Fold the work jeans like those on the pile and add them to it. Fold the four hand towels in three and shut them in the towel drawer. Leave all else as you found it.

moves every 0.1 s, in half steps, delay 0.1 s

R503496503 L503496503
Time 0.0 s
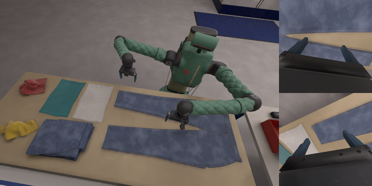C555 R489707432500600500596500471110e466694548 L573713341500600500404500529110e697675365

R503494503 L502494501
R502484501e500484494 L502484501e486496498
R503472500e500470494 L502472501e486482498
R504460501e500458494 L503460503e487470500
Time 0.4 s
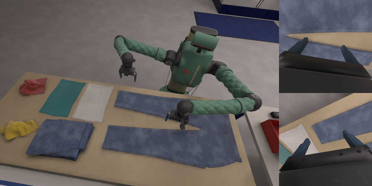C555 R489704432500600500596500471110e466691548 L573710341500600500404500529110e697672365

R503452503e500452494 L504454501e487466500
R503442503e501446493 L504444501e484462500
R503442503e501444493 L502442501e483460501
R503450503e501450493 L502450501e484464500
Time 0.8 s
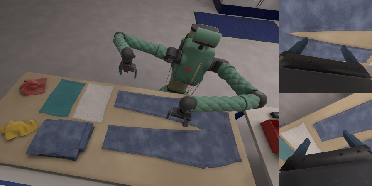C555 R489693432500600500596500471110e466681548 L573699341500600500404500529110e697662365

R502454501e501452493 L503454503e484464500
R503460500e500456494 L503460503e486468498
R504454501e501454493 L503456503e486466498
R503452503e501452493 L503452500e484464500
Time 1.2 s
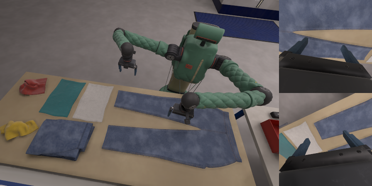C555 R489684432500600500596500471110e466672548 L573690341500600500404500529110e697653365

R503456503e500454494 L504456501e484468500
R503458503e500456494 L503458503e484470500
R504460501e500456494 L502460501e486470498
R504458501e500456494 L503460503e486468498
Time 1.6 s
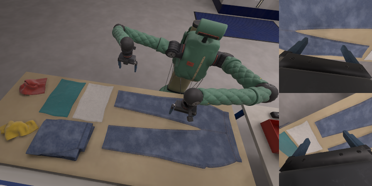C555 R489675432500600500596500471110e466663548 L573681341500600500404500529110e697644365

R502454501e501452493 L503456503e484466500
R503456503e501454493 L503456503e484468500
R503458503e500456494 L503456503e483470498
R503458503e500456494 L503458500e483468498
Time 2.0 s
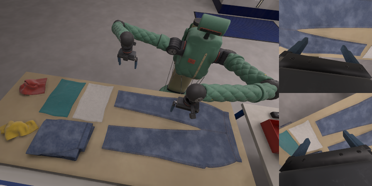C555 R489665432500600500596500471110e466655548 L573671341500600500404500529110e697635365

R504466501e500458494 L503466500e484470497
R504476501e500468494 L503478503e486482498
Le486496498
hold
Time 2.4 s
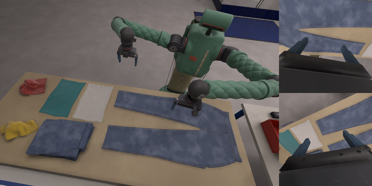C555 R489662432500600500596500471110e466649548 L573668341500600500404500529110e697630365

R502496501
hold
L503494503
hold
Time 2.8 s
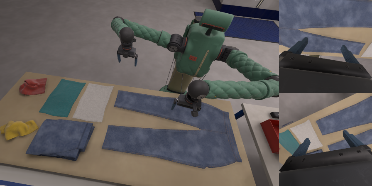C555 R489662432500600500596500471110e466649548 L573668341500600500404500529110e697630365

B500496502
B501488505
B502479508
B503472510
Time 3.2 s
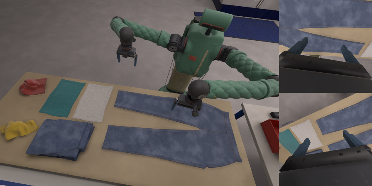C555 R486661430500600500596500473110e461650547 L572667340500600500404500527110e694630366

B504466512
B504460515
B504458516
B505455517
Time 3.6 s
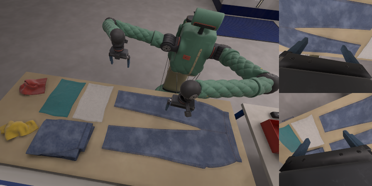C555 R473662426500600500597500477110e444649541 L562668340500600500403500523110e685630371

B505454517
B504457516
B504460515
B503466513
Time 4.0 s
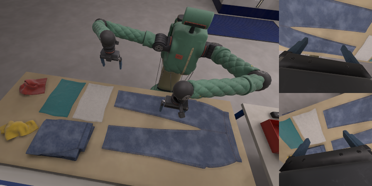C555 R459662420500600500598500482110e425649534 L553668339501600500402501518110e674630375

B503472511
B502479508
B501487504
hold
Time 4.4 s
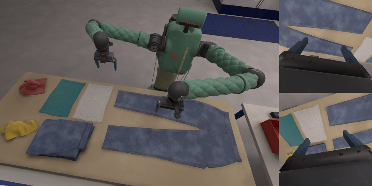C555 R453662417500600500599500484110e416649530 L549668338500600500401500516110e669630378

hold
hold
hold
L499498502
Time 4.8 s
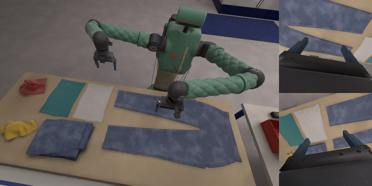C555 R454661417500600500599500484110e415649530 L549667338500600500401500516110e669630378

hold
hold
hold
hold
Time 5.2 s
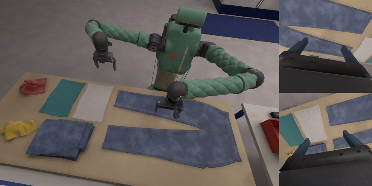C555 R453662417500600500599500484110e415649530 L548668338500600500401500516110e668630378

R501496493500504500500 L517498499500504500500
R499498480500510500500e503484479 L532500491500510500500
R500498466500518500500e504478464 L553502482500518500500
R501500453500524500493e505474457 L569504475500524500493
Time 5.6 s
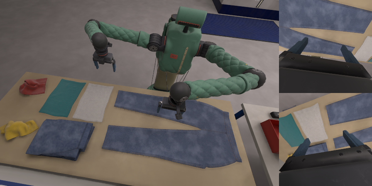C555 R453662413500600500597500477110e416647527 L555668336501600500403501523110e674631377

R497500445499526502500e506474450 L582506473500526500500
R497504442499528502500e506484441 L589510471500528500500
R498506441500530500500e506486441 L587512472500530500500
R497510439500530500493 L587512469500530500493
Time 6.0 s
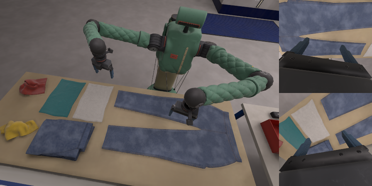C555 R451664398500600501589500454096e417643516 L574671328500600500411500546096e688635377

R498512441499528502500 L583514471500528500500
R500514442497528500500 L586518471500528500500e548528502
R500514442497528500500 L586520471500528500500e549526505
R500518442499530502494 L586520471500528500494e546526505
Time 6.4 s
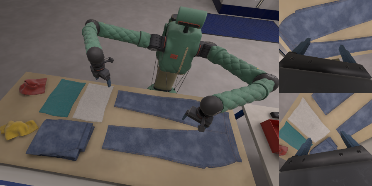C555 R451668385500600500577500436090e419637507 L592676321500600500423500564090e703640379

R503520442499528502500 L584524472500528500500
R501524440500528500500e521472439 L584526472500528500500
R501526443500526500500e519482438 L582528473500526500500
R501528443499526502494e515502431 L583530471500526500494
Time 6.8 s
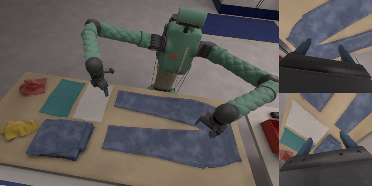C555 R451673373500600501564501423090e423632496 L608681315500600500436500577090e715646382

R503530444497526500500 L582532473500526500500
R503534444497528500500 L580534474500526500500
R504534443499526502500 L582536475500526500500e536532510
R506534444500524500494 L579536476498526499494e529524509
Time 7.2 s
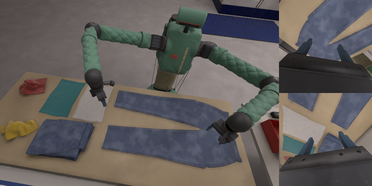C555 R451682359500600500546500411078e426633485 L627690308500600500454500589078e726652385

R506538444500526500500 L580540474498526499500e529530509
R504542446499526502500e520514430 L578542474500524500500e526534509
R507544446497524500500e519530429 L576542476500524500500e528532508
R506546447497522500494 L574544479500524500494e522528508
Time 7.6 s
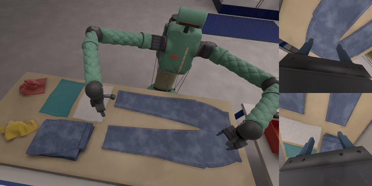C555 R452691348500600500530500405078e429635474 L642699303500600500470500595078e735657389

R508546448500522500500 L575546477500522500500
R508546448500524500500 L575546477499522502500
R510550448499522502500 L575550477499522502500
R509548453499520502500 L569548481500520500500
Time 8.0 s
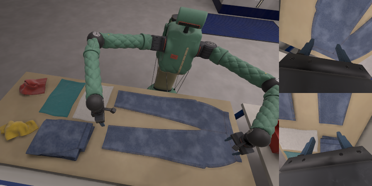C555 R453702336500600501513501401072e434638462 L657710298499600500487500599072e743663393

R506528471497512500500 L545528488498512499500
R502508491
hold
R499494504500500500500 L499494504500500500500
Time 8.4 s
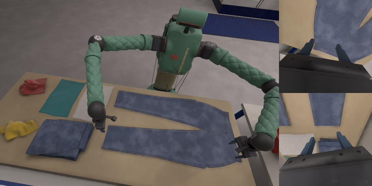C555 R453706332500600500508500400072e435639459 L663714296500600500492500600072e745665394

hold
hold
hold
hold
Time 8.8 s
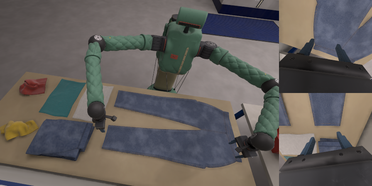C555 R453706332500600500508500400072e435639458 L663714296500600500492500600072e745666394

R500494506 L502494504
R502492507 L500492506
hold
hold
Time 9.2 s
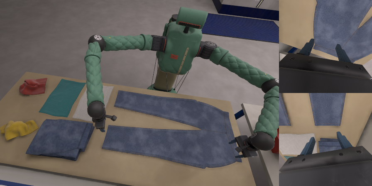C555 R453706332500600500508500400072e435639459 L663713297500600500492500600072e745665394

R502496501
hold
R502498501500502500500 L504498501
R505506494500504500500 L514504499500504500500e491502495
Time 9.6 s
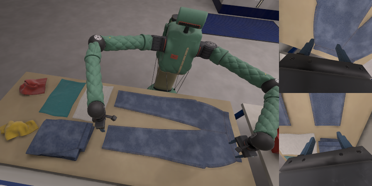C555 R453706332500600500508500400072e435639459 L663713296500600500492500600072e745665394

R507518482500508500495e522508459 L528512495500508500495
R510536469500512500500e529514445 L543524490500512500500
R516552461499516502500e534520437 L554538486500516500500
R515564458499516502500 L557550483500516500500
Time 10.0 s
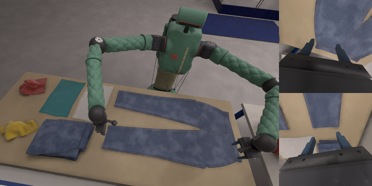C555 R456716325500600500497500400067e439641452 L673721293500600500503500600067e748667396

R515568458500516500500 L557552483500516500500
R513574464500514500500 L553560488500514500500
R510578469499512502500 L543564490497512500500
R507576480497510500500 L532566493497510500500
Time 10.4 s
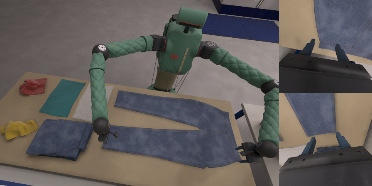C555 R458731317500600500488500401067e444648442 L682733290500600500512500599067e751673398

R506574487498508499493e528542453 L522564496500508500493
R504568493 L513560500
R501554496 L504550501e482522487
R499544502 L502544501
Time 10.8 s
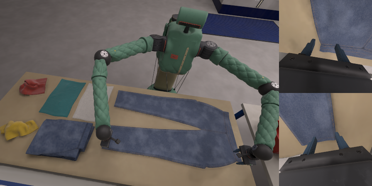C555 R459746315500600500485500401060e446654437 L685746289500600500515500599060e752678398

R500540503 L499538502
R499536504 L499534504
R500526503 L499526502
R502512501 L500512500
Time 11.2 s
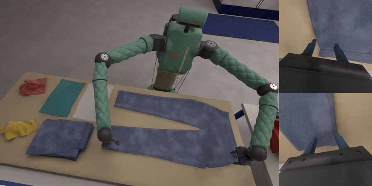C555 R459754315500600500485500401060e446658436 L685755289500600500515500599060e751681398

L500502503
hold
hold
R499502502 L500502506
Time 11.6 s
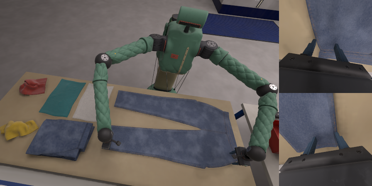C555 R459754315500600500485500401060e446658436 L685755290500600500515500599060e751682398

R499508502 L500506506
R500510503 L500508506
R500508503 L500506506
hold
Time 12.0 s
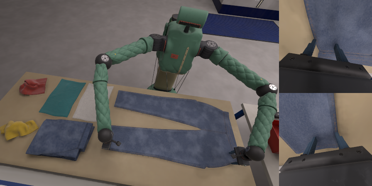C555 R459757315500600500485500401060e446659435 L685757290500600500515500599060e751683398

hold
hold
hold
R499500502 L499500502
R499502502 L499502502
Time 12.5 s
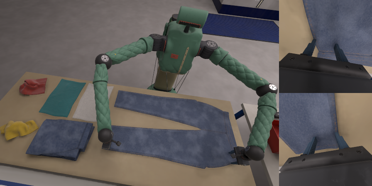C555 R459757315500600500485500401060e446660435 L685757290500600500515500599060e751683398

R500502503
hold
hold
hold
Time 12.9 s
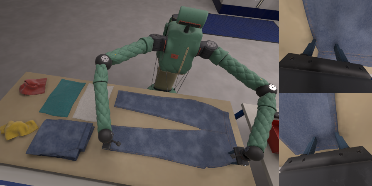C555 R459758315500600500485500401060e446660435 L685758290500600500515500599060e751683398

R500500503 L502500501
L502502501
R499500502
hold
hold
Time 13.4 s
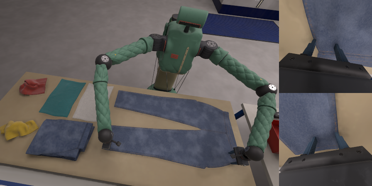C555 R459758315500600500485500401060e446660435 L686758290500600500515500599060e751683398

hold
R500500506500500500490 L500500506498500499490
R501500508500500500490 L501500508498500499490
R502500510499500502490 L501500508500500500490
R501500508499500502490 L501500508499500502490
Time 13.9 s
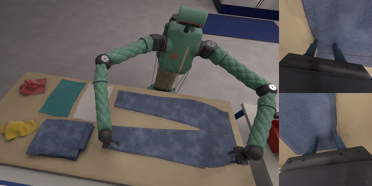C555 R459758316500600500485500401050e446660436 L686758291500600500515500599050e752683399

R501500508500500500490 L502500510499500502490
R502500510500500500490 L503500508500500500490
R502500510500500500490 L501500508
R501500508500500500490 L501500508500500500490
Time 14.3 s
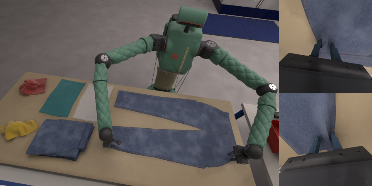C555 R459758317500600500484500401030e445660437 L686758293500600500515500599031e753683400

R499500510500500500490 L502500510500500500490
R501500511500500500490 L502500510500500500492
R499500510500500500493 L502500510
R499500510500500500491 L502500510498500499493
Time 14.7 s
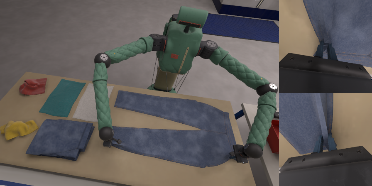C555 R460758318500600500485500401014e444659438 L686758294499600500515500599014e754684401

R499500510 L502500510
R499500510499500502495 L502500510500500500495
R499500510499500502495 L502500510500500500495
R498500511 L502502510
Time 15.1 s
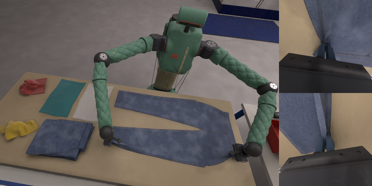C555 R460758320500600499484499401008e443659439 L686758296500600499515501599007e755683402

R499502510
hold
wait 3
R499492507 L503494505
R498480511 L505484510
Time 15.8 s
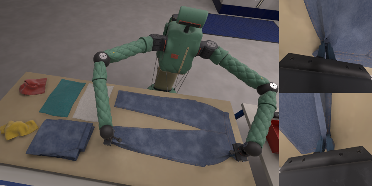C555 R460758320500600499484499401008e442658440 L686758296500600499515501599006e756683402

R498464517 L504468514
R500450524 L506456518e497484495
R501440530e497476510 L506446524501500498490
R501440535 L508442525
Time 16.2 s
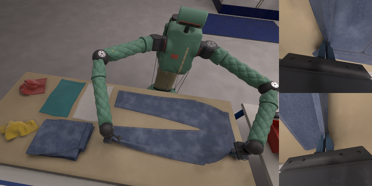C555 R460751324500600499484499401005e439654446 L687752299500600499515501599005e759679405

R501436538 L508442528
R502446541 L509452532500500500500
R503446542500500500500 L508450533497500500500
R505450546497500500500e481498531 L508452536497500500500
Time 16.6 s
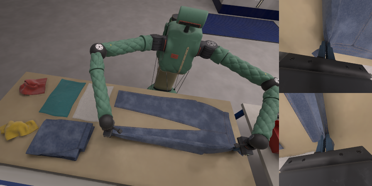C555 R461739332500600499485499401005e435648454 L688741305500600499515501599004e764675409

R505452549493500502500e473512540 L509454539494500500500
R504454554490500502500 L510456540492500501500
R504458554490500502500 L509460542489500501500
R505462555489500501500 L510464543486500501500
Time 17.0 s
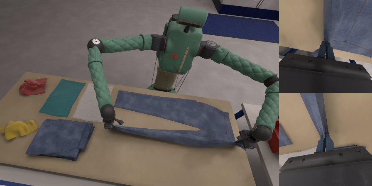C555 R463728343499600492485492402005e427649468 L689731314499600493516507598004e771673417

R507468556487500502500 L511468546486498501500
R506472561487500502500 L509472548487498502500
R506480563487500502500 L511478549487500502500
R506488563487500502500e480508557 L512484550487500502500
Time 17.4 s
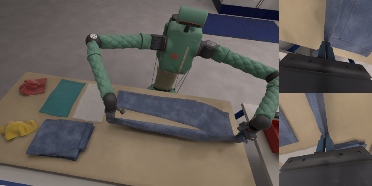C555 R464723354498599484485484402005e421651483 L691726323497599484515516598004e779673427

R508490565487500502500 L511488552486500501500
R508492565489500504500 L511490552487500500500
R508494565489500504500 L511490552489500501500
R506494563489500501500 L509492550489500501500
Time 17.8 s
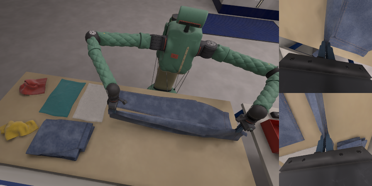C555 R467722369496596474486474405005e416655498 L693724335496597474515526595004e785674438

R506494561489500501500 L511494549489500501500
R505494555490502502500 L509494545489498501500
R506496542493502502500 L508496533492498501500
R504498530496500502500 L507496522494500500500
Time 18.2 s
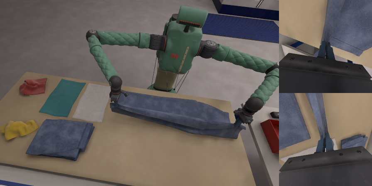C555 R468722379495594468485467407005e414661511 L694724343495595468514533593004e790675447

R500498516 L504496511
R498498506499500502500 L505496504
hold
hold
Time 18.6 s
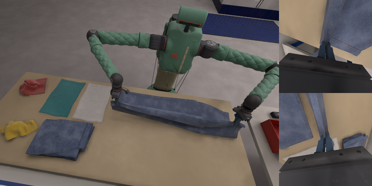C555 R469722382495594466486466407005e413662513 L694724345494594467515534593004e791675449

hold
hold
hold
hold
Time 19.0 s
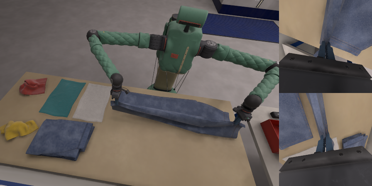C555 R469722382495594466486466407005e413662513 L694724345494594467515534593004e791675449

hold
hold
hold
hold
hold
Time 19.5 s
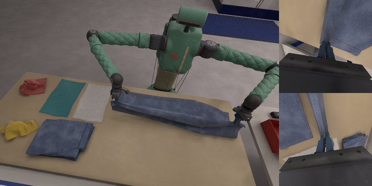C555 R469722382495594466486466407005e413662513 L694724345494594467515534593004e791675449

hold
hold
hold
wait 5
R499500510497500500500 L505498510497498500500
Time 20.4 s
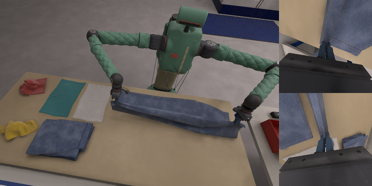C555 R469722382495594466486466407005e413662513 L694724345494594467515534593004e791675449

R501506520494500500500 L506502518494498500500
R503512534490500502500 L507508532490500499500
R505516544487500502500 L509514542486500501500
R505522552486500504500 L511518549485500503500
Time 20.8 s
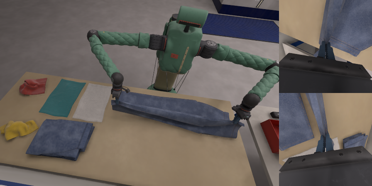C555 R469724386494592462486461409005e413667521 L695726350494592462514539591004e794676456

R505526555486500504500 L511522549485500503500
R507530553485502503500 L511526546486498501500
R505534552485502503500 L510530543486498501500
R505536552485500503500 L510532543485500503500
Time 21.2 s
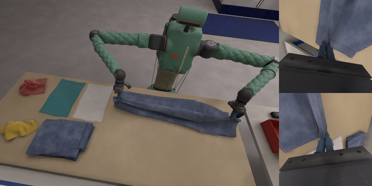C555 R471732399492587451486450414005e413676535 L697732361492587451513549586004e798677468

R504536551486500504500 L510532540485500503500
R505536549486500504500 L509534539484500500500
R505538546487500502500 L508536536486498501500
R506542548487500502500 L508542536486498501500
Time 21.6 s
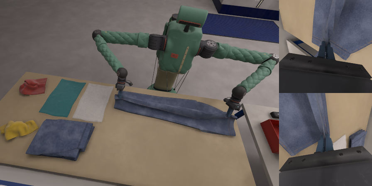C555 R473739408491582443488443419005e415683549 L698739368491582443513557581004e800677478

R505542546487500502500 L508542533486500501500
R503538542487500502500e513508546 L508538531489500501500
R504536538489500501500e512504542 L506536526490500502500
R502528528493500502500e508506528 L506528518492500501500
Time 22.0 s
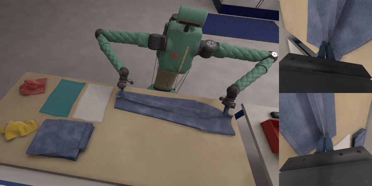C555 R474748417490576436488436424005e418686561 L699748375490577437512564576004e802677485

R501520520496500502500 L505520512494498500500
L503508505
R499502504
hold
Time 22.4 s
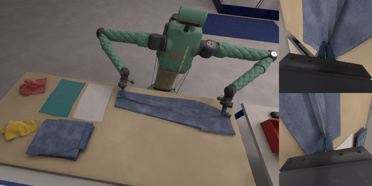C555 R475752420490575434489434426005e419687563 L699752377489575434511567574004e802677486

R499498504
hold
hold
hold
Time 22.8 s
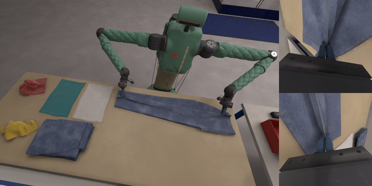C555 R475752420490575434489434426005e419687564 L699752377489575434511567574004e802677486

R498494499499502502514 L503494500498500499515
R497490497499502502530 L503490497498500499531
R497488497 L501488496
R498486499 L500486497
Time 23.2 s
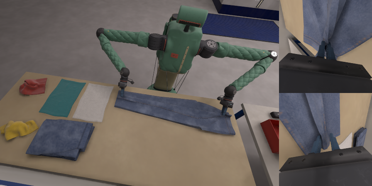C555 R474751419489574434488433426035e419687563 L699751376490574434512567573035e802677486

R500482503503500500500 L502482504503500500500
R502480510507500498500 L502478513508500499500e499504504
R504480520513500498500 L501478520513500498500e499504507
R505480525518500497500 L503482524518500497500e499502502
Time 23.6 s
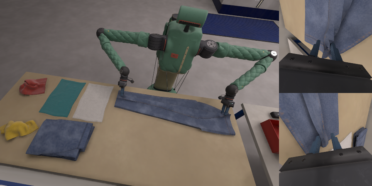C555 R475747422490579439488439422035e419687564 L700747379491579439512561578035e802677487

R505482525521500497500 L503484524521500497500
R503484521521500497505 L503486521521500497505
R503484515520500496500 L503484515520500496500
R502478513521500497500 L502476513521500497500
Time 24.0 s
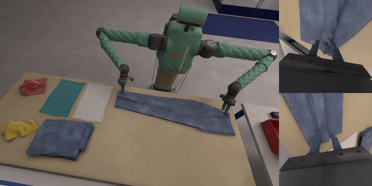C555 R475744426492587451486450414040e418686562 L700744382492587451513550586040e802677486

R499470510524500497500 L502468510524500497500
R501460508530500496500 L503460508530500496500
R502452504532500496500 L500454506531500495500
R502448504534500495500 L499450504532500493500
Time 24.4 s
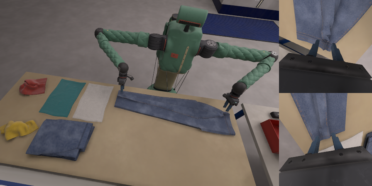C555 R475737427495595469485469406040e416682553 L701737384495595469515531594040e801676480

R502446504531500495500 L500446506532500493500
R502448504528500495500 L502448504530500496500
R502458504522500496500 L500458503523500498500
R500470503515500497500 L500470503515500497500
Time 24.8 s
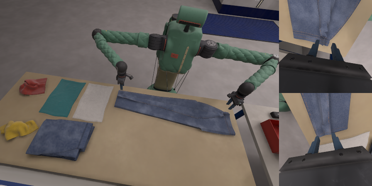C555 R476727427499599489485489402040e414678543 L701727384498599490516511598040e799675471

R500484503 L500484503
L500492503
hold
hold
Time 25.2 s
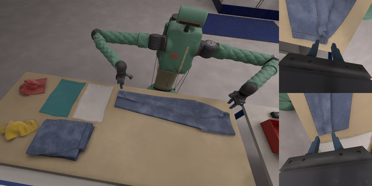C555 R476725428499600493485492401040e413677541 L701725384499600493516507599040e798675469

R499498502
hold
L500498500
L500498500
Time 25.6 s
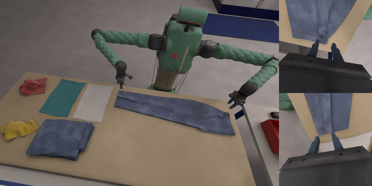C555 R475725428499600493485492401040e413677541 L701725384499600493516507598040e798675469

hold
L502498501
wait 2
R502498501502500501500 L487498500
R501498498 L469498497501500498500
R501498496501500498500 L447500491503500500500
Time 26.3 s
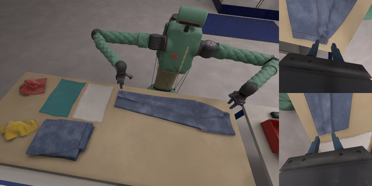C555 R476725428498600493485493401040e413677540 L699725384499600493516507599040e797675465

R500500494501500498505e496496489 L431500488e471496417
R501502496503500500500 L420502486503500500500e465496406
R502502494503500500500 L414502487e456494401
R502504494503500500500 L408506487503500500500
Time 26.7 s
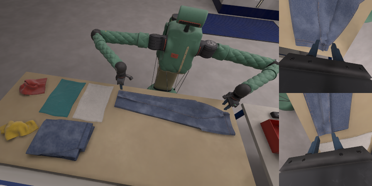C555 R476725426499600495485495401045e413676537 L683726380499600495516505599040e790675446

R501508496503500500505 L414506487
R502510494503500500500 L414510487503500500500
R504512495 L411514487
R502518494501500498500 L414520487503500500500
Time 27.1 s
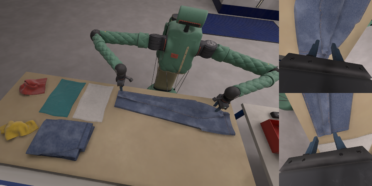C555 R476728424499600497485497401050e413675535 L664728377500600497516503599040e778675426

R502522494503500500500 L414524487e433508413
R502530494503500500500 L420530486502500501500e430510422
R504538495 L427538487502500501500e437516432
R503548497 L438552492e443528443
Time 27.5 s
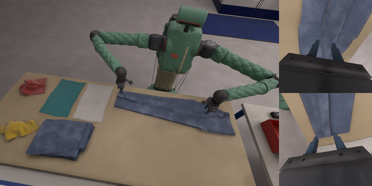C555 R476736422500600499484499401050e413675532 L644736373500600499515501599040e764678410

R503556497502500501506 L454560495502500501496e453528457
R503560500 L476564498
R503550500 L493552499
R502544504 L502546501
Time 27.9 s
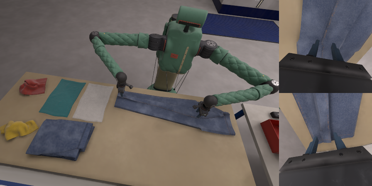C555 R476747421499600500485500401056e412676529 L637747372500600500515500599036e759683404

R503532503 L502532501
R503514503 L503516503
R502502501
R502498501
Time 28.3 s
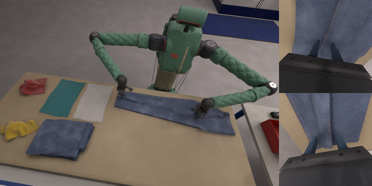C555 R476753422500600500484500401056e412676529 L637754372500600500515500599036e758686404

hold
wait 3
R503496500 L504498501
hold
hold
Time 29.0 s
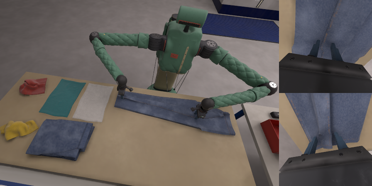C555 R476753422499600500484500401056e412676528 L637754372500600500515500599036e759686405

hold
R502500501 L502500501
R502504501 L502504501
R502506501 L502508501
R502508501 L502510501
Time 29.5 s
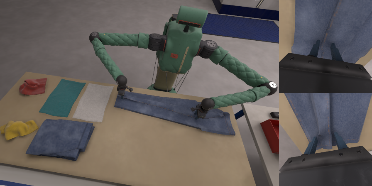C555 R476754422500600500484500401056e412676528 L637754372500600500515500599036e759686405

R502508501 L502508501
R502504501 L502506504
hold
L502500501
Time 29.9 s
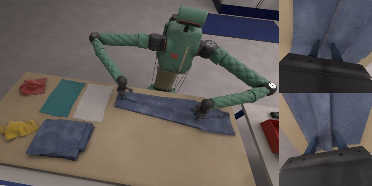C555 R476756422499600500484500401056e412676528 L637756372500600500515500599036e758687405

hold
hold
R503498505500500500492 L502498504500500500493
R503498508500500500484 L503500505500500500490
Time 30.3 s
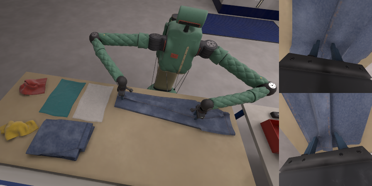C555 R476756422500600500484500401056e412676528 L637756372500600500515500599030e758687405

R505498510 L503500505
R505498510500500500490 L503498505500500500493
R502498510 L503498505
R502496510500500500490 L503500505499500502495
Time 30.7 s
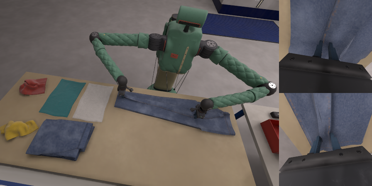C555 R477757424500600500484500401032e412677529 L637756373500600500515500599020e759687405

R504496511500500500492 L502500507
R504496511500500500493 L502498507500500500495
R502498510 L502498507
R502498510500500500492 L502498507500500500497
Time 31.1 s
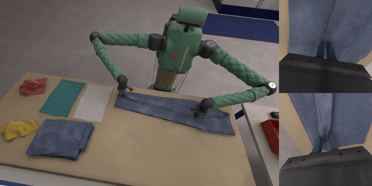C555 R477756425500600500484500401015e412677531 L637757374500600500515500599011e759687405

R502496510 L502498507
R503496508 L503500505
R503498508500500500495 L503500505
R502498510 L503498505
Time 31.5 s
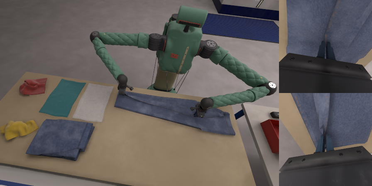C555 R477757427500600500484500401005e413677533 L638757375500600500515500599006e759687406

L503498505
hold
hold
hold
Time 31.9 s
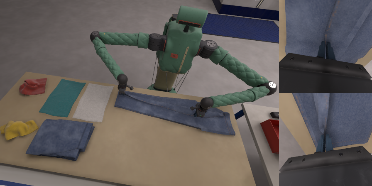C555 R477757428500600500484500401005e413678534 L638757376500600500515500599006e760687406

hold
R503494503 L502492504
R503492503 L503482508
R502488501 L504472514500500500495
R499486502 L506464521e500482500
R499486502499500502500 L506460529497500500500
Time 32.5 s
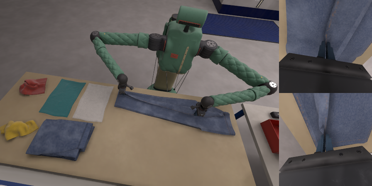C555 R477755428500600500484500401005e413677534 L638752378500600500515500599002e761685407

R500486503496500502500 L508462536
R500488503493500502500 L512468542494500500500
R502490501489500501500 L510474543490500502500
R502492501486500501500 L510482543486500504500
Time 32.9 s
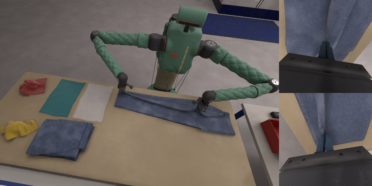C555 R477753428499600495484495401005e413678537 L640745387499600495515505599002e764682410

R502492501487500502500 L510488540487500502500
R502494501489500504500 L508492531489500501500
R500496500492500501500 L504496520492500501500
L504500511
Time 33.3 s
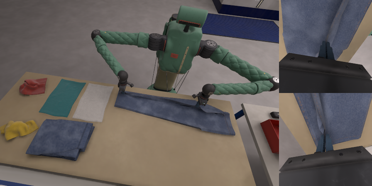C555 R477752428498599487484487402005e413679542 L641743393498599486515514598002e767682413

R502498501499500502500
hold
hold
hold
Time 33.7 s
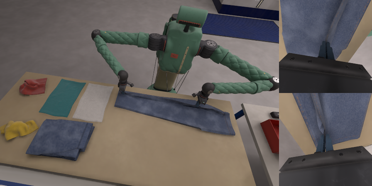C555 R477753428498599486485486402005e413679542 L641743393498599486515514598002e768682413

hold
hold
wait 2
L502498507
L503498515
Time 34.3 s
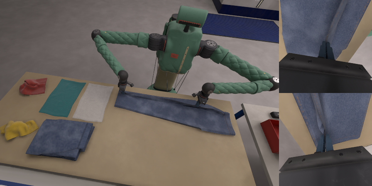C555 R477753428498599486485486402005e414679542 L641743394498599486515514598002e768682413

R502498504503500500500 L505502525
L507504532e503496503
R502500504506500500500 L508508536e502500504
R502500504506500500500 L505506531
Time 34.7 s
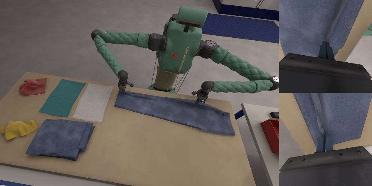C555 R477753428498599489484489402005e413679541 L642745400498599486515514598002e769682415

L504504517
hold
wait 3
R502498501
L502500501
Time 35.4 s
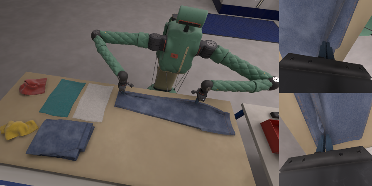C555 R477754428498599490484490402005e413678540 L642745402498599486515514598002e769683415

Re499490489 Le497496497
Re498480487 Le497492497
Re497474485 Le497488497
R502500504e499472483 Le497488497
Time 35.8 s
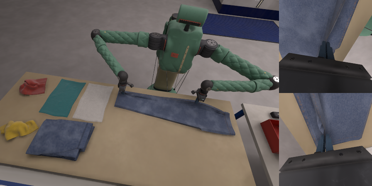C555 R477754428498600490484490402005e413675539 L642746402498599486515514598002e769681415

Re499468483 Le497486497
Re499464480 Le497484497
Re497462479 Le496482499
Re498458477 Le494478498
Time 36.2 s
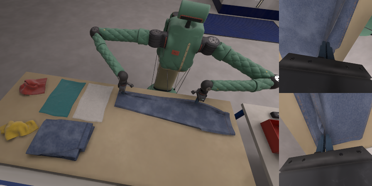C555 R477754428498599490484490402005e413668537 L642746402498599486515514598002e769677415

Re498458475 Le494478498
Re497458473 Le494478498
Re498458472 Le494478498
Re498458472 Le494478498
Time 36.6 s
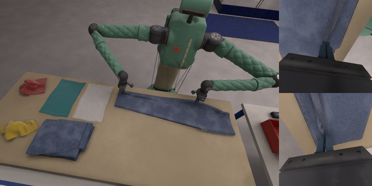C555 R477754428498600490484490402005e413659534 L642746402498599486515514598002e768672415

R502496501e498460472 Le494480498
Re498462472 Le494480498
Re499464473 Le494482498
Re498468475 Le494484498
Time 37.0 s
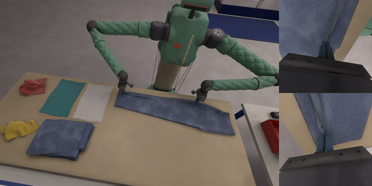C555 R477754428498600490484490402005e412651530 L642746402498599486515514598002e767667415

Re500474476 Le494486498
Re498480477
R502494501e499482480 L502496501
Re500490484
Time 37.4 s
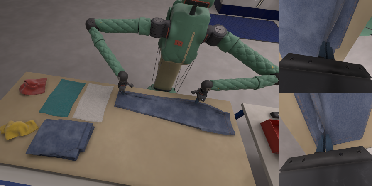C555 R477754428498599490484490402005e412646528 L642746402498599486515514598002e767665415

hold
hold
hold
hold
hold
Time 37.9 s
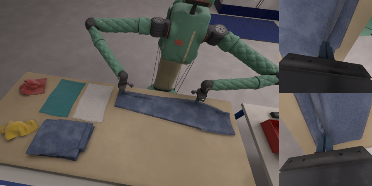C555 R477753428498599490484490402005e412645528 L642746402498599486515514598002e767665415

R502496504 L503500508
R502498504503500500500 L504502514
R502498504506500500500 L504506522
R503498503506498500500 L506510529
R502500504506498500500 L508516533
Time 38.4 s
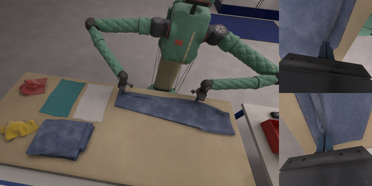C555 R477754428499600493485492401005e412645526 L643747405498599486515514598002e767666416

R502502504508500499500 L508520536
R502502504508500499500 L507522532
R502502504507500498500 L506522526e499510502
R502502504506500500500 L504518520e498506499
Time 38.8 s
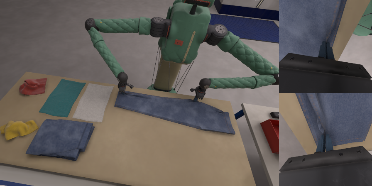C555 R477755429500600498485498401005e412645524 L644752412498599486515514598002e768669418

L504510514
R503498503 L503504508
hold
hold
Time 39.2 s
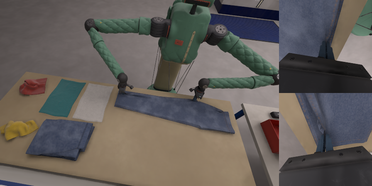C555 R477755429500600500485500401005e412645523 L644754414498599486515514598002e768670418

hold
R500498506501500498510 L502498501503500500510
R501498508501500498517 L502498501503500500519
R501498508 L502498501503500500500
R502498510499500502512 L503498503503500500514
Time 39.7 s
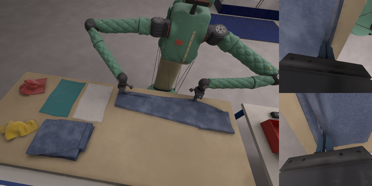C555 R477756430501600500485500401022e412645524 L644754414498599488515513598021e768670418

R501498511 L502498501506500500500
R501498514 L502498501506500500500
R503498515 L502496504507500498500
R501496517500500500506 L502494507510500498507
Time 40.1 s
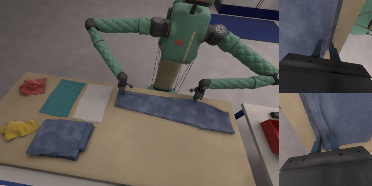C555 R477756433500600500485500401027e412645526 L644754414499600492515508598026e767669417

R501496520 L502492507510500498500
R501496520 L503492508508500499500
R501496520 L503490508507500501500
R503496521502500501504 L503488505506498500504
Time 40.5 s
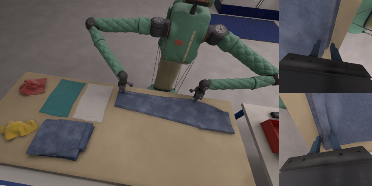C555 R477756436500600500485500401033e413646531 L645753415500600498515502599033e767668417

R503498527 L500482503503496500500
R502498531 L498474499500492500500
R502496531 L495466496500486500500
R502496528 L494462495500482500500
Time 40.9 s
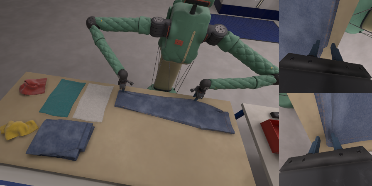C555 R477756442500600500485500401037e413646536 L644748415500600500511500599037e767667416

R502498523 L492462493500482500500
R501496517500500500506 L491464489500482500506
R501486511500496500500 L487460484500478500500e486484480
R501474508500490500500 L481456479500476500500e480484475
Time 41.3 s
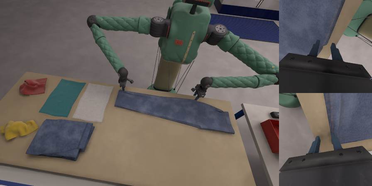C555 R477755446500600500486500401040e413646541 L641739413500600500494500600043e766664414

R500458506500482500500 L477456472500476500500e477486472
R500444506500478500500 L475458468500476500500e475488471
R500442506500476500500 L476466469500480500500e472490471
R500446503500478500507 L478476473500486500507
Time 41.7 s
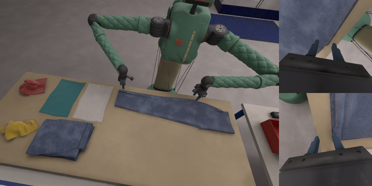C555 R477745447500600500501500400043e414646548 L636731406500600500477500597043e761661408

R502458501500482500500 L484482478499490502500
R503470500500488500500 L490488487499494502500
R503484503500494500500 L497494495500496500500
hold
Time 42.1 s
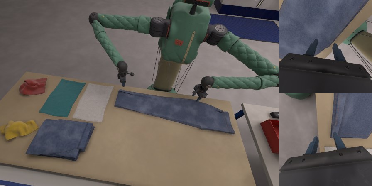C555 R477739447500600500511500401050e415646551 L633729402500600500472500596050e758660406

L502498501
hold
B500499500
B497494500
B493484500
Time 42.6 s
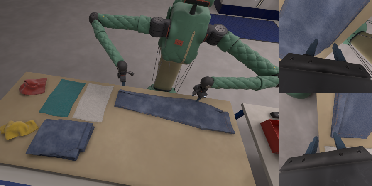C555 R476739447500600500511500401050e414646551 L633729402500600500472500596050e757660406

B489474501
B485465501
B481457501
B479452501
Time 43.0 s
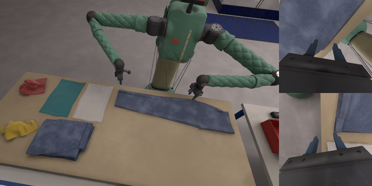C555 R463739456500600500511500401050e401646560 L619729412500600500472500596050e744660415

B478449502
B478451501
R504496498 B480454501
B483460501
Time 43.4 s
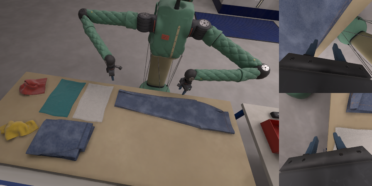C555 R443739468500600500512500401050e382646571 L600728424500600500471500596050e726660428

B486469501
B491479500
B496490500
hold
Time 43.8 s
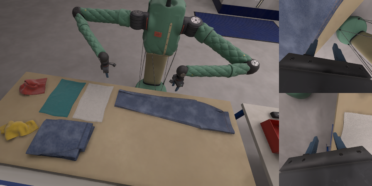C555 R435739473500600500512500401050e373646575 L592729430500600500471500596050e718660434

hold
hold
hold
hold
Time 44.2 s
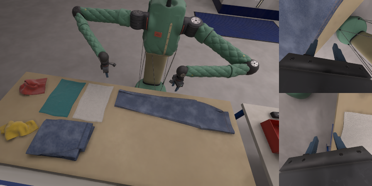C555 R435739473500600500512500401050e373646576 L592729429500600500471500596050e717660434

hold
hold
hold
hold
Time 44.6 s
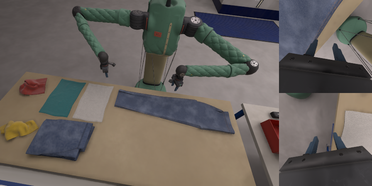C555 R435739473500600500512500401050e373646576 L592729429500600500471500596050e717660434

R506496500500504500500 L492498493500504500500
R508496497500508500500 L477498483500510500500
R511496491499514502500 L461498472503518500500
R515494486497518500500 L449498461504524501500
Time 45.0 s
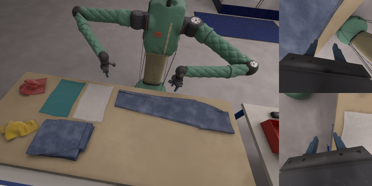C555 R436738472500600500507500400050e372645573 L589729427500600501476500597050e712661429

R520492486497522500500 L439498455504526501500
R523492486497524500500 L433498453504530501500
R523494483497526500500 L430498453503532500500
R523494483497528500500 L430498456503532500500e422494449
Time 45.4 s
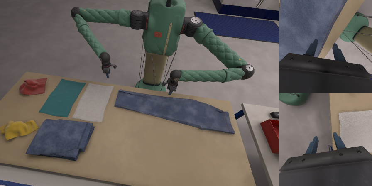C555 R440738468500600498488498401050e371645567 L573729415501600505500495600050e698662419

R524492481497528500500 L426496454503534503500
R524492481496528499500 L426496457503532503500
R524494481496528499500 L428498461503532503500
R524494481496528499500 L428500464505534504500
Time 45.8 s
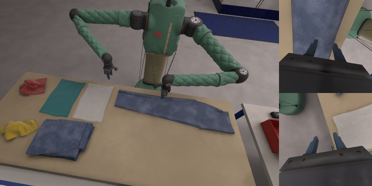C555 R445737464499600496469496405050e371645560 L558729407501600507521493597050e681661410

R524494478497528500500 L431500467505534504500
R524496478497530500500 L431498470503532503500
R523496480497530497500 L430498471503532503500
R524496481497528497500 L429498476505532504500e420502476
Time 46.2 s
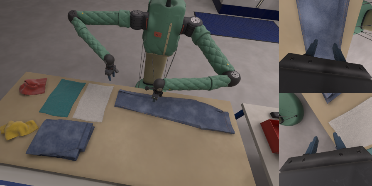C555 R449737459499600494449494414050e370644552 L542729399502599510545490589050e665662404

R524494481496528499500 L430498480503532505500e418502479
R524494478496530499500 L429498481502532504500e421502482
R522496477494530498500 L432500487502532504500
R522496477494530498500e503494450 L433500489503532505500
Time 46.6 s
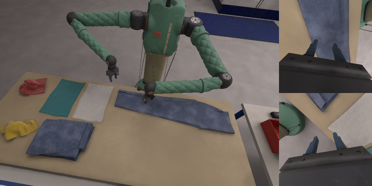C555 R454736454499600492432493427050e370644544 L526730394502599513566488575050e649662400

R523496480496530499500 L433500492503532505500
R523496480497530497500 L434500494503532505500
R524498478495530496500 L430500498503534505500
R522496477494530498500 L432502502503532505500
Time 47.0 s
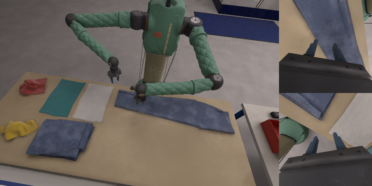C555 R458736449498599489417493445050e371644536 L511731392503599516582489556050e633664398

R524496478494532498500 L431502507502534507500e421510500
R524498478495532496500 L435502508502532507500e422506502
R525500477495530496500 L436502513502532507500e422510504
R522500477495530496500 L436506516503532505500e420514507
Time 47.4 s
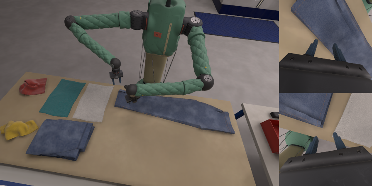C555 R463737443498599486405493469050e372644527 L494732393503598518595492531050e619665399

R524502476495532496500 L433510519503532505500e420514510
R524506476494534495500 L433516519502532507500
R522512477494532495500 L438518520502532507500
R522514477494532495500 L436522522502532507500
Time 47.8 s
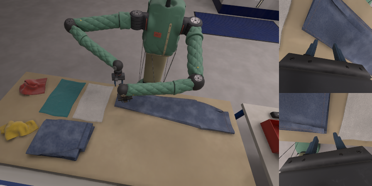C555 R467738438498599483401496491050e374646519 L481735397503598519599495509050e603668401

R522520477494530495500e512508455 L439530522502530507500
R521528479495530496500e514514454 L442542521502530507500
R516534485497520497500e510518464 L461548514500520506500
R508540494498510499500 L483550507500508503500
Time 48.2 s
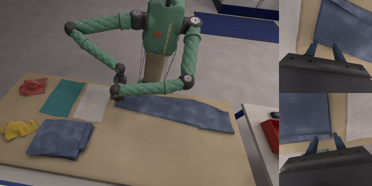C555 R471744433497598480401499513050e376649511 L468743401504598521599499487050e591674405

R504536498 L497540503499502502500
R503530503 L502530504e480516511
R502514504 L503514503
hold
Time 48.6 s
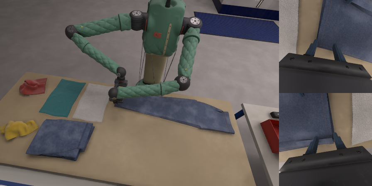C555 R472752432497598480401500516050e377651509 L467752401503598521599500485050e590676406

R502498501
hold
L502496501
hold
hold
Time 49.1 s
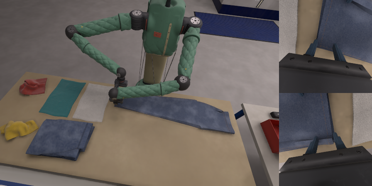C555 R472752432497598480401500515050e377651509 L467752401503598520599500485050e590677406

hold
L502494501
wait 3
R504502501 L503502503
R506506500 L505506504
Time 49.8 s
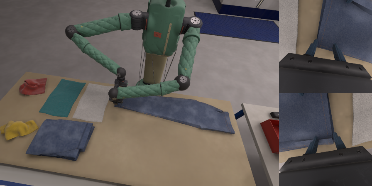C555 R472753432497598480401500515050e377651508 L467753401503598520599500485050e590677406

R507510498 L507510504
R508512499 L509512502
R507510501 L509512502
R504508501 L507508504
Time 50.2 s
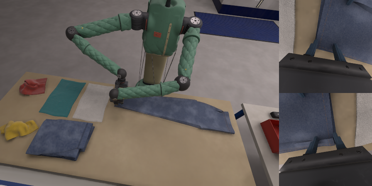C555 R473755432497598480401500515050e378653506 L468755401503598520599500485050e591678406

hold
hold
hold
R503500500 L503500500
R503504500 L503504500
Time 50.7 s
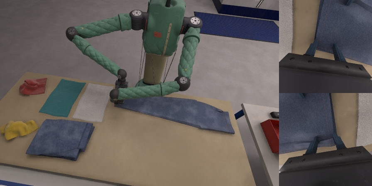C555 R473756431497598480401500515050e378653506 L468756402503598520599500485050e591679406

hold
R503500503
hold
hold
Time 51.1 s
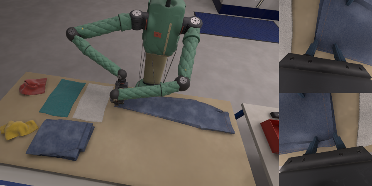C555 R473757431497598480401500515050e378653506 L468757402503598520599500485050e591679407

R502500501 L503500503
hold
L502500501
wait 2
R504500501500500500492 L504498501500500500492
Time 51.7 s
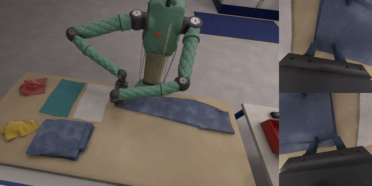C555 R473757431497598480401500515050e378654506 L468757402503598520599500485050e591680407

R507500501500500500490 L507498501500500500490
R507500501499500502490 L507500501500500500490
R507500501499500502490 L507500501500500500490
R507500501 L509498502
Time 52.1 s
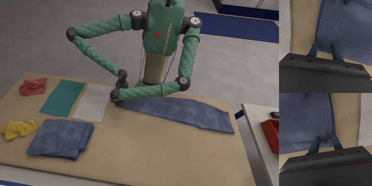C555 R474757431496598479401499515031e379654505 L469757401503598521599500485040e592680406

R507500501500500500493 L509498502500500500490
R507500501 L507498501500500500493
R509500502500500500493 L507498501500500500490
R509500502 L507498501500500500493
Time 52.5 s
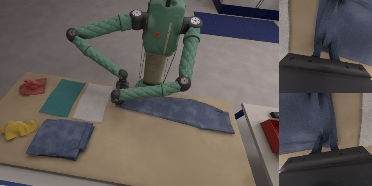C555 R475757431496598479401500515018e379654504 L471757401503598521599500485018e593680406

R507500501500500500493 L507498501500500500490
R507500501 L507498501
R509502502501500498494 L504500501500500500495
R509502502 L506500500
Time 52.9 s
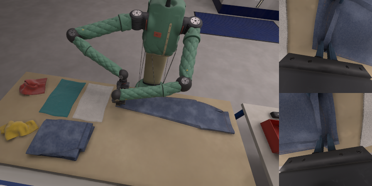C555 R476757431497598479401500515006e380654503 L472757401503598521599500485011e594680406

R509500502500500500500 L507498501500500500495
R509500502 L507498501500500500495
L507498501500500500495
R506500502
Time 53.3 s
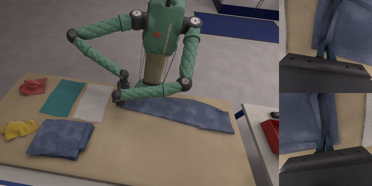C555 R477757431496598479401500515006e380655502 L473757401503598521599500485009e595680406

hold
hold
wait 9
R499500504500500500509 L499498502500500500510
R493500505500500500524 L493498502500500500521
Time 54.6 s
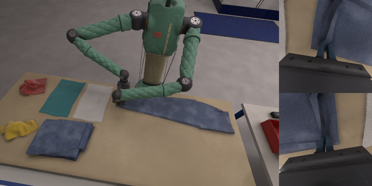C555 R477757431496598479401500515022e380655502 L472757401503598521599500485009e595680406

R490498505 L489496504
R489496504500500500513 L489496504497500500528
R490496505 L490496505
R492496503501500498508 L490494505500500500508
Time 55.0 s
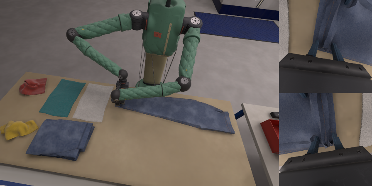C555 R474757431497598479401500515043e379654505 L470757401503598520599500485042e592680406

R492496503500500497500 L492494503500500497500
R493496502498500496500 L494494500
R495496503498500496500e496494507 L496494502498500496500e468492507
R497496503498500496500 L497496503500500494500
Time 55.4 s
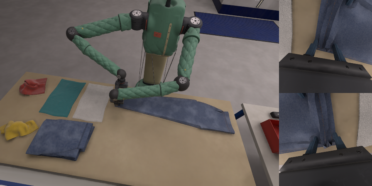C555 R472757431499598479401503515051e377653508 L468756401506598520599497485050e589678407

R499496502500500497500 L497496503
R499496502501500496507 L499496502500500497508
R502494501500498494500 L500496500498502496500
R502496501 L500496500498502496500
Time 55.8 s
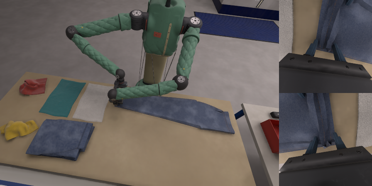C555 R472756432503598479401506515051e377653511 L467756402509598520599494484058e586677407

R500498503498500499500 L502496501500500497500
hold
hold
L502496501
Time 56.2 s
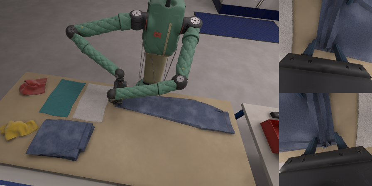C555 R472756432504598478401507515058e376653511 L467756401510598520598493484058e585677408

hold
hold
R502498501500500500505 L500498503500500500504
R499498502500500500509 L497498503499500502509
R496500502 L497500503
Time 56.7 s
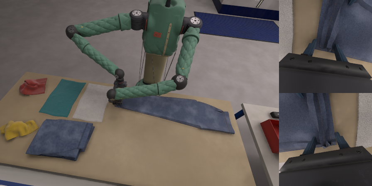C555 R471757432504598478401507515067e376653512 L466756402510598519598493484067e585677408

R497500503500500503500 L497500503
R500498503 L499498502
hold
hold
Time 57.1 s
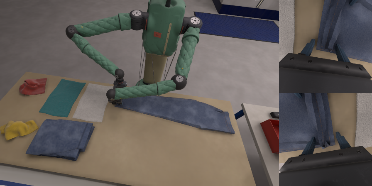C555 R471757432503598478401506515067e376653512 L466757402510598519598493484067e584677408

hold
R502500501 L503500503
R502504501 L503504503
hold
hold
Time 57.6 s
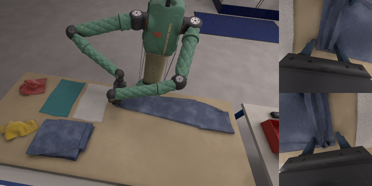C555 R471758432503598478401506515067e376653512 L466758402510598519598493484067e584678408

hold
R502500501500500500500 L502500501
R502502501
hold
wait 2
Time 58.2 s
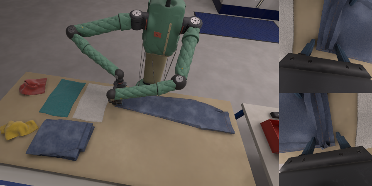C555 R471758432503598478401506514067e376653512 L466758402509598519599494484067e584678408

L503500503
L503502503
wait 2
R504500501500500500494 L504502501501500498493
R507500501500500500487 L509502502501500498486
R510500501498500499500 L510502501
R511500502500500497490 L513502500500500497487
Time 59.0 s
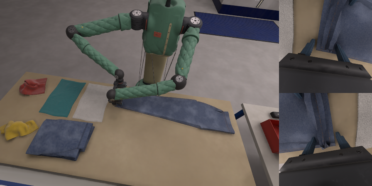C555 R471758431504598478401507514054e377653511 L466758402510598520598493484054e585678408

R510500501500500497490 L513500500
R509500502500500500494 L510502501500500497490
R509500502498500499500 L510502501500500497490
R510500501500500497493 L509500502500502497494
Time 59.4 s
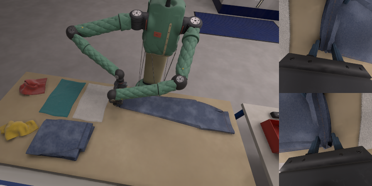C555 R473758431505597478401509514039e377654511 L468758401512597520598491484038e585678408

R510500501500500497500 L510502501498502496500
R510500501500500497493 L511502502498500496490
R510500501498498496500 L513502500498500496500
R510500501500498494492 L511500499500500494490
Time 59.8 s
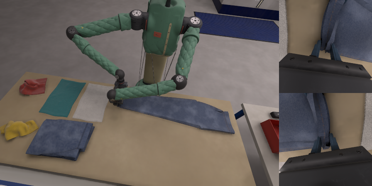C555 R475758431508597478402512514026e377654511 L470758401515597519598488484029e585677408

R509500502500500494500 L511500499498500493500
R509500502498500493493 L510502501498502493490
R510500501498498490500 L510500501498502490490
R510500501499498489493 L510500501499502489495
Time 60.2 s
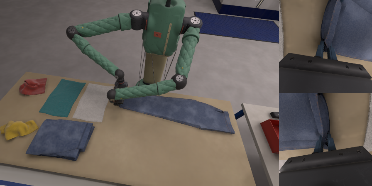C555 R476758431513596477402517513014e376654513 L472758401520596518597483483012e583676408

R509500502499500492500 L508500499499500492500
R506500502500500494500 L506500500500500494500
L506502500500500497504
hold
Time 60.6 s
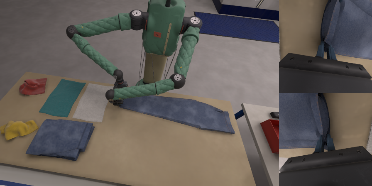C555 R477758430519595476403523513011e376655514 L472758401525595517596478483010e581676409

R505500504500498500504
R505500504500498500490 L504502501498500499490
R503500503500500500500
hold
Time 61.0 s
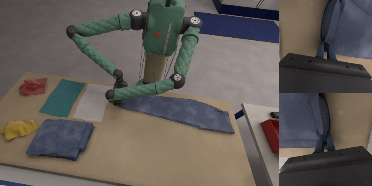C555 R477758430519595476403523513010e376655514 L472758401526595517596477483009e581675409

hold
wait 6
R507490504e502496491 L508490499
R513478503e502490489 L514478499
R523460501 L521460497500500503500e511480491
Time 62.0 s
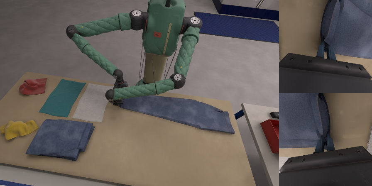C555 R478755430519595476403523513010e376653514 L474755400526595517596477483009e582674408

R530446499500500503500 L528446498
R537438497 L535434496500500503500
R542436497500500503500 L539432497500500503500
R545436497502500504500 L545432494
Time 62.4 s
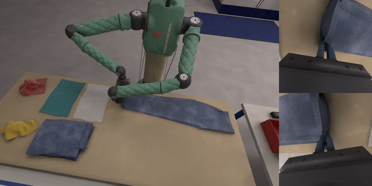C555 R486742429517596476403521513010e377651509 L481742399523596517596480483009e591668403

R549438495502500504500e515478449 L549434492500500503500
R551442493502500504500 L551438493502498504500e550474485
R553442493500500506500 L553440493502498507500e550474485
R556444496502500507500 L556442493502500507500
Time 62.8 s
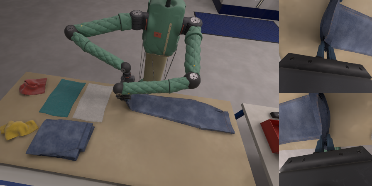C555 R495731428514596477402518513010e381646498 L490731398520596517597483483009e605661399

R558448494502500507500 L558446494502500507500
R561450494502500507500 L560446491502498507500
R562454493501502508500 L562450490502498507500
R565458492501502508500e548480417 L564454490502500507500
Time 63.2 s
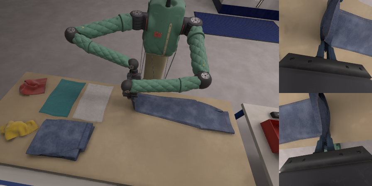C555 R507721426509597478402512514010e388642482 L503721396515597519598488484009e620657397

R567460492501500508500 L567458492501500508500
R569462493502500510500 L569462493502500510500
R570468492502502510500e565480416 L570466492502498510500e574494503
R569470491502502510500e566476420 L569468491502498510500
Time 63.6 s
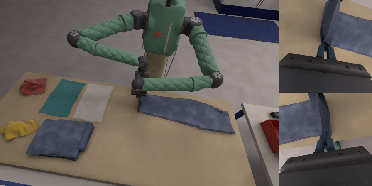C555 R522714424502598479401505515010e401637464 L517714394508598520599495484009e638654398

R570472492502500510500e572480422 L569470491502500510500
R570474492501500511500e577484423 L572470490502500510500
R570478492501502511500e578484428 L572476490501498511500
R567480492502502510500e580486434 L569478491501498511500
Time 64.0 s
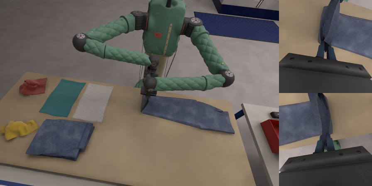C555 R537709421494598480401497516010e418631447 L532708391501598520599503485009e657653400

R561486494502500510500e571492445 L559486493502500510500
R548488496501500508500e559494456 L545488494502500507500
R531492498e538498475 L531492498502500504500
R513496500e516504490
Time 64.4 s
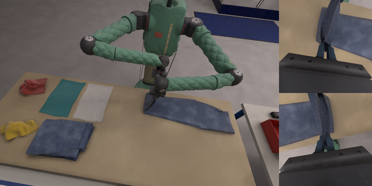C555 R547707420488597481402491516010e431628438 L542706390495597522599508485009e668654404

R503498503500500500500
hold
L499496502
hold
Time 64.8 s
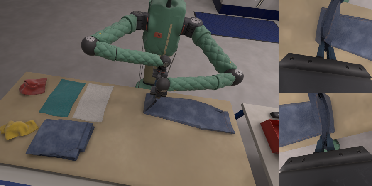C555 R547707420488597481402491516010e432628437 L543706390495597522599508485009e669654404

hold
R499498504
hold
R499498504
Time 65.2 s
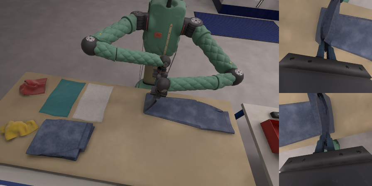C555 R547707420488597481402491516010e431628438 L543706390495597522599508485009e669654404

hold
hold
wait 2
R511498502500500503500 L510498501500498503500
R524500500 L524500500500498506500
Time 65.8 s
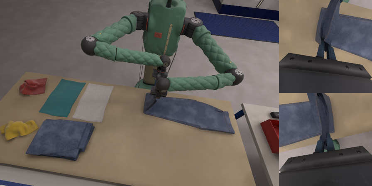C555 R549707420487597481402490516010e433628437 L544707390494597522599509486009e670654404

R542504497500502506500 L542504494501500508500
R555508495502502510500 L553506493501500508500
R565512492502502510500 L566510491502498510500
R567514492501500508500 L569514491502498510500e566516533
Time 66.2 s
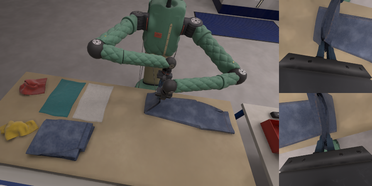C555 R559709418482597482403485517010e446629429 L554708388488597523598515486009e682658410

R569518493501500508500 L567520492501500508500
R569522493501500508500 L567522492500500506500
R566526494 L567524492502500504500
R565528492e571522476 L565526492500500503500
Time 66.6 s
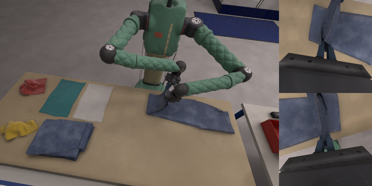C555 R574714416476596483404479517010e465632421 L570714386483596524597520487009e696660418

R562532493 L560530491
R562534493 L560534491
R559540493 L559538493e535512527
R556544493500500500500 L558542491e533508526
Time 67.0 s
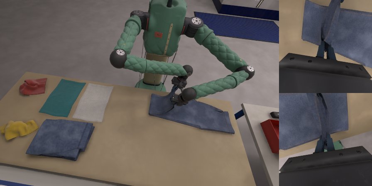C555 R588722414476596483404479517010e480637417 L583722383483596524597521487009e706662425

R555548495 L556546493
R553550493 L553550493
R551552493 L549552495
R546554495498500496500 L548552494500500497500
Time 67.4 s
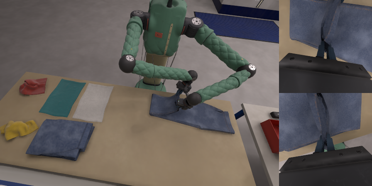C555 R600734412476596483404479517010e493646415 L595733382483596524597521487009e713665431

R541558496498500493500 L542556494498500493500
R538560496498500490500 L538558496498500490500
R532558496498498487500 L532558496498500487500e496512499
R528552498497498485500 L528550495498500487500
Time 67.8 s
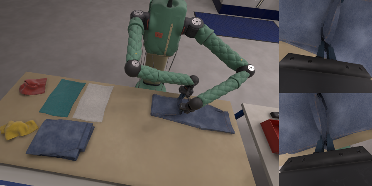C555 R610748410483597482402486517010e499656416 L605748380490597523598513487009e715668434

R518540500498498487500 L520536499498502490500
R510528501498498493500 L513524500498502493500
R504512501498500496500 L507510501
L502502501
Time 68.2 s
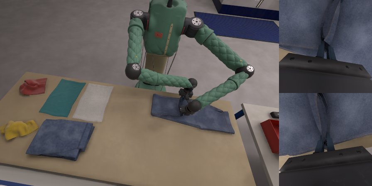C555 R612753410488597481402491516010e499661416 L608753380494597522598510486009e715670434

L499498502498500499500
hold
R499500502500500500510 L500498500498500499510
R502500501500500497500 L503498500500500497500
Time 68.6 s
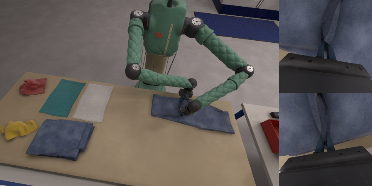C555 R612754410488597481402491516020e499661416 L608753380494597522599509485009e715670434

R506498502500500497504 L507498501500500494512
R507496501500500497500 L507496501
R507496501498498496508 L506496502498500496508
R506498502500498494500 L506496502498500496500
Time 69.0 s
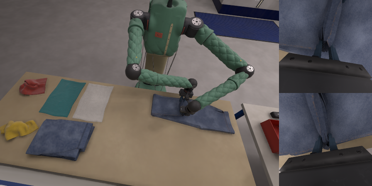C555 R614754410490598480401493516029e499662416 L609753379497598521599506486029e715669433

R504498501500500494505 L504496501498500496505
R506498500 L506496500500502497500
R508498499498500499505e513504500 L508498499500502497505
R513498500500500497500e516504500 L514498499500500497500
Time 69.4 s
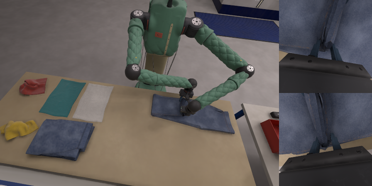C555 R616754409493598480401496516039e499662416 L611753379500598521599504485039e715669433

R518496500498500496500 L518498500498500496500
R521498500498500496500 L521498500500500494500
R521498500500500497506 L521498500501500496505
R521498497500500497500 L521498500500500497500
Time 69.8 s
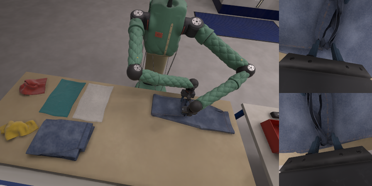C555 R621754409495598480401499516045e502663416 L616754378502598521599501485045e716668435

R523498498 L523498498
R525498498 L525498498
R528498498 L528498498
R532496496 L534498497
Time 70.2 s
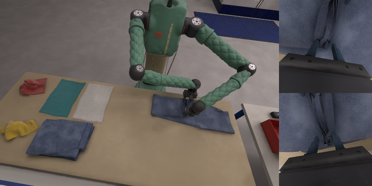C555 R627754408496598480401499516045e507664417 L622754377503598521599501485045e719667437

R537496497500498497505 L535496496498500499506
R539496497 L538496496
R538496496500500500500 L538494496
R544488495 L542486494e514490512
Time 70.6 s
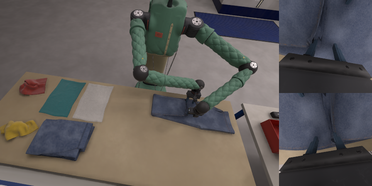C555 R634754407497598480401500515050e515666417 L630754376503598520599500485051e723666441

R546476495498500499505 L546476495500500500504e515486513
R546462495498500499500 L546462495e518482516
R545452494 L545452497
R545446497 L546446495
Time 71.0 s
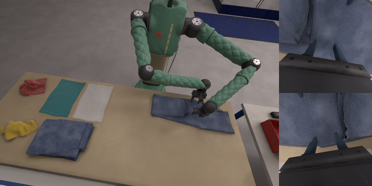C555 R645748405497598480401500515055e524663417 L640747375503598520599500485055e729661446

R544448495 L545448497
R542450497 L541452496
R535454496500500500505 L534454495501500498506
R525464498 L525464498
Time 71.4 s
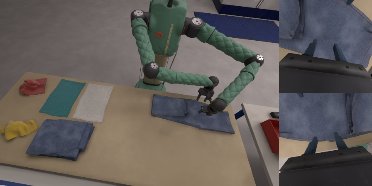C555 R654738404496598480401500515058e531658418 L649737373503598521599500485055e733657451

R515474497 L514474499
R507486501 L507484501
hold
hold
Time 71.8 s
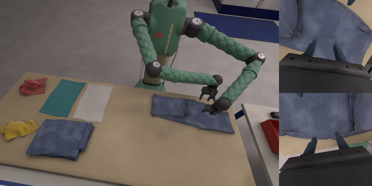C555 R656735403497598480401500515060e534657418 L652734373503598521599500485061e735656452

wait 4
R497496503
R496496502 L495498503
R496496502
L496496502
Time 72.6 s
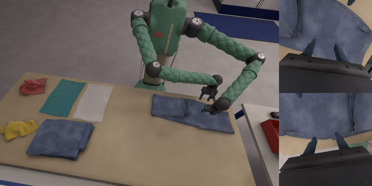C555 R656735403497598480401500515060e533657418 L651734373503598521599500485061e734656452

hold
hold
hold
B500502500
B500507500
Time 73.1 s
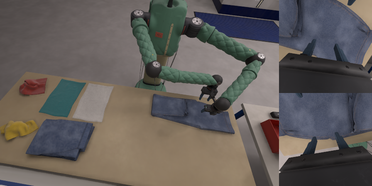C555 R656734403497598480401500515060e534657418 L651734373503598521599500485061e735656452

B500513500
B500519500
B500524500
B499528500
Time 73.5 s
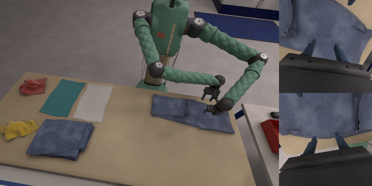C555 R666735402497598480401500515060e542657417 L661734371503598521599500485061e742656451

B499532500
B500535500
B500538500
B500540500
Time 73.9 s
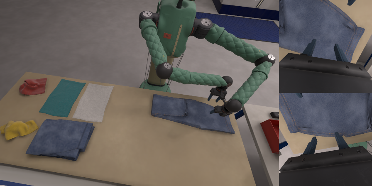C555 R680734400497598480401500515060e556657415 L676734369503598521599500485061e757656449

B500542501
B499542501
B499541500
B500540500
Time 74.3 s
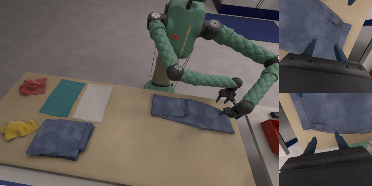C555 R697735398496598480401500515060e574657413 L692734367503598521599500485061e775656447

B500538501
B499537501
B499532500
B500530500
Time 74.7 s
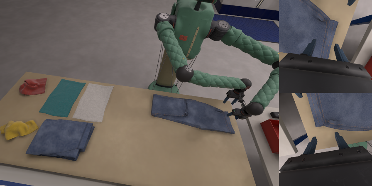C555 R712735395496598480401500515060e589657410 L707734365503598521599500485061e790656445

B500524500
B500520500
R496496502 B500514500
B500509500
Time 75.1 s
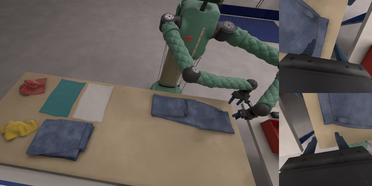C555 R721735394496598480401500515060e597657409 L716734364503598521599500485061e799656443

hold
hold
R496496502 L497496500
R492498493 L494498492
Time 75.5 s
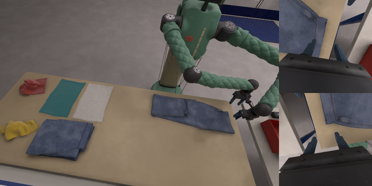C555 R721734394497598480401500515060e598657409 L716734363503598521599500485061e800656443

R489502482500500503500 L489502482500500503500
R481508470500500506500 L479508466500500506500
R473512461500502506500 L471514454500500506500
R465524454500502506500 L465526449500500506500
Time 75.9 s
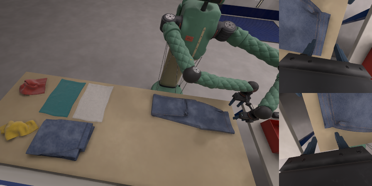C555 R717736388493598480401496516060e597657409 L713736356500598521599503485061e795658437

R467536458500500506500 L465538452500500506500
R477544472 L476544466499500504500
R489546488500500503503 L489546485e476522479
R496538499 L498538499499500502500
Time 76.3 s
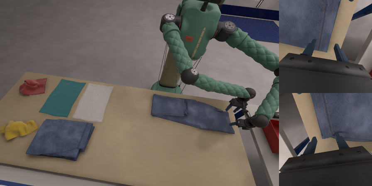C555 R713747381490598481401493516060e596661409 L708747348497598522599506485061e789663432

R500526503 L499526502
R499512502 L497512503
hold
R496498502
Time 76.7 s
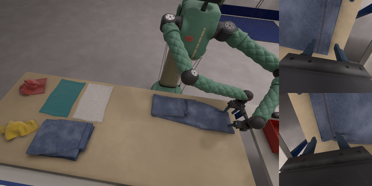C555 R713750381490598481402493516063e597663409 L708750348497598522599507485061e788664431

hold
hold
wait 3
R500496503 L500496503
hold
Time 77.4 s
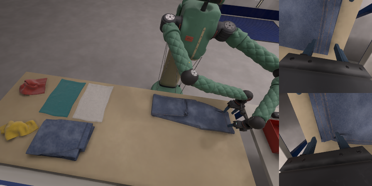C555 R712750381490598481401493516063e597664410 L708750348497598522599507485061e788664431

R500496503
L499496502
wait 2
R499500502 L499500502
R497504500 L497504500
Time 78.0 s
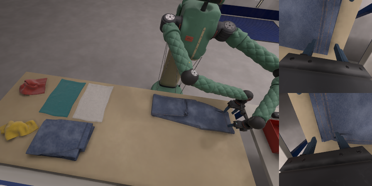C555 R713751381490598481401493516063e597664410 L708751348497598522599507485061e788664431

R496510502 L494510500
R494514500 L494514500
R494516500 L496518499
R496514499498500499503 L496516499500500500506
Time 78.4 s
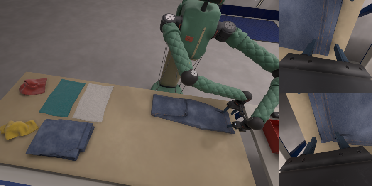C555 R712754380490598481402493516063e597666410 L707754348497598522599507485061e787666430

R496510499 L496510502
R496508502 L496506502
R497502503
hold
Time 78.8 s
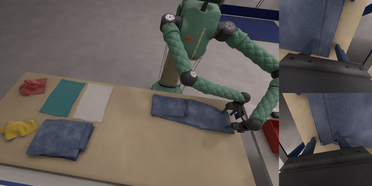C555 R712756380490598480401493516066e596667410 L707757348496598522599507485066e786667430

hold
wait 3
R499504502 L499502502
R499508502 L500506503
L500506503
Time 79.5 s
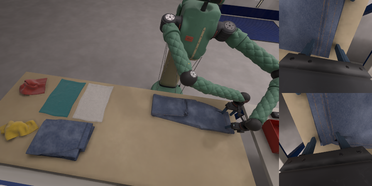C555 R712757380490598480401494516066e597668410 L707757347496598522599507485066e786668430

hold
hold
hold
R499502502
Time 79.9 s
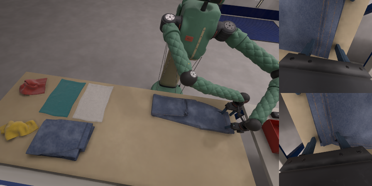C555 R712758380490598480401493516066e597668410 L707758347496598522599507485067e786668430

hold
hold
hold
R495502503500500500493 L495500503498498499493
R492502503500500500487 L492500503500498500486
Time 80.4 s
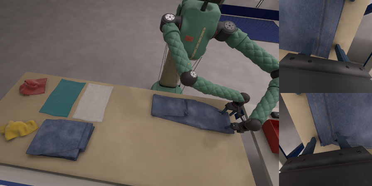C555 R712758380490598481402493516066e597668410 L706758347496598521599508486066e786668430

R489502504 L492500503
R487502502500500503481 L492500503500500500480
R490502502 L490500505500500500500
R492502503499500502490 L490500505502500501473
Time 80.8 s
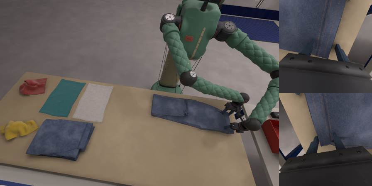C555 R710758380488597481402491516046e596667410 L705758348495598522599508486054e786668430

R490500502500502503490 L493500505500500503500
R492502503500502503495 L495500503500500503490
R492502503 L493500505500500503490
R492502503500500503492 L493502505500500503494
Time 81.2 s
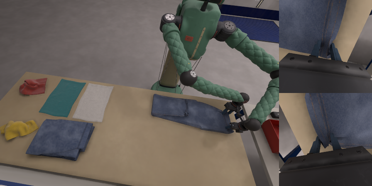C555 R708758380486597481402489517026e596667410 L703757348492597522598512486027e786669430

R489502504502500504500 L492500503500500503500
R490502505502500504493 L492500503502500504492
R489502504500500506500 L490502505500498506500
R492502503501500508491 L492502503502498507491
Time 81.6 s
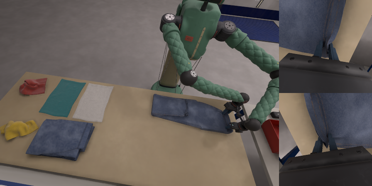C555 R707758380482597482402485517020e597666410 L702757348488597523598515486020e786669430

R492500503502502510500 L492500503502500510500e491506492
R492502503502502510493 L492502503501500511494
R493502505501500508500 L493502502501498508500
R495502506500500506500
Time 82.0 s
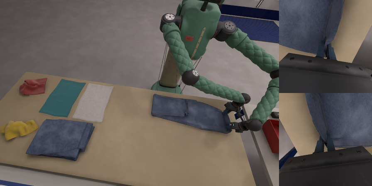C555 R706757381475595482404478517011e600665411 L701757348481595524597522488010e787669431

R495502503500500503495 L496502502500500503495
R495504503502500501495 L496502502499500502495
R496504505
hold
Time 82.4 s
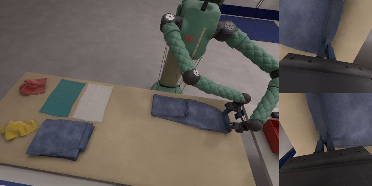C555 R706757380474595483404477517010e601665411 L701757348480595524597523488008e787670431

hold
R499504504501500498500
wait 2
R492492506 L492492503
R486478507 L486478504
R475460508 L478460504500500497500
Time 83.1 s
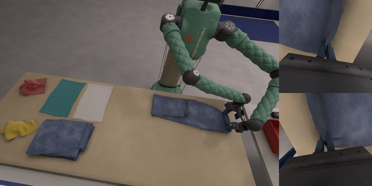C555 R704755381474595483404477517009e599664410 L699755349480595524597523488008e787669431

R468444509 L469444508
R462432510500500497500 L461432509500502497500
R458430512500500497500 L457430510
R455434512500500497500 L452432509500500497500e478482473
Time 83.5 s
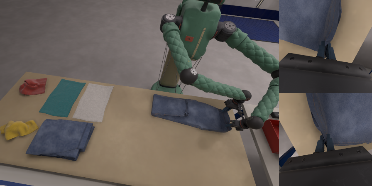C555 R698745382476596483404479517009e588656407 L693745350482596524597521487008e786666429

R451434511500500497500 L451434508498500496500
R448440511501500496500 L448438508498502496500
R447440510500500494500 L447442510500502494500
R446444511500500494500 L444442510500500494500
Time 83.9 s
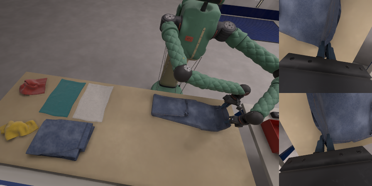C555 R688731384479596482403482517009e574648405 L683731351485596523597518487008e782661424

R443444511501500493500 L441444510498500493500
R440446512501498493500 L440446512499502492500e459482462
R436448513499498492500 L437448512499502492500
R437452515498500493500 L436450510498500493500
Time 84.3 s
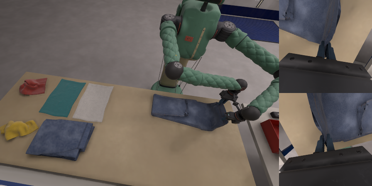C555 R673719386486597481402489516009e557643406 L669719353492597523598512486008e774657417

R436456513500500494500 L433454513498500493500
R433458513501500493500e424484514 L433456513498502490500e464500474
R431460512499498492500 L431460512499502492500e439486458
R433462513499498492500 L429462512499502492500
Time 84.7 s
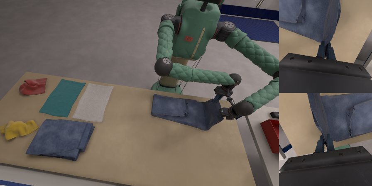C555 R661711388490598480402493516009e540637409 L656711356496598521599507485008e764654409

R430464514501500493500 L429462512499502492500
R430464514501500493500 L431462512498500493500
R430468514498500493500 L429466512498500493500
R426472515498498493500 L426470513497502492500e426486463
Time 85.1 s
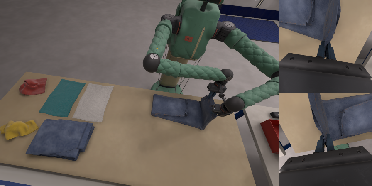C555 R644703390497598479401500516009e521636415 L639703358503598521599500485008e751650402

R424478514499498492500 L424478514498502490500e421486463
R422486514499500492500e412506543 L422486514498500490500e418494466
R422494514499500492500e413510546 L422494514499500492500e412500467
R424502514499498492500e412518551 L423502513499502492500e414500471
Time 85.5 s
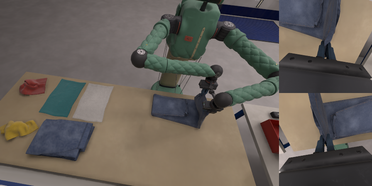C555 R630700393502598478401505515009e502635424 L625700360509598520599494484008e736647395

R426508515499498492500e417524553 L424508514497502492500
R426514515499500492500e416528557 L424512514497502492500
R427518514498500490500e419532560 L427516514498502490500
R427520514499500492500e425526562 L427520514497500492500
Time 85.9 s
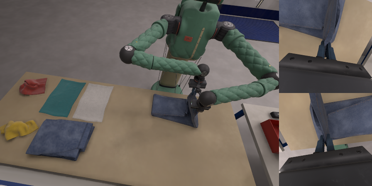C555 R613703395509597478402512514009e484639437 L608703363515597519598488483008e718646390

R429526515499498492500 L429526515498500493500
R431526512 L430524514500502494500
R433528513498500496500 L431528512498502496500
R434532512500500497500 L436534510497500497500e415522495
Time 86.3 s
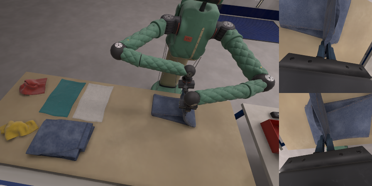C555 R597709398514596477402517513009e470645451 L592709365521596518597482483008e702650388

R434538512500500497500 L437536512497500497500e422522499
R439542513500500497500 L440538512498500499500e421526500
R441546513500500497500 L439546513500500497500e422532504
R446546511500500497500 L444546510e421534506
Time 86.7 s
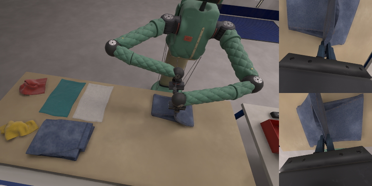C555 R583718400516596476403520513009e459649465 L578718368523596517597480483008e687654388

R446550511 L445550508e424534508
R448554511 L447554510
R451558511 L451558511
R454562511e483520535 L454560511
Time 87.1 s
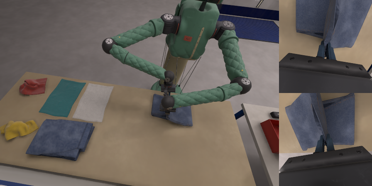C555 R569732402517596477403521513009e453654476 L565732370524596518596479483008e674661390

R458560509500500503500 L458560509499500504500
R462556507 L465558507
R471554506500500503500 L471554506499500504500e452536516
R479542506499500504500 L478542504499500504500e457526513
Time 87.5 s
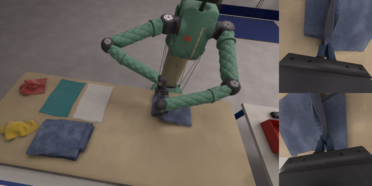C555 R562744403516596477403519513009e450658481 L557744371522596518597481483008e666669392

R488528505 L486526504
R495514503 L495512503500500503500
R500502503502500501500
L502496501
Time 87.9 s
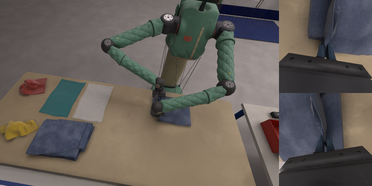C555 R559749404514596477402518513009e450659482 L554749371520596518597483483008e664671393

hold
hold
hold
R497496503500500500515 L497496503500500500516
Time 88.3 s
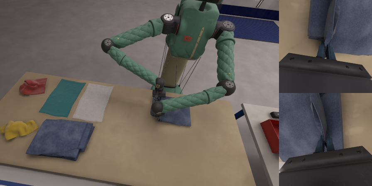C555 R559749404514596477402517513009e450659482 L554749371520596518597483483008e664671393

R495494503500500500535 L493494502500500500536
R492494503 L490494502
R490496505500500500540 L490494505499500502540
R491496508500500500525 L491494513499500502530
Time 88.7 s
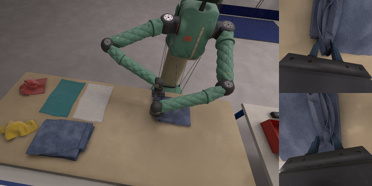C555 R556749404514596477402517514066e449659484 L551749372520596518597483483064e662671394

R490496512499500502521 L490494521500500503526
R490496515500500503500 L490496523
R490496515500500503507 L492498525502500501507
R491500513500500503500 L493500523
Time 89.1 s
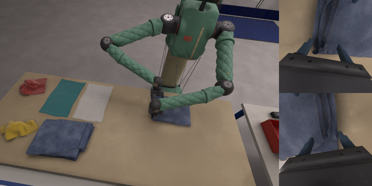C555 R554749407513596477402516513088e448658487 L549749376519596518597484483088e661672394

R495506512 L497504519500500503500
R499512507 L501512511
R502516504 L503516503
R503510503e505504491 L502510501
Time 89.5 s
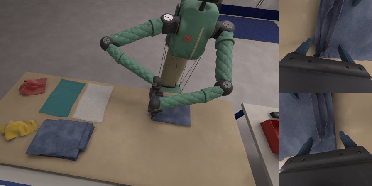C555 R553752408512597477402515514088e448660488 L549752378518597518597485483088e661674395

Re505500491
hold
hold
hold
hold
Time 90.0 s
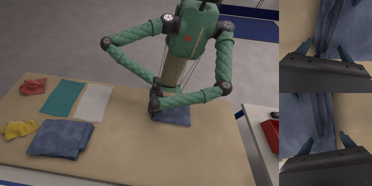C555 R553752408512597477402515514088e448659488 L549752378518597518597485483088e661675395

R504498501 L504498501
R506498500
L504498501
hold
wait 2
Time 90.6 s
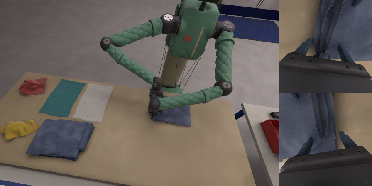C555 R553752408512597477402515514088e448659487 L549752378518597518597485483088e661675395

R502500501 L502498504
R502504501 L502502504
R500508503 L499508504
R500510503 L498510506
R499508502 L499506507
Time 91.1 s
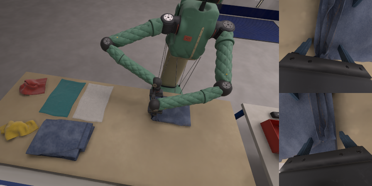C555 R553754408512597477402516514088e448660487 L548754379518597518597485483088e661676395

R502504501 L502502504
L502500501
L502498501
hold
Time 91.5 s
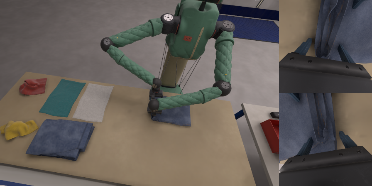C555 R553755408512597477402516514088e448661487 L548755379518597518597485483088e660676395

R500498503
hold
hold
R503504503 L503502503
R503508503 L503508503
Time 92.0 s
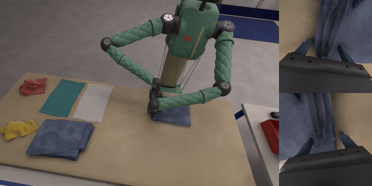C555 R553755408512597477402516514088e448661488 L548755379518597518597485483088e660677396

R502506501
L502500501
hold
hold
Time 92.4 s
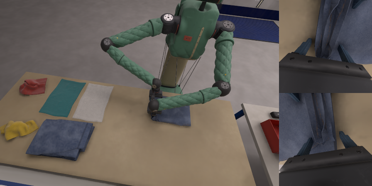C555 R553756408512596477402516514088e448661488 L548756379518597518597485483088e660677396

R507500501500500500492 L504498501498500499492e482496503
R510498501501500498484 L510498501498500496484e485494503
R510500501500500497500 L513500500
R511500499498500496488 L513500500500500497482
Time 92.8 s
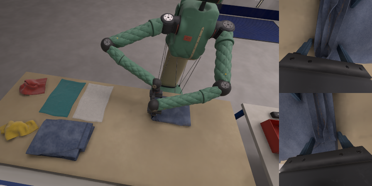C555 R554756408514596477402517514072e448662487 L549757379520596518597483483072e660676395

R511498499498500496500 L511498499500500494500
R510498501500500497490 L510498501500502494490
R510498501498498496490 L510498501500502494500
R511500499500498494490 L513498500498500493490
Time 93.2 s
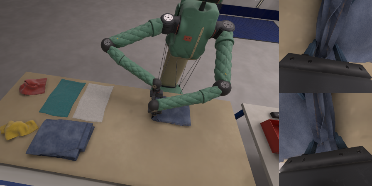C555 R556756408518596476403521513054e448662488 L551757379524596517596479482055e659675395

R511498499498500493500 L513498500498500493490
R511498499498500493493e503502497 L510498501498502493492
R513500500498498490500 L510498501498502490500
R513500500499498489490 L511498502499500489490
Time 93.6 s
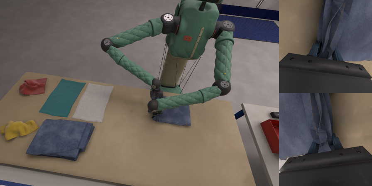C555 R558756407525594475405528512033e448662489 L553756379531594516594472482031e658674395

R511500502498500487490 L513498500498500487490
R511500502498500487490 L511498499496502486491
R511498502499498489490 L511496499496502489500
R510500501499498492500 L511496499498502493490
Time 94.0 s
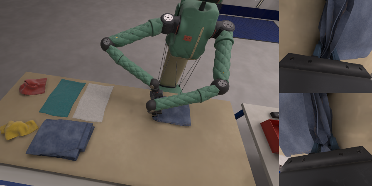C555 R560756407533591474407536510026e447663491 L555756378539591514591464482020e654673396

R510500501
L504498501500500500504
R504502501500500500507 L503498500500500500500
hold
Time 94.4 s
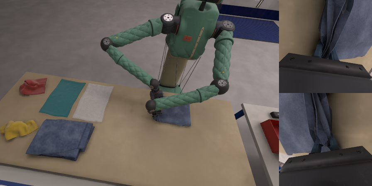C555 R560756407534591474408537510026e447663492 L556756378540591515591463482025e654672396

R503500503
R502496501 L503496503
hold
hold
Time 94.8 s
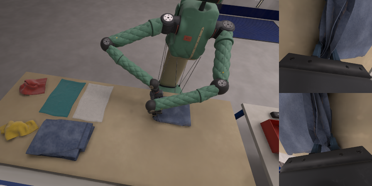C555 R560755407534590474408537510026e447663492 L556756378540591515591463482025e654672396

R503500503
hold
R502500501500500500490 L502498501500500500490
L502498501500500500490
L502498501500500500490
R503502503500500500490 L502498501500500500490
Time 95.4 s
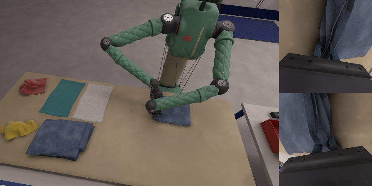C555 R560755407534590474408538510021e447663492 L556756378540590515591463482020e654672396

L502498501500500500490
L503498500499500502490
hold
hold
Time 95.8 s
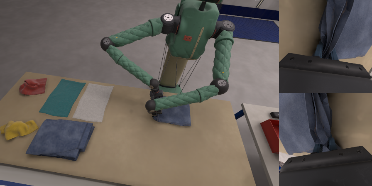C555 R560755407534590474408538510019e447663492 L556756378540591515591463482018e654672396

L502498501500500500491
hold
hold
L503500500
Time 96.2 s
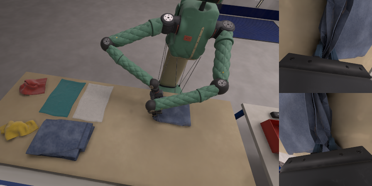C555 R560755407534590474408538510019e447663492 L556756378540590515591463482018e654672396

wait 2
R504492501500502503500 L504488501499500502500
R507482501502502504500 L507476501499500504500
R511466502502500507500 L511462499499500507500
R517450502501500508500 L517448499501498508500
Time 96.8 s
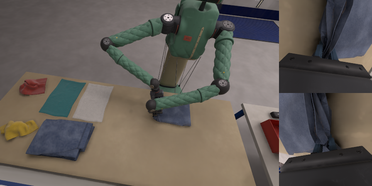C555 R561752406531591474407535510018e447662490 L557752378537592514592465482018e658671395

R521442500502502510500 L523438498502498510500
R524438500502502510500e513476464 L525434498502498510500e532476488
R530438499502500510500 L527434497502498510500e532474488
R531440498502500510490 L530438496501500508500e535478490
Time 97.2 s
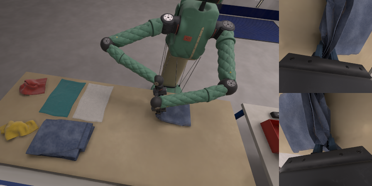C555 R565741406525593475405529511018e449657484 L561741378531594516594471482018e668665391

R533442499502502510500 L534438495501500508500e539484491
R535442499501502508500 L536438494503498508500e539482491
R539444497502502507500 L541442496503498508500
R544444495502500507500 L541442496501498508500
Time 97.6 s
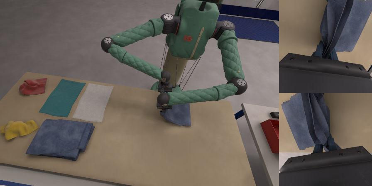C555 R573728405518595476403522513017e453653474 L569728376525595517596478483017e680660389

R545446497502500507500 L545444494501498508500
R545448497501502508500 L545446494502500507500
R545454497502502507500e538478443 L545450494502500507500
R544460498502500507500 L541458496502498507500
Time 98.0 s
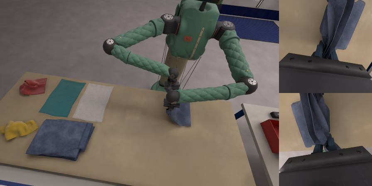C555 R581719404513596477402516513017e460648463 L577718375520596518597483483017e692656388

R534468497 L534468495
R524478500 L524478497
R511488502 L511484499
L504490501
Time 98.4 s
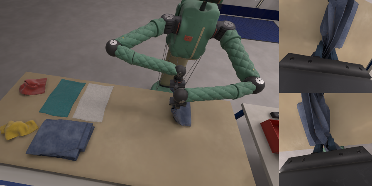C555 R588713403511597477402514514017e464646457 L583713374517597518598486483017e698654388

hold
hold
hold
hold
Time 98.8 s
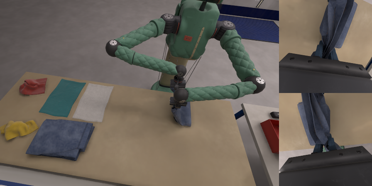C555 R588713403511597477402514513017e465646457 L583713374517597518598486483017e698654388

hold
hold
hold
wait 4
R510488501500500503500 L510486498500500503500
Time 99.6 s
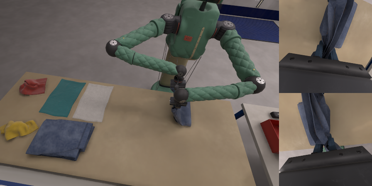C555 R588713403511597477402514513017e465646457 L583713374517597518598486483017e698654388

R518480500 L518478497500500506500
R531470498500502506500 L530468496502500507500e526494501
R537462497501502508500 L538460496502500507500e536486502
R545448497502502510500 L546446492501498508500
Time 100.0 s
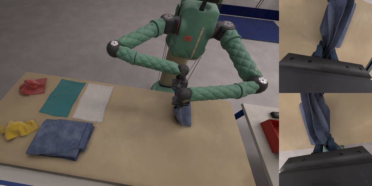C555 R593708402506597478401510514017e470643450 L588708373513597519598490483017e705652388

R552436495502502510500e557458443 L551434493501498511500
R555430495501502511500e560450443 L551428493501498511500
R551426496501500511500 L549424492502498510500
R534416497502496507500 L539414494503496508500
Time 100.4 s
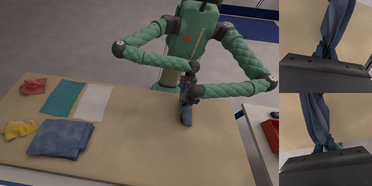C555 R602696400499598479401502515016e483632439 L597696372506598520599497484017e718647390

R513416498502492504500 L525414495502490504500
R495418496500484500500 L515414492500482503500
R485430495500476500500e486472517 L509426492500474500500e507468498
R481446494500472500500 L511444491500470500500
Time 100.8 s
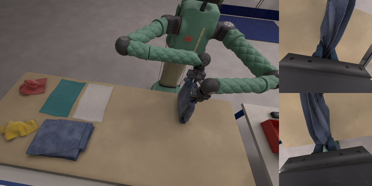C555 R604678399499598479400500503016e483623440 L603678370501598521600500497017e723641391

R481460491500470500500 L512456489500470500500
R479474490500470500500 L511472491502470501500
R479478490500470500500 L507478492500470500500
R477484490500470500500 L504482495500470500500
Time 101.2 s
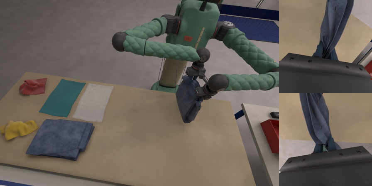C555 R600673396503598480401499484016e478622444 L605673368496598521599500516017e727638392

R472488492500470500500 L501484496500470500500e500498500
R468490491498470499500 L497488497500470500500e496496499
R464490490498470499500 L494488500500470500500e496500499
R459490489500470500500 L489490501500470500500e491500498
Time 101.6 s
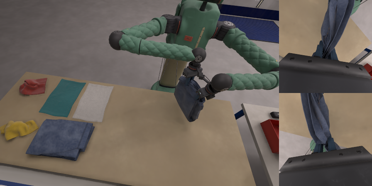C555 R593671394508598480407500462015e471624451 L604671367492598519593500537017e728636392

R458490488500472500500 L484488500500470500500
R454490489500472500500 L477490502500470500500
R451488489500470500500e473512532 L475492505502470501500
R447488488500470500500e471514533 L474492506502470501500
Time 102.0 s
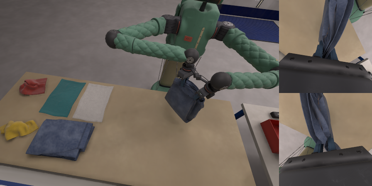C555 R583670391512598483418500443015e464627458 L599669367488598517582500557016e726635392

R447490488500470500500e478516529 L471492506500470500500
R445492490500470500500e475516532 L467492508500470500500
R444492489500470500500 L464492508500470500500
R442492487500470500500 L461492509500470500500
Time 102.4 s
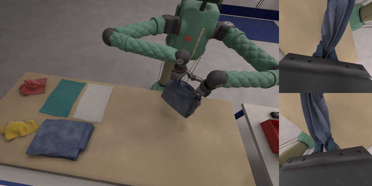C555 R569669387516598486435500424015e458629467 L591669368484598514566500575016e721633391

R441494489502470501500 L461492511500470500500
R441492489500470500500 L460490513500470500500
R444492489500470500500 L459490514499470502500
R443492490499470502500 L456492517499470502500e458496493
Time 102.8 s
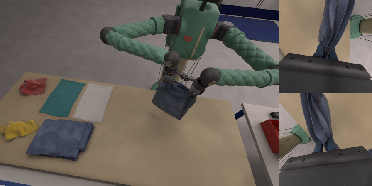C555 R558668384518598490451500413015e454632474 L582668370483598511550500587016e714632389

R444494491500472500500 L456494517502470501500e460494494
R444494491500470500500 L455494519502470501500
R447494491502470501500e494504510 L456496517500470500500
R447494491500470503500 L455494519499470502500
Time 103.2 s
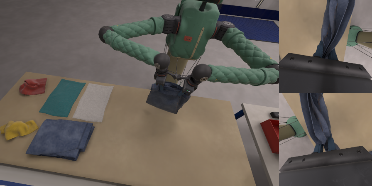C555 R545668382520598494471500404015e451633479 L572668373480598507530500595016e706629389

R447494491499470502500 L453494520499470502500
R446494493500470500500 L451494524500470500500
R444494494500470500500 L448494524500470500500
R443494493500470500500 L444494523502470501500e440494499
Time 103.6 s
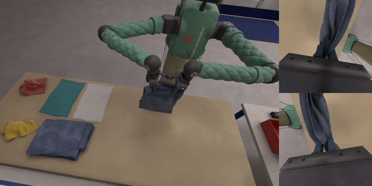C555 R532668380521598498493500400015e449634483 L561668377480598502508500600016e696626388

R443494493500470500500 L444494523500470503500e439492500
R443494493502470501500 L441494523499470502500e432492502
R441494494502470501500 L437494525500470500500e425494504
R440492496500470500500 L434494525500470500500
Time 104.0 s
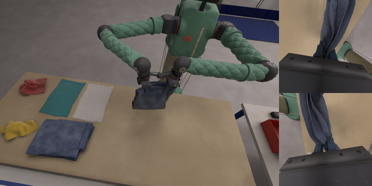C555 R519668378521598503515500401015e447635486 L548668382480598497486500599016e683623389

R437494496499470502500 L431496525499470502500
R437494496499470502500 L428496525499470502500
R437494496502470501500e501500496 L427494527499470502500e410494515
R436494498502470501500e503498497 L425492525499468502500e408494518
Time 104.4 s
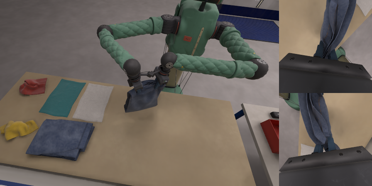C555 R505668376519598507536500407015e446635488 L532668386481598493465500594016e667620391

R435492499500470500500 L422492526499468502500e404496523
R436494500500470500500 L422496526502470501500e401502526
R436494500499470502500 L420494526500472503500e400502530
R439494500500472503500 L421494524499472502500e399502534
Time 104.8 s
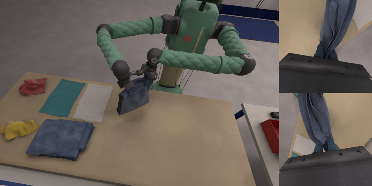C555 R489668376517598512558500419015e446635490 L512668392483598489443500582015e649617396

R441494502502474501500 L425494523499472502500e402506537
R451492502500478500500 L438494520499476502500e413504536
R461494503500480500500 L449494517499482502500
R473492503500486503500 L464492514499486502500
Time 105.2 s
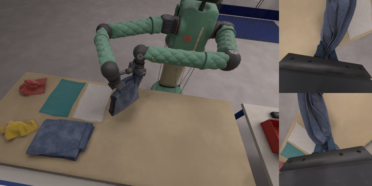C555 R478668376515598514570500428015e445635491 L498668396486598486430500572015e633616403

R485492503500490503500 L478494510499490502500
R493492502 L490494505
R499494502500498500500
hold
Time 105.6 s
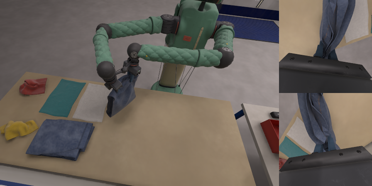C555 R474668376513598515574500433015e445635491 L493668397486598485426500568015e629616405

R503494503
hold
hold
hold
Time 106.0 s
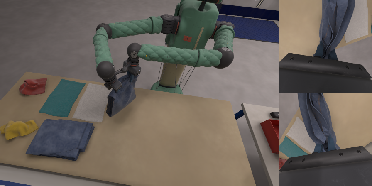C555 R474668376514598515574500433015e445635491 L493668397486598485427500568015e629616405

R503492503
hold
hold
hold
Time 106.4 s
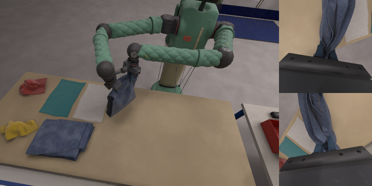C555 R474668376514598515574500433015e445635491 L493668397486598485427500568015e629616405

hold
hold
hold
hold
hold
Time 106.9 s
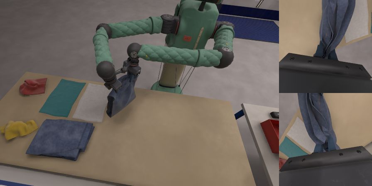C555 R474668376514598515574500433015e445635491 L493668397486598485427500568015e629616405

hold
hold
hold
B500498501
B499496501
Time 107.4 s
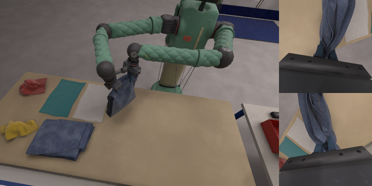C555 R474668376513598515574500433015e445635491 L493668397486598485426500568015e629616405

B499495502
L502494504500498500500 B499493502
L503494503 B498491503
B497490504
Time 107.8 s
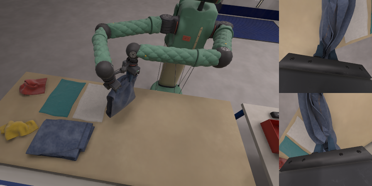C555 R472668376514598515574500433015e442635491 L491668397486598485426500567015e627616406

B498489504
B498487504
B497485504
B496483505
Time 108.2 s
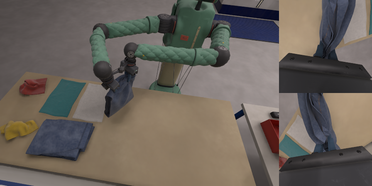C555 R469668376513598516575500434015e438635490 L488668397486598485425500566015e623616408

B496483506
B496481507
B496479507
B495477508
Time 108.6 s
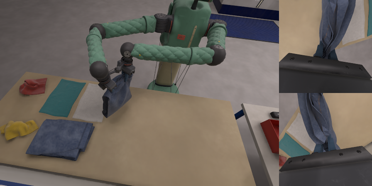C555 R465668375513598516576500436015e431635489 L483668397487598484424500564015e618616411

B495477508
B495475508
B495473509
B495472510
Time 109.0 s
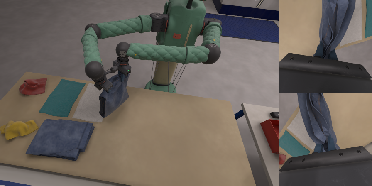C555 R458668375513598516578500438015e423635488 L476668397487598484422500562015e611616414

B494471509
B494470510
B494469511
B493467511
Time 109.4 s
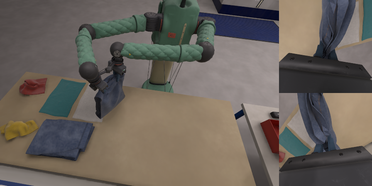C555 R452668374512598517580500440014e412635486 L469668397488598484420500560015e603616418

B493467511
B493465511
B493465512
B493464512
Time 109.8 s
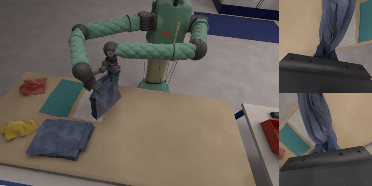C555 R444668373512598517582500443014e400635483 L460668396488598483418500557015e593616422

B493463512
B493462513
B492461513
B492461513
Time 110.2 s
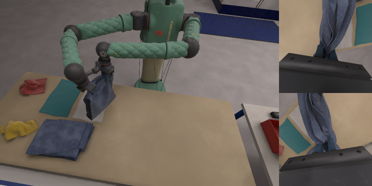C555 R435668371511598517584500446014e387635480 L450668395489598483416500554015e582616426

B492459514
B492459514
B492459514
B491457514
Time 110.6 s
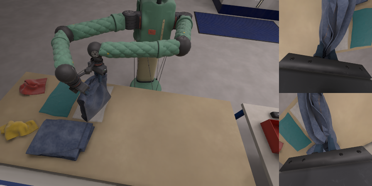C555 R425668369510598518586500450014e373635475 L440668394490598482414500550015e571616430

B491457514
B492456515
B492455515
B491456515
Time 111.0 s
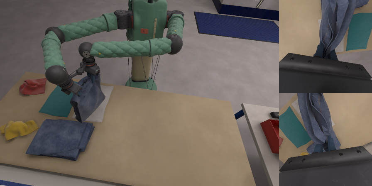C555 R415668366509598518589500453014e358635470 L429668391491598482412500547015e558616433

B491456515
B491455515
B491456515
B492456515
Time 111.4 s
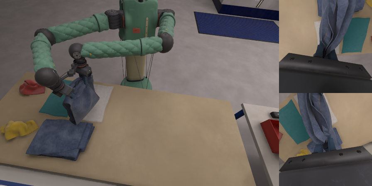C555 R404668362508598519591500458014e344635464 L416668389492598481409500542015e545616437

B492455515
B491456515
B491455515
B491456514
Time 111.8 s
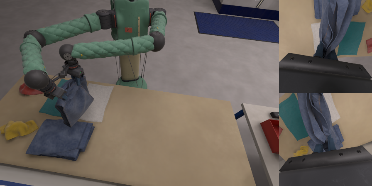C555 R394668359507598519593500462014e329635458 L405668385492598481407500538015e531616439

B491455515
B492457515
B492457514
B491458514
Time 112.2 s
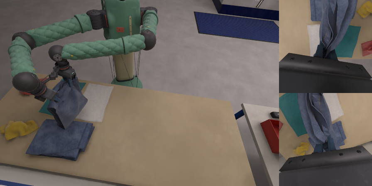C555 R386668355507598519594500466014e315635450 L395668382493598481406500534015e518616441

B491458515
L502494504 B492458515
B492459513
B492459513
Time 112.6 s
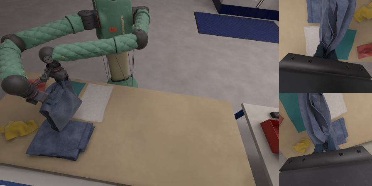C555 R376668350506598520596500470014e302635443 L384668378494598480405500530015e505616442

B493460513
B493461513
B492461513
B492463513
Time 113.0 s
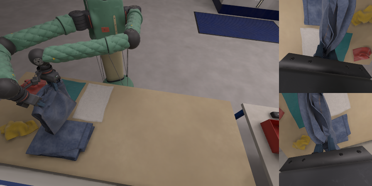C555 R369668346505598520596500474014e290635436 L376668374495598480404500526015e493616443

B493463513
B493464512
B493465512
B493467511
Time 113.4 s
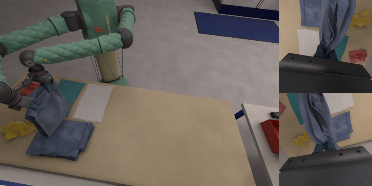C555 R361668342504598520597500477014e280635428 L368668370495598480403500523015e482616443

B493468511
B494468511
B494470510
B494471509
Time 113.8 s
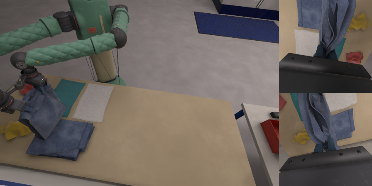C555 R354668338504598520598500481014e271635422 L360668366496598480402500519015e473616443

B495472509
B495474509
B495476509
B495477508
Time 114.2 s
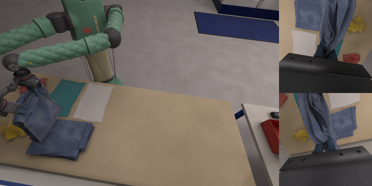C555 R350668334503598520599500483014e263635416 L354668363497598480401500517015e465616443

B495477507
B496479507
B496481507
B496482506
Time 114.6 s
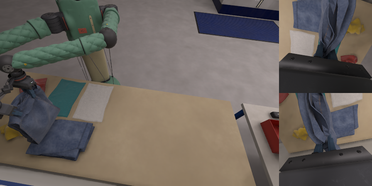C555 R345668332503598520599500485014e257635411 L350668360497598480401500515015e458616442

B497484505
B497485505
B497487505
B498488504
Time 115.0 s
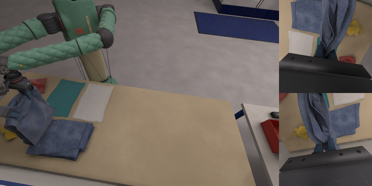C555 R343668329502598520599500487014e254635408 L347668358497598480401500513015e454616442

B498490503
B498492503
B499493502
B499494502
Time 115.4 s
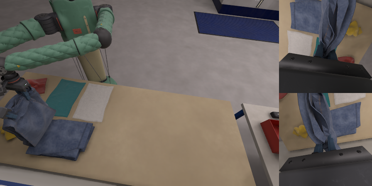C555 R341668328502598520599500488014e251635406 L344668357498598480401500513015e451616441

hold
B500498501
hold
hold
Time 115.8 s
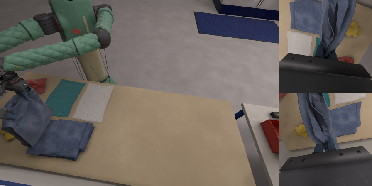C555 R341668328502598520599500488014e250635405 L344668356498598480401500512015e450616441

hold
hold
hold
L502494504
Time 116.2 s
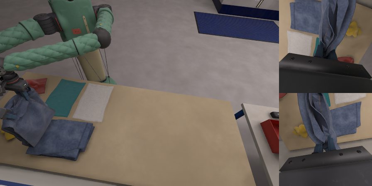C555 R341668328502598520599500488014e250635405 L344668356498598480401500512015e450616441

hold
hold
hold
hold
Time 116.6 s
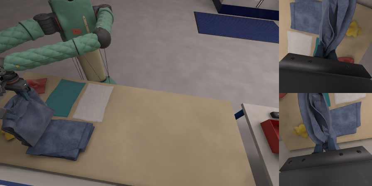C555 R341668328502598520599500488014e250635405 L344668356498598480401500512015e450616441

hold
hold
hold
hold
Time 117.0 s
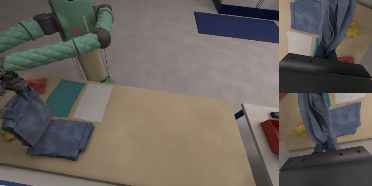C555 R341668328502598520599500488014e250635405 L344668356498598480401500512015e450616441

hold
hold
hold
hold
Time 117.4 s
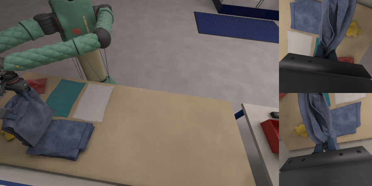C555 R341668328502598520599500488014e250635405 L344668356498598480401500512015e450616441

hold
hold
hold
R494494500 L496494502
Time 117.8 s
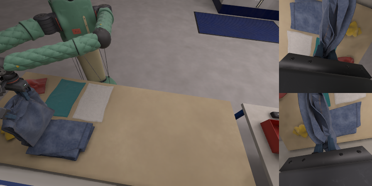C555 R341668328502598520599500488014e250635405 L344668356498598480401500512015e450616441

R489494498500500503500 L489496498500500503500
R481494491 L481496494499500504500
R475496486502498504500 L475498489499500504500
R466498484502498507500 L465500486499500507500
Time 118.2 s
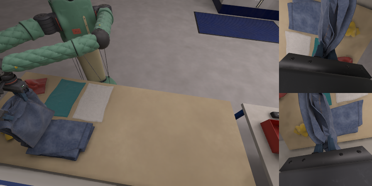C555 R336668325500598521599502488014e250635405 L340668354495598480401498513015e446618440

R462502480501500508500 L460502482499500510500
R459506478499500510500 L460508479499500510500
R461514477501498511500 L463516479499502510500e441536492
R471526478501498511500 L472528481501502511500e453542494
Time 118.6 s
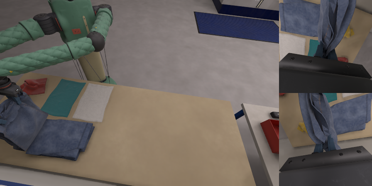C555 R328671320494597522599509488014e250635405 L332671349489597481401491514015e438622439

R486536483501498511500 L485536484499500510500e466548494
R502540491501498508500 L502542491499500507500e478546495
R517538496500498506500 L518540497500500506500
R532530496e537514479 L535530499
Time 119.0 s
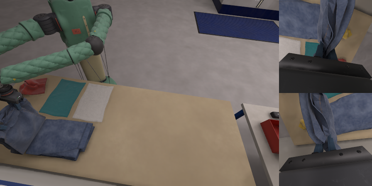C555 R327681317488597523598514489014e253638403 L331681345484597481402486514015e438629438

R545522497499500502500e543508474 L544524498
R549520498e549512474 L548520499500500503500
R549522498500500503500e552516473 L548522499
R548524496e552518473 L547526498
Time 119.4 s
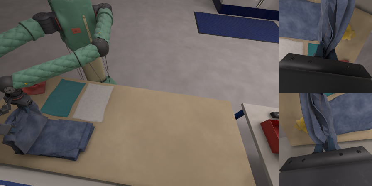C555 R338688315487597523598516489014e260639399 L342688344482597482402485514015e447633439

R546522495e552514473 L545524497499500502500
R542526497e551514475 L544526498500500503500
R543526500500498503500 L545528499
R544526498 L545528499500498503500
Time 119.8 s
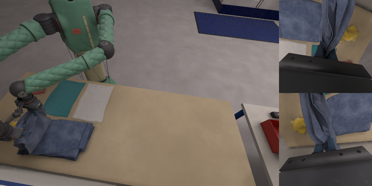C555 R346694314486596523598517489014e267641395 L350694343481597482402484514015e455637440

R545528497 L545528499
R545528497500500503500 L544528498500500503500
R544528498 L542528497
R542528497 L543528500500500503500
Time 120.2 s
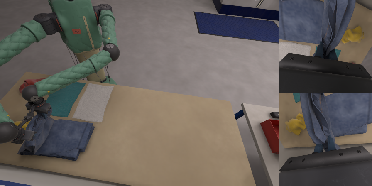C555 R357702313485596523598518489014e275644392 L361702341480596482403482514015e462643441

R542530497500500503500 L543530500e509534502
R541528498499500504500 L544530498500500503500e512530505
R541528498 L541530498499500504500
R539530497500498503500 L541530498
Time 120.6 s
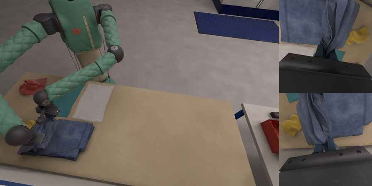C555 R365709312483596523597520489014e283647389 L369709340478596482403480515015e469647443

R542528497500498503500 L541528498500500503500
R542532497499500504500 L543532500502500504500
R541532498499500504500 L541532498500500506500
R539532497e570518486 L538532499499500504500
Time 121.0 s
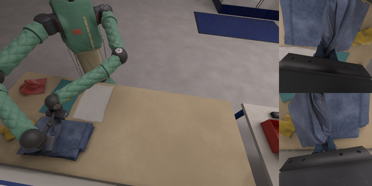C555 R374716310480595523597522490014e293651387 L378716339475595482404478515015e475653445

R538532499500498506500 L540532500499500504500
R538532499 L537532500500500506500
R538536499499500504500 L537536500
R537534497499500504500 L538536499500500506500
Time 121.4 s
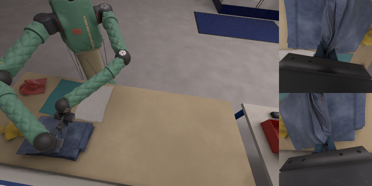C555 R382725309477594524596526490014e303653385 L386725338472594483404475515015e480659448

R537534497500498506500 L538536499500500506500e499534504
R535536499500498506500 L535536499500500506500
R534538500500500506500 L534536500500500506500
R530536499499500504500 L531536501500500506500
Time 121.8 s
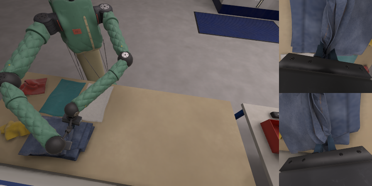C555 R389734308473593525595530491014e314658384 L393734337468593483406470515015e484665450

R530534499499498504500 L530536499500500506500
R526528501499498504500 L524530500500500506500
R520524501499500504500 L520522501
R514518502500500503500 L516518503500500503500
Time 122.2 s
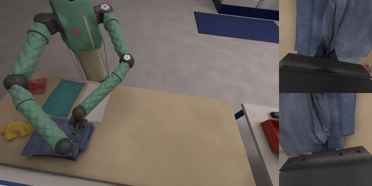C555 R394741308470592524594533491015e323661384 L398741337464592484407467515015e486671452

R511514502 L511514502
L509508502
hold
R503510503
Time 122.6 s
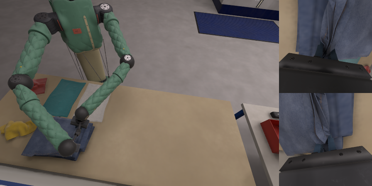C555 R395741308468592525593535491015e327662384 L399742337463591483408465516016e486673453

hold
hold
hold
hold
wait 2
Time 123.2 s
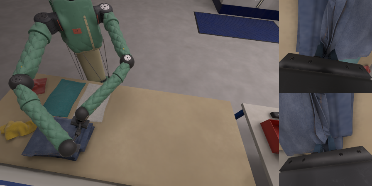C555 R396742308468591525593535491016e328662384 L399742337463591484408465516016e486673453

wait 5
R503506503498500496504 L506502502
R505504504498500493510 L507500504501500493510
R506502502498500493505 L509498502499500492505
R506498502498500493506 L509496502499498492514
R505490504498500493500 L505488504
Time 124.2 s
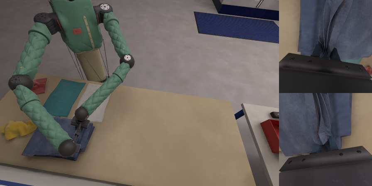C555 R397742307470592525594533491023e327662384 L401742336466593483406468515026e486672453

R505490507498500493516 L505488504500500494513
R506490505498500493500 L506490502500500494500
R506488502498500493506 L505488504500500494506e478492489
R506488502500500494500 L505490504500500494500
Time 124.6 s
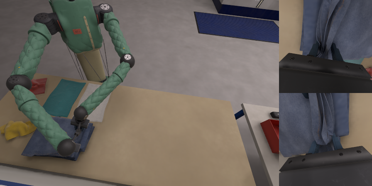C555 R398740307475594524596528491045e324661384 L402741336470594483405472515045e487669452

R505490504500500494504 L505490504500500494504
R505494504 L506492502
R506494502498502496500 L507492501498498496500
R509494502498502493500 L510494501498498493500
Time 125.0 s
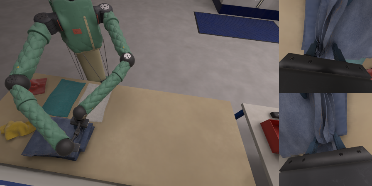C555 R399740307478595523596524490049e323661384 L403740336473595482404476515049e487667452

R510494501499500492507 L511494502499500492507
R513494500499500492500 L513496503499500492500
R517494502499502492500 L516496500498498490500
R517494502498502490500 L518494500498498490500
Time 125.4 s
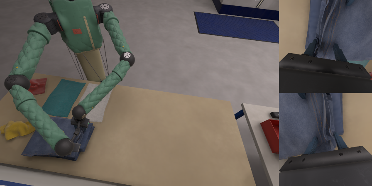C555 R402739307484596523598519489056e322662384 L405740336479596482403481514056e487664451

R519496503498502490500 L518494500498500490500
R519496503498500490500 L520496501499500492500
R521496500498500490504 L520496501499498492504
R521496500499500492500 L523496501499498492500
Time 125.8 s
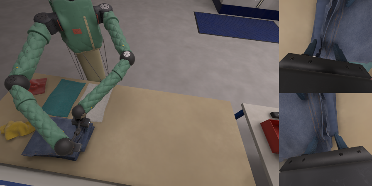C555 R406739306491597522599512489056e322662384 L409739335485597481402488514057e487662451

R523498501500502494500 L523498501499500492500
R526498501498502493500 L527498499498500493500
R530496499498500493500 L531496498498498493500e485500493
R531496501500500494500 L533496499500498494500
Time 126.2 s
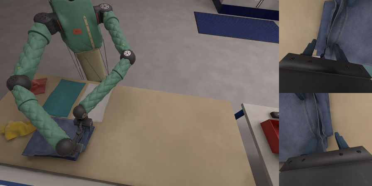C555 R412739305496598521599506488060e325663385 L416739334491598480401494513060e488660451

R534496500500500494500 L531496498500500494500
R533498499498500493500 L534498497500500494500
R534498497498500493500 L533498499498500493500
R533496499500502494500 L533498499
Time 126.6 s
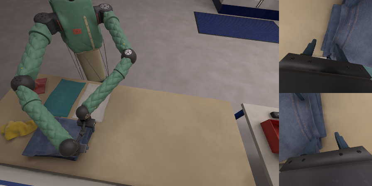C555 R419739304501598521599502488060e330664385 L423739333495598479401498513060e490658452

R533494499 L533496499498500496500
R533492502498500499500 L534494500
R533486507498500499500 L533488505500500497500
R529470515498500499500 L529470515e506492502
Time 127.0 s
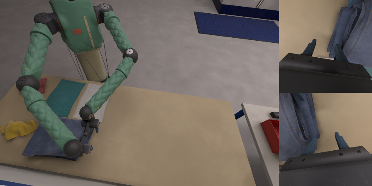C555 R425738304502598521599501487060e337664385 L429739333497598479401500513060e493658453

R527454523 L524452524e515482505
R519444530 L522442530e519482506
R515440534 L517442533e521484510
R511440536 L512442535e518482507
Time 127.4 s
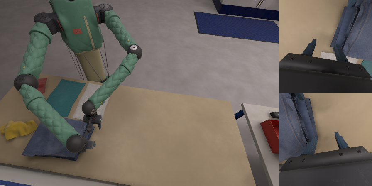C555 R430728310502598520599500487060e334660384 L434728339498598479401500513060e502650457

R507442538 L507442538
R503444542 L503442542
R500442543 L499442541
R496444544 L496446544
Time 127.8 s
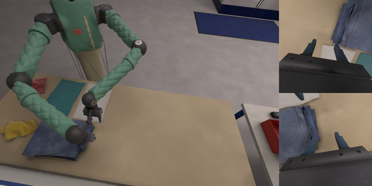C555 R431715319503598520599500487060e327655383 L434715348498598479401500513060e509644461

R492448543 L491448545e510482506
R488450542 L489452543
R486456538 L486458538
R487468531 L488468529
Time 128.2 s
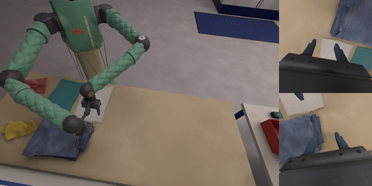C555 R428706326502598520599500487060e318651383 L432707355498598479401500513060e514638465

R492478522 L493478520
R497488513 L497490513
hold
L500496503
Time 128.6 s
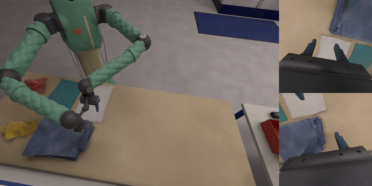C555 R427704329502598520599500487060e316650383 L431704358498598479401500513060e515636466

hold
hold
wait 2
L499496504
hold
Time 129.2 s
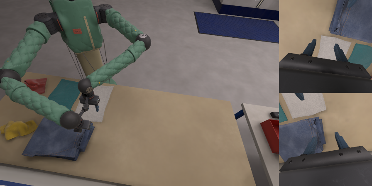C555 R427704329502598521599500487060e316650383 L431704358497598479401500513060e514636465

hold
hold
B499501499
B497506495
L500496503 B495514491
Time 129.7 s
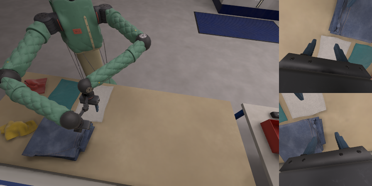C555 R426704329503598521599500487060e316650385 L430704358497598479401500514060e515636466

B492521486
B488527481
B486534476
B484541471
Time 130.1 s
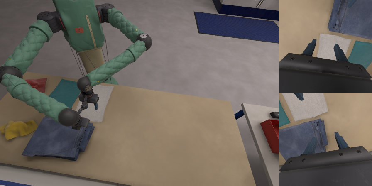C555 R422704335503598520598500482060e314650397 L428704363496598479402500518060e518636467

B481546468
B479551465
B478557461
B477559459
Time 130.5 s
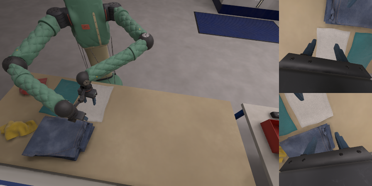C555 R413704349506598520596500471060e313650421 L422704377494598480404500530060e523636469

B475563456
B474566455
B474566455
B474566454
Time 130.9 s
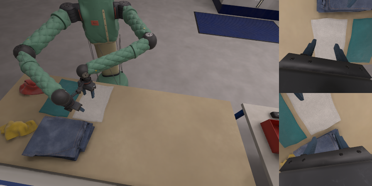C555 R406704365508598519592500460060e315650452 L418704392492598481409500541060e529636472

B474566454
B475565455
B476563456
B476561458
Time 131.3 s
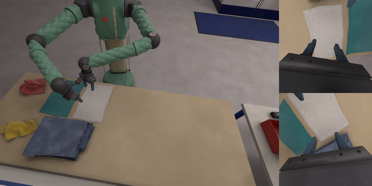C555 R399704384511598518585500448060e322650482 L415704409489598482415500553060e536636472

B477559460
B479553464
B481548467
B483542470
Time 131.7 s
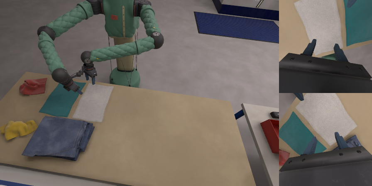C555 R397703401513598516579500438060e330650507 L415703424487598483422500562060e542636473

B485537474
B488529480
B490522484
B493516488
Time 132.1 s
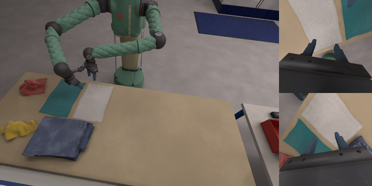C555 R395704411514598515574500433060e336650521 L415704433486598484426500568060e545637473

B497509494
hold
hold
hold
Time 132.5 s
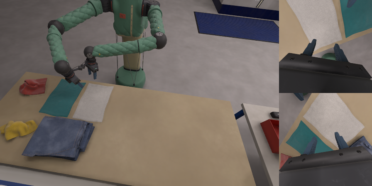C555 R395704413514598515573500431060e338650523 L415704434486598485428500569060e546637473

hold
hold
hold
hold
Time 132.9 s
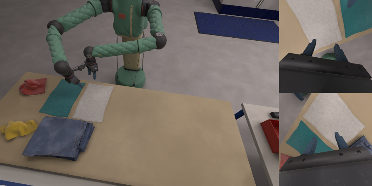C555 R395704413514598515573500431060e337650523 L415704435486598485428500569060e546636473

hold
hold
R495498515499498502500 L513496506500498500500
R488498529496496502500 L529496509501496498500
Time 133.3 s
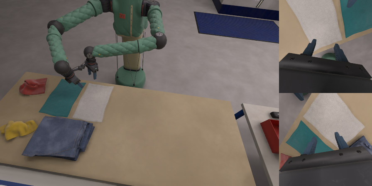C555 R395704414514598515573500432060e337650523 L416704435486598485427500569060e547636472

R478500547493494505500 L548496515503492497500
R472502560490490505500 L560496520501490496500
R467506569489488506500 L567496521502488494500e537500503
R463508574489488506500 L572496520504488495500e541498504
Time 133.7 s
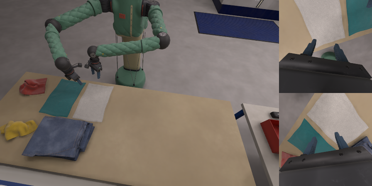C555 R389705424510599510577499436060e325651534 L426704438489598485423502564060e557635473

R463510576491488508500 L572496520504488495500
R466512579491488508500 L575500520504488495500
R472514579489490506500 L574500519505488494500
R473516580489490506500 L573498516505488494500
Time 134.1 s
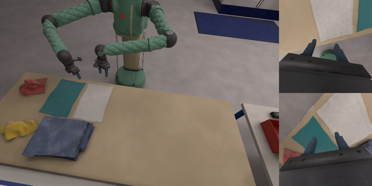C555 R381708440504600502582498443060e312651550 L441704442494599487418503557060e570634475

R478518581489490506500 L570498513504488495500e542498510
R485518582489490506500e465502559 L569498512503488497500
R492520583490490505500 L566498509504490498500
R498518582489490504500 L567498505504492498500
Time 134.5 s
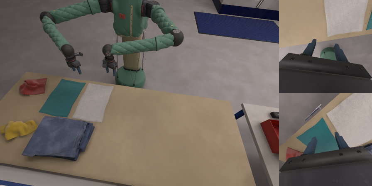C555 R377712458499600493587498450060e303651566 L456704444498599489413504550060e582633478

R502526584489492504500 L566500504504492498500
R503524582487492502500 L564500502504492501500
R503526579489492501500 L560502501504492501500
R505528580489492504500 L560502501503492500500e534506513
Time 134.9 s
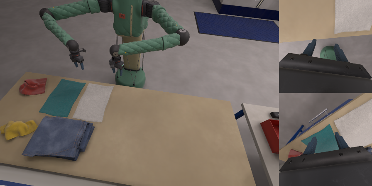C555 R377718475497599484590495456060e296653582 L469704445498600492410502544060e594634482

R506530579489492504500 L556502503504492498500e529502512
R506534579489492504500 L557504501506492500500
R507534577490494502500 L552506500504494501500
R509536579489494504500 L554504499503494500500
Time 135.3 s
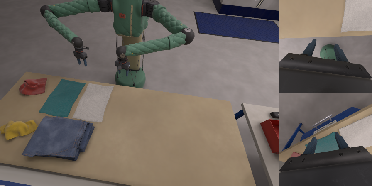C555 R378727494496597475592494462060e292654597 L482706445499600495408501539060e603635486

R508536576489494504500 L550504501503494500500
R508536576490494502500 L545506499504494498500
R508538576490496502500 L547506498504494498500e518502510
R510538574489496504500e495504543 L544504498503496500500
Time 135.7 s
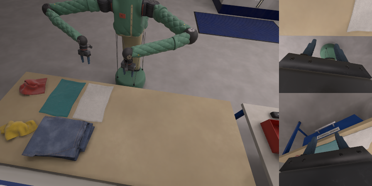C555 R379734508495595468594493466060e290655610 L491707444500600497406501535060e610636490

R511538570489496504500e498500533 L539504497503496500500
R512534563492498503500e496504529 L534506497
R508526546496498502500 L525504498503498500500
R505516531496498502500 L517502499
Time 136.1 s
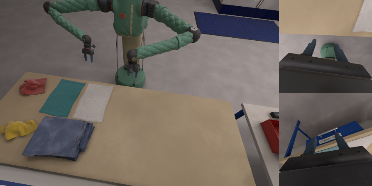C555 R381742522494592461595493469060e289656618 L499709443500600499406500533060e615636493

R504506517497500500500 L510500501
hold
hold
hold
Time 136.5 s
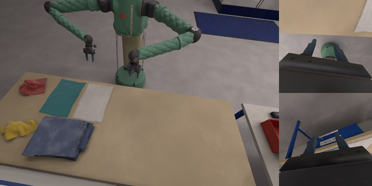C555 R381744525494591460595493469060e289656620 L500709443500600500405500532060e615636493

hold
hold
R502498501
hold
L503498500
R502498501
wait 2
R500498503497502497500
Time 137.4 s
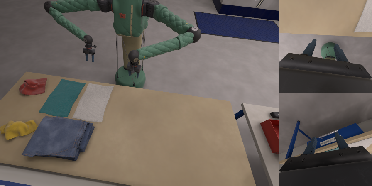C555 R381744525494591460595493469060e289656620 L500709443500600500405500532060e615636493

R497500503494508495500
R495502503492512491500
R494504500489516485500
R492506501486520483500
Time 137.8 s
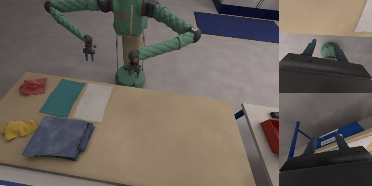C555 R380745525497589455591484462060e289655624 L500709443500600500405500532060e615636493

R490506502486520483500
R496502502491512489500
hold
Re501514498
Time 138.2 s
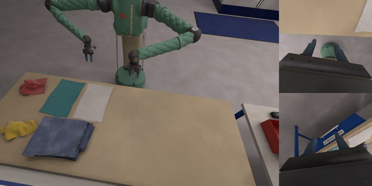C555 R378747525499586449585474455060e288654628 L500709443500600500405500532060e615636493

hold
R500498503
Re501512498
hold
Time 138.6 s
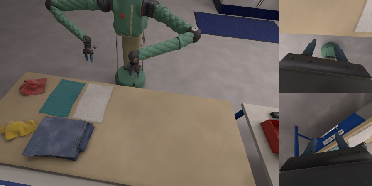C555 R378746525499586449585474455060e289655630 L500709443500600500405500532060e615636493

Re502518501
hold
hold
Re503516497
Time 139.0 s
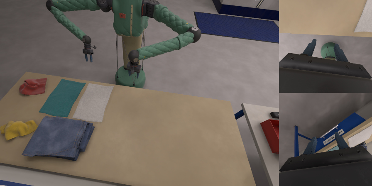C555 R378747525499586449585474455060e289657631 L500709443500600500405500532060e615636493

hold
R503498503e503522503
Re503522503
hold
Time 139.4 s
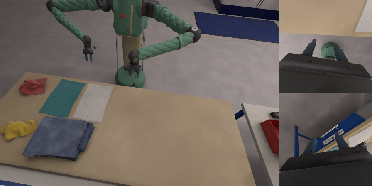C555 R378746525499586449585474455060e289659632 L500709443500600500405500532060e615636493

Re503518500
hold
Re503518500
Re503522503
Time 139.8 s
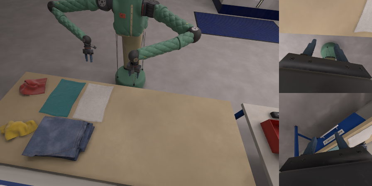C555 R378746525499586449585474455060e289661633 L500709443500600500405500532060e615636493

hold
Re504522501
hold
Re505528507
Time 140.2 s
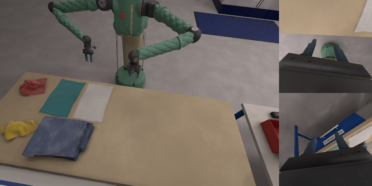C555 R378747525499586450585474455060e290663635 L500709443500600500405500532060e615636493

hold
Re505526507
Re505526507
Re506530508
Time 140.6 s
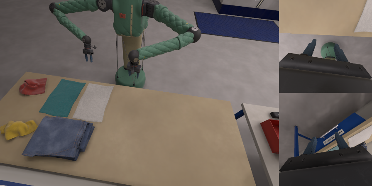C555 R378746525499586449585474455060e291666637 L500709443500600500405500532060e615636493

Re506532508
Re508534509
Re508534509
Re509536511
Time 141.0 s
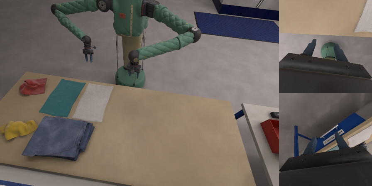C555 R378746525499586449585474455060e292670639 L500709443500600500405500532060e615636493

Re511540512
Re512542513
Re514544515
Re515548516
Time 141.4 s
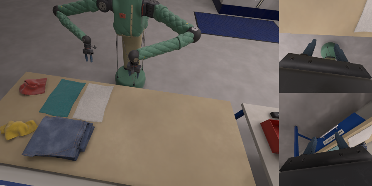C555 R378746525499586449585474455060e293676643 L500709443500600500405500532060e615636493

Re517550517
Re518554518
Re523558520
Re524560521
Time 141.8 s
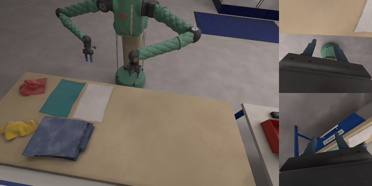C555 R378747525499586449585474455060e297685648 L500709443500600500405500532060e615636493

Re527562521
Re530566520
Re533568520
Re537568519
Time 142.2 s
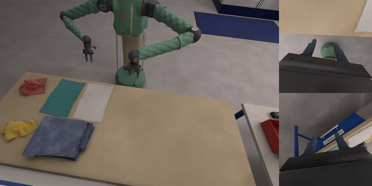C555 R378746525500586449585474455060e302696653 L500709443500600500405500532060e615636493

Re540570518
Re541568517
Re542568515
Re545568512
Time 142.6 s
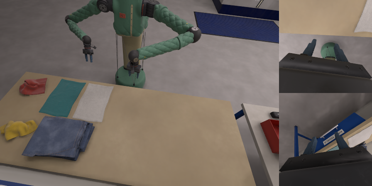C555 R378746525500586449585474455060e311709659 L500709443500600500405500532060e615636493

Re547568509
R499500502497504495496e549560516
R494504500490514487500
R490508499487520481500
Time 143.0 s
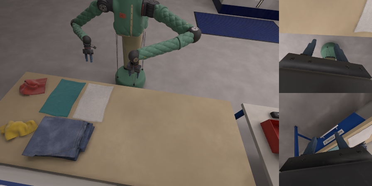C555 R378747525501585447582469452057e321721665 L500709443500600500405500532060e615636493

R490510497486520480500
R491512495486520480500
R490512494487520478500
R490512494487520475500
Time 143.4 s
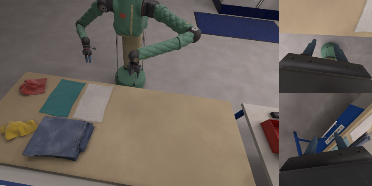C555 R375750524506579438568451445056e331727675 L500709443500600500405500532060e615636493

R491512492487518475500e557542528
R491514489487518475495
R490514487488518477500
R490518487488518477500
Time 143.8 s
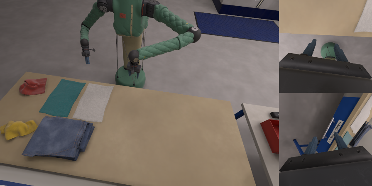C555 R373753521511572431551437442055e343735681 L500709443500600500405500532060e615636493

R492520485488516474500
R490522481488516474500
R491522477488516474500
R492526472489516472500
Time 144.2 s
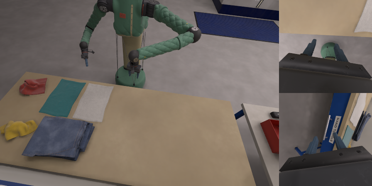C555 R371758517515563424531424443051e353742683 L500709443500600500405500532060e615636493

R492530469489514472500
R490534462489512472500
R489540454489512472500
R489546448491512477500e532540451
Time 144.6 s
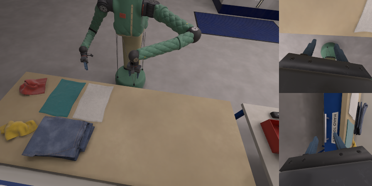C555 R369766509519554418508416447051e360749679 L500709443500600500405500532060e615636493

R488548440493510481500e525540440
R490550438495506485494e514534435
R491544442e505526436
R499538446500502497500
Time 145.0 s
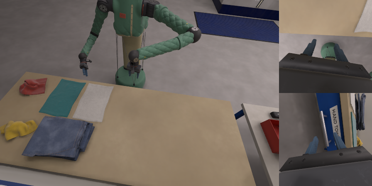C555 R366777496521547414493413451051e364756667 L500709443500600500405500532060e615636493

R506530450
R511522459500500500500
R510514467
R507508480
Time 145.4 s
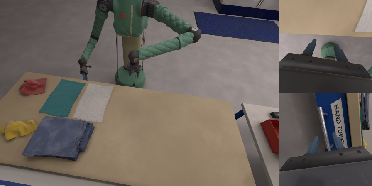C555 R367784486521547414492413451045e366760658 L500709443500600500405500532060e615636493

R504502493
hold
hold
hold
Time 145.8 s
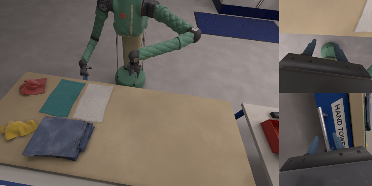C555 R368785484521547414492413450045e366760657 L500709443500600500405500532060e615636493

hold
L500498503
hold
R499496502
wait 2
R502498501
hold
R501500496
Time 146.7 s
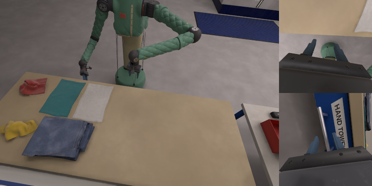C555 R368785484521547414492413451045e366760657 L500709443500600500405500532060e615636493

R502504489
R507510480
R508512475
R509514471
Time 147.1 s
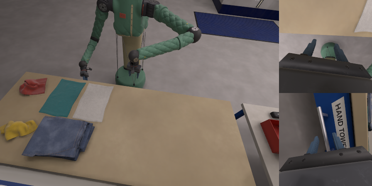C555 R369787478521547414492413451045e367761652 L500709443500600500405500532060e615636493

R508514472
R505508478
R503504487e511508475
R502502494
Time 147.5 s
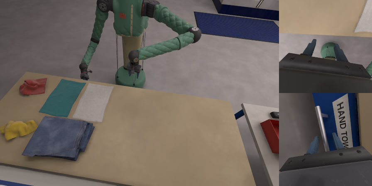C555 R370790474521547414493413451045e368763648 L500709443500600500405500532060e615636493

hold
hold
R502496501500500500475
hold
hold
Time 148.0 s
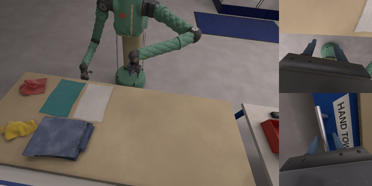C555 R370790474521547414493413450024e369763647 L500709443500600500405500532060e615636493

R499498502
R499498502500500500480
hold
hold
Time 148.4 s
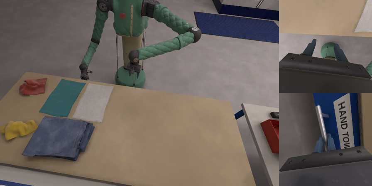C555 R370790474521547415493414450014e369763647 L500709443500600500405500532060e615636493

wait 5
R502494504
R502494510
R503494518
R503494527
R505494531
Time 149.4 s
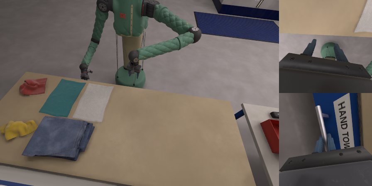C555 R371790477521547415493414450014e369763650 L500709443500600500405500532060e615636493

R505494531
R505494525
R503494515
R502494510
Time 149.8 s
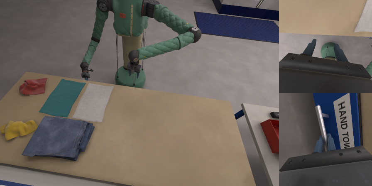C555 R371790481521547415493414450014e369762654 L500709443500600500405500532060e615636493

hold
hold
hold
R502494513
R504494522
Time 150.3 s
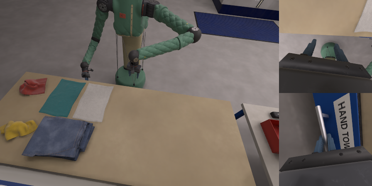C555 R371790482521547415493414450014e369762655 L500709443500600500405500532060e615636493

R507494538
R508494549
R510494559e508492546
R510494562e509490550
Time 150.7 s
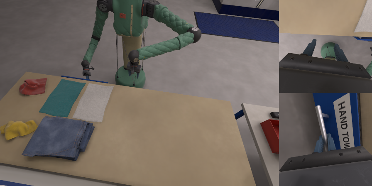C555 R373790493521547414493414450014e370760664 L500709443500600500405500532060e615636493

R510494564e505484552
R512494566e504480554
R512494563e504480551
R512496563e502480549
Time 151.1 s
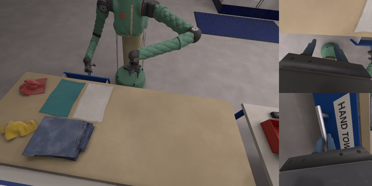C555 R375790504521547414493413450014e371755677 L500709443500600500405500532060e615636493

R512496563e502478552
R510496564e502474552
R512496563
R512496566
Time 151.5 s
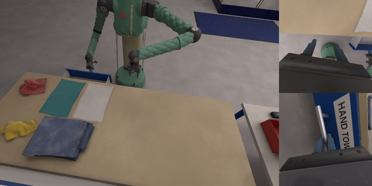C555 R377790519521547414493413451014e372749690 L500709443500600500405500532060e615636493

R512496566
R512496563
R511496557
R511496552
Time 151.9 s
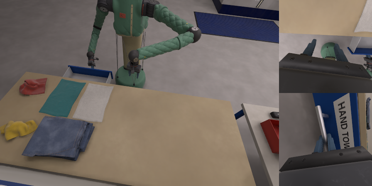C555 R379790532521547414493413451014e371741702 L500709443500600500405500532060e615636493

R510496540
R508496528
R505496515
hold
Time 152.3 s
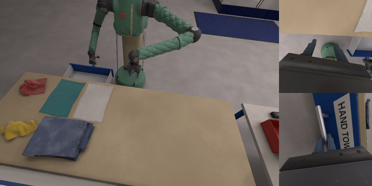C555 R380790537521547414493413451014e371737707 L500709443500600500405500532060e615636493

hold
R503496508
R505496515
R508496528
R508496536
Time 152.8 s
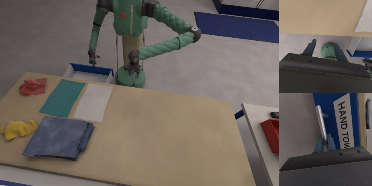C555 R380790539521547414493413450014e370734709 L500709443500600500405500532060e615636493

R510496540
R510496540
R510496540
R510496538
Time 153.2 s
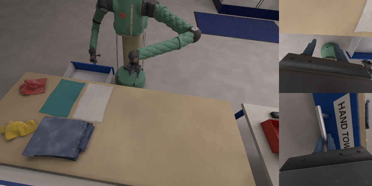C555 R381790547521547414493413451014e369728716 L500709443500600500405500532060e615636493

R509496529
R509496521
hold
R506496505
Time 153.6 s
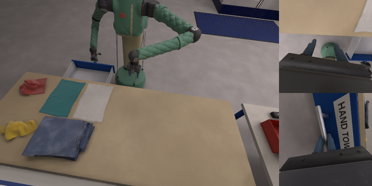C555 R382790552521547414493413451014e368724719 L500709443500600500405500532060e615636493

hold
hold
R503490515
R501484530
R495474543
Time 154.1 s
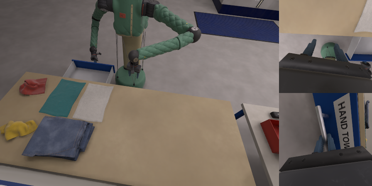C555 R382790555521548415493414450014e367721720 L500709443500600500405500532060e615636493

R485460548500500500531
R466440537503500500500
R502496504500500500500
R503504505
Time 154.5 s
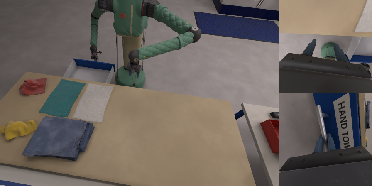C555 R382789558522548415492414449043e365717723 L500709443500600500405500532060e615636493

hold
R500500500500500500469
hold
hold
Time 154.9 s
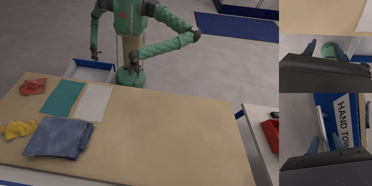C555 R382790558522549415492414449045e365718722 L500709443500600500405500532060e615636493

hold
hold
R501492514497500500500
R501486527
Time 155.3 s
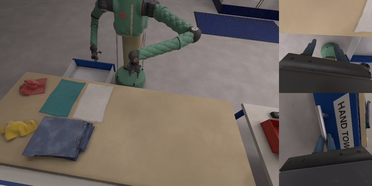C555 R382790558521548415492414449014e364716723 L500709443500600500405500532060e615636493

R499478538
R493472544
R476458537506500500500
R462448523514498502500
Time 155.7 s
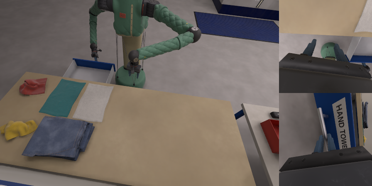C555 R381785566522548415492414449014e359704728 L500709443500600500405500532060e615636493

R456448515524498500500
R454452511531498501500
R455454509534498500500
R461458509534498500500e480510483
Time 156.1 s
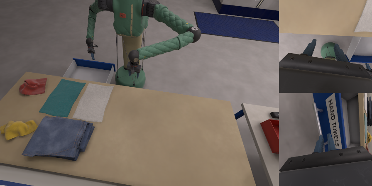C555 R372774569523563426493425434014e360702730 L500709443500600500405500532060e615636493

R469456505534498500500e497534476
R477450502536500502500e502554467 L502496504500502500500
R485446493534500503500e463540447 L506498505500508500500
R490446481533500505500 L510500506500514500500
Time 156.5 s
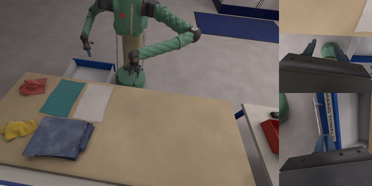C555 R365763570523582448494448415014e357709724 L501709443500600500406500535060e615636493

R489444467534502506500 L510500506500522500500
R488446458533504507500 L511502509500526500500
R488446450532504509500 L514504512500530500500
R489446446530504508500 L518504513500534500500
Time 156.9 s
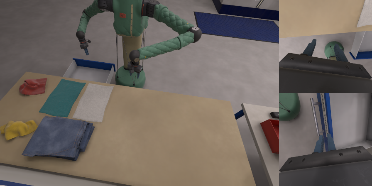C555 R362754562518592467494467406014e333708702 L502710445500600500413500549060e617637495

R490446444528504508500 L519502514500534500500
R491446440522504508500 L520502517500534500500
R497450439515504507500 L517504517499528502500e512498508
R504456440510504506500e430462376 L515504516499524502500
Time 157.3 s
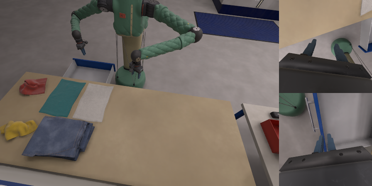C555 R360743549512598484492485401014e311700674 L506712447500600500428500570060e621638497

R509464447509504505500e443472388 L512502513500520500500
R514474456506502502500e453468407 L511502509500514500500
R514474462503502503500e453440420 L508496507500512500500
R516480466503502503500e455434424 L508500509500510500500
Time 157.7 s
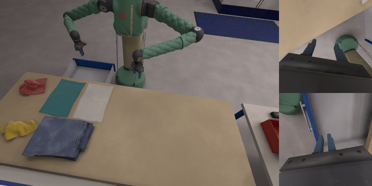C555 R362736537507599490490491401014e300691654 L508712449500600500439500579060e623638499

R516480469e470454427 L508500509500510500500
R517478468503502500500e489498433 L508500507500510500500
R520480467503502500500 L508500507500508500500
R520482467502500501500 L506500508500508500500
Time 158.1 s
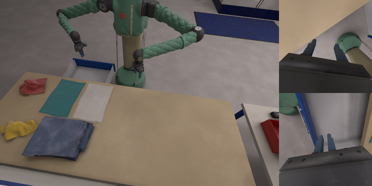C555 R366732529506600492489493401014e297687641 L509713451500600500445500583060e624638499

R521480463503500503500 L508500509500508500500
R531478455503502503500 L509502508500510500500
R537476448503502503500 L511502509500512500500e500498500
R543476444505502504500e542578393 L509502511500514500500
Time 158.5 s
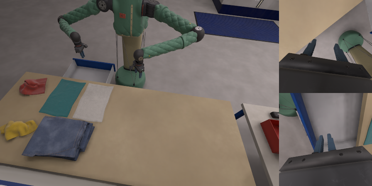C555 R370729521505600494488495401014e301700626 L510714452500600500450500587060e626638500

R551472438505504504500e549580381 L510502513499516502500
R555474436 L510504513500516500500
R560474436503502503500 L511500512500514500500
R561478442503502503500e541522385 L511502512500514500500
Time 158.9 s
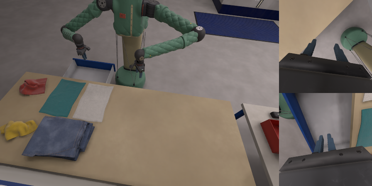C555 R381724507502600497486498401014e311713602 L512715454501600500461500592060e627639502

R565478443502502504500e521482386 L511502515500516500500
R565480446e508454393 L510500516500516500500
R569484451502500501500e508446399 L510500513502516501500
R576488455e511444401 L510502513502518501500
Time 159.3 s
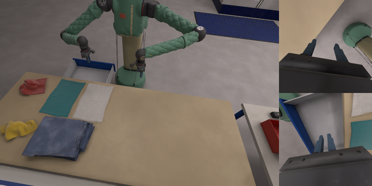C555 R395720495500600499485499401014e314706579 L514716457500600500471500596060e630639504

R581490461e514442407 L510504516499520502500
R583494468498502499500e519444411 L508504518499520502500
R587496472e522438410 L508502518500520500500
R587498475e529442411 L508500515500518500500
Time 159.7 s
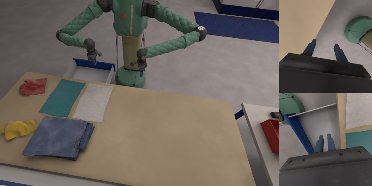C555 R412719486499600500485500401014e318692560 L516717460499600500486500599060e632639506

R588498478e538450414 L507502514500518500500
R588498481e547468421 L507502514500516500500
R588498481e558492426 L507500514498516499500
R589498482e566504430 L505500515498516499500
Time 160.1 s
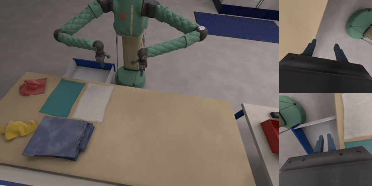C555 R434719480499600500484500401014e327685542 L518718462500600500501500600060e634640507

R589498482e563484427 L504502514500516500500
R587496485e562478432 L502500513500514500500
R580496487 L502500513500512500500
R566498491 L501498511500510500500
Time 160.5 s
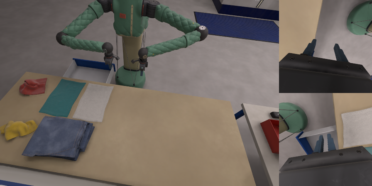C555 R451719476499600500484500401014e340682528 L519719464500600500510500599060e635640508

R546498495 L501498508500508500500
R527496499 L498498506
R510496501 L496498505500502500500
L497496503
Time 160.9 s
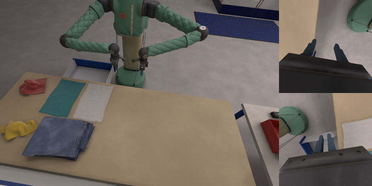C555 R460719475499600500484500401014e346683524 L519719465500600500515500599060e635640509

hold
hold
hold
hold
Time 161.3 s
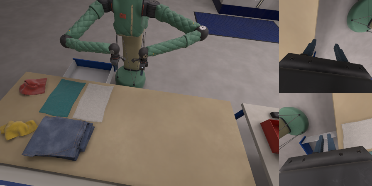C555 R460719475500600500485500401014e346683524 L519719465500600500515500599060e636640509

L496498502
hold
hold
hold
B501498500
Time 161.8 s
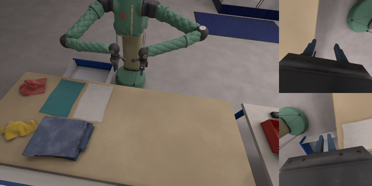C555 R460719475500600500485500401014e346683524 L519719465500600500515500599060e635640509

B504490500
B508479500
L490496502 B512469501
B516460500
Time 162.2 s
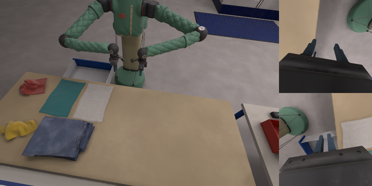C555 R452719473499600500485500401014e337683523 L511719464499600500515500599060e626640506

B519451500
B521446500
B524440500
B525438500
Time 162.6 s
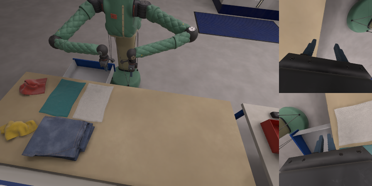C555 R431719468500600500485500401014e313683517 L490719459500600500515500599060e603640501

B524438500
B523442499
B521446499
B519450500
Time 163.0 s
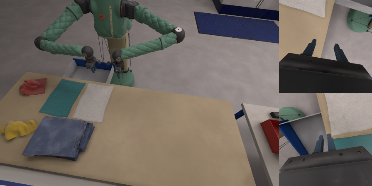C555 R404719462500600500484500401014e287683511 L462719453500600500515500599060e577640496

B516458500
B513469499
B509478500
B504490500
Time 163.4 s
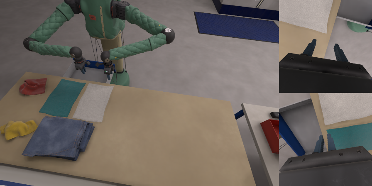C555 R386719459500600500484500401014e272683508 L445719449500600500515500599060e562640493

hold
hold
hold
hold
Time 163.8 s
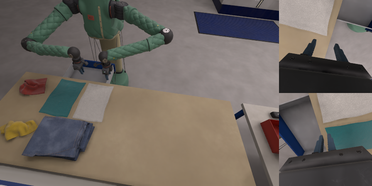C555 R386719459499600500485499401014e271683508 L445719449499600500515500599060e561640492

hold
hold
hold
hold
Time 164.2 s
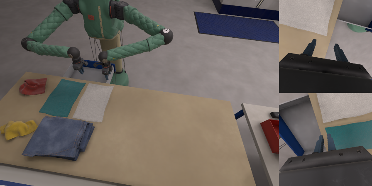C555 R385719458500600500484500401014e271683508 L444719449500600500515500599060e561640492

hold
hold
R496504502e504510498 L497504503e491512492
R496520502e504524498 L497518503e492526493
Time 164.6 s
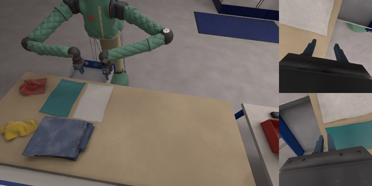C555 R386720458500600500485500401014e271683508 L444719449500600500515500599060e561640492

R497536503e504540498 L499534502e492540493
R500546503e504548498 L499546502e492550493
R500552503e506552500 L499552502e491554492
R499546502e506550500 L497546503e492550493
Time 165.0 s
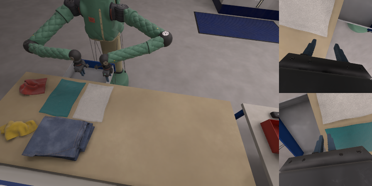C555 R385728458500600500485500401014e271693508 L444728449500600500515500599060e561650492

R499536502e504542498 L497534503e492544493
R497532503e504540498 L497532503e492542493
R497530503e505540497 L499532502e494540495
R499520502e505534494 L499520502e494534495
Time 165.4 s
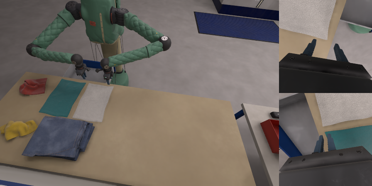C555 R385738458500600500485500401014e271701508 L444738449500600500515500599060e561658492

hold
hold
hold
hold
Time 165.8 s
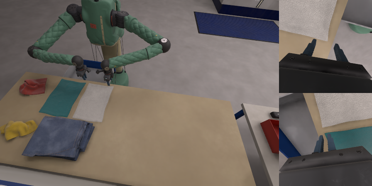C555 R385739458500600500485500401014e271703508 L444739449500600500515500599060e561660492

hold
R507504501500500500506 L499502502500500500495
R517510499498500499520 L499510502498500499485
R528520495 L500522503497500500500
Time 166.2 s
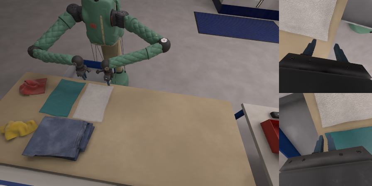C555 R387740458500600499485499401033e273704507 L444740449500600500515500599045e561660492

R535532493497500500508 L500532503497500500495
R534546495 L502544501497500500500
R522550496 L499550502
R510544498 L497544503
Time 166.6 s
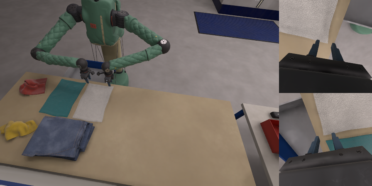C555 R394750456500600498484498401041e278708505 L445750449500600498515502599040e560665492

R502530501 L497528503
R497512503 L500512503
hold
R500496503
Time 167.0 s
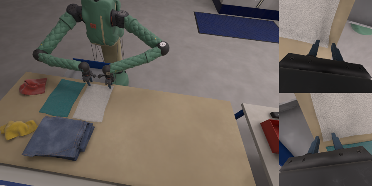C555 R394754456500600498485498401041e279710506 L445754449500600498515502599040e560667492

hold
L499498502
Le491498492
hold
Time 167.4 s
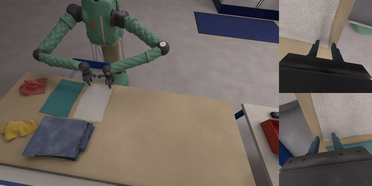C555 R394754456500600498485498401041e279710506 L445754449499600498515502599040e560667491

hold
R497502503 L499500502
R496506502 L499504502498500499500
R494510500497500500500 L499510502
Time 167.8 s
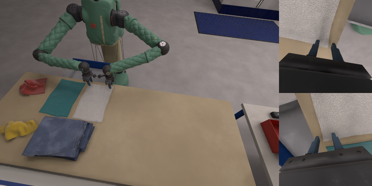C555 R394755456500600498485498401041e279710506 L445754449500600498515502599040e560667491

R493512502 L499512502
R495510503 L499510502
R496508502 L499506502
L500502503
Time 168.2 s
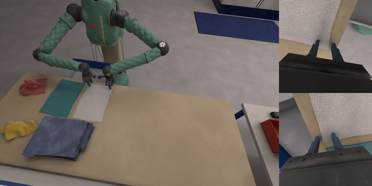C555 R393757456500600497485497401041e278711507 L445757449500600498515502599040e559668491

hold
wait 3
R497498503
L497498500
R497498503
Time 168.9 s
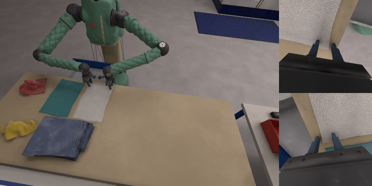C555 R393758456500600497485497401041e278711507 L445758449500600498515502599040e559668491

hold
hold
R497502503 L497500503
R497506503 L497506503
hold
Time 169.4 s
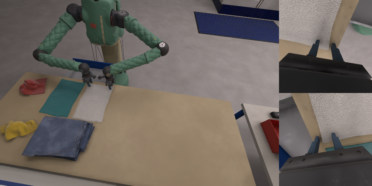C555 R393758456500600497485497401041e277712508 L445758449500600497515503599040e559668491

hold
hold
R498502499500500500494 L500502500500500500495
R498502496500500500488 L500502497499500502489
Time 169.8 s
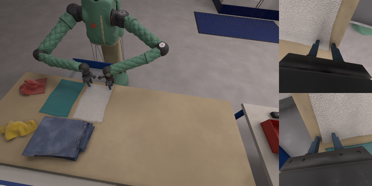C555 R393758456500600496485496401040e277712507 L445758449500600497515503599039e559668491

R497502495 L498502496
R497502495500500500490 L497502495500500500484
R495502496 L497502495
R497502497499500502493 L498502496498500499478
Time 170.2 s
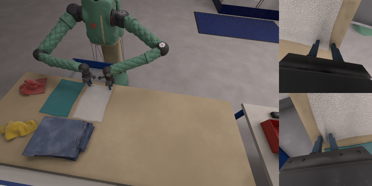C555 R393758455500600496485496401022e277711507 L444758447499600496515504599032e559669491

R497502495 L498502499
R497502495497500500495 L498502499497500500493
R497502495 L498502496
R498502496497500500497 L498502496497500500497
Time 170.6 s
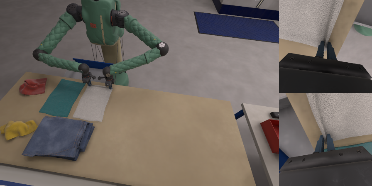C555 R392758453499600494485494401011e277711507 L444758446499600494515506599011e559669491

R497502495 L497502495
R497502495 L498502496
hold
L498502499
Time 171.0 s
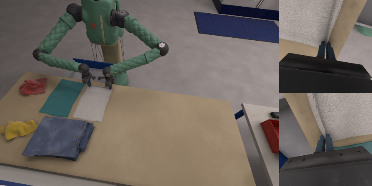C555 R392758452499600493485493401007e278711507 L444758445499600493515507599007e559669490

hold
hold
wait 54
R497494497 L498494499
R497484495503500500500 L498484493503500500500
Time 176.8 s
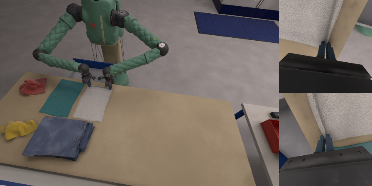C555 R392758452499600493485493401007e278711507 L444758445499600493515507599007e558669490

R496470489506500500500 L496470486506500500500
R496458483507500498500 L494458479507500498500e483478483
R494452474508500499500 L492454472510500498500
R492456467510500498500 L492454467510502498500
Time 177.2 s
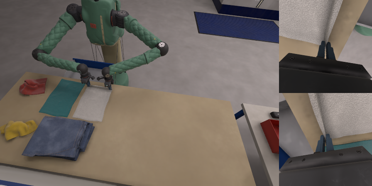C555 R392752449500600498485498401007e279707504 L443752441500600497515503599007e556665488

R491458458510500498500 L493458457510500498500
R489464454508500499500 L491462452510500498500
R489470451508500499500 L488470450510500498500
R488478450510500498500 L488480450507500498500
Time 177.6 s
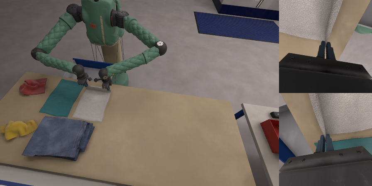C555 R390744439501600505485505401007e282702500 L442744431501600505515494599007e551662483

R488490447510500498500 L488490447510500498500e449504464
R486502446510500498500e534500482 L488500447511500499500e446506464
R488512447510500498500 L488512447510500498500e446510464
R488522450510500498500e538508480 L489520448508500497500
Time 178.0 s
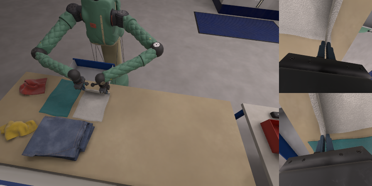C555 R387743427503599513485513402006e287702497 L439743419502599513515486598006e542662477

R488524450506500500500e538500483 L489522448
R491526455 L491528455503500500500e450532473
R495538466 L495538466e460542479
R495534472 L495536472e465530483
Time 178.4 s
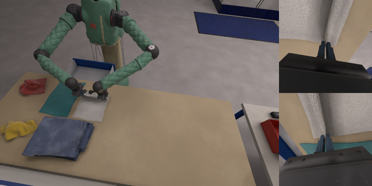C555 R385751415503598517485517403006e293702494 L437751407503598518515482597006e534666473

R494532482500500500500 L496528480
R495514488 L496516489
R497512497 L498510499
L499500502
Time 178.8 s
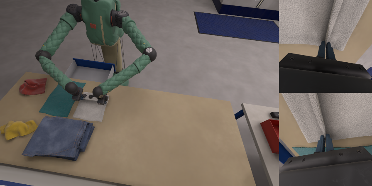C555 R385756412503598518485518403007e295703494 L437756404503598518515482597006e531668471

hold
hold
L499498502497500500500
R499498502497500500505 L499498502497500500506
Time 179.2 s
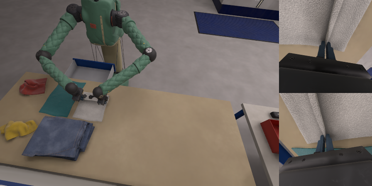C555 R385756412503598517485517403007e295703494 L437756404503598517515483597006e531668472

L499498502497500500500
R499498502496500502512 L500496500496500499512
R498498499494500500500 L498496499496500499500
R498496499494500500506 L498496499496500502506
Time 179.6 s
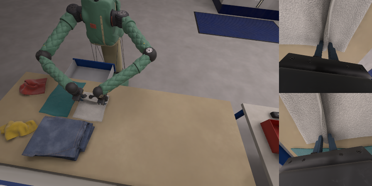C555 R385756411502599514485514402019e294703494 L437756403503599514515485598018e532668472

R497498497 L497498497496500502500
R498498496494500500507 L498498496494500500507
R497498492492500501500 L497498492492500501500
R496496486492500501500 L496496486492500501500
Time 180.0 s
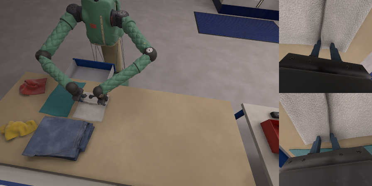C555 R384756410502599511485511402032e294703494 L436756402502599511515489598031e532668472

R495496475490500502500 L494496476490500502500
R493498465489500501500 L493498465487500502500
R491500461489500501500 L493500459489500501500
R491498458492500501505 L491498458492500501505e465508483
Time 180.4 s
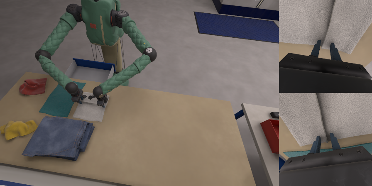C555 R383757404501600504485504401032e295701493 L435756396500600503515497599031e530669471

R493492457494500500500 L491492458494500500500e457506479
R494486455 L492486454e453506478
R495472451 L495472451
R496466446 L496464446
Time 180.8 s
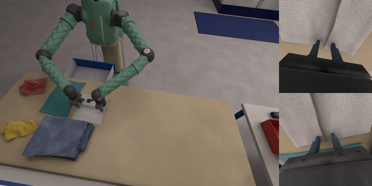C555 R382755394500600501485501401037e300698490 L434755385500600501515499599036e525668468

R494468437 L493468438
R490484436500500500500 L491484434500500500500
R488494437 L487494436501500498500e415516469
R490498444503500500500 L489498443501500498500e419514475
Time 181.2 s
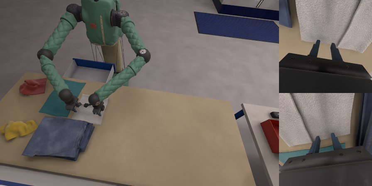C555 R381751380500600501485501401037e311693484 L433751371500600501515499599036e514668464

R491498458 L491496458501500498500
R495496475 L495496475
R497498492 L497498492500500500500
R498494499
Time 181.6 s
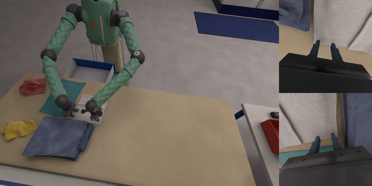C555 R380751371501600503485503401037e318690482 L431751363501600503515497599036e507669462

hold
L499496502
R497498503
R497502500 L497500500
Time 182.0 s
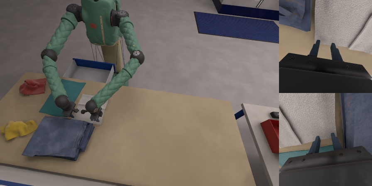C555 R379751371500600502485502401037e318690482 L431751363500600503515497599036e506669462

R497506500 L497504500
R498510499 L497510497497500500500
R497514497497500500500 L497516495
R498516496 L497518495497500500500
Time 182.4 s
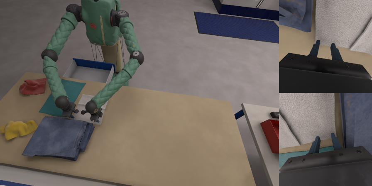C555 R379753370500600502485502401037e319691482 L431753362500600502515498599036e505670461

R495518496497500500500 L495516496497500500500
R497514497 L500510497497500500500
R497508500 L498506499
hold
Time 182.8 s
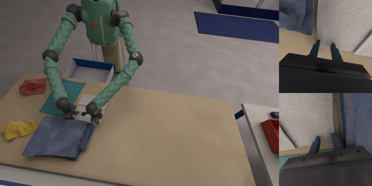C555 R379757368500600501485501401037e320692482 L431757360500600500516500599036e504672461

hold
hold
hold
R500502503 L500502503
R500508503 L500508503
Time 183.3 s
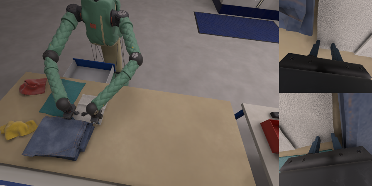C555 R379758368500600501485501401037e321693482 L431758360500600500516500599036e504673461

hold
hold
R499504504500500500493 L499504504500500500493
R499504507500500500490 L499504507500500500490
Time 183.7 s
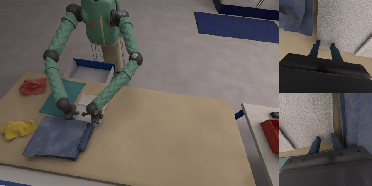C555 R379758368500600500485500401036e321693482 L431758360500600500516500599036e504673461

R499504510 L499504510
R501504511500500500490 L501502511501500498490
R499504510500500500492 L502504510
R499504510500500500490 L501504508498500499496
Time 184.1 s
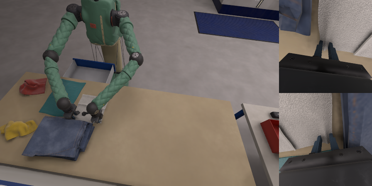C555 R379758370500600500485500401019e320693482 L431758361500600500516500599019e505673461

R499504510 L499502510
R499504510500500500494 L501504511500500500495
R499504510 L501504511
R498504509501500498497 L501502508501500498497
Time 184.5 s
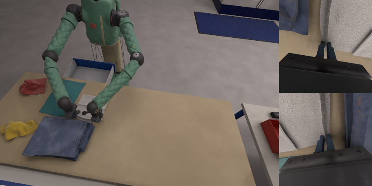C555 R379758371500600500485500401009e318694483 L431758363500600499515501599010e507673462

R497504510 L501502508
R497504510 L499504510
R498504509
hold
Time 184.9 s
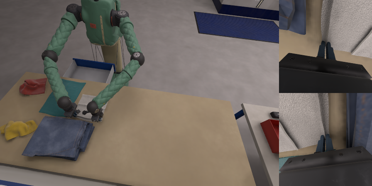C555 R379758372500600500485500401005e317694483 L431758364500600500515500599006e507673462

R499504504500500500490
hold
hold
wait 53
R498494509 L501494508e481506494
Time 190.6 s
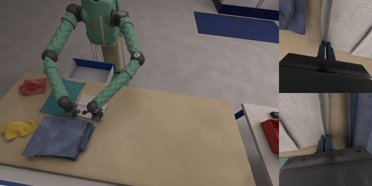C555 R379758372500600500485500401004e317694483 L431758364500600500515500599006e507673462

R500482513 L501482514e488500495
R500464521 L503464521e500492500
R504448530 L505448528e507486501
R503444539497500500500 L503444539497500500500e517486504
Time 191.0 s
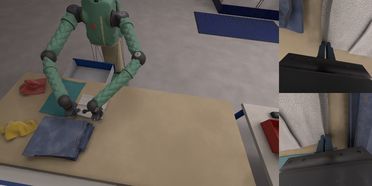C555 R380754375500600500485500401004e311692484 L432754366500600500515500599006e512668463

R505452549496500502500 L504450548496500502500e526488509
R504456551492500501500e470502514 L504454551490500502500e538484511
R505464555486500501500 L505464555486500501500
R504482559485500503500 L507480559485500503500
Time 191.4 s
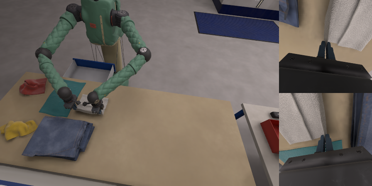C555 R381743386499600493485493401004e300692488 L433744378499600493515507599006e525663468

R504482559482500503500 L506482561483500504500
R507498562482500503500 L506498563483500504500
R507508562483500501500 L506508563483500501500e538504520
R506518561486500501500 L507518562486500501500
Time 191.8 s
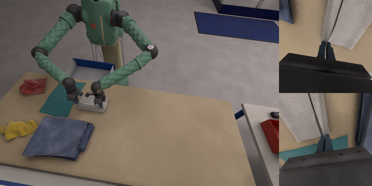C555 R383742398497598481485480403004e289695494 L434742389497598481515519597006e538661475

R504526556487500502500 L505522555487500502500
R506532548489500501500 L505530546487500502500
R506536539492500501500 L504536541490500502500
R504532530493500502500 L504532530
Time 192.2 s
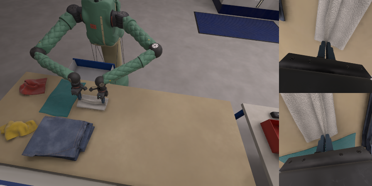C555 R384748409496596472485472405004e283700498 L436748400496596471515529595006e545664479

R500522518 L501522520497500500500
R499510510 L499508510
hold
hold
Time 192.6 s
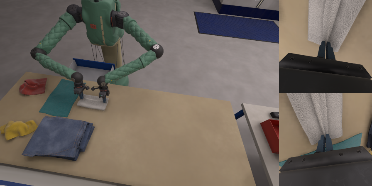C555 R385753412495595470486470406004e282702499 L436753404495595469514531594006e546666480

R499496502
R499496502498500499510 L499498502500500500503
R499496504500500500504 L499498504501500498500
R498498509503500500512 L501498508503500500510
R501498511504500498500 L501498511504500498500
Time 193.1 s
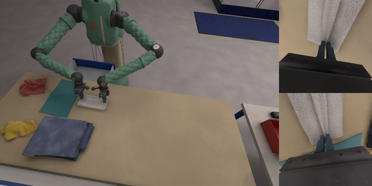C555 R385753412496596471486470406007e282702499 L437753404496595470514530594016e546666480

R500498513504500498518 L501498514504500498509
R501498514506500500500 L500496513506500500500
R501498514506500500510 L501498511506500500510
R502498513 L501498514506500500500
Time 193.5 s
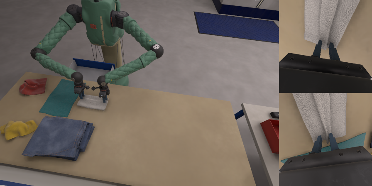C555 R385753415496597474485474405035e282702499 L437753406496597474515526595035e546666480

R500500513504500498509 L501498514504500498509
R500500513506500500500 L500498513504500498500
R500498513506500500506 L500498513506500500507
R501498511504500498500 L500498513
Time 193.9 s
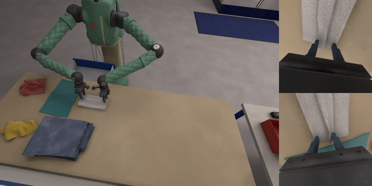C555 R386753417497598478485478404050e282702500 L437753409497598478515522596051e546666481

R501498511503500500500 L499498510503500500500
hold
L499496504
hold
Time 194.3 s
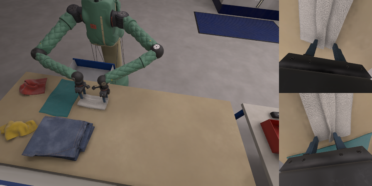C555 R386754418497598479485479403050e282702500 L438753410497598479515521597051e547666481

hold
R499498502504500498500 L499498502504500498500
R499498502510500498500 L499498502510500498500
R499500504518500497500 L499500504518500497500
R499502507522500496500 L499500507521500497500
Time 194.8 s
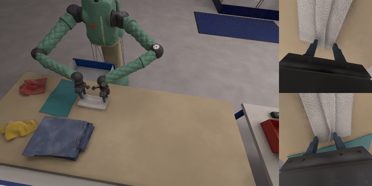C555 R386754418498599484485484402050e284703499 L438754410498599484515516598051e545666479

R501500520521500497500 L500500521521500497500
R503498537517500499500 L504498535517500496500e487502491
R506496548510500498500 L506496548510500498500e500500500
R507494553 L507492553506500500500e510500506
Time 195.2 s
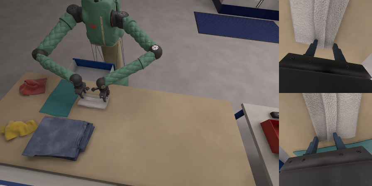C555 R387754425500600499485499401050e284704499 L439754416500600499515501599051e545666479

R507492553503500500500 L507492553
R505490549 L506490548
R504478530497500500500 L504478530496500499500
R501472511492500501510 L500470513492500501510
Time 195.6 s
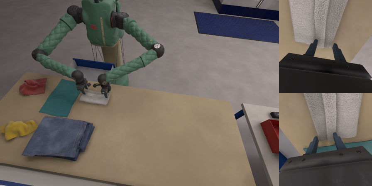C555 R388753434500600500485500401050e281705501 L440753425500600499515501599051e549665483

R498470499490500502500 L497470500492500501500
R498478496492500501500 L497478495493500502500
hold
R497496500
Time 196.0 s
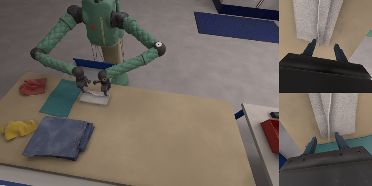C555 R388748433499600493485493401060e280703501 L440748425499600493515507599061e551663484

L499496502
L499496502498500499500
hold
hold
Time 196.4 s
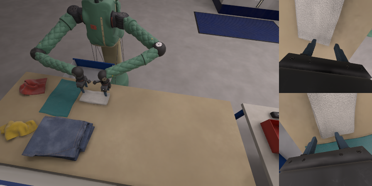C555 R388748433499600493485493401060e280703501 L440748425499600493515507599061e551663484

R499496502
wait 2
R500502503497500500500e508498499 L497502503497500500500e491500492
R500508503494500500500 L496508505
R502514501493500502500 L493514505494500500500
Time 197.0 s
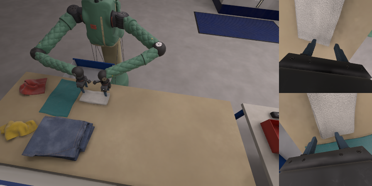C555 R388749433499600491485491402060e280702501 L439749425499600491515509598061e550662483

R503522503493500502495 L493520505493500502495
R502518501 L495518503493500502500
R500518503 L497518503
R499516502498500499500 L497516503
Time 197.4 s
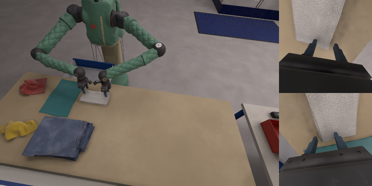C555 R389754433498599488485488402055e280704502 L439754425498599488515512598056e551665484

R499516502 L499514502
R497512503 L499512502
R499510504 L499510502
hold
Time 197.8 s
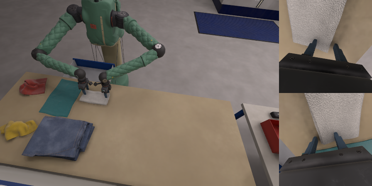C555 R389757433499599488485488402055e280706502 L439757425498599488515512598056e550667483

hold
R499498502
hold
R499500502
L500500503
R499502502 L500502503
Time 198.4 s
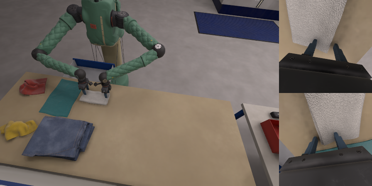C555 R389757433498599488485488402055e280706502 L439757425498599488515513598056e550667483

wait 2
L499500502
hold
R499500502500500500493 L499500502501500498493
R498500499 L498500499498500499500
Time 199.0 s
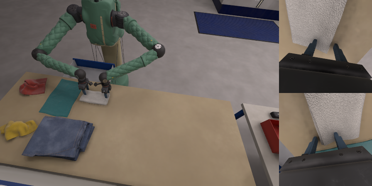C555 R389757433498599487485487402048e280706502 L439758425498599487515513598049e550667483

R498500496497500500493 L497500497497500500491
R497500495496500502500 L498500496497500500500
R497500495496500502490 L498500496497500500490
R498500493494500500490 L498500493494500500490
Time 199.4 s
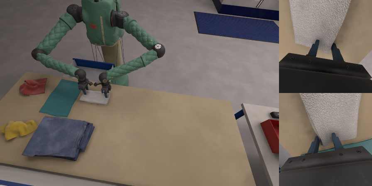C555 R389757431497599485485484402031e280706502 L439757424498599485515515598032e550667483

R497502495494500500495 L498500493494500500495
R497500495494500500500 L498500493494500500500
R497500495494500500493 L497500495493500502492e494500495
R497500495 L497500495
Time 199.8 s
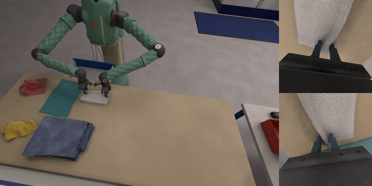C555 R388757430497598480485480403020e280706502 L438757422497598480515520597020e550667483

R497500495497500500492 L498500493498500499492
R497498492 L498498493
R497500495 L500500494
R497500497
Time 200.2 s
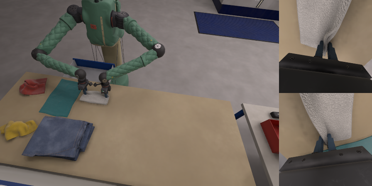C555 R388757428497598479485479403015e280706502 L438757420497598479515521597015e550667483

L498500499
R497500500500500500493 L499500502500500500490
hold
R497502500502500501494 L499500502500500500494
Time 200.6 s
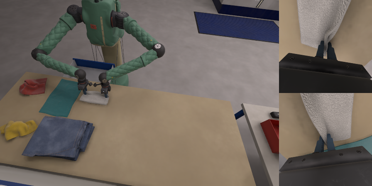C555 R388757428497598479485479403012e280706502 L438757420497598479515521597011e550667483

R497502500502500501494 L499502502500500500494
R496502502500500500495 L499502502500500500494
hold
hold
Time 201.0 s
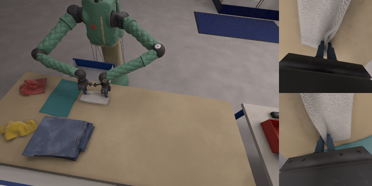C555 R388757428497598479485479403011e280706502 L438757420497598479515521597011e550667483

hold
R499502502
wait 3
R497490497e508490497 L500490497501500498500e485492493
R495478493503500500500 L498478493
R495466490 L498466490503500500495
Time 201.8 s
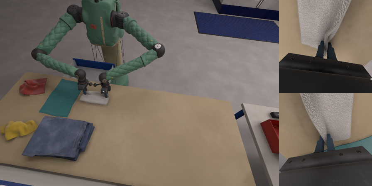C555 R388755427497598479485479403010e280703501 L438755420497598480515521597009e549664482

R495462493503500500500 L499460492504500498500
R497448495503500500500 L498448493503500500500
R498448499504500498500 L497448497503500500500
R497444503 L496446502
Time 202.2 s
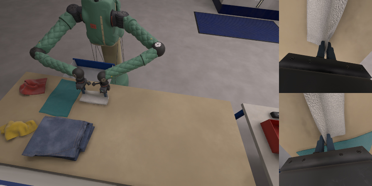C555 R388747425497598482485482403010e281699500 L437747418497598482515518597008e549661482

R492442509503500500500 L492442509504500498500e487476491
R484436518504500501500 L486436519e487472491
R478432526504500501500 L478432526503500500500e487478491
R470442538504500498500 L470440538504500498500e484484488
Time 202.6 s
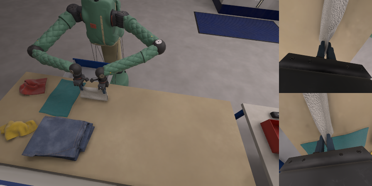C555 R386734428498599484485484402010e278693500 L435735420497599484515516598008e549655482

R462452547504500498500 L462450547504500498500e475482483
R456466554506500500500 L456466554504500498500
R455476559506500500500 L455478559506500500500
R453484560506500500500 L455484561506500500500
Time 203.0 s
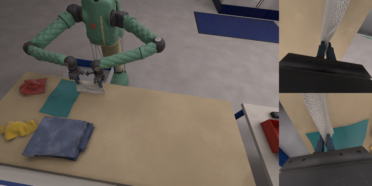C555 R376725439498599487485487402010e268690506 L426725432498599488515512598008e545651480

R454488563 L455486561504500498500
R455488564506500500500 L454488563504500498500e464492477
R455490564 L455490564
R454494566 L455494567503500500500
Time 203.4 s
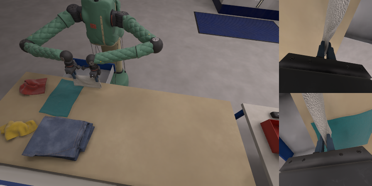C555 R367723452499599490485490402010e257690515 L416723445499599490515510598008e539649476

R455496567503500500500 L457496566503500500500
R460500568 L459500565503500500500
R461504567504500501500 L460506568503500500500
R464510567 L464510567503500500500e456508478
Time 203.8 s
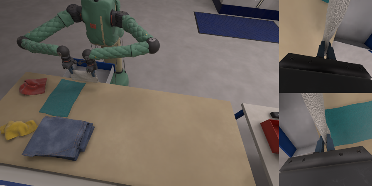C555 R359723465499600491485491402010e247690526 L408723457499600491515509598008e532650472

R465514565503500500500 L467514566e460506479
R465520568 L465518568503500500500
R468524565503500500500 L468524565
R473532553 L473532553
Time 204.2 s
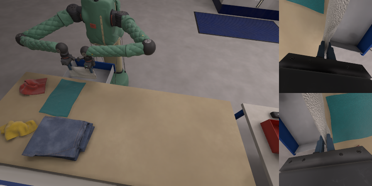C555 R350728481499600492485492401010e238691538 L400728473499600492515508599008e524651468

R478544541 L479544540
R486550525 L488552526
R493556518 L494558516
R498558511 L497558510e484536491
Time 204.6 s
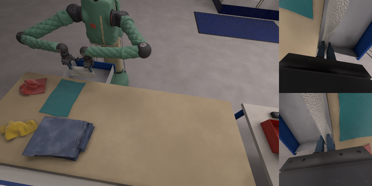C555 R346738487499600493485493401010e235695546 L396738479499600493515507599008e518659465

R498556509e503516508 L498556509e484532494
R498556506e501524511 L499558507
R499556504 L500556506
R500558506 L500556506
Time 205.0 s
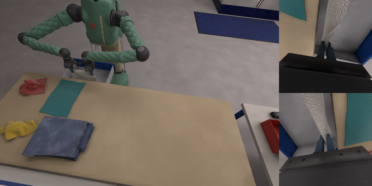C555 R345751488499600493485493401010e234700549 L395751480499600493515507599008e516666464

R500554503 L500554503
R502540501 L502542501
R503528503 L503528503
R502512504 L503514503
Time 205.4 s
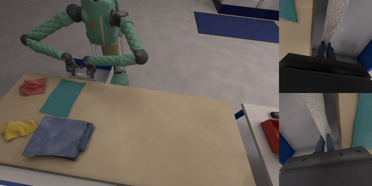C555 R345762488499600493485493401010e235704551 L395762480499600493515507599008e515672464

R500502503
hold
hold
hold
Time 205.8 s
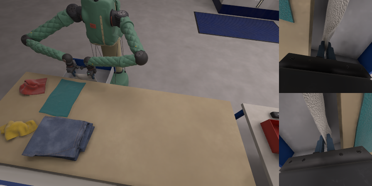C555 R345763488499600493485493401010e235705551 L395763480499600493515507599008e515673465

hold
R504496501
L504498501
R504496501
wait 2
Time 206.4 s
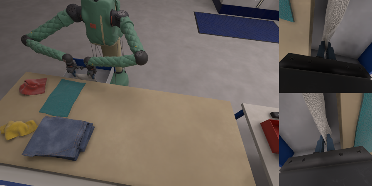C555 R346763488499600493485493401010e235705551 L395763480499600493515507599008e515673465

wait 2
R502504501 L502504501
R502512504500500500500 L503512503498500499500
R503522505496500502500 L503522505494500500500
R502528507492500501500 L503528508493500502500e490516499
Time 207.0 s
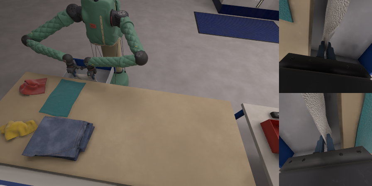C555 R346765488499600492485492402010e235706552 L395765480499600492515508598008e514674465

R504532511490500502500 L505534512490500502500
R504534517490500502500 L504534517489500501500
R504532522487500502500 L504534522487500502500
R506530526486500501500 L506530526487500502500
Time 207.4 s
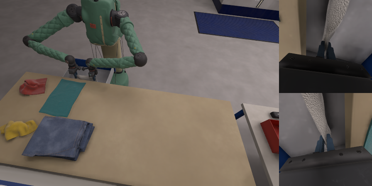C555 R346774492498599484485483403010e235710556 L396774484498599483515517597008e513679465

R506526529487500502500 L506526529487500502500
R507526532487500502500 L508526531487500502500
R507524532487500502500 L507526532489500501500
R505524531489500501500 L507524532489500501500
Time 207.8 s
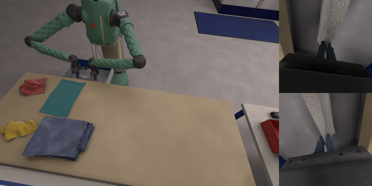C555 R347779497497597476485476404010e234714560 L397779489496597476515524596008e511686465

R505524534490500502500 L507524532489500501500
R505522534490500502500e501512514 L508524533490500502500e487528502
R508524533490500502500 L507524535490500502500e487528502
R507524535490500502500 L507524535490500502500e486532504
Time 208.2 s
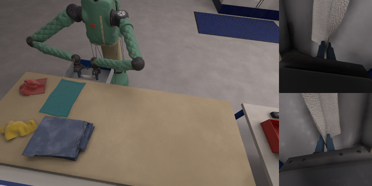C555 R348786505495595468485468406010e234717565 L398786497495595468515532594008e508692466

R507522532492500501500 L507522532492500501500
R506518529493500502500 L506518529492500501500
R504512522496500502500 L504514522
R504508517496500502500 L505510515
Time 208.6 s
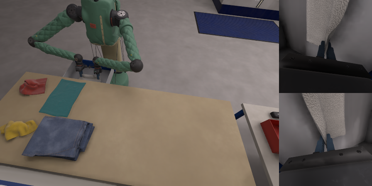C555 R349790510495593464486464408010e234720568 L399790503495593464515537592008e506698467

R503504508
L503500503
hold
hold
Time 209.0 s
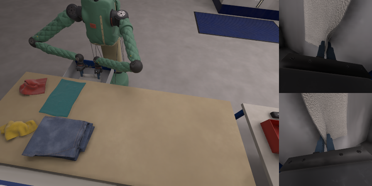C555 R349791512494593463486463408010e235721569 L399791504495593463514537592008e506699467

R502496501500500500504 L502498501500500500505
R500496503503500500510 L502498504503500500510
R502496504506500500505 L503498505506500500507
R503496508507500498508 L502496507506500500509
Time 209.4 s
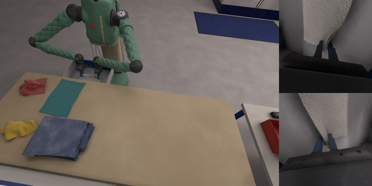C555 R349791512495594465485465407020e234720569 L399791504495594466515535593018e506699467

R504496511510500498500 L502496510508500499500
R503494515513500498525 L504494514513500498525
R504492517514500499500 L504492517515500497500
R504490517515500497510 L503492518515500497510
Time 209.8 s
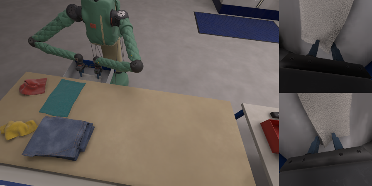C555 R350790515496596474485473405041e234719568 L400790507496596474515527595040e508698467

R504488517515500497500 L504490520515500497500e504488498
R504488517515500497504 L503488518515500497505e505486497
R505492515513500498500 L504490514511500499500e506490500
R502494513508500499500 L504494511508500499500
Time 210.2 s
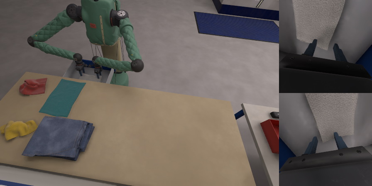C555 R350788518498599484484484403055e234718567 L400788510498599484515516597055e508696467

R502496507504500501500 L502496507506500500500
hold
hold
hold
R502484501 L503486503
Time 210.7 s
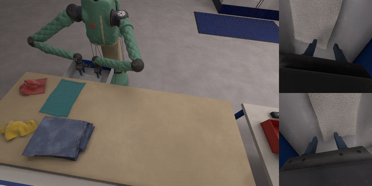C555 R350788519498599486484486402055e234718567 L400788511498599486515514598055e509696467

R502470501503500500500 L503470500
R501452496 L501452496503500500500
R499438492503500500500 L501438493506500500500
R499426486506500500500e492464475 L499426486506500500500
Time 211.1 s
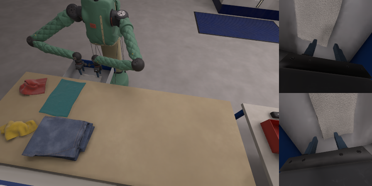C555 R350779518499599488484488402055e233714565 L400779510498599488515512598055e511690466

R496420480 L496422480
R489420470503500500500 L489422472503500500500e501438490
R482428466503500500496 L483428464504500498496
R476432458503500500500 L477432456
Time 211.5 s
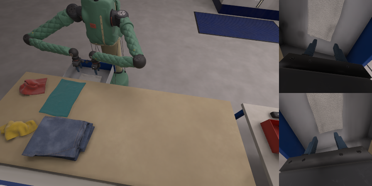C555 R348762512499600491484491402055e231706561 L398763503499600491515509598055e511677464

R472438452503500500500 L474438454503500500500
R468446446503500500500 L469446447
R463456442503500500494 L466456442503500500494
R459466438503500500500 L461468438503500500500
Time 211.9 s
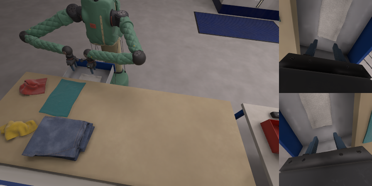C555 R341752501500600493485493401045e229698560 L392752493499600493515507599045e509669462

R454476437503500500500 L459476438503500500500e471484491
R451482437503500500500 L457482437e467488490
R453486435 L455486435502500501500e465496491
R460488434502500501500 L460490434503500500500e468498491
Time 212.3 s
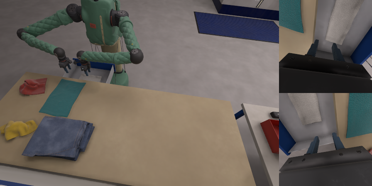C555 R331748487500600495485496401045e227693561 L382748479500600495516505599045e503666460

R467492432502500501495 L468492430503500500495
R477508438e511502472 L478508434
R488516447500500500500e516508472 L489518443
R496522465e515512476 L496522459
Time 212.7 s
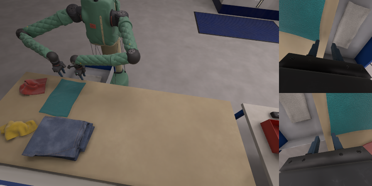C555 R324749472500600497485497401040e229693556 L375749463500600497516503599040e498666459

R500518482e512512484 L498518477
R499508492 L501510490
hold
hold
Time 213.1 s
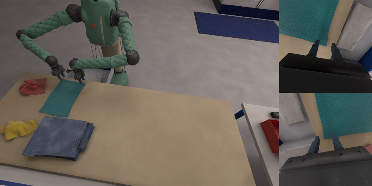C555 R323752469500600497484497401040e230694555 L375752460500600497516503599040e498668459

hold
R503500500 L502500501
R503504500 L500504500
R503508500 L500510500
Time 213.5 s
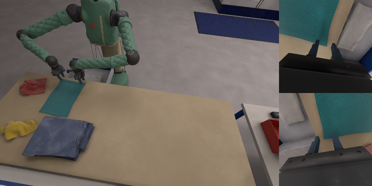C555 R323753469500600497485497401040e230694555 L375753459500600497516503599040e498668459

R501512498 L500514497
R501516498 L500516497
R503516500 L500514497
R503512500 L500510500
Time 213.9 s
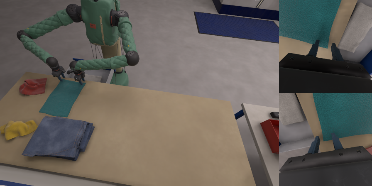C555 R323756468500600497485497401040e230696555 L374756459500600497516503599040e497671459

R500506500 L502506501
L502502501
R502498501
hold
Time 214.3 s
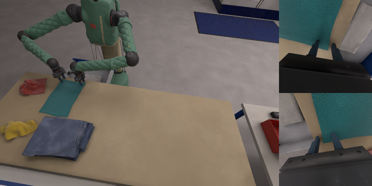C555 R323758468500600497485497401040e230696555 L374758458500600497516503599040e497671459

hold
R502502501 L502502501
R502506501 L502506501
L502506501
hold
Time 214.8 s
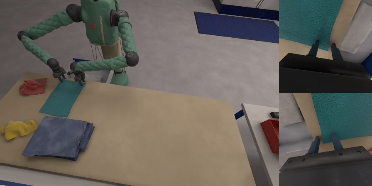C555 R323758468500600496485496401040e231697555 L374758458500600496515504599040e496672459

hold
R501502498502500501495 L501504498502500501494
R501502496502500501489 L501504496502500501488
R501502496 L502504494500500500500
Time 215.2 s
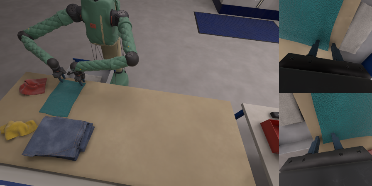C555 R323758467499600496485496401031e231697554 L374758458499600496515504599033e497672459

R501502496500500500493 L501504496500500500493
R501502496 L501504496500500500500
R501502496500500500495 L501504496500500500495
R501502496498500499500 L501504493498500499500
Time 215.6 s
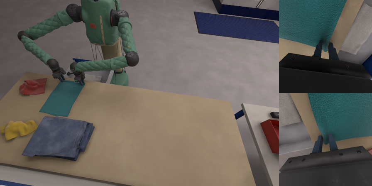C555 R323758466499600496485496401016e231697554 L374758457499600496515504599016e496672459

R501502496497500500494 L502504494497500500495
R500504494 L502504494497500500500
R501502496497500500497 L502504494497500500497
R502502494 L502504491
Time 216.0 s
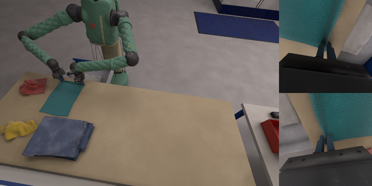C555 R323758464499600494485494401007e231697554 L373758455499600493515507599007e496672459

R501502496 L502504494
R501502496
hold
R502502501500500500496 L503504500
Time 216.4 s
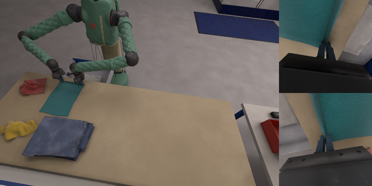C555 R322758464500600493485493401006e231697554 L373758455499600493515507599007e496672459

hold
hold
L503504500
hold
hold
hold
hold
hold
hold
hold
hold
hold
hold
hold
hold
hold
hold
hold
hold
hold
hold
hold
hold
hold
hold
hold
hold
L503504500
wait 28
R503500508499500502500 L505500507
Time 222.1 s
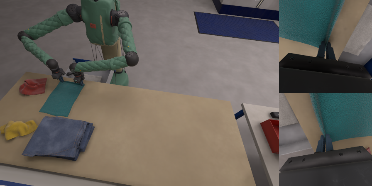C555 R322758464500600493485493401005e231697554 L373758454499600493515507599007e496672459

R505496515 L507496514497500500500
R508490525496500502500 L506490524494500500500
R508482533494500500500 L508484531493500502500e503490500
R509476539493500502500 L509478539493500502500
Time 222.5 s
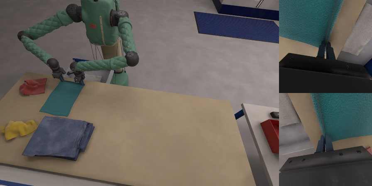C555 R323757467499600491485491402005e230696557 L374757457499600491515509598007e497670459

R509474539493500502500 L509474539494500500500
R504470522497500500500 L506470524
R502462501501500498500 L503464503503500500500
R500462484507500498500 L499462486507500498500
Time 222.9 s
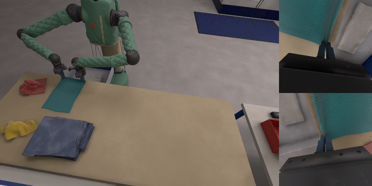C555 R324750472499599488485488402005e228694559 L375750463498599488515512598007e498667459

R498466475511500499500 L497466473510500498500
R495470466511500499500 L495470466511500499500
R493476462511500499500 L494476464511500499500
R493480462511500499500 L493480462511500499500e487498497
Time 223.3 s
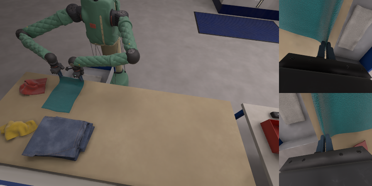C555 R323745465500600496484496401005e230692553 L374745456500600496515504599007e498665459

R493482462511500499500 L494484461511500499500
R494486461511500499500 L494488458510500498500
R494492458511500499500 L494492458510500498500
R494498458508500499500 L494498458510500498500
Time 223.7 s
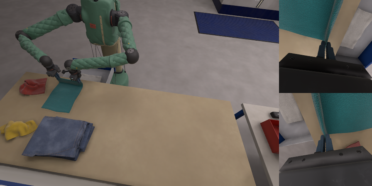C555 R321743456501600505484505401005e234692546 L372743447501600504515495599007e495664459

R494502458508500499500 L494502458510500498500
R494506458508500499500e525500458 L494508458508500499500
R494510461508500499500e527504460 L494512461508500499500e470516495
R494514461507500498500 L496514462
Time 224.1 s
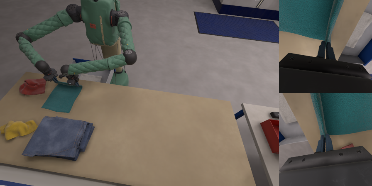C555 R319744447502599512484512402005e238692539 L370745437502599512515488598007e491667458

R494518464506498500500 L496516462503500500500
R493522465 L496524465
R496526468 L496526468
R497528473 L497528473
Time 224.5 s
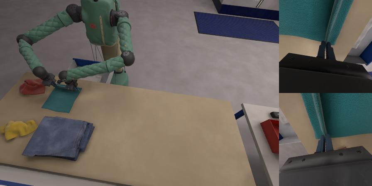C555 R318749439502599514485515402005e242694534 L369749430502599514515486598007e487670457

R497526479 L497528479500500500500
R499520486 L499522486
R501514493 L501514490
R500506497
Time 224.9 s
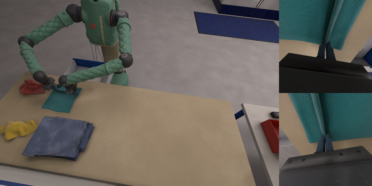C555 R317755435502599514485514402005e244696532 L368755425502599514515486598007e484674457

hold
R502496501
L502498501
R502496501500500500510
R502496501497500500503 L502498501497500500500
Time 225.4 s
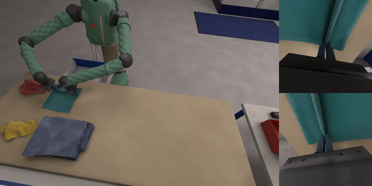C555 R317756435502599514485514402005e244696532 L368756425502599514515486598007e484674457

R502496501497500500512 L503498500496500502510
R501496498494500500500 L501496498494500500500
R502498494492500501520 L501496496492500501512e490500499
R501498490490500502500 L499496492490500502500
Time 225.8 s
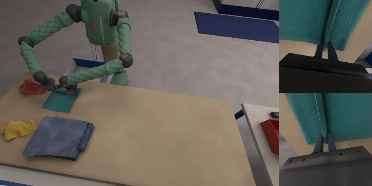C555 R317756434502600509485510402027e244696533 L368756424502600509515490598027e485673457

R500496487487500502507 L499496486487500502507
R500496482485500503500 L499498480487500502500
R498498477486500504500 L497498476485500503500
R498498475490500502500 L498498475489500501500
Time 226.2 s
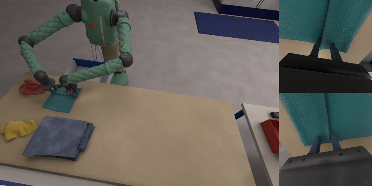C555 R316756430500600501485501401034e243696533 L367756421501600502515498599034e485672457

R498498472494500500500 L498498475493500502500e479502497
R498496472 L498498472499500502500
R498496472500500500507 L498496472502500501507
R497494473503500500500 L498496472503500500500
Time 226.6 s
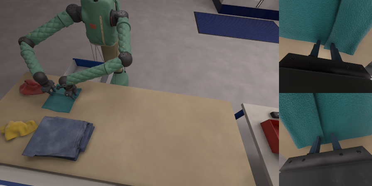C555 R315756424500600498485498401034e246696530 L366756415500600498516502599034e483671457

R498494472506500500500 L499494473504500498500
R496488470 L498490472506500500500
R495484469503500500500 L495486469
R496482470503500500500 L495482472503500500500
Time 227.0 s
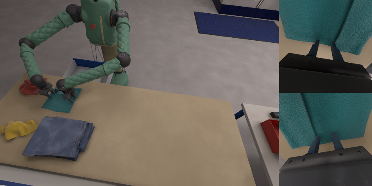C555 R314755417500600501485501401041e249696525 L365755408500600502516498599041e479672457

R498480475503500500500 L497478476
R497482482503500500500 L499480480503500500500
R501486490 L499486489
R501490496
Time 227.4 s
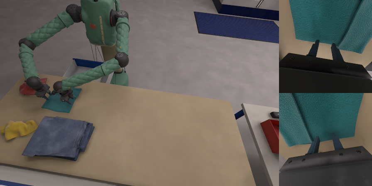C555 R313752412501600504485504401041e252694522 L364752403501600504515496599041e476671456

hold
hold
hold
R499496492 L499498492e472506499
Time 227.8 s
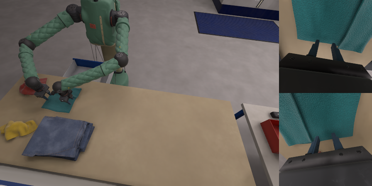C555 R313751412501600503485504401041e252694522 L364751402501600504516496599041e476671456

R496498480 L496498480
R492498467 L492496467
R487498454 L491500455
R486498443 L486500446
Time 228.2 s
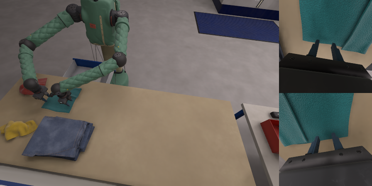C555 R311752404501600504485504401041e256693518 L362752395501600504516496599041e470671456

R486500440 L487500441497500500500
R489502448 L489500451
R491502461 L494504461e438516505
R497508473 L497510473
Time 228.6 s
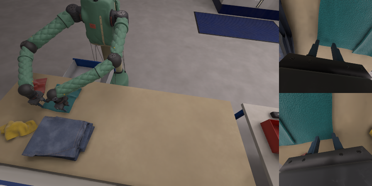C555 R308753393501600504485504401041e263693511 L359753384501600503516496599041e460673457

R499516480 L499516480
R502520486 L500518487
R501518490 L502518491
L501510496
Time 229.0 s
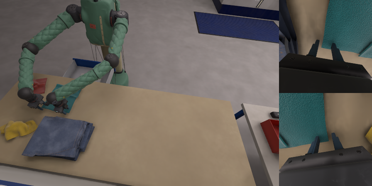C555 R307758389501600504485504401041e266694508 L359757380501600503515497599041e456676457

hold
R503496503
hold
hold
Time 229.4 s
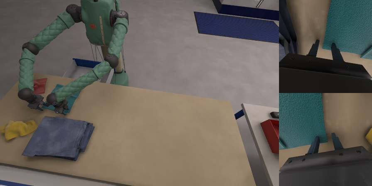C555 R307758389501600503485504401041e266694508 L359758380501600503516497599041e456676457

hold
R502502501 L503502503
R503504503 L503506503
R503504503
hold
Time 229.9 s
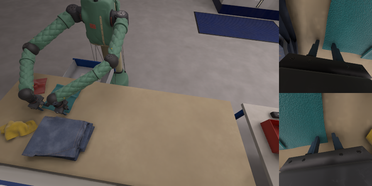C555 R307758389501600503485504401040e267694508 L359758380501600503516497599040e456677457

hold
R502502504500500500494 L502504504500500500494
R502502507500500500488 L502504507500500500488
R502502510 L502502510
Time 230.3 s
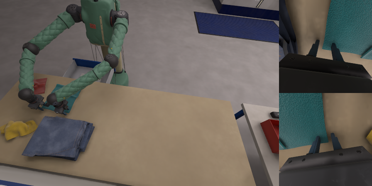C555 R307758390501600504485504401028e267695508 L359758381501600503516497599028e456677457

R502502510500500500495 L503504508500500500493
R502502510 L504504511503500500500
R503502508502500501492 L505504510503500500495
R502502510 L504504511
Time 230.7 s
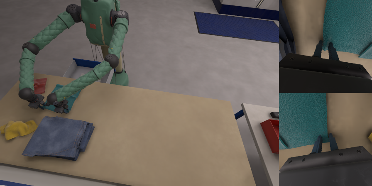C555 R308758391501600505485505401017e266695509 L359758382501600505516495599016e456677457

R502504510503500500493 L505504510501500498494
R502502510504502498500 L505502510503500500500
R502504510503502500497 L503504508503500500497
R502504510503500500500 L503504508
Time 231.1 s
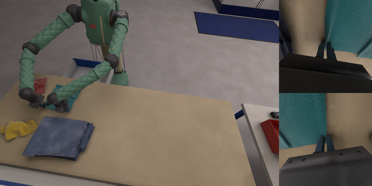C555 R308758392502600506484506401005e266695509 L359758383501600507516493599006e457677457

R502502510 L503504508
R501502508 L505504507
hold
hold
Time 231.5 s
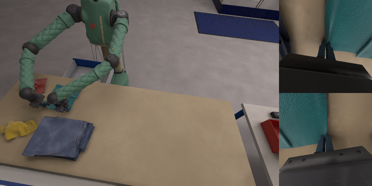C555 R308758393502600507485507401005e265695509 L359758384501600507516493599006e457677457

R503496503 L503496503
hold
L503498503
R500498503
hold
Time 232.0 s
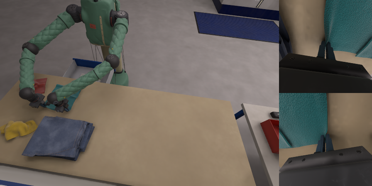C555 R308758393502600507485507401006e265695509 L359758384501600507516493599006e458677457

R500498503500500500495
hold
hold
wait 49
R503490505499500502500 L503492505
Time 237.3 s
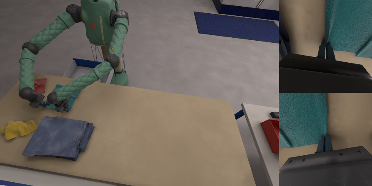C555 R308758393502600507485508401003e265695509 L359758384501600507516493599006e458677457

R503482508 L503482508499500502500
R504472514497500500500 L504472514
R504464517497500500500 L506464518497500500500
R506462521496500502500 L504462522497500500500
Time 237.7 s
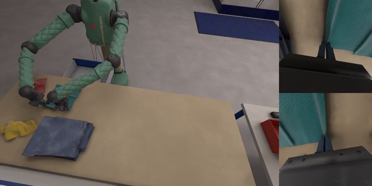C555 R308754395501600506485506401003e262693512 L359754386501600505516494599006e462674457

R504462522496500502500 L506464524496500502500
R506466524496500502500 L508468525496500502500
R508466528496500502500 L506466526496500502500e508488499
R507466535494500500500 L508464533494500500500e510484498
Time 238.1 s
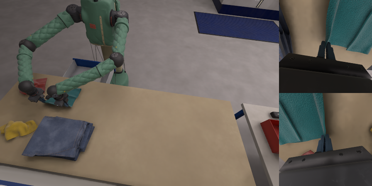C555 R309747401500600502484502401003e257691516 L360747391500600502516498599006e468670456

R507464541494500500500 L509464539494500500500e514486499
R509466545494500500500 L510466543494500500500
R512470547493500502500 L512470545493500502500
R511478549493500502500 L511480546493500502500
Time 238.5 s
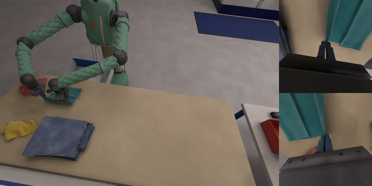C555 R311740410499600497485497401003e250689522 L362740400499600497516503599006e476665456

R512486550494500500500 L511486549494500500500
R511494552494500500500 L511494552494500500500
R511500552494500500500 L511498552493500502500e517500502
R512502553494500500500 L512502553494500500500e514502502
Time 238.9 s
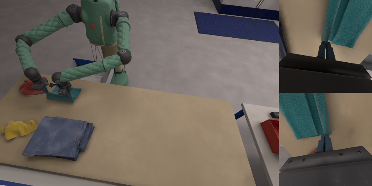C555 R313739420499600492484492402003e244689530 L364739411498600492516508598006e483663457

R511504554493500502500 L514504551494500500500e513504498
R511508554494500500500 L512510553496500502500
R511510552494500500500 L511508552496500502500
R511514552 L511514552497500500500
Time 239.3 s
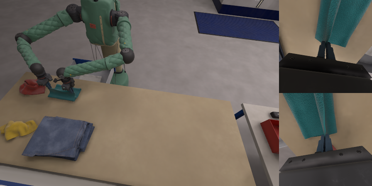C555 R315742433498599487485487402003e238690538 L366741423498599488515513598006e489662457

R511518549497500500500 L509518548497500500500
R511524546 L511524546e504516501
R509526545499500502500 L510526540
R510530540 L510530538498500499500
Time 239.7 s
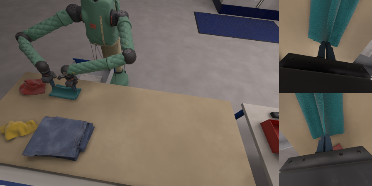C555 R317747443498599486485486402003e235692544 L368747432498599486515514598006e492664458

R508528533 L508530533
R506522524 L507524522
R504516517 L505516515
R503506508 L503506508
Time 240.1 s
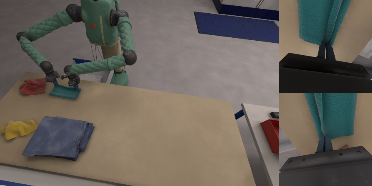C555 R318752447498599486485486402003e234695547 L369752436498599486515514598006e492668458

hold
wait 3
R503496503500500500510 L503498503502500501505
R503498505501500498517 L503498505502500501514
R504498511503500500500 L504498511503500500500
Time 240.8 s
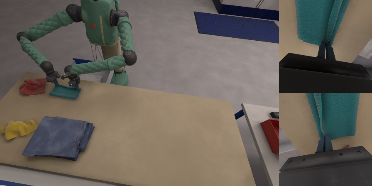C555 R318753447498599487485486402003e234695548 L369753437498599487515513598019e493668458

R503496515506500500525 L504496517506500500516
R504496520508500499500 L503496521508500499500
R506498524510500498513 L506498524510500498513
R506498526510500498500 L506498526510500498500
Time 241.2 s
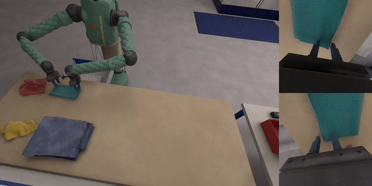C555 R319753451499600492485492401049e233695548 L370753441499600492515508598049e493669458

R506498526511500499506 L506498526511500499506e493510499
R504496522510500501500 L504498522511500499500e489506498
R505496515507500498500 L504498517507500498500e493508499
R503496508 L502496510503500500500
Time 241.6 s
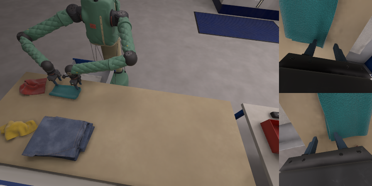C555 R319753455500600499485499401055e233695548 L370753445500600499515501599055e493669458

hold
hold
hold
R501494498499500502500 L500494497
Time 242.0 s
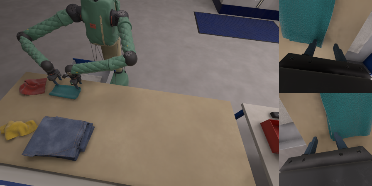C555 R319753456501600500485500401055e233695549 L370753445500600500515500599055e493669458

R501492493 L498492496497500500500
R500492484496500502500 L497492492494500500500
R500492479493500502500 L496492486493500502500
R498494475490500502500 L496494480490500502500
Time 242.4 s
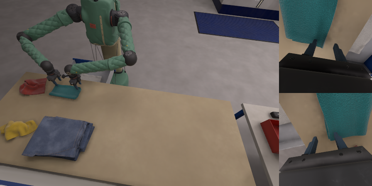C555 R319752452499600497485497401055e234695547 L369752443499600496515504599055e493669458

R498498475487500502500 L497500479487500502500
R499506480487500502500 L497508485489500501500
R499514489489500501500 L499514489490500502500
R500518497 L501516496
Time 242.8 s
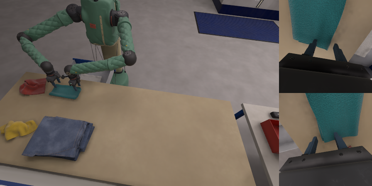C555 R318754448498599488485488402055e234696548 L368754439498599489515512598055e492669458

R502516501 L503516500497500500500
R503512500 L503514500
R503508500 L502510501
L502504501
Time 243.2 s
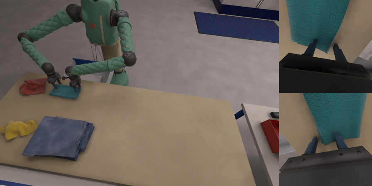C555 R318757448498599488485488402055e234697548 L368757439498599487515513598055e492671458

R503500503
hold
hold
R502500501 L502500501
R502502501 L502502501
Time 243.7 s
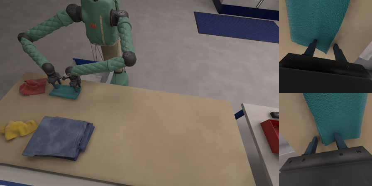C555 R318758448498599487485487402055e234697548 L368757439498599487515513598055e491671458

hold
hold
R501500498499500502493 L501500498500500500493
R501500496497500500486 L501500496497500500486e489502498
R501500493497500500500 L501500493496500502500e489500498
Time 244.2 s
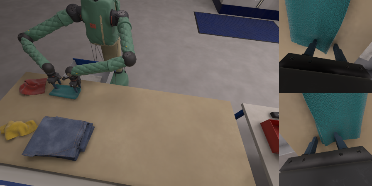C555 R318758447498599486485486402054e234697548 L368757438498599486515514598041e491670458

R500500494496500502481 L502500494496500502491
R500500494496500502500 L501500493496500502500
R500500494496500502490 L502500494494500500494
R501500493494500500490 L501500493494500500500
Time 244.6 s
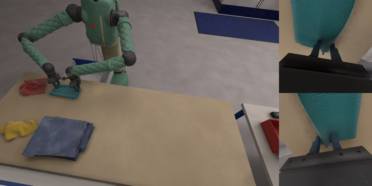C555 R318757445497598483485482403026e234698548 L368757437497598483515517597027e491670458

R502500494494500500495 L501500493494500500493
R500500494496500502500 L501500493494500500500
R500500494499500502491 L501500493497500500491
R500500494 L501498493
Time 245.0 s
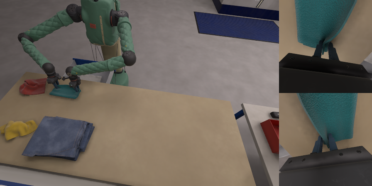C555 R318757444497598479485479403014e234698548 L368757435497598479515521597015e491669458

R500500494500500500493 L502500494
hold
hold
L503500500500500500490
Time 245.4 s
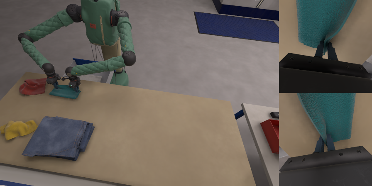C555 R318757443497598479485478404011e234698548 L367757434497598479515521597015e491669458

hold
L503502500500500500494
L503502500500500500494
L503502500500500500494
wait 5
R500490497503500500500 L503490497
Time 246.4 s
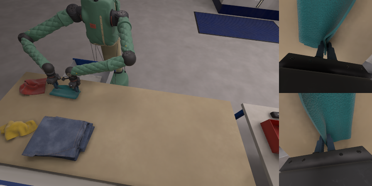C555 R318757443497598479485479403011e234698548 L367757434496598479515521597012e491669458

R499478492 L502478491503500500500
R499464489503500500500 L502466489504500498495
R498454490503500500500 L501456490
R500448494503500500500 L500448494503500500500
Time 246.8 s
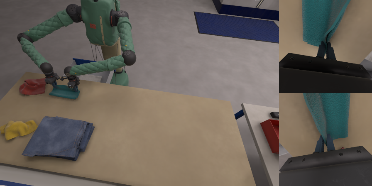C555 R317751440498598481485481403011e235695546 L367751431497598481515519597008e491666458

R501448498504500501500e507482480 L503448500e495480496
R505442504e504474480 L505442504503500500500e496474499
R506436508503500500500e504478483 L508434509504498498500e500474500
R513430516504500498500e505492488 L513430519506498500500e507476501
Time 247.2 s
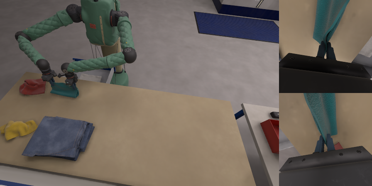C555 R318737441498599484485483403011e234690544 L368737432497599484515516598008e492660458

R520430525506500500500e505482485 L519430527506500500500e516474503
R530442539507500501500 L530444542506500500500e524482505
R537458553507500501500 L540458555506500500500e530486508
R544472562506500500500 L544474562507500498500
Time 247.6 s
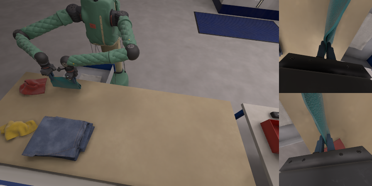C555 R323727448498599487485487402011e234686543 L373727440497599487515514598008e499653460

R545482565506500500500 L545482568507500498500
R545486565506500500500 L545486568506500500500
R545492568506500500500 L543492569504500498500
R541496569504500498500 L541498569504500498500e528504508
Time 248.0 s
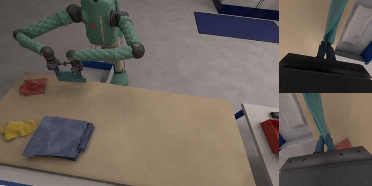C555 R333724464498600491485490402011e234686543 L383724456498600490515510598008e509653462

R538502572 L539502571504500498500e528506508
R536508571503500500500 L536508571e528512508
R536516571 L537516574503500500500e522516508
R535520570503500500500 L535522570503500500500e518516507
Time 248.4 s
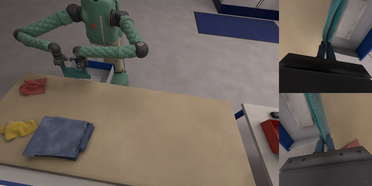C555 R340727477499600491485491402011e233688545 L390727470498600492515509598008e515653465

R532528564 L530528563
R525540553503500500500 L524540552
R517548538 L517548538
R510554525 L512554526503500500500
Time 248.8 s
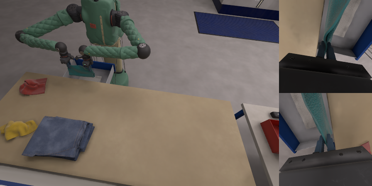C555 R345735488499600493485493401011e233693547 L395735481499600492515508598008e518658465

R508558518 L508560518
R508558512 L505560512e496538499
R505558510 L505558510e496536499
R505558507 L505556507e493534499
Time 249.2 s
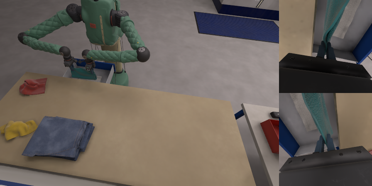C555 R346748491499600493485493401011e234698550 L396748483499600493515507599008e518666465

R503556505e503526505 L505556507
R503544503e503516503 L503544503
R502530501 L502530501
R503514503 L502516501
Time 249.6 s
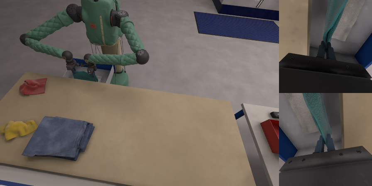C555 R346759492499600493485493401011e234703551 L396759484499600493515507599008e517672465

hold
R502496501
L503496503
hold
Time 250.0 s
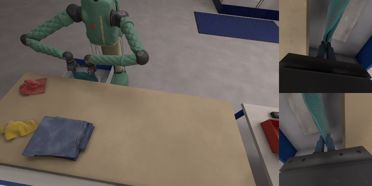C555 R346759492499600493485493401011e234703551 L397759484499600493515507599008e517672465

hold
hold
hold
hold
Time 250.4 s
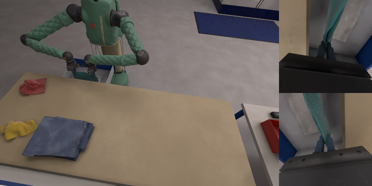C555 R346759491499600493485493401011e234703551 L397759484499600493515507599008e517672465

hold
hold
hold
hold
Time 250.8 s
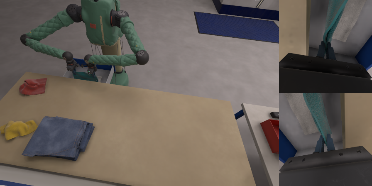C555 R346759491499600493485493401011e234703551 L397759484499600493515507599008e517672465

hold
hold
hold
hold
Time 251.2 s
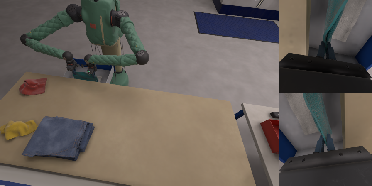C555 R346759491499600493485493401011e234703551 L397759484499600493515507599008e517672465

hold
hold
hold
hold
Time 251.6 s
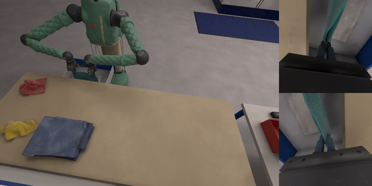C555 R346759491499600493485493401011e234703551 L397759484499600493515507599008e517672465

L503498503
R503504503 L503504503497500500500
R503512503497500500500 L502512504
R502522504492500501500 L502524504493500502500
R502532507489500501500 L502532507490500502500
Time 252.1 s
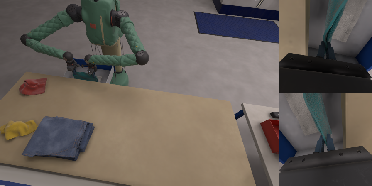C555 R346762492499599490485490402011e234704552 L397762484498600490515510598008e516674465

R502536513487500502500 L504536511486500501500
R504536517485500503500 L504536517485500503500
R504534522485500503500 L504534522485500503500
R505532525485500503500 L506534526486500501500
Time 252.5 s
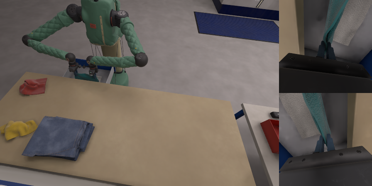C555 R347770494498598481485481403011e234709557 L397770487497598481515519597008e515681465

R506530529487500502500 L505530528487500502500
R506528529489500504500 L506530529487500502500
R507528532489500504500 L507528532487500502500
R507526532489500501500 L508526533490500502500e487528502
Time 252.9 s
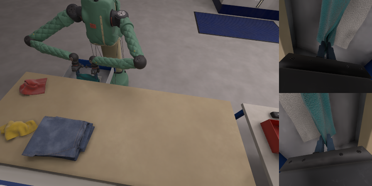C555 R348778501495596472485471405010e234713561 L398778493495596471515529594008e512688466

R507528535489500501500 L507528535490500502500e486528501
R507526535490500502500 L505526534490500502500
R507524532493500502500 L507524532492500501500
R506522529493500502500 L508522531494500500500
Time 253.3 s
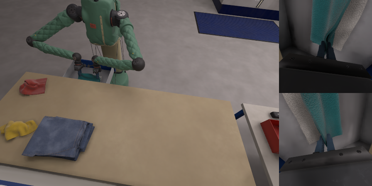C555 R349784508495594465486465407010e234717566 L399784500494594465515535592008e509694466

R504516522494500500500 L506516524494500500500
R504508517e500502503 L504510517
R502502510497500500500e500498500
Re503498497
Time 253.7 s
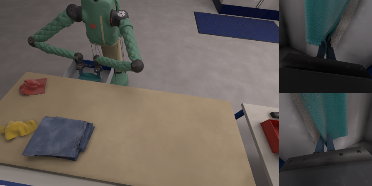C555 R349787511495593463486462409010e234719568 L400786504494593463515537592008e508698467

R502498501 L502498501
hold
L502498501499500502506
R502498501502500501500 L502498501500500500500
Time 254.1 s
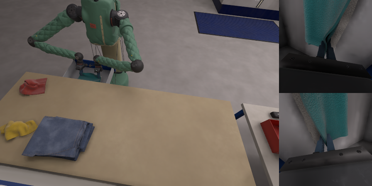C555 R349787511495593462486462409010e234719568 L400787504494593463515537592008e508698467

R502498504503500500510 L502498504503500500510
R502496507506500500505 L502496507506500500506
R503494508508500499515 L503496508508500499509
R504492511510500498500 L504494511510498498500
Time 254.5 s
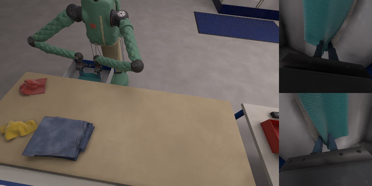C555 R350787512495594466486465407020e234718567 L400786505494594466515535593019e509698467

R504492514513500498514 L502492513513498498522
R503492515514500499500 L503492515514500499500
R504492517514500499511 L504492517515500497515
R506490518515500497500 L506490518515500497500e507486498
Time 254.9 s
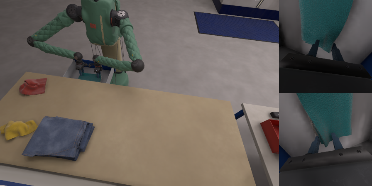C555 R350785515496597475485474405049e234717566 L400785507496597475515526596050e510697467

R506488518515500497504 L506488518515500497504
R503490515513500498500 L504490517513500498500
R502494513510500498500 L502494513508500499500
R502496507506500500500
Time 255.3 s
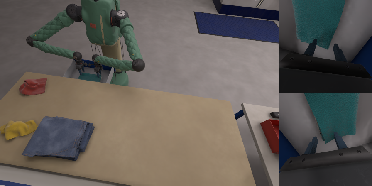C555 R350784518498599484485484402055e233716566 L401784511498599485515515598055e511695467

hold
hold
hold
R502484501 L502484501503500500500
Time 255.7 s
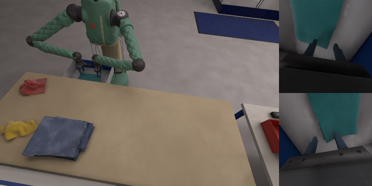C555 R350784519498599486485486402055e233716565 L401783511498599486515514598055e511695467

R503466500503500500500 L502468501503502500500
R501446496503502500500 L501446498503504500500
R501430493503504500500 L500430494504504498500e508448488
R498418490504508498500 L496416486504506498500e505438488
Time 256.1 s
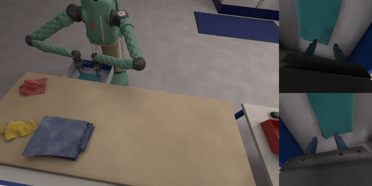C555 R350771517499599488483488402055e232712563 L401771510498599489518511598055e512688466

R492414485503510500500 L489414480503508500500e498436490
R482420482500512500500 L473420474501512498500
R474432481498514499500 L455432469501514498500
R467442480498516499500 L442442466501516498500
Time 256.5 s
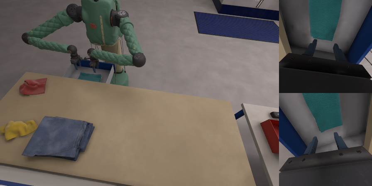C555 R347757514498599489474489404055e230704562 L395757505498599490525510596055e508675463

R463448479498518499495 L438448462500516500495
R461454477498518499500 L436454461500516500500
R459458478498518499500e479460524 L433458458500516500500
R458466475498518499500 L432466457500518500500e445476487
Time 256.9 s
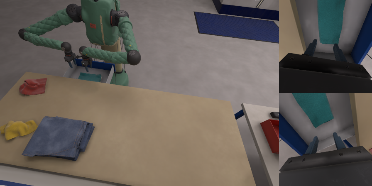C555 R336746508498599488460488409050e225695567 L378746495498600491538509592050e497668459

R457470473498520499500 L429470454500520500500e445474487
R457476471500522497500 L428474451500520500500
R455478469500522497500 L431478451500520500500
R456478468500522497500 L430480450503522500500
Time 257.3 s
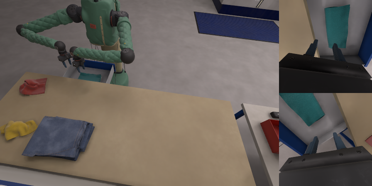C555 R328742502498599488448489416050e222690574 L365742485497600492550508586050e485663457

R458482469500524497500 L430482450503522500500
R459484468501524498500 L430484450502522501500
R456484468501522498500 L431484451502522501500
R456486468500522497500 L431486448503522500500e436498498
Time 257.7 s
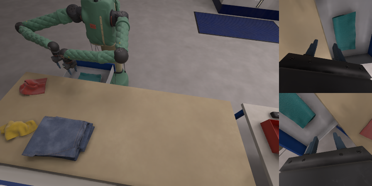C555 R318739495498599489434491426050e220687578 L349739474497600495564506576050e473662456

R456486468500524497500 L429486447503522500500
R458488469501524498500 L431488451502522501500
R458490466500524500500 L430492450502522501500
R458492466498524499500 L428494449503522503500
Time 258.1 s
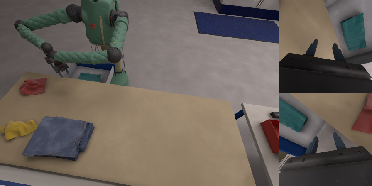C555 R308737487498599490421493439050e219685580 L333737462497600498576504565050e460662456

R456494468500522497500 L430494450503522503500
R456498468501522498500 L431496448502522501500e420514510
R458500466501524498500 L430500450502522501500e414516513
R456504468500524497500 L428504449502522501500e413524518
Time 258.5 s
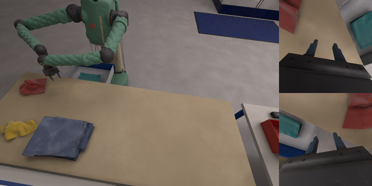C555 R297738479499600491411495456050e219683581 L315737450496600502587502549050e445664458

R456508468498524499500 L430510450502522501500e411528521
R458512469500522500500 L431512451500520503500e408526524
R459514468501522498500 L431514448500520503500e406534530
R461512469501522498500 L435512452500520503500e400528533
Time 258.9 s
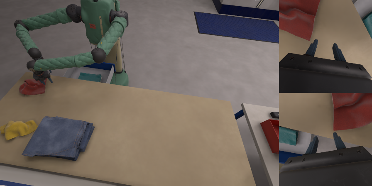C555 R288740473499600492405496469050e219684581 L301740439496600505593502537050e428669462

R466516476500518500490 L445516460500518503490
R475512483500514500500 L458512472500514503500
R484506488498510499500 L472508481499510502500
L488502490
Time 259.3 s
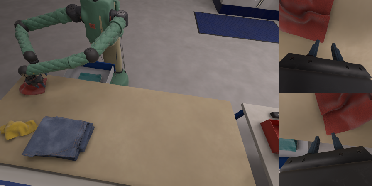C555 R282744468499600493402497480040e219685581 L291743432495600506596503526040e415672468

R500496500499502502500
hold
hold
hold
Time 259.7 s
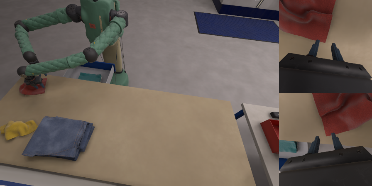C555 R282744468498600492402497481040e219685581 L291744432495600506596503526040e414672468

hold
R499508502 L499506502
R495518503500498500500 L496516502500498500500
R492530503 L493530502
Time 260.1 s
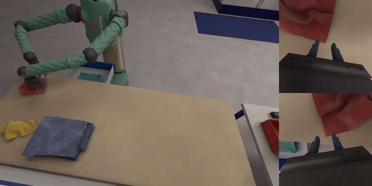C555 R281747468499600492402497480040e219686581 L290746432495600506596503527040e413673468

R490538502 L494540500500498500500
R496538502 L497540500
R502530501 L502530501e474522518
R503524503 L503524503
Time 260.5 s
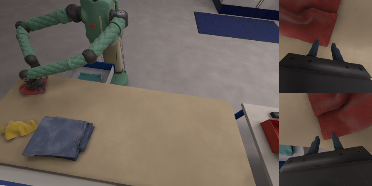C555 R280755468499600492402497480040e219688582 L289754432496600506596503528040e411678470

R503520503 L503518503
R502510501 L502510504
hold
hold
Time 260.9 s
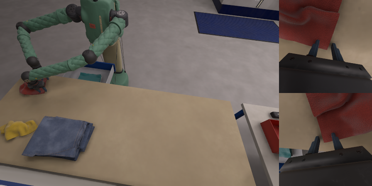C555 R280758468499600492402497480040e219689582 L289757432495600506596503527040e410680471

hold
hold
hold
L504496501
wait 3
R502502501 L502500501
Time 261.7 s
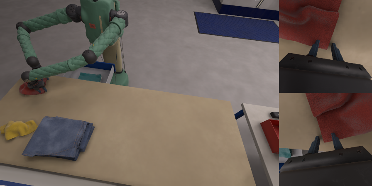C555 R280758468499600492402497480040e219689582 L289757431495600506596503527040e410680470

R502506501e502502491 L502504501
hold
L503500503
hold
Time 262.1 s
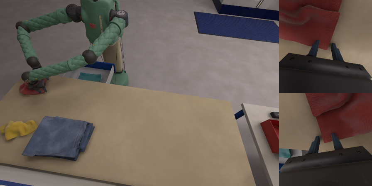C555 R280758468498600492402497480040e219688582 L289758431495600505596503528040e410680471

hold
R499502502500500500495 L500498503500500500494
R497502500500500500489 L497498500502500501489
R496502502 L496498499
R497502500500500500493 L497498500499498502493
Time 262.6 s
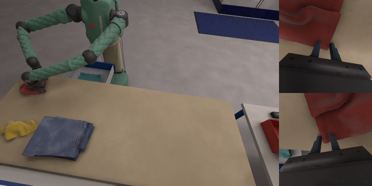C555 R278758468498600492402496480022e219688582 L288758431494600506596504528023e409681471

R494502500 L497498500
R497502500499500502495 L497498500499500502492
R496502502 L496498499
R497502500500500503494 L496500499500500503495
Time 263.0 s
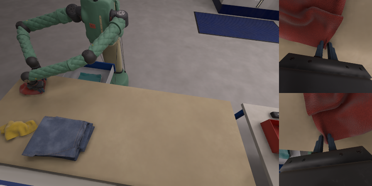C555 R277758468497600492402495480016e219688582 L287758431494600505596505528015e408681472

R494502500500500503500 L497500500499500504500
R497502500500500503497 L497498500499500504497
R494502500 L497498500
L496500502
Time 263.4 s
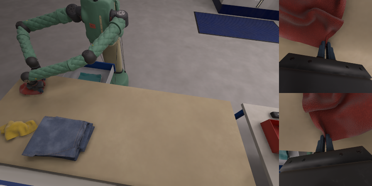C555 R276758467495600492402493480006e219688582 L285758430491600505596507528006e408681472

R497502500
L500498503
R502502501500500500496
hold
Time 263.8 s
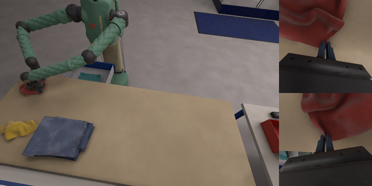C555 R275758467495600492402494480005e219688582 L285758430491600505596507528006e408681472

hold
L502498501
hold
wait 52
R503488505499498502500 L506486500499500502500
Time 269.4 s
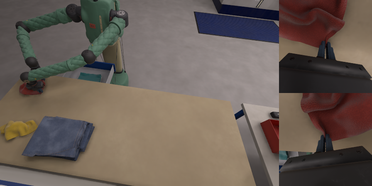C555 R275758467495600492402494480005e219688582 L285758430491600505596507528006e407681472

R505474510499496504500 L508472497497502503500
R508458512500496506500 L514456493498502506495
R511448512500496506500 L518446492498500506500e507480492
R511444509499494507500 L519442490498500506500
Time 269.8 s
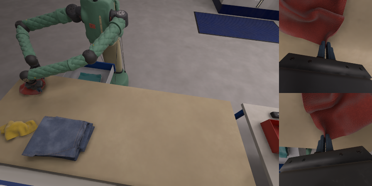C555 R277750469492599491403490477005e218685583 L287749428488599503596511527004e413677469

R509446508499494507500 L518444492498502506500
R509442505501494508500 L522442490496500505500
R511438502501494508500 L525440490495498506500
R513428498499492510500 L530428486495496509500e533472486
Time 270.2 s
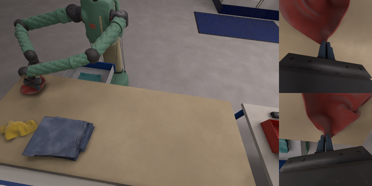C555 R278739470487599491405485474004e218683582 L291738426484599500595515527004e421671465

R515420495501492511500 L533420486497494510500e536466486
R519416493500490513500e508484460 L537414487497490510500
R519416490500490513500 L541414486495486509500
R519418490499490510500 L543418484495486509500
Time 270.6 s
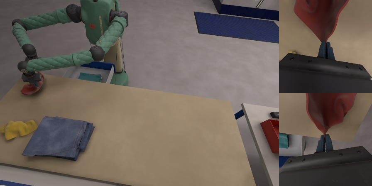C555 R281722468479597489408477467004e219679576 L299721422478597495592523533004e434661461

R522420487499488510500 L546420484495486509500
R524422484498486509500 L548424484495484506500
R527424481498486506500 L551424481493484505500e536462494
R528426477496484505500 L553426482495484503500
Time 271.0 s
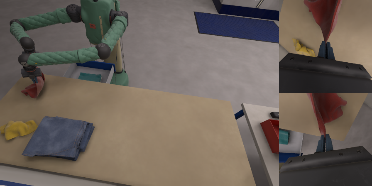C555 R287704463475596485414471458004e221676568 L310703417474596487585529543004e446652458

R529428472496484505500 L557426480495484503500
R532430469498484506500 L559430480495484503500
R534432463496482507500e520468446 L561432478495482506500e541472498
R535434459495482506500e520454449 L561434478495482506500e540472500
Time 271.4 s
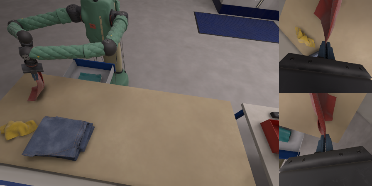C555 R293689456474594479421466448004e225671557 L322689413472594480578534552004e459643458

R538434456495482506500e520446449 L566434478495480506500e544474501
R539438455496480507500e524450444 L566440478495480506500
R543442450495480509500e530464441 L569442475495480506500
R544448446495480509500 L572448472496480507500
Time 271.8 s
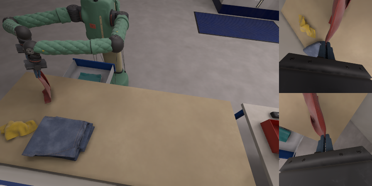C555 R301678446472592474430462440004e230659546 L335678408472592473570539560004e472636458

R548456441496478507500e538466438 L577454469496478507500
R554464438496476507500e540454442 L580466469499476507500
R556468435496476507500 L581470467499476507500
R555472434496476507500 L580472466498478506500e546500505
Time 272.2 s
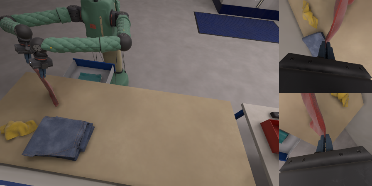C555 R313670431472590466445456429004e238651534 L353669399472590466555544571004e486634460

R555476434498476506500 L578476464496478505500e544496507
R556478432497476503500 L577480466497476503500e539498507
R555482434496478502500 L574484466497476503500e532502506
R554482431496478502500 L573482465496478502500
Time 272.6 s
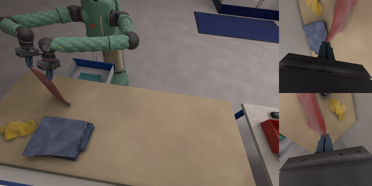C555 R323667417476589461457454422004e247648523 L367666392476589461542546578004e498632462

R554484431496478502500 L573482465497478500500
R557484431494478500500 L570486465497478500500
R556486429496476499500 L570488465497478500500
R556488429496476499500 L568488467496478499500e517502504
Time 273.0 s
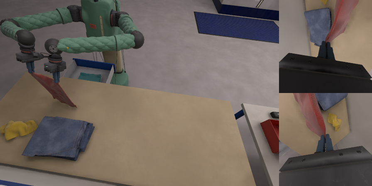C555 R334664401483588456471453417004e257647512 L382664384482588455529548583004e506631465

R554490431496478499500 L567490465496478499500e515500505
R553492435496480499500 L563492467498478499500e510502503
R547494443496482499500 L556496472498482499500e507510501
R536494455496486499500 L542494478497486500500e501508498
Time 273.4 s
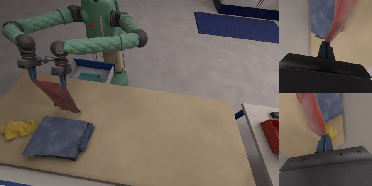C555 R346663385491587452484451414004e267647503 L397663376491587451516550585004e511630467

R523496470497492500500 L526496488497490500500
R509496487497496500500 L514494496
R503496500
hold
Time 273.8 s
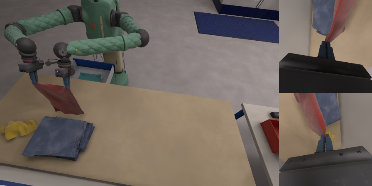C555 R348663382492587451487450415004e271647501 L400663374492586450513550585004e512629467

hold
hold
hold
R500498503 L497498503
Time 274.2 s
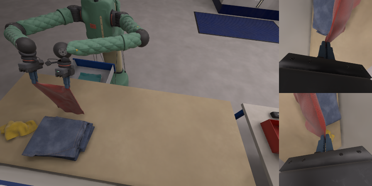C555 R348663382492587451486450415004e271647501 L400663374492586450513550585004e512629467

L497498503
L497498503
hold
hold
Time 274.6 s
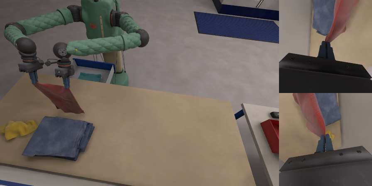C555 R348663382492587451486450415004e271647501 L399663374492586450513550585004e512629467

hold
hold
hold
hold
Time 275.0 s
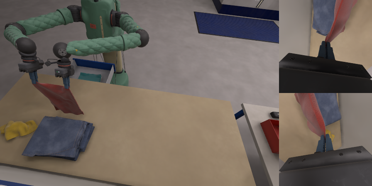C555 R348663382492587451486450415004e270647501 L399663374492586450513550585004e512629467

hold
hold
hold
hold
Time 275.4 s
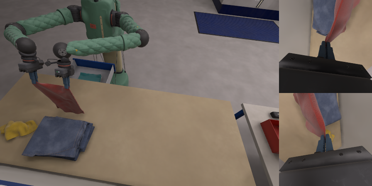C555 R348663382492587451486450415004e270647501 L399663374492586450513550585004e512629467

hold
hold
hold
hold
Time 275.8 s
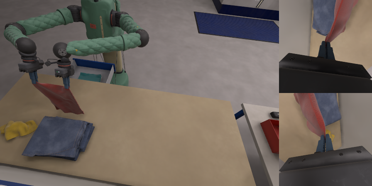C555 R348663382492587451486450415004e270647501 L399663374492586450513550585004e512629467

hold
hold
hold
hold
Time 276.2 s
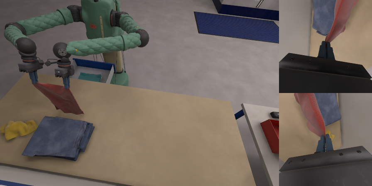C555 R348663382492587451486450415004e270647501 L399663374492586450513550585004e512629467

hold
hold
hold
hold
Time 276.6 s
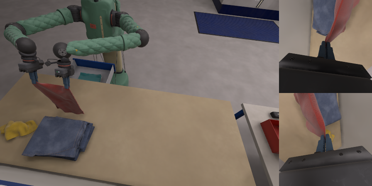C555 R348663382492587451486450415004e270647501 L399663374492586450513550585004e512629467

hold
hold
hold
hold
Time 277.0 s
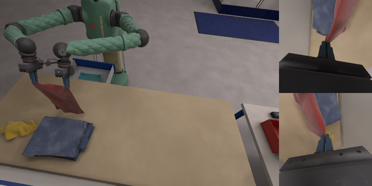C555 R348663382492587451486450415004e270647501 L399663374492586450513550585004e512629467

hold
hold
hold
hold
hold
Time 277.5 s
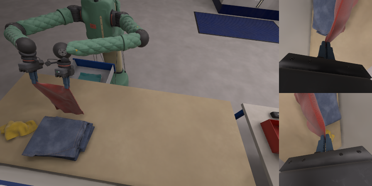C555 R348663382492587451486450415004e270647501 L399663374492586450513550585004e512629467

hold
hold
hold
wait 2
R502502513 L502502513
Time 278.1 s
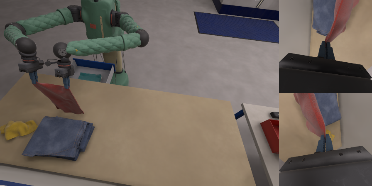C555 R348663382492587451486450415004e270647501 L399663374492586450513550585004e512629467

R503510524 L503510524
R504520538 L507520538
R506528548 L509528548
R508536555 L508534555
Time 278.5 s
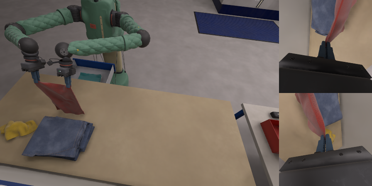C555 R349668389492586450486450415004e266649504 L400668381492586450513551585004e517632468

R509540558 L509540558e517522502
R509542558 L509544558503500500500e514518502
R507546556503498500500 L508546555
R508548555 L508548555
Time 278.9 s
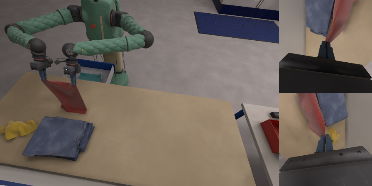C555 R351678401492587451487450414004e260654508 L402677393492587451513550586004e523635470

R508546555 L508546555503500500500
R510546556503500500500 L510546556
R508544555 L508544555
R510544556503500500500 L509544558503500500500
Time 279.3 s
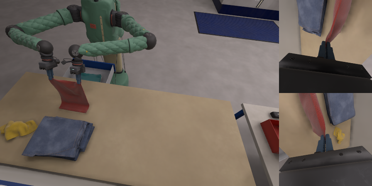C555 R353687411492587452487451414004e256660512 L404687403492587452513549586004e528639472

R509546558 L509544558e511522502
R507544556503500500500 L508544555503500500500e507518501
R509544558 L509546558504500498500
R508544555503500500500 L510544556
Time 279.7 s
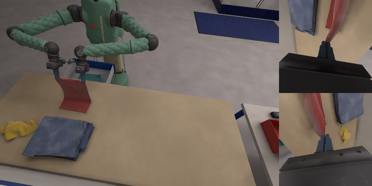C555 R355698425493588453486452413004e252665516 L406698417493588454514547587004e532643473

R508546555506500500500 L510544556503498500500
R510546556 L510546556504498501500
R508544555503498500500 L508546555506500500500
R508546555504498498500 L507546553e501524498
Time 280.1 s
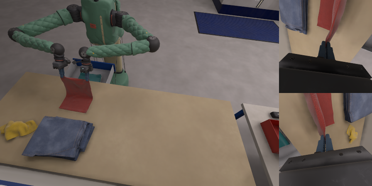C555 R356708435493589455486454412004e249670519 L408707427493589455513545588004e536648474

R508548555506500500500 L508548555504500498500e506522500
R508548555506500500500 L508548555506500500500e503526500
R508548555506500500500e495526509 L510548553506500500500
R508548552506500500500e496522507 L508548552507500498500
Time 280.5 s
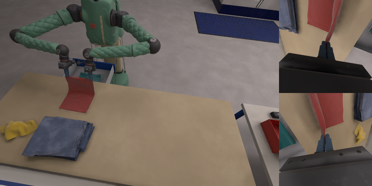C555 R358719446494591458486458410004e247675522 L409718438493591458514542589004e538652475

R508548552507500498500 L508550552507500498500
R507550551508500499500 L508550552508500499500
R508552552508500499500 L508550552508500499500
R507550551508500499500 L509550550508500499500
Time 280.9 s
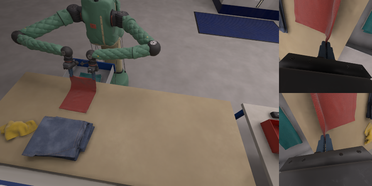C555 R360730457494593463486462409004e246681525 L411730449494593463514537592004e539659475

R507552551510500498500 L508550549510500498500
R508554549513500498500 L507554551513500498500e493530496
R508552546514500499500 L508552546513498498500e493524496
R507548543514500499500 L507550543513500498500
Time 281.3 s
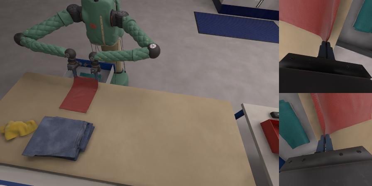C555 R361743469495596471485471406004e246687527 L413743461495596471514529595004e539664475

R507544541513500498500 L506544539513500498500
R505534531510498498500 L505534531511500499500
R503522521508498499500 L504522522508500499500
R501510511 L502510513
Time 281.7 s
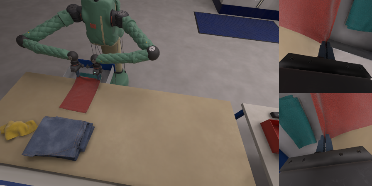C555 R362751475497598479485478403004e246691528 L414751467496598479515522597004e539669476

hold
hold
hold
R501490498503502500500 L500490497503500500500
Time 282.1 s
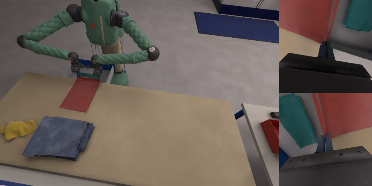C555 R362752475497598479485479403004e246691528 L414751468496598479515521597004e538669476

R500484494506502500500 L498484493506500500500
R498478490510500498500 L498478487510500498500
R496474483511500496500 L497474479511500496500
R494470476513500498500 L494470471513500498500
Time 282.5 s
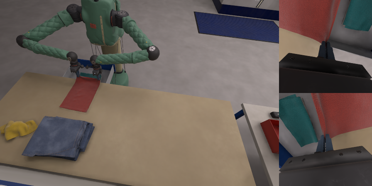C555 R362748473498599485484485402004e246689527 L413748464498599485515515598004e538667475

R495474472514500499500 L492472467514500499500
R493478468514500499500e511484481 L492478464514500499500
R493480465513500498500 L493480462513500498500
R492482464513500498500 L493482459511500496500e478490486
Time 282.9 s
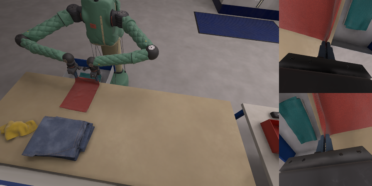C555 R360743464500600496484496401004e248686524 L411743455499600496515504599004e535665473

R492486464511500499500 L493486459510500498500
R493488462510500498500 L491490458511500499500
R491492461510500498500 L491494458511500499500
R490500462511500499500 L493500459510500498500
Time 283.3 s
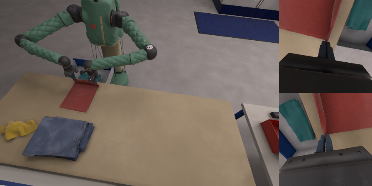C555 R358742456501600505484505401004e250685521 L409741445500600505515495599004e531664471

R492504464511500499500 L491504458510500498500
R493510465510500498500 L490508460510500498500e465508483
R492514464508500499500e524506478 L491512461508500499500
R492516464506500500500 L493516459506500500500
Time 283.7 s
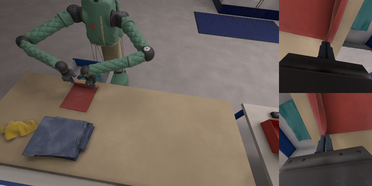C555 R357744448502599512484512402004e254686517 L408744437501599511515488598004e526664468

R493518465504500498500 L493520462504500498500
R493526468503500500500 L493526465
R492528469 L493528468
R494530474 L494530474
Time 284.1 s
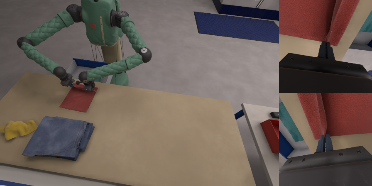C555 R355750441502599514485514402004e257688515 L406750429502599514515486598004e520668466

R497528479 L496528478
R496520486 L498520487
R498514493 L498514493
R500506497 L500506497
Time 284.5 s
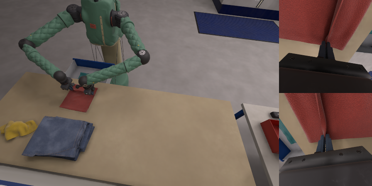C555 R354755437502599514485514402004e259690514 L405755425502599513515486598004e518671466

R500500500 L500500500
hold
hold
R500496500497500500510 L502496501499500502510
R500496500497500500513 L500496500496500502513
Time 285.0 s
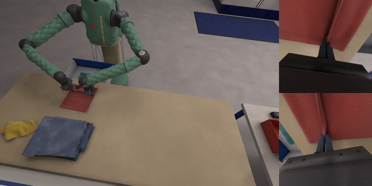C555 R354756437502599512485513402004e259690514 L405755425502599513515487598004e518671466

R500496500494500500500 L500498497494500500500
R500496494492500501511 L500498494492500501511
R498496490490500502500 L499496492489500501500
R499496486487500502505 L499496486487500502506
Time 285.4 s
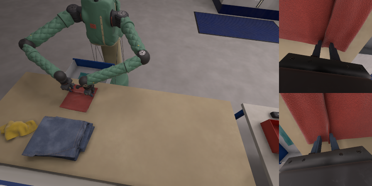C555 R354755435502600508484508402028e258690514 L405755424501600508515492598028e519671466

R499498480485500503500 L496498480486500504500
R497498476485500503500 L497498476486500501500
R497498473490500502500 L497498473489500501500e482498493
R497498473494500500500 L497498473
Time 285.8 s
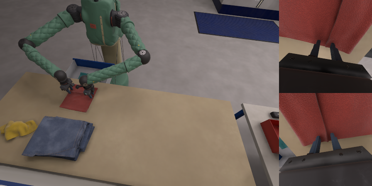C555 R353755431500600498484498401033e258689514 L404755419500600498515502599034e518670466

R495498472500500500500 L497498473
R494496471503500500507 L495496472503500500506
R496494470504500498500 L495494472506500500500
R496494470504500498500 L497492473506500500500
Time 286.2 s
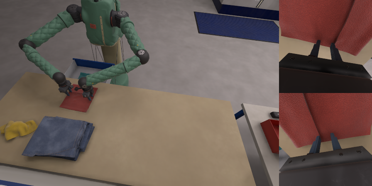C555 R352755423500600499484499401040e261689511 L403755412500600499515501599040e515670464

R495490469504500501500 L495488472
R493484468504500501500 L494486471503500500500
R493480468 L492482472503500500500
R492480472501500498500 L492482475503500500500
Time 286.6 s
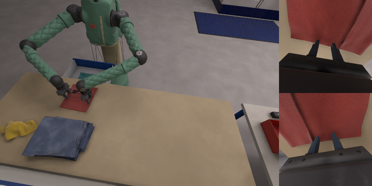C555 R350753416500600502484502401040e264688508 L402753405500600502516498599040e511670463

R493482481 L493482481
R495488488 L495488490
L498492496
R500494500
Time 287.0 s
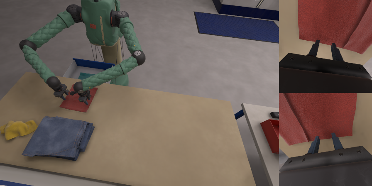C555 R349751412501600503484503401040e266687507 L400751402500600503516497599040e509669462

L502496501
hold
R502498504 L502498504
R504498511 L501498511e485502495
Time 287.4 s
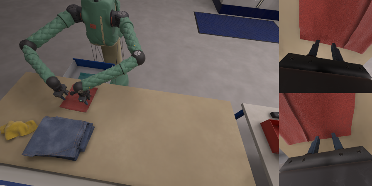C555 R349751413501600503484503401040e266687507 L400751402500600503516497599040e509669462

R503498521 L502498523
R507496535499500502500 L500494537497500500500
R511498546496500502500 L501496548
R512498553 L501496557497500500500
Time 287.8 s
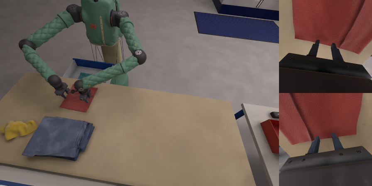C555 R351751419500600501484501401040e262687509 L400751409500600502516498599040e512668463

R511498554497500500500 L504500559497500500500
R509500548 L505502552497500500500
R509504539 L506504539e506504502
R505510528 L505510528
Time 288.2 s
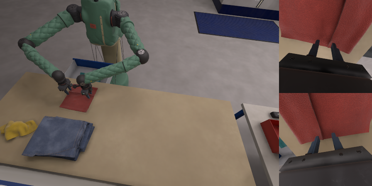C555 R353752429500600500484500401040e258688513 L401752420500600499516501599040e517668465

R503516521 L503516521
R503520515 L503520515
R502516513e505508497 L501516511
R502506507 L501508508
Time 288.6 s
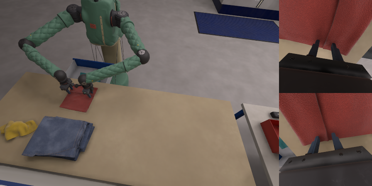C555 R353756433500600500484500401040e257690515 L402756423500600500515500599040e518670465

R502500504
hold
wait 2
R502502501 L502504501
R502508501 L502508501
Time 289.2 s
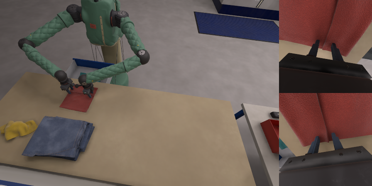C555 R353757433500600500484500401040e257690515 L402756423500600500516500599040e518671465

L500506503
hold
hold
hold
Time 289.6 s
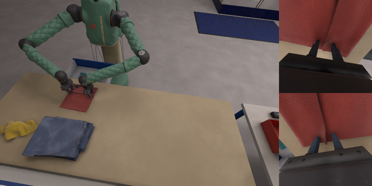C555 R353757433500600500484500401040e258690515 L402757423500600500516500599040e518671465

R500500506500500500492 L502500504500500500495
R502500507498500499490 L502500507500500500489
R501500508497500500490 L502500510
R501500508499500502490 L502500510499500502493
R501500508 L501500508499500502495
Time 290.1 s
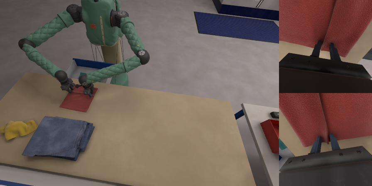C555 R353757434500600500484500401021e257690515 L402757425500600500516500599022e518671466

R502500507500500500496 L502500507500500500494
R502502510 L503500508
R502500510500500500494 L502500510500500500490
R502500510 L502500510498500499490
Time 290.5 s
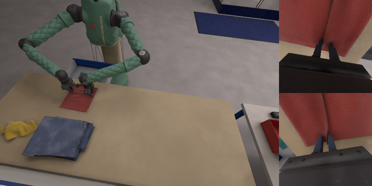C555 R354757436500600500484500401010e256690516 L402757426500600500516500599013e519671466

R501500508500500500497 L502500507498500499494
R501500508 L501500508
R501500508500500500503 L502500510
hold
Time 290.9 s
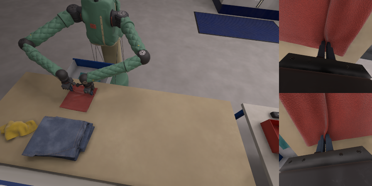C555 R354757437500600500484500401005e256690516 L402757427500600500516500599006e519671466

hold
R500500503499500502495
hold
hold
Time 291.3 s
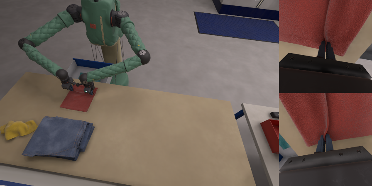C555 R354757437500600500484500401003e256690516 L402757428500600500516500599006e519671466

hold
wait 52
R499496502501500498500 L502496501
R499490502 L502490501503500500500
R500482500503500500500 L502482501506500500500
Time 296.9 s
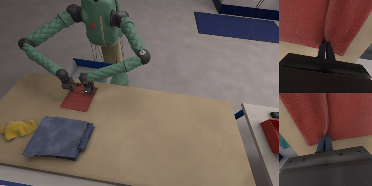C555 R354756437500600501485501401003e256690516 L403756428500600501516499599005e519671466

R500474497506500500500 L500474500506500500500
R501472493510500498500 L500472494508500499500e482492493
R499476486511500499500 L499476486511500499495
R499486480511500499500 L500486479513498498500
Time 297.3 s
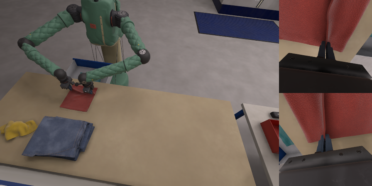C555 R354752435501600507485507401003e258688514 L402752426501600507516493599005e518668465

R498496477510500498500 L498496477510500498500
R499506480508500499500 L499508480507500498500
R498514487506500500500 L498516487506500500500
R500516494 L500514494
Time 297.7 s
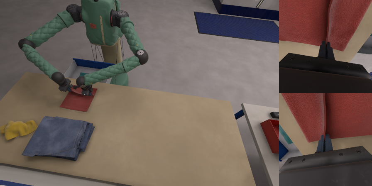C555 R353754431502599513485513402003e261688511 L402754421502599513515487598003e514670464

R500510497 L500508497
R502502501
hold
R500498503501500498500 L500498503
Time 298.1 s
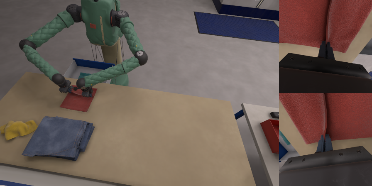C555 R353755430502599513485513402003e261689511 L402755421502599513515487598003e514671464

hold
hold
R502496501499500502510 L500496500500500500510
R500496500496500502513 L500496500497500500513
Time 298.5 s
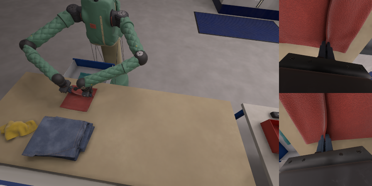C555 R353755430502599513485513402003e261689511 L402755421502599513515486598009e514671464

R500496497494500500500 L501496498493500502500
R498498496492500501511 L501498496490500502511
R499498492490500502500 L499498492489500501500
R499498486487500502506 L498498487489500501506
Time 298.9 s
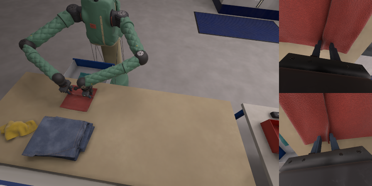C555 R353755428501600506485506401033e260689512 L402755419501600506516494599033e515671464

R499498480486500501500 L496498480487500502500
R496500478486500501500 L497498476486500501500e484500494
R497500476490500502500 L498498475489500501500e484500494
R497498476493500502500 L497498473493500502500e480504493
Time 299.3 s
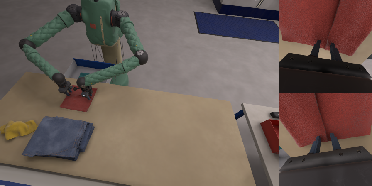C555 R352756424500600498485498401033e260689512 L401755414500600498516502599033e514670464

R498496472497500500500 L497500473e475510492
R496496470503500500507 L497496473503500500507
R495496472 L497496473
R495492472503500500500 L495494472503500500500
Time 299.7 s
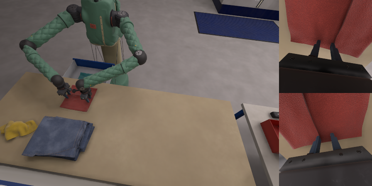C555 R351756417500600499485499401040e263689509 L400755407500600499515501599040e511670463

R495490469504500498500 L495492469504500498500
R495488466504500498500 L493490468506500500500
R493488465503500500500 L495488466
R495486466502500501500 L496486468
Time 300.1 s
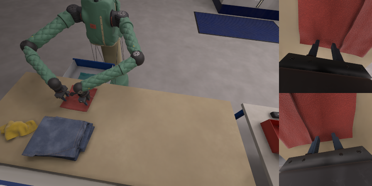C555 R349754410501600502485502401040e267688506 L399754400500600502515498599040e506671462

R495484469502500501500 L495484472501500498500
R495484472 L494484476
R496488480 L494488482500500500500
R499492489500500500500 L498492490e476506495
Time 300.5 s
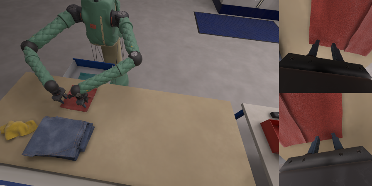C555 R348752403500600503485503401040e271686503 L397752394500600503515497599040e502670460

R500494494 L501494496e480504496
hold
R500496503
hold
L500496500
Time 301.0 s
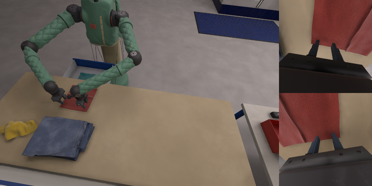C555 R348751403500600503484503401040e271686502 L397751394500600503515497599040e502669460

R497498492 L498496493
R494498479 L496498483
R492502467 L495504469
R490508460 L494508461
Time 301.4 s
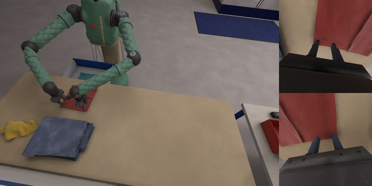C555 R347752398501600503484503401040e274686500 L396752390500600503515497599040e499670460

R492514464 L495514466
R494516476 L496518478
R498518487497500500500 L499518486
R501518493 L498516493
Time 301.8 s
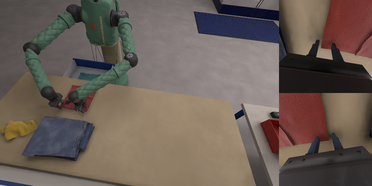C555 R345756392501600503485503401040e278687498 L395756384500600504515496599040e494673459

L500510497
hold
R500498503
R500498503
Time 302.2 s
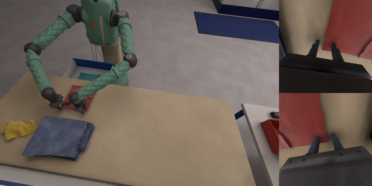C555 R345758391501600503484503401040e278688498 L395758383500600503515497599040e493674459

L500498503
R502500501 L500502503e480508499
R502506501 L500506503
hold
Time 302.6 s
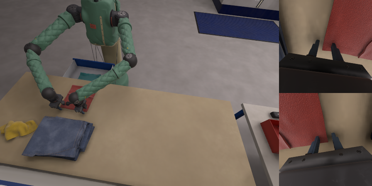C555 R345758391501600503484503401040e279689498 L395758383500600503515497599040e493674459

hold
hold
hold
R500502506500500500494 L502502504500500500494
R501502508500500500489 L502502507500500500489
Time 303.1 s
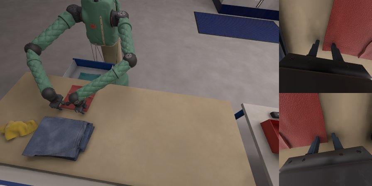C555 R345758392501600503485503401040e279689498 L395758383501600503515496599040e492674459

R501502508 L502502510
R501504508500500500494 L503502508500500500492
R502502510503500500500 L502502510
R502504510503500500493 L502502510502500501495
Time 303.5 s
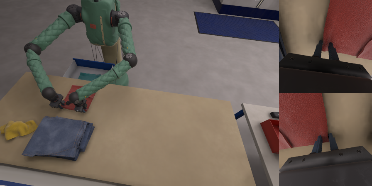C555 R346758393501600504485505401017e278689498 L395758385500600504516496599017e493674459

R502504510 L502502510503500500500
R502502510502500501494 L503504508503500500494
R502502510503500500500 L502502510
R502504510503500500497 L503502508503500500497
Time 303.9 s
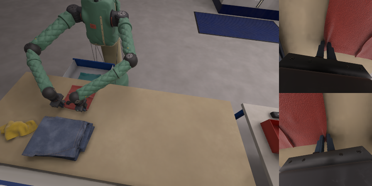C555 R346758394501600506485506401010e278689498 L396758386500600506516494599010e494674459

R502502510503500500500 L502502510
R501502508 L502502510
hold
R500502506
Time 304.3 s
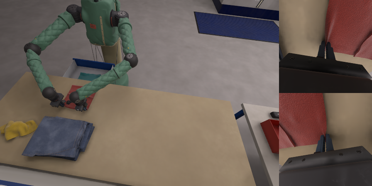C555 R346758395501600507485507401006e277689499 L396758387501600507516493599006e495674459

hold
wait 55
R502496507 L502494507
R502486510 L502486510
R502474513497500500500 L504474511497500500500
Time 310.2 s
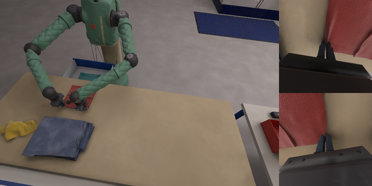C555 R346758396501600507485507401006e277689499 L396758388501600507516493599006e495674459

R503464515 L504464514
R503462518497500500500 L506462518497500500500e498488499
R504464520497500500500 L503464521497500500500
R504468522496500502500 L503466524497500500500
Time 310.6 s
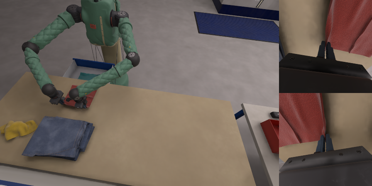C555 R347750400501600504485504401006e273685501 L396750391500600504516496599006e500669460

R503468527496500502500 L506468526496500499500
R505464534494500500500 L508466531494500500500
R509464539494500500500 L507464538493500502500
R510468543494500500500 L507466543493500502500
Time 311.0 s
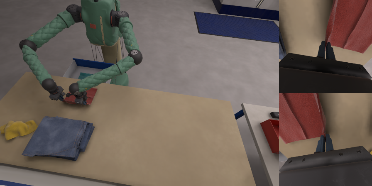C555 R348744406500600500485500401006e267683504 L398744398500600500516500599006e506665461

R509472545493500502500 L509470545493500502500e517488504
R509480548492500501500 L511480546493500502500
R509486550493500499500 L509486548493500502500
R511494552494500500500 L509496550494500500500
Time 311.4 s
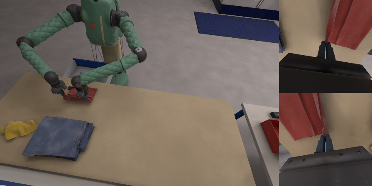C555 R350740415499600495485495401006e261681510 L399739406499600495516505599006e514662464

R509500550494500500500 L509500550494500500500
R511504552494500500500 L511504552494500500500
R510506553496500502500 L512506553494500500500e516502506
R511506552496500502500e487504512 L510506553494500500500
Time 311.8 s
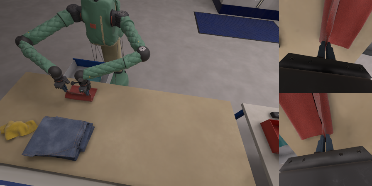C555 R352740427498599490485490402006e256682514 L402740418498599490516510598006e520661466

R509508550496500502500e491508511 L509508550496500502500
R508512549496500502500e492514512 L508512549497500500500
R509520550497500500500e492518512 L508520549497500500500
R509524545 L509524545
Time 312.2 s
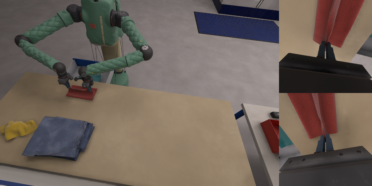C555 R354744437498599486485486402006e252683518 L403743429498599487515514598006e524662468

R507530543 L509530542
R507530538500500500500 L507530538
R508530531 L507530532
R507522522 L504522522
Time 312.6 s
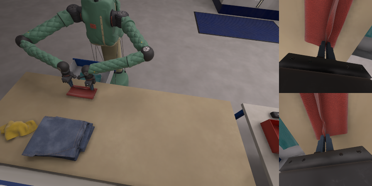C555 R355750445498599486485486402006e251687521 L405750436498599486515514598006e527666469

R504516514 L503516515
R501508508 L502508507
hold
L500496503
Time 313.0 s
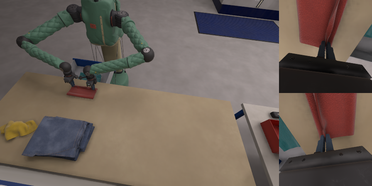C555 R356753447498599486485486402006e250689522 L405753438498599487515514598006e527668469

R502496501
hold
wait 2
R502498504
R500498506500500500509 L502498504500500500509
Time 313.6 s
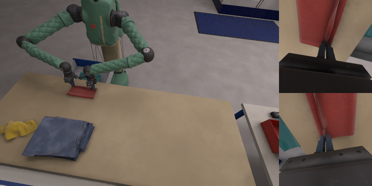C555 R356753447498599486485486402006e250689522 L405753438498599487515513598006e527667469

R501498508503500500500 L503498508503500500500
R502498513504500498521 L502498513503500500521
R503498515506500500500 L503498515506500500500
R503498518506500500513 L503498518507500498513
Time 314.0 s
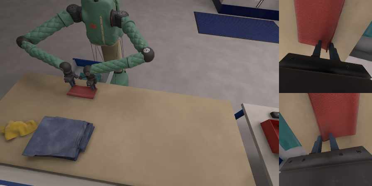C555 R356753449498599489485489402028e250689522 L406753441498599489516511598028e527668469

R504498520508500499500 L503498521508500499500
R504498522510500498500 L503498524508500499500
R504498522510500498500 L505498525510500498500
R503498521508500499514 L506498524510500498514
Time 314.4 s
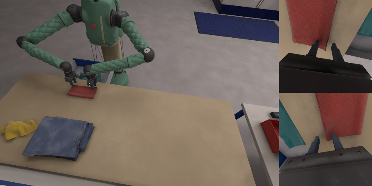C555 R357754453499600495485495401041e250689522 L406753444499600495516505599042e528668470

R503498515508500499500 L504500520507500498500
R502498513 L502500513504500498500e493504496
L501498508503500500500e493500496
hold
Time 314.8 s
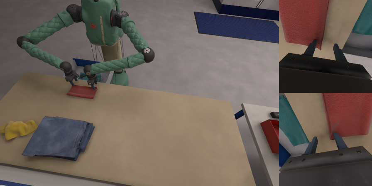C555 R357754456500600499485499401055e250689522 L407754448500600500516500599056e528668470

hold
hold
R501494496 L500494497
R501490490497500500500 L498490493497500500500
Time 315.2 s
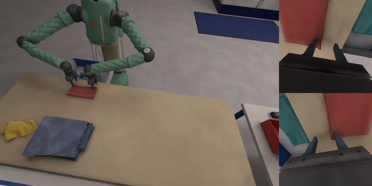C555 R357754456500600500485499401055e250689522 L407753447500600500516500599056e528668470

R501488480494500500500 L497488485493500502500
R499490473490500502500 L497490479490500502500
R499498473485500503500 L498500477486500501500
R500508479485500503500 L499510480485500503500
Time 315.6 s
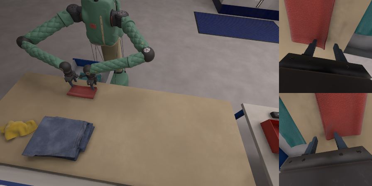C555 R357753450499600493485492401055e251689521 L406752443499600493516507599056e527667469

R499514486490500502500 L498516487489500501500
R500516494494500500500 L498518496494500500500
R500516500 L500516500
R500514503 L502512501
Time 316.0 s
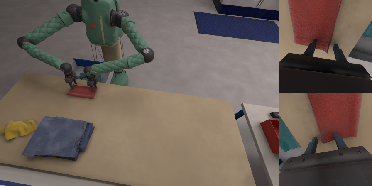C555 R356757448498599487485487402055e251690522 L406757441498599488515512598055e527669469

L502506501
R500502503 L500502503
hold
R502500501
hold
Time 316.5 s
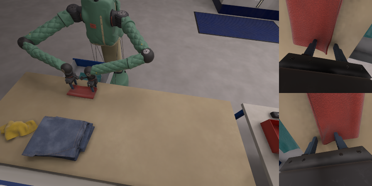C555 R356757448498599487485487402055e251691522 L406757441498599487515513598056e527670469

R500500503 L502500501
R500502503 L502502501
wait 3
R501502498500500500493 L500502500500500500493
R500500494497500500486 L500500494497500500486
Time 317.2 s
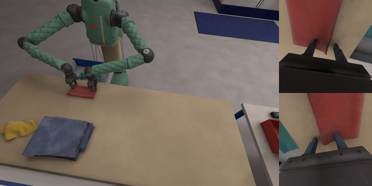C555 R357758447498599486485486402045e251691522 L406758441498599487516514598042e527670469

R500500494 L500500494496500502500
R500502494497500500490 L500502494496500502490
R500500494496500502490 L500500494494498500490
R500502494494500500495 L500500494494498500495e493502496
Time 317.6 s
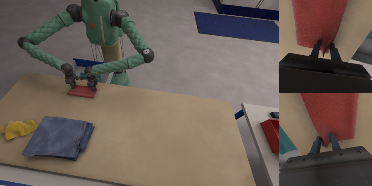C555 R356757446497598483485483403027e251691522 L405757439497598482515518597031e527670470

R498502493493500502500 L498502493494500500500e491498495
R500500494493500502493e504500495 L498500493494500500490e493502496
R500500494e505498494 L500500494
R500500494500500500492 L500500494499500502490
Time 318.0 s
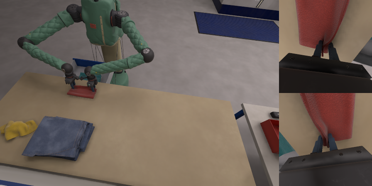C555 R356757444497598479485479403020e251690522 L405757437497598479515521597022e527669469

R498500493 L500500494500500500490
R500500494 L501500496
L500500497
hold
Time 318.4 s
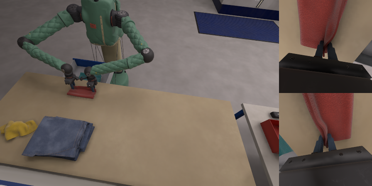C555 R356757443497598479485479403016e251690521 L405757436497598479515521597015e526669469

R500500500500500500490 L500500500500500500490
hold
R500502500500500500494 L502500501500500500494
R500502500500500500494 L502500501500500500494
R500502500500500500494 L502500501500500500494
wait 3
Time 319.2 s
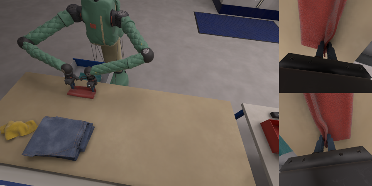C555 R356757443497598479485479403013e251690521 L405757436497598479515521597013e527669469

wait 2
R500490497 L500490497
R498478493503502500500 L499478492503500500500
R498464487 L498464490
R499454489503500500500 L499454492503500500500
R500448494503498500500 L500448494503500500500
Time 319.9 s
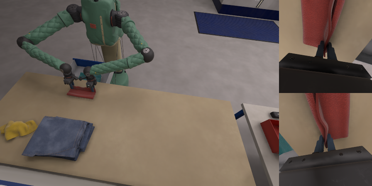C555 R355752441497598481485480403012e252687520 L405752434497598481515520597012e527666469

R500446500503500500500e508492491 L500446497503500500500e493476496
R499442507503500500500e501478493 L500442506504500498500
R498436514504500498500e497466495 L498434514504500498500
R495432524506500500500 L496434526506500500500
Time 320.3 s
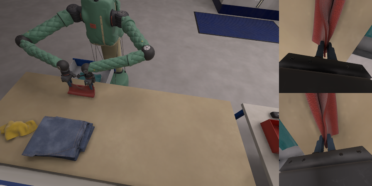C555 R355739442498599483485483403012e251681519 L404739434498599484515516598012e527660469

R494432537506500500500 L493430536506500500500
R489448556506500500500 L488448553506500500500
R484464568507500498500 L482464567506500500500e487484494
R482476577507500498500 L481476574507500498500
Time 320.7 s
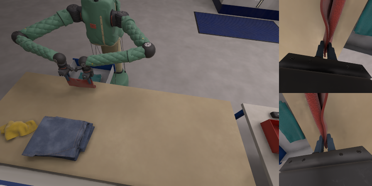C555 R353729450498599487485487402012e246676524 L402728443497599487515513598012e527655469

R480484578506500500500 L482484577507500498500
R485494579506500500500 L482492579
R486500580 L486500580503500500500
R489506580504500501500 L490508579503500500500e481510491
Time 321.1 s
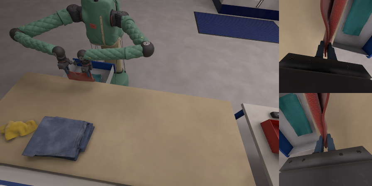C555 R349726467499600490485490402012e238676533 L398726460498600491515509598012e524654468

R493514579 L493514576e481510491
R496524575503500500500 L496524575503502500500e478518492
R495534570 L497534571
R498544554 L497544553
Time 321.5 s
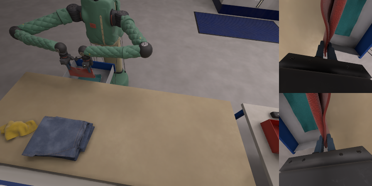C555 R347732485499600492485492401012e234679542 L396732478499600492516508598012e520657466

R501550535 L498550536
R502556523 L502558523
R501558514e499524507 L503558515
R501558511 L502558513e491536498
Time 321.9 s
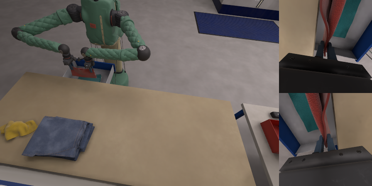C555 R347743491499600493485493401012e233684545 L396742483499600493516507599012e518665465

R502554510 L501554508e494532498
R502544507 L500544506500500500500e493532499
R502530501 L502532504e496522499
R502514501 L502514501e497514500
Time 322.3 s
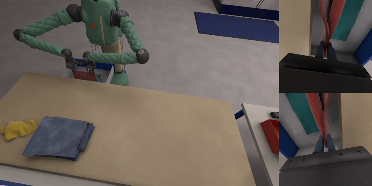C555 R347754492499600493485493401012e233688546 L396753484499600493516507599012e517670465

Le500508500
hold
L503498503
hold
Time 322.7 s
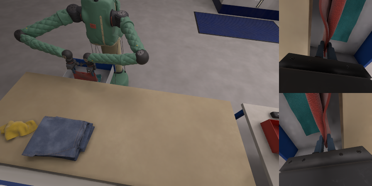C555 R347755492499600492485492401012e233689546 L396755484499600493516507599012e517671465

R502498501
R503498500
L504498501
hold
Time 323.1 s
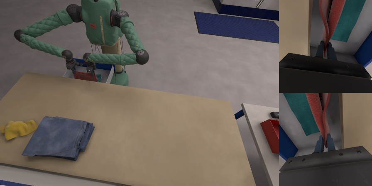C555 R347755492499600493485492401012e233689546 L396755484499600493516507599012e517671465

hold
hold
hold
L502498501
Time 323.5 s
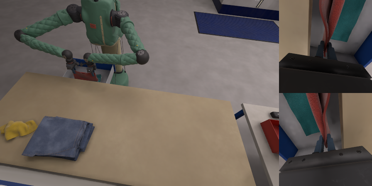C555 R347755492499600492485492401012e233689546 L396755484499600493516507599012e517671465

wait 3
R503504503 L502504501
R503514503497500500500 L502512501497500500500
R503524503493500502500 L502524504493500502500
R502532504490500502500 L503532505490500502500
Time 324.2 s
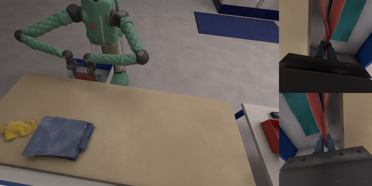C555 R347758492499600491485491402012e233691546 L396757484499600491516509598012e516673465

R502536510487500502500 L505538510487500502500
R504538514485500503500 L504538514485500503500
R506536521485500503500 L503536521485500503500
R506532526485500503500 L505532525485500503500e486522498
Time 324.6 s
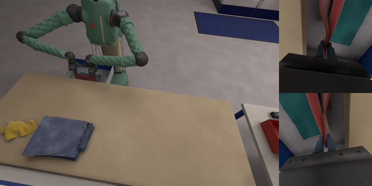C555 R347766494497598482485482403012e233696549 L396766486497598482515518597012e515679465

R505528528486500501500 L506530529485500503500e486522498
R505528531487500502500 L505528531487500502500e489530501
R507526532489500504500 L507528532489500501500
R508526533490500502500 L508526533489500501500
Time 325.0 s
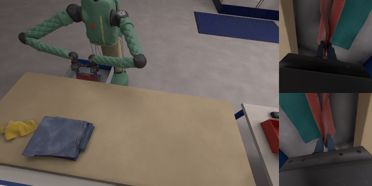C555 R348773500496596472485472405012e233701553 L397773492496596473515528595012e512685465

R507526535490500502500 L507524535490500502500
R507524535490500502500 L507524538490500502500
R507522535492500501500 L505522534492500501500
R507520532492500501500e501514508 L507522532493500502500
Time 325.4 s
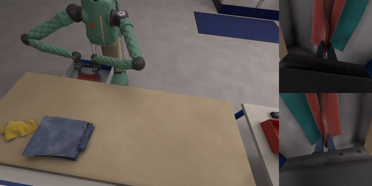C555 R349779507494594466486466407012e233706557 L398778500495594466515535593012e509692466

R505514525e502510504 L506514524
R505508515497500500500 L504508517497500500500
R503502508 L502504510
L502500504
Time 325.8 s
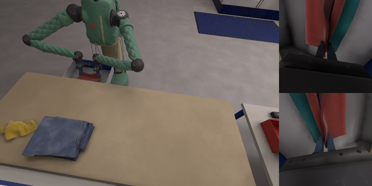C555 R350782511494593463486462408012e233708558 L399782504494593463514537592012e508696466

hold
hold
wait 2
R502498504502500501510 L503498503502500501510
R503498505506500500500 L502498504504500501500
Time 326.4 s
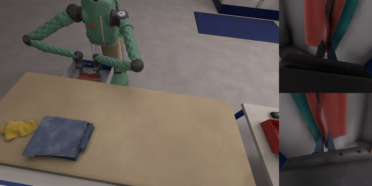C555 R350782512494593463486463408012e233708558 L399782504494593464514537592012e508696467

R502496507507500498515 L502496507507500498515
R502494510508500499500 L504494511510500498500e501490498
R504494514511500499513 L504494514511500499513e503488500
R505492515514500499500 L504494517514500499500
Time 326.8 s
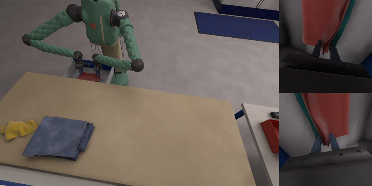C555 R350782514495595470485469406041e233707557 L399781506495595470515530594040e509695466

R504492517515500497510 L504492520515500497510
R504492520517500496500 L506492521515500497500
R504492522518500497505 L504492522515500497505
R504492520514500499500 L504494520515500497500
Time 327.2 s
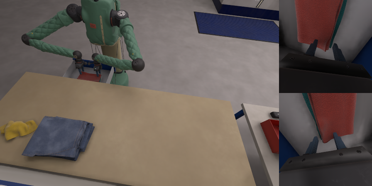C555 R351780518498598482485482403056e233705557 L400780510497598481515519597055e510694467

R504494514508500499500 L502494513510500498500
L502496507506500500500
hold
hold
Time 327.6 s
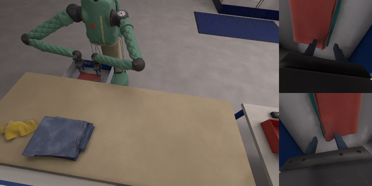C555 R351780519498599486485485402056e233705556 L400780512498599486516514598055e511693467

hold
R501484498503500500500 L504492511503500500500
R501468493508500499500 L506484518506500500500
R500458487508500499500 L504478517507500498500
R499452483506500500500 L504472511507500498500
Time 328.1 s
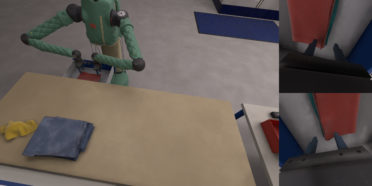C555 R351775517498599490485490402056e232702555 L401777514498599490516510598055e511693467

R495442472e497464482 L503458497
R493434459e497458479 L504444483503500500500
R492430445e500460479 L507432467
R490426436e500458479 L508424451502500501495
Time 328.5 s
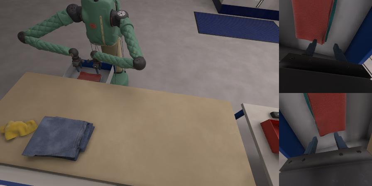C555 R350764511499600491485491402056e231694551 L401768512499600492516508598055e514684466

R486430430 L509426447
R485438426 L512432447
R481440421 L515438449
R480444422497500500500 L518446452e535454512
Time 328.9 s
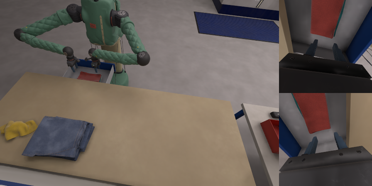C555 R346749495499600491485491402056e231686548 L403753500498600493516507598050e522672468

R480448422493500502500 L521452454e534456513
R477448419490500502500 L525454456e535466517
R474452417487500502500 L529458457e538472520
R472456416485500503500 L532462456
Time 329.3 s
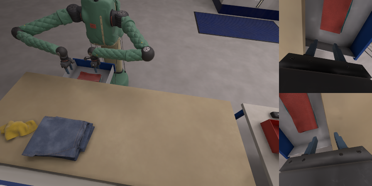C555 R341739477498599486485486402056e232680545 L408743490498600493516507598050e531664471

R474458414485500503500e507480482 L531462455
R472462416485500503500e507480482 L532466456500500500495
R474466411485500503500 L535468456
R474472411486500504500 L535472459
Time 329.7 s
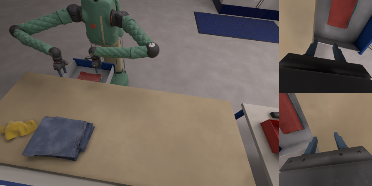C555 R335731458496597476485475404056e233676542 L414736480498600493516507598050e540659476

R476474408487500502500 L535472459
R477478407487500502500 L535474459
R476482408487500502500 L534478461
R479482408487500502500e522496466 L534478463
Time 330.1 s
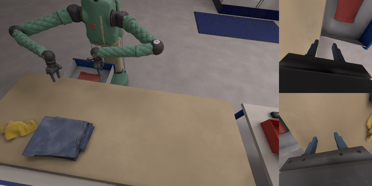C555 R328726435495594467486466407056e236676537 L422730470498600493516507599045e548656482

R477484407487500502500 L535478462
R479484405487500502500 L535478462
R479486408489500501500 L536482465e518492516
R479486405489500501500 L536480465
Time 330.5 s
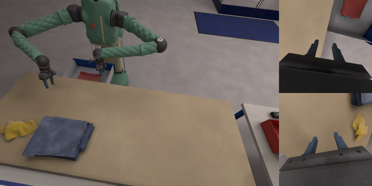C555 R324723417494591460486460410056e241674530 L429726462498600493516507599045e554654487

R479488408487500502500 L537482466
R480492409487500502500 L536486468
R479490405487500502500 L537486466
R482492408489500501500 L536488470
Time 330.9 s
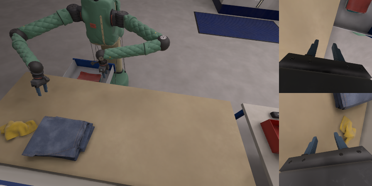C555 R319721394493588452487452413056e247674522 L438723454498600493516507598045e560653491

R482494411490502502500 L535490472
R484494423490500502500 L531494476498498499495
R488494440492500501500 L523496483
R490496462 L516496490500500500500
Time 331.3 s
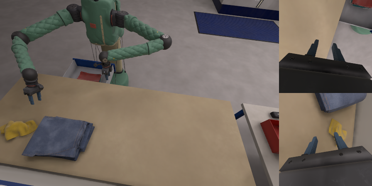C555 R315721378492585448487447416056e254675515 L444722448499600493515507599040e563654495

R496498483497500500500
L502496501
R500498503
hold
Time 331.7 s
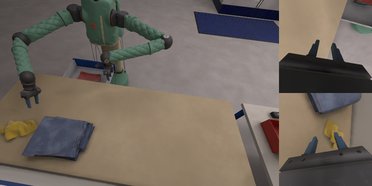C555 R315721374492584446487446417056e256675513 L446722447498600493515507599040e564654496

hold
hold
R499496502
hold
R496494505 L495496503
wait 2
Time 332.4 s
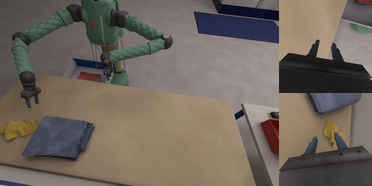C555 R315720374491584446487446417056e255675514 L445722447498600493515507599040e564654495

hold
R497498497500504497500
R497498492501508493500
R493500486502514489500
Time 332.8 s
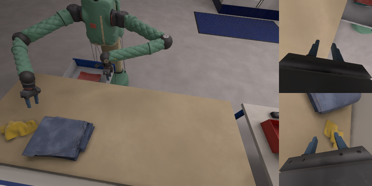C555 R314721373492584446485446417056e256676513 L445722447498600493515507599040e564654495

R493502481503520484500
R493506478504524480500
R492508475504526480500
R491512474504526480500
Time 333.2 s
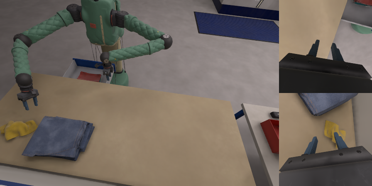C555 R313722367495587451462453420056e260678510 L445722447498600493515507599040e564654495

R494514474504526480500
R492516475504526480500
R494520474504528483500
R494522474504528483500
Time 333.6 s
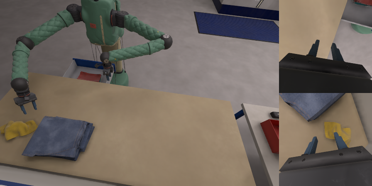C555 R311726362498589454443461427056e266681505 L445722447498600493515507599040e564654495

R494522474506528481495
R492524472506528481500
R495524472506528484500
R495526472506528484500
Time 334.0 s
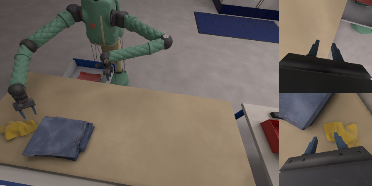C555 R310732355501591459425474440051e274684500 L445722447498600493515507599040e564654495

R498530472506528484500
R499538473506528484500
R502540473506528484500
R504542474507528485500
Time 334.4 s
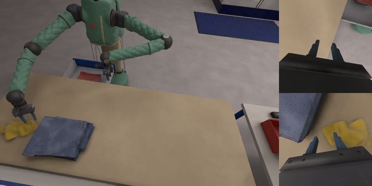C555 R310741348505593464410489459051e285687494 L445722447498600493515507599040e564654495

R507540477506524487496
R506530484502518491500
R502520491502512494500
R498506499
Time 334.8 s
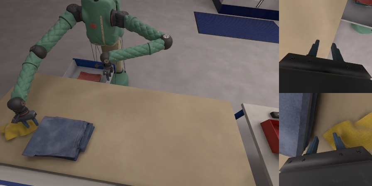C555 R311749343507594466404497472047e296688489 L445722447498600493515507599040e564654495

R500498503500502500500
hold
R499496504
hold
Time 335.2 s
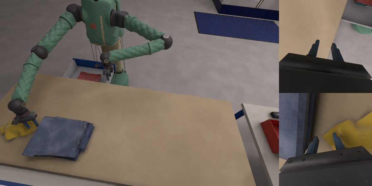C555 R311749343507594467404497472047e297688489 L445722447498600493515507599040e564654495

hold
R500504503
R500512503
R500520503
R497524503
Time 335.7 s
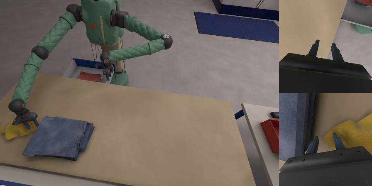C555 R312752343507594467404497472047e298689488 L445722447498600493515507599040e564654495

R499522504
R499516507
R499506507
hold
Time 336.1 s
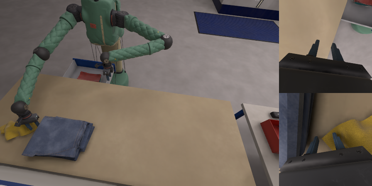C555 R312757343507594467404497472047e299691488 L445722447498600493515507599040e564654495

hold
hold
R499500504
R499504504
R500502506
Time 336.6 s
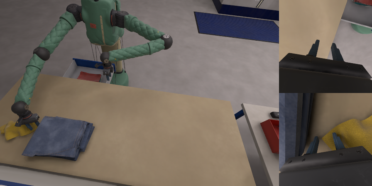C555 R311758342507594467404497472047e300691488 L445722447498600493515507599040e564654495

hold
hold
hold
R497498503500500500494
R495498503500500500488
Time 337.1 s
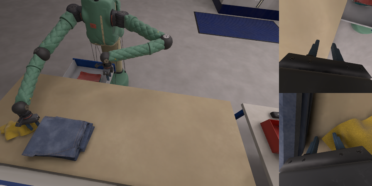C555 R311758342506594466404497472046e300691488 L445722447498600493515507599040e564654495

R493498505
R493498505498502499492
R492498503
R492500503500500500496
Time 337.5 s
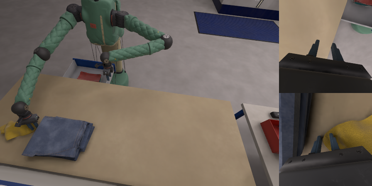C555 R310758342506594466404497473027e300691488 L445722447498600493515507599040e564654495

R492500503500500503500
R492498503500500503494
R490498505
R492500506499502502494
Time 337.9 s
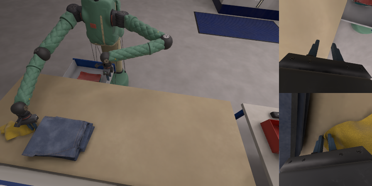C555 R309758341505594466404495473016e302690487 L445722447498600493515507599040e564654495

R490498505497502503500
R490498505497500503497
R490500505
R493500505
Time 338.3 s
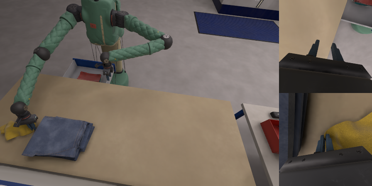C555 R307757341503594465404493473006e300691488 L445722447498600493515507599040e564654495

R495498506
hold
hold
hold
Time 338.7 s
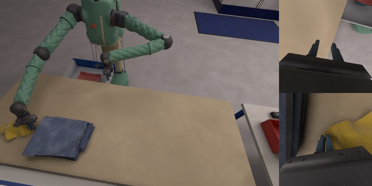C555 R307757341503594465404493473006e300690488 L445722447498600493515507599040e564654495

hold
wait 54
R492488509
R487474512
R480460514499502502500
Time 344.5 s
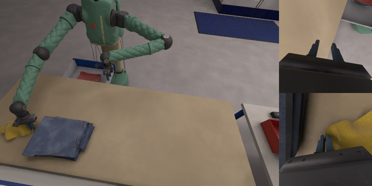C555 R305755342503594465404493473006e298690489 L445722447498600493515507599040e564654495

R478452516496502502500
R479448519496500502500
R480446520
R482448518497500500500
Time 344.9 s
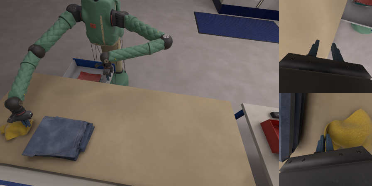C555 R301746345501593463404491474006e288687492 L445722447498600493515507599040e564654495

R482448518
R480444523499500502500
R481436528499500502500
R477428536497500500500
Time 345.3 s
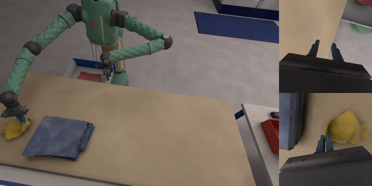C555 R297734349500592461404489474006e278683497 L445722447498600493515507599040e564654495

R478422541497500500500
R478422544499500502500
R481424544499500502500
R484422547
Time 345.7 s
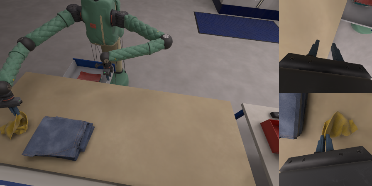C555 R293718358499591459404488475006e266677505 L445722447498600493515507599040e564654495

R487422549
R491422550500500500500
R497424550
R505426552500500500500
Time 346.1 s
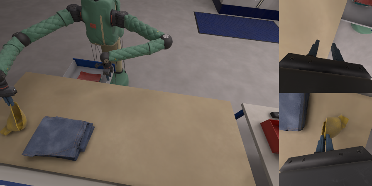C555 R291699369499591459404487475006e257671512 L445722447498600493515507599040e564654495

R511428552
R518428553500498500500
R522428554
R525430556500496500500
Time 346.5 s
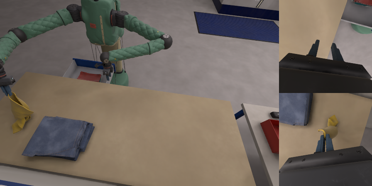C555 R295685381499591458404487474006e250666518 L445722447498600493515507599040e564654495

R530434555502496501500
R532434554502496501500
R538434554502496501500
R541436554502494501500
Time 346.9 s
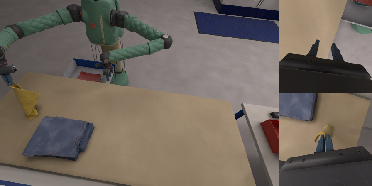C555 R302673391499591459405486471006e247661521 L445722447498600493515507599040e564654495

R543440551500494500500
R548440552500492500500
R552444547500492503500
R561448539500492503500
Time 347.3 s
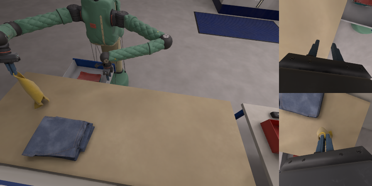C555 R313659402500591458407484466006e246656522 L445722447498600493515507599040e564654495

R570454532502490501500
R577460524502490501500
R582464518500490503500
R580472514502490501500
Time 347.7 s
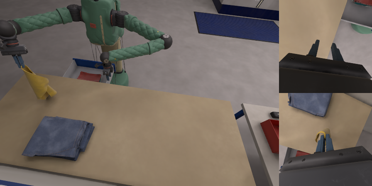C555 R330651406501591459411483459006e251652517 L445722447498600493515507599040e564654495

R585474512500490500500e541486461
R584476509500490500500e545484460 Le491496492
R586478508500490500500
R588478505500490500500
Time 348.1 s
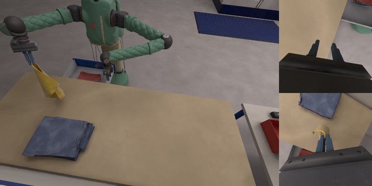C555 R347648408504591459413483453006e260647509 L445722447498600493515507599040e564653495

R585482502500490500500
R587486501500490500500
R587488501500492500500
R584488498500492500500
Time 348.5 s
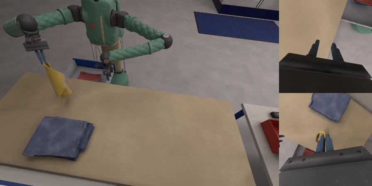C555 R366645407506591460417482447006e271644501 L445722447498600493515507599040e564653495

R586488498500490500500
R585490497498490499500
R585492494498490499500
R577494493500492500500
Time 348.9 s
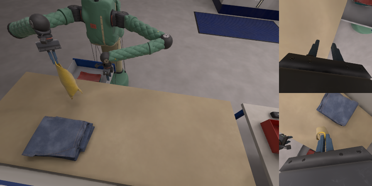C555 R385643406509591460421482442006e284642493 L445722447498600493515507599040e564653495

R571494495500492500500
R555494497498494499500
R537496497498496499500
R516496500
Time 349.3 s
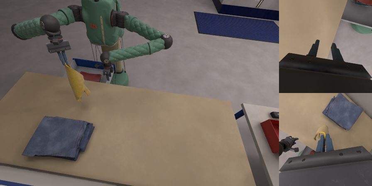C555 R397643404511591461423482438006e293641489 L445722447498600493515507599040e564653495

hold
hold
hold
hold
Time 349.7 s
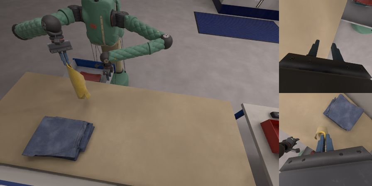C555 R398643404511591461423482438006e293641489 L445722447498600493515507599040e564653495

hold
hold
R499498504
hold
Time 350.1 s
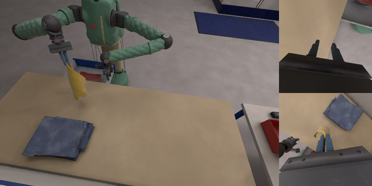C555 R398643404511591461423482438006e293641489 L445722447498600493515507599040e564653495

hold
hold
R497496503
hold
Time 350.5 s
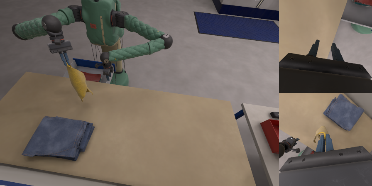C555 R398643404511591461423482438006e293641489 L445722447498600493515507599040e564653495

hold
hold
hold
hold
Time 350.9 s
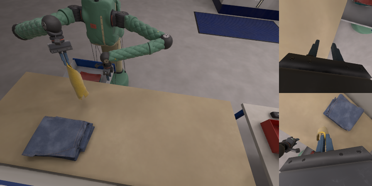C555 R398643404511591461423482438006e293641489 L445722447498600493515507599040e564653495

hold
hold
hold
hold
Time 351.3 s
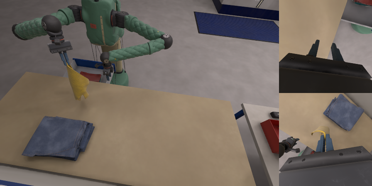C555 R398643404511591461423482438006e293641489 L445722447498600493515507599040e564653495

hold
hold
hold
hold
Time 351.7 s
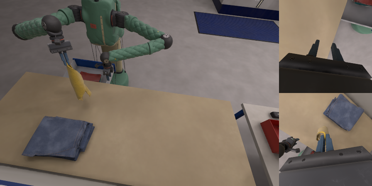C555 R398643404511591461423482438006e293641489 L445722447498600493515507599040e564653495

hold
hold
hold
hold
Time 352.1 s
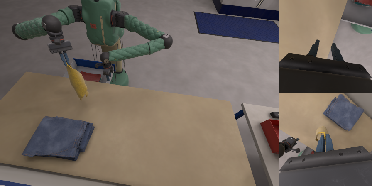C555 R398643404511591461423482438006e293641489 L445722447498600493515507599040e564653495

hold
hold
hold
hold
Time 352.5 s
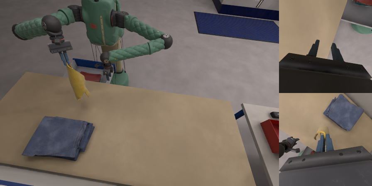C555 R398643404511591461423482438006e293641489 L445722447498600493515507599040e564653495

hold
hold
hold
hold
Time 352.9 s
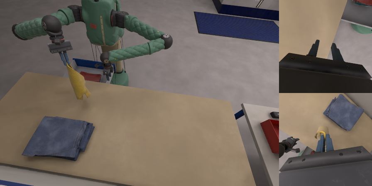C555 R398643404511591461423482438006e293641489 L445722447498600493515507599040e564653495

hold
hold
hold
hold
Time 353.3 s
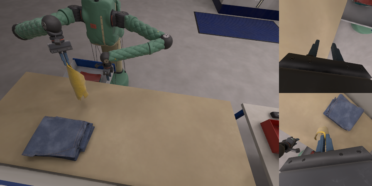C555 R398643404511591461423482438006e293641489 L445722447498600493515507599040e564653495

hold
hold
hold
hold
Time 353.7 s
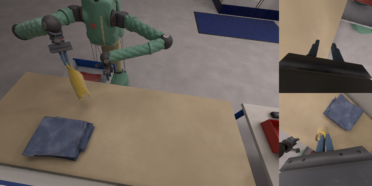C555 R398643404511591461423482438006e293641489 L445722447498600493515507599040e564653495

hold
hold
hold
hold
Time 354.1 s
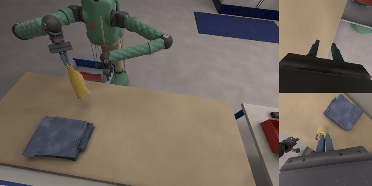C555 R398643404511591461423482438006e293641489 L445722447498600493515507599040e564653495

hold
hold
hold
hold
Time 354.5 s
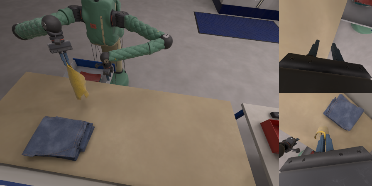C555 R398643404511591461423482438006e293641489 L445722447498600493515507599040e564653495

hold
hold
hold
hold
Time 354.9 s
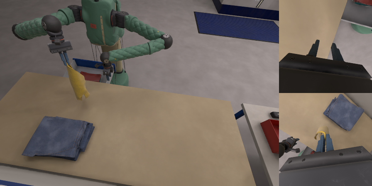C555 R398643404511591461423482438006e293641489 L445722447498600493515507599040e564653495

hold
hold
hold
hold
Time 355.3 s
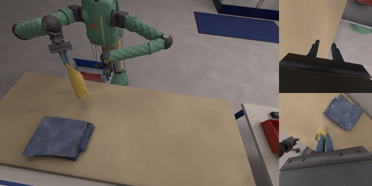C555 R398643404511591461423482438006e293641489 L445722447498600493515507599040e564653495

hold
hold
hold
hold
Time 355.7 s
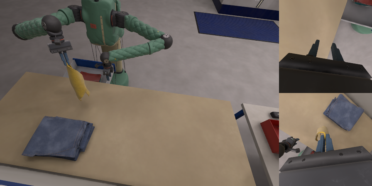C555 R398643404511591461423482438006e293641489 L445722447498600493515507599040e564653495

hold
hold
hold
hold
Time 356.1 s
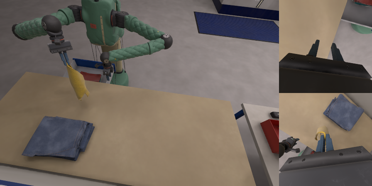C555 R398643404511591461423482438006e293641489 L445722447498600493515507599040e564653495

hold
hold
hold
hold
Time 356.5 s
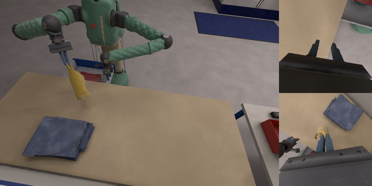C555 R398643404511591461423482438006e293641489 L445722447498600493515507599040e564653495

hold
hold
hold
hold
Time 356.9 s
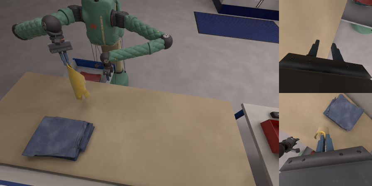C555 R398643404511591461423482438006e293641489 L445722447498600493515507599040e564653495

hold
hold
hold
hold
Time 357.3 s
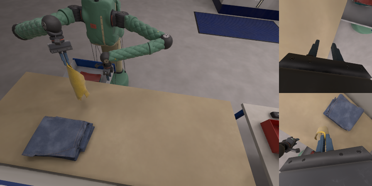C555 R398643404511591461423482438006e293641489 L445722447498600493515507599040e564653495

hold
hold
hold
hold
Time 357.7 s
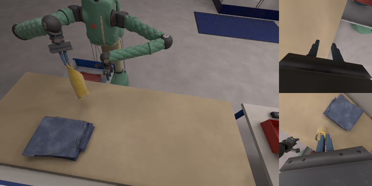C555 R398643404511591461423482438006e293641489 L445722447498600493515507599040e564653495

hold
hold
hold
hold
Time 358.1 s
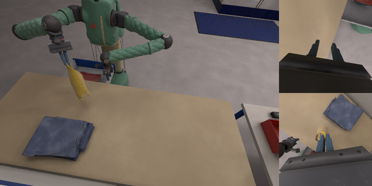C555 R398643404511591461423482438006e293641489 L445722447498600493515507599040e564653495

hold
hold
hold
hold
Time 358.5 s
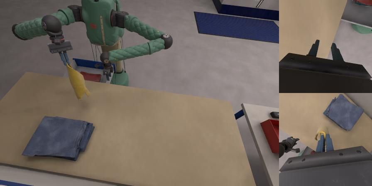C555 R398643404511591461423482438006e293641489 L445722447498600493515507599040e564653495

hold
hold
hold
hold
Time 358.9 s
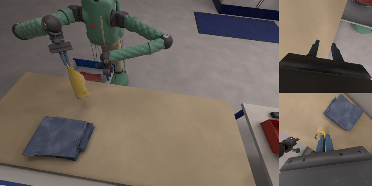C555 R398643404511591461423482438006e293641489 L445722447498600493515507599040e564653495

hold
hold
hold
hold
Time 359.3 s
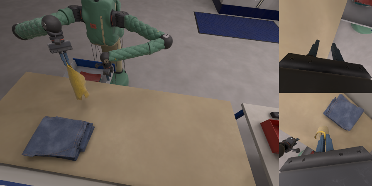C555 R398643404511591461423482438006e293641489 L445722447498600493515507599040e564653495

hold
hold
hold
hold
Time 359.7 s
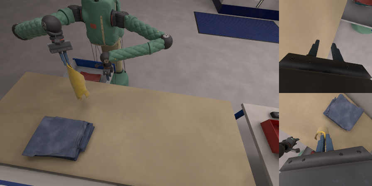C555 R398643404511591461423482438006e293641489 L445722447498600493515507599040e564653495

hold
hold
hold
hold
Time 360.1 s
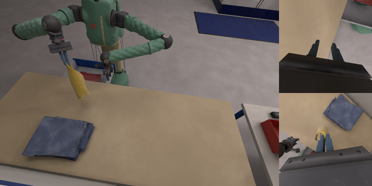C555 R398643404511591461423482438006e293641489 L445722447498600493515507599040e564653495

hold
hold
hold
hold
R497496503500502500500 L497494500498498499500
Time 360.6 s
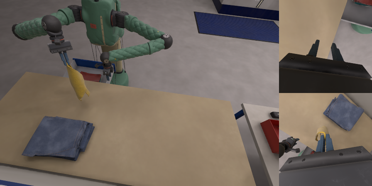C555 R398643404511591461423482438006e293641489 L445722447498600493515507599040e564653495

R497496503501506498500 L498490499497496500500
R499496504503510497500 L497486497495494503500
R499496504504514495500 L497482495493490505500
R499496504505520494500 L497478492493488505500
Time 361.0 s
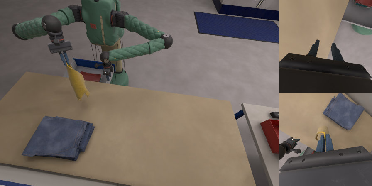C555 R398643404510592462419485443006e294640488 L445720446497599490510511599040e564652496

R497496503505524494500 L495476490490486505500
R497498503505524494500 L494474489489484506500
R497498503507524492500 L494474489491484508500
R499496502507526492500 L495474488491484508500
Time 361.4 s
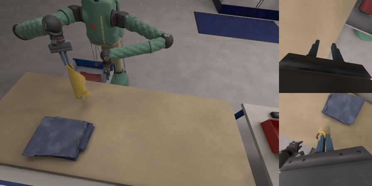C555 R398643404508593464411491456006e296640488 L444716443494598483500517599040e565652497

R500496503507528495500 L495472488489482509500
R499496504507526495500 L495472488489484509500
R497496503505526494500 L495474488491484511500
R495496503505526494500 L492472488491484511500
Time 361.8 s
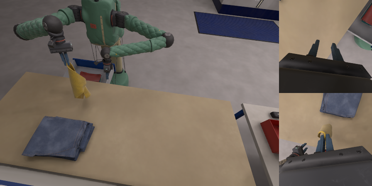C555 R398643404505594467403497475006e298640487 L444711440490596475486523596040e567651499

R497496503505526494500 L490472487491484511500
R499496504505526494500e517484496 L490472487491484511500
R499496504504526495500e511470502 L493474486491484513500e502498501
R497494503504526495500 L493474486491486513500
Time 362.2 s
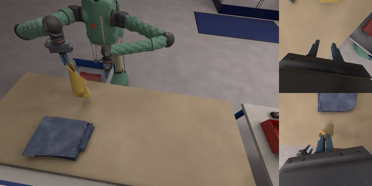C555 R398643404503595470400501494006e299636487 L442705437486594468473528592040e568651500

R499496504504528495500 L492472488491486513500
R499498502504528495500e519498493 L490474487492484512500
R499498502504526495500e515482497 L492474485491484513500
R497496503504526495500e516470500 L489474485493486515500
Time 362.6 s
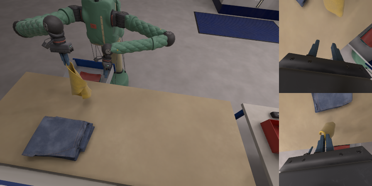C555 R398643404500596473401505515006e300632488 L441700433481590460459530586040e569650501

R498496506504526495500 L489474488493486515500
R498494506504528495500 L488472487493486515500
R497498503505528497500 L489474485491486516500
R499496502503526497500e522496493 L486474485493486518500
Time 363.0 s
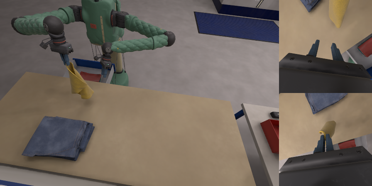C555 R398643404498597477407507537006e302629488 L439695429475584452446529579040e570651502

R499496502503526497500e517482499 L485474484493486518500
R496494505503528497500e517470502 L481474486493488518500
R496496505503528497500 L481472486493488518500
R499496504503526497500 L481474486494488519500
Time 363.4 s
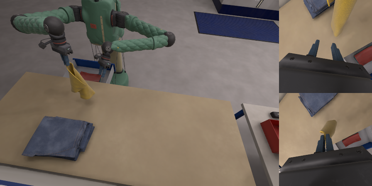C555 R398643404495598479416507553006e303623489 L436690426470579446436525573040e569652501

R499496502503528497500 L479474485494488519500
R499498502504528498500e524494494 L479476485494490519500
R499498504504528498500e523482498 L479472485493488520500
R498496506501526498500e520472501 L479472485495488522500
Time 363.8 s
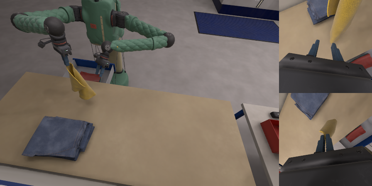C555 R398643404493598483429507570006e305620489 L432685422464572441427518566040e568653500

R498494506501526498500 L478474486495490522500
R497494503501526498500 L476474485495492522500
R499498502501526498500 L478478486496492520500
R499498502500522500500 L479480487496492517500
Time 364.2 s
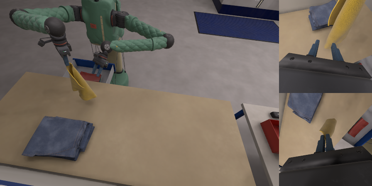C555 R398643404491599486446507584006e307617490 L427680418457562435419506559040e567655499

R497496503500518500500 L482482490497494513495
R496494505500514500500 L485484495498496511500
R496494505500510500500 L490488499498498509500
R499496504
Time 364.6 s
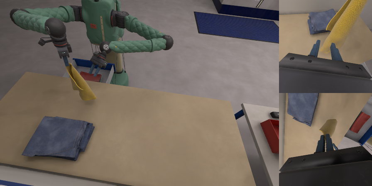C555 R398643404489599487455507589006e308616490 L424678416455558432417500556035e566657498

hold
hold
hold
hold
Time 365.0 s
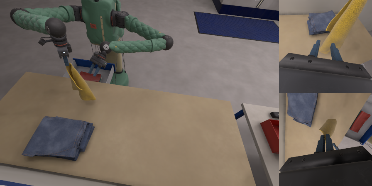C555 R398643404489599487456507589006e308616490 L424677416454557432417500556035e566657498

hold
L497496503
hold
hold
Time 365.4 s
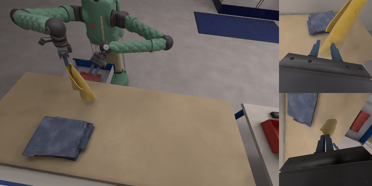C555 R398643404489599487456507589006e308616490 L424677416454557432417500556035e566657498

hold
hold
hold
hold
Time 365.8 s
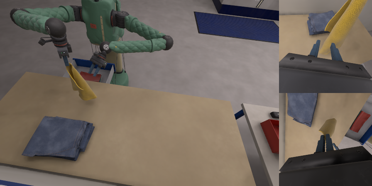C555 R398643404489599487456507589006e308616490 L424677416454557432417500556035e566657498

hold
hold
hold
hold
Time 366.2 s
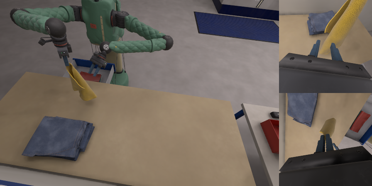C555 R398643404489599487456507589006e308616490 L424677416454557432417500556035e566657498

hold
hold
hold
hold
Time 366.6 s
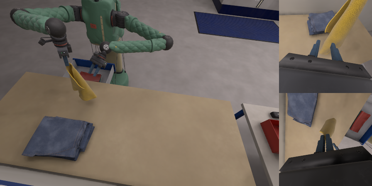C555 R398643404489599487456507589006e308616490 L424677416454557432417500556035e566657498

hold
hold
hold
hold
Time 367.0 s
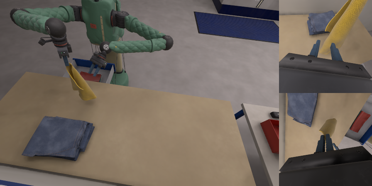C555 R398643404489599487456507589006e308616490 L424677416454557432417500556035e566657498

hold
hold
hold
hold
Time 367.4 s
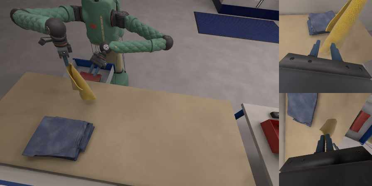C555 R398643404489599487456507589006e308616490 L424677416454557432417500556035e566657498

hold
hold
hold
hold
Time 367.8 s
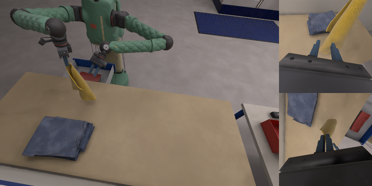C555 R398643404489599487456507589006e308616490 L424677416454557432417500556035e566657498

hold
hold
hold
hold
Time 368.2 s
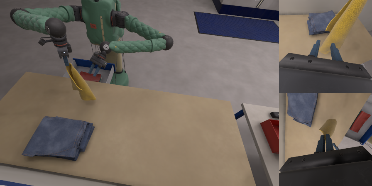C555 R398643404489599487456507589006e308616490 L424677416454557432417500556035e566657498

hold
hold
hold
hold
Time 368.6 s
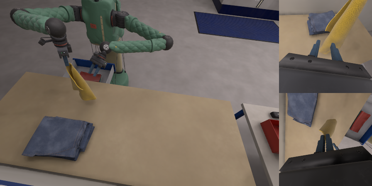C555 R398643404489599487456507589006e308616490 L424677416454557432417500556035e566657498

hold
hold
hold
hold
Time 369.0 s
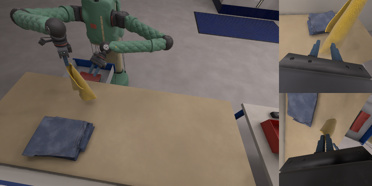C555 R398643404489599487456507589006e308616490 L424677416454557432417500556035e566657498

hold
hold
hold
hold
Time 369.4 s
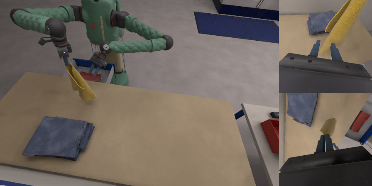C555 R398643404489599487456507589006e308616490 L424677416454557432417500556035e566657498

hold
hold
L503496497500504500500e502496501
L505496491499510502500
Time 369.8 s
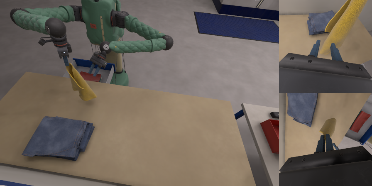C555 R398643404489599487456507589006e308616490 L424677415453557433418500557035e567656498

L509498484499518502500
L511500478499524502500
L511500472499530502500
L508500470497532503500
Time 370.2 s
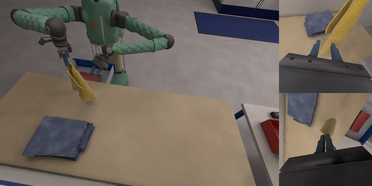C555 R398643404489599487456507589006e308616490 L426678411444556439427500568035e570657501

L502502470496532505500
L498504472495532503500
L492504472495534503500
L488506471496534505500e478526473
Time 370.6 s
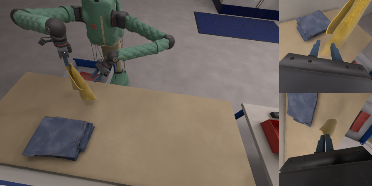C555 R398643404489599487456507589006e308617490 L427679404429553454445500584035e569659501

L482508472496532507500e469532465
Re515506492 L477508472496532507500
L471512475496530507500e454558458
L471506478496528507500e454558458
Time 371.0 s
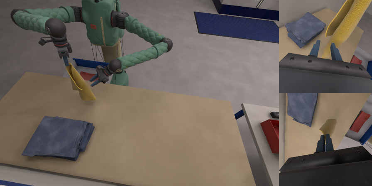C555 R398643404489599487456506589006e308615490 L423681397418549471467500594035e563666495

L476514488498522506500
L482504493499514504500
L490496497
hold
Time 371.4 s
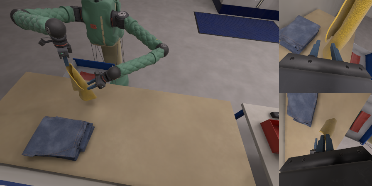C555 R398643404489599487456507589006e308616490 L419684393412545483480500598035e559672491

hold
hold
hold
hold
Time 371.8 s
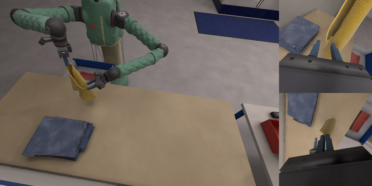C555 R398643404489599487456507589006e308616490 L419684394412545482480500598035e558672490

L497496503
hold
hold
hold
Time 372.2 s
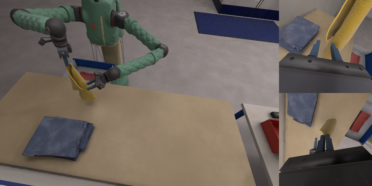C555 R398643404489599487456507589006e308616490 L419684394412545482480500598035e558672490

hold
hold
hold
hold
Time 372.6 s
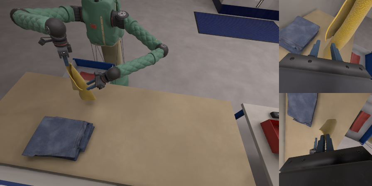C555 R398643404489599487456507589006e308616490 L419684394412545482480500598035e558672490

hold
hold
hold
hold
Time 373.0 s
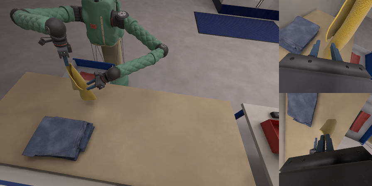C555 R398643404489599487456507589006e308616490 L419684394412545482480500598035e558672490

hold
hold
hold
hold
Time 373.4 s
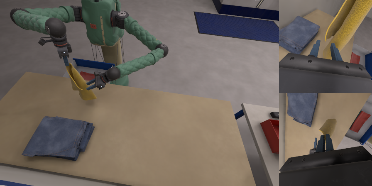C555 R398643404489599487456507589006e308616490 L419684394412545482480500598035e558672490

hold
hold
hold
hold
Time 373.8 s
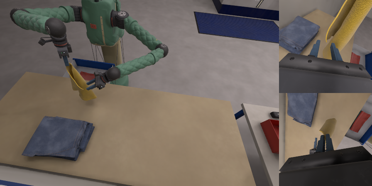C555 R398643404489599487456507589006e308616490 L419684394412545482480500598035e558672490

hold
hold
hold
hold
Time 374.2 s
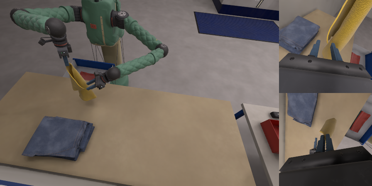C555 R398643404489599487456507589006e308616490 L419684394412545482480500598035e558672490

hold
hold
hold
hold
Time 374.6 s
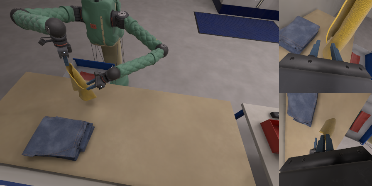C555 R398643404489599487456507589006e308616490 L419684394412545482480500598035e558672490

hold
hold
hold
hold
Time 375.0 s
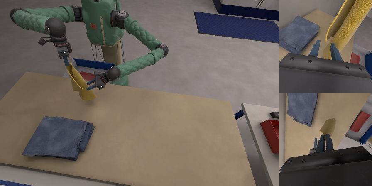C555 R398643404489599487456507589006e308616490 L419684394412545482480500598035e558672490

hold
hold
hold
hold
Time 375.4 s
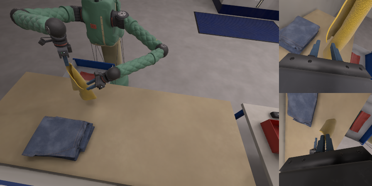C555 R398643404489599487456507589006e308616490 L419684394412545482480500598035e558672490

hold
hold
hold
hold
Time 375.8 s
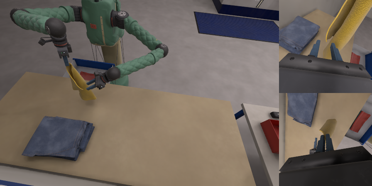C555 R398643404489599487456507589006e308616490 L419684394412545482480500598035e558672490

hold
hold
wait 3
L493498502
L486502501
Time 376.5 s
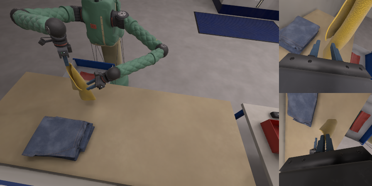C555 R398643404489599487456507589006e308616490 L419684393412545482480500598035e558672490

L476506498
L469510497
L464512496
L463512497
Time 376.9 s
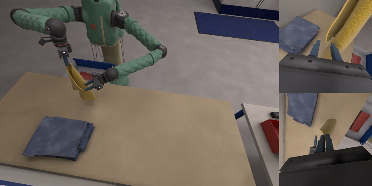C555 R398643404489599487456507589006e308616490 L414686392412545483480500598035e554673487

L461510496e463512473
L463512494e463510473
L463510497e464510474
L466512500
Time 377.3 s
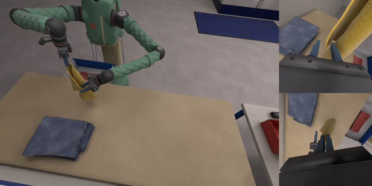C555 R398643404489599487455507589006e308616490 L406689391412545483480500598035e549674483

L476504498
L482504500500500500482
L489500504
L495496506498500499465
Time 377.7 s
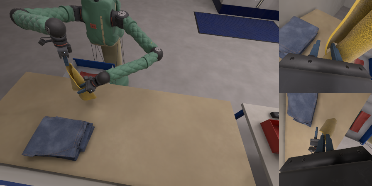C555 R398643404489599487456507589006e308616490 L401691390412545483480500598035e546674481

L499496507
L499496507
hold
hold
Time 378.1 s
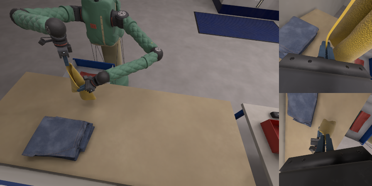C555 R398643404489599487456507589006e308616490 L401691391413545482480500598003e547674481

hold
hold
hold
hold
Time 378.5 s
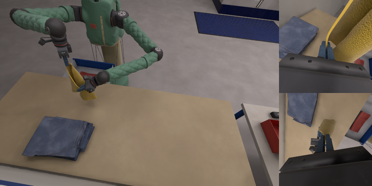C555 R398643404489599487456507589006e308616490 L401691391413545482480500598003e547674481

hold
hold
hold
hold
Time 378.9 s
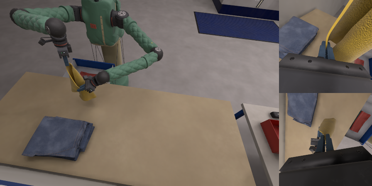C555 R398643404489599487456507589006e308616490 L401691391413545482480500598003e547674481

hold
hold
hold
hold
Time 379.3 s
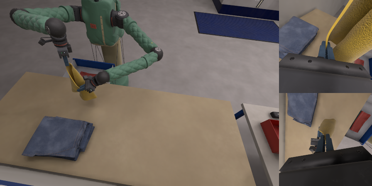C555 R398643404489599487456507589006e308616490 L401691391413545482480500598003e547674481

hold
hold
hold
hold
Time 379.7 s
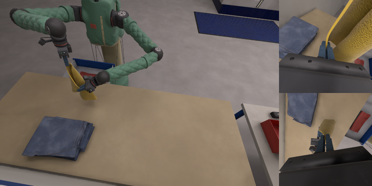C555 R398643404489599487456507589006e308616490 L401691391413545482480500598003e547674481

hold
hold
hold
hold
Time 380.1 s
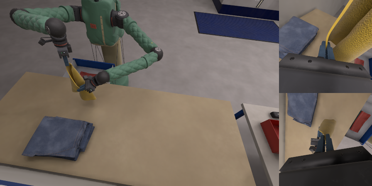C555 R398643404489599487456507589006e308616490 L401691391413545482480500598003e547674481

hold
hold
hold
hold
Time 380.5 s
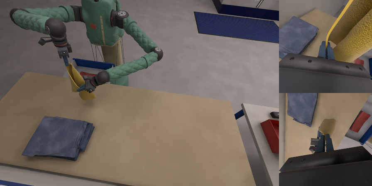C555 R398643404489599487456507589006e308616490 L401691391413545482480500598003e547674481

hold
hold
hold
hold
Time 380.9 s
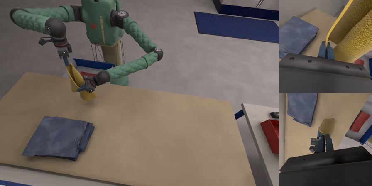C555 R398643404489599487456507589006e308616490 L401691391413545482480500598003e547674481

hold
hold
hold
hold
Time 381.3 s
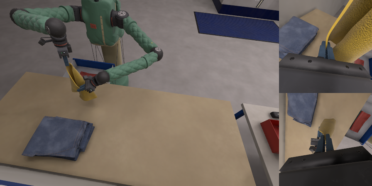C555 R398643404489599487456507589006e308616490 L401691391413545482480500598003e547674481

R495498503501496498500 L500494503
R489498504500490497500 L500492503498500496500
R482496503497482497500 L502490501497500492500
R477494502497474497500 L503486503495500490500
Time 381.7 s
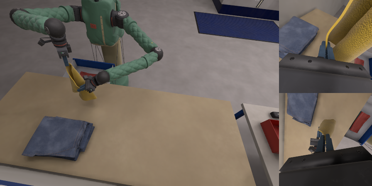C555 R396643404491599486449508586006e305617490 L402691391414547482481502598003e547672481

R475496502497470497500 L506484500494500489500
R473498501497468497500 L507484498494500489500
R472498499497466497500 L507484498495500488500
R473498498497466497500 L504484498493500486500
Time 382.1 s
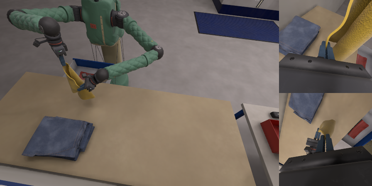C555 R391643403496598482430510571006e298619492 L403688390418553480481507598003e547668481

R472496499494468498500 L504484498492500488500e486476488
R472496499494468498500e479522503 L504482498492500488500e485476490
R473496498494468498500 L504482498493500486500
R473492498493468499500 L500480497493500486500
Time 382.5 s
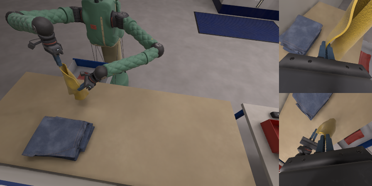C555 R385643402503598478415514551006e291622495 L404685389423559477482514597003e546661480

R473502498493468499500 L501488498493498486500
R473496495493466499500 L500482497493498486500
R473496495492466501500 L497480497493500486500
R471496496490468499500 L497482497493500486500
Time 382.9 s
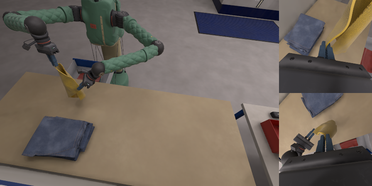C555 R380643401508596475406516531006e285625497 L405682388429565474483520597003e544656479

R473498498490470499500 L497482497492500488500
R471500494490468499500 L497480497490500487500
R472502492492468501500 L497482495492500485500
R471504491490468502500 L497480492492500485500
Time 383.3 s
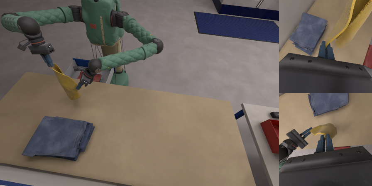C555 R375644399515595471402517507006e279630499 L404679387435570470485527595003e542651478

R469504490487468502500 L497482492492500485500
R471504491486470501500 L495480493492498485500e469476484
R471506491487470502500 L494478492493498486500e469478484
R472506492489470501500 L494480492493500486500e466478484
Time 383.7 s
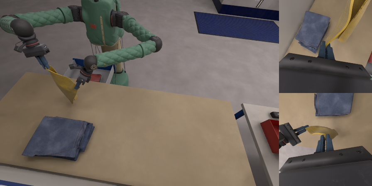C555 R369645396520592467403515482006e273634502 L404676384443575466488533593003e538644476

R475506489487470502500 L494482492492500485500e466482484
R474510488485470503500 L495482493492500485500e465484483
R475506489485470503500 L495482493495500485500
R477510490486468504500 L495484493495500485500
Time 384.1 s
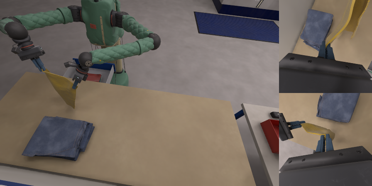C555 R363648393527589463410509457006e268639504 L403672382452579462492539592003e534639475

R478508492486470504500 L492480493495500485500
R479510490485470503500 L495482493495500485500
R481508491485470503500 L495484496496500486500
R484508491483472504500 L495486496496500486500
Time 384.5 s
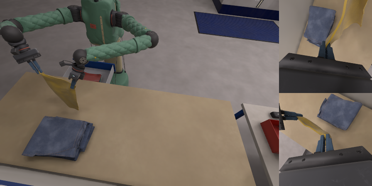C555 R359650390533586460421502439006e265644506 L402670380460582459496543590003e529634473

R484510491483472504500 L497486495496500486500
R484512491483472504500 L497486495496502486500
R484510491483472504500 L494486498496502486500
R485512493482472506500 L495486496496500486500
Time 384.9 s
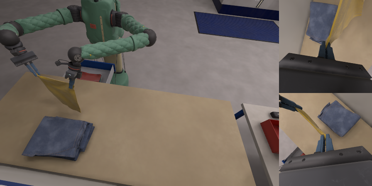C555 R355653388539582458436491424006e262650508 L401667378468585458502545589003e524630472

R485512493482472506500 L495486496496500486500
R487516491482474506500 L495486496496500486500
R488516490479474506500 L495486496497500485500e458484488
R489514491479474506500 L495488496498502487500e456484486
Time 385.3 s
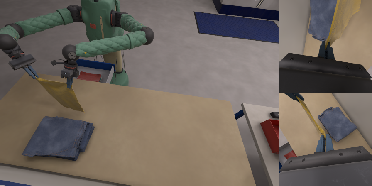C555 R352657386544578455453478414006e259655509 L400665377477587456506547588003e518625471

R490514494482476506500 L494488498498502487500e461492487
R492512493485478505500 L497488497498500490500
R495510496486482504500 L498490499499500492500
R498506499490490502500 L500494500498500493500
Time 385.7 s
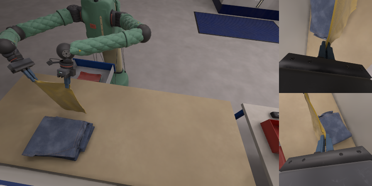C555 R350661383549574454470465411006e258660510 L399663376484588455511547588003e514622470

hold
R503496503499498502500
hold
hold
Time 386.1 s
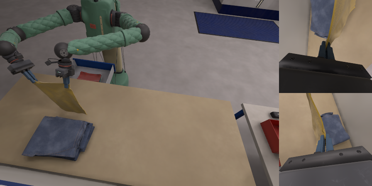C555 R349661383550573453474461412006e257660511 L398663376487588454512547587003e513621470

hold
hold
R503496503 L503498503
L506498502
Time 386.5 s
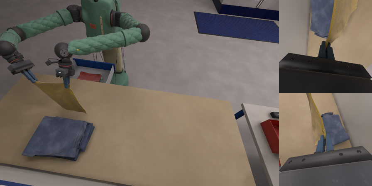C555 R350661383550573453473462412006e257660511 L399663375486588454512547587003e513621470

hold
L503496503
hold
hold
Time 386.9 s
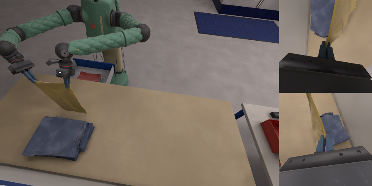C555 R350661383550573453474462412006e257660511 L399663375486588454512547587003e514621470

hold
hold
hold
hold
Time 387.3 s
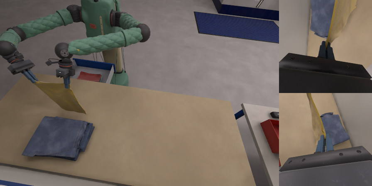C555 R350661383550573453474462412006e257660511 L399663375486588454512547587003e514621470

hold
hold
hold
hold
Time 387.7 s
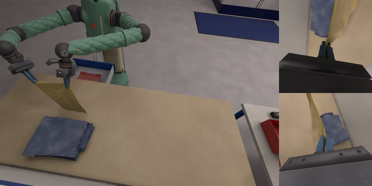C555 R350661383550573453474462412006e257660511 L399663375486588454512547587003e514621470

hold
hold
hold
hold
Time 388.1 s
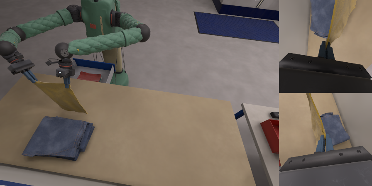C555 R350661383550573453473462412006e257660511 L399663375486588454512547587003e514621470

hold
hold
hold
hold
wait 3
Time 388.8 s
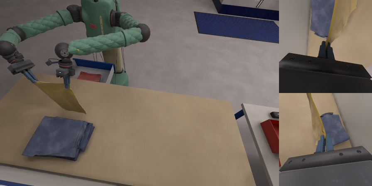C555 R350661383550573453474462412006e257660511 L399663375486588454512547587003e514621470

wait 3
R504502511 L502502513500500497500
R504508522 L506508524500500494500
R504514538500500503500e489508509 L507514538498500493500
R507520551 L507520551499498492500
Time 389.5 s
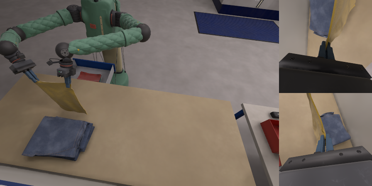C555 R350664387550573453474462411006e255661513 L400666380490588454513547587003e515621471

R509524558500500503500 L509524558e506506500
R510532562 L510528562500500497500e514510502
R512534563500498503500 L513530561e517514502
R512534563499496504500 L512532560e514514502
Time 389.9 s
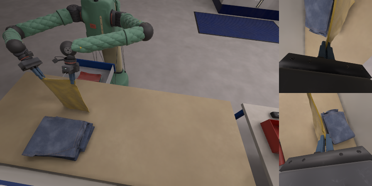C555 R352671400549574453475461412006e248663520 L402672392492588453514547587003e521621473

R510532559499496504500 L510532559
R510538562499496504500 L510536559
R510538559499496504500 L510536556
R510540559500496506500 L511538557501500498500
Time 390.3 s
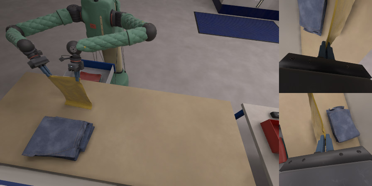C555 R354680414547575454479459411006e243667527 L404681406492588453513547587003e526623475

R510540559500496506500 L510540559
R511540557502496504500 L510540556503500500500e508516499
R510542556502496504500 L510542556
R511542554502494504500 L510540553
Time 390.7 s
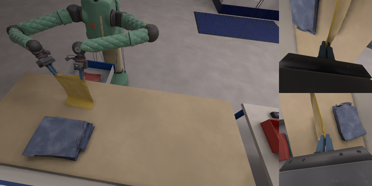C555 R356688424546577455482459411006e239670532 L405689416493589454513546588003e531626476

R510544556502494504500 L510544553503500500500
R510544553502496504500e493516515 L510544553
R510544553502496504500e494514513 L510544553503500500500
R510546553502494504500e494518513 L510544553504502498500
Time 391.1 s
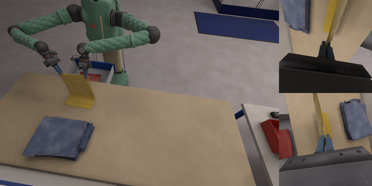C555 R358698436545579458486459410006e236673537 L407699427493589456513545588003e534630477

R510548553502494504500e494522513 L508546552
R510546553500494506500e494520513 L509546550503500500500
R508548552500494506500e493518515 L509548550506500500500
R509548550502494504500 L508548549
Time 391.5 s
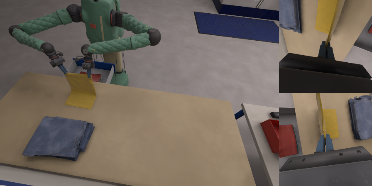C555 R359711448544580460492459409006e233676542 L409711439493591459514542590003e535634477

R509550550502494504500 L508548549504500498500
R509548548503494505500 L509548548506500500500e495526493
R509550548503494505500 L509550548507500498500e494524492
R509552548503494505500 L509552548507500498500e497530492
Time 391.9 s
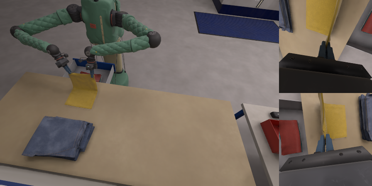C555 R361721457543582463497460408006e232680545 L410721448494592462514539591003e536639476

R508550546503494505500 L507550543506500500500e494532492
R508552546503494505500 L509554545508500499500e494534492
R508554546505494507500 L509554545508500499500e494534492
R509552545505492507500 L507552543508502499500e495534493
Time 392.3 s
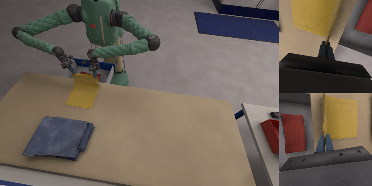C555 R362733467541585467503463407006e231684548 L412733457495594466514534593003e535645475

R510554543505492507500 L507554543511502499500e495536493
R509554542505492507500 L509556542513500498500e494536492
R507552541508492507500 L506552539513500498500
R505546534508494507500 L505544534511500499500
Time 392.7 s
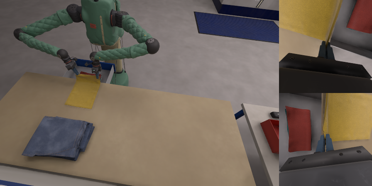C555 R364745475539588473510467406006e231689549 L413745466496596474515526595003e534652473

R506534526506494505500 L505536528511500499500
R504522520 L504524520508500499500
R502510510502498501500 L504510511
hold
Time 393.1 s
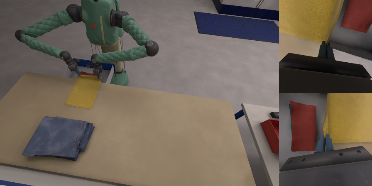C555 R364751479538590477514470406006e232691549 L414751470496598480515521597003e534656473

L502498501
hold
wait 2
R501492498503502497500 L501492498501500498500
R501484496505506494500 L501484496504500498500
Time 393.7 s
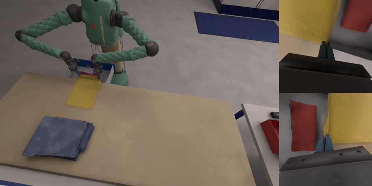C555 R364751479538590477513470405006e232691549 L414751470496598480515521597003e534656473

R499476489510510488500 L499476492508500499500
R500470482516514485500 L499470486511500499500
R498468472519516484500 L498470477514500499500
R497472466520516486500e507492482 L499474470515500497500e490484494
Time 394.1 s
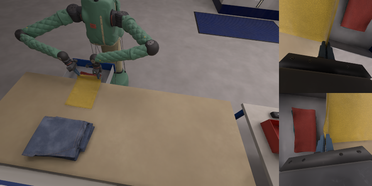C555 R364745475545588483501480402006e231690549 L413745466498599487515513598003e535653473

R497476461520516489500 L497478466515500497500
R496480459519514493500 L497480463513500498500
R496486459518514494500 L497486463511500499500
R497488458517512493500 L497486461511500499500
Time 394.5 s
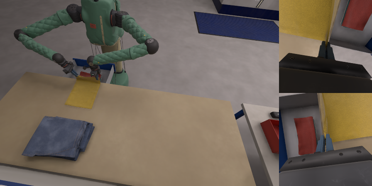C555 R363741467549586490490494401006e233688545 L412742459499600497515504599003e533650473

R497490458515510495500 L497492461510500498500
R497494455515512497500 L497494461510500498500
R497500455516512500500 L497500461510500498500e475508486
R497504458516512503500 L497504461511500499500e475510486
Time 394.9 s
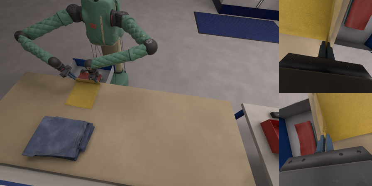C555 R362740457551586496481507402006e237689539 L411741450501600505516495599003e530651471

R497508458516512506500 L497508463511500499500e471514485
R498514459516510509500 L499512462508500499500
R497516461513510509500 L499516462506500500500
R497518461512510510500e534496455 L497520463504500498500
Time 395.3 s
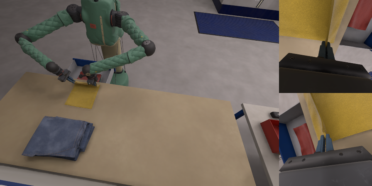C555 R361743447548588503473518405006e243689531 L410744441502599512515488598003e526653469

R497524463509510511500 L497524466
R497528466508510509500 L498528469500500500500
R498530475506508508500 L498530475
R497530479506508508500 L499530480
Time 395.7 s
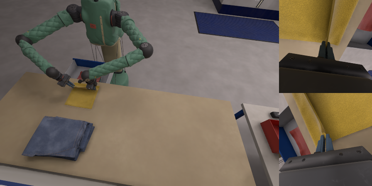C555 R360749439542591506465523409006e248689524 L410750433502599514515486598003e522657467

R499524486 L499524489
R499514492502502504500 L501514493
R498506499500502503500 L500506497e482510493
Le488506495
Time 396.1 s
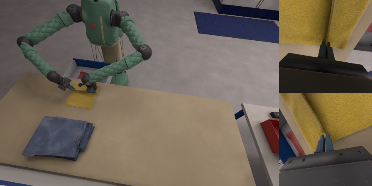C555 R359755436539592508461524411006e250690522 L409755430502599514515486598003e520659466

hold
R502496501
hold
hold
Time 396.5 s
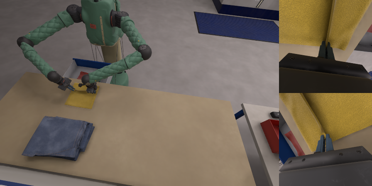C555 R359755436539592507461524411006e250690522 L409755430502599513515486598003e520659466

hold
R502496501499498502500 L502496501499500502510
R500498500495498503510 L502496501497500500513
R500498497492498506500 L501498498494500500500
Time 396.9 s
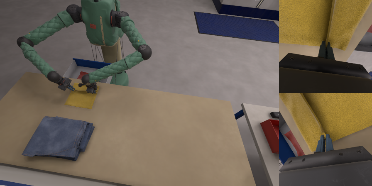C555 R359755436538592506462522410006e250690522 L409755430502599512515487598016e521659466

R498498496491496508520 L501498496492500501510
R498496493490494512500 L501498490490500502500
R496498489488492514506 L499498489487500502506
R496498486487490515500 L499498486487500502500
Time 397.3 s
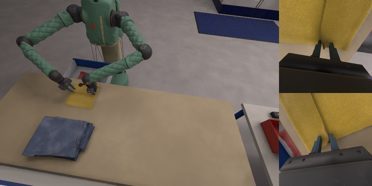C555 R358755433529596500465510407032e251688521 L409755428501600504516496599032e522659467

R497500485488488516500 L499498483489500501500
R496498483490488518500 L499498480490500502500
R496498480490488518500 L498498477490500502500e487502494
R496498478494490516500 L500498476
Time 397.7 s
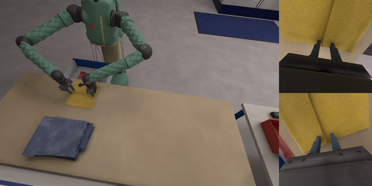C555 R357755430518598495472500404032e254684517 L409756424499600498516502599032e521658467

R498498477500490516500 L498498475
R497500476503490515500 L497500473503500500500
R497494473504490514508 L496494470504500498508
R497494473505492512500 L496494470504500498500
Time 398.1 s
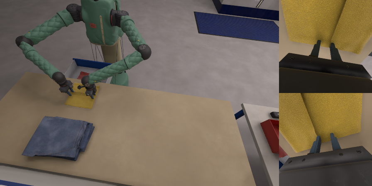C555 R357755424508600497479499402032e260681510 L408755417500600499516501599032e518659465

R498494475506494508500 L497494473503500500500
R498492469505496507500 L496492470503500500500
R497490466503496505500e527502478 L495488466503500500500e468508488
R497488466e536502470 L494486464e464506490
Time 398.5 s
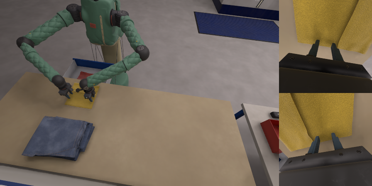C555 R356754416503600502484502401040e266679505 L407754409500600502516498599040e515659464

R496486468502498504500 L494486464503500500500e465506488
R498482469502498504500 L495484469e469510490
R498488475 L497486473e469516490
R500488479 L499488480e475512492
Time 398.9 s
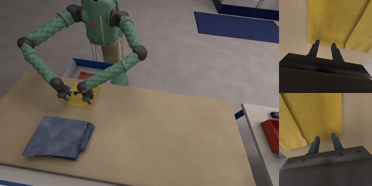C555 R355752410500600503484503401040e270677501 L406752403500600503516497599040e511659463

R500490487500500500500 L498492487e475512492
R500492494
L500494500500500500500
hold
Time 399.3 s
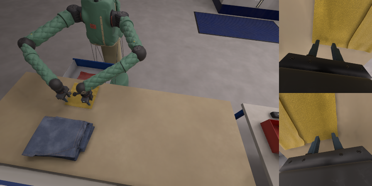C555 R355751408501600503484503401040e271678500 L406751401500600503515497599040e510658462

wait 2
L499498502
R499498502
L496498502
R499496502
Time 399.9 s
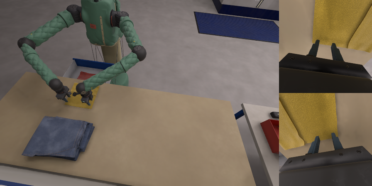C555 R355752408500600503484503401040e271678501 L405751401500600503515497599040e510659462

hold
hold
hold
R498498493 L499498492
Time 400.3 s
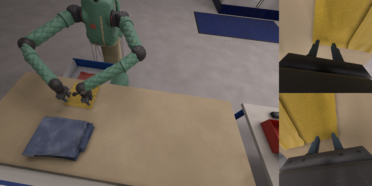C555 R355751408500600503484503401040e271678501 L405751401500600503515497599040e509659462

R497500482 L497498482
R495504472 L494504471
R493508465 L493510465
R495512469 L495514469
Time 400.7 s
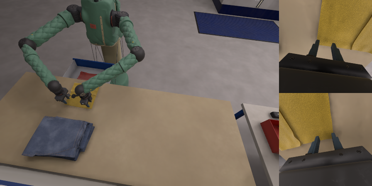C555 R354753402501600503484503401040e275678498 L404753394500600504515496599040e505661461

R497518479 L497518479e465524491
R498518490 L499518489e471520494
R498516496 L498514496497500500500
R500506500 L498506499
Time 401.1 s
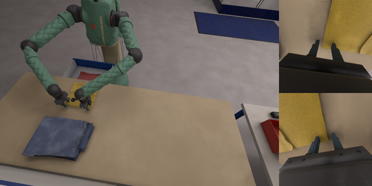C555 R353758398500600503484503401040e277680497 L404757391500600503515497599040e503663460

L500504503
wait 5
L502496501
hold
hold
L500496503
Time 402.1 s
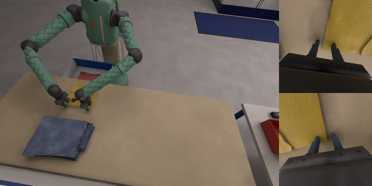C555 R353758398500600503484503401040e277680497 L404758391500600503515497599040e503663460

hold
R500500503 L500500503
R502504501 L500504503
R500506500 L500506503
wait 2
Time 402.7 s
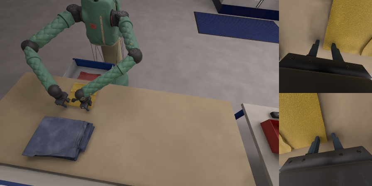C555 R353758398501600503485503401040e278681497 L404758391500600503515497599040e502664460

R499502504500500500495 L502502504500500500495
R501502508500500500489 L502502507500500500489
R501502508 L502502510501500498500
R501502508500500500494 L502502510501500498489
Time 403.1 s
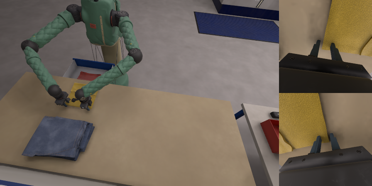C555 R354758399501600504485504401029e277681497 L404758392500600503515497599029e503664460

R501504508 L501502508
R502504510502500501492 L501502508502500501492
R501502511503500500500 L501502511
R502502510503500500494 L502504510503500500495
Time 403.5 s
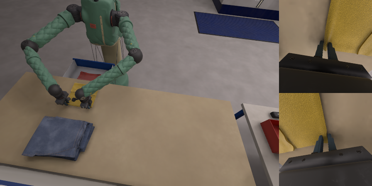C555 R354758400501600505485505401016e277681497 L404758393500600505515495599015e503664460

R499502510503500500500 L502502510
R501504508503500500497 L502502510503500500497
R501502508 L502502510
R501502508 L502502510
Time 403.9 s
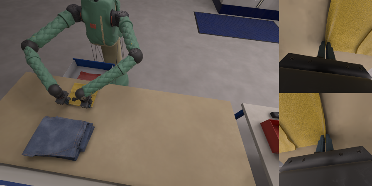C555 R354758402501600507485507401006e277681497 L404758394500600506515494599006e504664461

R501502508
hold
hold
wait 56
R500496506 L502494507
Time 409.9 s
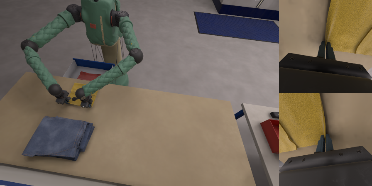C555 R354758402501600507485507401005e277681498 L404758395501600506515494599006e504664461

R501486508 L502486510
R501476511497500500500 L501474511
R501466514 L502464513497500500500e494486498
R500462518497500500500 L503462518
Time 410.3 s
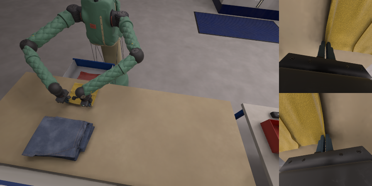C555 R355753405501600505485505401004e274679499 L405753397500600505515495599006e506661461

R501462520497500500500 L503462521497500500500
R503466521496500502500 L503466524496500499500
R505468525496500502500 L505468525494500500500
R503468534494500500500 L505466531494500500500
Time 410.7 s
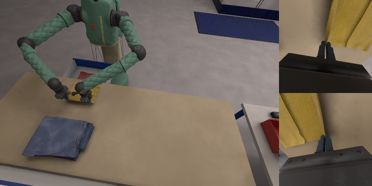C555 R355746409500600502485502401004e270676501 L406746402500600502515498599006e511656463

R503466539494500500500 L506466536494500500500
R505468544493500502500 L503468542493500502500e512484505
R503472545493500502500 L505472544493500502500e512488505
R504480548493500502500 L505478546493500502500e512494505
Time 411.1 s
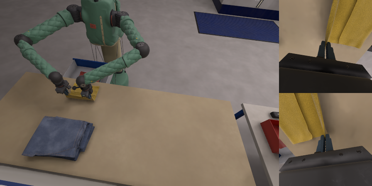C555 R356740419499600496485496401004e264673505 L406740411499600497515503599006e517651465

R504488551494500500500 L505488549493500502500
R507496553494500500500 L505496549493500499500
R504500551493500502500 L505500549494500500500
R505504552493500502500e485506514 L504504551494500500500
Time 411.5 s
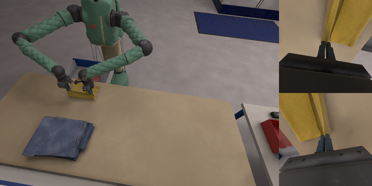C555 R357740428498600492485492402004e258672510 L407740420499600492515508598006e522649468

R505506552494500500495e485504514 L504506551494500500500
R505506552496500499500 L505506549494500500500
R505508552497500500500 L507510551496500502500
R504514551497500500500 L505514549497500500500e504508501
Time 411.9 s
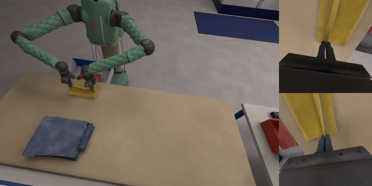C555 R358742440498599488485488402003e254673515 L408742432498599488515513598006e526650469

R505520549496500502500 L505518546497500500500
R504524548 L505522544
R505526544 L504526541
R504528538 L503530537
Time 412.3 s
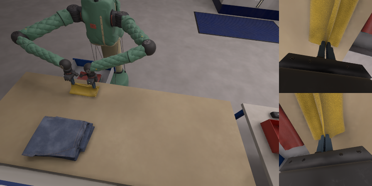C555 R359747449498599486485486402003e251676518 L409747440498599486515514598006e528652470

R504530532 L505530531
R503522524 L504524522
R503514515 L503514515
R501506508 L501506508
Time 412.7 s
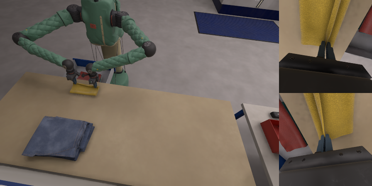C555 R360753454498599486485486402003e250679519 L410752445498599487515514598006e529655470

hold
R500498503
hold
R500498503500500500510
R500498503500500500505
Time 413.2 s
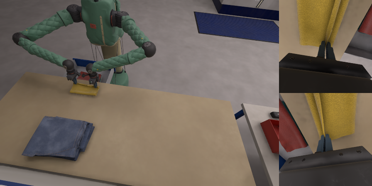C555 R360753454498599487485486402013e250679519 L410753445498599487515514598006e528655470

R500498506500500500504 L502498504500500500509
R502498510503500500500 L502498510503500500500
R502498513504500498517 L502498513504500498519
R504498514506500500500 L503498515506500500500e493502496
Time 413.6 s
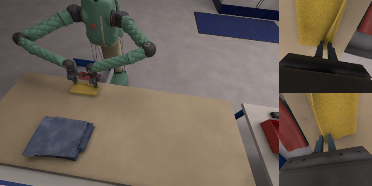C555 R360753456498599488485488402029e250679520 L410753446498599488515512598029e529655470

R503498518506500500514 L501498520507500498514
R503498521508500499500 L503498524508500499500
R503498524510500498500 L503500527510500498500
R504498522510500498500 L505498525510500498500
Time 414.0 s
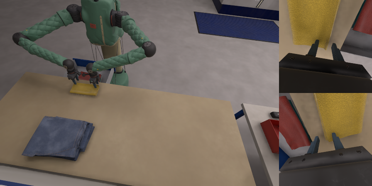C555 R361753461499600495485495401043e250680520 L411753451499600495515505599043e529655470

R504498520508500499512 L503498524508500499512
R503498515506500500500e505500494 L503498521506500500500
R501498511506500500500 L503498515504500498500
L502498507503500500500
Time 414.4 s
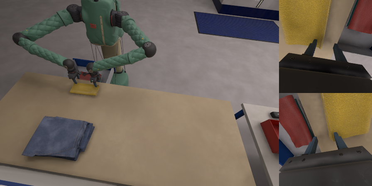C555 R361754463500600500485500401055e250679520 L411753455500600500515500599055e529656470

hold
hold
hold
R501494498 L500494500
R502492494497500500500 L500492497497500500500
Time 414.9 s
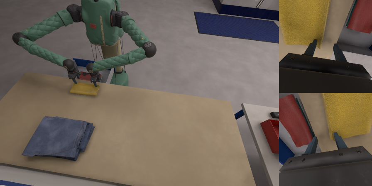C555 R361754463500600500485500401055e250679520 L411753455500600500515500599055e529656470

R502488486494500500500 L499490492494500500500
R501488480493500502500 L499490486494500500500
R501492474490500502500 L499492480490500502500e493494496
R499498473487500502500 L497498479487500502500
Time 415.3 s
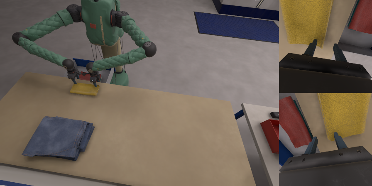C555 R361752459499600496485496401055e251678518 L411752452499600496515504599055e529654470

R499508480489500501500 L497506485487500502500
R499516489489500501500 L498516490490500502500
R498518496 L500518494494500500500
R500514500 L501516498
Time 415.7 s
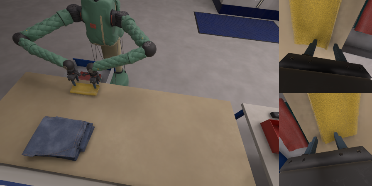C555 R361755455498599488485488402055e251680519 L410754448498599488515512598055e529656470

R502512501 L502512501
R502508501 L500508503
L500504503
R500500503
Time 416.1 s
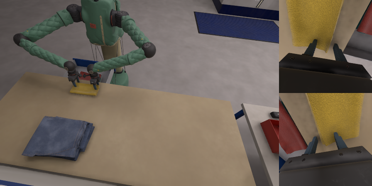C555 R361757455498599488485487402055e251681519 L410757448498599488515512598055e528657470

hold
hold
R502502501 L500502503
L500504503
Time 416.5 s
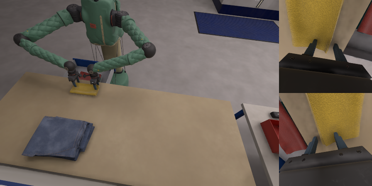C555 R361758455498599487485487402055e251681519 L410758448498599488515512598055e528657470

R502502501
hold
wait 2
R498500499500500500494 L500500497500500500493
R498500496497500500487 L500500494497500500486
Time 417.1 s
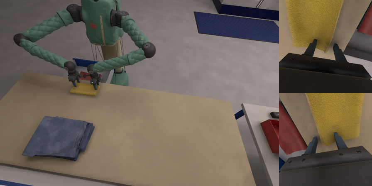C555 R361758455498599487485487402055e251681519 L410758448498599487515513598055e528657470

R498502493497500500500 L500500494496500502500
R500502494497500500490 L500500494496500502485
R500500494494500500490 L500500494494500500500
R500502494494500500494 L500502494494500500490
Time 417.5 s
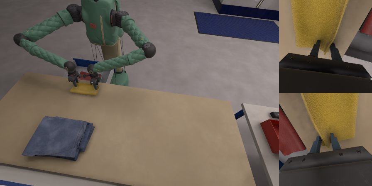C555 R360757453497598482485482403027e251681519 L410757446497598483515518597026e528657470

R500502494494500500500 L500500494494500500490
R500502494493500502493 L500500494494500500495
R498500493 L498500493
R500500494500500500490 L499500492497500500490
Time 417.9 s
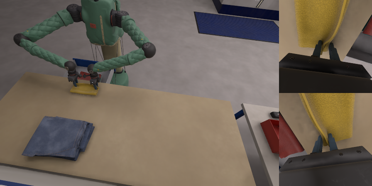C555 R360757451497598479485479404016e251681519 L410757444497598479515521597017e528658470

R498500493500500500490 L501500493500500500500
R500502494 L501500496500500500497
R500502497 L500500497
hold
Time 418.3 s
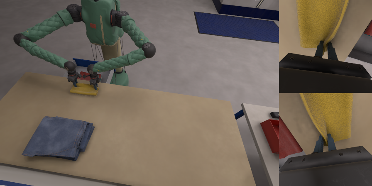C555 R360757450497598479485478404015e252681518 L409757443496598479515521597016e528658470

R499502502502500501490 L502500501500500500492
L502500501
R499504502501500498494 L503504503501500498495
R499504502501500498494
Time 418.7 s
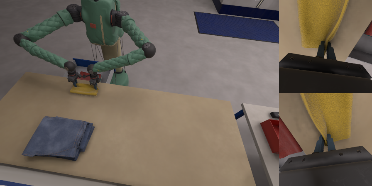C555 R360757450497598479485479403013e252681518 L409757443496598479515521597008e528657470

R499504502500500500494
hold
hold
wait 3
R498492499502500501500 L501492498
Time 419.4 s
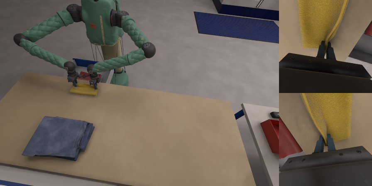C555 R360757450497598479485478404013e251681519 L409757443496598479515521597008e528657470

R498480493503500500500 L501480493503500500500e490490497
R498468490504500501500e508484488 L501468490503500500500
R498456490503500500500e508476488 L499456492503500500500
R500450494503500500500 L500448494504500498500
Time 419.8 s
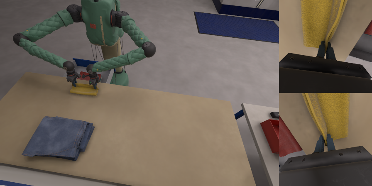C555 R360752448497598481485480403012e252677517 L409752441497598481515520597007e528653470

R498450499503500500500 L500448497504500498500
R499444504504500498500 L499442502503500500500
R498438511506500500500 L498438511503500500500
R495432522 L495434522504500498500e494468500
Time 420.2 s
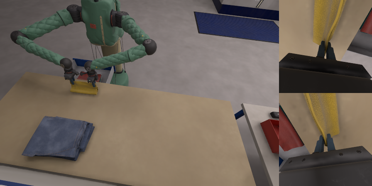C555 R359741448498599483485483403012e251672518 L409741441497598483515517597007e530648471

R491430535506500500500 L491430532506500500500
R484444549507500498500 L482444548507500498500
R476462561507500498500 L476462561507500498500
R471476570506500500500e467490538 L470476569507500498500
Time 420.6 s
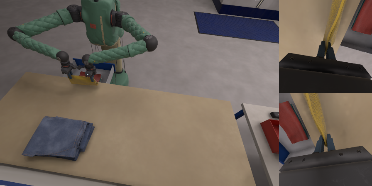C555 R357729456498599487485487402012e245667523 L406728449498599487515513598007e528642471

R470482575507500501500e470492538 L471484570507500498500
R474492573507500501500e470498538 L474492573507500498500
R480502575507500498500e470508540 L479500574506500500500
R484512576506500500500e473512537 L483512575506500500500
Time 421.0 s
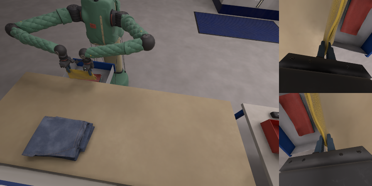C555 R350726473499600492485491402012e238665533 L400726466499600491515509598007e522640469

R486520575506500500500e478512534 L486520575506500500500
R489528565 L489530567
R493536557503500500500 L493538557504500501500e479524487
R498548543 L498548543
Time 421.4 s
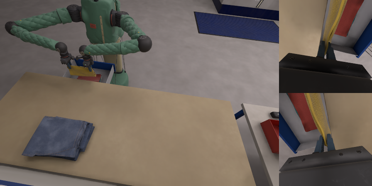C555 R347732486499600494485494401012e233668541 L397731479499600494515507599007e517643466

R501554527 L501552527
R501556517 L500556518
R501554511 L501556511
R501544508 L501544508
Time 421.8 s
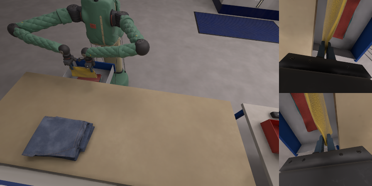C555 R347745492499600495485495401012e232675543 L396745484499600495515505599007e514651464

R500528506 L502530504
R502512504 L503514503
hold
hold
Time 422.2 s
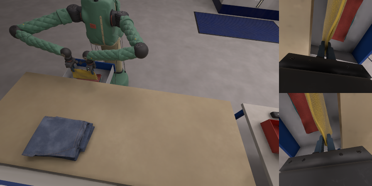C555 R347750492499600494485494401012e232677543 L396749485499600495515505599007e514654464

hold
hold
R503498500
hold
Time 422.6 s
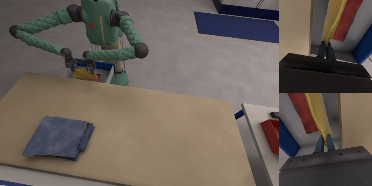C555 R347750492499600494485494401012e232677543 L396749485499600495515505599007e514654464

R504496501 L504498501
hold
hold
R502498501
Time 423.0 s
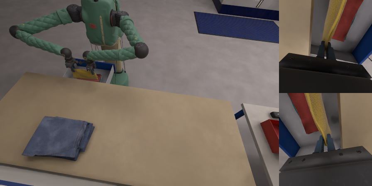C555 R347749492499600494485494401012e233677543 L397749484499600495515505599007e514654464

hold
R502502501 L502502501
R502508501499500502500e502500494 L502508501497500500500
R503516503496500502500 L502518504494500500500
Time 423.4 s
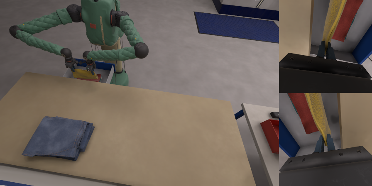C555 R347750492499600494485494401012e233677543 L396750484499600494515506599007e514655464

R502526504492500501500 L502528504492500501500e487512494
R503536508489500501500 L502536507490500502500
R504538511487500502500 L504538511490500502500
R504538517487498502500 L504538517487500502500
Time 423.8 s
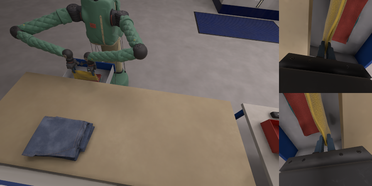C555 R347758493498599487484487402012e233681544 L397758486498599487515513598007e511659463

R504534522487498502500 L504534522486500501500
R506532526487500502500 L505532528487500502500
R506532529489500501500 L506530529487500502500
R506528529489500501500 L508530531490500502500
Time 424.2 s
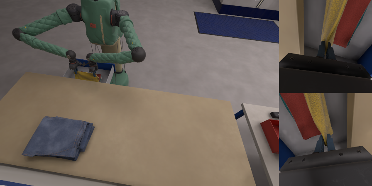C555 R348765498497598479485479403012e233687546 L397765490497598479515521597007e508665462

R507528532490500502500 L507530532490500502500
R507526535493500502500 L507528532492500501500e483530496
R507528535493500502500e502524504 L507528535492500501500e480528496
R505526534493500502500e502520504 L505524534
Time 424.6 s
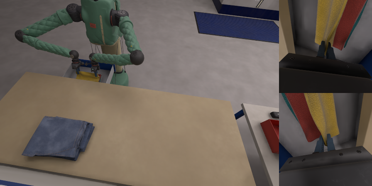C555 R349772504496596473485473405012e232692549 L398772497496596473515527595007e505672461

R505520534494500500500e505518507 L507520532494500500500
R506518529496500502500 L506520529
R506512521 L504512522496500502500
R504506514 L504506514
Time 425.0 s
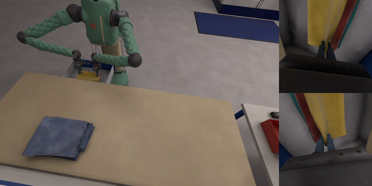C555 R350777511495595470485469406012e233696550 L399776503495595470514530594007e502678461

hold
R502498501498500499500
hold
hold
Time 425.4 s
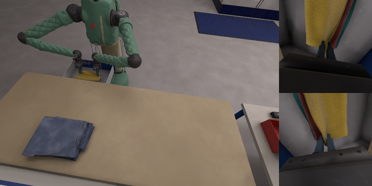C555 R350777512496595470485469406012e233697550 L399777504495595470514531594007e502678461

hold
L502498501500500500506
R503496503502500501510 L503498503501500498510
R503496505504500501503 L502496504503500500508
R502494507506500500513 L502496507506500500510
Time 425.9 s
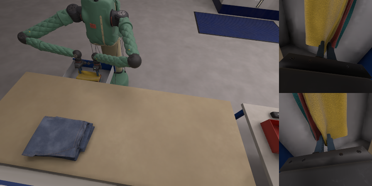C555 R350777512495596471485471406022e233696550 L399777504496596471514529595017e502678461

R502494510507500498500 L504494511508500499500
R504494514510500498525 L504492514508500499525
R506494518511500499500 L504492517511500499500
R504492520514500499510 L504494520513500498514
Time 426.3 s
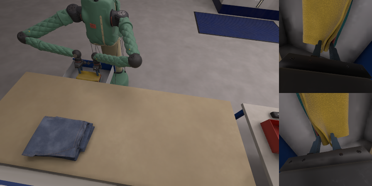C555 R350776514497597476485476404041e233695550 L400776506496597476514524596041e504677462

R504492522515500497500 L504494522515500497500
R504492522515500497504 L503492524515500497505
R504494520511500499500 L504494520511500499500
R504494514508500499500 L504496514508502499500
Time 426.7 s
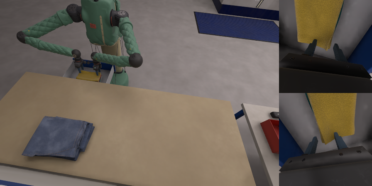C555 R351775518498599487485487402055e232694550 L400775511498599488515513598055e505677462

R503496508
hold
hold
hold
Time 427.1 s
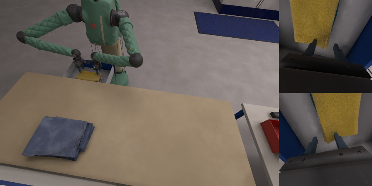C555 R351775519498599490484489402055e232694550 L401775512498599490516510598055e505677462

R501486496503500500500 L504492511
R500476487506500500500e499476489 L506486518503500500500e497492497
R499468480507500498500 L504482520
R497462473506500500500 L503480515
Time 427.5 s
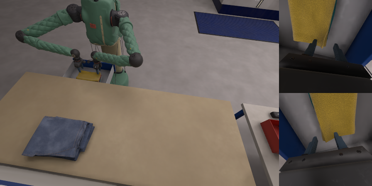C555 R351770516499600494484494401055e232690548 L401772515498600491516509598055e505676462

R490452465 L501476508
R483442456 L496470499498500499490
R472438452 L491466495497500500500
R464436450500500500504 L485464493496500502482
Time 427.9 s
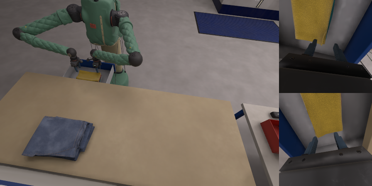C555 R346758506499600494484494401055e230683549 L399766514498599490515511598039e503672461

R455438451e483456523 L484466491494500500500
R452440451e482454524 L484470491494500500493
R450440454 L485472493496500502500
R448440456500500500506 L487476494496500502493
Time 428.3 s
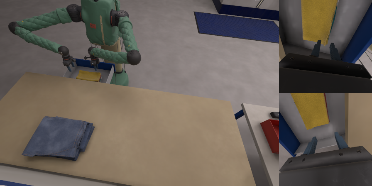C555 R336747497499600494484494401059e226673555 L396761512498599486515514598030e500668460

R443440459 L487478494494500500500
R439442461499500502504 L488478495494500500492
R437448466 L488480495496500502500
R432450468499500502505 L488482495496500502494
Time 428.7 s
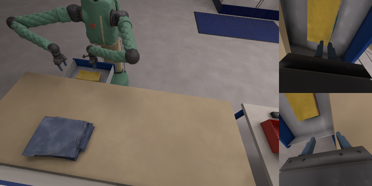C555 R322735488499600494484494401069e222667565 L393756511497599483515517597015e497665459

R431452472497500500500 L490484497
R427454474 L491486498497500500500e487484497
R429458478499500502500 L493488496497500500500e489488498
R433462482497500503506 L493490496496500502491
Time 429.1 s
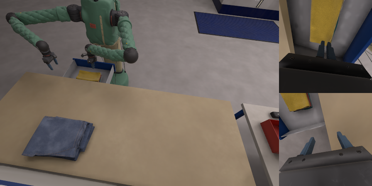C555 R307726482499600493485493401074e218664575 L390754510497598481515519597009e494662458

R449472488e492488525 L494494498
R468480494497500500500 L497496500
R485488495
R497496500
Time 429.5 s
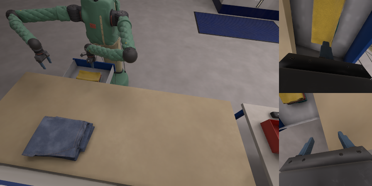C555 R298722480499600491485491402080e217662580 L389753509496598480515521597000e494662458

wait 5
R503496503
hold
hold
B499500500
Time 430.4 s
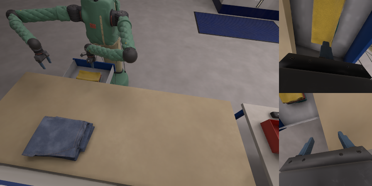C555 R298722480499600491484491402080e217662580 L389753509496598480515521597000e494662458

B492500500
B479500500
B465500501
B454500501
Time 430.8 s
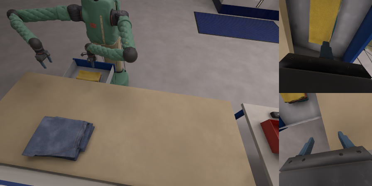C555 R300723490499600491484491402080e218662589 L391754520496598480515520597000e495662466

L503494508 B445499501
B441499502
B442499501
B446500500
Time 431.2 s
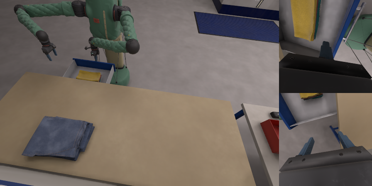C555 R304722516499600491485491402080e222662612 L395753545496598479515521597000e499662491

B456500500
B467500500
B481500500
hold
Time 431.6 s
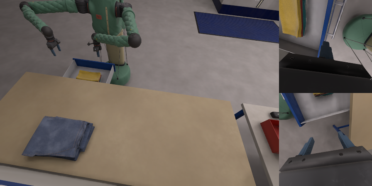C555 R306722527499600491485491402080e224662625 L397753557496598480515521597000e502662506

hold
hold
hold
hold
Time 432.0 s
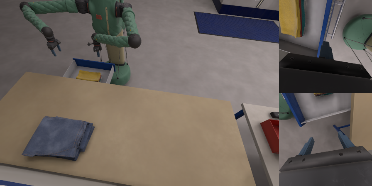C555 R306722526499600491485491402080e224662627 L397754556496598480515520597000e501662506

hold
hold
hold
L502504501
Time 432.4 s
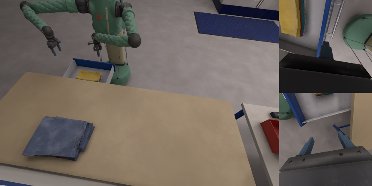C555 R306722527499600491485491402080e224662627 L397753556496598480515521597000e501662506

L500508506
L499516507497500500500
L498522506
L498530506494500500500
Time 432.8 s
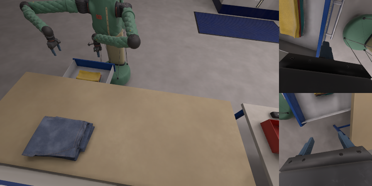C555 R306722527499600491485491402080e224662627 L396758557496598478515522596000e499665505

L496534505494500500500
L493538505494500500500
R503496503 L493538505494500500500
L493534505493500502500
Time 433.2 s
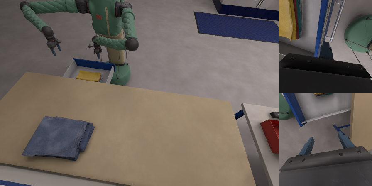C555 R306722527499600491485491402080e224662626 L395765558496597475515526596000e495672505

L493528502e482520500
L494526500496500502500
L493522496496500502500
L494522495494500500500
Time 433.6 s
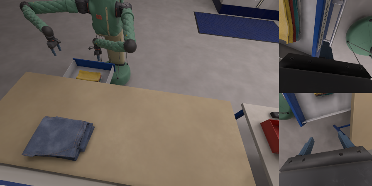C555 R306722527499600491485491402080e224662627 L393772557495596471514529595000e491676505

L494520492
L492516488494500500500
L490510481493500502500
L491504479492500503500
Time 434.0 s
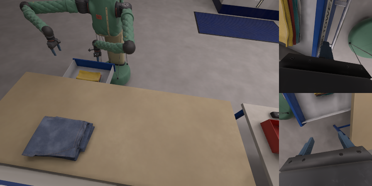C555 R306722527499600491485491402080e224662627 L391776554495594467514533593000e489679505

L492502475490500502500
L492500469492500501500
L492500469493500502500e496488499
L492500469493500502500
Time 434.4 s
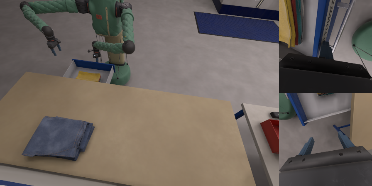C555 R306722527499600491485491402080e224662626 L389776548494592462514539591000e488678505

L495500469492502501500
L495500466492500501500
L496498462490500502500
R502496501 L494498458490500502500
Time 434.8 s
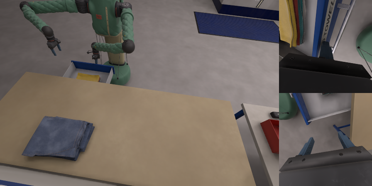C555 R306722527499600491485491402080e224662626 L388776541494590456514544589000e488676505

L494498452490500502500
L493498447489500504500e500488500
L493498444487500502500
L493498447487500502500
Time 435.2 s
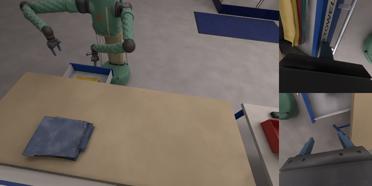C555 R306722527499600491485491402080e224662627 L386777529492585449513552584000e489674504

L493498447487500502500
L493498447489500501500
L493498447490500502500e498490499
L492498448490500502500
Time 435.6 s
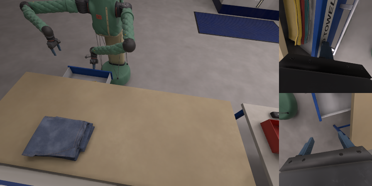C555 R306722527499600491485491402080e224662627 L384777517491581442512559580000e490672504

L493498447489500501500
L493498447489500501500
L493498447490500502500e496496499
L493498449490500502500e496498499
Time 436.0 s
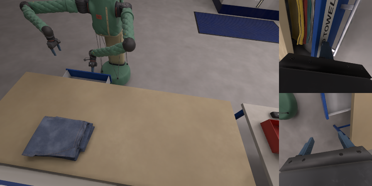C555 R306722527499600491485491402080e224662627 L382777507491577437512564576000e490671504

L494498452490500502500e496500499
L495496454490500502500e496498499
L494498452490500502500
L494498452492500501500
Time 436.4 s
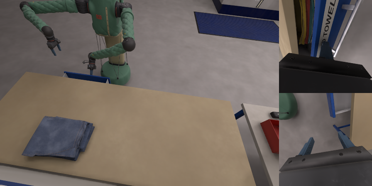C555 R306722527499600491485491402080e224662627 L380777495489572431511570571000e489670504

L495498454492500501500
L495498451490500502500e490504499
L495498454490500502500e490504499
L494498452493500502500e490504499
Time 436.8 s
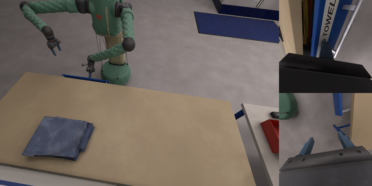C555 R306722527499600491485491402080e224662627 L379777486489567427510574567000e488670504

L495498454493500502500e490504499
L495498456493500502500
L497498461494500500500
L497498466494500500500
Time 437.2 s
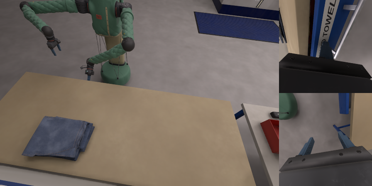C555 R306722527499600491485491402080e224662627 L377777476488564424510577563000e488671504

L498498472494500500500
L499498480
L499498486497500500500
L501498493
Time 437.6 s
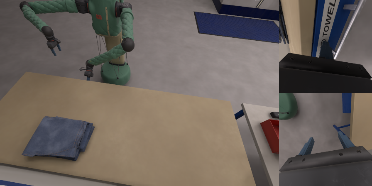C555 R306722527499600491485491402080e224662627 L377778471488562422510579561000e487671504

hold
hold
hold
hold
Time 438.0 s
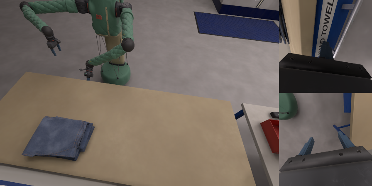C555 R306722527499600491485491402080e224662627 L377778471488562422510579561000e487672504

hold
L500496503
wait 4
L501498498
L501498496
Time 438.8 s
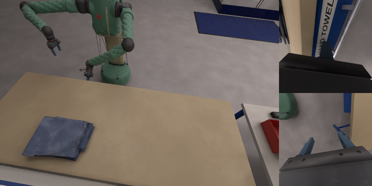C555 R306722527499600491485491402080e224662627 L377777471488562422510579561000e487672504

L500496494e490502499
L501496493e490502499
L501496493e490502499
L501498496
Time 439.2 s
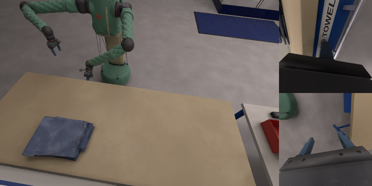C555 R306722527499600491485491402080e224662627 L376777469488562422510579561000e487671504

L501496496
hold
hold
L501496493
L499496492
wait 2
L503492503
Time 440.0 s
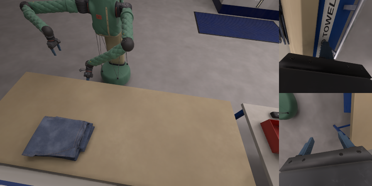C555 R306722527499600491485491402080e224662627 L376777469488562423510578562000e486671504

L505486515
L508480533500500500500
L512476545503500500500e503490500
L515474544503500500500e506486500
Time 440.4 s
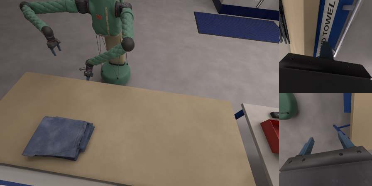C555 R306722527499600491485491402080e224662627 L377775473488562423510578562000e488669504

L516470546506500500500e510486501
L520466544507500498500e516478500
Re501508490 L529458543510500498515e524470502
Re502510491 L543454542514500499500e543464505
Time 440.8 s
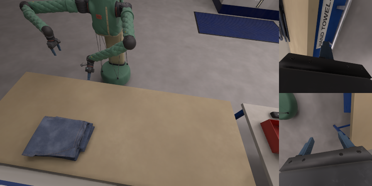C555 R306722527499600491485491402080e224662627 L382767484489567426511574566000e493663504

R502494501500500500507 L555448537517500499529
R503496503 L563448534518500497500
L566450531520500496513
L566450525521500497500e567448521
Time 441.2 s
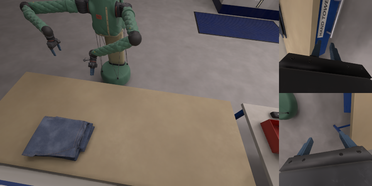C555 R306722527499600491485491402087e224662627 L395757491490576436512565575042e508653507

R502498501500500500507 L568450525521500497513
L568450525521500497500
L570452523518498497513
L572450520518498497500
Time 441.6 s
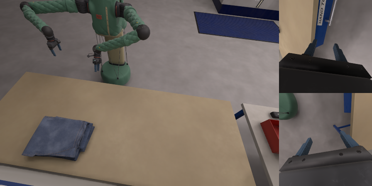C555 R306722527499600491485491402094e224662627 L409747496492585447513553584068e525642514

R502496501499500502507 L574452521520500496513e574456540
L574452519521500497500e573456544
R502496501 L573454516518500497513e569464546
L573456516518500497500
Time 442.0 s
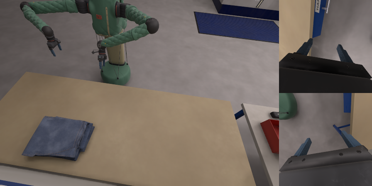C555 R306722527499600491485491402101e224662627 L422738500493591458514542590091e542633524

L576456513518500497511
L572460509515500497500
R502496501500500500509 L563466507514500496505
R502498501 L549474505513500498500e536488531
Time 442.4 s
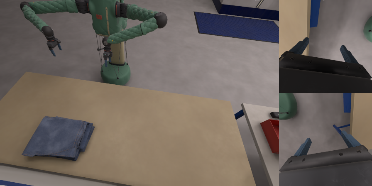C555 R306722527499600491485491402101e224662627 L439729502495596471515530594110e558629536

R502498501 L534482503508498499500
L517490502
L507496501501500498500
hold
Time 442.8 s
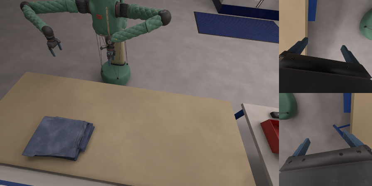C555 R306722527499600491485491402110e224663627 L443726503496597474515526595110e562628539

hold
hold
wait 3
R500496503
hold
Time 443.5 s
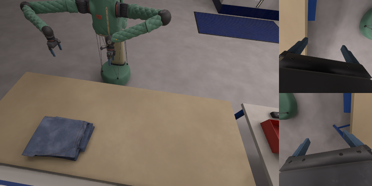C555 R306722527499600491485491402110e224663627 L444727503496597475515526596110e561628539

hold
hold
hold
hold
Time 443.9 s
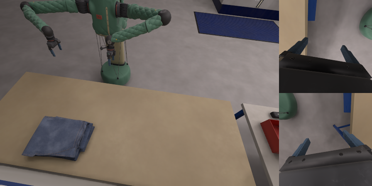C555 R306722527499600491485491402110e224662627 L443727503496597475515526596110e561628539

hold
hold
hold
hold
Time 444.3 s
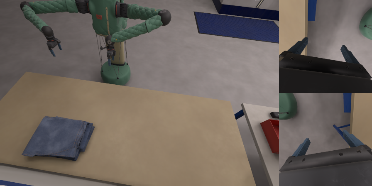C555 R306722527499600491485491402110e224662627 L443727503496597475515526596110e561628539

done
